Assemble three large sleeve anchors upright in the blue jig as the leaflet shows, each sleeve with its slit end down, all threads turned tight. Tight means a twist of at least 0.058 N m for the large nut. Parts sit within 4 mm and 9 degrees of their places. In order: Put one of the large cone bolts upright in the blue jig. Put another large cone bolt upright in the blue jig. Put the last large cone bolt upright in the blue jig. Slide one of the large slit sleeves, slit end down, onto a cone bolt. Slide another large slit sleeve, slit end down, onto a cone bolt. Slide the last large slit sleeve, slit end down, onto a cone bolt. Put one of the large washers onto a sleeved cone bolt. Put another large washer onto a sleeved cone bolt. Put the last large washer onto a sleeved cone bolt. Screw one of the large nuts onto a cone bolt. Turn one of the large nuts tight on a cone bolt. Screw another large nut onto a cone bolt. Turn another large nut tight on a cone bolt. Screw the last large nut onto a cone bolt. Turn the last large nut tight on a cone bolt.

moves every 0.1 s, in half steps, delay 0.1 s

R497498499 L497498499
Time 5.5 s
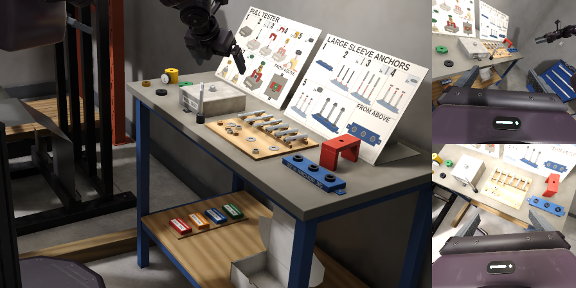C524 R511605602531577556587501451110e467497607 L405608703590524465477460412110e277603691

R497494499 L497494499
R497484499e500484500 L497484499e501486502
R499468498e502470499 L497470499e500468500
R499456498e501460502 L497458499e501458502
R496448498e496456505 L499448498e500458504
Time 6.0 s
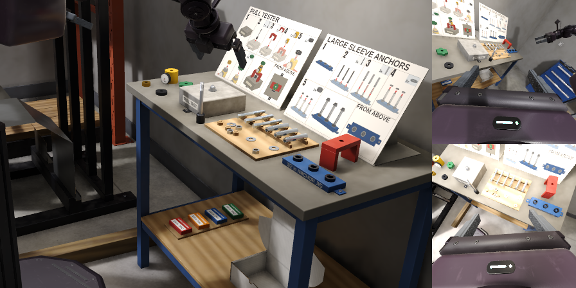C524 R511600602531577556587501451110e466494607 L405603703590524465477460412110e277600691

R497450499e495454503 L499448498e500458504
R497454499e497456502 L497454499e501458502
R497458499e500460500 L497460499e500460500
R497460499e503462501 L497462499e500460500
R497458499e501460502 L497458499e500460500
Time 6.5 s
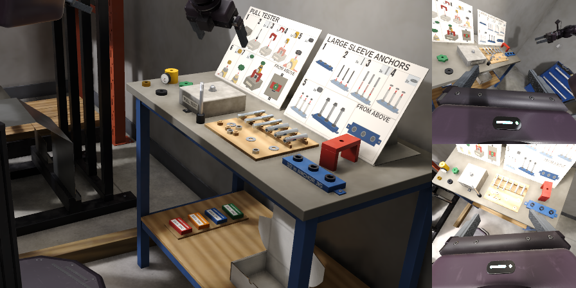C524 R511587602531577556587501450110e465482608 L405590703590524465477460412110e277588692

R497458499e500460500 L496458498e500460500
R497460499e500460500 L496460498e501460502
R497464499e503462498 L499464498e501460502
R497474499e509468495 L499474498e502462499
R499488498 L497488499e499478498
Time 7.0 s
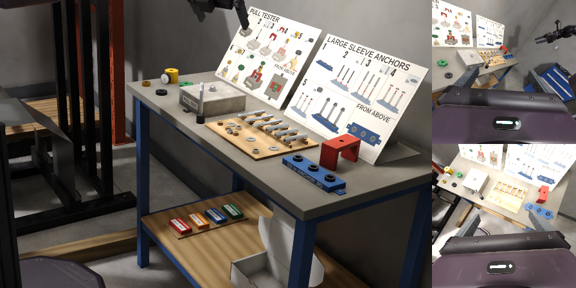C524 R510576602531577556587501451110e466471608 L405580703590524465477460412110e277577692

hold
hold
hold
hold
hold
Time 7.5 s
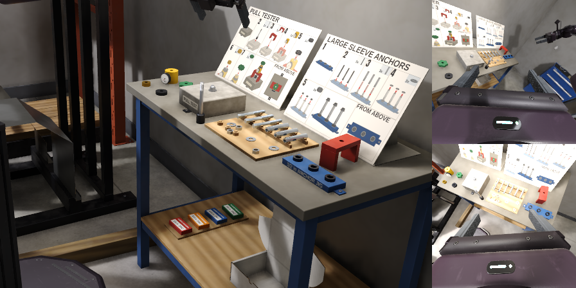C524 R511576602531577556587501451110e467469607 L405579703590524465477460412110e277574691

B501498496
B503494489
B505489480
B506484471
R504502495 B508479463
B509474455
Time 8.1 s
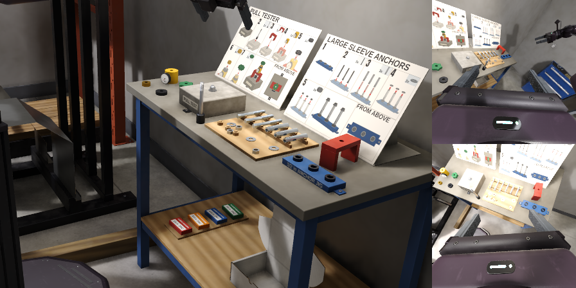C524 R513575593535577554584500446110e470468600 L413579700588524460472459413110e285574695

B511471448
B512467442
B513464436
B513461431
B514459426
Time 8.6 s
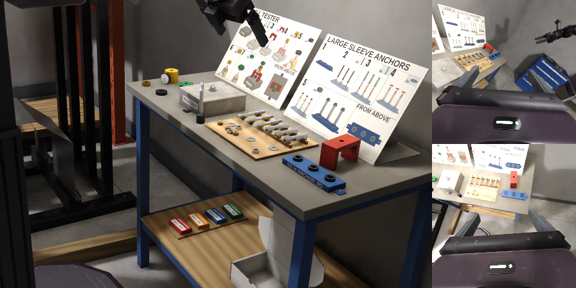C524 R520575556545577546571501430110e479468572 L444579682578524442454459421110e318574703

B515457424
B515456422
B515455420
B515455419
B516455420
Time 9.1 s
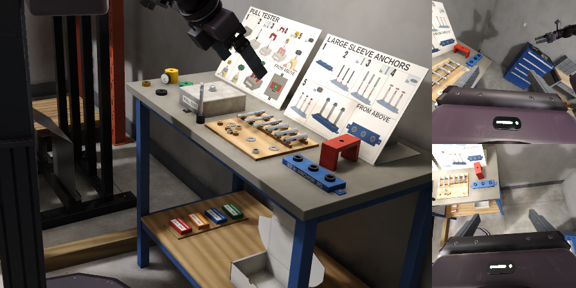C524 R516576502556577531547501412110e482468530 L481579645558524422433459438110e366574703

B515456421
B515457424
B514459427
B513462432
B512465437
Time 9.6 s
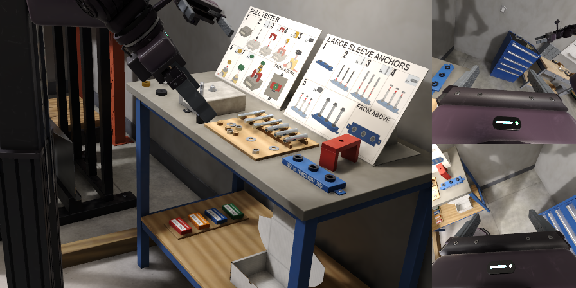C524 R496576452563577513519501402110e472468489 L505579599532525409418459460110e412574688

B512468443
B511472449
B509476456
B508480464
B506484473
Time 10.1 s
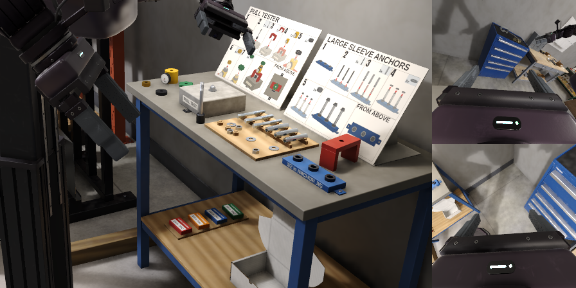C524 R474576422564577499498501400110e458468463 L513579563512525404411460478110e441574670

B504489481
B502495490
hold
hold
hold
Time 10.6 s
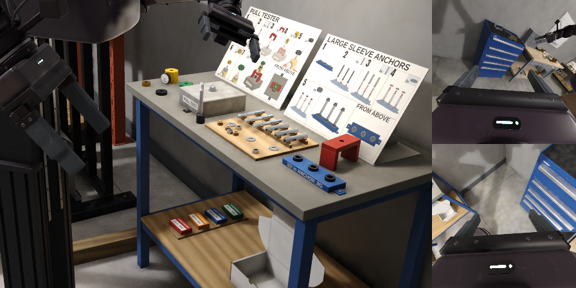C524 R465576413564577495491501400110e453468456 L514579552506525403410460484110e449574664

hold
hold
hold
hold
hold
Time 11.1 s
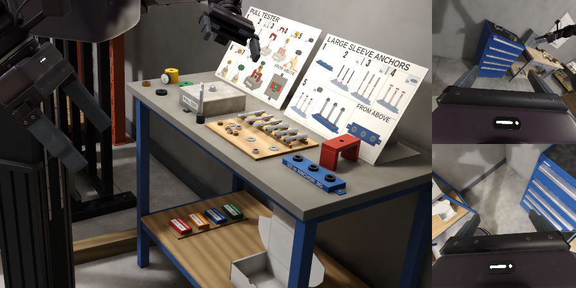C524 R466576414564577495492501400110e453468456 L514579553506525403410460484110e449574664

hold
hold
L501508513502496503460
L505518527507492508460
L509528546510488513460
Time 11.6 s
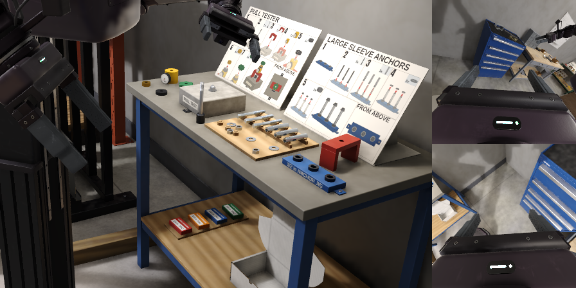C524 R466576414564577495492501400110e453468456 L514579553506525403410459484110e448573664

L512538563512484516500
L514548575515480521500
L517552580518478522460
L517554580518478522460
L517554580518478522460
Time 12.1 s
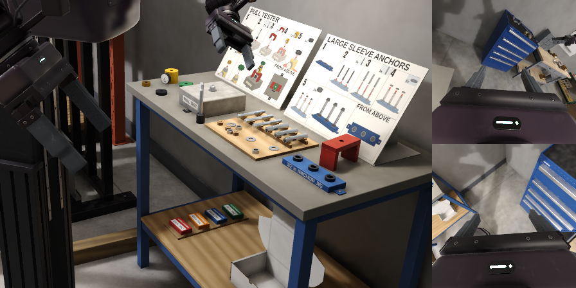C524 R466576414564577495492501400110e453468456 L518591571517539410423448463071e439568665

L517552583519478524473
L516552581519478524500
L516554581518478522500
L514554582518478522500
L514552582518478522500
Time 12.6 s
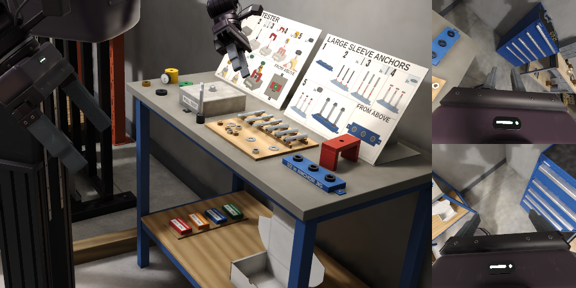C524 R466576414564577495492501400110e453468456 L523606593524558422446442439030e435564667

L514552582520476523500
L514552582520476523500
L512552583518478522500
L512552583518478522500
L512552583518478522500
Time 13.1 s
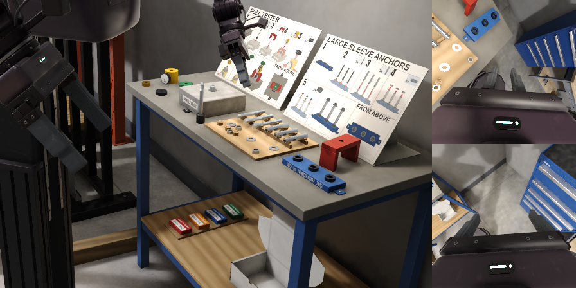C524 R466576414564577495492501400110e453468456 L527620614525574438471445422030e438560670

L512550583518478522500
L511550582519478524500
L511550582519478524500
L511550582518478522500
L511550582519478521500
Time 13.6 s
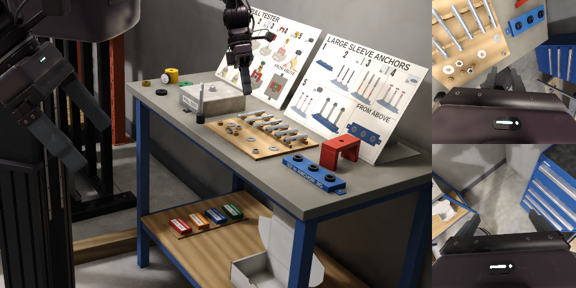C524 R466576414564577495492501400110e453468456 L532636639517589458503457410030e449555674

L511550582519478521500
L508548581518478522500
L508546581518478522500
L510542576517478520500
L509536569517480518500e554524482
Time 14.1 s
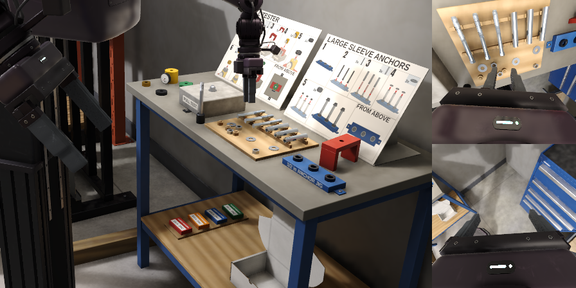C524 R466575414564577495492501400110e453468456 L535650662504597476530476408030e466550676

L504536565517482518500e548550471
L503540563516484519500
L505536555512486516500
L505524539510488513500
L501514521507492508500
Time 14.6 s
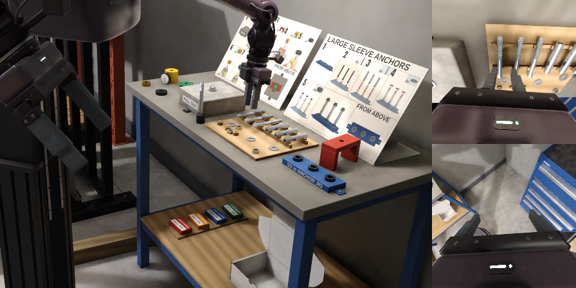C524 R466575414564577495492501400110e453468456 L538660681490599489548495413030e482559668

L500504507
L497500499
hold
hold
hold
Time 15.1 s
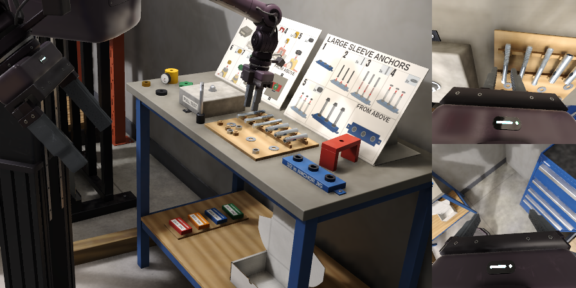C524 R466575414564577495492501400110e452468456 L538663684487599492552500414030e486561665

hold
L496496498
hold
hold
hold
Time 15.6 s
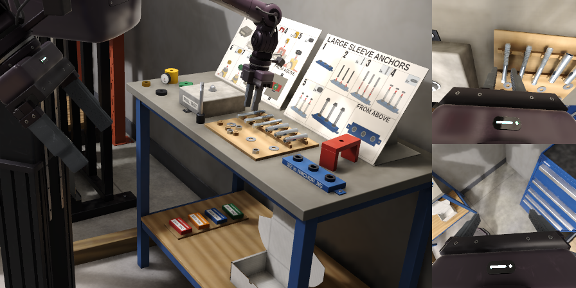C524 R466576414564577495492501400110e453468456 L538662684487599492552500414030e486561666

hold
L497512495
L498526492
L496532493
L496528493
L495516496
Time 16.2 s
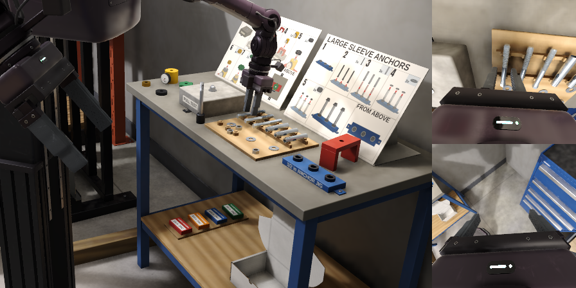C524 R466576414564577495492501400110e453468456 L538667683487599492552500414030e487564663

L496504498500500500500
hold
hold
L497498499500500500470
hold
hold
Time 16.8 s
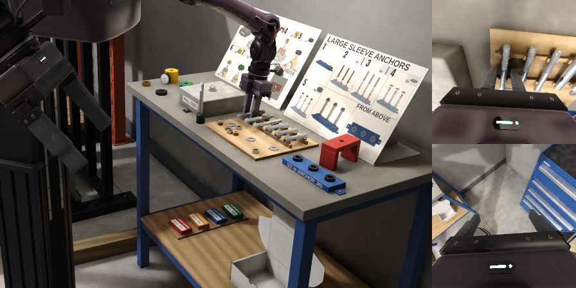C524 R466575414564577495492501400110e453468456 L537670682487599492552500414030e488565662

hold
hold
hold
L497494499
L497482499
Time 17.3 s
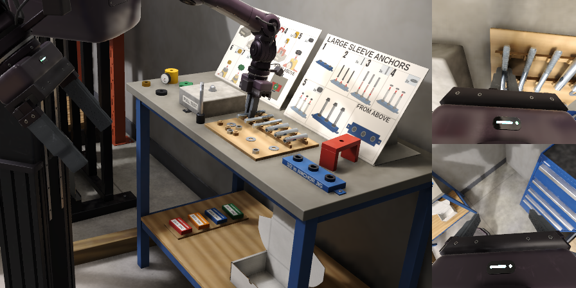C524 R466575414564577495492501400110e453468456 L537670682487599492552500414010e488565662

L501466497
L507454484499504491500
L513450467500510484500
L521464448500514477500
L527484435499516470500
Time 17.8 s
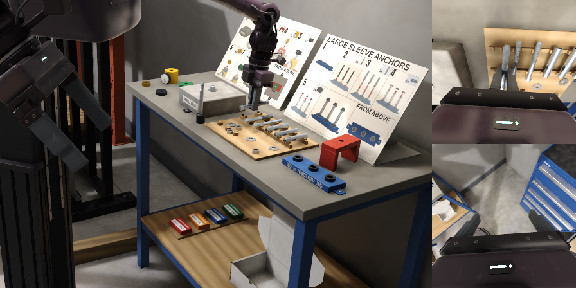C524 R466575414564577495492501400110e453468456 L540660678494600493547496412010e481559669

L530494429497518467500e455486518
L533496430497518467500
L532496432498518466500
L530494433498518466500
L529492432498516466500
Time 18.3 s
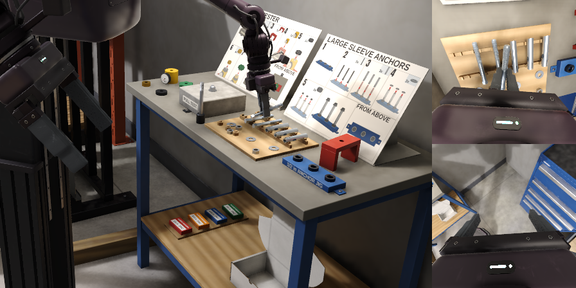C524 R466576414564577495492501400110e453468456 L549659659523597489528483405010e469554674

L529492432497516467500
L529492432498518469500
L530492433499518468500
L530492433498518466500
L527492433498518466500
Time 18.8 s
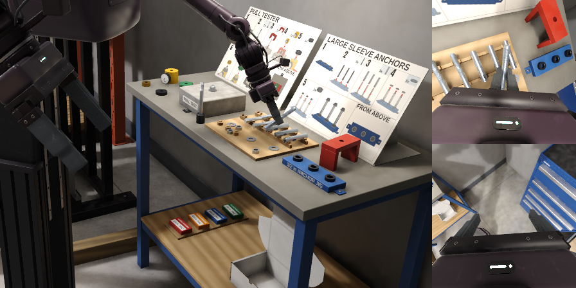C524 R466576414564577495492501400110e453468456 L558657640549585482505476403010e463557674

L526492431499518468500
L526492431499518468500
L526490431497518467500e488548472
L526490431497518467500e492548470
L526492431499518468500
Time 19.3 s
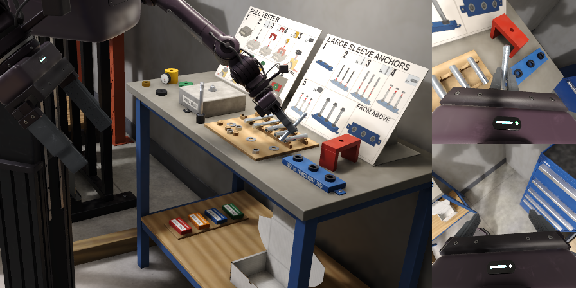C524 R466576414564577495492501400110e453468456 L565655620568567470481477405010e459567669

L526490431499516468500
L524490430498516469500
L522490431499518468500
L523490433498518466500
L525488432497518467500
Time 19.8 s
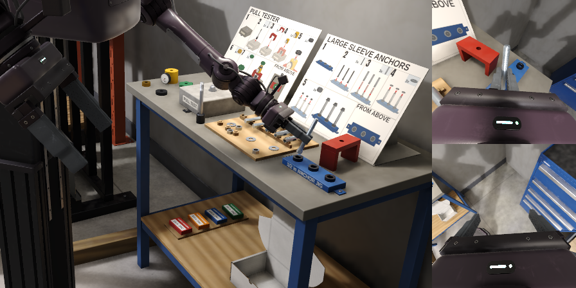C524 R466576414564577495492501400110e453468456 L573653601579543457459486410010e460579659

L524488430498518469500
L522490431499516470500
L527498435500514472500
L532506439500514477500
L531510454499508487500
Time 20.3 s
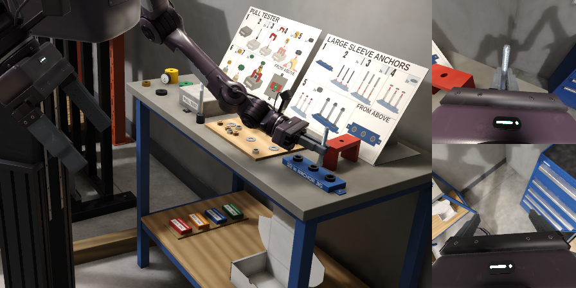C524 R466576414564577495492501400110e453468456 L581652582581519444443498418010e468589647

L524512474
L511508491499500498500
hold
L497498502
hold
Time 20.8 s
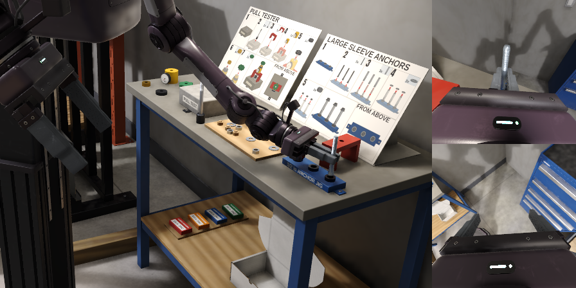C524 R466576414564577495492501400110e452468456 L585654576580515442442500419010e474592639

hold
hold
L499498503
L500498504
hold
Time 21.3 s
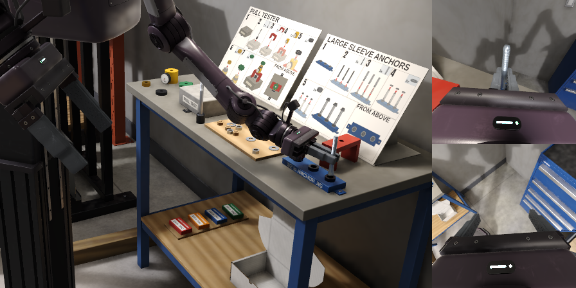C524 R466576414564577495492501400110e452468456 L585654576580516442442500419010e474592639

hold
hold
L497502502
L498504504500502500500
L499506503
L499508503
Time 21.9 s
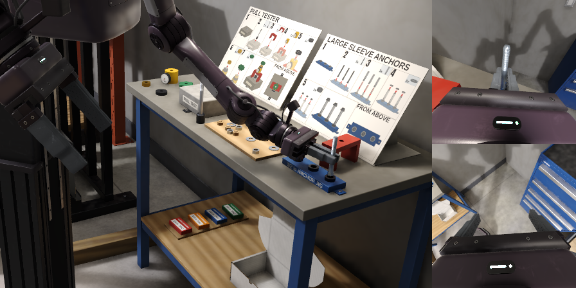C524 R466576414564577495492501400110e452468456 L585654577580515442441500419010e475592638

L497508499
L498508501
L498508501
L498508501
L499504503
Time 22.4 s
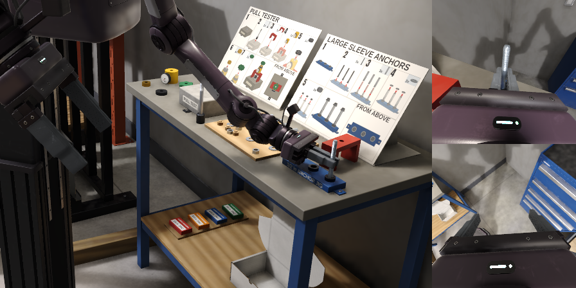C524 R466576414564577495492501400110e452468456 L585657577580515441441500419010e476593637

hold
hold
L497502502500500500520
hold
hold
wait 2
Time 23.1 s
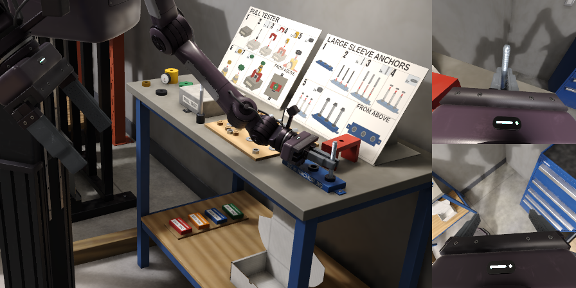C524 R466576414564577495492501400110e452468456 L585658577580515442441500419013e476593636

hold
hold
hold
L496490505
L489478509
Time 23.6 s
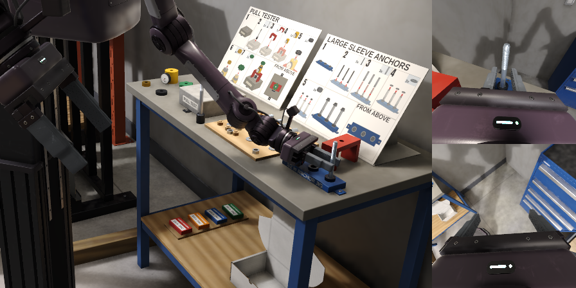C524 R466576414564577495492501400110e453468456 L585658577580516442441500419030e476593636

L479460519501498502500
L467444531500498504500e456476559
L462448546500494512500
L464470561501488521500
L472490566500484528500
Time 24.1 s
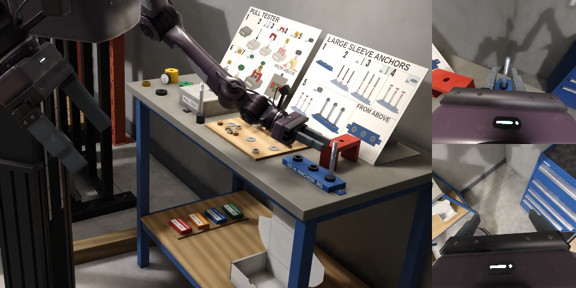C524 R466576414564577495492501400110e452468456 L578647585581522445444497417030e467588649

L478506564499482531500
L481514562501482532500
L482514564502482531500
L479512563502482531500
L475514564501484532500
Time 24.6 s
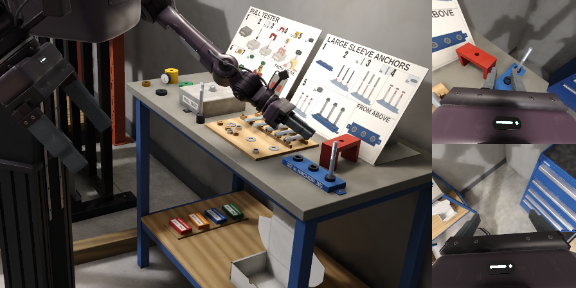C524 R466576414564577495492501400110e453468456 L573649601579544458460485410030e460578661

L475514564501484532500
L477512563502482531500
L478512564502482531500e502472520
L477512563501482532500
L476514561501482532500
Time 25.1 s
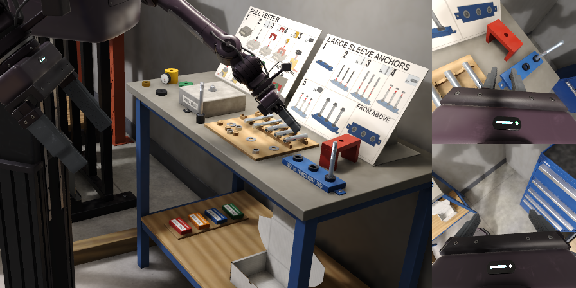C524 R466576414564577495492501400110e453468456 L567653619568567471482477404030e460568668

L474512562502482531500
L475512564502484531500
L474510562501484532500
L474510562501482532500
L473510560503482533500
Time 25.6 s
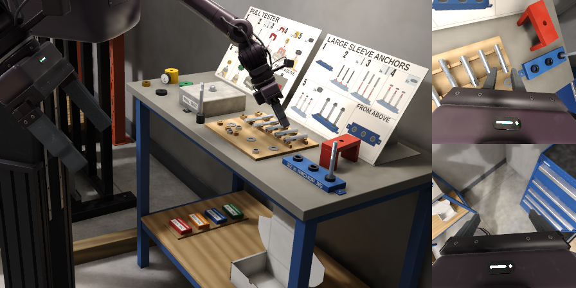C524 R466576414564577495492501400110e453468456 L559657638546587482508476403030e464560672

L473510560503482533500
L473508560501482532500
L473510560501484532500
L473508560502484531500
L470508560502482531500
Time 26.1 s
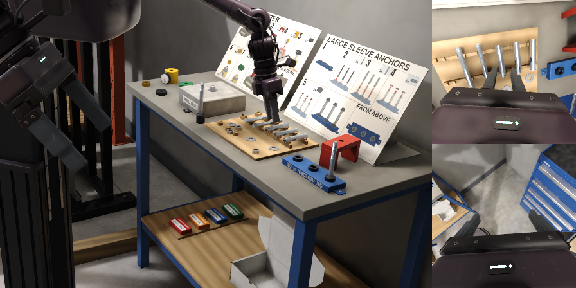C524 R466576414564577495492501400110e453468456 L553660655520597490531484406030e471559672

L470508560502482534500
L473506556501484532500
L475504552501486530500
L479504543503488524500
L484502528503490517500
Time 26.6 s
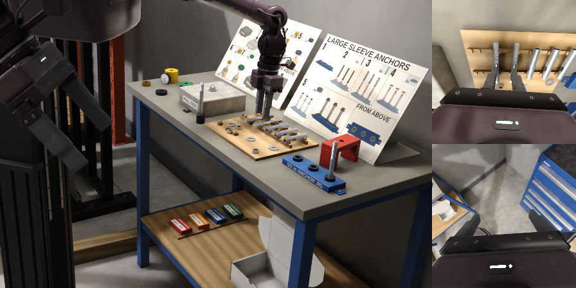C524 R466576414564577495492501400110e453468456 L546662671492599491548496412030e484563666

L489500516501494509500
L492498507
hold
hold
hold
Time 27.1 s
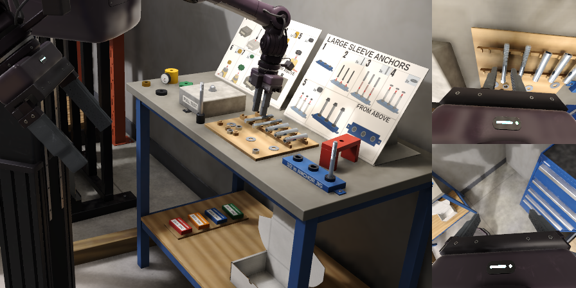C524 R466575414564577495492501400110e452468456 L544662674487599492551500414030e489564663

hold
hold
L498498497
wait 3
L495512499
L493526497501500502500
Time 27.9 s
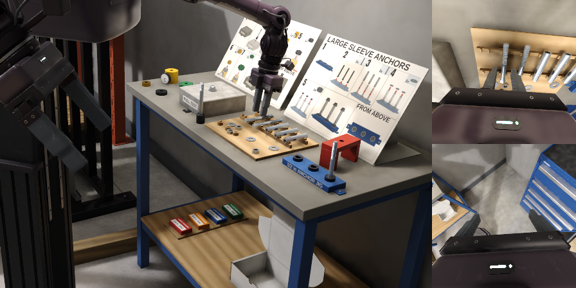C524 R466575414564577495492501400110e452468456 L544663674487599492551500414030e489564663

L492530495
L493528497
L493518497
hold
hold
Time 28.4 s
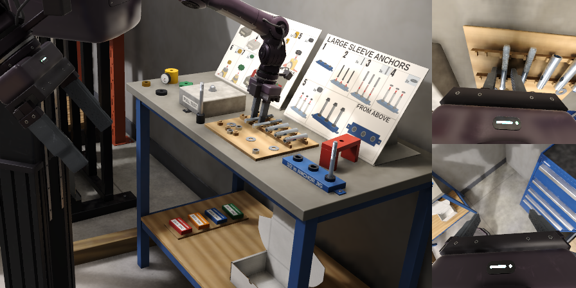C524 R466576414564577495492501400110e453468456 L543670673486599492551500414030e491567660

hold
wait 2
L499498498500500500470
hold
L497498499
hold
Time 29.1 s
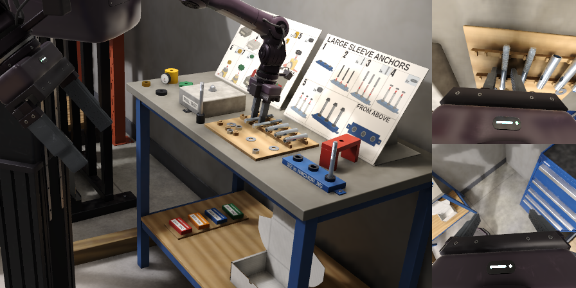C524 R466576414564577495492501400110e452468456 L543669673486599492551500414030e491567660

hold
hold
hold
hold
hold
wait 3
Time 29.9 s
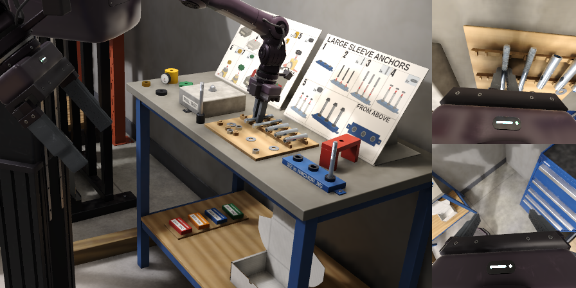C524 R466576414564577495492501400110e453468456 L543670673486599492551500414010e491567660

L497490499
L497474499
L501458495499502494500
L506450483499506487500
L509456469499510479500e450478537
L516476456498514473500
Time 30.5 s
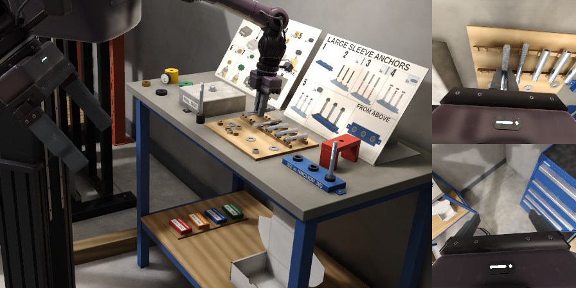C524 R466575414564577495492501400110e453468456 L544662671491599492549498413010e485562666

L519492449499518470500
L522496447499518468500
L522494447498518466500
L521492448498518466500
L519494447498518469500
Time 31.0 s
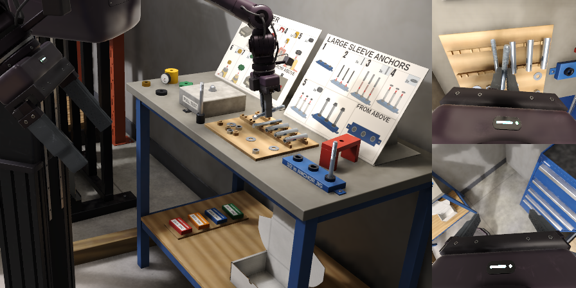C524 R466576414564577495492501400110e453468456 L550659658517598491532486407010e472557673

L521494448498518469500
L521492448498516466500
L518492448498516466500
L518492448499518468500
L519494449499518468500e475526489
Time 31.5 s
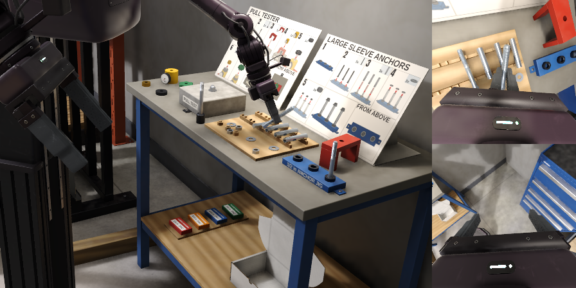C524 R466576414564577495492501400110e453468456 L556657643544588484511477403010e463556674

L519492447497518467500
L518492448497518467500
L518492448499516468500
L517490446499516468500
L517488446499518468500
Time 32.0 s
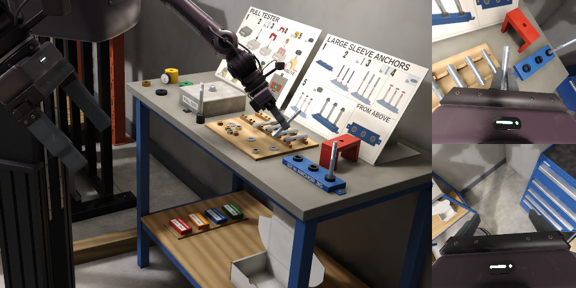C524 R466576414564577495492501400110e453468456 L561656629565571474487477404010e458564671

L516490449499518468500
L515490447498518466500
L514490445498518469500
L513490448498516469500
L514490450498516469500
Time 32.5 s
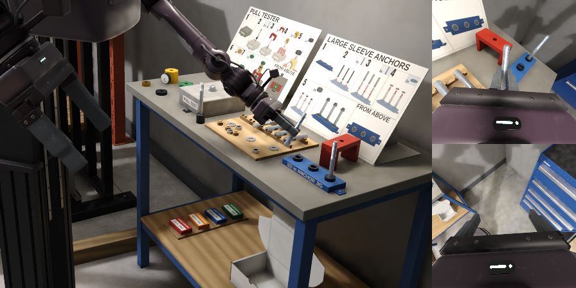C524 R466576414564577495492501400110e453468456 L566653613578549461464483408010e456573665

L513490448498518469500
L514488445499518468500
L517494446499516470500
L522502447498514473500
L526508454499510479500
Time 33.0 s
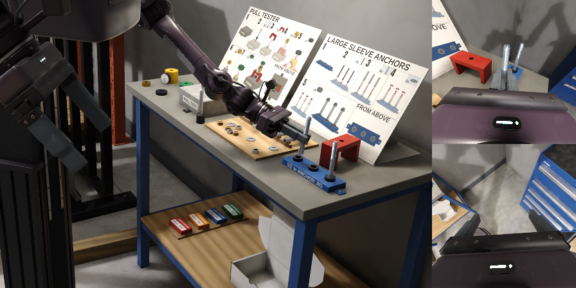C524 R466576414564577495492501400110e453468456 L571651599581524447447495416010e460583656

L526512469499506491500
L518510483
L506504494500500500500
hold
hold
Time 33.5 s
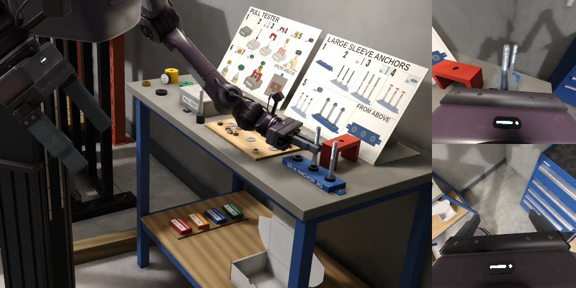C524 R466576414564577495492501400110e453468456 L577654590580516443442500419010e467588648

hold
hold
L500500504
L499500505
L498498504
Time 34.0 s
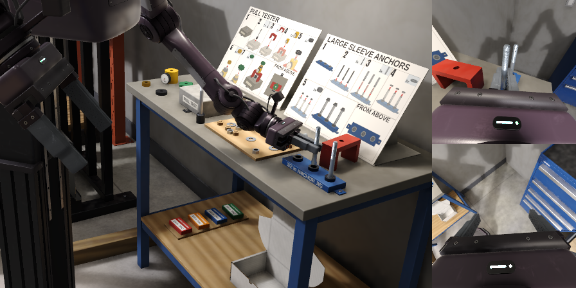C524 R466576414564577495492501400110e452468456 L577654591580516443442500418010e467588648

hold
hold
hold
L500502500
L501506497
L499508498
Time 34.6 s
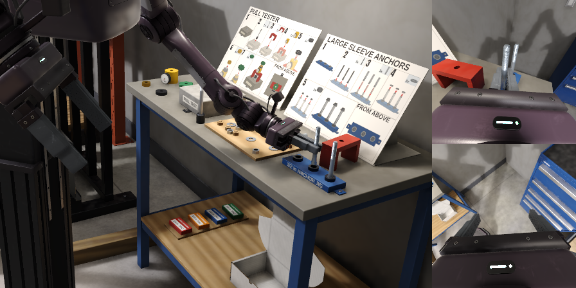C524 R466576414564577495492501400110e453468456 L577654591581516443442500418010e467588648

L498508501
L498506501
L498508501
L498508501
L498508501
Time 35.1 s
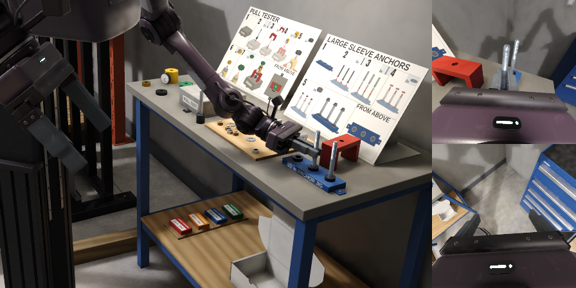C524 R466576414564577495492501400110e453468456 L577657591580516443442500418010e468589646

hold
hold
L497500502500500500520
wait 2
L498500501
hold
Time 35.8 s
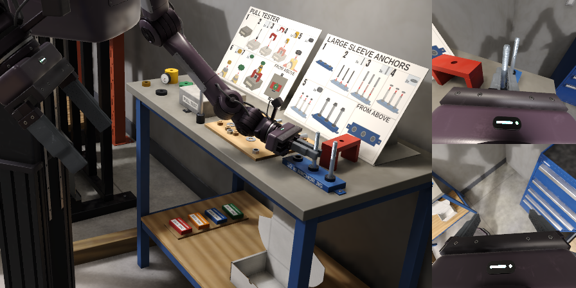C524 R466576414564577495492501400110e453468456 L577658591581516443442500418019e468590645

hold
L497496502
L487490510
L475482520
L455470534
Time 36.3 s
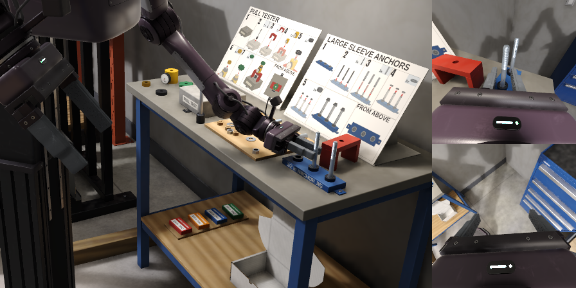C524 R466576414564577495492501400110e453468456 L575657592581516443442500418030e467589646

L441462546499498503500e444464554
L440464559500492512500e441452558
L445472565501488521500e451442559
L466488560500486528500e469448546
L486504550499484531500e485462530
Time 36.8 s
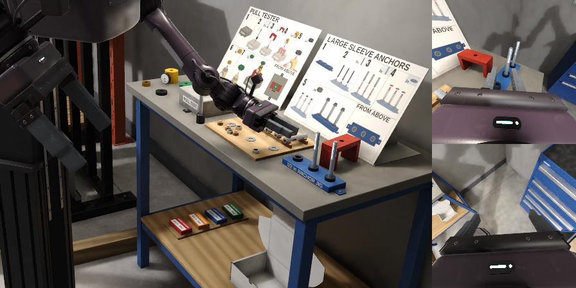C524 R466576414564577495492501400110e452468456 L561649607582527449448494415030e454578661

L496510544501482532500
L496512544502482531500
L493512544502482531500
L492512545501482532500
L492510545501482532500
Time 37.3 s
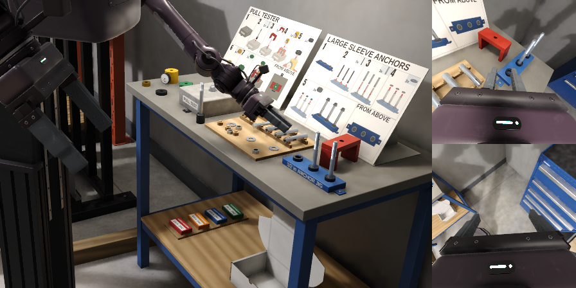C524 R466576414564577495492501400110e453468456 L559652619577552463467482407030e452568668

L492510545501482532500
L493512544501482532500
L493512544502482534500
L492510545503482533500
L489510544502482531500
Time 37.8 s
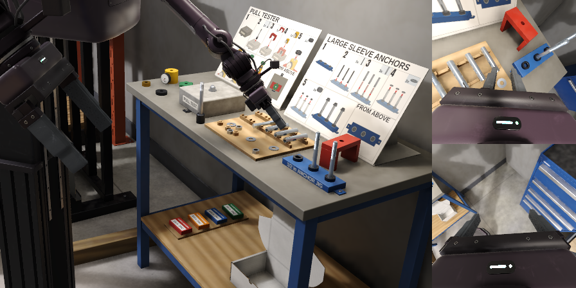C524 R466576414564577495492501400110e453468456 L558655631562574476491476403030e457560673

L488510542501482532500
L491508543502482534500
L489508544502484534500
L488508542501484532500
L488508542501482532500
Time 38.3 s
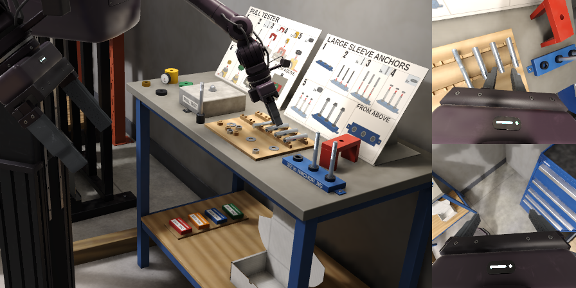C524 R466576414564577495492501400110e453468456 L555658643540591485514478404030e464557674

L488508542502482534500
L487508540502482534500
L488506539501482532500
L487506540501482532500
L487506540503484533500
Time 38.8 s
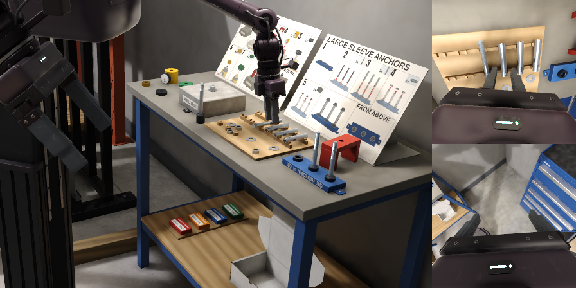C524 R466576414564577495492501400110e453468456 L553661655512599491537487408030e475561670

L487504538502484531500
L489502532500486528500
L491502524501488521500
L492500514502492515500
hold
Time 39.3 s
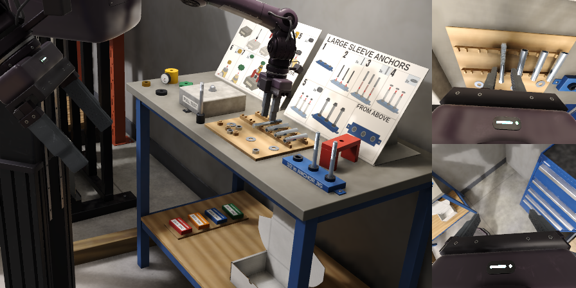C524 R466576414564577495492501400110e453468456 L551662663490599491550498414030e490566661

L497498502
hold
hold
hold
hold
L498498497
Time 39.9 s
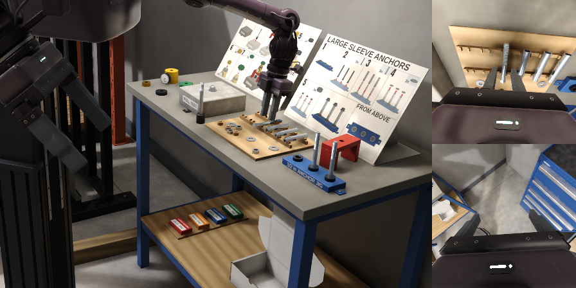C524 R466576414564577495492501400110e452468456 L550662664486599492551500414030e493566659

hold
hold
hold
L495512499
L492528498
L491532496
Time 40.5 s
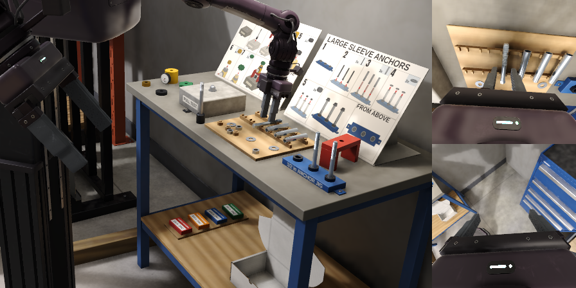C524 R466576414564577495492501400110e452468456 L550664664486599492551500414030e493566659

L493528497
L496516498
L497504499
hold
hold
hold
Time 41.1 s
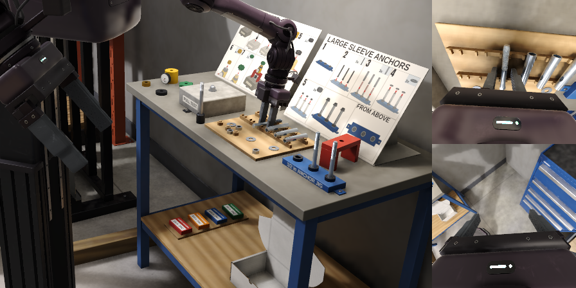C524 R466576414564577495492501400110e452468456 L549670663486599492551500414030e493568656

hold
L497498499500500500470
hold
hold
hold
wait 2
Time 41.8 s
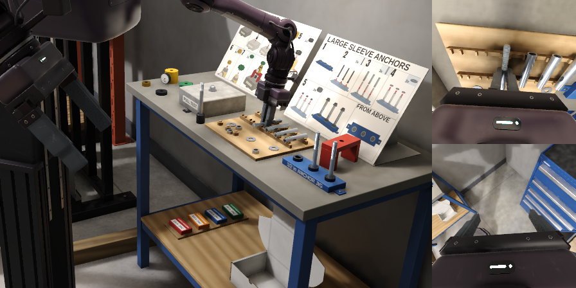C524 R466576414564577495492501400110e452468456 L549670664486599492551500414010e493568657

L497490499
L497474499
L500460496500502496500
L502450487499506487500
L506456478499510479500
L508476470498514473500e448486533
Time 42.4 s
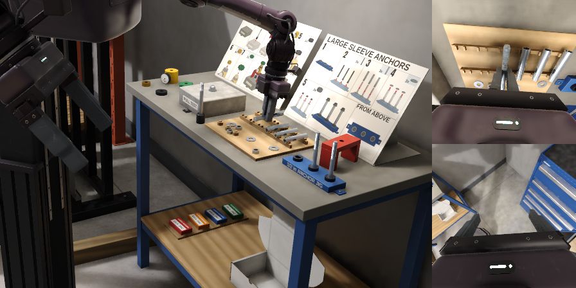C524 R466576414564577495492501400110e452468456 L549662662491599492549498413010e488565662

L510492466498518469500e446490527
L511496463498518469500
L514494464499518468500
L513494462498518466500
L511494463497518467500
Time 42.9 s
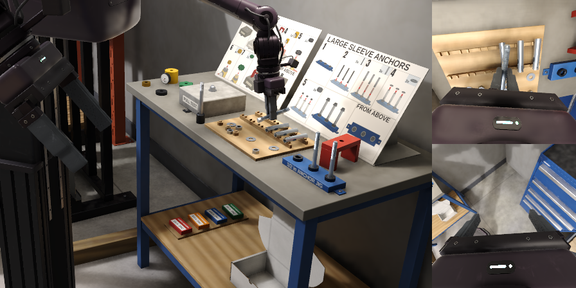C524 R466576414564577495492501400110e452468456 L553659653517598491532485407010e474560671

L509494464498518469500
L509492464499518468500
L509492464498516466500
L509492464498516466500
L509492464499518468500
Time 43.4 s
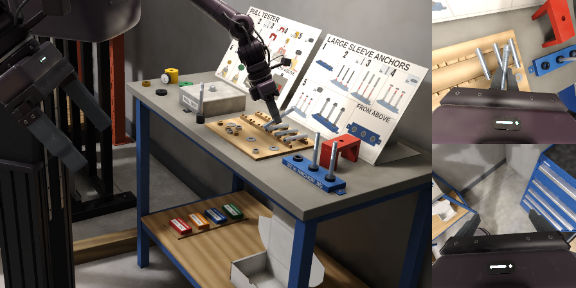C524 R466576414564577495492501400110e453468456 L556657643544588484510477403010e464556674

L511492463498518469500
L508492463498518469500
L506492464499518468500
L508490463498516466500
L508490463497516467500
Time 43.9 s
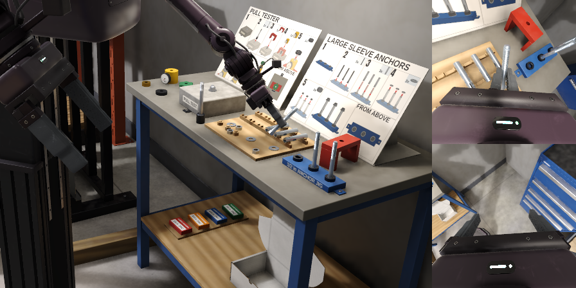C524 R466576414564577495492501400110e453468456 L559656634563573474488476404010e457560673

L506490464498518469500
L506490464499518468500
L505490462499518468500
L505490462498518469500
L505490462498518469500
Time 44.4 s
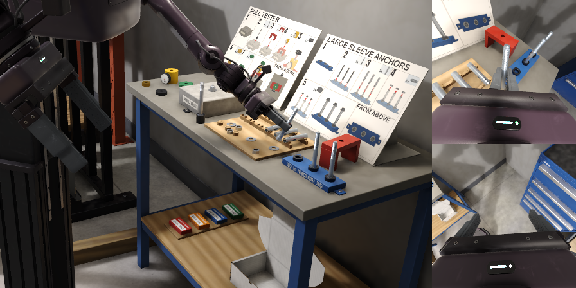C524 R466576414564577495492501400110e453468456 L561653623577551462466482408010e454568668

L503490461499518468500
L503490461499516468500
L508494463498516469500
L516500460498516473500
L521508462498512480500
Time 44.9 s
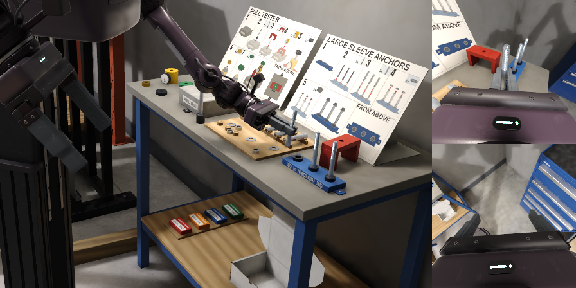C524 R466576414564577495492501400110e453468456 L563651611581524446446496416010e456577661

L522514471
L516510484501500497500
L506504494
L500500500500500500500
hold
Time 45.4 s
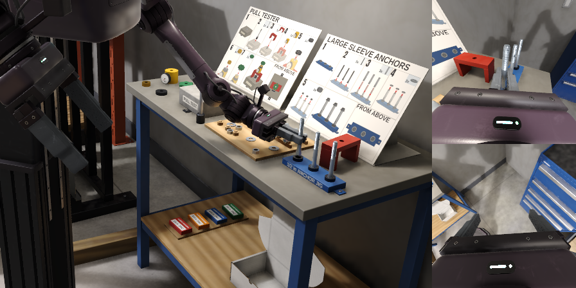C524 R466576414564577495492501400110e453468456 L568654605580516442441501419010e461584655

hold
L498498501
hold
L498498504
hold
hold
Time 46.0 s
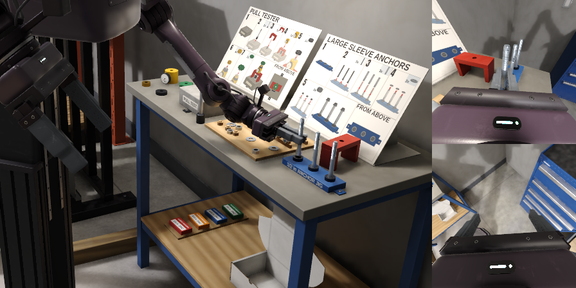C524 R466576414564577495492501400110e453468456 L568654605580516442441500419010e461583655

hold
L498500501
L500504500
L500508500
L498508501
L497508499
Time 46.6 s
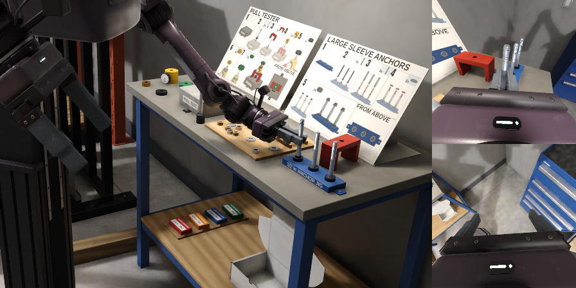C524 R466576414564577495492501400110e453468456 L569655605580516442441500419010e461584654

L497508499
L498508501
L498508501
L498506501
hold
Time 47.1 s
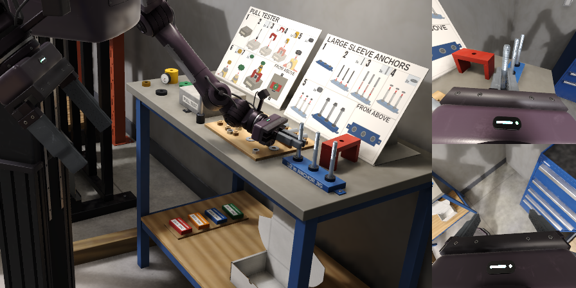C524 R466576414564577495492501400110e453468456 L568657605580516442441500419010e462585652

hold
L497502502500500500522
hold
hold
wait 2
L498498501
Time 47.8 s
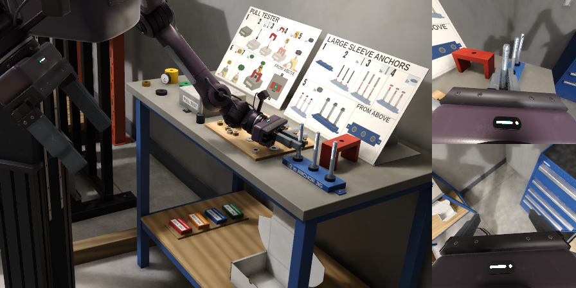C524 R466576414564577495492501400110e453468456 L568658605580516442441500419022e462586652

L498496501
L491484505
L484470512
L473452525499498503500e465466539
L467440534500496507500e458450551
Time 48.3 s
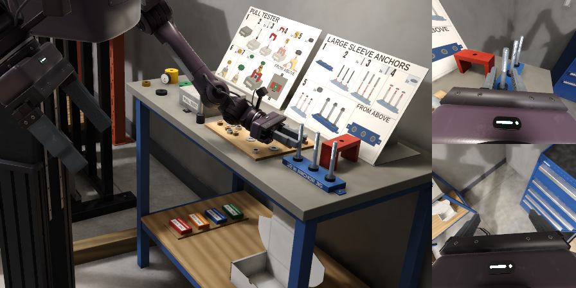C524 R466576414564577495492501400110e453468456 L567655606580516442441500419032e460583655

L475456536500490516500
L486482536502486527500
L494502534501484532500
L499510533499482531500
L501514532501482530500
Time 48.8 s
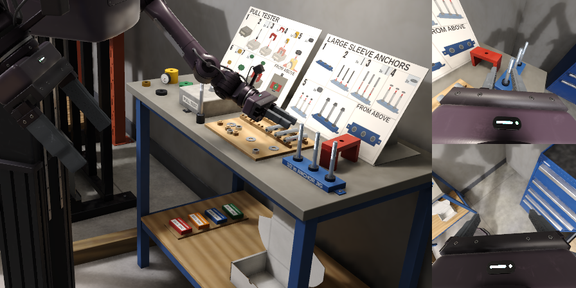C524 R466576414564577495492501400110e453468456 L562647616581532450451490414032e453570666

L498512532502482531500
L496510533501482532500
L496512533501482532500
L496514533502482531500
L497512530502484531500
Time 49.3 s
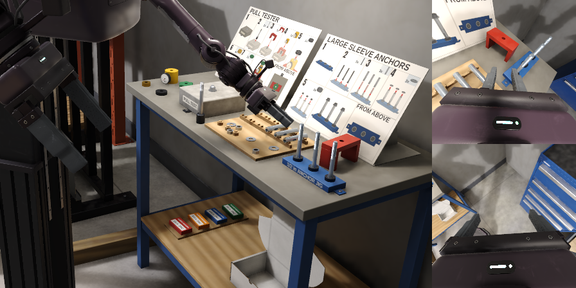C524 R466576414564577495492501400110e453468456 L562651624575556465471479406032e455563671

L495512531501484532500
L496510533501482532500
L493512532502482531500
L495510531502482531500e525500499
L492510530501482532500e527506495
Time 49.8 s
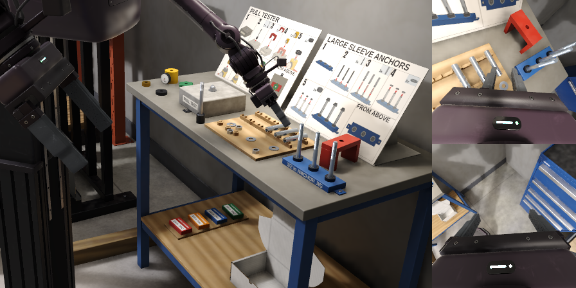C524 R466576414564577495492501400110e453468456 L561654632561575476492475403032e461559673

L494510529501484532500
L492510530502484531500
L492508530502482531500
L492510530502482534500
L492510530502482534500
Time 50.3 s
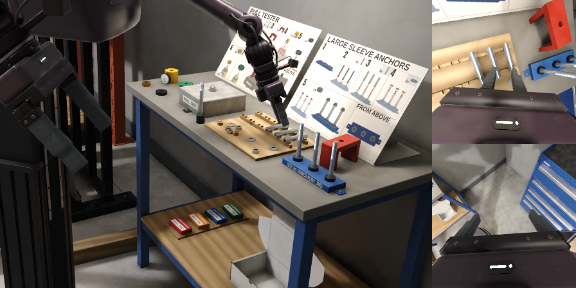C524 R466576414564577495492501400110e453468456 L559658642537592486518479404032e469561671

L491508528501484532500
L491506528501484532500
L491506528502482531500
L490506527502482531500
L489506525502484531500
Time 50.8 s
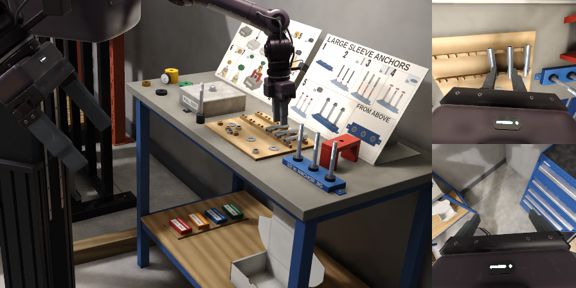C524 R466576414564577495492501400110e453468456 L558660650509599491539488409032e483567664

L492504521502486527500
L493502516501490521500
L494500510501494513500
L496498505501496506500
hold
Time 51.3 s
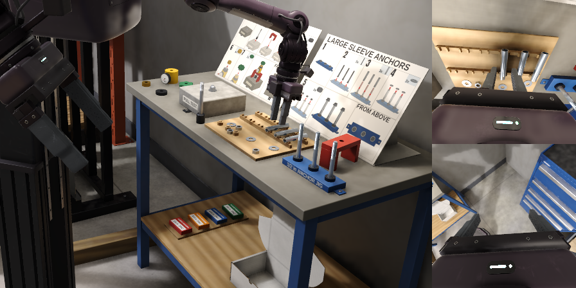C524 R466576414564577495492501400110e452468456 L557662655487599492551499414032e497568654

hold
hold
L497514499
L493528497
L492532495
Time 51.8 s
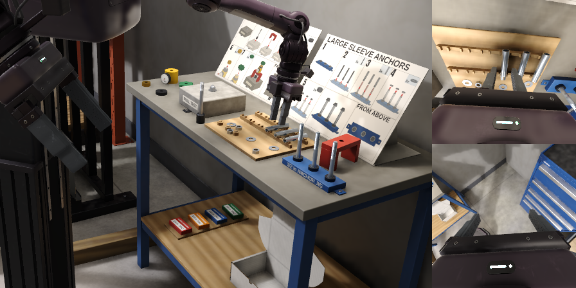C524 R466576414564577495492501400110e452468456 L556663655487599492552500414032e498568653

L493528497
L495516499
L497504499
hold
hold
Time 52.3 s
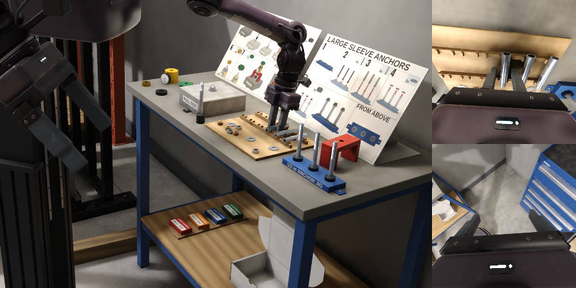C524 R466576414564577495492501400110e452468456 L555669655486599492552500414032e498570651

L497498499
hold
L497498499500500500468
hold
hold
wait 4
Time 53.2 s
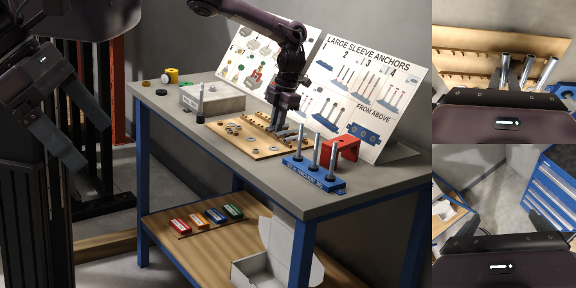C524 R466576414564577495492501400110e452468456 L555669655486599492552500414015e498570651

hold
L497490499
L497474499
L497452499
L499430498501500497500
L504412491503500493500e479462543
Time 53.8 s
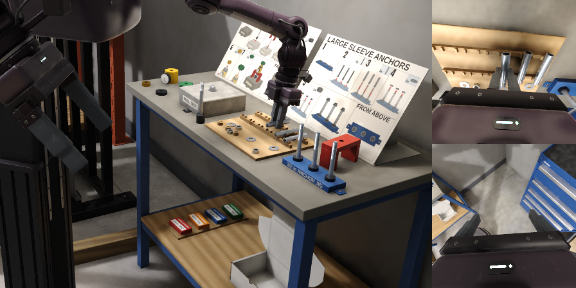C524 R466576414564577495492501400110e452468456 L556664654487599492552500414015e497568654

L507404480507500489500e479444552
L512412465510500482500e482438548
L517428450514500476500e486440539
L521448441516500472500e493456523
L523468440518500471500
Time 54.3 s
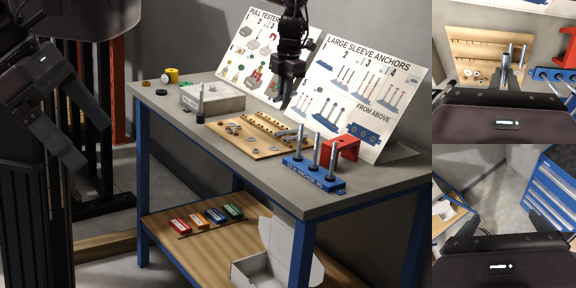C524 R466575414564577495492501400110e452468456 L559641647501600501552500414015e490554667

L524480442518500468500
L524484442518500468500
L524486442518500468500
L524486442519500470500
L524486442519502470500
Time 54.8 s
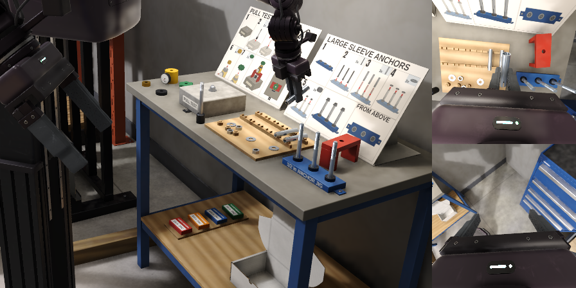C524 R466576414564577495492501400110e452468456 L566635631530594518552500414015e490554667

L525484441518502468500
L524484442518500468500
L522484443518500468500
L521484441518500468500
L521482441518500468500
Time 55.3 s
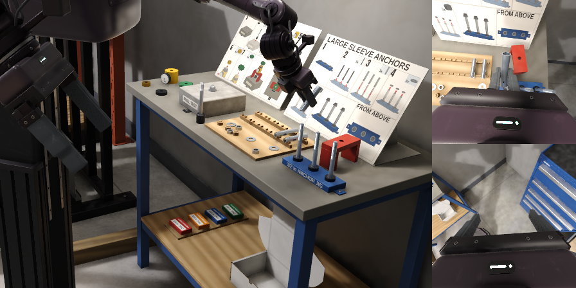C524 R466576414564577495492501400110e452468456 L573631614555576533551500414015e495563659

L521482441518500468500
L520482444519500470500
L520482444519500470500
L519482442518500468500
L519482442518502468500
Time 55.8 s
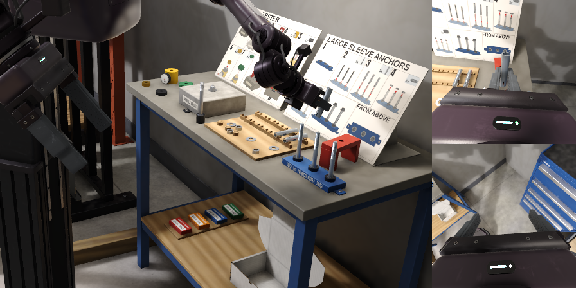C524 R466576414564577495491501400110e452468456 L579626598574550545552500415015e510561647

L518482440519502470500
L515500447517500474500
L512528453515500477500
L508540470510500482500
L504538486
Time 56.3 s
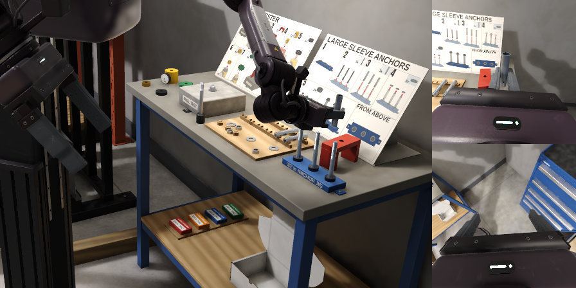C524 R466576414564577495491501400110e452468456 L585626582584520551552501414015e522561623

L499528498
hold
L496502505500500500500
hold
hold
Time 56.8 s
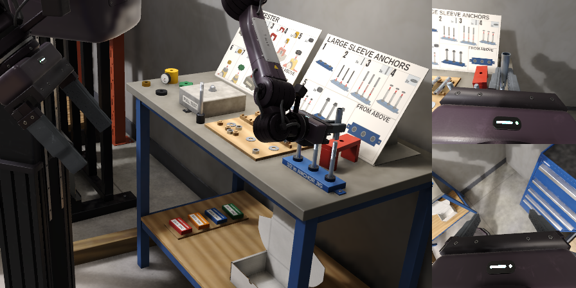C524 R466576414564577495492501400110e452468456 L585632580585516551552500414015e522564616

L499504503
L499508503
L499508503499500498500
L499508503
L497510502
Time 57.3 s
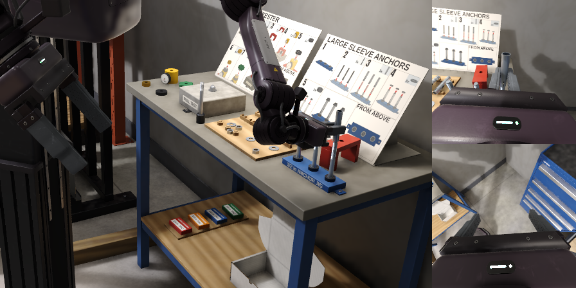C524 R466576414564577495492501400110e452468456 L585634580585515551552500414015e522564615

L497512502
L499520503
L499528503
L498538501
L499546503
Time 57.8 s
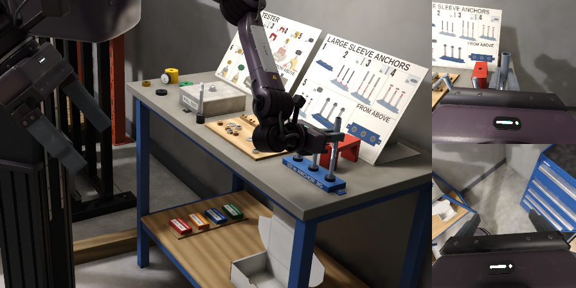C524 R466576414564577495492501400110e452468456 L585639580585515551552500414015e521566611

L497550502
L497550502
L497544502
L498534501
L498526501
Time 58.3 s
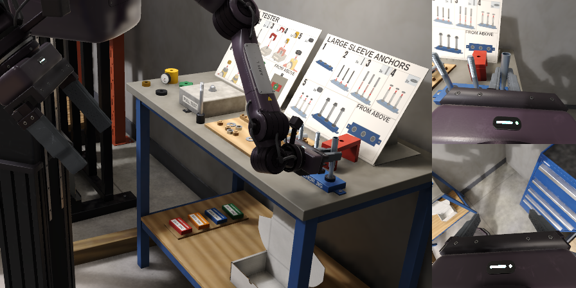C524 R466576414564577495492501400110e452468456 L585653580585515551552500414015e516573602

L498518504
L498510504
L499506503
hold
L497502502
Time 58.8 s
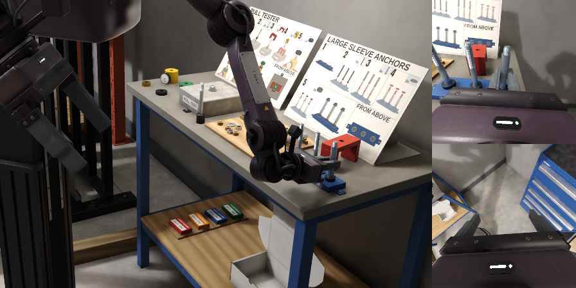C524 R466576414564577495492501400110e452468456 L585657580585515551552500414015e513576598

hold
hold
L499498503
hold
hold
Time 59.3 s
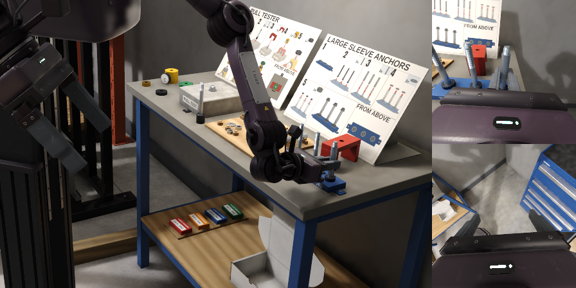C524 R466576414564577495492501400110e452468456 L586657580585515551552500414015e513576598

hold
L497498502499500498517
hold
L499498503500500500500
hold
hold
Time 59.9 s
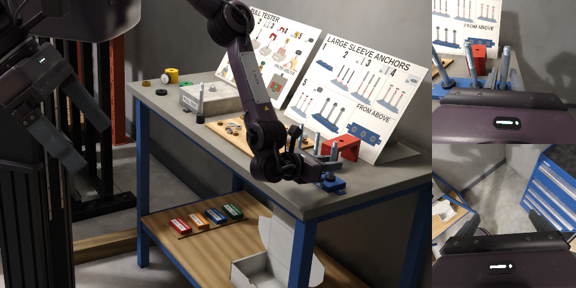C524 R466576414564577495492501400110e452468456 L586657580585515551552499414032e514576598

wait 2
L497490502
L494474501
L493450500
L494424501501500502500
L491410508499500505500
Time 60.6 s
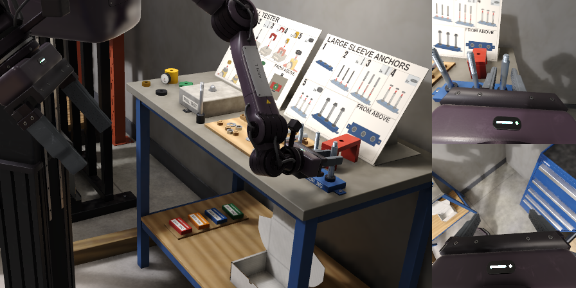C524 R466576414564577495492501400110e452468456 L585652580585515551552500414032e517573603

L489404516493500509500
L486424531489500516500
L485456549485498525500
L484488559482498529500
L484510559481500530500
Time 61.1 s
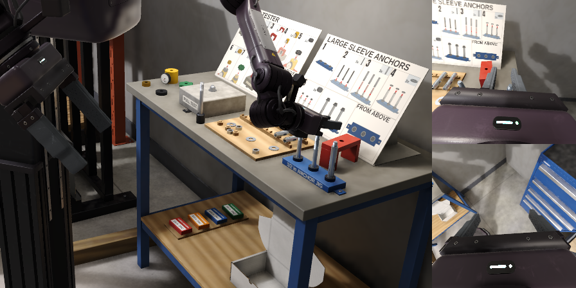C524 R466576414564577495492501400110e452468456 L582631586581531549552500414032e519562628

L484520556482500532500
L484522556482500532500
L483522557481500530500
L483520557481500530500
L483520557481500530500
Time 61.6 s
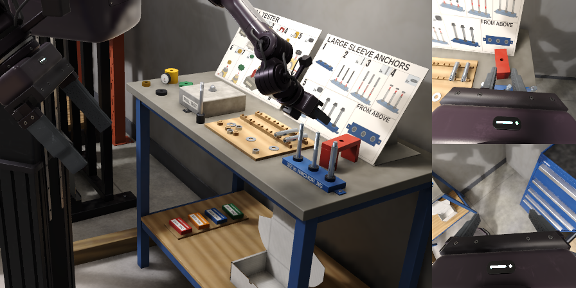C524 R466576414564577495492501400110e452468456 L577636601567562541552500414032e507562649

L482522555481500530500
L482522555482500532500
L480520556480500533500
L479518554480500533500
L479518554482500532500
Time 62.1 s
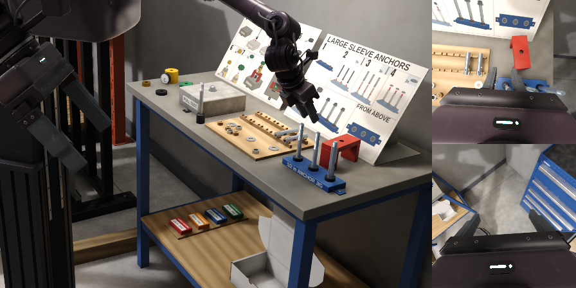C524 R466576414564577495492501400110e452468456 L573642616545585527551500414032e498560659

L479518554481500530500
L481516553481500530500
L481516553482500532500
L479516552482500532500
L478516553482500532500
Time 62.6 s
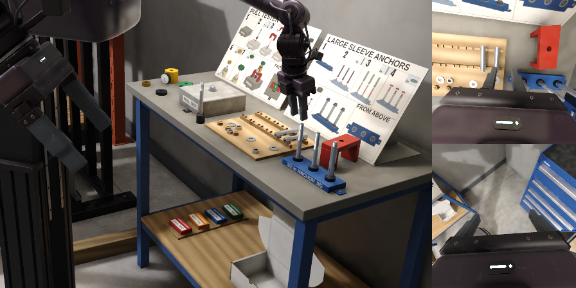C524 R466576414564577495492501400110e452468456 L568647631517598510551500414032e496556663

L478516553482500532500
L481528546481500527500
L483546538485500523500
L486550524491500517500
L493542511
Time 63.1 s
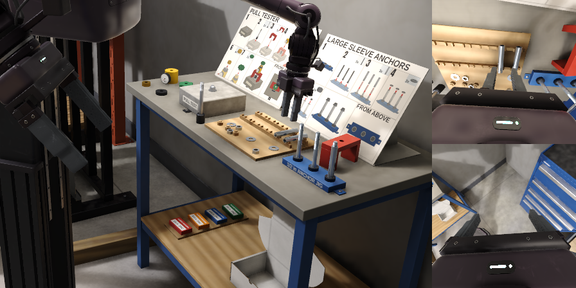C524 R466576414564577495492501400110e452468456 L563655644490599493551499414032e502558656

L496524505
L497508502
hold
hold
L496512498
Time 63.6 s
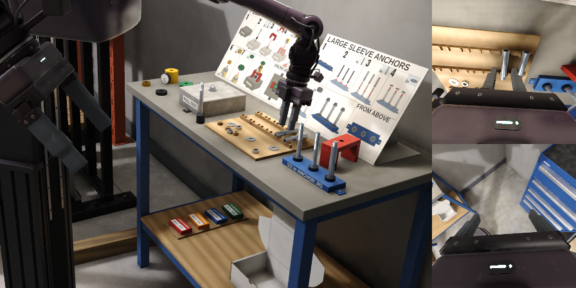C524 R466576414564577495492501400110e452468456 L562662646487599492551500414032e505561652

L493526497
L492532495
L495528499
L495516499
hold
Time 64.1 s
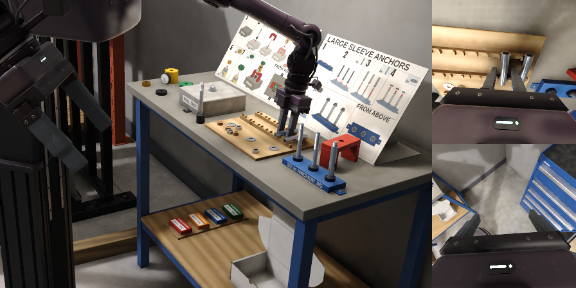C524 R466576414564577495492501400110e452468456 L561668645486599492551500414032e506564648

hold
hold
hold
L497498499500500500468
hold
hold
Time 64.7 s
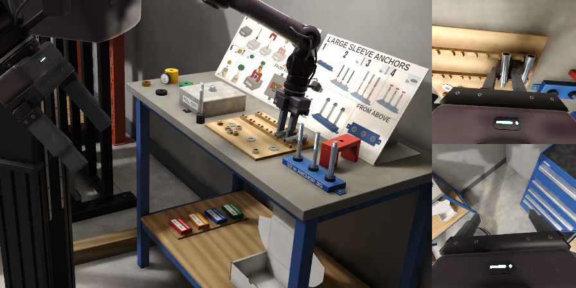C524 R466576414564577495492501400110e452468456 L561669645487599492551500414032e506564648

hold
hold
hold
L497496499
L497482499
L497464499499500498500
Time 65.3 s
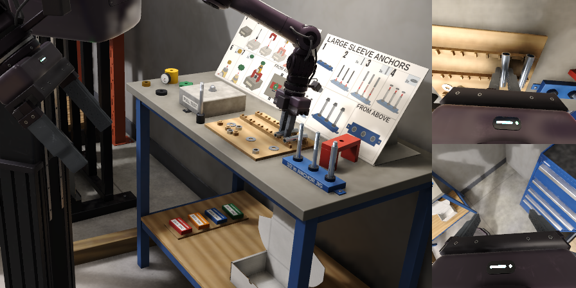C524 R466576414564577495492501400110e452468456 L561668645487599492551500414015e506564648

L498450492501502490500
L499442482503506482500
L498452473505510474500
L498468466507512468500
L498476462506512466500
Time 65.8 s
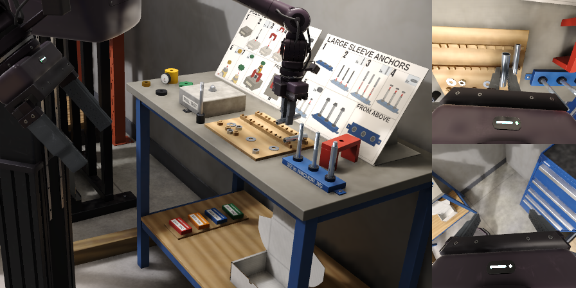C524 R466575414564577495492501400110e452468456 L561656641502600496546495411015e496557662

L500476461505512465500
L502476460505512465500
L501476462506512466500
L499474463507512465500
L499474463506512464500
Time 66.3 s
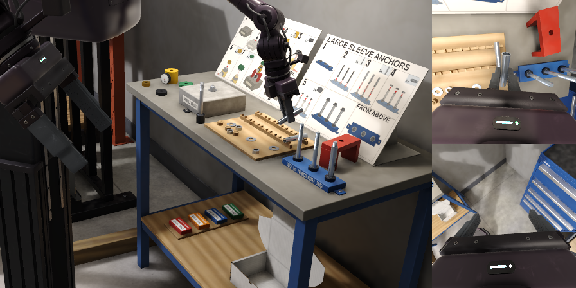C524 R466576414564577495492501400110e452468456 L562650630534594500533488406015e486548671

L498474462506512464500
L498474462507512465500
L498472462507514465500
L498472462506514464500
L498472462505512465500
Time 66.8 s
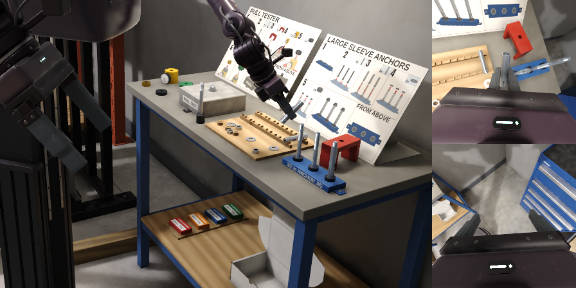C524 R466576414564577495492501400110e452468456 L562643619563578499516486402015e482544674

L500472461505512465500
L500470461506512464500
L498470462508512463500
L498468462506512464500
L495470461506512464500
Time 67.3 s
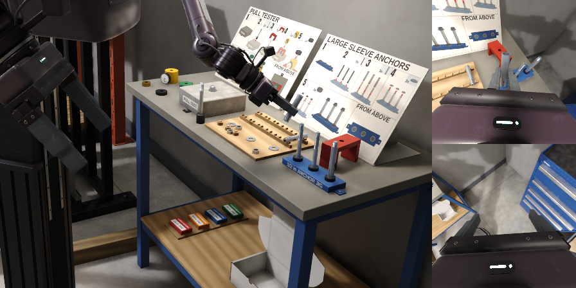C524 R466576414564577495492501400110e453468456 L561635609584554495500489401015e480552672

L495470461506512464500
L498470462508510463500
L511474459506510464500e505556465
L527484456506512466500
L554504466505508476500
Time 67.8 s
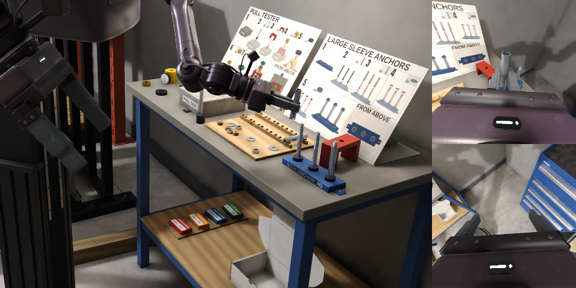C524 R466576414564577495492501400110e453468456 L563628597596524487487498401015e479567665

L570522477502504487500
L560522488
L539516495
L516508500
L503500501
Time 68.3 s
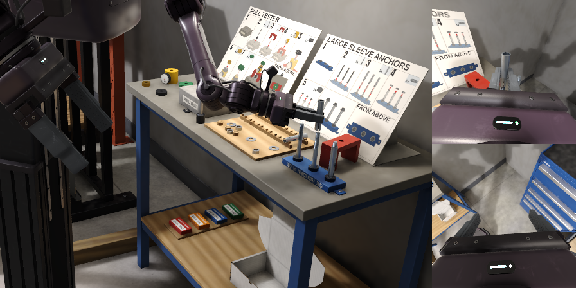C524 R466576414564577495492501400110e453468456 L577632592598515485484501401015e483576656

hold
hold
L498502501
L500506500
L497508499498500501500
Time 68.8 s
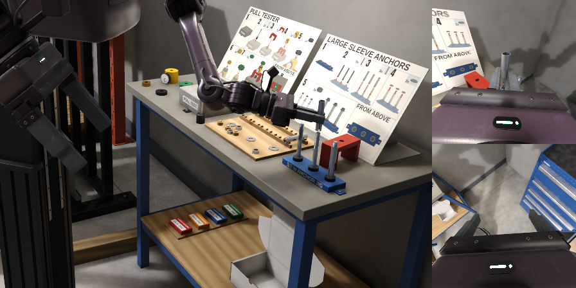C524 R466576414564577495492501400110e452468456 L577633592598515485484501401015e483576656

L497508499
L498510501
L498512501
L497520502
L497528502
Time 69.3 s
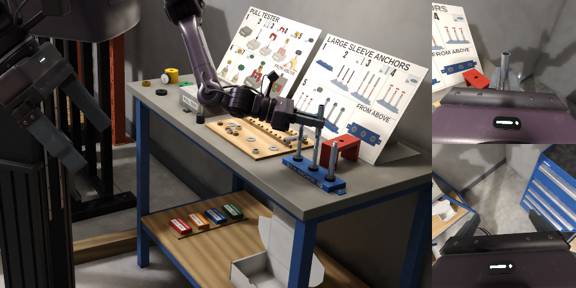C524 R466576414564577495492501400110e452468456 L577636592598516484484500401015e483578654

L498538501
L498546501
L498550501
L498550501
L498544501
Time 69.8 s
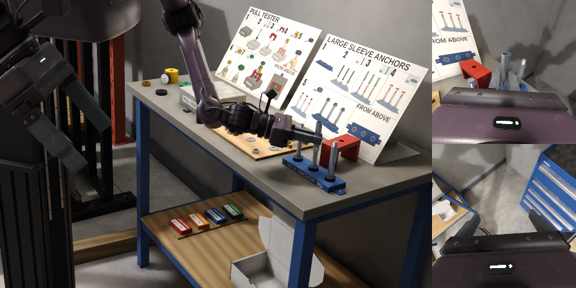C524 R466576414564577495492501400110e453468456 L577648592598516484484500401015e482584648

L498536501
L498526501
L497518502
L498512504
L499506503
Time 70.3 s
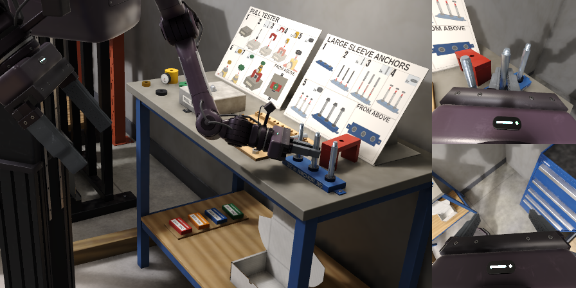C524 R466576414564577495492501400110e453468456 L577657592598516484484500401015e481589641

hold
L498500501
hold
hold
L498500501500500500517
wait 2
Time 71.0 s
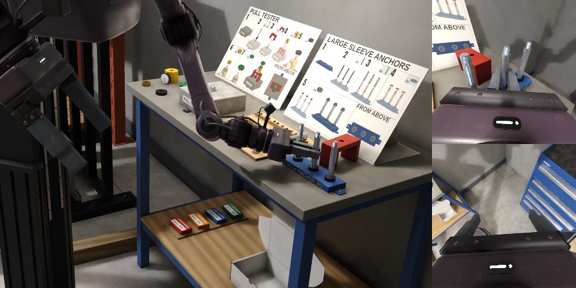C524 R466576414564577495492501400110e452468456 L577657592598516485484500401015e481589640

hold
hold
hold
L498490504
L497476502
L495454503
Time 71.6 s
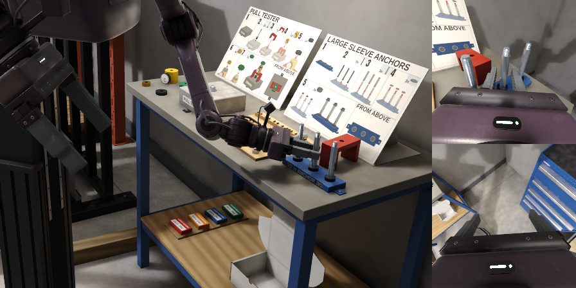C524 R466576414564577495492501400110e452468456 L577656592598516485484500401032e481589641

L493430504e511462549
L492414507499500503500
L493404511498498508500
L493416520496494516500
L493446527494490525500
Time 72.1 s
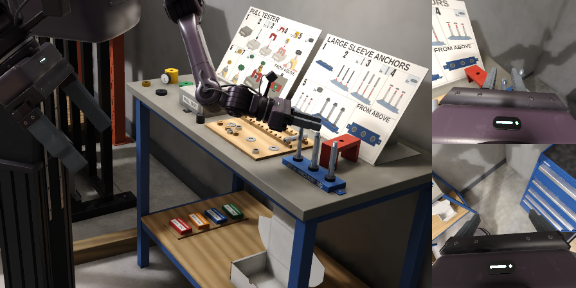C524 R466576414564577495492501400110e452468456 L576635594597521486486498401032e483577655

L493478532492490530500
L495502535493490532500
L498516536494488534500
L497520534493488535500
L494520534493488535500
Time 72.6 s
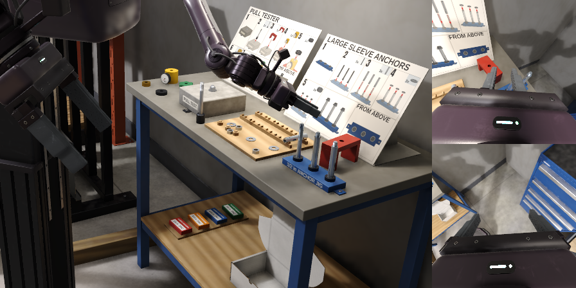C524 R466576414564577495492501400110e453468456 L575633603587548494499490401032e483562667

L493520535494490534500
L493520535494490534500
L493520535493488535500
L493520535493488535500
L491520536493488535500
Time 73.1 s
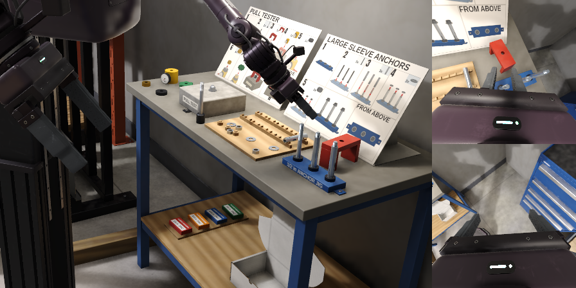C524 R466576414564577495492501400110e453468456 L574639612569573499513485402032e484552671

L490520534493488535500
L490518534494488536500
L489518532494490536500
L489518532494490534500
L489518532494488534500
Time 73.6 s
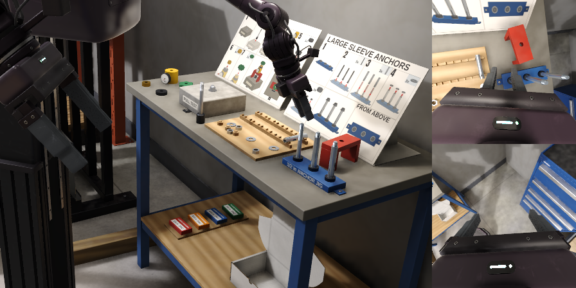C524 R466576414564577495492501400110e452468456 L572644621542591499529486405032e487553669

L491516531493488535500
L491516531493488535500
L489514532494488534500
L489514532494488534500
L491514531494490534500
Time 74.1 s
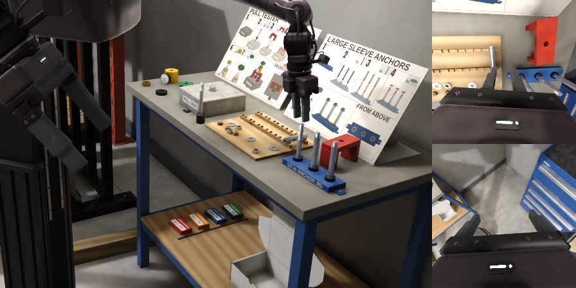C524 R466576414564577495492501400110e452468456 L570649630511599496544492410032e495559662

L490524527493490532500
L491544524496490528500
L493550516497494518500
L495542508500498507500
L494528506
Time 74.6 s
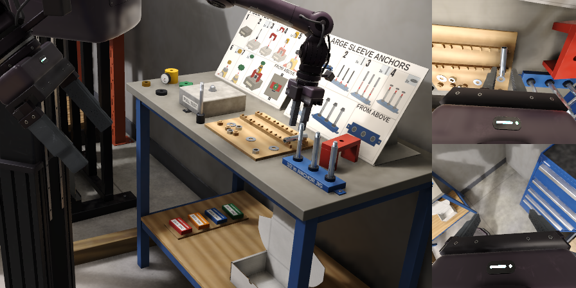C524 R466576414564577495492501400110e452468456 L568659636487599491551499414032e508563647

hold
hold
hold
L498500501
L497508499
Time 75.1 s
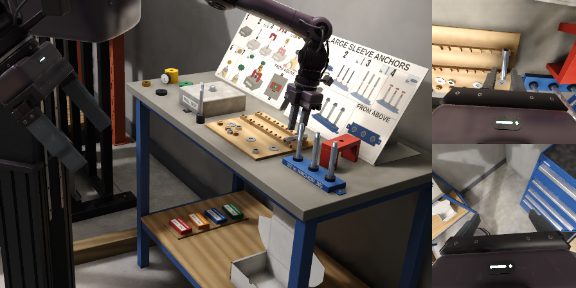C524 R466576414564577495491501400110e452468456 L568661636487599492551500414032e509564645

L496520498
L493528497
L493532497
L495524499
L495510499
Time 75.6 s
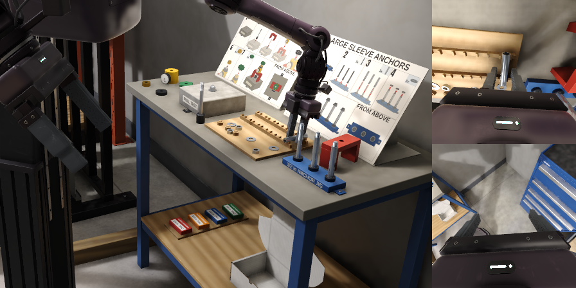C524 R466576414564577495492501400110e452468456 L567668636487599492551500414032e510566641

L496500500
hold
hold
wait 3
L496496498
hold
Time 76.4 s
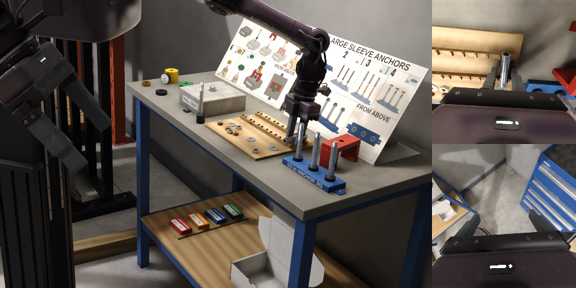C524 R466576414564577495492501400110e452468456 L567669636487599492551500414032e511566640

hold
hold
L497500502500498500468
hold
L497498499500500500500
hold
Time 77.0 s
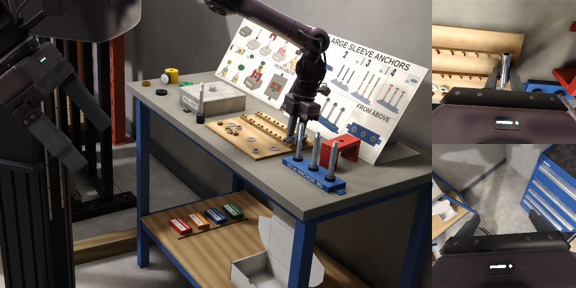C524 R466576414564577495492501400110e452468456 L567669636487599492552500415019e510566641

hold
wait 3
Le500510488
Le497516488
Le497516488
Le497514490
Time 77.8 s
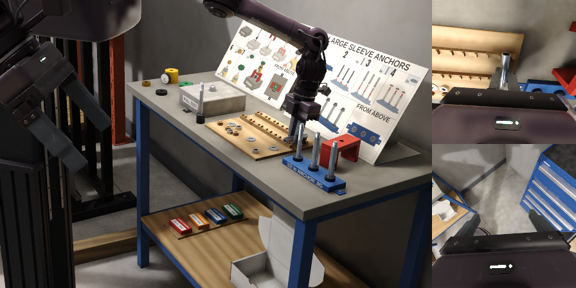C524 R466576414564577495492501400110e452468456 L567669636487599492552500415015e510568640

L497494499
L496482500
L499464498
L500452496505500492500
L498446489510500485500
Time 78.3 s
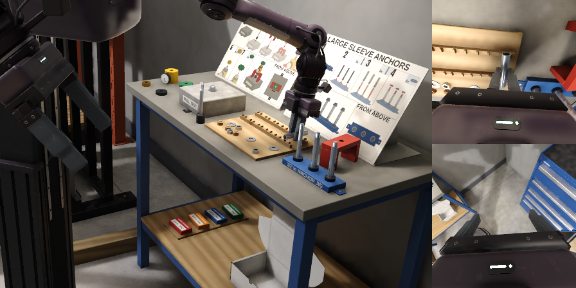C524 R466576414564577495492501400110e452468456 L567665636487599492552500414015e507569642

L498454485515498477500e449512544
L499468479519498473500
L500476477521498469500
L503478477521498469500
L503478477521500469500
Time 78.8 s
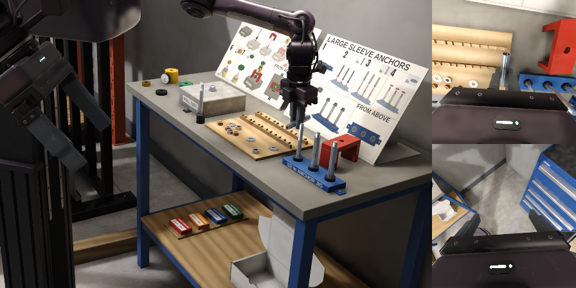C524 R466575414564577495492501400110e452468456 L567655631509599507553501415015e493571654

L503478477520500467500
L503476477520498467500
L501474478521498469500
L500474477521500469500
L500474477523500468500
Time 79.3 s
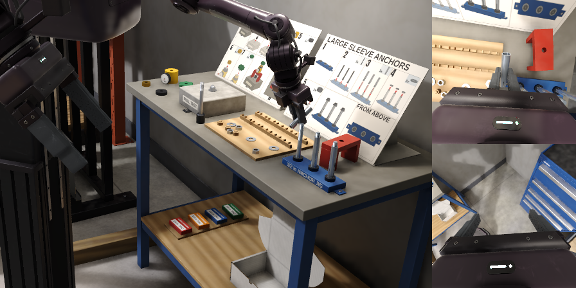C524 R466576414564577495492501400110e452468456 L569648625538589527555502416015e486570660

L500474477521498469500
L501474478519498470500
L500476481518500471500
L500478484515500475500
L498480485515498477500
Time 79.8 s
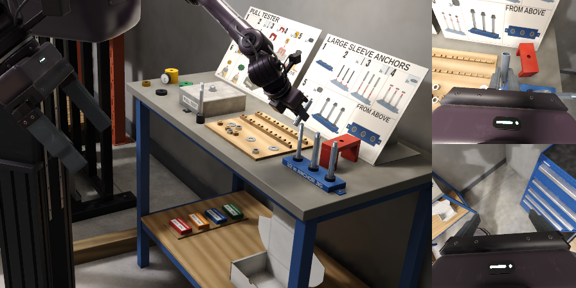C524 R466576414564577495491501400110e452468456 L569642618560567543556502417015e492563661

L495482484515498477500
L495480484516500476500
L496476481518500475500
L497472479520498472500
L496472477521498469500
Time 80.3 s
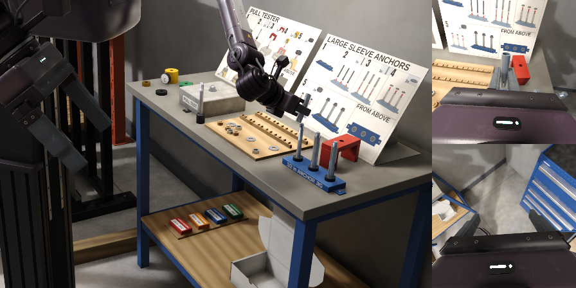C524 R466576414564577495492501400110e452468456 L569636613573545551557501418015e509553652

L497472479519498470500
L496480481518498475500
L496502489511498484500
L497516495507500491500
L497512499502500496500
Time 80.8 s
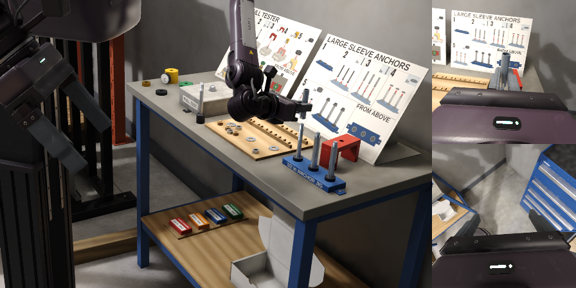C524 R466576414564577495492501400110e452468456 L569631608580517558559500419015e520554636

hold
hold
hold
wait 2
L500500504
hold
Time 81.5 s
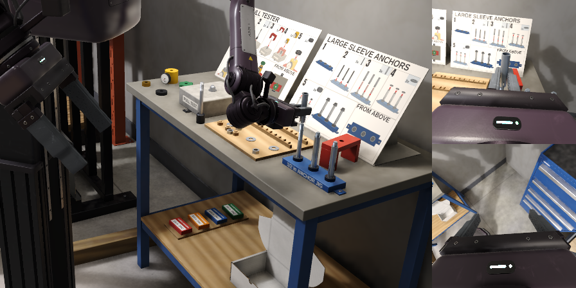C524 R466576414564577495492501400110e452468456 L568633607580515558559500419015e520556634

hold
hold
L498502504
L498504504499500498500
L499506503
L498508501
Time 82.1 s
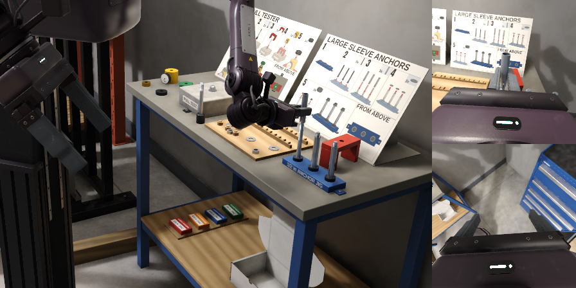C524 R466576414564577495492501400110e452468456 L569633608580515558559500419015e520556634

L498510501
L499512503
L498520504
L497528502
L498538501
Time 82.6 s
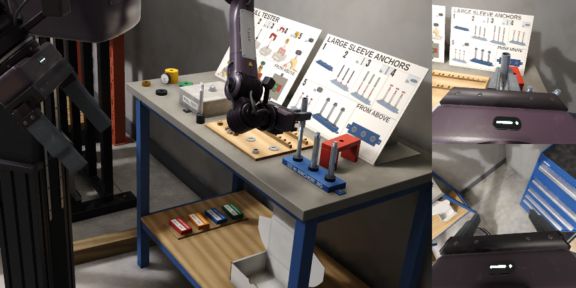C524 R466576414564577495492501400110e452468456 L569637608580515558559500419015e520558633

L498548501
L498552501
L498548501
L498542501
L497536502
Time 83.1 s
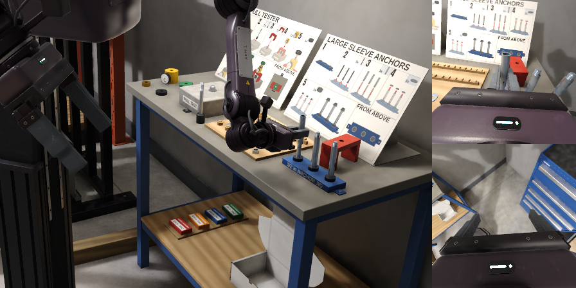C524 R466576414564577495492501400110e452468456 L569649608580515558559500419015e517567626

L497528502
L499520503
L498512501
L498506501
hold
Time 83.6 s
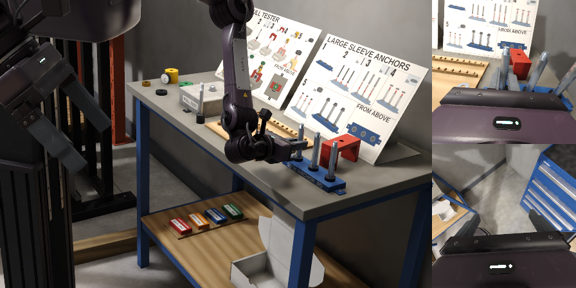C524 R466576414564577495492501400110e452468456 L569657608580515558559500419015e515572623

hold
hold
L499502503500500500523
hold
hold
hold
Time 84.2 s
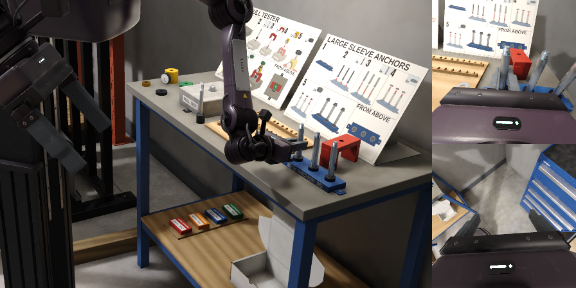C524 R466576414564577495492501400110e452468456 L569657608580514558559500419015e514572622

hold
hold
L496496500
L485490495
L475484489498500501500
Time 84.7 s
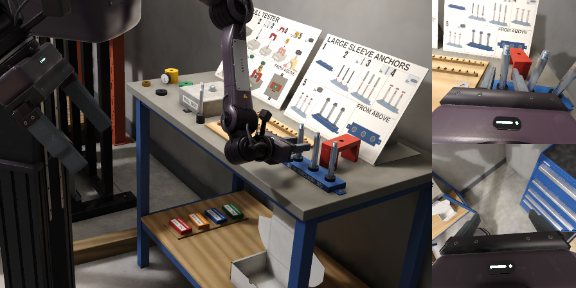C524 R466576414564577495492501400110e452468456 L568657608580515558559500419038e514572622

L458478492494498506500
L446476504489494509500
L449488532482492513500
L457500560476488519500
L462504574476486521500
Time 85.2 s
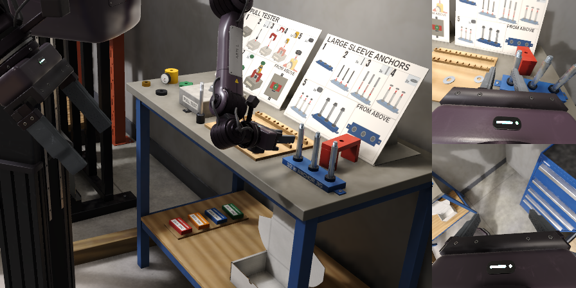C524 R466576414564577495492501400110e452468456 L556653611575528559563497422038e515568632

L464506573475488520500
L463506571475488520500
L463504566476488521500
L468502556478490518500
L475500548482492513500
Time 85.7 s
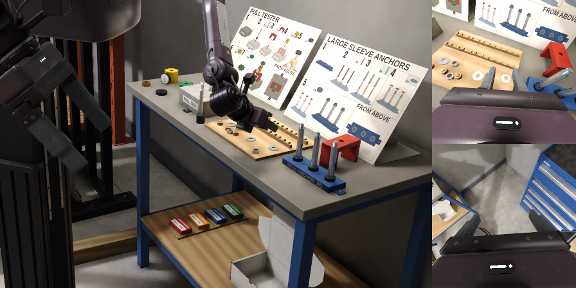C524 R466576414564577495492501400110e452468456 L547655628561554558572493431038e501559657

L477502544484492512500
L476502542484492512500
L478500541486494511500
L480500540486494511500
L476500547483492515500
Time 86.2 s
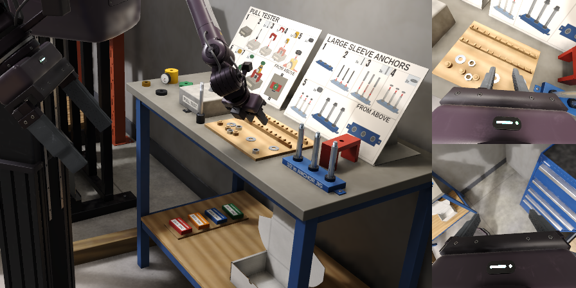C524 R466576414564577495492501400110e453468456 L541655641548571552578492438038e483555670

L469500558478488518500
L463500564475486520500
L462500565476486521500
L462500565476488521500
L462502565474488522500
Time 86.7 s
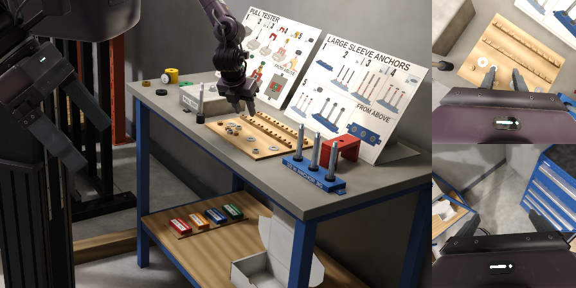C524 R466576414564577495492501400110e453468456 L532656657529588539585495448038e477542676

L464510561476488521500
L468530552480490517500
L476542535486492511500
L487542517492496507500
L496528505
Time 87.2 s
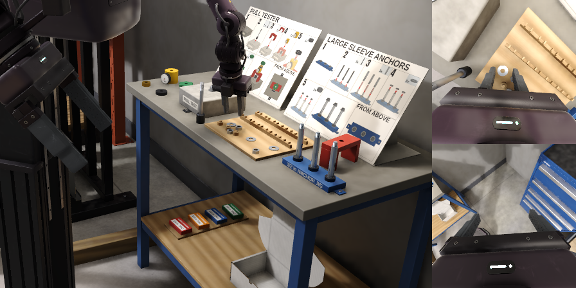C524 R466576414564577495492501400110e453468456 L524662670512596524590500457038e478532677

L497512499
hold
hold
hold
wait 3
L499498498
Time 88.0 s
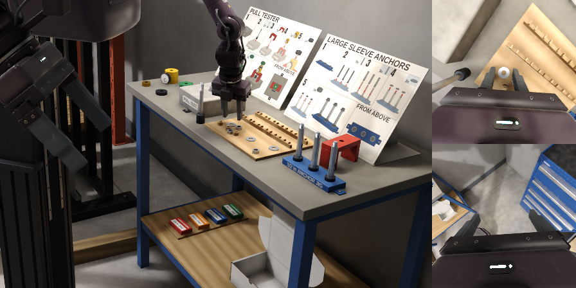C524 R466576414564577495492501400110e453468456 L524666671511597523590500457038e478537677

hold
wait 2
L497510499
L496520498
L496522498
L497518499
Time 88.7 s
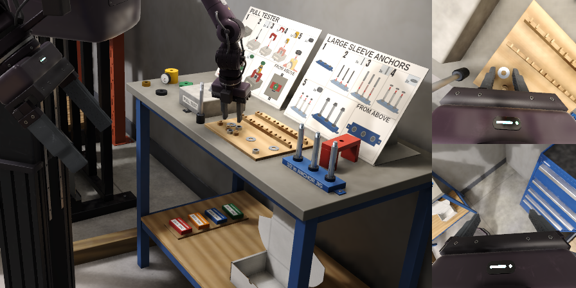C524 R466576414564577495492501400110e453468456 L524667670511597523590500457038e477539677

L498512501
hold
hold
hold
L497500499499500498495
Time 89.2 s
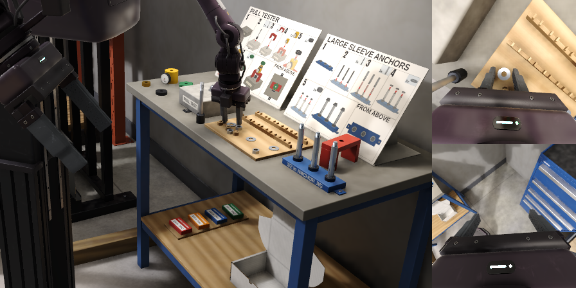C524 R466576414564577495492501400110e453468456 L524670670511597523590500457038e476542676

hold
hold
hold
L500500500500500500495
hold
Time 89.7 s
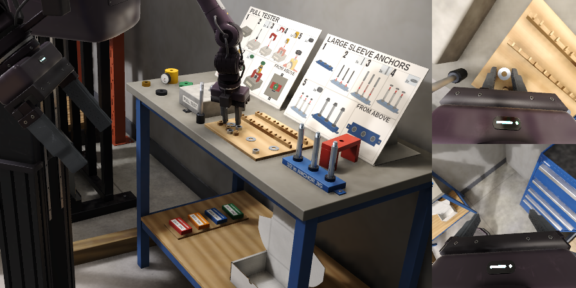C524 R466576414564577495492501400110e453468456 L523670670512597523590500457029e476542676

L498500501500500500495
hold
L498500501500500500495
hold
L498498501
L500484500
L501468497
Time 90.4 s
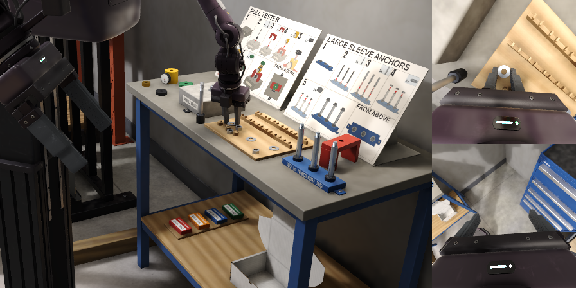C524 R466576414564577495492501400110e453468456 L523670670511597523590500457027e476542676

L506450483500508500500
L515440463500516500500
L530448440500524500500
L539464421500532500500
L542472414500536500500
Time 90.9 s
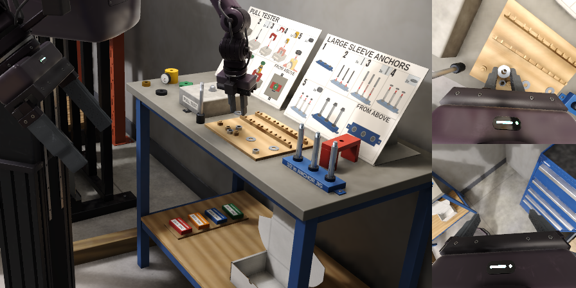C524 R466576414564577495492501400110e453468456 L529657660515597521583500444027e479533677

L542474414500536500500
L542474414500534500500
L542472414500534500500
L541472413500536500500
L540474414500536500500e524554474
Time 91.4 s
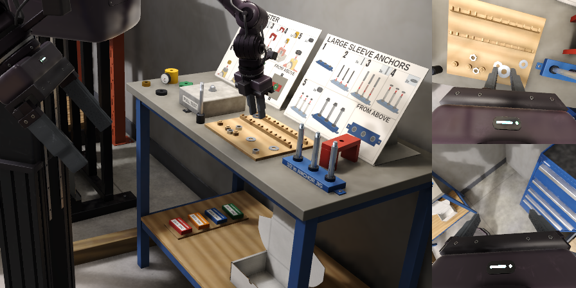C524 R466576414564577495492501400110e453468456 L541650636521597515559500419027e479546674

L541472413499536498500
L542472414499536498500
L541474415500534500500
L540474414500534500500
L540472414500536500500
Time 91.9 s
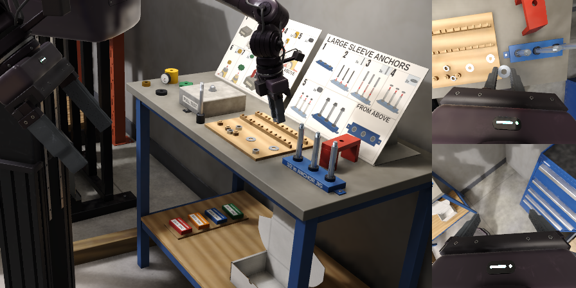C524 R466576414564577495491501400110e453468456 L553643612525597507529500404027e488560665

L540472414500536500500e554526447
L542472414500536500500e565504450
L545476415500534500500e570486449
L555484423500530500500e567486444
L568496434499524498500e556498437
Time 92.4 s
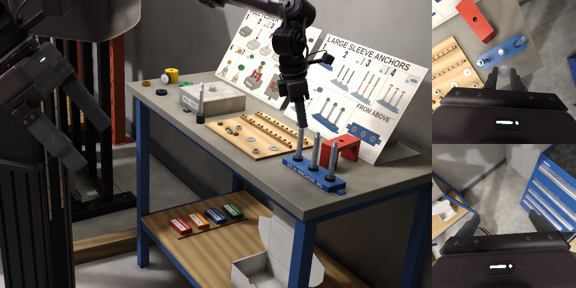C524 R466576414564577495491501400110e452468456 L564637590526597500498500400027e503564651

L573512454497516499500
L571522474
L557520490499502498500
L537514496
L515508502
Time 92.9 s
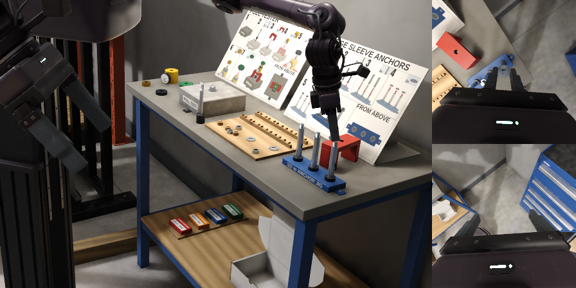C524 R466576414564577495492501400110e452468456 L583640578525597496484500401027e514564636

hold
L498500504
hold
hold
L494500501501500502500
L490502503
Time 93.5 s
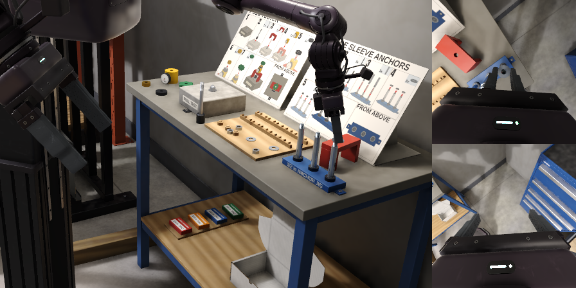C524 R466576414564577495492501400110e452468456 L585641578526597496484500401027e515564635

L490504503
L493508504
L497510502
L498510501
L498510501
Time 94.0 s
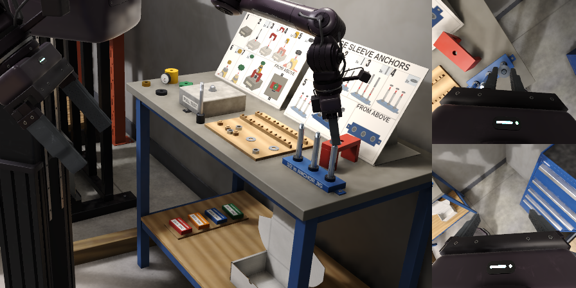C524 R466576414564577495492501400110e452468456 L583643579525597496484500401027e515565635

L497510502
L497506502
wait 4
L499500503
hold
hold
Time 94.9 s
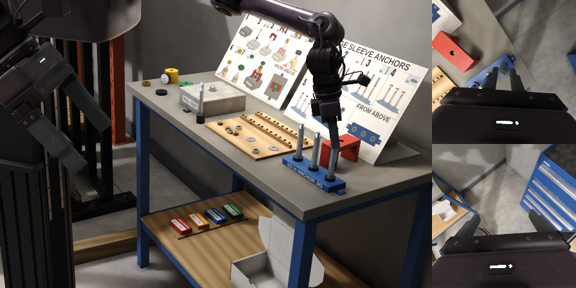C524 R466576414564577495492501400110e452468456 L583645579525597496484500401027e514565635

L498502504500500500511
hold
hold
hold
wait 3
L489492502
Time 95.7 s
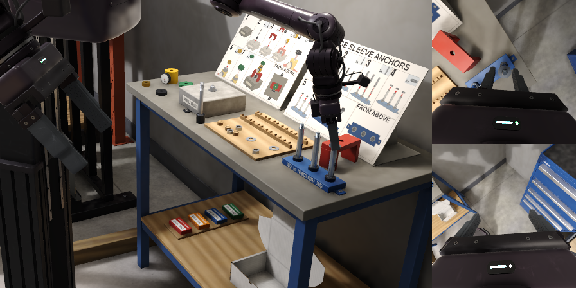C524 R466576414564577495492501400110e452468456 L583645579525597496484500401038e514566635

L477486504
L458476508
L441468514
L427470527498500497500
L421478542498500492500
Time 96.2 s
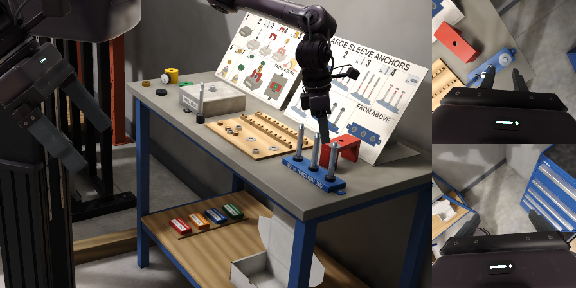C524 R466576414564577495492501400110e452468456 L575641580525597496484500401038e511565641

L425496558498500485500
L441518572498500480500
L454532579495500480500
L462538581496502477500
L465542581495502475500
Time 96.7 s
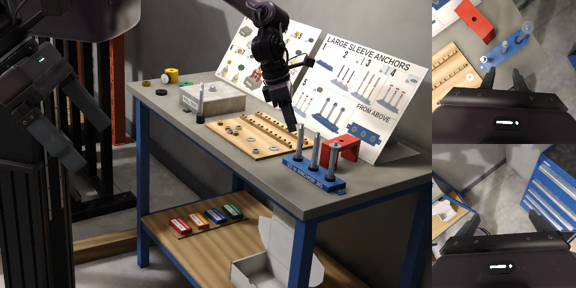C524 R466576414564577495492501400110e452468456 L557642597539592494485500401038e493556665

L465542581495500475500
L465540581496500474500
L466540583496502474500
L465540586495502473500
L464540584495500473500
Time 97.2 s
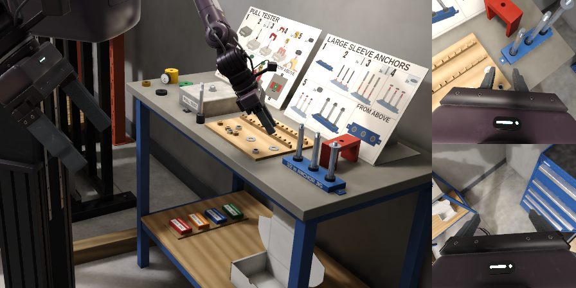C524 R466576414564577495492501400110e452468456 L548653619558581490484500401038e480543675

L465538579496500474500
L468534572497500479500
L474526557499500482500
L481518539499500487500
L489510521499500491500
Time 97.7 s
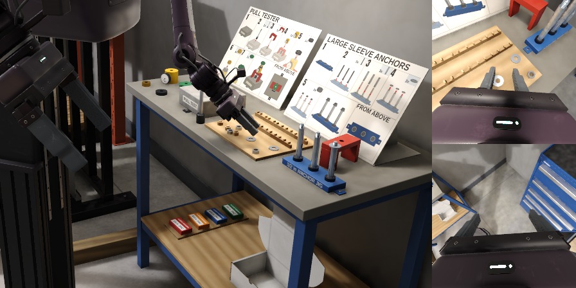C524 R466575414564577495492501400110e453468456 L539663639574566487483500401038e476548675

L495504508
hold
hold
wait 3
L499498498
hold
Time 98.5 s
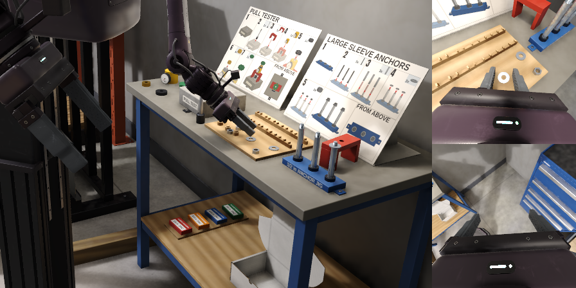C524 R466576414564577495492501400110e453468456 L538664642576563487483500401038e475550675

hold
L498500501
L497508499
L497518499
L497522499
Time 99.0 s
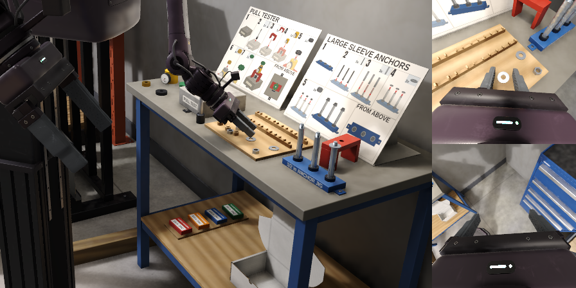C524 R466576414564577495492501400110e453468456 L538665642576563487483500401038e475551674

L498520501
hold
L498502501
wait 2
L499500498500500500495
hold
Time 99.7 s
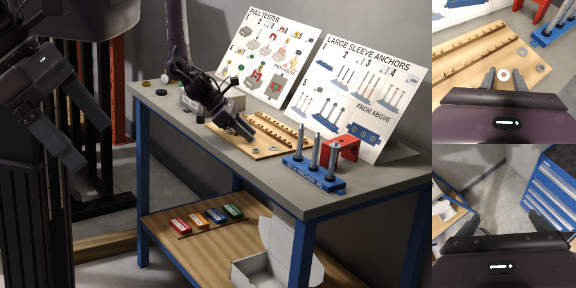C524 R466576414564577495492501400110e453468456 L538669642576563487483500401038e475554673

L498500501
hold
hold
L498500501500500500495
hold
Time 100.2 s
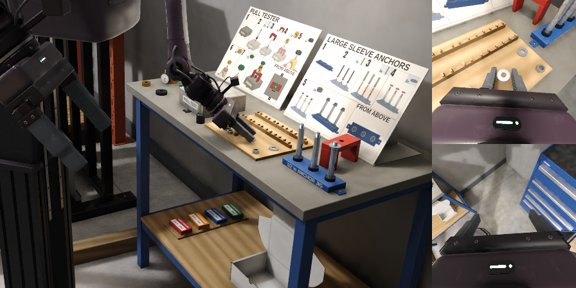C524 R466576414564577495492501400110e453468456 L538669642576563487483500401033e475555673

L498500501500500500495
hold
L497500499500500500495
L497498499
L497484499
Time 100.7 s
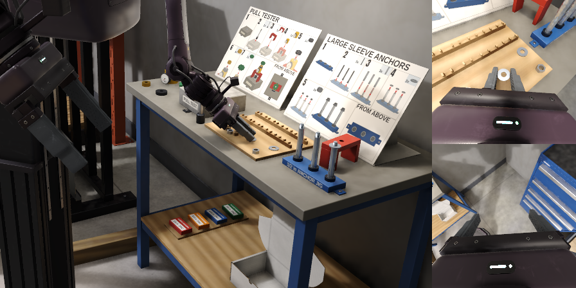C524 R466576414564577495492501400110e453468456 L538669642576563487483500401027e475555673

L501468497
L507448489
L513434471
L522436447
L532446428
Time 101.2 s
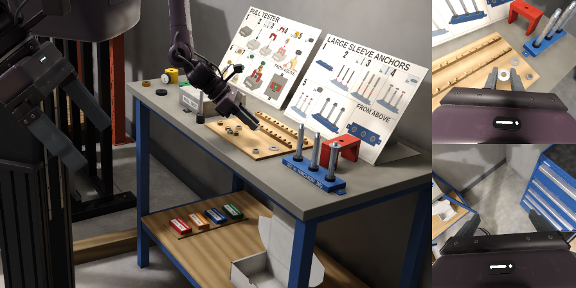C524 R466575414564577495492501400110e453468456 L540657637576563487483500401027e476546675

L536450420
L535450419
L535450419
L534452420498498501500
L534452420
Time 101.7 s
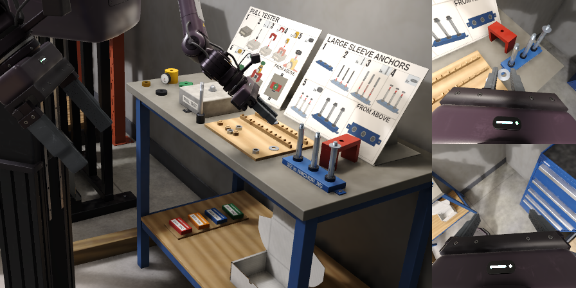C524 R466576414564577495492501400110e453468456 L550643615576563487484500401027e478545675

L538454419500500500500
L554466426
L567484437
L572504457e532546467
L569518475
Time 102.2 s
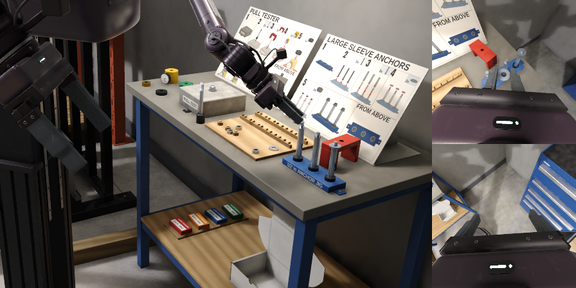C524 R466576414564577495491501400110e453468456 L565636595576564488484500401027e483555670

L554518489
L533514497
L516504500
hold
hold
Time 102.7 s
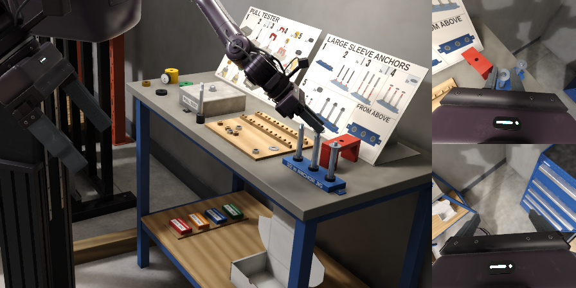C524 R466576414564577495492501400110e452468456 L577639592576564488484500401027e488562664

hold
hold
hold
L497502502
L494504501501500497500
L496508500
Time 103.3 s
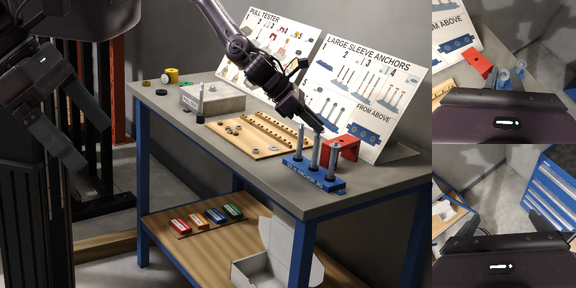C524 R466576414564577495492501400110e452468456 L576640592576563488484500401027e488562664

L498510501499500498500
L498510501
L497510502
L498508501
L498510501
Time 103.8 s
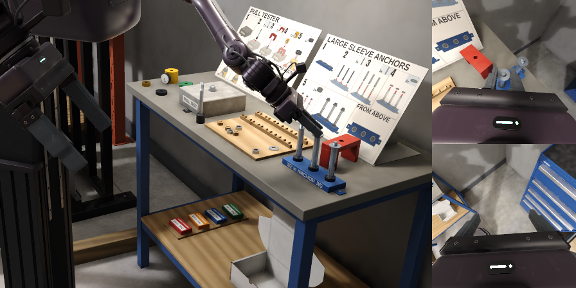C524 R466576414564577495492501400110e452468456 L576643592577563487484500401027e488563663

L498508501
hold
hold
hold
L497502502500500500511
hold
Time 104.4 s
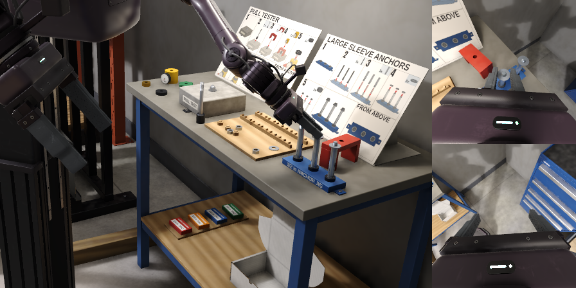C524 R466576414564577495492501400110e452468456 L576644592577562487484500401027e488564663

hold
hold
hold
hold
L498496501
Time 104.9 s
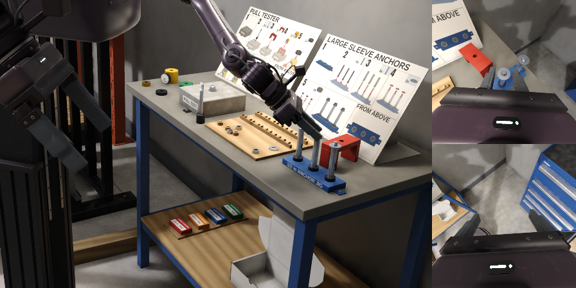C524 R466576414564577495492501400110e453468456 L576644592577562487484500401038e488564663

L486490504
L471482506
L450472509
L432470519
L426484537500498500500
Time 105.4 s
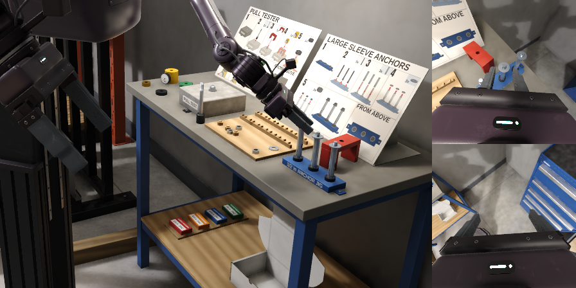C524 R466576414564577495492501400110e452468456 L568639594577562487484500401038e486561666

L430508555
L452536568500498500500
L477560574500496500500
L489570576
L492570572499498498500
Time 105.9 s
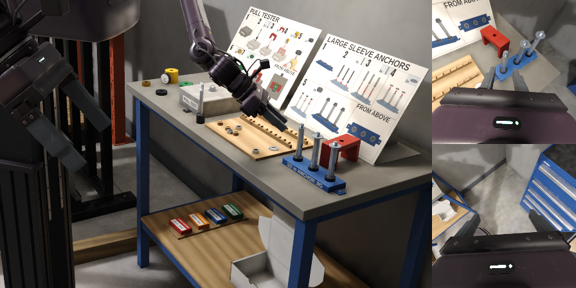C524 R466576414564577495492501400110e453468456 L555648610577563489487500401038e480553672

L491566568501498497500
L489558560502498499500
L493542546500498500500
L497528530500498500500
L498514515
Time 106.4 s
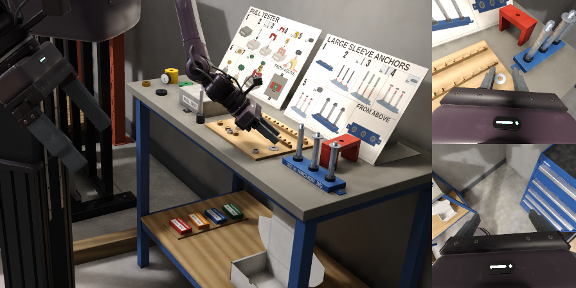C524 R466575414564577495492501400110e453468456 L554663626578562490488500401038e478557671

hold
hold
hold
L498508501
L499520498
L499522498
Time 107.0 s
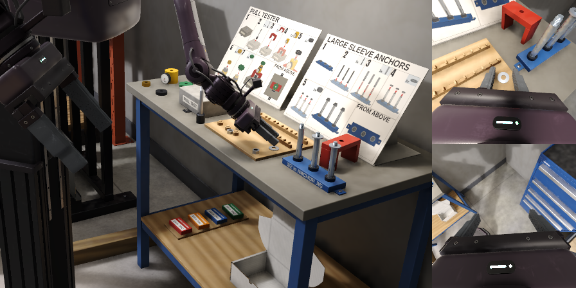C524 R466576414564577495492501400110e453468456 L554665627578562491488500401038e478559670

L498518501
L497510499
hold
L498500501
hold
L498500501500500500495
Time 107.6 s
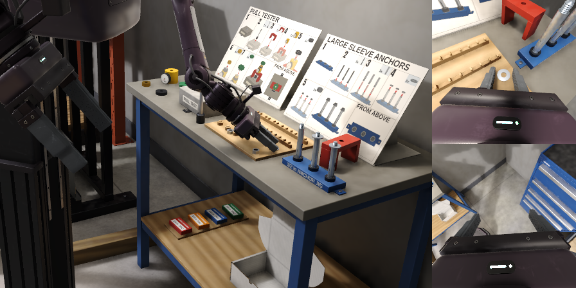C524 R466576414564577495492501400110e453468456 L554669627578562491488500401038e478562668

hold
hold
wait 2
L497500499500500500495
hold
L498500501500500500495
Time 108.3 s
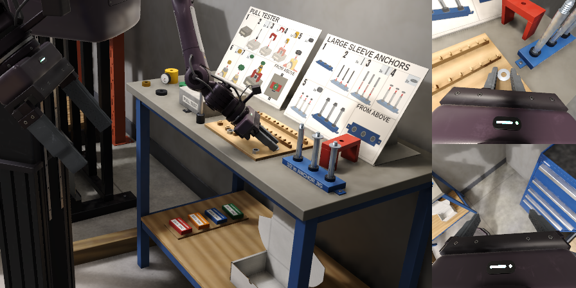C524 R466576414564577495492501400110e453468456 L554669627578562491488500401028e478562668

hold
L498500501500500500495
L498498501
L498486501
L500470500
L503448493
L505432481500498500500
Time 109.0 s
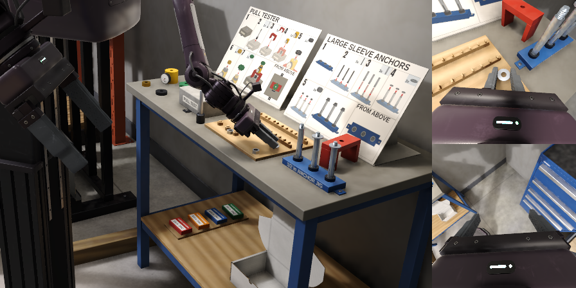C524 R466576414564577495492501400110e453468456 L554666627578562491489500401027e478560669

L514426464
L521424448500496500500
L523426440500496500500
L524430439500496500500
L534444447
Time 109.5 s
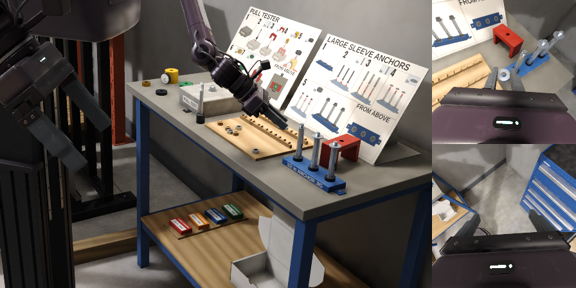C524 R466576414564577495491501400110e453468456 L557649618578562493491500400027e480551673

L539462456499498498500
L535486472
L528504488
L515504498
hold
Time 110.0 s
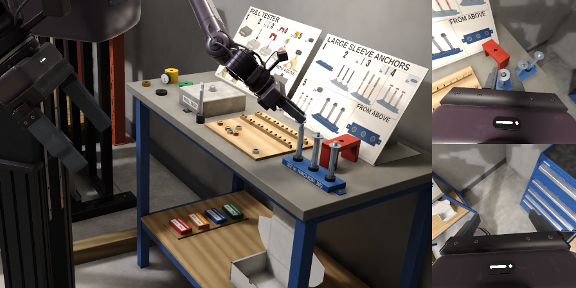C524 R466576414564577495492501400110e453468456 L567639606579562495493500400027e483554670

L497500502
hold
hold
hold
hold
L498504501501500502500
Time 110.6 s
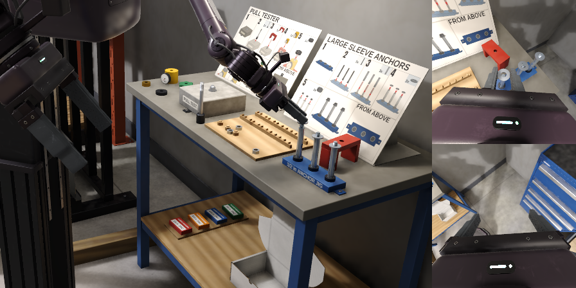C524 R466576414564577495492501400110e452468456 L568639606579562494493500400027e483555670

L498506501
L498508501
L498510501
L497510499
L497510499
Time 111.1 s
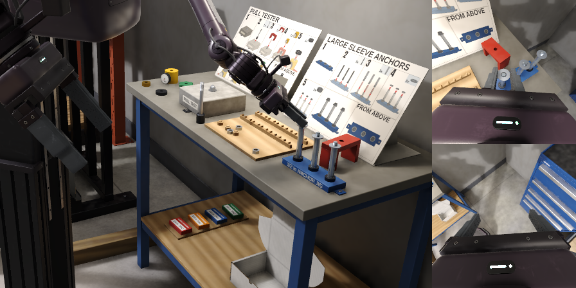C524 R466576414564577495492501400110e453468456 L568642606578562495493500400027e483556670

L497510502
L497506502
L498502501
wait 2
L498500501500500500511
hold
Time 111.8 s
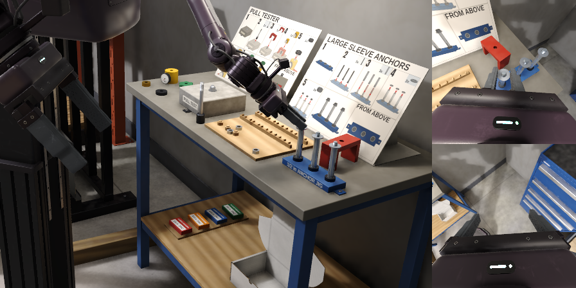C524 R466576414564577495492501400110e453468456 L568644606578562495493500400027e483557669

hold
hold
hold
hold
L496490500
L491476501
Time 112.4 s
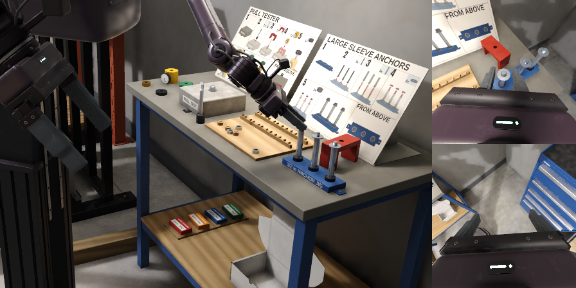C524 R466576414564577495492501400110e453468456 L568644606578562495493500400038e483557669

L479476515499496505500
L466488537498492515500
L456506556496490525500
L453524565495488531500
L451536571494486534500
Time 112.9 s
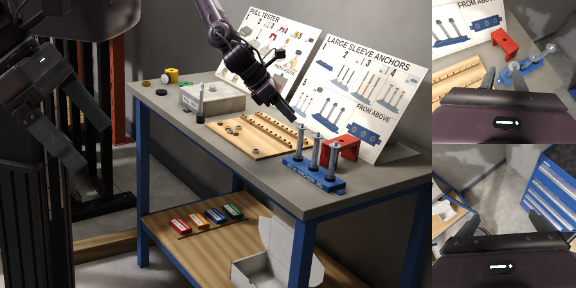C524 R466576414564577495492501400110e452468456 L560642615569572498499498400038e481547674

L452540572495486535500
L451538571495486535500
L450536572496486533500
L450536572496488533500
L449536570495488535500
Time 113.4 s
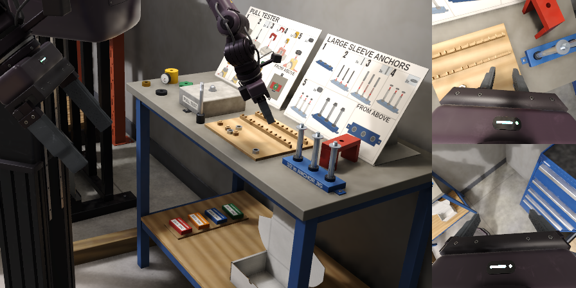C524 R466576414564577495492501400110e453468456 L546652635543590502514496401038e480537676

L449534570495486535500
L450534569496486533500
L451532566496486533500
L454530560495488531500
L462524550496490525500
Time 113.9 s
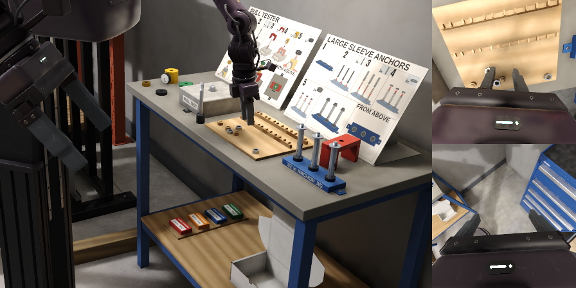C524 R466576414564577495492501400110e453468456 L533662654512599501528498404038e480536676

L472516535499494517500
L482508520499496510500
L491502508500498504500
hold
hold
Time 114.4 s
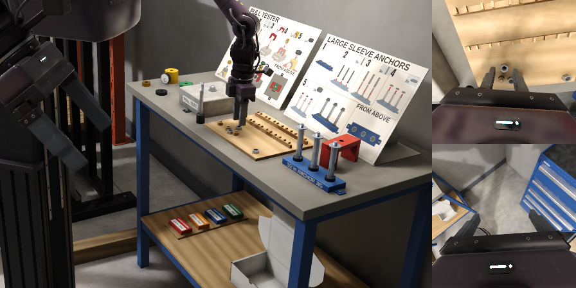C524 R466575414564577495492501400110e453468456 L528665661500600500532500405038e481540675

hold
L500510500500500500495
L500522500
L497524499
L497520499
L498510501502500499495
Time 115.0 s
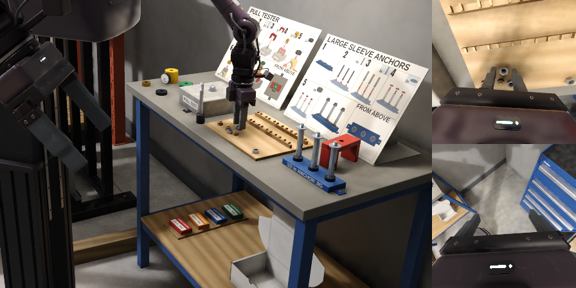C524 R466576414564577495492501400110e453468456 L528669661500600500532500405033e481543674

hold
hold
hold
hold
L497498499500500500486
hold
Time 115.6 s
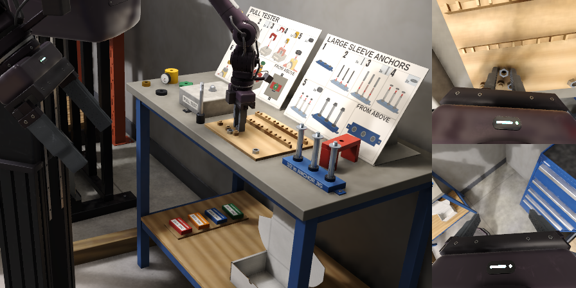C524 R466576414564577495492501400110e453468456 L528671661500600500532500405028e481544674

hold
hold
L498492501500500500495
L500480500
L506466490500490500500
L516454472500474500500
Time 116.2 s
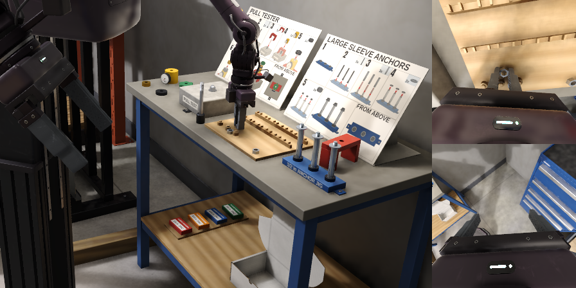C524 R466576414564577495492501400110e453468456 L529669661500600500532500405018e481543675

L526452454500452500500
L537456441500430500500
L542462433500418500500
L545462431500412500500e525530483
L545460431500412500500
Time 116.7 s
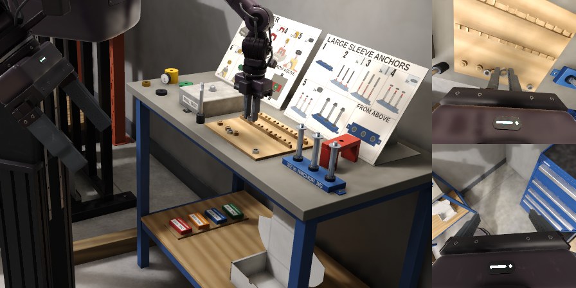C524 R466576414564577495491501400110e453468456 L537657648500600500575500434018e483543674

L544460432500414500500
L541462432498414501500
L544462432498412501500
L544462432500412500500e547532461
L542462433500414500500e555512460
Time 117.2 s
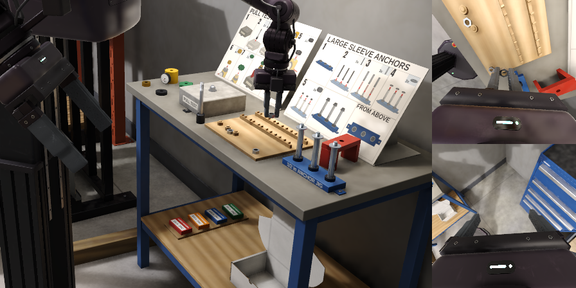C524 R466576414564577495492501400110e453468456 L550647629500600499599500511018e491553667

L544460432500414500500e563496458
L544460432500414500500e566486454
L543460431500412500500e565482450
L542460433500412500500e564474448
L542460433500414500500e562468444
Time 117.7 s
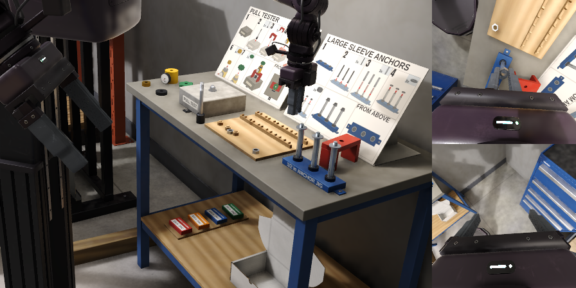C524 R466576414564577495492501400110e452468456 L562636610500600500559500581018e507552655

L544460432500414500500e561462438
L544464432500412500500e556460434
L545470431500412500500e552460427
L544488432499414498500e546468424
L543512435499414498500e535494419
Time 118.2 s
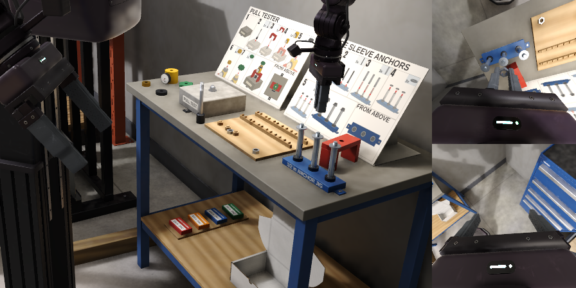C524 R466576414564577495491501400110e452468456 L575627590499600500480500598018e523541639

L535538449499422498500e525528420
L520558467499440498500e504568437
L506560487499464498500e491572461
L497550502500484500500e492544475
L496528505
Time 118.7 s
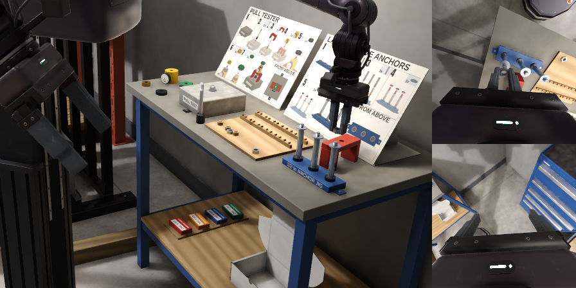C524 R466576413564577495491501400110e452468456 L583637578500600500426500568018e527550622

L497510502
hold
hold
hold
hold
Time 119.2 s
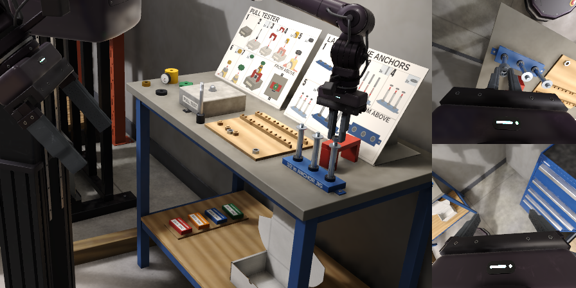C524 R466576414564577495492501400110e452468456 L583641578500600500425500566018e526552620

hold
L496498505
hold
L496498505
hold
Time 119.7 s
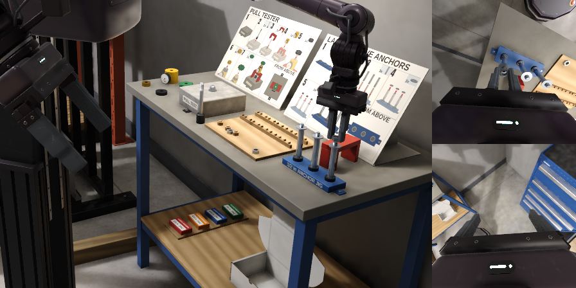C524 R466576414564577495492501400110e452468456 L583641578500600500425500566018e526552621

hold
L499502503
L499506503
L497506502
L497504502500506500500
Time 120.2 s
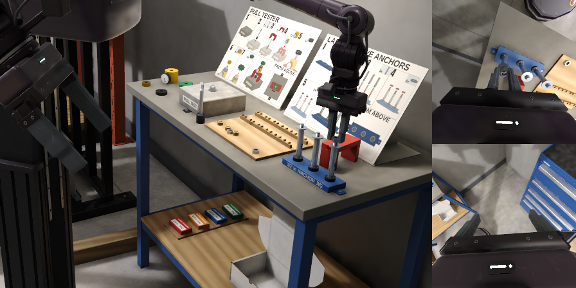C524 R466576414564577495492501400110e452468456 L583642579500600500425500566018e526553621

L498500501500542500500
L498500501500582500500
L498502501500598500500
L498502504500600500500
L498502504500602500500
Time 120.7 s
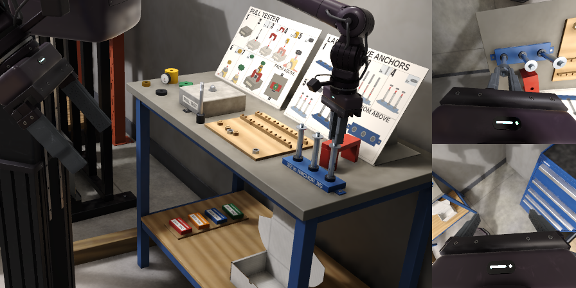C524 R466576414564577495492501400110e452468456 L583642578500600500476500597018e527551620

L499502503500602500500
L498502501498602501500e507482491
L497502502500602500500
L497502502499600498500
L498500504500600500500
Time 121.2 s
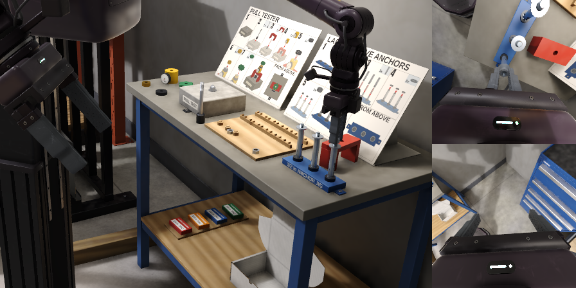C524 R466576414564577495492501400110e452468456 L583642579500600500560500580018e528547620

L499500503500602500500e507480489
L498500501500602500500
L498502501500600500500
L498502501500600500500
L497502502500602500500
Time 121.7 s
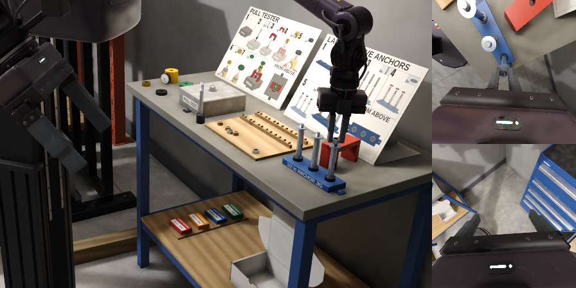C524 R466576414564577495492501400110e452468456 L583642579500600501599500487018e529542619

L497502502498602501500e503478489
L497502502498602501500
L497500502500602500500
L497500502500602500500
L499502503498600501500
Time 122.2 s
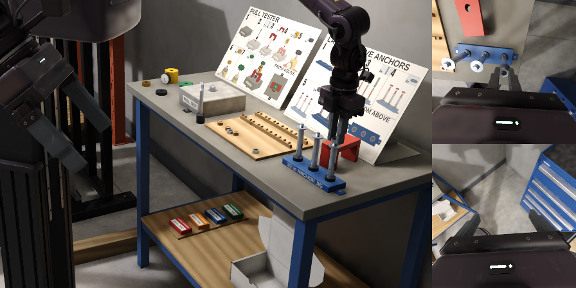C524 R466576414564577495492501400110e452468456 L583642579500600501544501410018e531536617

L499502503498600501500
L497502502499602498500e501496495
L497500502499602498500
L498502501500600500500e499506494
L498502501500600500500e500512496
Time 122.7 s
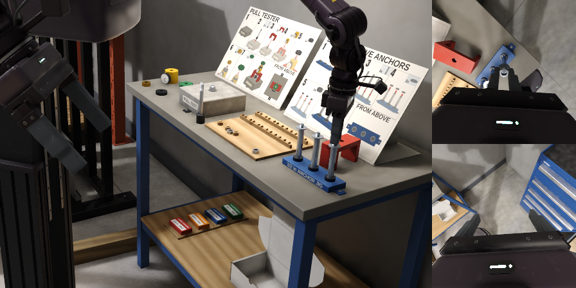C524 R466576414564577495492501400110e452468456 L583642579500600500451500413018e531531615

L498500504500600500500e501508497
L498500504498602501500e501508497
L499500503498602501500e500508496
L498500504500602500500
L497500502500594500500e504494486
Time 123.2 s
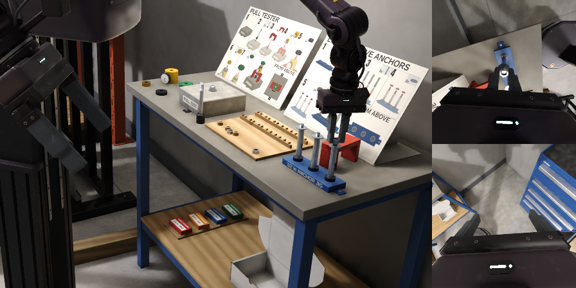C524 R466576414564577495492501400110e452468456 L583643579500600500400500491018e531533616

L498500501500558500500
hold
hold
hold
L498500504499500498510
hold
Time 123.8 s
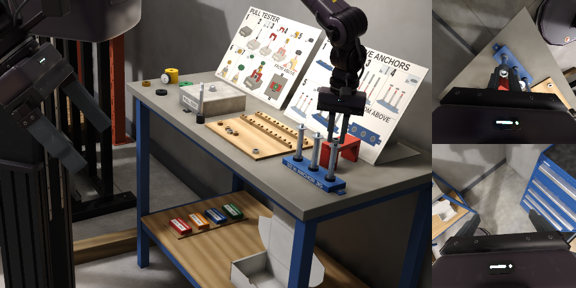C524 R466576414564577495492501400110e452468456 L583643578500600500404500526018e531531615

hold
hold
hold
hold
L497498502500476500500
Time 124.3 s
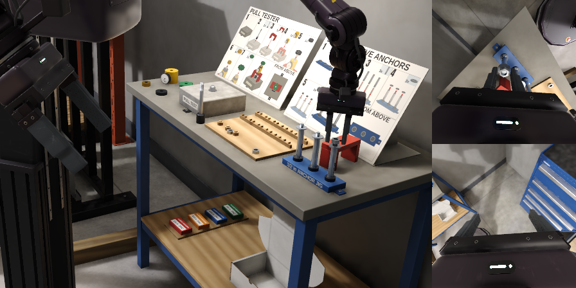C524 R466576414564577495492501400110e452468456 L583643579501600500404500527028e531531616

L497498502500434500500
L499498503500404500500
L499498503500396500500
L498498504500396500500
L498498504500396500500
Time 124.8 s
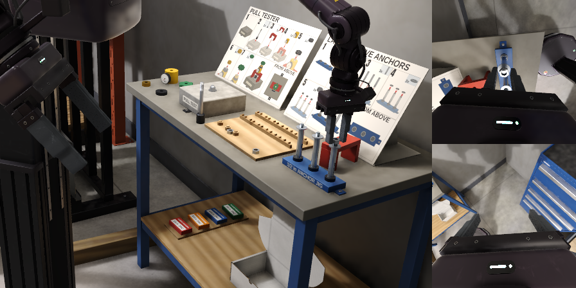C524 R466576414564577495492501400110e452468456 L583643579500600501411500455028e531536617

L497498502499394498500
L497500502499394498500
L498500504500396500500
L498498501500396500500
L497498499500396500500
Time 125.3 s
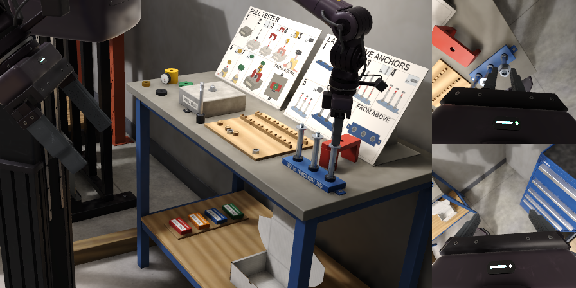C524 R466576414564577495492501400110e452468456 L583642579500600501490501400028e529542620

L497500502500396500500
L498500504500396500500
L498498504500394500500
L497498502500394500500
L497500502500396500500
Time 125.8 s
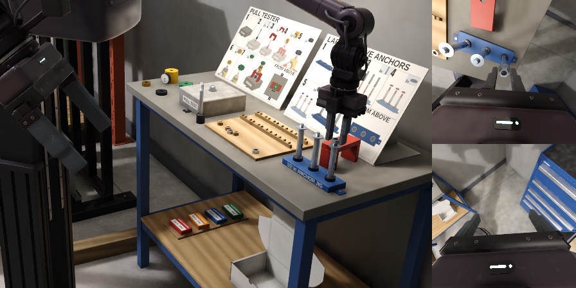C524 R466576414564577495492501400110e452468456 L583642579500600500579501439028e528547620

L497500502500396500500
L498498501500396500500e498510492
L498498501500396500500
L497498502500394500500
L497500502500394500500
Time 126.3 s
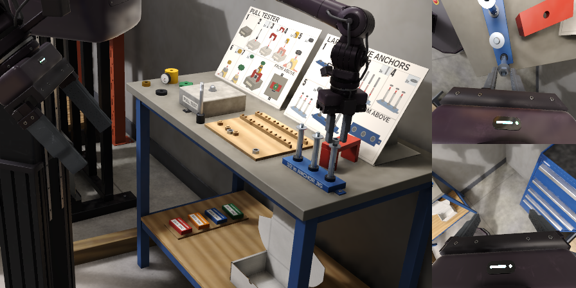C524 R466576414564577495492501400110e452468456 L583643579499600500594501534028e526552620

L498498501500396500500
L497498502500396500500
L498500504500394500500
L498500504500394500500
L497500502500396500500
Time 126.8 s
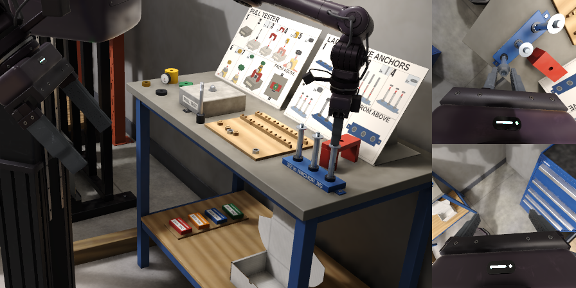C524 R466576414564577495492501400110e452468456 L583643579500600500521500598028e525556620

L498498501500420500500
L497498502500462500500
hold
hold
L499498503500502500486
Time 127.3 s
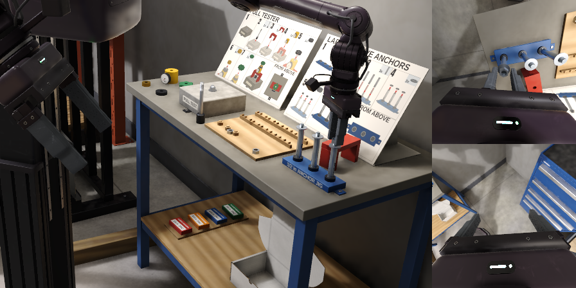C524 R466576414564577495492501400110e452468456 L583643579500600500474500597028e524559620

hold
L498498501499500498500
hold
hold
hold
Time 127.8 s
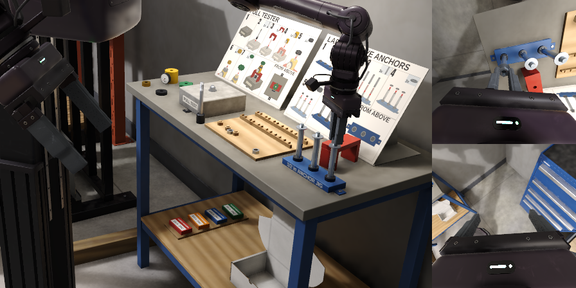C524 R466576414564577495492501400110e452468456 L583642579500600500475500597019e523559620

L497500502500508500495
L497500502500544500500
L497500502500582500500e510482497
L498500504500598500500
L498500504500600500500
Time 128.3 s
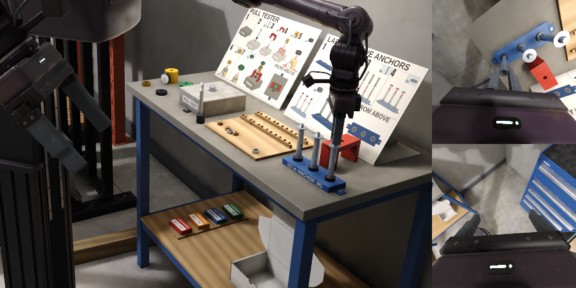C524 R466576414564577495492501400110e452468456 L583642579500600500517500599018e524557620

L497500502500600500500
L497500502500602500500
L498500501500602500500
L497500502500602500500
L497500502500602500500
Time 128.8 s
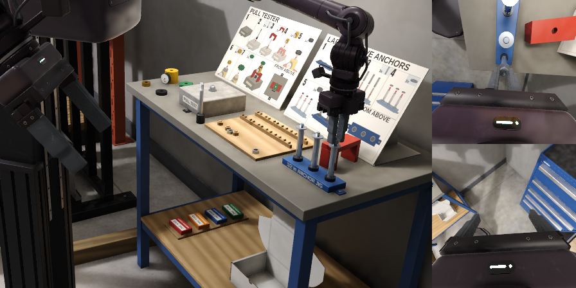C524 R466576414564577495492501400110e452468456 L583643579500600500591500542018e526553620

L498500504500602500500
L498500504500602500500
L498500504500600500500
L499500503500600500500e507480489
L498500501500602500500
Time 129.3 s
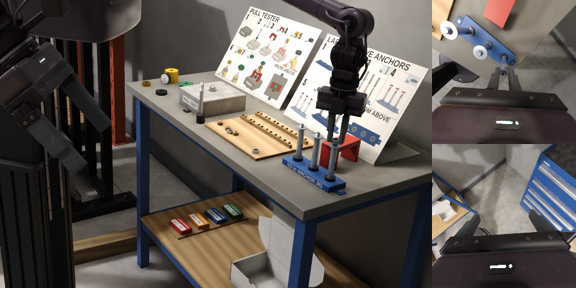C524 R466576414564577495492501400110e452468456 L583643579499600500586500448018e527549620

L497500502500602500500
L497500502500602500500
L498500504500602500500
L498500504500602500500
L499500503500602500500
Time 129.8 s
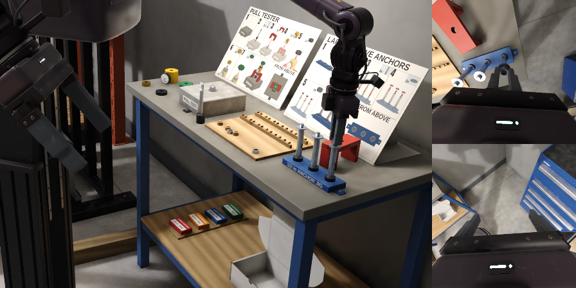C524 R466576414564577495492501400110e452468456 L583643579500600501505501400018e529544619

L498500501500602500500
L497500502500600500500e506474487
L498500504500600500500
L499500503500602500500
L499500503500602500500
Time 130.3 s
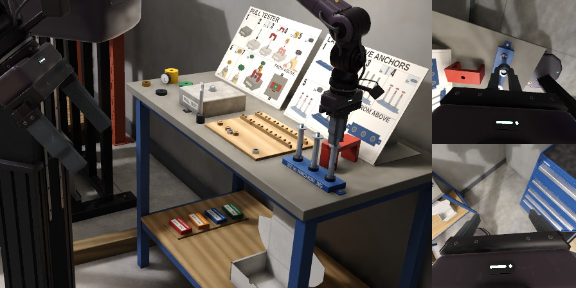C524 R466576414564577495492501400110e452468456 L583643579500600501426501433018e530538618

L498500501500602500500
L497500502500600500500
L498500504498600501500
L499500503498594501500
L498500501500558500500
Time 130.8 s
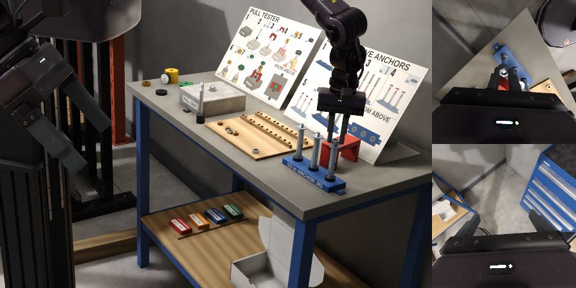C524 R466576414564577495492501400110e452468456 L583643579500600500405500532018e531532615

L497500502500520500500
hold
hold
L497500502500500500510
hold
hold
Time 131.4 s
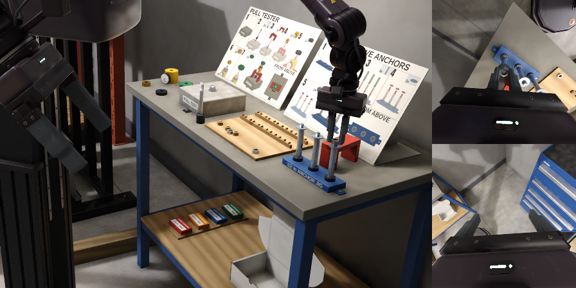C524 R466576414564577495492501400110e452468456 L583643579500600500412500548018e532530614

hold
L499498503500492500500
L499498503499454498500
L499498503499416498500
L498498504500398500500
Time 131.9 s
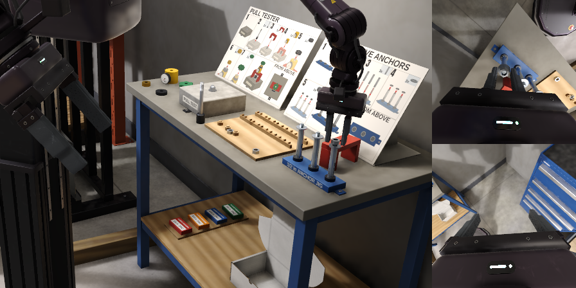C524 R466576414564577495492501400110e452468456 L583643578500600500406500534028e531531615

L497498502500396500500
L498498504500396500500
L499498503500394500500
L498500501500394500500
L497500502499396498500
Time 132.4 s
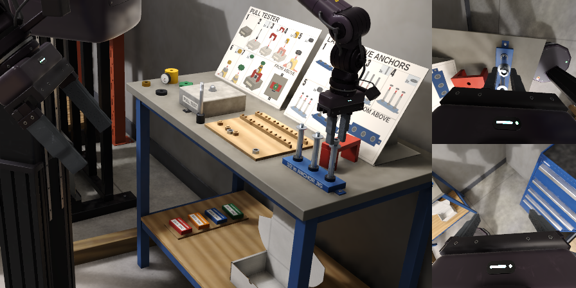C524 R466576414564577495492501400110e452468456 L583643579500600501420500440028e530538618

L498498504499396498500
L497498502500396500500
L497500502500396500500
L498500501500396500500
L498498501500394500500
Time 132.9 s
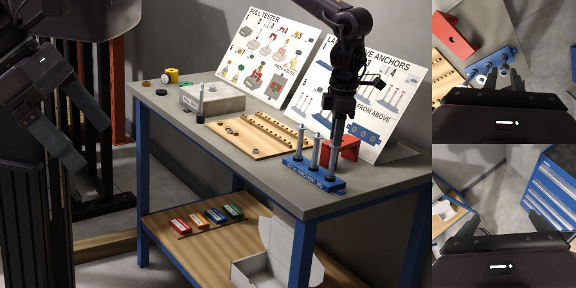C524 R466576414564577495492501400110e452468456 L583643579500600500508500400028e529544620

L496498500500394500500
L498500504500396500500
L498498504500396500500
L497498502500396500500
L497500502500396500500e498510492
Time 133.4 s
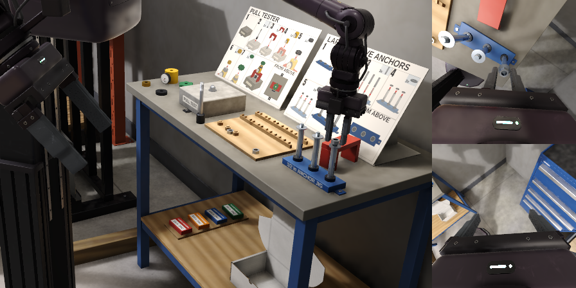C524 R466576414564577495492501400110e452468456 L583643579500600500589500454028e527549620

L498500501500394500500
L498498501500396500500
L496498500500396500500
L498498501499396498500
L497500502500394500500
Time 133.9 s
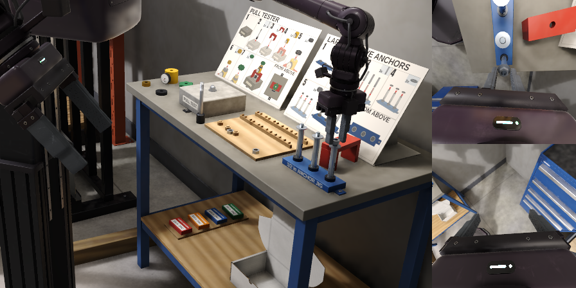C524 R466576414564577495492501400110e452468456 L583643579500600500587500550028e526553620

L498500504500394500500
L497498502500396500500
L497498502500402500500
L498498501500440500500
L497500502499480498500
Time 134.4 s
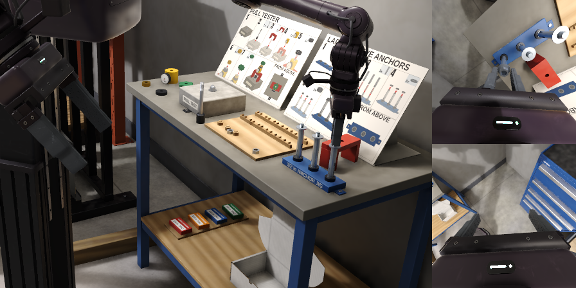C524 R466576414564577495492501400110e452468456 L583643579500600500506500600028e524558620

hold
L498498504
hold
hold
L498498501500500500486
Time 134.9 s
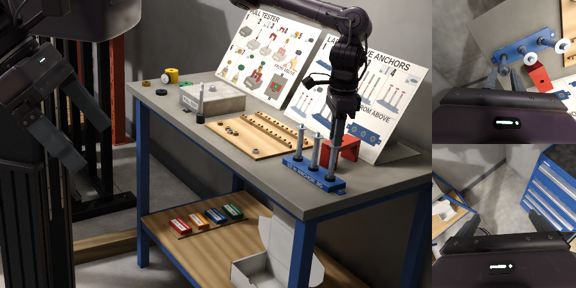C524 R466576414564577495492501400110e452468456 L583643579500600500497500600028e524558620

hold
hold
hold
hold
hold
L498498504498524501495
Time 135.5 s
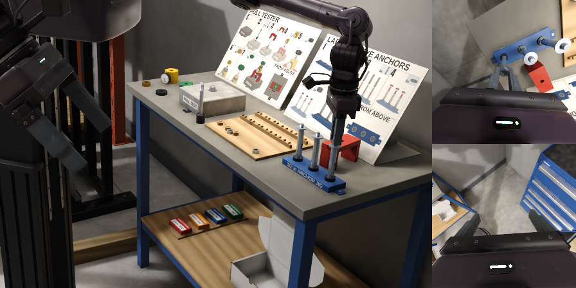C524 R466576414564577495492501400110e452468456 L583643579500600500497500600019e524558620

L498500504498568501500
L497500502500596500500
L497500502502604499500e512478493
L497500502500606500500
L498500504500606500500
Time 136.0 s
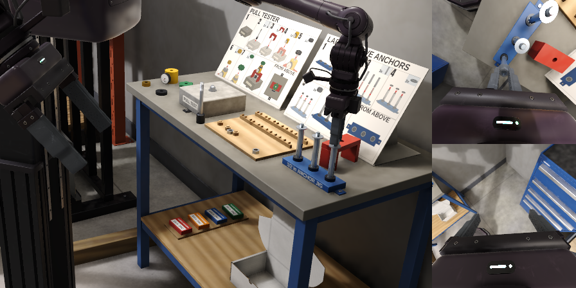C524 R466576414564577495492501400110e452468456 L583643579500600500558500582018e525555620

L497500502500606500500
L497500502500604500500
L497500502500604500500
L498500504500606500500
L499500503500606500500
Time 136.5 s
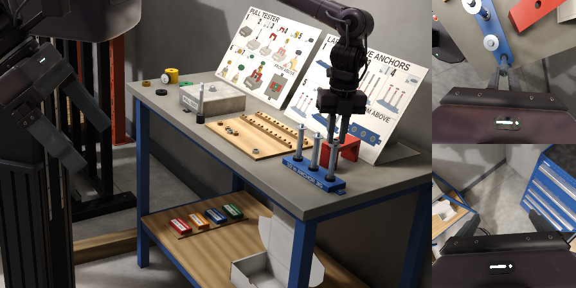C524 R466576414564577495492501400110e452468456 L583643579500600500600500505018e527551620

L499500503502606499500
L497500502502604499500
L498500504500604500500
L498500504500606500500
L499500503500606500500
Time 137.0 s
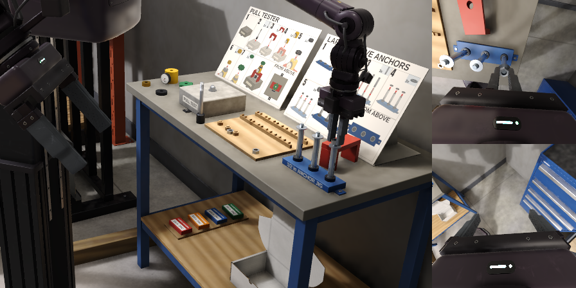C524 R466576414564577495492501400110e452468456 L583643579500600500549501413018e528546620

L499500503500606500500e508476486
L498500501499606498500
L497500502499604498500
L498500504500604500500
L499500503500606500500
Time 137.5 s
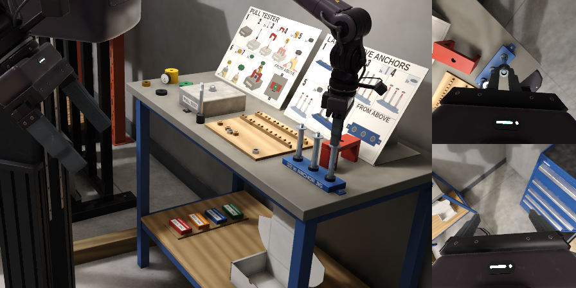C524 R466576414564577495492501400110e452468456 L583643579500600500452500413018e530540619

L498500501500606500500
L498500501500606500500
L498500501500606500500
L498500504500604500500
L498500504500604500500
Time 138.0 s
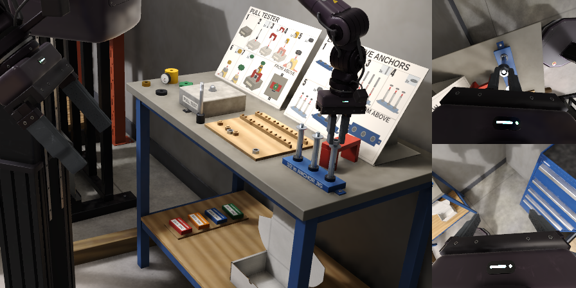C524 R466576414564577495492501400110e452468456 L583643579500600500400500495018e531534616

L497500502500582500500
L497500502500538500500
hold
hold
L499500503498500501510
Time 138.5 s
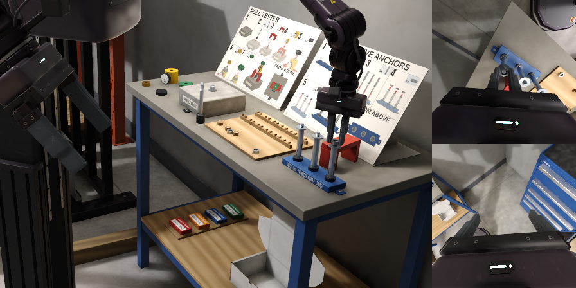C524 R466576414564577495492501400110e452468456 L583643579500600500413500550018e531531615

hold
hold
hold
hold
hold
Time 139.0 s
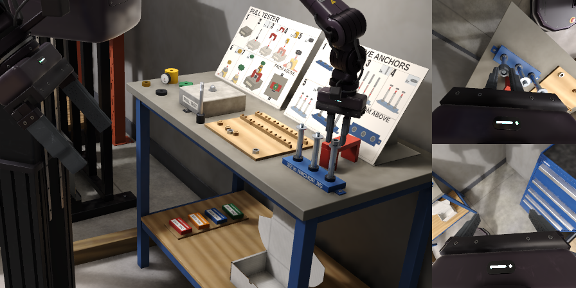C524 R466576414564577495492501400110e452468456 L583643579500600500413500550028e531531614

L497496502500492500500
L497496502500456500500
L498498504500416500500
L498500504500398500500
L499500503500394500500
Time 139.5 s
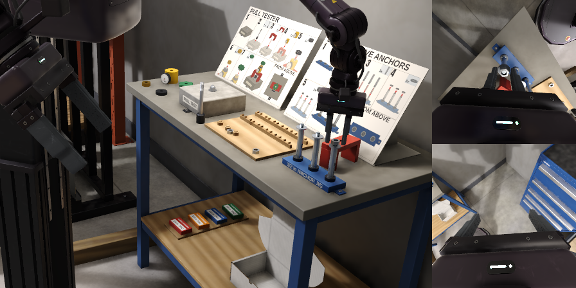C524 R466576414564577495492501400110e452468456 L583643578500600500404500528028e531533616

L499500503500394500500
L498498504500396500500
L497498502500396500500
L497498502502396499500
L497500502502396499500
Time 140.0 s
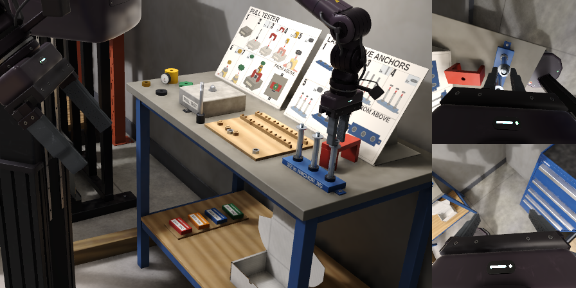C524 R466576414564577495492501400110e452468456 L583643579500600500432500427028e530540619

L498500501500394500500
L499498503500394500500
L498498504500396500500e499514494
L497500502499396498500
L497498502499396498500
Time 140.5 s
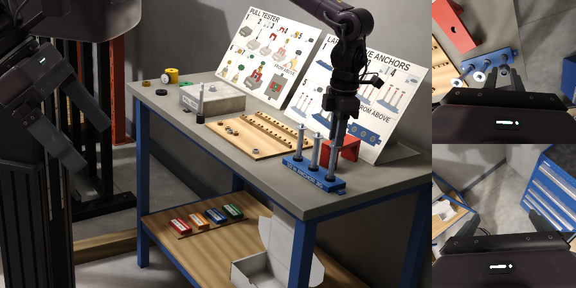C524 R466576414564577495492501400110e452468456 L583643579500600500525501403028e529545619

L497498502500396500500
L498500501500396500500
L497500502500394500500
L498498501500394500500
L498498504500396500500
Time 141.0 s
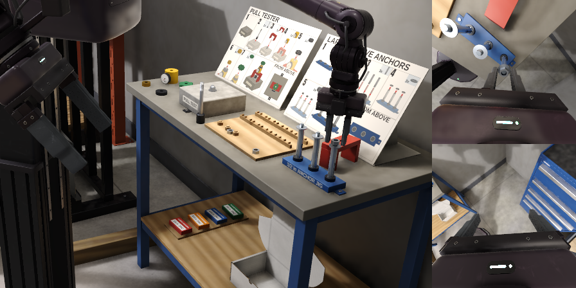C524 R466576414564577495492501400110e452468456 L583643579500600500595500470028e527550620

L497500502500396500500
L497500502500396500500
L498498501500396500500
L498498501500394500500
L497500502500394500500e498508492
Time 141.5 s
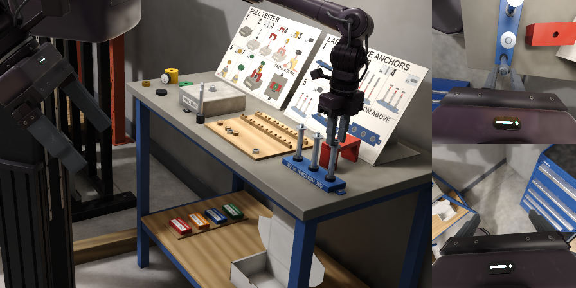C524 R466576414564577495492501400110e452468456 L583643579500600500577500564028e525555620

L497498502500396500500
L498498504500402500500
L497500502500440500500
L497498502499480498500
hold
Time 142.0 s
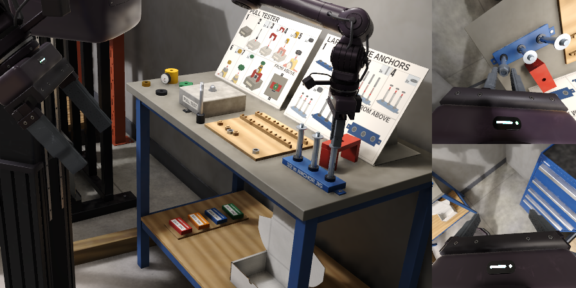C524 R466576414564577495492501400110e452468456 L583643579500600500501500600028e524558619

hold
L498498501498500501486
hold
hold
L498500504
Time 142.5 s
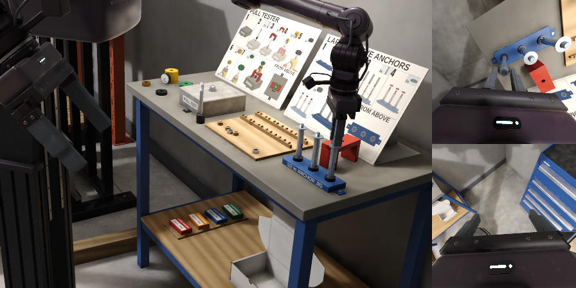C524 R466576414564577495492501400110e452468456 L583643578500600499499501600028e524558620

hold
hold
L498500504500508500500
L498500504502546499495
L497500502502584499500
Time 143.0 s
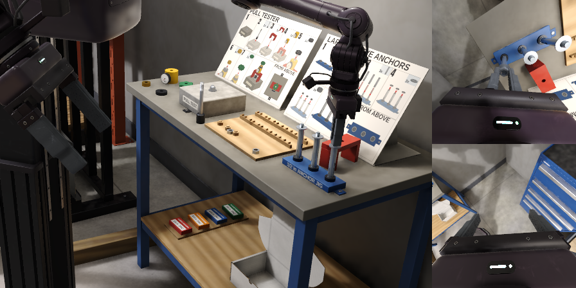C524 R466576414564577495492501400110e452468456 L583643579500600499502501600019e524558620

L498500504500602500500
L498500504500604500500
L498500504500604500500
L498500504502606499500
L498500501502606499500
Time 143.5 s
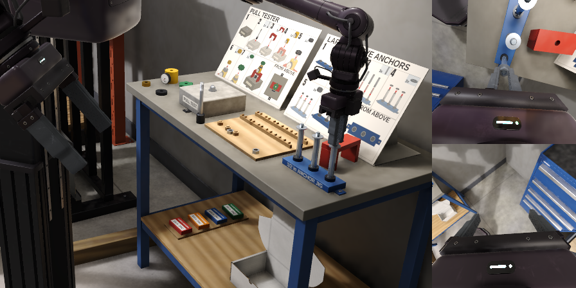C524 R466576414564577495492501400110e452468456 L583643579499600499580501559018e525554620

L499500503500604500500
L499500503500604500500e508480490
L498500504499606498500
L498500504499606498500
L498500501500604500500
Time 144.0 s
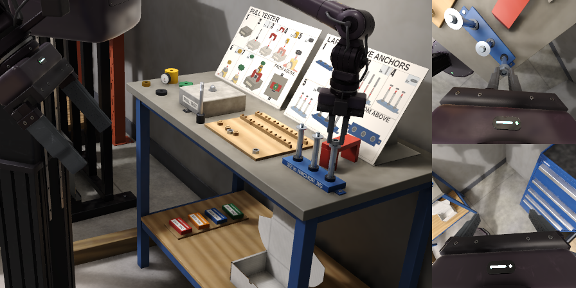C524 R466576414564577495492501400110e452468456 L583643579499600500593501463018e527550620

L498500501502604499500
L498500501499604498500
L499500503499604498500
L499500503500606500500
L498500501500606500500e508476486
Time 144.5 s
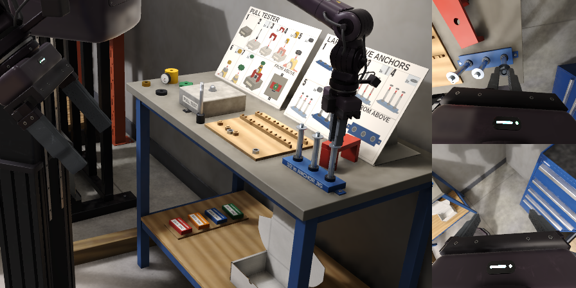C524 R466576414564577495492501400110e452468456 L583643579500600501519500402018e529545619

L498500501500604500500
L498500501499604498500
L498500504497606499500
L498500504498606501500
L498500501500604500500
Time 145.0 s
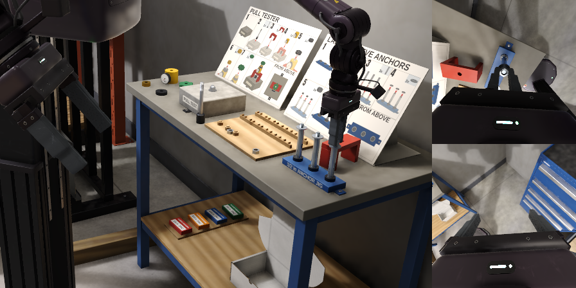C524 R466576414564577495492501400110e452468456 L583643579501600500427500432018e530539618

L498500501500604500500
L497500502500604500500
L497500502500604500500
L497500502500598500500
L498500504500560500500
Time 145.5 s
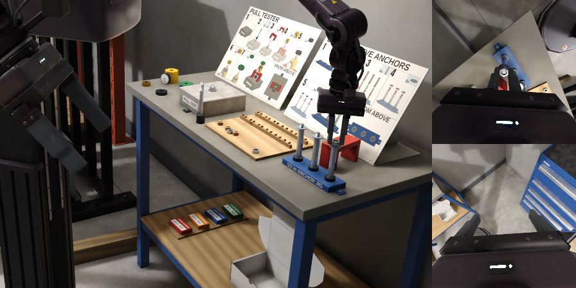C524 R466576414564577495492501400110e452468456 L583644579500600500403500525018e531533616

L499500503500520500500
hold
L498500504500500500500
L498500504500500500510
hold
hold
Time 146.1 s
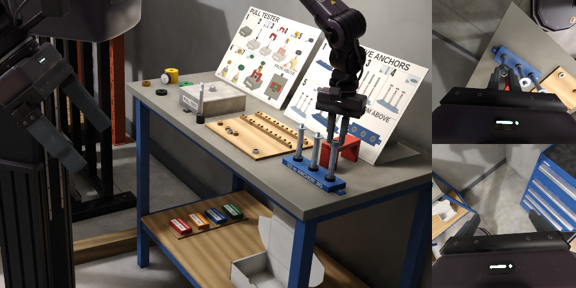C524 R466576414564577495492501400110e452468456 L583644579500600500413500550018e531531615

hold
hold
hold
L498498501500492500500
L498498501500456500500
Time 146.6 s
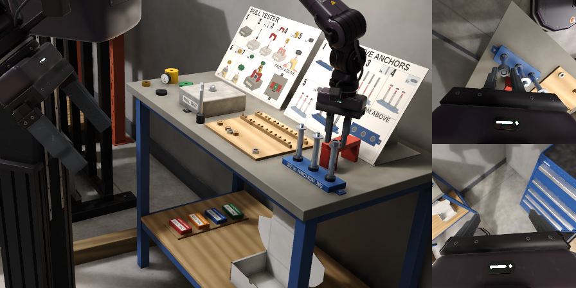C524 R466576414564577495492501400110e452468456 L583644579500600500413500550028e531531614

L497498502500416500500
L498498504500398500500
L498498504499396498500
L498500504499396498500
L497500502500396500500
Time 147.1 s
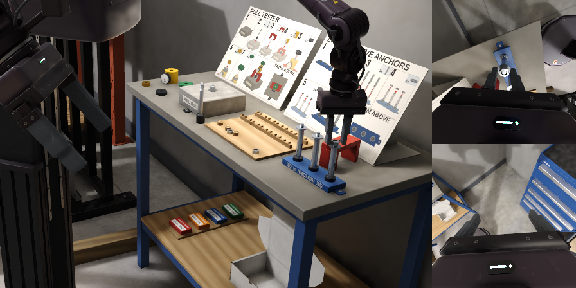C524 R466576414564577495492501400110e452468456 L583643579500600500402500479028e531536617

L498498501500394500500
L498498501500394500500
L498500504500396500500
L497500502500396500500
L499498503500394500500
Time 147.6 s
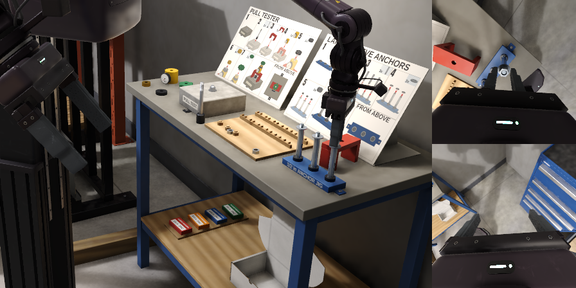C524 R466576414564577495492501400110e452468456 L583644579500600500466500406028e529542619

L498498501500396500500
L497500502500396500500e497512495
L497500502500396500500
L497498502500396500500
L497498502500394500500
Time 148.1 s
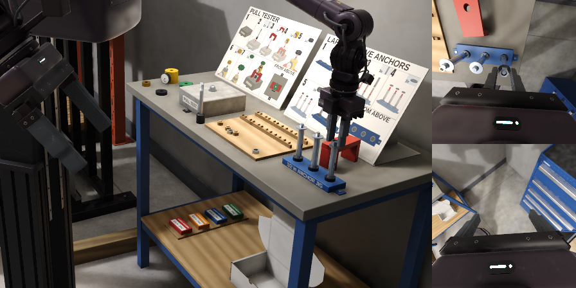C524 R466576414564577495492501400110e452468456 L583644579500600500561500421028e528547620

L497498502500394500500
L498498501500396500500
L497500502500396500500
L497500502500396500500
L498498504500396500500
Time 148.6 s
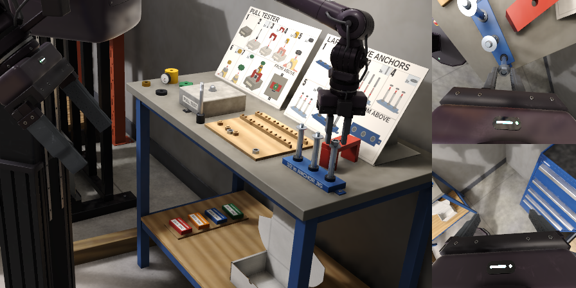C524 R466576414564577495492501400110e452468456 L583644579500600500600500509028e526552620

L498498501500396500500
L498500501500394500500
L497500502500394500500
L498498504500396500500
L498498504500402500500
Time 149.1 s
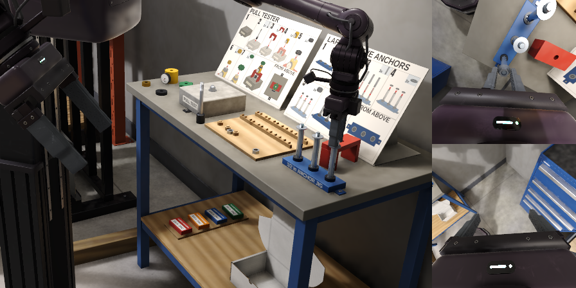C524 R466576414564577495492501400110e452468456 L583644579500600500545500589028e525557620

L497498502500440500500
L497500502500480500500
L498498501
hold
hold
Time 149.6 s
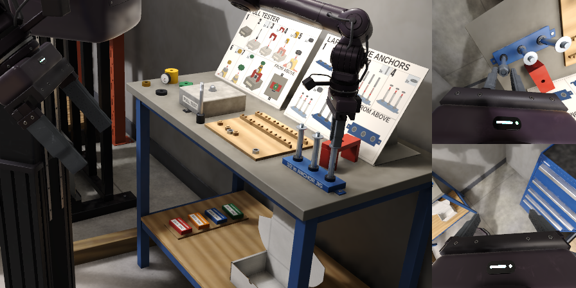C524 R466576414564577495492501400110e452468456 L583644579500600500500500600028e524559619

hold
L497498502500500500486
hold
hold
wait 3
L498500501499524498500
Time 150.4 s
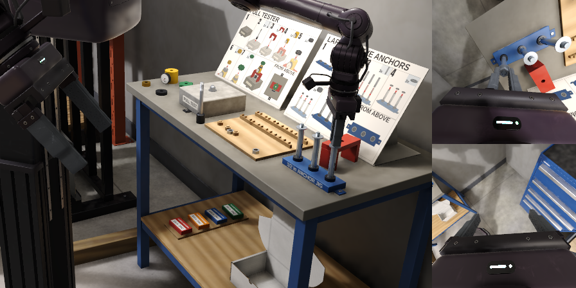C524 R466576414564577495492501400110e452468456 L583644579500600500500500600019e524559619

L498500501497566499495e508484498
L499500503498596501500
L499500503500604500500
L497500502500604500500
L497500502499604498500
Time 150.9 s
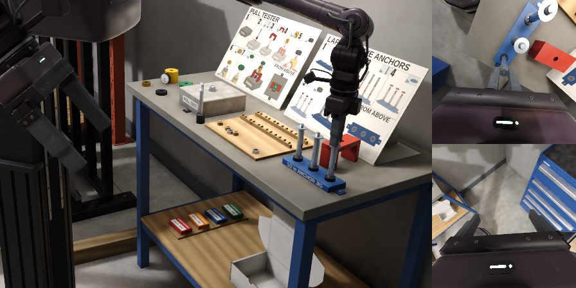C524 R466576414564577495492501400110e452468456 L583644579499600500551501586018e525555619

L497500502499606498500
L497500502500606500500
L498500501500604500500
L498500501500604500500
L497500502500606500500
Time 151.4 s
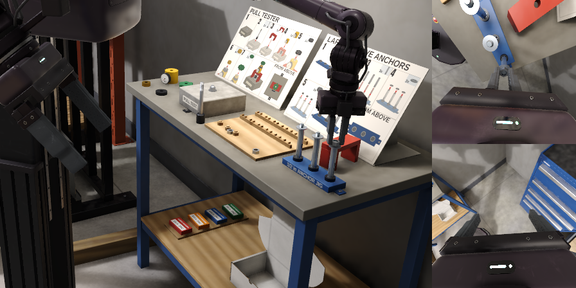C524 R466576414564577495492501400110e452468456 L583644579500600500600500493018e527551620

L497500502500606500500
L498500504500604500500
L498500504500604500500e510478489
L497500502500606500500
L497500502500604500500
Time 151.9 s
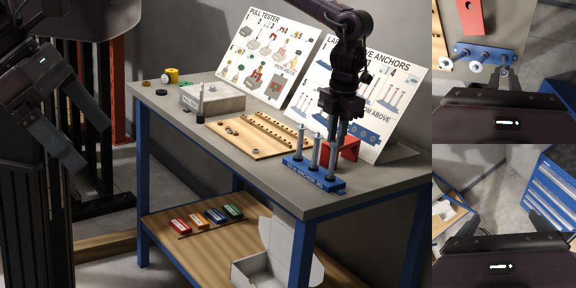C524 R466576414564577495492501400110e452468456 L583644579500600500547500412018e528546620

L499500503500604500500
L499500503500604500500
L497500502500604500500
L497500502500606500500
L498500504500606500500
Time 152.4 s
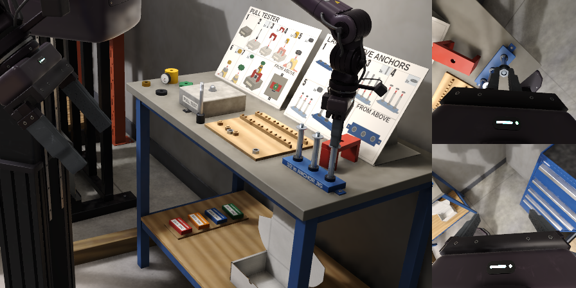C524 R466576414564577495492501400110e452468456 L583644579500600500451500413018e530541619

L498500504500604500500
L499500503500604500500
L498500501500604500500
L498500501500606500500
L499500503500606500500
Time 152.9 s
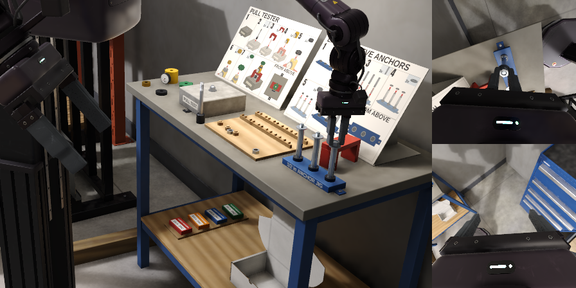C524 R466576414564577495492501400110e452468456 L583644579500600500400500495018e531535617

L498500504500580500500e505480481
L497500502500536500500
L498500504500508500500
hold
L498500504500500500500
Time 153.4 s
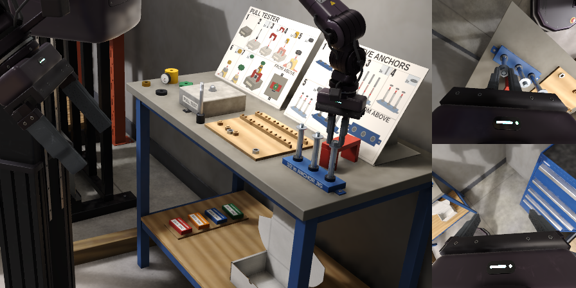C524 R466576414564577495492501400110e452468456 L583644578500600500413500550018e531531614

L499500503500500500510
hold
hold
hold
hold
L497498502
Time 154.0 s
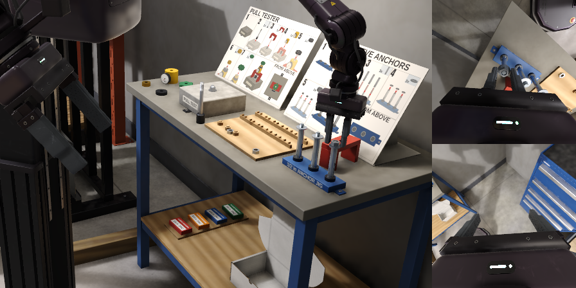C524 R466576414564577495492501400110e452468456 L583644579500600500413500550028e532531614

L497498502500476500500
L498496501500434500500
L497498502500404500500
L498500504500396500500
L498500504500396500500
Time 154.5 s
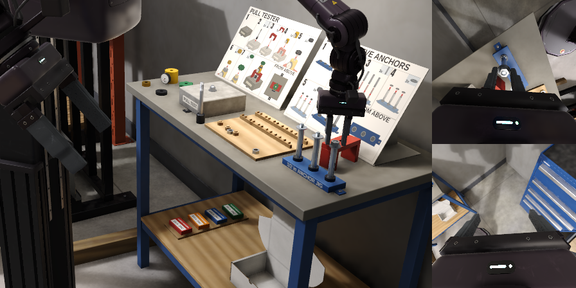C524 R466576414564577495492501400110e452468456 L583644578500600500400500499028e531534616

L498498504500394500500
L497498502500394500500
L497500502502396499500
L499500503502396499500
L498498501500396500500
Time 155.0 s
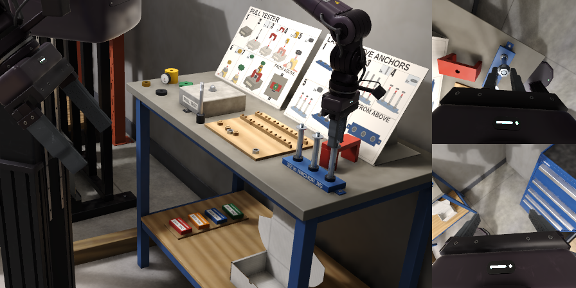C524 R466576414564577495492501400110e452468456 L583644579500600501448501415028e530540618

L497498502500396500500
L498500504500396500500
L498500504499394498500
L497500502500394500500
L497498502500396500500
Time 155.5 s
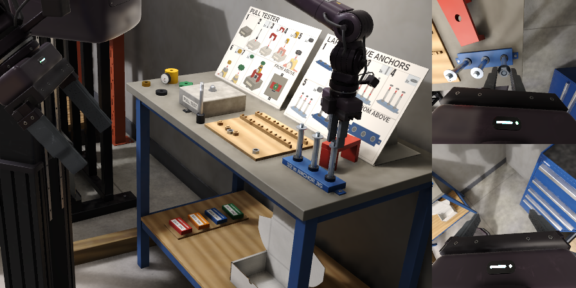C524 R466576414564577495492501400110e452468456 L583644579500600500545500410028e528546620

L498498501500396500500
L497498502500396500500
L497498499500396500500e498510492
L497500502500396500500
L497500502500396500500
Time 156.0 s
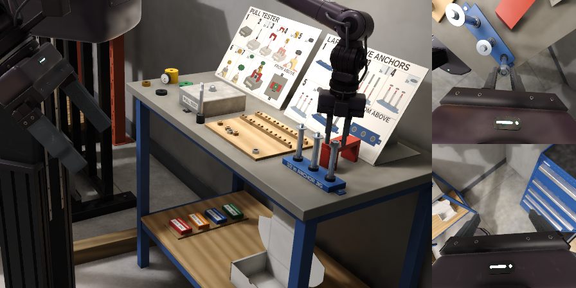C524 R466576414564577495492501400110e452468456 L583644579500600500598500479028e527551620

L497500502500394500500
L498498501500394500500
L498498504500396500500
L498498504500396500500
L497498502500394500500
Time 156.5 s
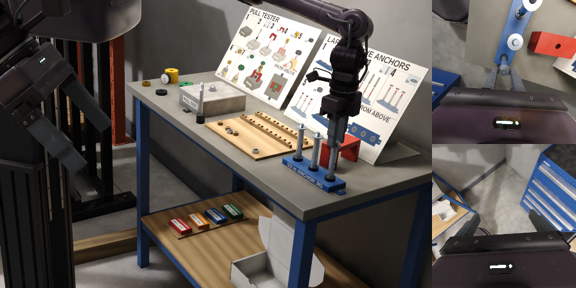C524 R466576414564577495492501400110e452468456 L583644579500600500562500578028e525555620

L498500501500396500500
L499500503500420500500
L497498502500462500500
hold
hold
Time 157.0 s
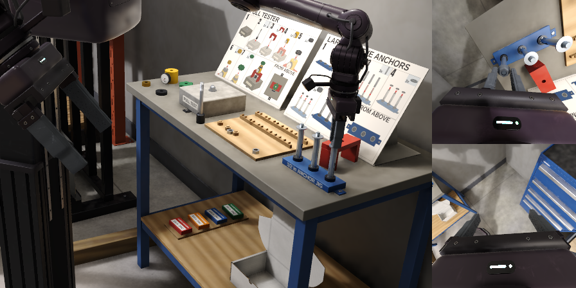C524 R466576414564577495492501400110e452468456 L583644578500600500500500600028e524559619

hold
L499498503500500500486
hold
L497500502
hold
L497498502
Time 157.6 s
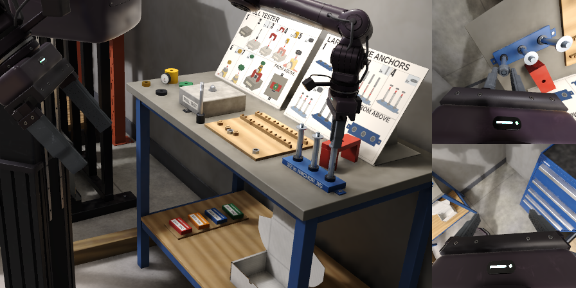C524 R466576414564577495492501400110e452468456 L583644579500600500500500600028e524559619

hold
hold
L497498502499500498495
L497498502499522498500
L498498501500564500500
L498498501500592500500
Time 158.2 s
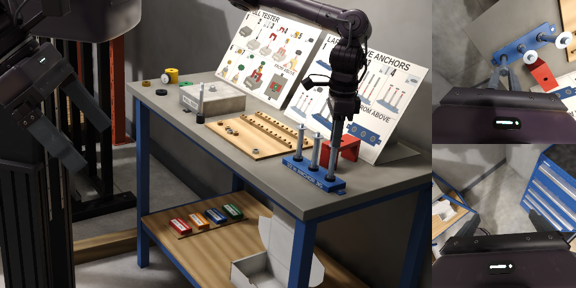C524 R466576414564577495492501400110e452468456 L583644579500600500514500599018e524559620

L498498501498598501500e511480491
L498498501498598501500
L497498502500600500500
L497498502499600498500
L497498502498600501500
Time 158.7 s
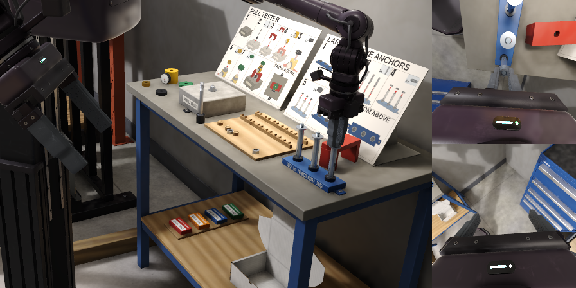C524 R466576414564577495492501400110e452468456 L583644579500600500584500555018e526554619

L497498502500600500500
L497498502500600500500
L497498502500600500500
L497498502500600500500
L497498502500598500500e510476489
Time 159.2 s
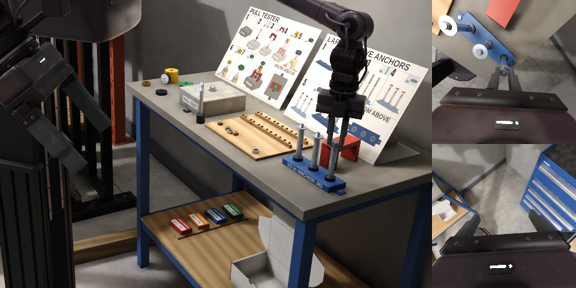C524 R466576414564577495492501400110e452468456 L583644579500600500593500463018e527551620

L497498502500600500500
L497498502500600500500
L498498504500600500500
L498498504500600500500
L497498502500598500500
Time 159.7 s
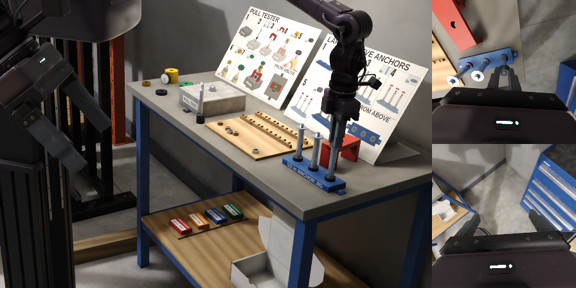C524 R466576414564577495492501400110e452468456 L583644579500600500514500401018e529545619

L498498501500598500500
L498498501500600500500
L498498504500600500500
L498498504500600500500
L499498503500600500500
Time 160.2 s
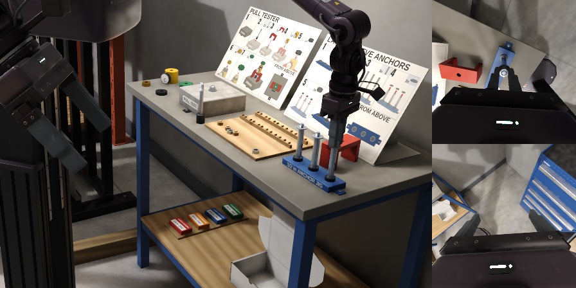C524 R466576414564577495492501400110e452468456 L583645579500600500427500432018e530540618

L498498501502600499500
L497498502502590499500
L498498504500576500500
L499498503500562500500
L499498503500548500500
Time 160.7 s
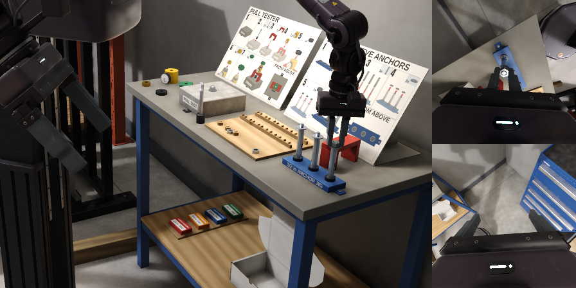C524 R466576414564577495492501400110e452468456 L583645579500600500400500508018e531535616

L497498502500532500500
hold
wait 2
L498498501500502500510
L498498501500502500509
hold
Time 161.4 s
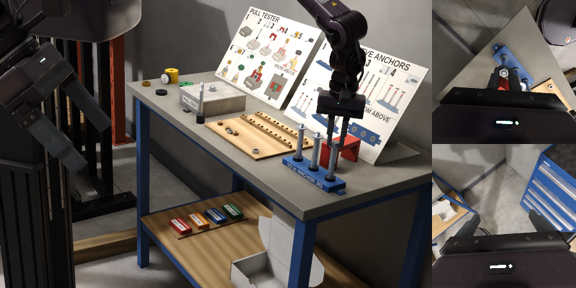C524 R466576414564577495492501400110e452468456 L583645579500600501403500526019e531533615

hold
L498498504
hold
L498494504
L498484504
L496468505497490499500
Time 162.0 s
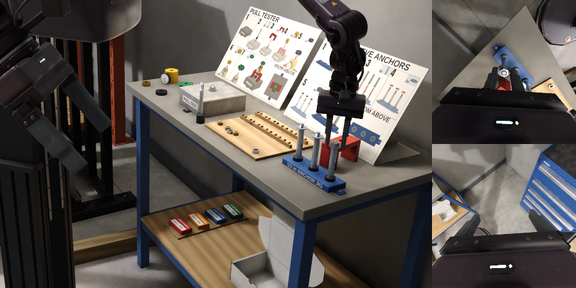C524 R466576414564577495492501400110e452468456 L583644579500600501404500527028e531533615

L494450506499472498500
L483448519500452500500
L469458537500430500500
L458480551500418500500
L455500554498416501500e480504561
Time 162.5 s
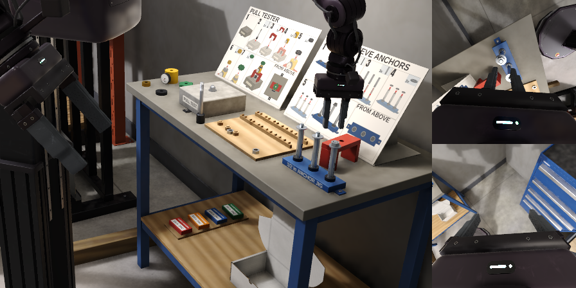C524 R466576414564577495492501400110e452468456 L580633582501600500400501491028e529528626

L453514558498414501500
L452518556500414500500
L453520554501416502500
L454518555500416500500
L454518555500414500500
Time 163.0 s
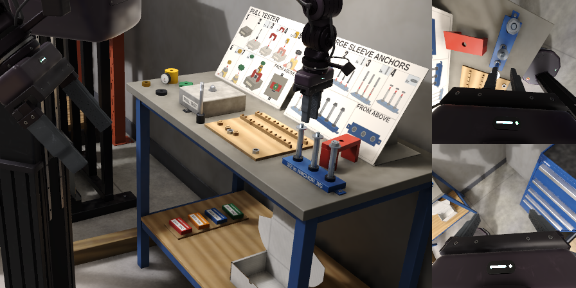C524 R466576414564577495492501400110e452468456 L569636596501600500432501426028e521531644

L452518556500414500500
L452518556500416500500
L454518555500416500500
L453518554500414500500
L453518554500414500500
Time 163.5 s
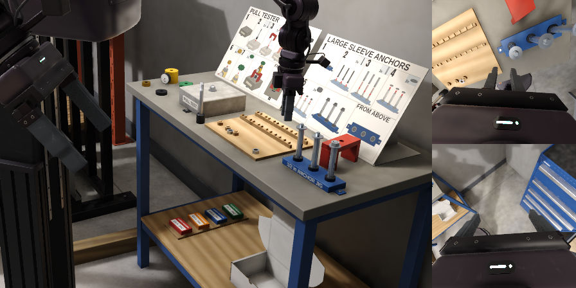C524 R466576414564577495492501400110e452468456 L555641613500600501515501401028e510535658

L454518553500416500500e461500532
L453518554500416500500e462494530
L453518554500414500500
L452518556500414500500
L454518555500416500500
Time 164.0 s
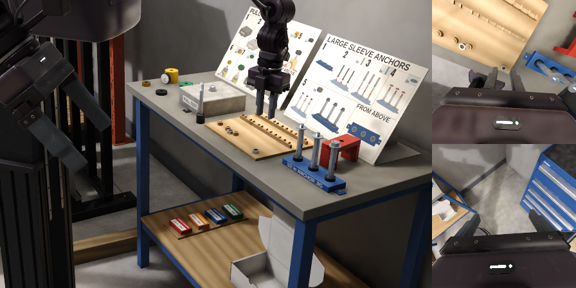C524 R466576414564577495492501400110e452468456 L542647628500600501583501444028e497535668

L453518554500416500500
L453516554499416498500
L454516553499416498500
L454522553500416500500
L455528550500414500500
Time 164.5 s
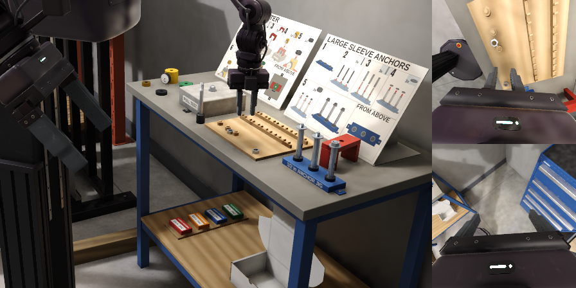C524 R466576414564577495492501400110e452468456 L530652643500600500597500522028e484532675

L463536540500424500500
L475546529500442500500
L484546516500464500500
L492534507
L497520502500498500500
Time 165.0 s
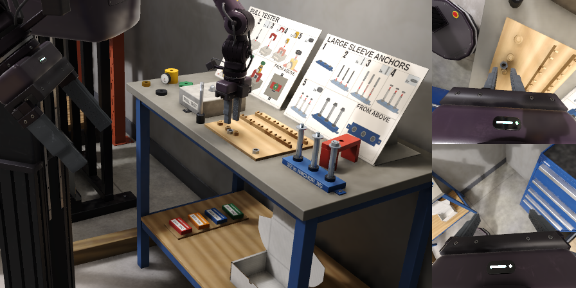C524 R466576414564577495492501400110e453468456 L522663653500600500566500575028e483533676

hold
hold
hold
hold
hold
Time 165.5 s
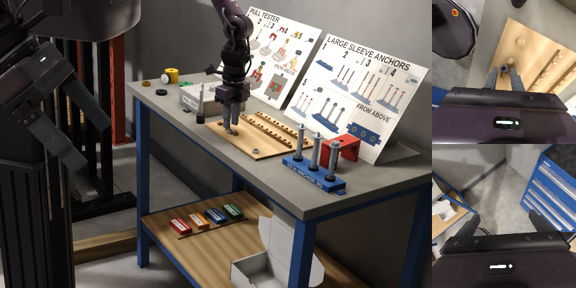C524 R466576414564577495492501400110e453468456 L521665653500600500566500575028e484535675

L501498497
hold
hold
hold
L497510499
L496522500
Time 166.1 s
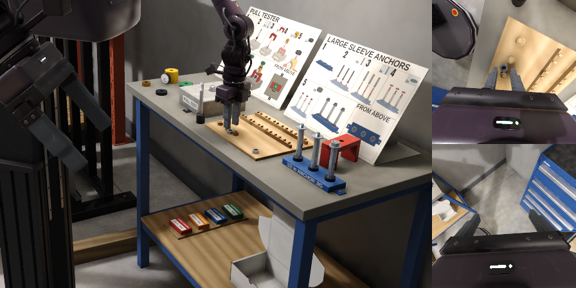C524 R466576414564577495492501400110e453468456 L522665653500600500566500575028e484535675

L496524500
L497520499
L497512499
hold
L498498501
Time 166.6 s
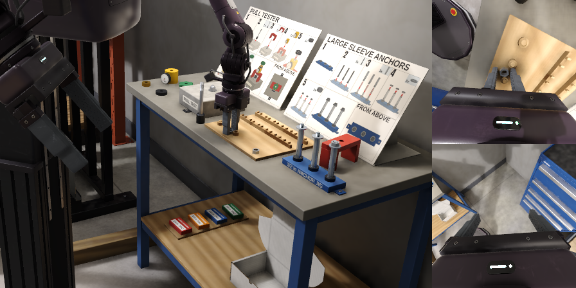C524 R466576414564577495492501400110e453468456 L521671652499600500566500575028e487538673

hold
L500498500499500498486
hold
hold
hold
hold
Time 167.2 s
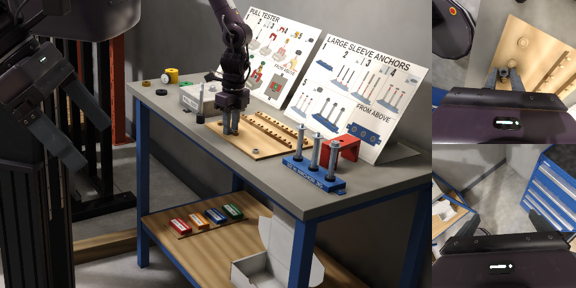C524 R466576414564577495492501400110e453468456 L522671653500600500566500575028e487537673

hold
L497496499
L497482499
L499464498500498500495
L508442490500490500500
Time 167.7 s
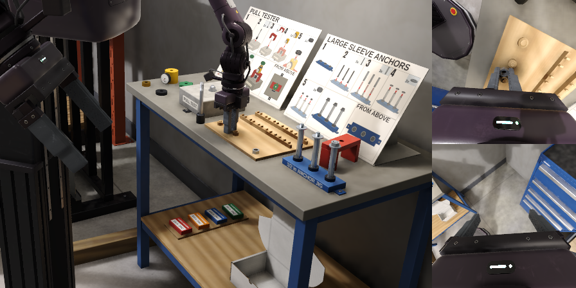C524 R466576414564577495492501400110e453468456 L521669653500600500566500575019e486537674

L517426478500480500500
L536430458500468500500
L554444438500458500500
L566456426501454502500e553512480
L568464423501454502500
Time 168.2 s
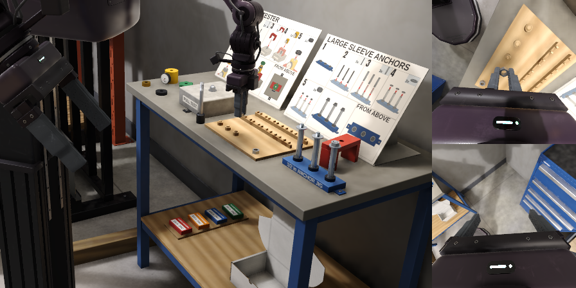C524 R466575414564577495491501400110e453468456 L529652644501600499546500589018e483533675

L570466421500454500500
L564468423500454500500
L565466425500454500500
L566466424500454500500
L568468423499454498500
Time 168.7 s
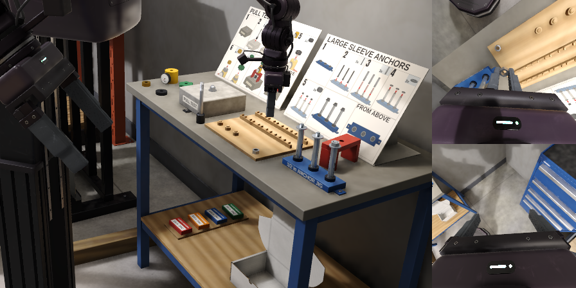C524 R466576414564577495492501400110e453468456 L548643622500600500503500600018e501537666

L568468423499456498500e564506439
L566466424500456500500e565504429
L565470425500456500500e560504425
L557492431500464500500
L548514444501474497500
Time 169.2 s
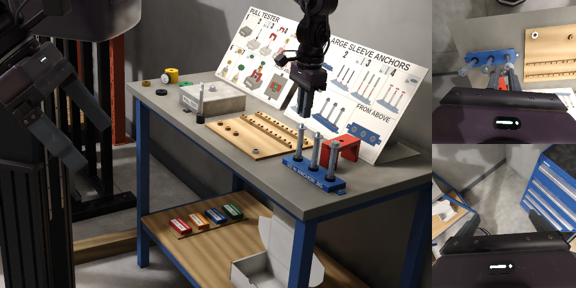C524 R466576414564577495492501400110e452468456 L567635601500600500461500592018e518539648

L527528468499486498500
L510532489
L501522502
hold
hold
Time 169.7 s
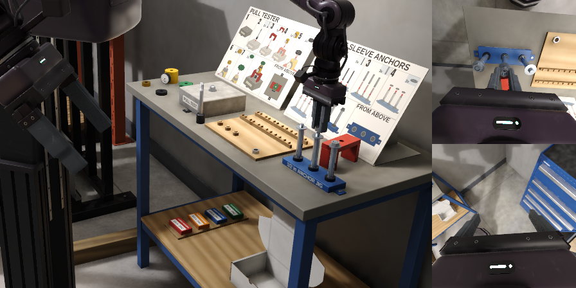C524 R466576414564577495492501400110e452468456 L575641592500600500450500587018e523543637

hold
L497502502
L497506502
L497508502
L497506502500506500500
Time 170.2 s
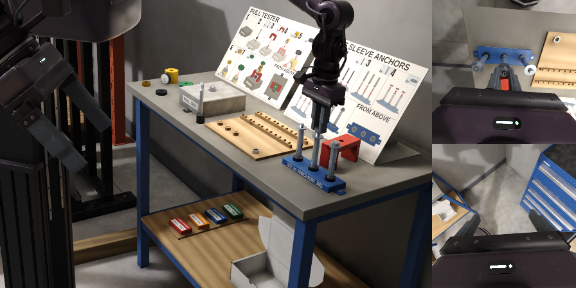C524 R466576414564577495492501400110e452468456 L575642592500600500450500587018e523543637

L498502501500544500500
L497502499500586500500
L497502499500606500500e508478490
L498502501500608500500
L497502502500608500500
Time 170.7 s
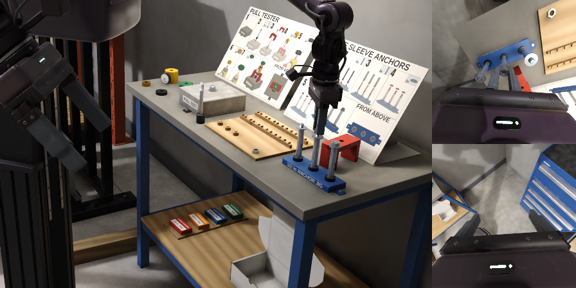C524 R466576414564577495492501400110e452468456 L575642592501600500502500600018e524541636

L497502502500608500500
L497502502500608500500
L497502502500608500500e511478484
L497502502500608500500
L498502501500608500500
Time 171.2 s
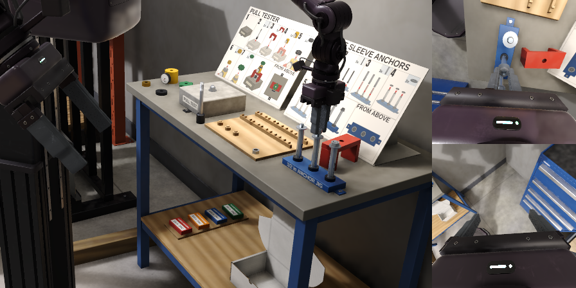C524 R466576414564577495492501400110e452468456 L574642592500600500586500551018e526535635

L498502501500608500500
L497502502500608500500e507480484
L497502502500608500500
L498502504500608500500e506490487
L498500501500608500500e500504496
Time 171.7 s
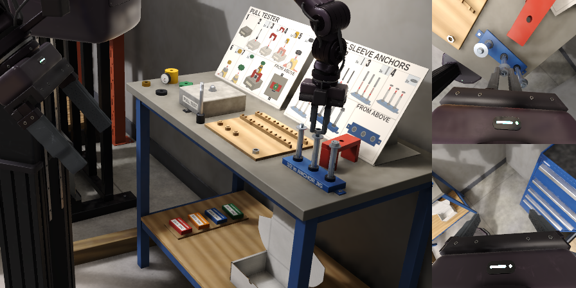C524 R466576414564577495492501400110e452469456 L574642592500600500588500452018e527530632

L498500501500606500500
L497502502498606501500e503502493
L497502502497608499500e502504499
L497502502499608498500e502504499
L498502501500606500500e502502492
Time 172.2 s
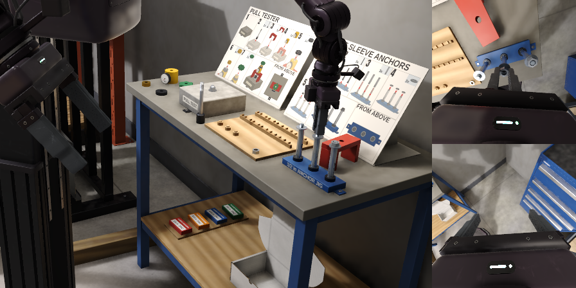C524 R466576414564577495492501400110e452468456 L574642592500600500515500401018e527529631

L498500501500606500500e504506495
L498500501498606501500e499506498
L498502501498606501500e500504496
L498502501500608500500e501506495
L497502502500608500500e500504496
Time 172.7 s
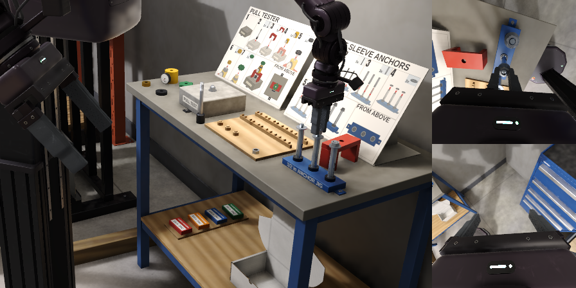C524 R466576414564577495492501400110e452468456 L575643592500600500417500444018e527529631

L497502502500606500500e503500493
L498502501500606500500
L498502501500600500500
L498500501498562501500
L497500502498520501500
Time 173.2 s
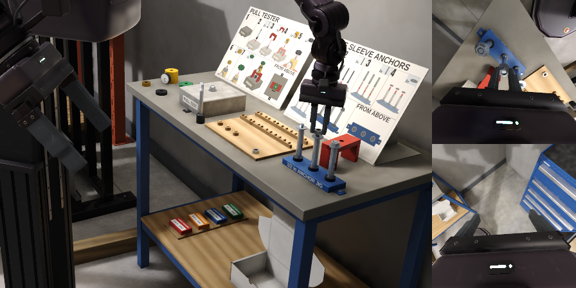C524 R466576414564577495492501400110e452468456 L575643592500600501408500540018e528527630

hold
L498500501500500500500
hold
L497500502500500500510
hold
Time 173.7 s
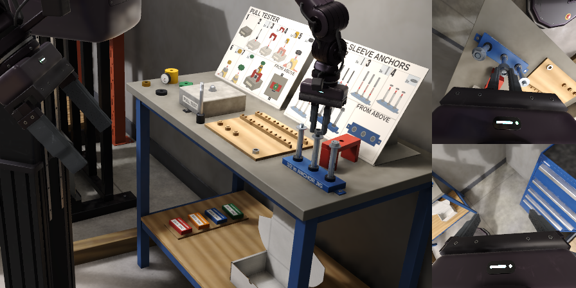C524 R466576414564577495492501400110e452468456 L574643592500600500412500548018e528526629

hold
L499500503
L499498503500492500500
L498498501500454500500
L499496503500416500500
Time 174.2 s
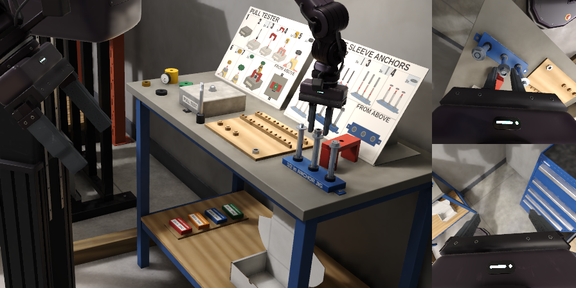C524 R466576414564577495492501400110e452468456 L574643592500600500411500546028e528527630

L498498504500398500500
L498498504499396498500
L498500501499396498500
L498500501500396500500
L498498501500394500500
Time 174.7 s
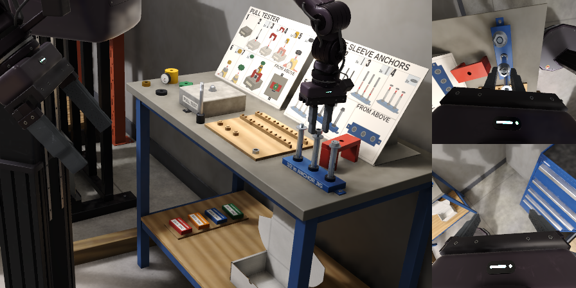C524 R466576414564577495492501400110e452468456 L575643593500600500409500458028e526533633

L498498501500394500500
L497500502500396500500
L497500502500396500500
L498498501500394500500e497514499
L498498501500394500500
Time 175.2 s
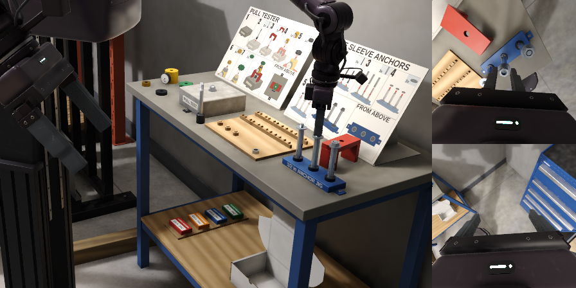C524 R466576414564577495492501400110e452468456 L574643592500600500487500401028e525539636

L498498501500396500500
L497500502500396500500
L498500501500396500500
L498500501500396500500
L498498501500394500500
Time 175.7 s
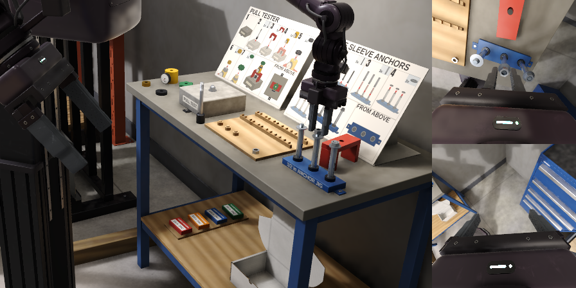C524 R466576414564577495492501400110e452468456 L574643592500600500577500436028e523544637

L498498504500394500500e498512497
L498500501500396500500
L498500501500396500500
L496498500500396500500
L497498502500396500500
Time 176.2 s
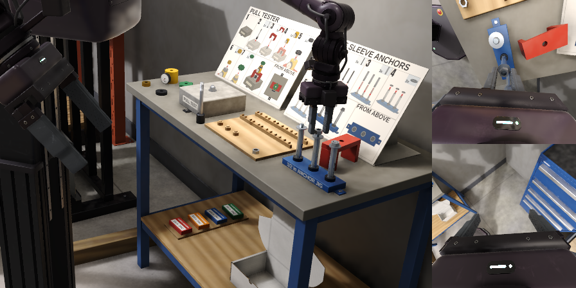C524 R466576414564577495492501400110e452468456 L575643592500600500595500531028e521548637

L498500501500396500500
L498500501500394500500
L498498501500394500500e499510494
L498498501500402500500e504496495
L498498501500440500500
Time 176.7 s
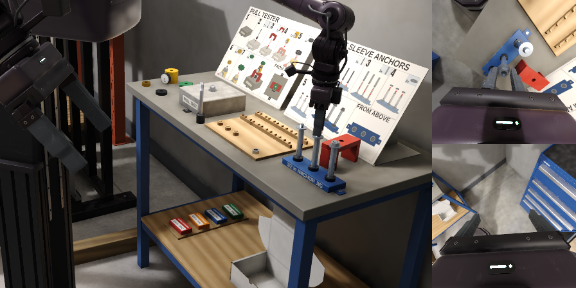C524 R466576414564577495492501400110e452468456 L574643592500600500524500597028e520553637

L498498504500480500500
hold
hold
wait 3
L497500502
hold
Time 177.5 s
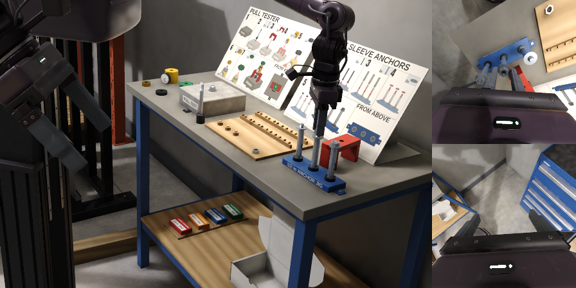C524 R466576414564577495492501400110e452468456 L574643593500600500498500600028e520552637

hold
hold
L498498501500500500486
hold
hold
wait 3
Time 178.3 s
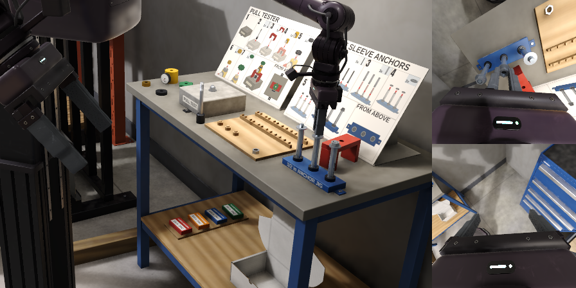C524 R466576414564577495492501400110e452468456 L574643593500600500498500600019e520552637

L497500502500524500495
L498500501500566500500
L498500501500596500500
L498500501500604500500e509482495
L497500502498604501500
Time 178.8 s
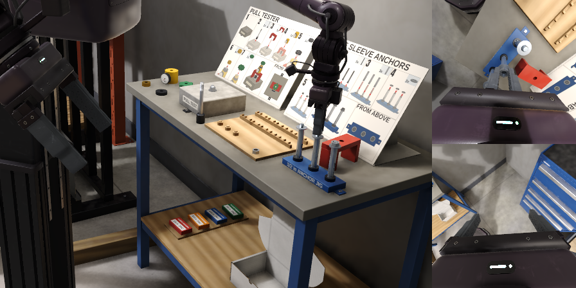C524 R466576414564577495492501400110e452468456 L574643593500600500549500587018e521551637

L497500502498606501500
L498500501500606500500
L498500501500604500500
L497500502500604500500e509480492
L497500502500606500500
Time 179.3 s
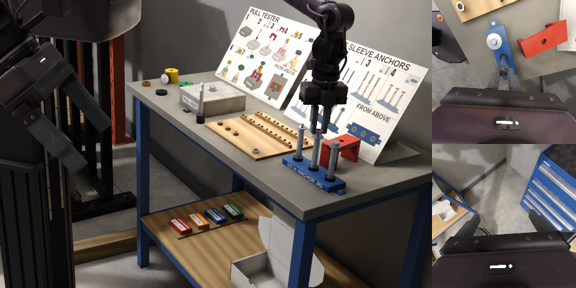C524 R466576414564577495492501400110e452468456 L575643593500600500600500505018e522546637

L497500502500606500500
L497500502500604500500
L497500502500604500500
L497500502501604502500e513480483
L497500502501606502500
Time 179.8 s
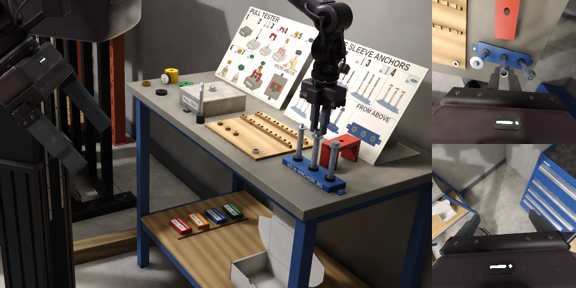C524 R466576414564577495492501400110e452468456 L574643593500600500558500418018e524541637

L497500502501606502500
L497500502500604500500
L497500502500604500500
L498500501500604500500
L498500501501606502500e510476478
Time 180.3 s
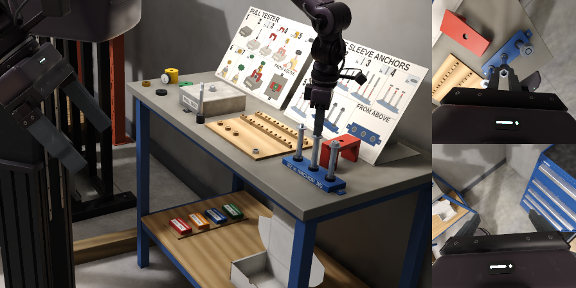C524 R466576414564577495492501400110e452468456 L574643593500600500462500408018e526535635

L499500503501606502500
L497500502500604500500
L497500502500604500500e504492491
L498500504500604500500
L498500504498604501500e503498493
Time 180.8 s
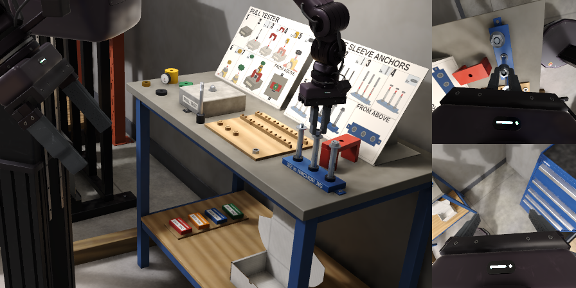C524 R466576414564577495492501400110e452468456 L574643593501600501401501483018e527530632

L498500501501606502500
L498500501501582502500
L497500502500538500500
hold
hold
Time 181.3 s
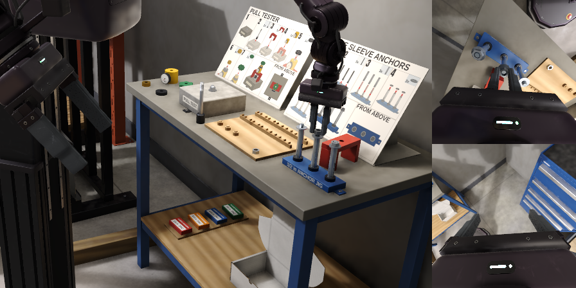C524 R466576414564577495492501400110e452468456 L574643593501600500412501548018e528527630

hold
L498500501501500502510
hold
hold
hold
hold
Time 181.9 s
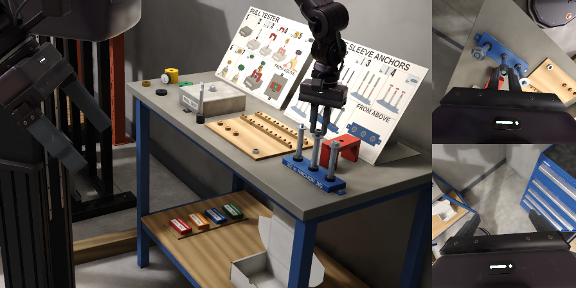C524 R466576414564577495492501400110e452468456 L574643592500600501412500548018e528527630

hold
L499496503498476501500
L498496501498434501500
L498498504500404500500
L498498501500396500500
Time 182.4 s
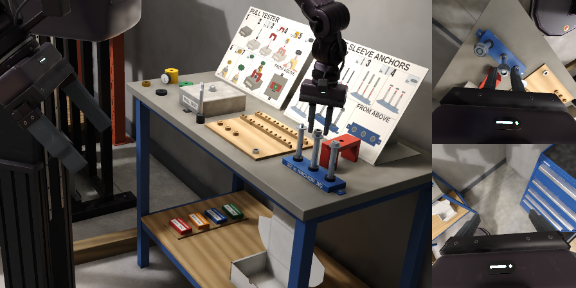C524 R466576414564577495492501400110e452468456 L574643593499600500403499526028e528529631

L498498501500396500500
L499500503500396500500
L498500501500396500500
L497500502500394500500
L497498502502394499500
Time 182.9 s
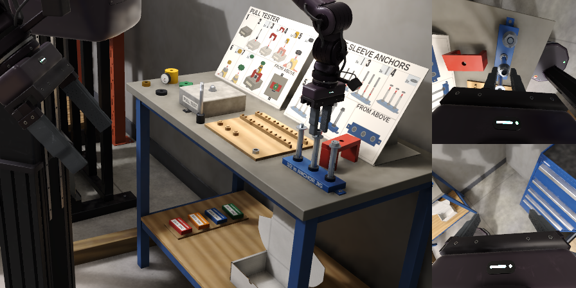C524 R466576414564577495492501400110e452468456 L574643592499600500426499433028e526536634

L498498501502396499500
L498498501500396500500
L498500501500396500500
L498500501500394500500
L498500501500394500500
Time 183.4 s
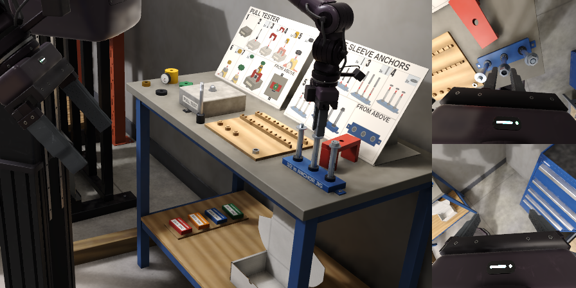C524 R466576414564577495492501400110e452468456 L574643593500600500517500402028e524542636

L498498504500396500500e499514498
L498498504500396500500
L498498501500396500500
L498500501500394500500
L497500499500396500500
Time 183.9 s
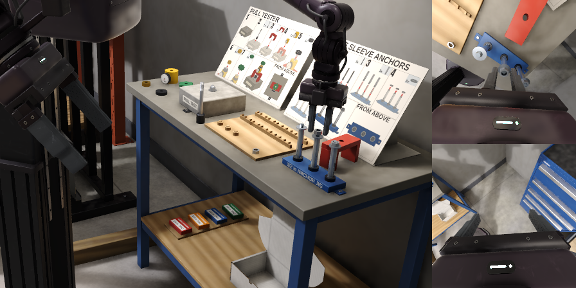C524 R466576414564577495492501400110e452468456 L574643593500600500593500462028e522546637

L496498500500396500500
L498498501500396500500e499512494
L499500503500396500500
L498500501500396500500
L497498502500394500500
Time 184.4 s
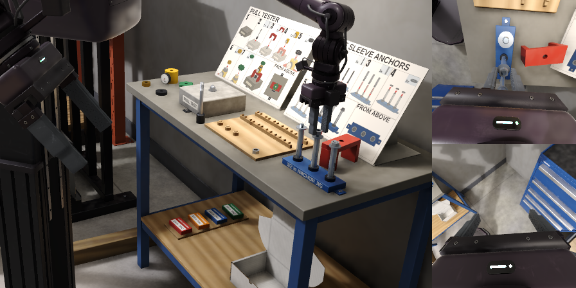C524 R466576414564577495492501400110e452468456 L575643593500600500582500558028e521551637

L498498501500394500500
L497500502500396500500e505500492
L498500501500420500500
L498498501500462500500
L497498502
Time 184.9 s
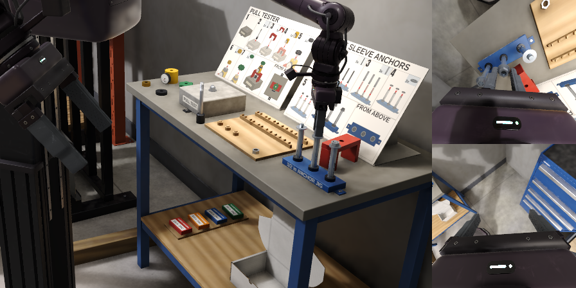C524 R466576414564577495492501400110e452468456 L575643593500600500502500600028e520553637

hold
hold
L498498501500500500486
hold
hold
hold
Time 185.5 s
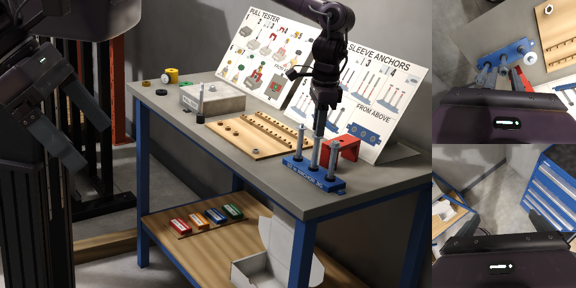C524 R466576414564577495492501400110e452468456 L574643593500600500498500600023e520553637

hold
hold
L498500501499524498495
L498500501499566498500
L498500501500596500500
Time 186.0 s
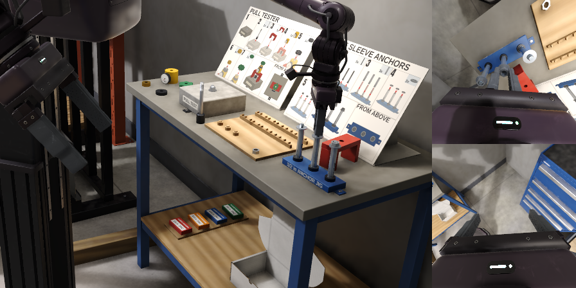C524 R466576414564577495492501400110e452468456 L574643593500600500505500600018e520553637

L498500501500604500500e512482493
L498500501498604501500
L497500502498604501500
L497500502500606500500
L497500502500606500500
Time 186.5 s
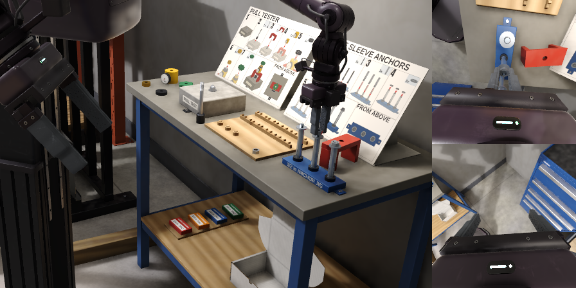C524 R466576414564577495492501400110e452468456 L575643593500600500590500544018e521548637

L497500502500604500500
L497500502500604500500e511480491
L497500502500604500500
L497500502500604500500
L498500501501606502500
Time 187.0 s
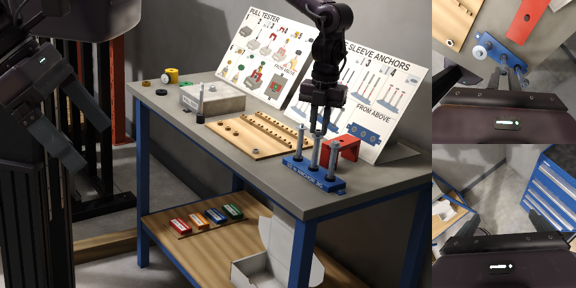C524 R466576414564577495492501400110e452468456 L575643593500600500585499448018e523543637

L498500501501606502500
L497500502500604500500
L497500502500604500500e509478488
L497500502500604500500
L498500504500606500500
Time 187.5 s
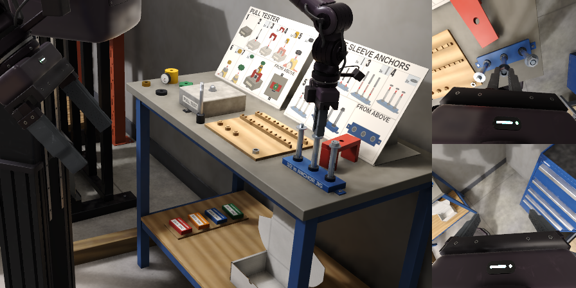C524 R466576414564577495492501400110e452468456 L575643592500600500501500400018e525539635

L497500502500606500500
L498500501500604500500
L498500501500604500500
L499500503500604500500e509476480
L498500501500606500500
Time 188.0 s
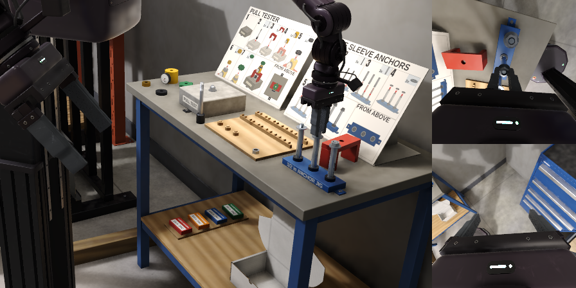C524 R466576414564577495492501400110e452468456 L574643592500600500416500446018e526533633

L498500501500606500500e507488484
L497500502500604500500
L498500504500604500500
L499500503500580500500
L498500501500538500500
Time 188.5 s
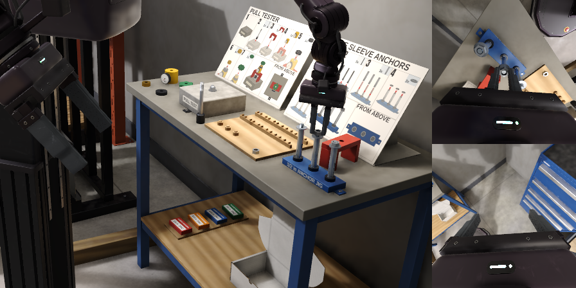C524 R466576414564577495492501400110e452468455 L574643593500600500408500540018e528527630

L498500501500510500500
hold
hold
L497500502500500500510
hold
hold
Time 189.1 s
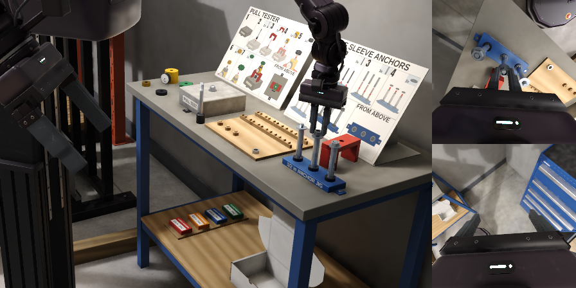C524 R466576414564577495492501400110e452468455 L574643592500600501413500549018e528526629

hold
hold
L499498503
L499498503500474500500
L498498501499432498500
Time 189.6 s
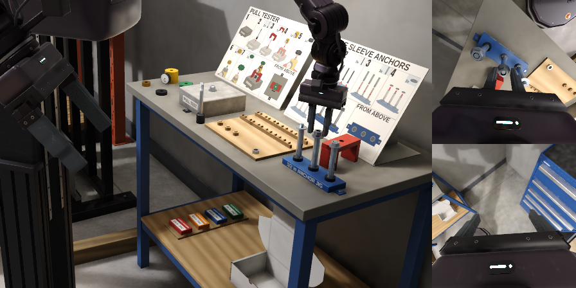C524 R466576414564577495492501400110e452468455 L574643593500600501411500546028e528527629

L498498501499404498500
L499498503498396501500
L498500504498396501500
L497500502500396500500
L498498501500396500500
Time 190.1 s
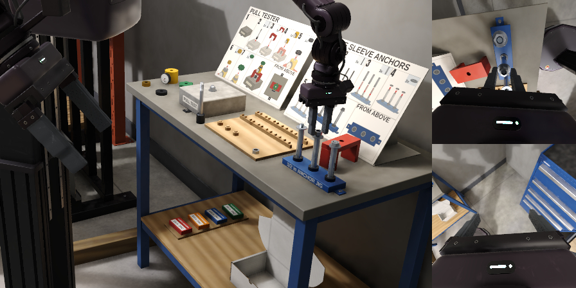C524 R466576414564577495492501400110e452468455 L574643593500600500409500458028e527532633

L498498501500396500500
L498500501500394500500
L498500501500394500500
L497498502500396500500
L497498502500396500500
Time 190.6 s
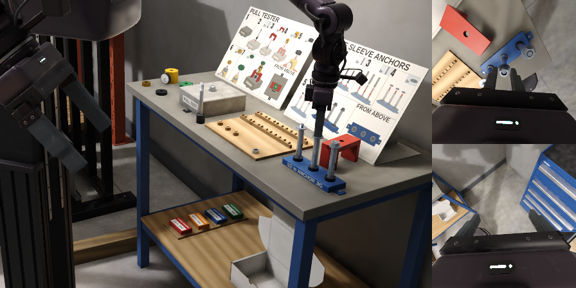C524 R466576414564577495492501400110e452468455 L575643593500600500478500403028e525539635

L498500501500396500500
L498500501500396500500
L497498502500394500500e501514497
L499498503500394500500
L498498501500396500500
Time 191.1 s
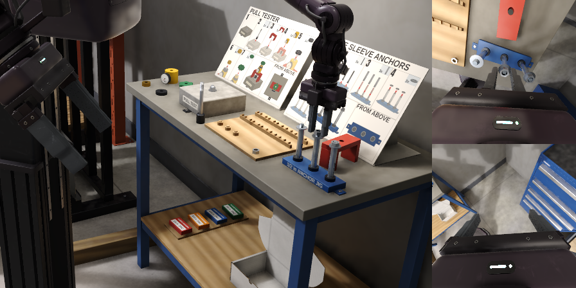C524 R466576414564577495492501400110e452468456 L574643593500600500570500429028e523544637

L497500502500396500500
L497500502500396500500
L498498501500394500500
L498498501500394500500
L498500501500396500500e499510494
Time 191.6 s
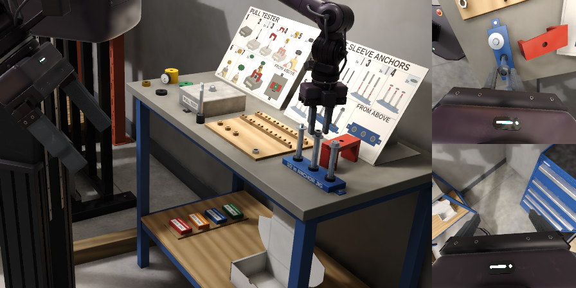C524 R466576414564577495492501400110e452468456 L574643593500600500595500531028e521549637

L498500501500396500500
L498498501500396500500
L497498502500394500500
L498498501498394501500
L497500502498420501500e501504495
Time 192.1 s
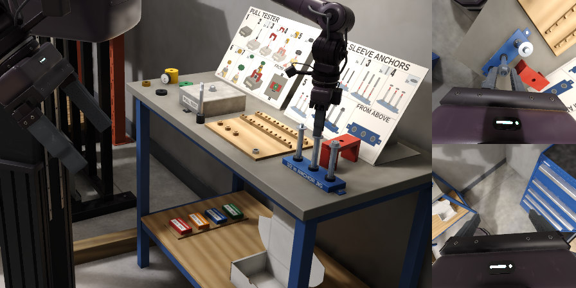C524 R466576414564577495492501400110e452468456 L574643593500600500524500597028e520553637

L498500501500462500500
hold
hold
hold
L497498502500500500486
hold
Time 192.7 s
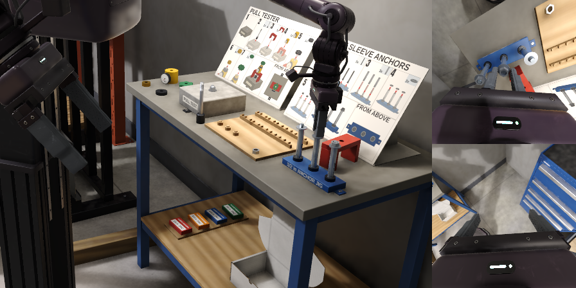C524 R466576414564577495492501400110e452468456 L575643593500600500498500600028e520553637

hold
hold
hold
hold
L498500501499526498495
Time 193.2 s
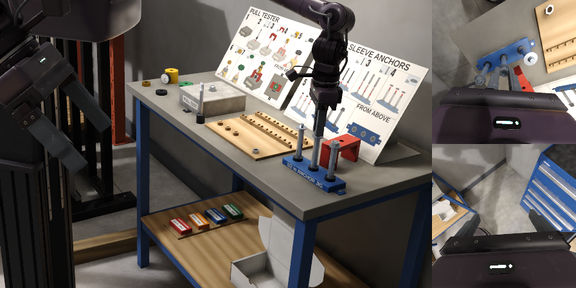C524 R466576414564577495492501400110e452468456 L574643593500600500497500600019e520553637

L498500501499568498500
L498500501500596500500
L498500501500604500500
L498500501500604500500
L498500501500604500500e509480495
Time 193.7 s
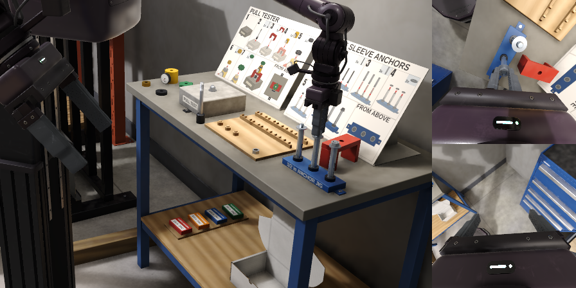C524 R466576414564577495492501400110e452468456 L575643593500600500566500575018e521551637

L498500501498604501500
L497500502498604501500
L496500500500606500500
L497500502500606500500
L497500502500604500500
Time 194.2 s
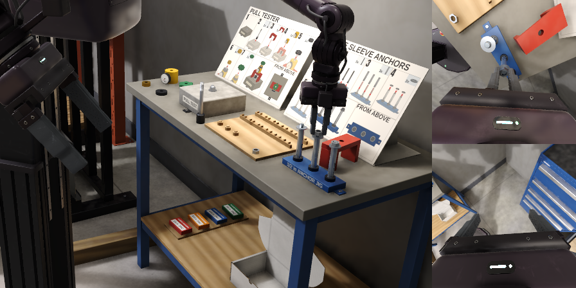C524 R466576414564577495492501400110e452468456 L575643593500600500600500495018e522546637

L497500502500604500500e509480492
L497500502500606500500
L498500501501606502500
L498500501501604502500
L497500502500604500500
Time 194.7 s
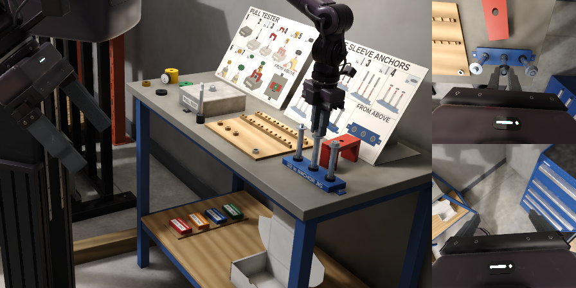C524 R466576414564577495491501400110e452468456 L575643592500600500540500408018e524541636

L497500502500604500500
L497500502500606500500e509478488
L497500502500606500500
L497500502501604502500
L499500503501604502500
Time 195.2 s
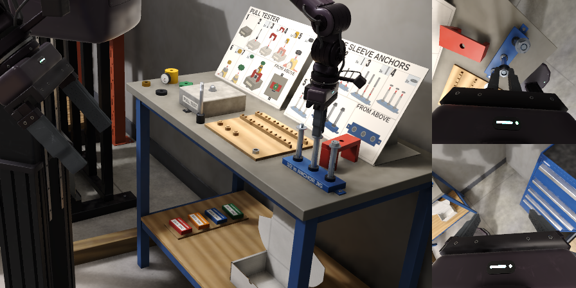C524 R466576414564577495492501400110e452468456 L574644592501600500444500417018e526536634

L499500503500604500500
L497500502500604500500
L497500502500606500500
L499500503500606500500
L499500503500604500500
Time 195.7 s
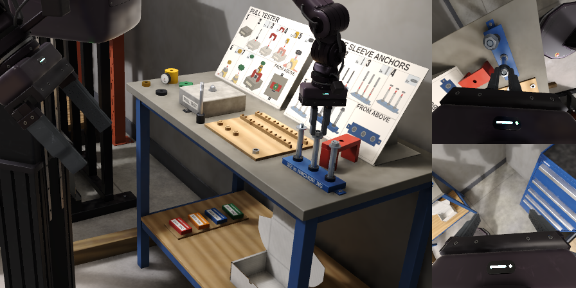C524 R466576414564577495492501400110e452468456 L574644593500600500400500503018e527530632

L498500501500580500500e504492486
L498500501500538500500
hold
hold
L498500504500500500510
hold
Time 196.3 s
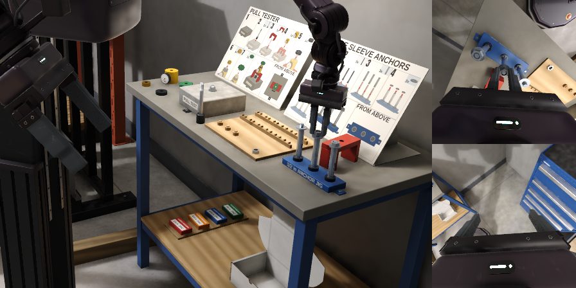C524 R466576414564577495492501400110e452468456 L574644592500600500412500548018e528528630

hold
L498500501
L498498501500492500500
L498498501500456500500
L498498501500416500500
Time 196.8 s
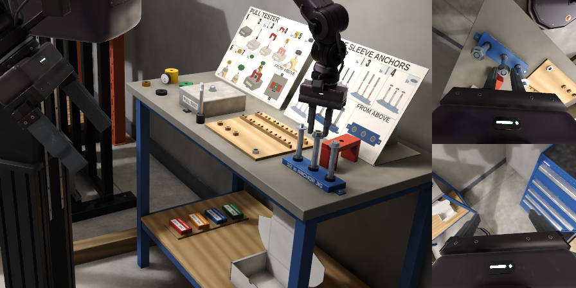C524 R466576414564577495492501400110e452468456 L574644593500600500409500542028e528528630

L497498502500398500500
L498498501499394498500
L499498503499394498500
L499498503500396500500
L498500501500396500500
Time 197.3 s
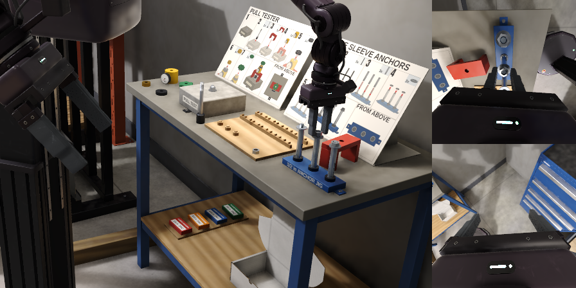C524 R466576414564577495492501400110e452468456 L575644593500600500410500457028e526534634

L497500502500394500500
L497498502500396500500
L498498501500396500500
L498500501500394500500e498516497
L498500501500396500500
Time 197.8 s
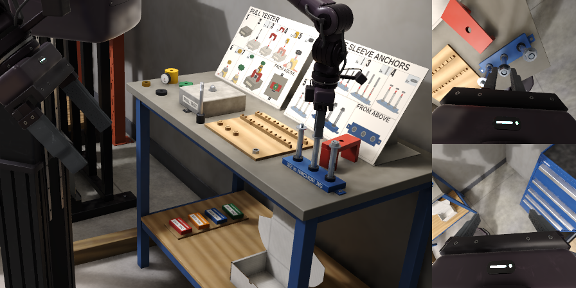C524 R466576414564577495492501400110e452468456 L574644593500600500498500400028e524540636

L498498501500396500500
L497498502500396500500
L498500501500394500500
L497500502500394500500
L498498501500396500500
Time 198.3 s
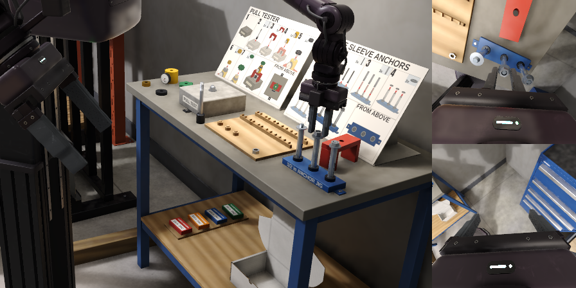C524 R466576414564577495492501400110e452468456 L575644593500600500583500445028e523545637

L498498501500396500500
L498500501500396500500e498510497
L497500502500396500500
L498498501500394500500
L498498501500394500500
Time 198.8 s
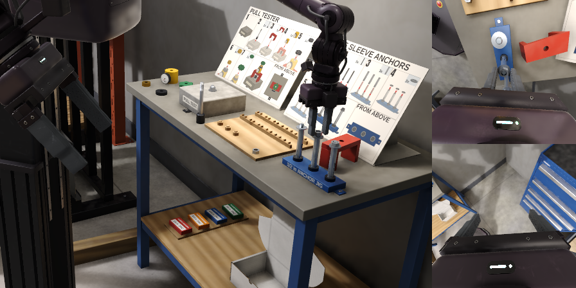C524 R466576414564577495492501400110e452468456 L575644593500600500595500531028e521549637

L498498501500396500500
L497500502500396500500
L497500502500396500500
L498498501500402500500e500506493
L498498501500440500500
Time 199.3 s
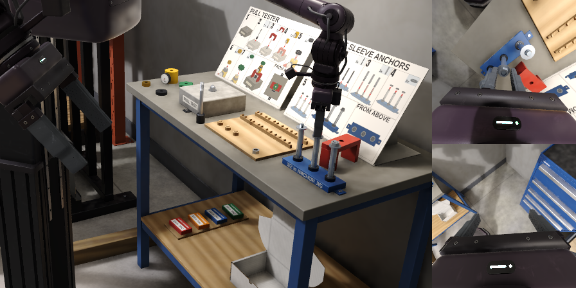C524 R466576414564577495492501400110e452468456 L574644593500600500515500599028e519554637

L498498501500480500500
hold
hold
L498498501500500500486
hold
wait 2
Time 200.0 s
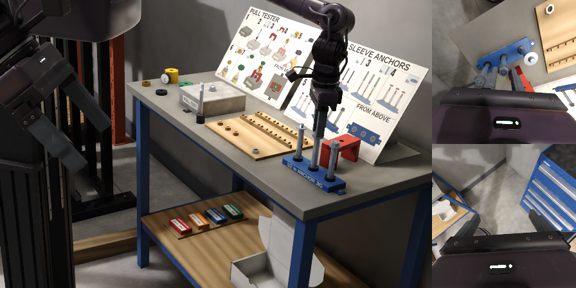C524 R466576414564577495492501400110e452468456 L575644593500600500498500600028e519554637

hold
hold
L498500501499508498500
L498500501497546499495
L497500502498584501500
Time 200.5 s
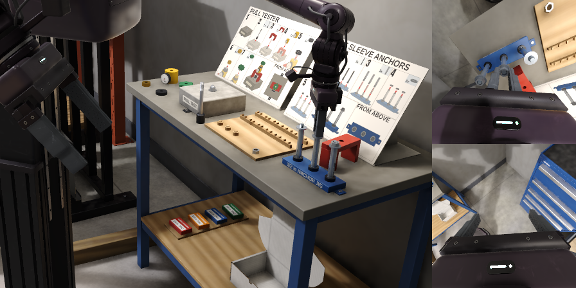C524 R466576414564577495492501400110e452468456 L575644593500600500505500600018e519554637

L498500501500600500500e510482494
L497500499500604500500
L498500501500606500500
L497500502500606500500
L497500502498604501500
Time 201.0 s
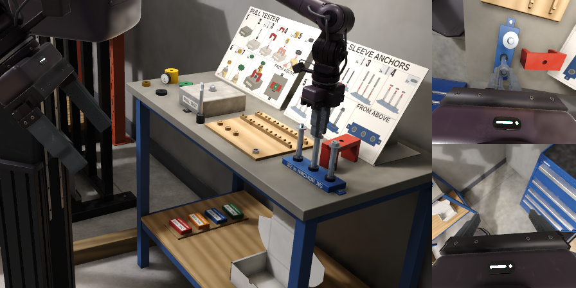C524 R466576414564577495492501400110e452468456 L575644592500600500579500561018e521550637

L497500502498604501500
L497500502500604500500e513480490
L497500502500606500500
L497500502500606500500
L497500502500604500500
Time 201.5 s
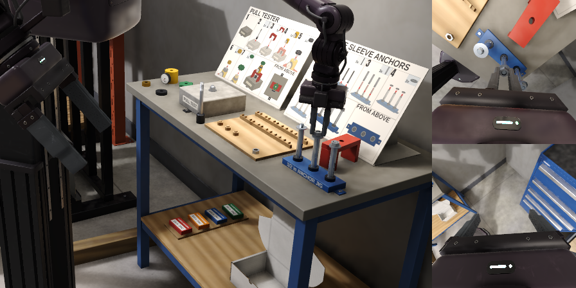C524 R466576414564577495492501400110e452468456 L575644593500600500590500456018e523545637

L498500501500604500500
L498500501500606500500
L497500502500606500500
L497500502500604500500e511478487
L498500501500604500500
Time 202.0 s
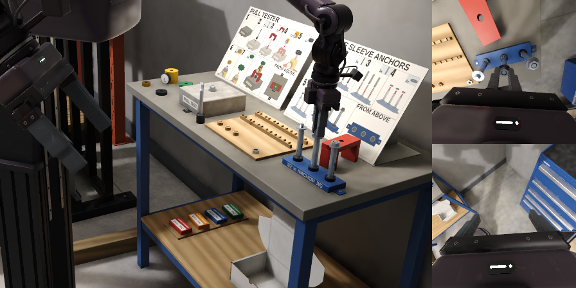C524 R466576414564577495492501400110e452468456 L574644593500600500511500401018e524541636

L498500501500606500500
L498500501500606500500
L498500501500604500500
L497500502500604500500
L497500502500606500500
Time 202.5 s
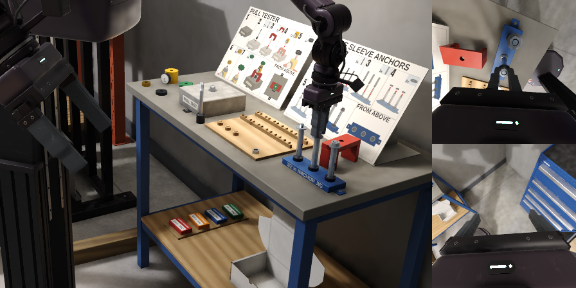C524 R466576414564577495492501400110e452468456 L574644592500600500422500437018e526535633

L498500501500604500500
L499500503500604500500
L499500503500606500500
L498500501500598500500
L498500501500560500500
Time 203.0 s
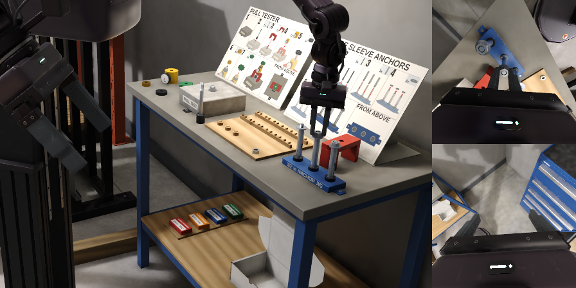C524 R466576414564577495492501400110e452468456 L575644593500600500405500532018e528529631

hold
hold
hold
L497500502500500500510
hold
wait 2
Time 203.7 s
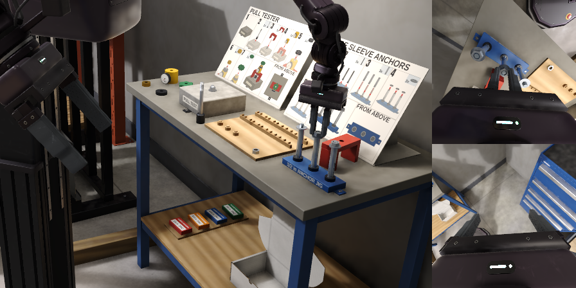C524 R466576414564577495492501400110e452468456 L574644592500600500412500548018e528528629

hold
hold
L499498503499476498500
L499498503499434498500
L498498501500404500500
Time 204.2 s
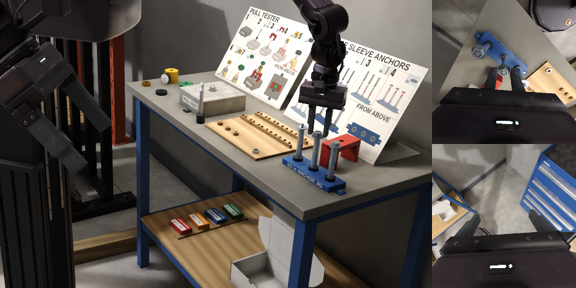C524 R466576414564577495492501400110e452468456 L574644593500600500406500535028e528528630

L498498501500396500500
L498500501500396500500
L498500504500394500500
L497498502500394500500
L498498501499396498500
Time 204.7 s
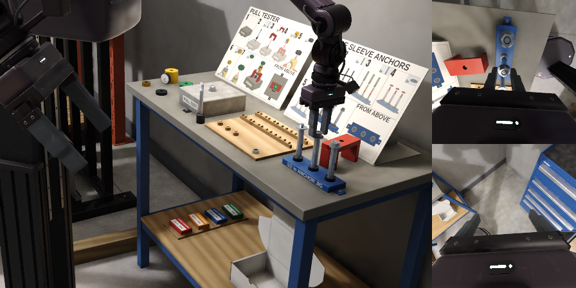C524 R466576414564577495492501400110e452468456 L574644593500600501420500440028e526535633

L498500501499396498500
L498500504500394500500
L498498501500396500500
L498498501500396500500
L498500501500396500500
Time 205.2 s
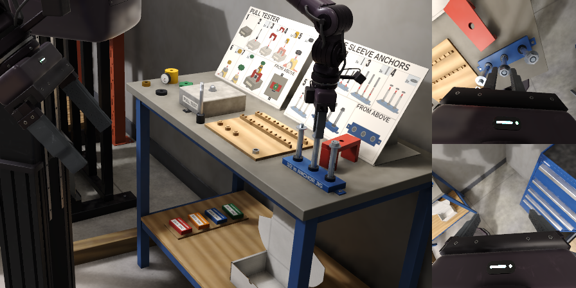C524 R466576414564577495492501400110e452468456 L575644593500600500498500400028e524541636

L498500501500396500500
L498498501500396500500
L497498502500394500500
L497500502500394500500e498512497
L497500502500396500500
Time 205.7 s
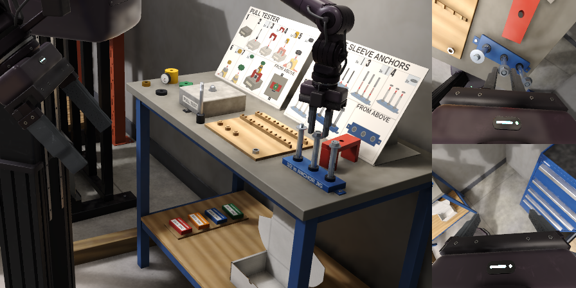C524 R466576414564577495492501400110e452468456 L574644593500600500588500453028e522547637

L498498501500396500500
L498498501500394500500
L498498501500396500500
L498500501500396500500
L498500501500394500500
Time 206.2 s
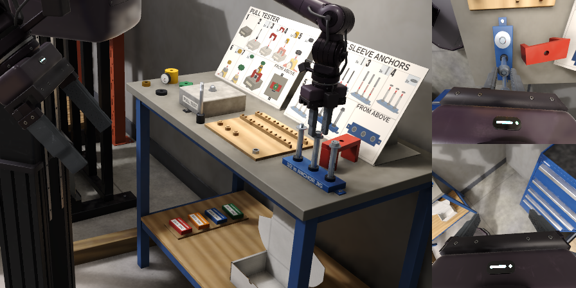C524 R466576414564577495492501400110e452468456 L575644593500600500587500549028e521551637

L498498501500394500500
L497498502500396500500e498510497
L497500502500396500500
L498498501500420500500e501504495
L497498499500462500500
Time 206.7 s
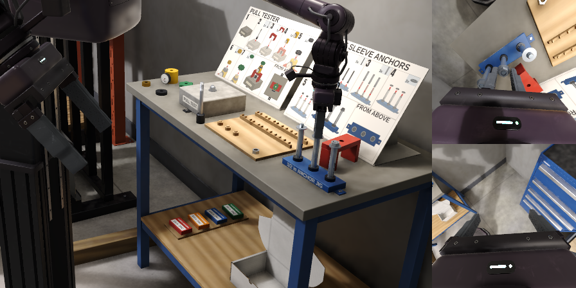C524 R466576414564577495492501400110e452468456 L574644593500600500507500600028e519555637

hold
L498500501
hold
L497498502499500498486
hold
L498498501500500500500
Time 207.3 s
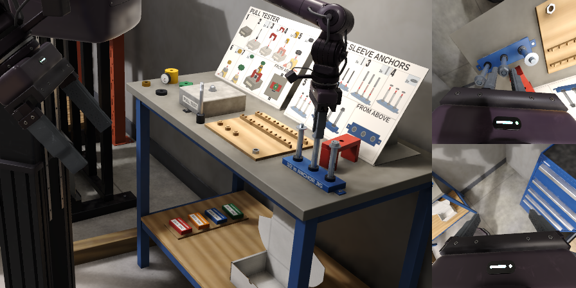C524 R466576414564577495492501400110e452468456 L574644593500600500498500600028e519555637

hold
hold
hold
L498500501500524500495
L498500501500568500500
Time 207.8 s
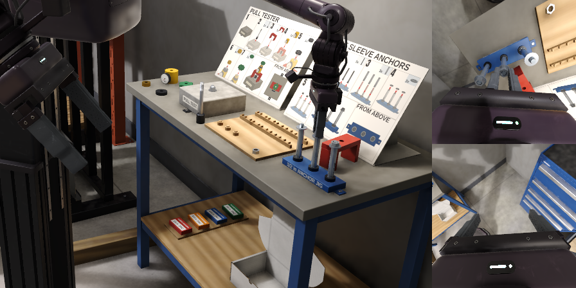C524 R466576414564577495492501400110e452468456 L574644592500600500500500600018e519555637

L498500501500598500500
L498500501498606501500
L498500501498608501500e509482495
L497500502499608498500
L497500502499608498500
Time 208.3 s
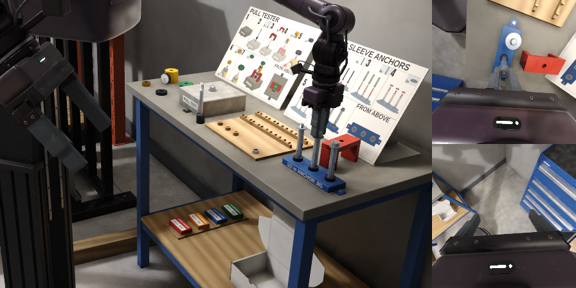C524 R466576414564577495492501400110e452468456 L575644593500600500581500559018e521551637

L498500501500606500500
L498500501500606500500
L498500501500608500500e511478491
L497500502500608500500
L497500502500608500500
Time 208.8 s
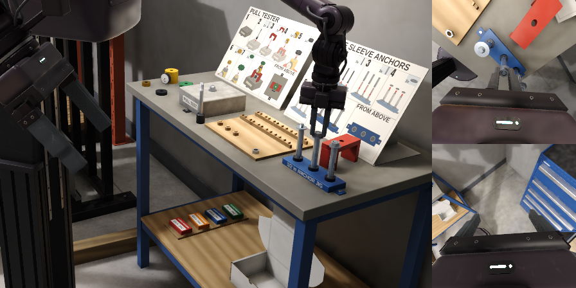C524 R466576414564577495492501400110e452468456 L575644593500600500592500461018e523546636

L497500502500608500500
L497500502500608500500
L497500502501606502500
L497500502501606502500
L498500501500608500500e511478487
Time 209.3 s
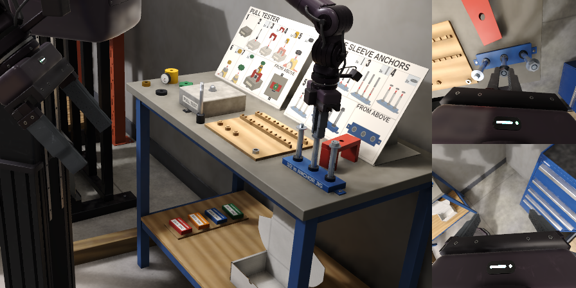C524 R466576414564577495492501400110e452468456 L575644592500600501514501401018e524542636

L497500502500608500500
L497500502500606500500
L499500503500606500500
L499500503501608502500
L498500501500608500500
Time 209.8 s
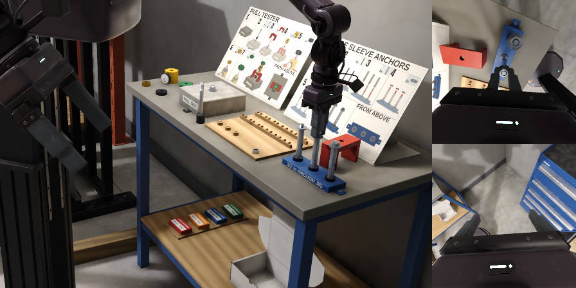C524 R466576414564577495492501400110e452468456 L575644592500600500423501437018e526536634

L497500502500608500500e512478481
L498500501500608500500
L499500503500596500500
L498500501500580500500
L497500502500562500500
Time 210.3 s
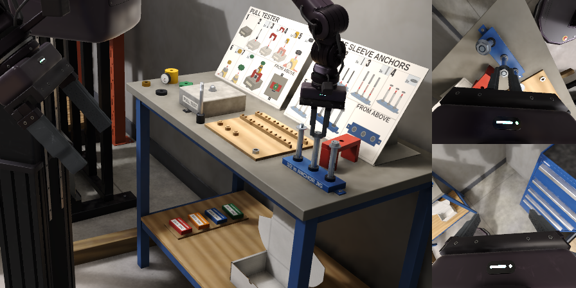C524 R466576414564577495492501400110e452468456 L575644592500600500404500528018e528529631

L498500504500548500500
L499500503500532500500
hold
L498500501500504500500
hold
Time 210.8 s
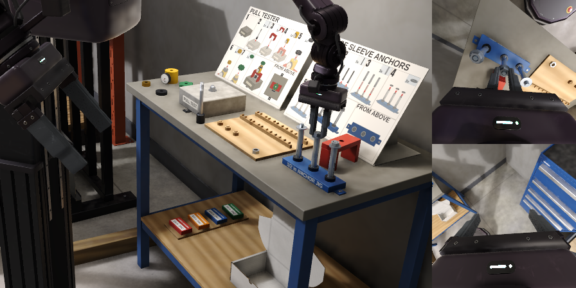C524 R466576414564577495492501400110e452468456 L575644593500600500417500555019e528527629

hold
L497500502500502500510
L497500502500502500509
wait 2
L499492503
L499484503
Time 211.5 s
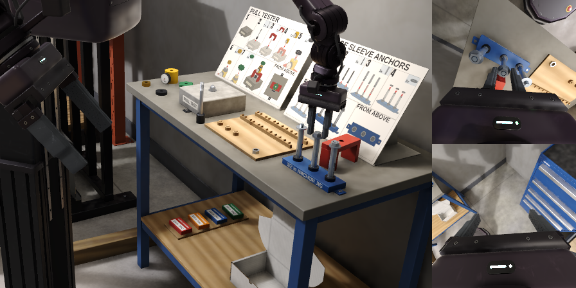C524 R466576414564577495492501400110e452468456 L574645593500600500417500556029e528527629

L497470502500490500500
L495454503500472500500
L484450512500452500500
L464458526500432500500e475500556
L451476536500420500500
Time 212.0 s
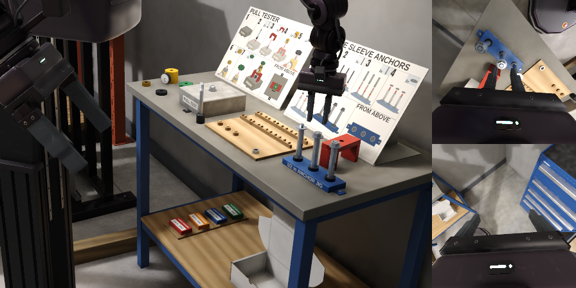C524 R466576414564577495492501400110e452468456 L572635594500600500405500531028e526523634

L446500542500416500500
L444514543500416500500
L444520543498416501500
L445520540500416500500
L445522540500416500500
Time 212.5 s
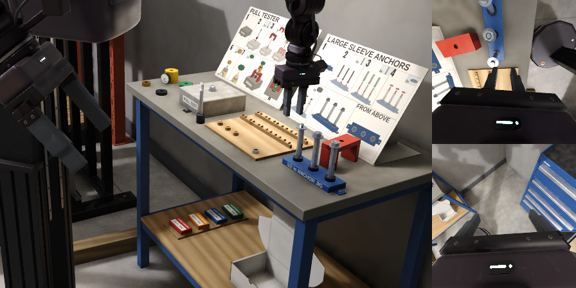C524 R466576414564577495492501400110e452468456 L557636605500600500412500453028e516527651

L445528537500416500500e466512537
L449534535500416500500
L454540532500416500500
L457548530500414500500
L464554526500416500500
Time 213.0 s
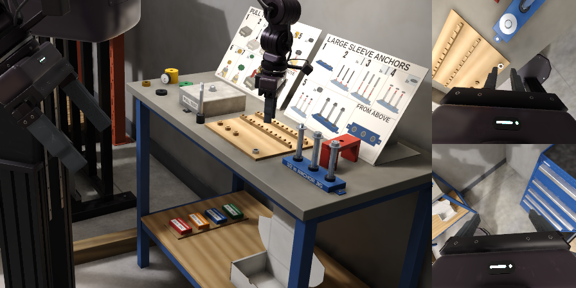C524 R466576414564577495492501400110e452468456 L544645615500600501473501404028e507532661

L475560520500416500500
L481560516500426500500
L486558508499444498500e511522487
L493548504499464498500
L495532503500484500500
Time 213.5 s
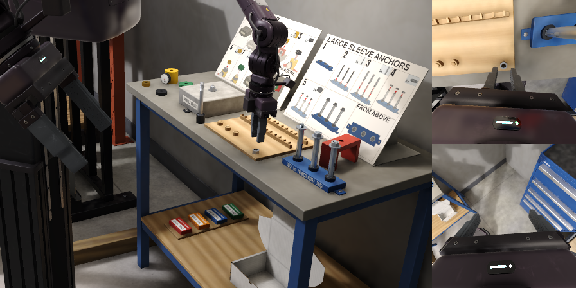C524 R466576414564577495492501400110e452468456 L538662619500600500538500408028e505539661

L496518500
hold
L498500501
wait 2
L500510500
L500520500
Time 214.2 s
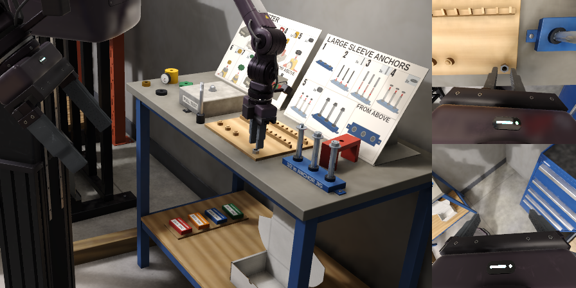C524 R466576414564577495492501400110e452468456 L538666619499600500542500409028e507541660

L497522499
L498518501
L498512501
hold
hold
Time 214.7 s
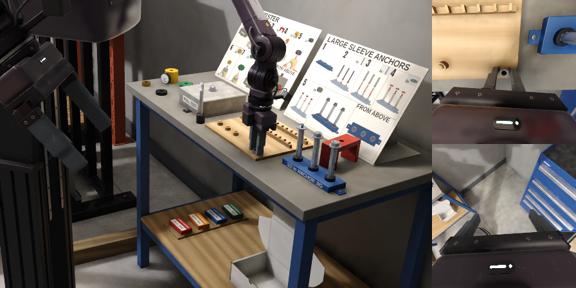C524 R466576414564577495492501400110e452468456 L538671619499600500542500409028e508544657

hold
L498498501499498498486
hold
L498498501500500500500
hold
hold
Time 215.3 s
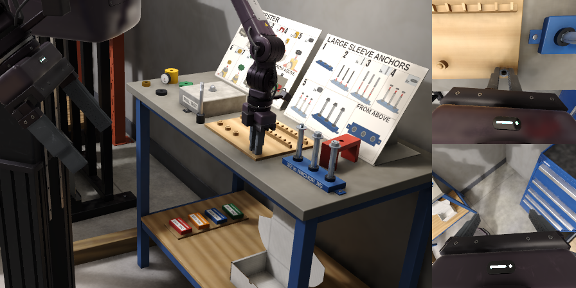C524 R466576414564577495492501400110e452468456 L538671619500600500542500409019e508544658

hold
L498496501500500500495
L498490501
L498482501500490500500
L498472501500472500500
L500466500500452500500
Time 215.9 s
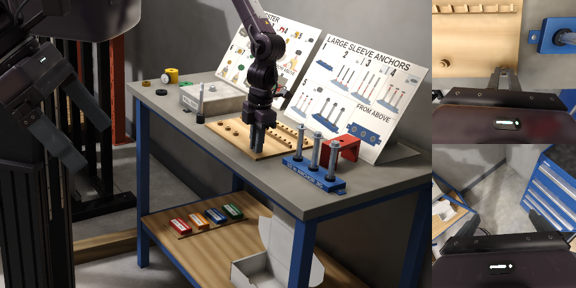C524 R466576414564577495492501400110e452468456 L538669619500600500545500411018e507543659

L503462498500432500500
L505462497500418500500
L509462495500414500500
L512464493500414500500e501490502
L517466493501416502500
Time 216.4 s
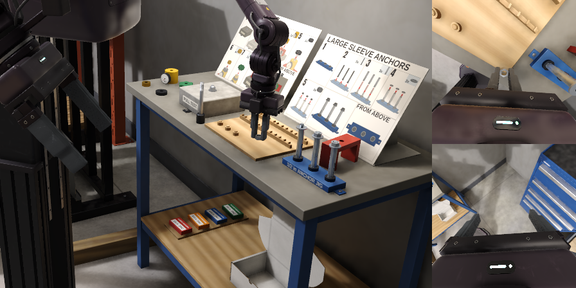C524 R466576414564577495492501400110e452468456 L540659618500600500590500457018e503541663

L522468489501416502500
L523472488500414500500
L526474489500414500500
L528476488500414500500
L529478485500414500500
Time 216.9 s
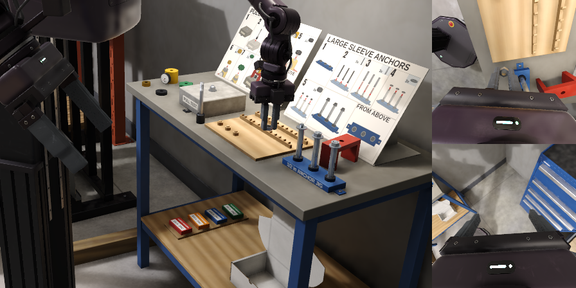C524 R466576414564577495492501400110e452468456 L546650616500600500593500536018e505540662

L529480485500414500500e519502482
L530480487500416500500
L530478487500416500500
L527478486500414500500
L528478488500414500500
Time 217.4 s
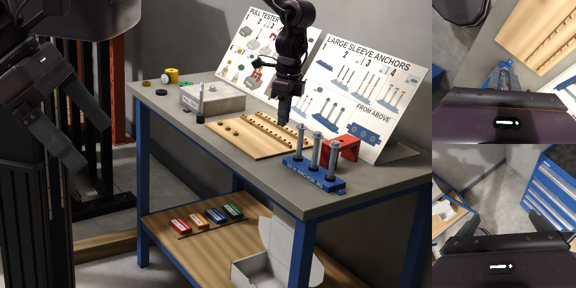C524 R466576414564577495492501400110e452468456 L555645612499600500537500593018e508541658

L530478487500414500500
L530478487500414500500e520502479
L528484488502426499500
L525492487502442499500
L517502490499464498500
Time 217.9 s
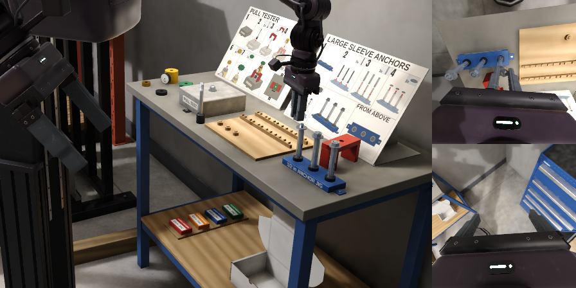C524 R466576414564577495492501400110e452468456 L564639608500600500460500592018e512543653

L508508498499484498500
L501508502
L498504501
hold
hold
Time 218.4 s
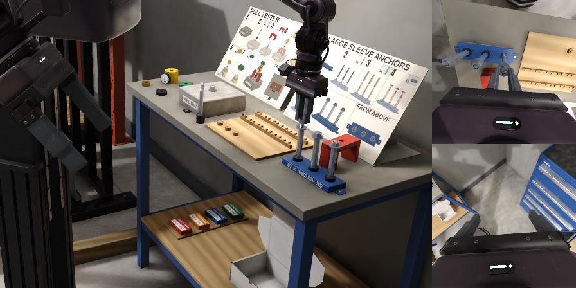C524 R466576414564577495492501400110e452468456 L566641606500600500445500583018e514545651

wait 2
L498500501
L498504501
L498506501
L498504501500508500500
L498502501500546500500
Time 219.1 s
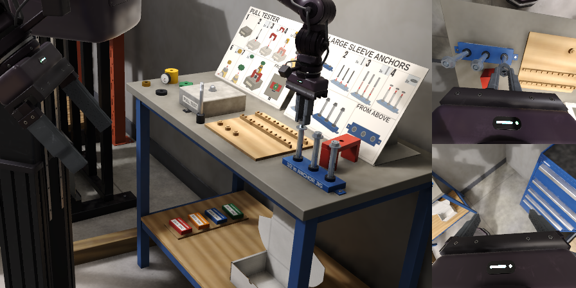C524 R466576414564577495492501400110e452468456 L566642606500600500445500584018e514545651

L498502501500586500500
L498502501500604500500e511488491
L498502501500606500500
L498502501500608500500
L496502500500608500500
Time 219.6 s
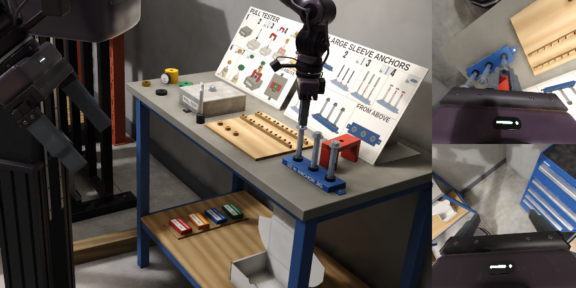C524 R466576414564577495492501400110e452468456 L566642606500600500516500599018e515542650

L496502500500606500500e511486491
L498502501500608500500
L498502501500608500500
L497502502500608500500
L497502502500606500500e508482493
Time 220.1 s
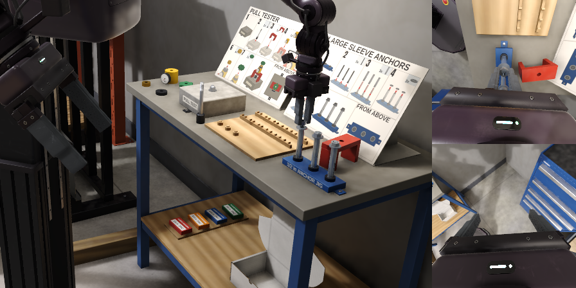C524 R466576414564577495492501400110e452468456 L566642606500600500593500537018e517539649

L498502501500608500500
L498502501500608500500
L498502501500606500500
L498502501500606500500e507484491
L497502502500608500500
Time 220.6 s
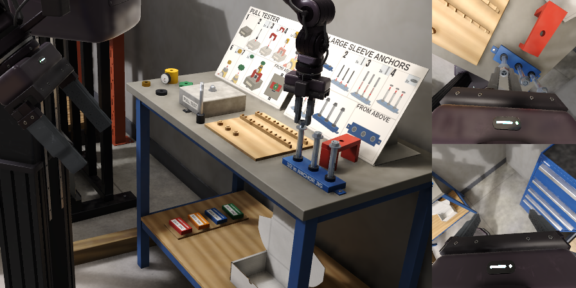C524 R466576414564577495492501400110e452468456 L566642606500600500580500440018e518535648

L497502502500608500500
L498502501500606500500e509484488
L498502501500606500500
L498502501500608500500
L498502501500608500500
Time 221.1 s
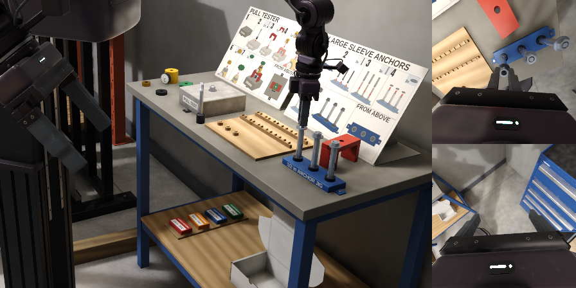C524 R466576414564577495492501400110e452468456 L566642606500600501490501401018e520530646

L497502502500608500500e502502496
L497502502498606501500
L497502502498606501500e500508500
L498502501500606500500
Re502500503 L498502501500606500500e501504497
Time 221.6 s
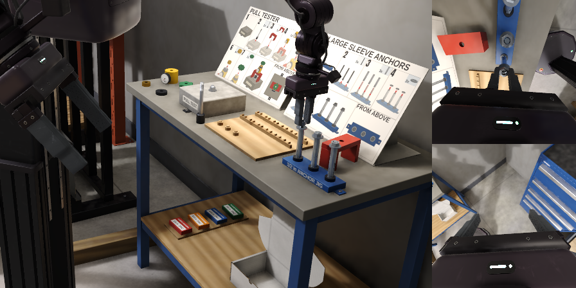C524 R466576414564577495492501400110e452469456 L566642606500600500410500457018e520529646

L498502501500608500500
L498502501500600500500
L498502501500562500500
hold
hold
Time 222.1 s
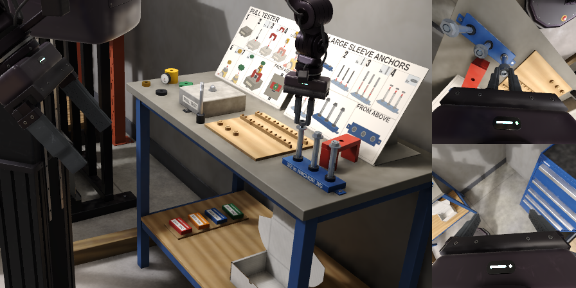C524 R466576414564577495492501400110e452469457 L566642606500600500408500540018e521527644

hold
L498500501500500500500
hold
hold
hold
L498498501
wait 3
L498498501500500500510
hold
hold
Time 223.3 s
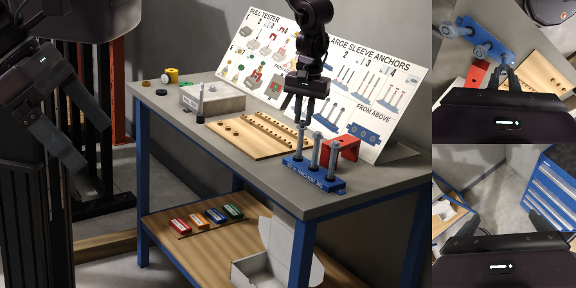C524 R466576414564577495492501400110e452469457 L566642606500600500410499543018e521527644

hold
hold
hold
L497500502499490498500
L497500502499450498500
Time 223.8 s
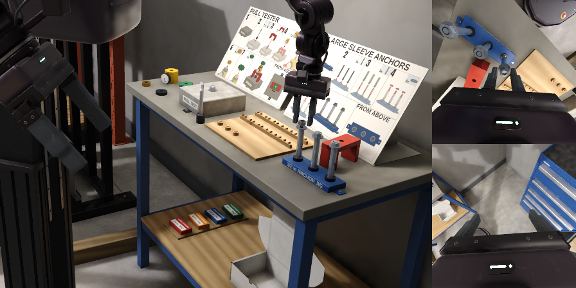C524 R466576414564577495492501400110e452469457 L566642606500600500409500543028e521527644

L497500502498412501500
L497498502500398500500
L498498501500396500500
L498500501500396500500
L498500501500394500500
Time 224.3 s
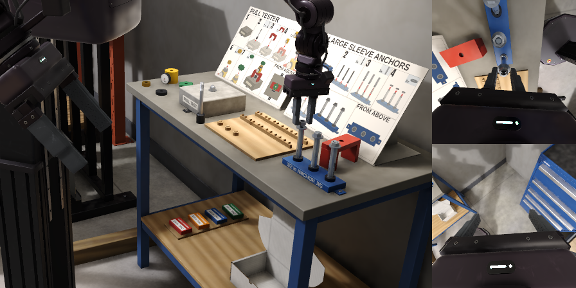C524 R466576414564577495492501400110e452469457 L566642606500600500408500460028e519531647

L498498501500394500500e498514501
L498498501500396500500
L498498501500396500500
L497500502502394499500
L498500501502396499500
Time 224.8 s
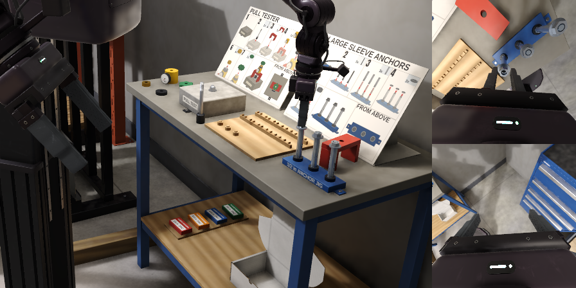C524 R466576414564577495492501400110e452469457 L566642606500600500485500401028e518536649

L498498501500396500500e499510498
L498498501500396500500
L497498499500396500500
L497500502500394500500
L498500501500394500500
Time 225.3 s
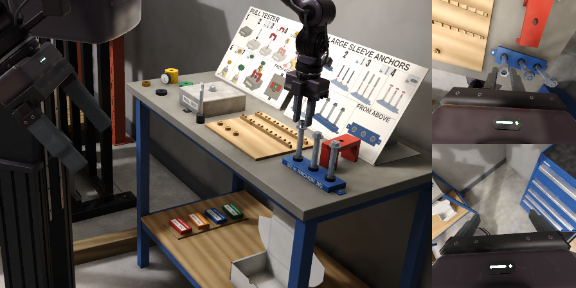C524 R466576414564577495492501400110e452469456 L566642606500600500575500434028e516540650

L498500501500396500500
L498498501500396500500e501508497
L497498502500394500500
L497498499500394500500
L497500499500396500500
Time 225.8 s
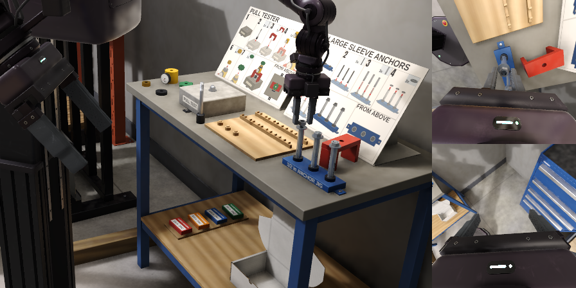C524 R466576414564577495492501400110e452469457 L566642606500600500596500529028e515543650

L498500501500396500500
L498498501500396500500
L498498501500394500500e501510495
L498500501500394500500
L498500501500406500500
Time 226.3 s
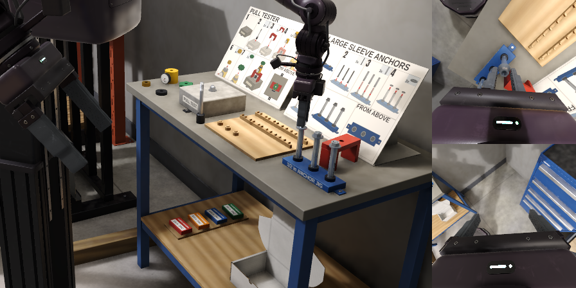C524 R466576414564577495492501400110e452469457 L566642606500600500527500596028e514547651

L497498502500444500500
hold
hold
L498500501500500500486
hold
hold
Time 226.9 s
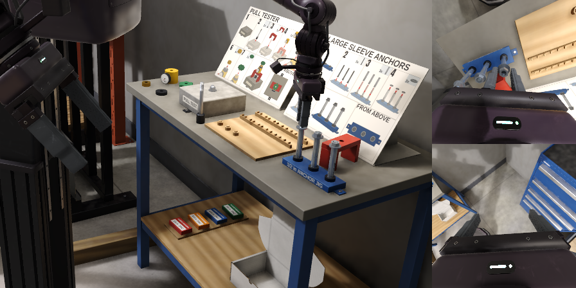C524 R466576414564577495492501400110e452469456 L566642606500600500492500600028e513549651

hold
hold
hold
L497498499500502500495
L497498499500528500500
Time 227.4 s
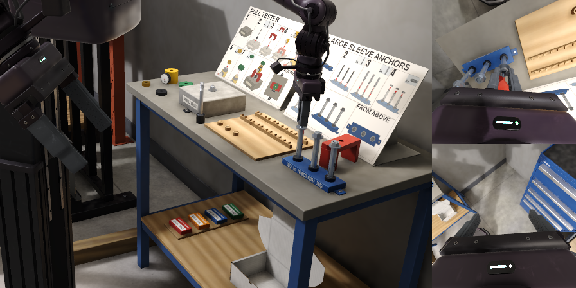C524 R466576414564577495492501400110e452469456 L566643606500600500492500600019e513549651

L498498501500570500500
L498498501499598498500e508486498
L497498499497604499500
L497498499498604501500
L500500500500606500500
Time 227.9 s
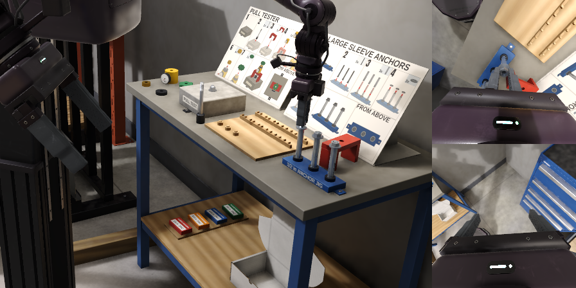C524 R466576414564577495492501400110e452469457 L566643606500600500555500584018e514546651

L498500501500606500500
L497500499500604500500e507482496
L497500499500604500500
L498500501500606500500
L498500501498606501500
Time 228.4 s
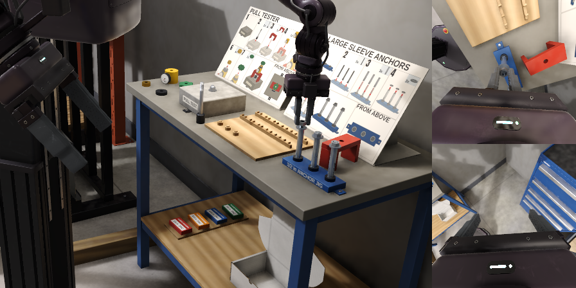C524 R466576414564577495492501400110e452469456 L566643606500600501600500498018e516542650

L498500501498604501500
L497500499500604500500
L497500499500606500500e508484493
L497500499500606500500
L498500501498604501500
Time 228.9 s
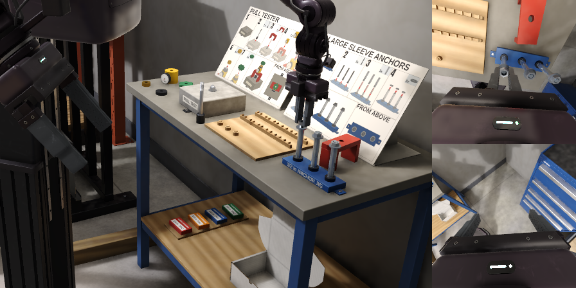C524 R466576414564577495492501400110e452469456 L566643606500600501552501414018e517539649

L498500501498604501500
L497500502498604501500
L497500502500606500500e510480489
L498500501500606500500
L498500501500604500500
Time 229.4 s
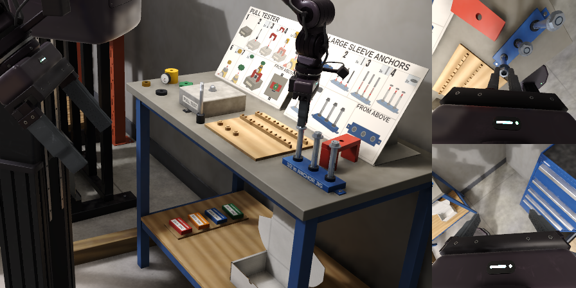C524 R466576414564577495492501400110e452469456 L566643606500600500465500406018e518535648

L498500501500604500500
L498500501500606500500
L498500501500606500500
L498500501500604500500
L498498501498604501500e510478485
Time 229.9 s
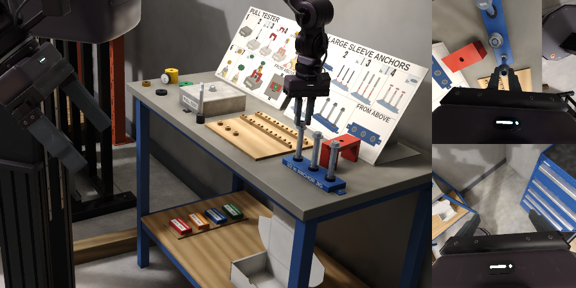C524 R466576414564577495492501400110e452469456 L566643606500600500401500490018e520531646

L498498501498576501500
L498498501500534500500
hold
hold
L498498501499500498510
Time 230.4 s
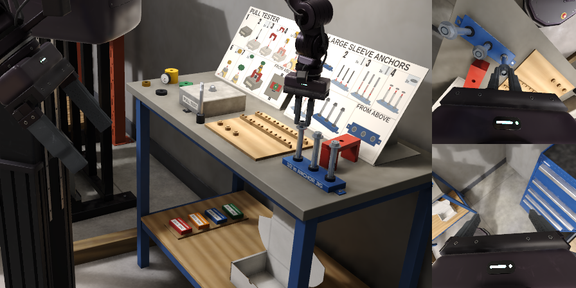C524 R466576414564577495492501400110e452469456 L566643606500600500410500543018e521527644

hold
hold
hold
hold
hold
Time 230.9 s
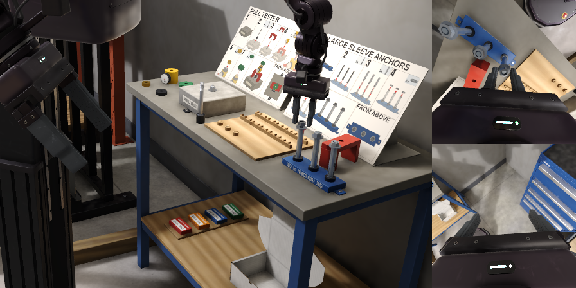C524 R466576414564577495492501400110e452469457 L566643606500600500410500544028e521527645

L497500502500490500500
L497500502500450500500
L497498502500412500500
L498498501500398500500
L498498501500396500500
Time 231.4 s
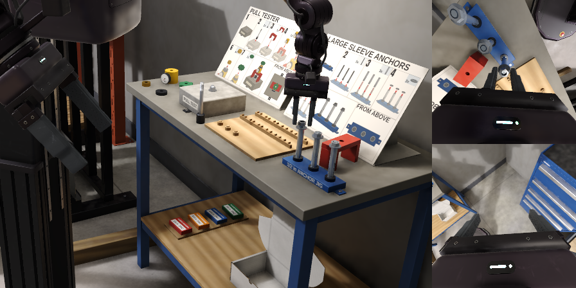C524 R466576414564577495492501400110e452469456 L566643606500600500400500509028e520529646

L498498501500394500500
L498498501500394500500
L498500501500396500500e501512497
L498500501500396500500
L498498501500396500500
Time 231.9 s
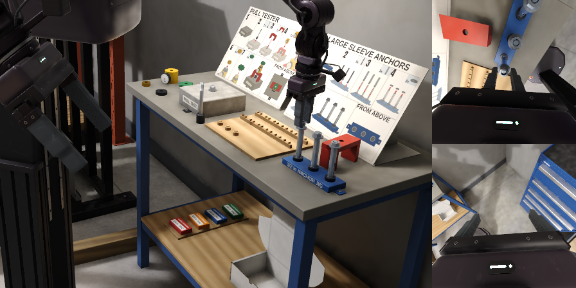C524 R466576414564577495492501400110e452468456 L566643606500600500439500421028e518534648

L497498502500396500500
L498498501502394499500
L498500501502394499500
L498500501500396500500
L497500502500396500500e501510497
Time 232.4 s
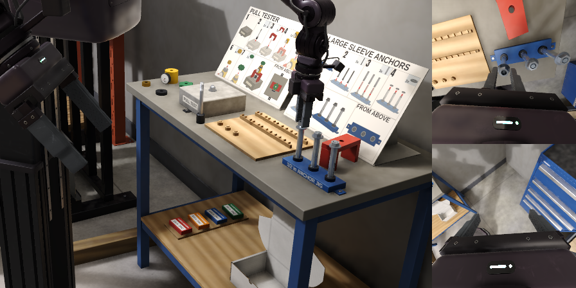C524 R466576414564577495492501400110e452468456 L566643606500600501534501406028e517539649

L498498501500394500500
L497498499500396500500
L498500501500396500500
L498500501500394500500
L498498501500394500500
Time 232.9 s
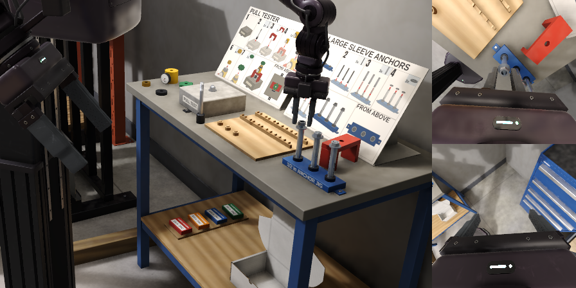C524 R466576414564577495492501400110e452468456 L566643606499600500598501479028e516542650

L498498501500396500500e501508497
L498498501500396500500
L498498501500396500500
L497500502500396500500
L498500501500394500500
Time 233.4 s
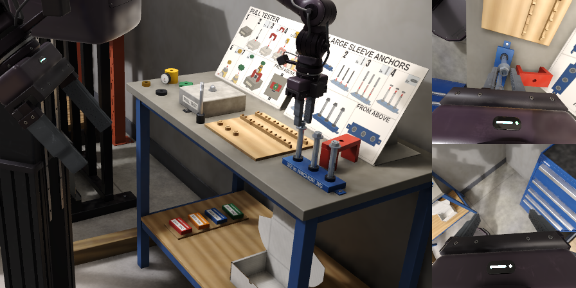C524 R466576414564577495492501400110e452469456 L566643606499600500570501571028e514546651

L498498501500394500500
L497498499500406500500
L497500499500444500500e502502496
L498500501500482500500
hold
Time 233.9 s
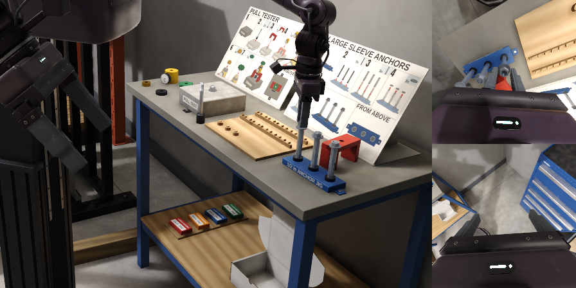C524 R466576414564577495492501400110e452469456 L566643606500600500493500600028e513549651

hold
L497498499500500500486
hold
L498498501
hold
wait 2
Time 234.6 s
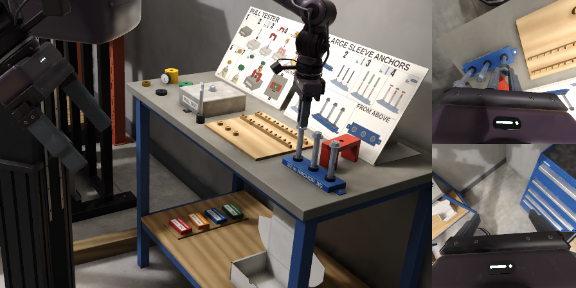C524 R466576414564577495492501400110e452469457 L566643606500600500492500600019e513548651

L498500501500512500500
L498500501500550500495
L497500502499586498500
L497500502499602498500
L498500501500604500500
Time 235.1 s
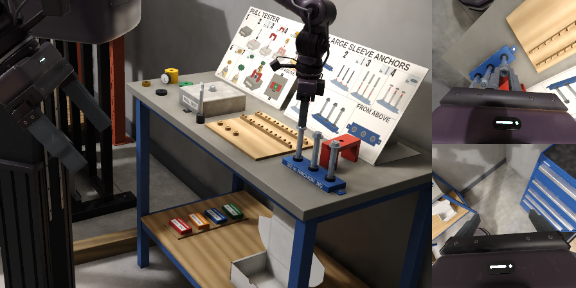C524 R466576414564577495492501400110e452469457 L566643606500600500528500596018e513547651

L498500501500604500500e513488490
L498500501500606500500
L497500499500606500500
L497500499499604498500
L498500501499604498500e509484495
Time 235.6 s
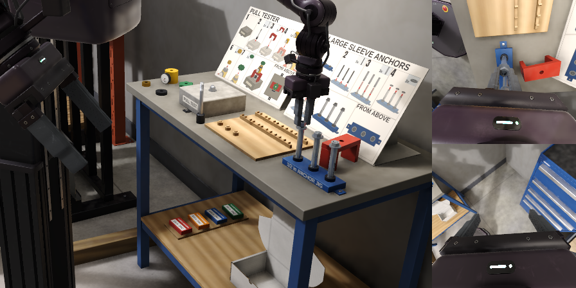C524 R466576414564577495492501400110e452469457 L566643606499600500596501528018e515544650

L498500501500606500500
L498500501500606500500
L498500501500604500500
L498500501500604500500
L498500501500606500500
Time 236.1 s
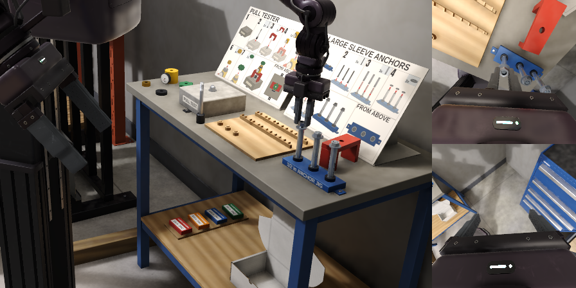C524 R466576414564577495492501400110e452469457 L566643606499600500575501434018e516540649

L498500501499606498500e509484492
L498500501499604498500
L498500501500604500500
L498500501500606500500
L498500501498606501500
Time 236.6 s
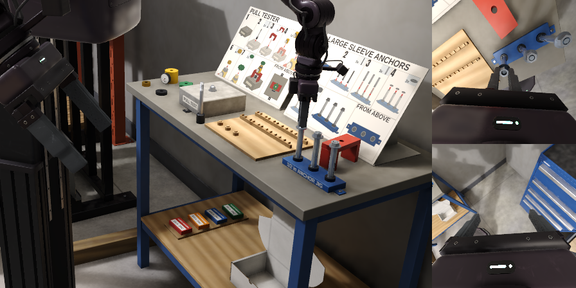C524 R466576414564577495492501400110e452469456 L566643606500600501484501401018e518536648

L498500501498604501500
L497500499500604500500e511480487
L497500499500604500500
L498500501500606500500
L498500501498606501500
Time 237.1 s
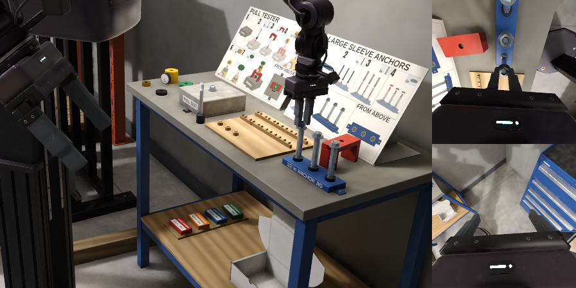C524 R466576414564577495492501400110e452468456 L566643606500600501408500460018e520532646

L498500501498604501500
L498500501500594500500
L498500501500556500500
hold
hold
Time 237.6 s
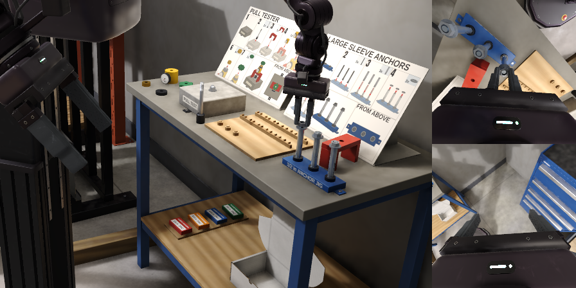C524 R466576414564577495492501400110e452468456 L566643606500600500409500541018e521528645

L497500502500500500510
hold
hold
hold
hold
L498498501499472498500
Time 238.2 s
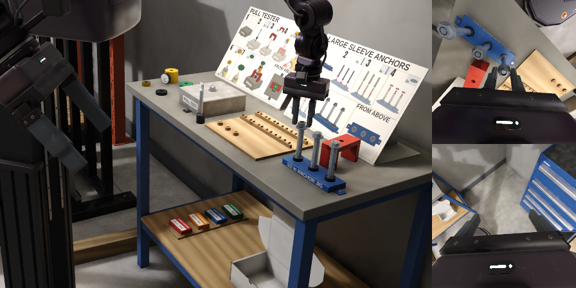C524 R466576414564577495492501400110e452468456 L566643606500600500410500544028e521528645

L498498501499428498500
L498498501500402500500e500512500
L498498501500396500500
L500498500500396500500
L498498501500396500500
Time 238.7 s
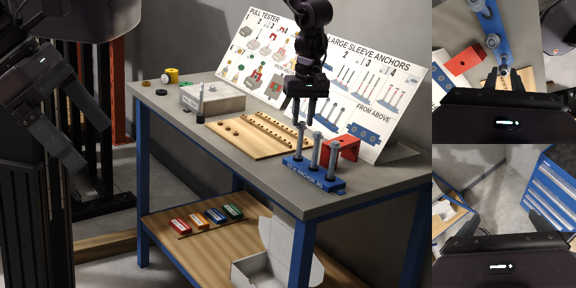C524 R466576414564577495491501400110e452469456 L566643606500600500402500479028e520531646

L497498502500394500500
L498500501499394498500
L498500501499396498500
L498498501500396500500
L498498501500396500500e501510497
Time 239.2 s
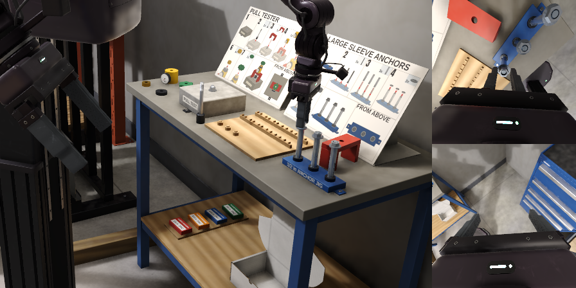C524 R466576414564577495492501400110e452469456 L566643606500600500465500406028e518536649

L498500501500394500500
L498498501500394500500
L497500502500396500500
L497500499500396500500
L498498501500396500500
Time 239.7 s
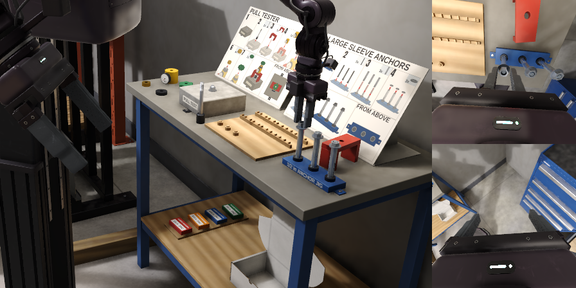C524 R466576414564577495492501400110e452469456 L566643606500600500561500421028e516540650

L498498501500396500500e499508498
L497500502500394500500
L497498499500394500500
L497498499500396500500
L498498501500396500500
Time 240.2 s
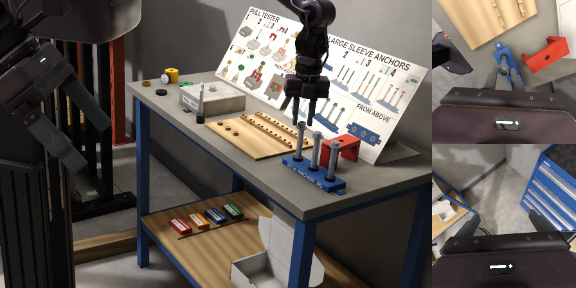C524 R466576414564577495492501400110e452469456 L566643606500600500600500499028e515544650

L498500501500394500500
L498500501500394500500e500512496
L498500501500396500500
L498498501500396500500
L498498501500396500500
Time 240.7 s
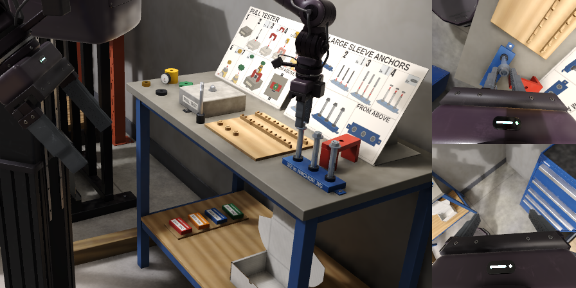C524 R466576414564577495492501400110e452469456 L566643606500600500546500589028e514547651

L498498501500422500500
L497500499500466500500
hold
hold
L497498502499500498486
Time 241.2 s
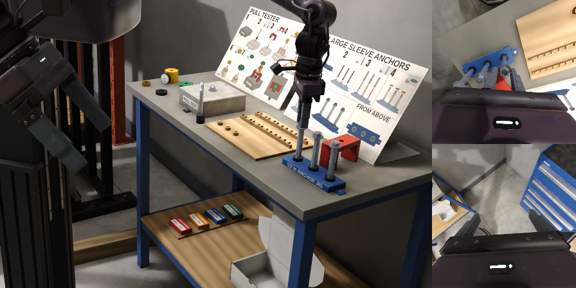C524 R466576414564577495492501400110e452469456 L566643606500600500492500600028e513550650

hold
hold
hold
hold
L498500501500528500500e509492495
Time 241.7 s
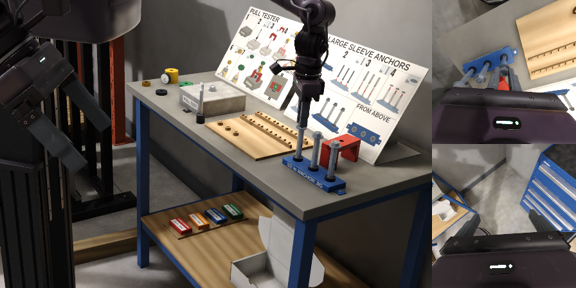C524 R466576414564577495492501400110e452469456 L566643606500600500492500600019e512549651

L498500501500572500495
L498500501500598500500
L498500501500604500500
L498500501500604500500
L498500501500606500500e511488491
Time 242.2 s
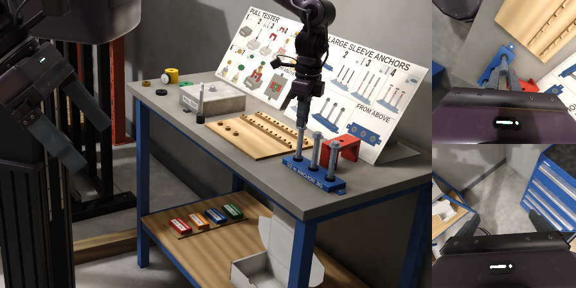C524 R466576414564577495492501400110e452469457 L566643606500600500555500584018e514547651

L498500501500606500500
L498500501500604500500
L497500499500604500500
L497500499500606500500e511484491
L498500501500606500500
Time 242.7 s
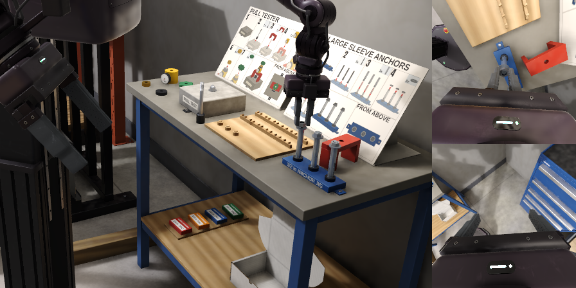C524 R466576414564577495492501400110e452469457 L566643606499600500600501499018e515544650

L498500501498604501500
L497500499498604501500
L496500500499606498500
L497500502499606498500e507484496
L498500501500604500500
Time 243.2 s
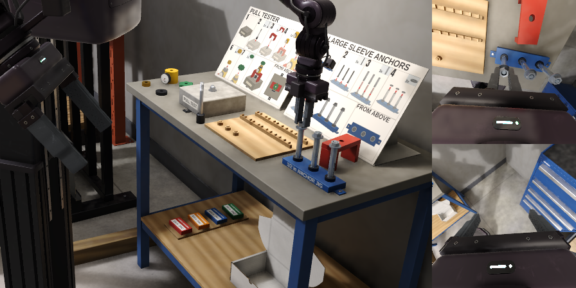C524 R466576414564577495492501400110e452469456 L566643606500600501560501420018e517540649

L498500501500604500500
L498500501500604500500
L498500501500606500500
L498500501500606500500e510482489
L498500501500604500500
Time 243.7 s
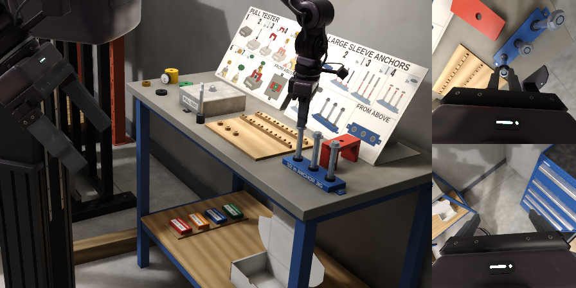C524 R466576414564577495492501400110e452469457 L566643606500600501456501410018e518536648

L498500501500604500500
L498500501500606500500
L498500501500606500500
L498500501498604501500e510478485
L498500501500604500500
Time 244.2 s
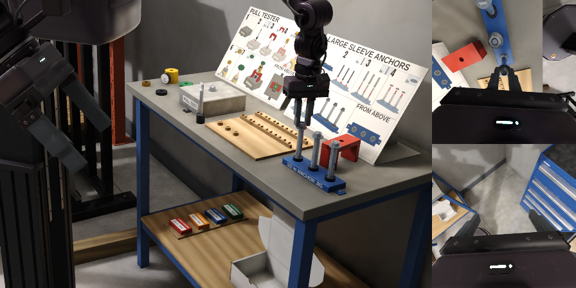C524 R466576414564577495492501400110e452469457 L566644606501600500401501490018e520531647

L498500501500578500500
L498500501500534500500
hold
hold
L498500501500500500510
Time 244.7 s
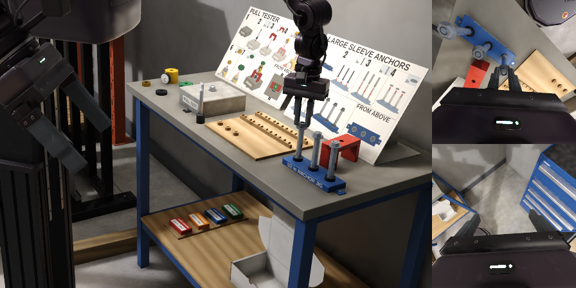C524 R466576414564577495492501400110e452469456 L566644606500600500410500543018e521527645

hold
hold
hold
L498498501500490500500
L497498502500450500500
L497498502500412500500
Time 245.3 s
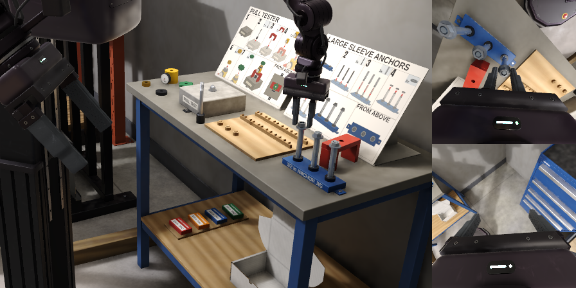C524 R466576414564577495492501400110e452469456 L566644606500600500409500541028e521528644

L498498501499398498500
L498498501499396498500
L498500501500394500500
L498500501500394500500
L498498501500396500500
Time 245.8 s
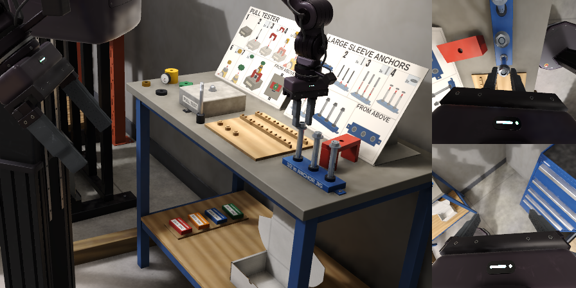C524 R466576414564577495492501400110e452469456 L566644606500600500413500451028e519533647

L498498501500396500500e501512497
L498500501500396500500
L498500501500396500500
L497498502500394500500
L498498501499394498500
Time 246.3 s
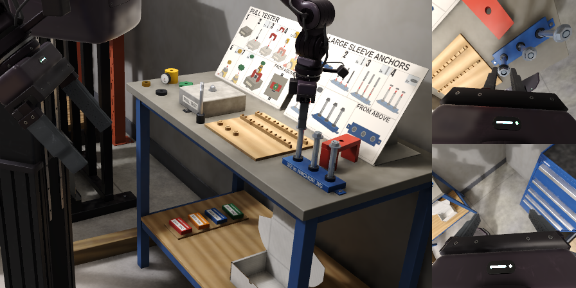C524 R466576414564577495492501400110e452469456 L566644606500600500494500400028e518537648

L498500501500396500500
L498500501500396500500e501510497
L498498501500396500500
L497498499500394500500
L496500500500394500500
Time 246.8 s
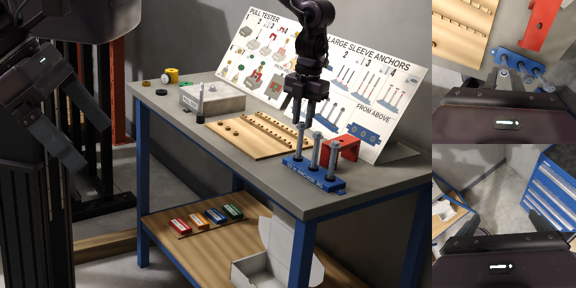C524 R466576414564577495492501400110e452469457 L566644606500600500581500442028e516541650

L497500502500396500500
L498498501500396500500
L498498501500394500500e501510495
L498498501500394500500
L500498500500396500500
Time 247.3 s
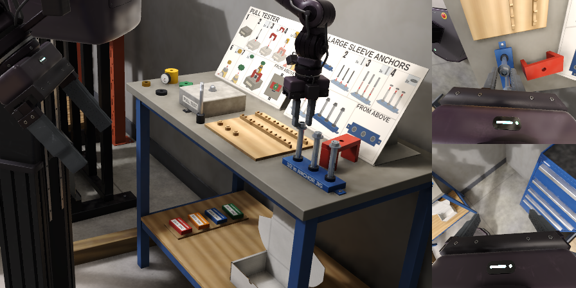C524 R466576414564577495492501400110e452469457 L566644606500600500592500538028e514545650

L498500501500396500500
L498500501500394500500
L498498501500396500500
L498498501500406500500e501504497
L496500500500444500500
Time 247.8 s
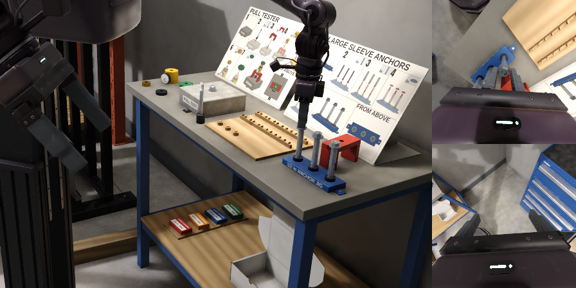C524 R466576414564577495492501400110e452469456 L566644606500600500517500598028e513549651

hold
hold
L498498501499500498486
hold
hold
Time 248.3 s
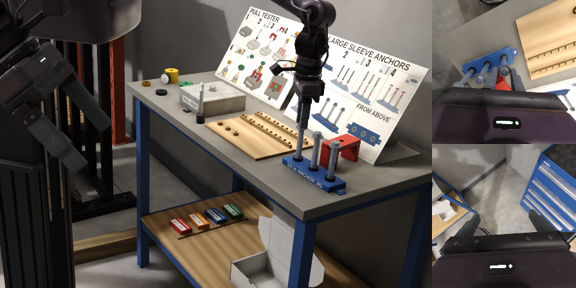C524 R466576414564577495492501400110e452469457 L566644606500600500492500600028e513549651

hold
hold
hold
hold
L498500501500528500495
L498500501500572500500
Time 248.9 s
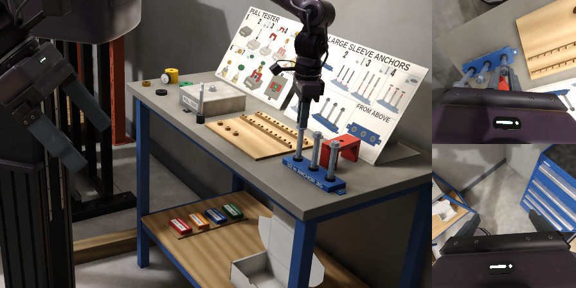C524 R466576414564577495492501400110e452469457 L566644606500600500492500600019e513549651

L498500501500598500500
L498500501500604500500
L498500501500604500500
L497500499500604500500
L497500499500606500500e513486490
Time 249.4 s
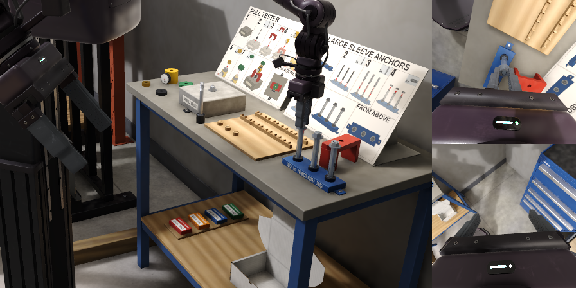C524 R466576414564577495492501400110e452469457 L566644606500600500570500571018e514547651

L498500501500606500500
L498500501500604500500
L497500499500604500500
L497500499500606500500
L498500501500606500500e509484492
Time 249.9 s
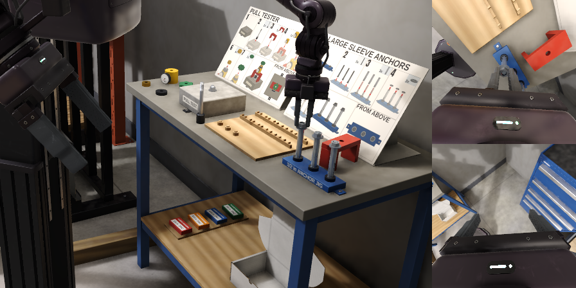C524 R466576414564577495492501400110e452469457 L566644606500600500598500479018e515543650

L498500501498604501500
L498500501498604501500
L497500499500606500500
L496500500500606500500
L497500502500604500500e508482493
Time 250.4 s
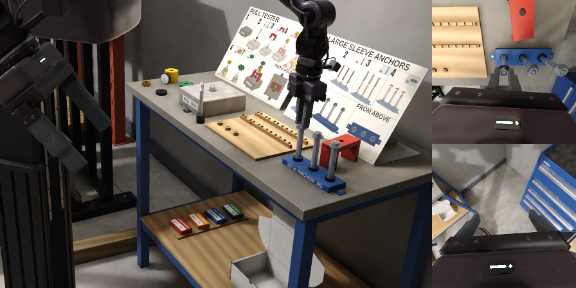C524 R466576414564577495492501400110e452469456 L566644606500600501534501406018e517539649

L497500502498604501500
L498500501498604501500
L498500501500606500500
L498500501500606500500
L498500501500604500500e511480487
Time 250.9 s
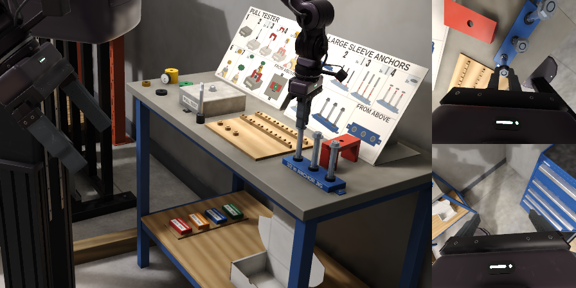C524 R466576414564577495492501400110e452469456 L566644606500600501438501421018e519535648

L498500501500604500500
L498500501500606500500
L498500501500606500500
L498500501500604500500
L498500501498576501500
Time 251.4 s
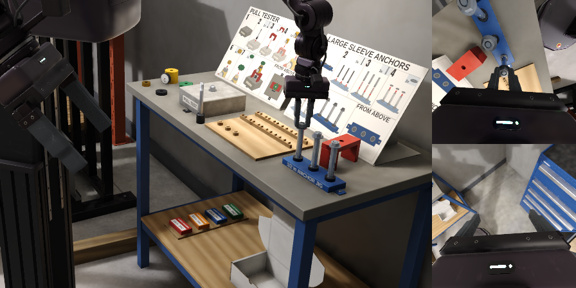C524 R466576414564577495492501400110e452468456 L566644606501600501401500510018e520530645

L498500501498534501500
hold
hold
L498500501500500500510
hold
hold
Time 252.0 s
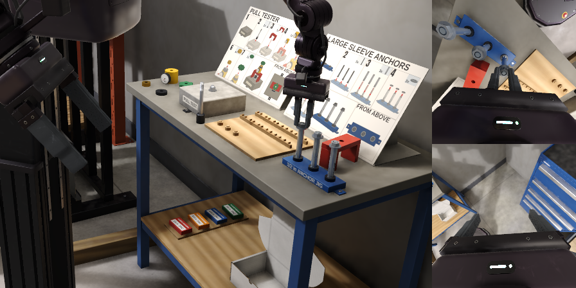C524 R466576414564577495492501400110e452468456 L566644606500600500410500544018e521528644

hold
hold
hold
L498498501499488498500
L498498501499450498500
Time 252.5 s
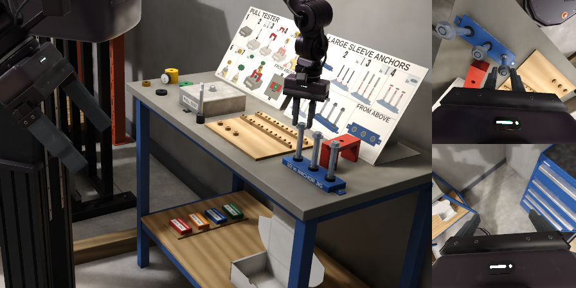C524 R466576414564577495492501400110e452468456 L566644606500600500410500543028e521528644

L497498502500414500500
L498498501500398500500
L498498501500396500500e500514500
L497498502500394500500
L498498501500394500500
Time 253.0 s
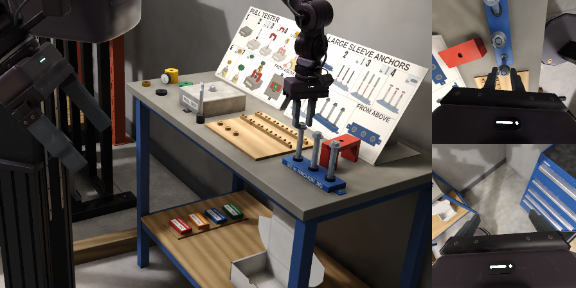C524 R466576414564577495492501400110e452468456 L566644606500600500405500470028e520532646

L497500502500396500500
L498500501500396500500
L498498501500394500500
L498498501500394500500
L498500501500396500500e501512497
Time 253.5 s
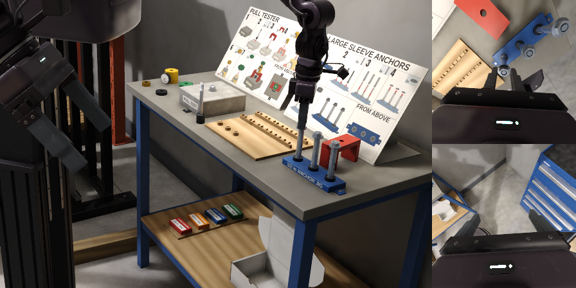C524 R466576414564577495492501400110e452469456 L566644606500600500485500401028e518537648

L497500502500396500500
L497498499502396499500
L498498501500396500500
L498498501500396500500
L498500501500394500500
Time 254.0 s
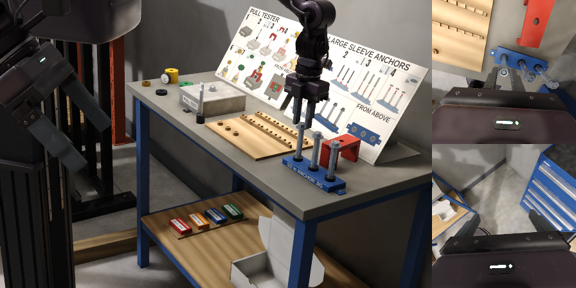C524 R466576414564577495492501400110e452469457 L566644606499600500575501434028e516541649

L497500499500394500500e497510499
L498500501500396500500
L498498501500396500500
L497498502500394500500
L497498502500394500500
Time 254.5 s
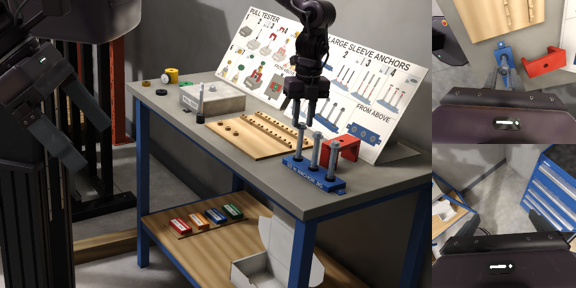C524 R466576414564577495492501400110e452469457 L566644606500600500596501529028e515545650

L498500501500396500500
L498500501500396500500e501508495
L497498499500396500500
L499498498500394500500
L498500501500404500500
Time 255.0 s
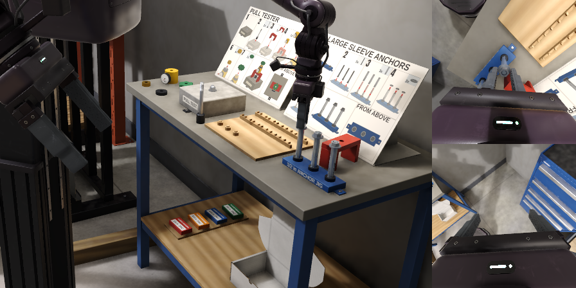C524 R466576414564577495492501400110e452469456 L566644606500600500527500596028e513548651

L498500501500444500500
hold
L498498501
hold
L498498501500500500486
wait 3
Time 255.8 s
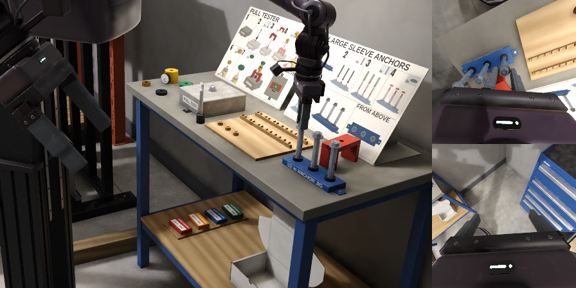C524 R466576414564577495492501400110e452469456 L566644606500600500492500600028e513550650

hold
hold
L497498499500510500500
L497500499500550500495
L497500502499590498500
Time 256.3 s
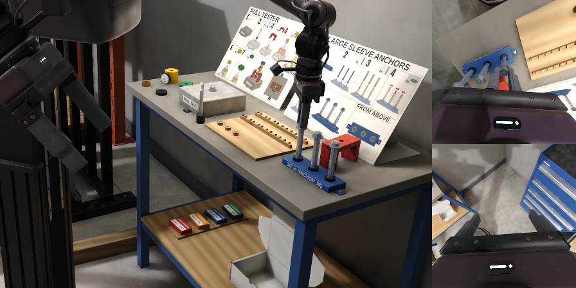C524 R466576414564577495492501400110e452469456 L566644606500600500495500600019e513550650

L497500502499606498500e510486497
L498500501500606500500
L498500501500606500500
L498500501500608500500
L498500501500608500500
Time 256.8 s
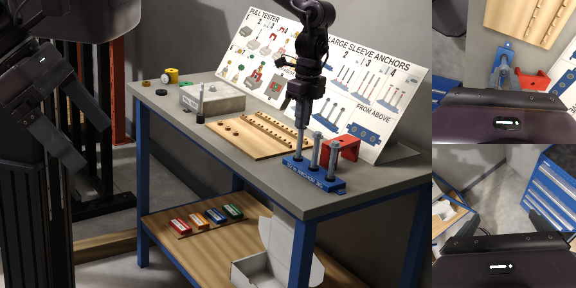C524 R466576414564577495492501400110e452469456 L566644606500600500578500562018e514546650

L498500501500608500500e513486490
L497500499500608500500
L497500499500608500500
L498500501500606500500
L498500501498606501500
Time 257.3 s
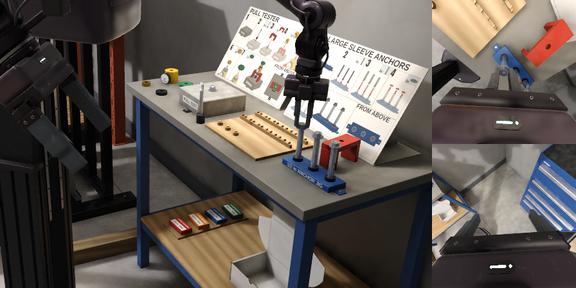C524 R466576414564577495492501400110e452469456 L566644606500600501593501464018e516543649

L497500502498606501500e511484491
L497500502500608500500
L498500501500608500500
L498500501500606500500
L498500501500606500500
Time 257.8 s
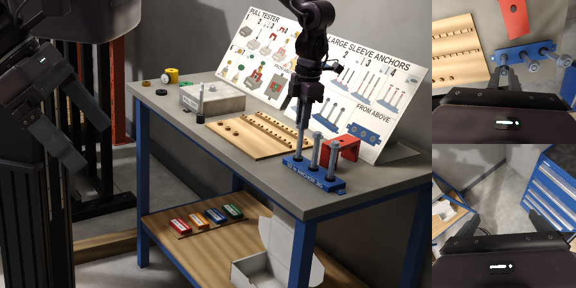C524 R466576414564577495492501400110e452469457 L566644606500600501518501402018e517539648

L498500501500608500500e510484489
L498500501500608500500
L498500501500608500500
L498500501498606501500
L498500501498606501500e511478487
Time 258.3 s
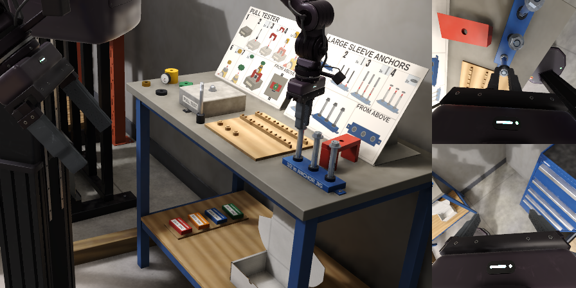C524 R466576414564577495492501400110e452469456 L566644606500600501425501434018e519534647

L498500501500608500500
L497500499500604500500
L498500501500588500500
L498500501498568501500
L498500501500552500500
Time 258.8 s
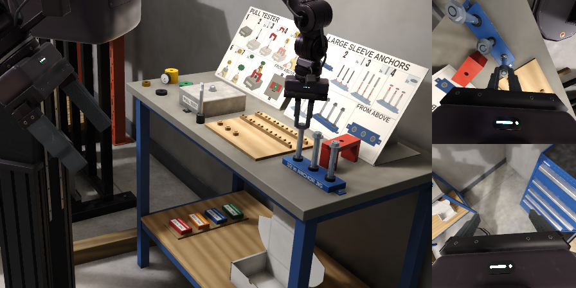C524 R466576414564577495492501400110e452469457 L566644606500600501403500524018e521529645

L498500501500538500500
L498500501500522500500
hold
hold
L498500501499502498526
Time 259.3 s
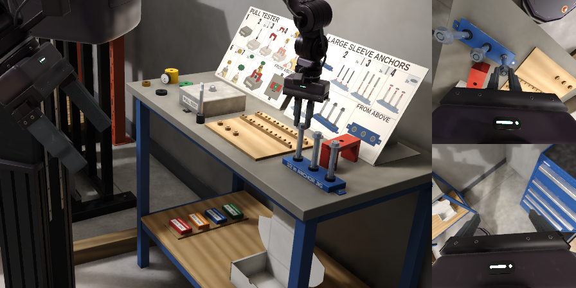C524 R466576414564577495492501400110e452469457 L566644606500600500414500550019e521528644

hold
hold
hold
L498498501500500500500
hold
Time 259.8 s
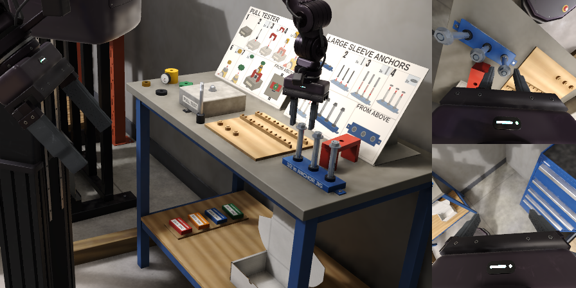C524 R466576414564577495492501400110e452469457 L566645606501600500414501551045e521528644

L498494501
L498484501
L496468500
L490452494500500493500
L483446487500500484500
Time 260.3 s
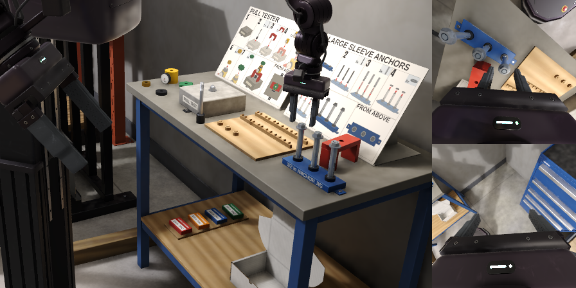C524 R466576414564577495492501400110e452469457 L566641606501600500414500551045e520526645

L472454480501500474500e467490543
L467464475501500467500e468502540
L467468471501500467500e473506532
Re503498501 L468468470499500468500e479502524
L467468471500500465500
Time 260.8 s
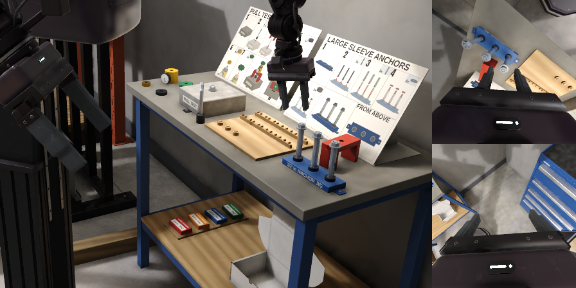C524 R466575414564577495492501400110e452468456 L559629600525597501417521551045e512524657

L467468471501500467500e487514513
L469470474501500469500e493516509
L472476480500500472500e499512503
L479480484499500479500e504504495
L485486490500500488500e506504494
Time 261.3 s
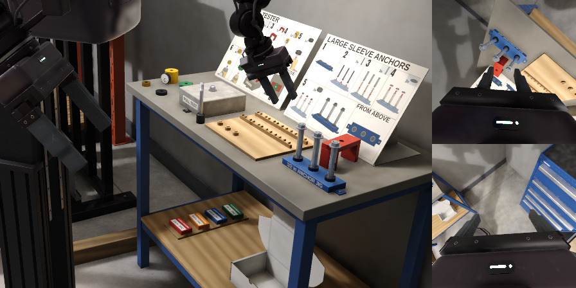C524 R466575414564577495492501400110e452469457 L551622593551586501426543551045e508526660

L494492494
hold
hold
hold
hold
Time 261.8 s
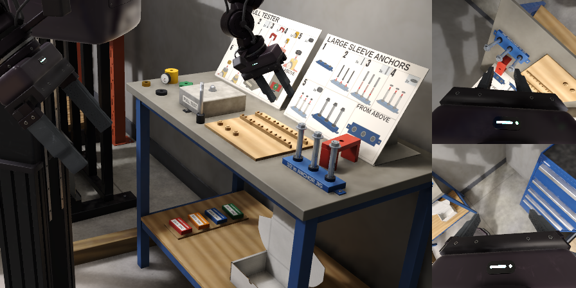C524 R466576414564577495492501400110e452469457 L549619591557582501429549551045e509526659

L497498502499500498500
hold
hold
hold
hold
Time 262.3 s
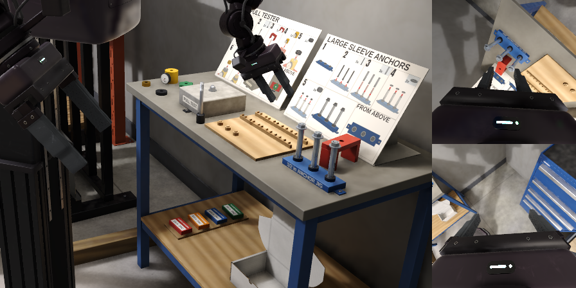C524 R466576414564577495492501400110e452469457 L549619591558582500430549551045e509527660

hold
hold
hold
hold
hold
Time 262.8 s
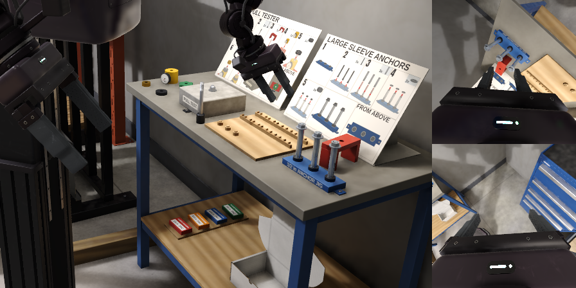C524 R466576414564577495492501400110e452469457 L549619591558582500430549551045e509527660

done
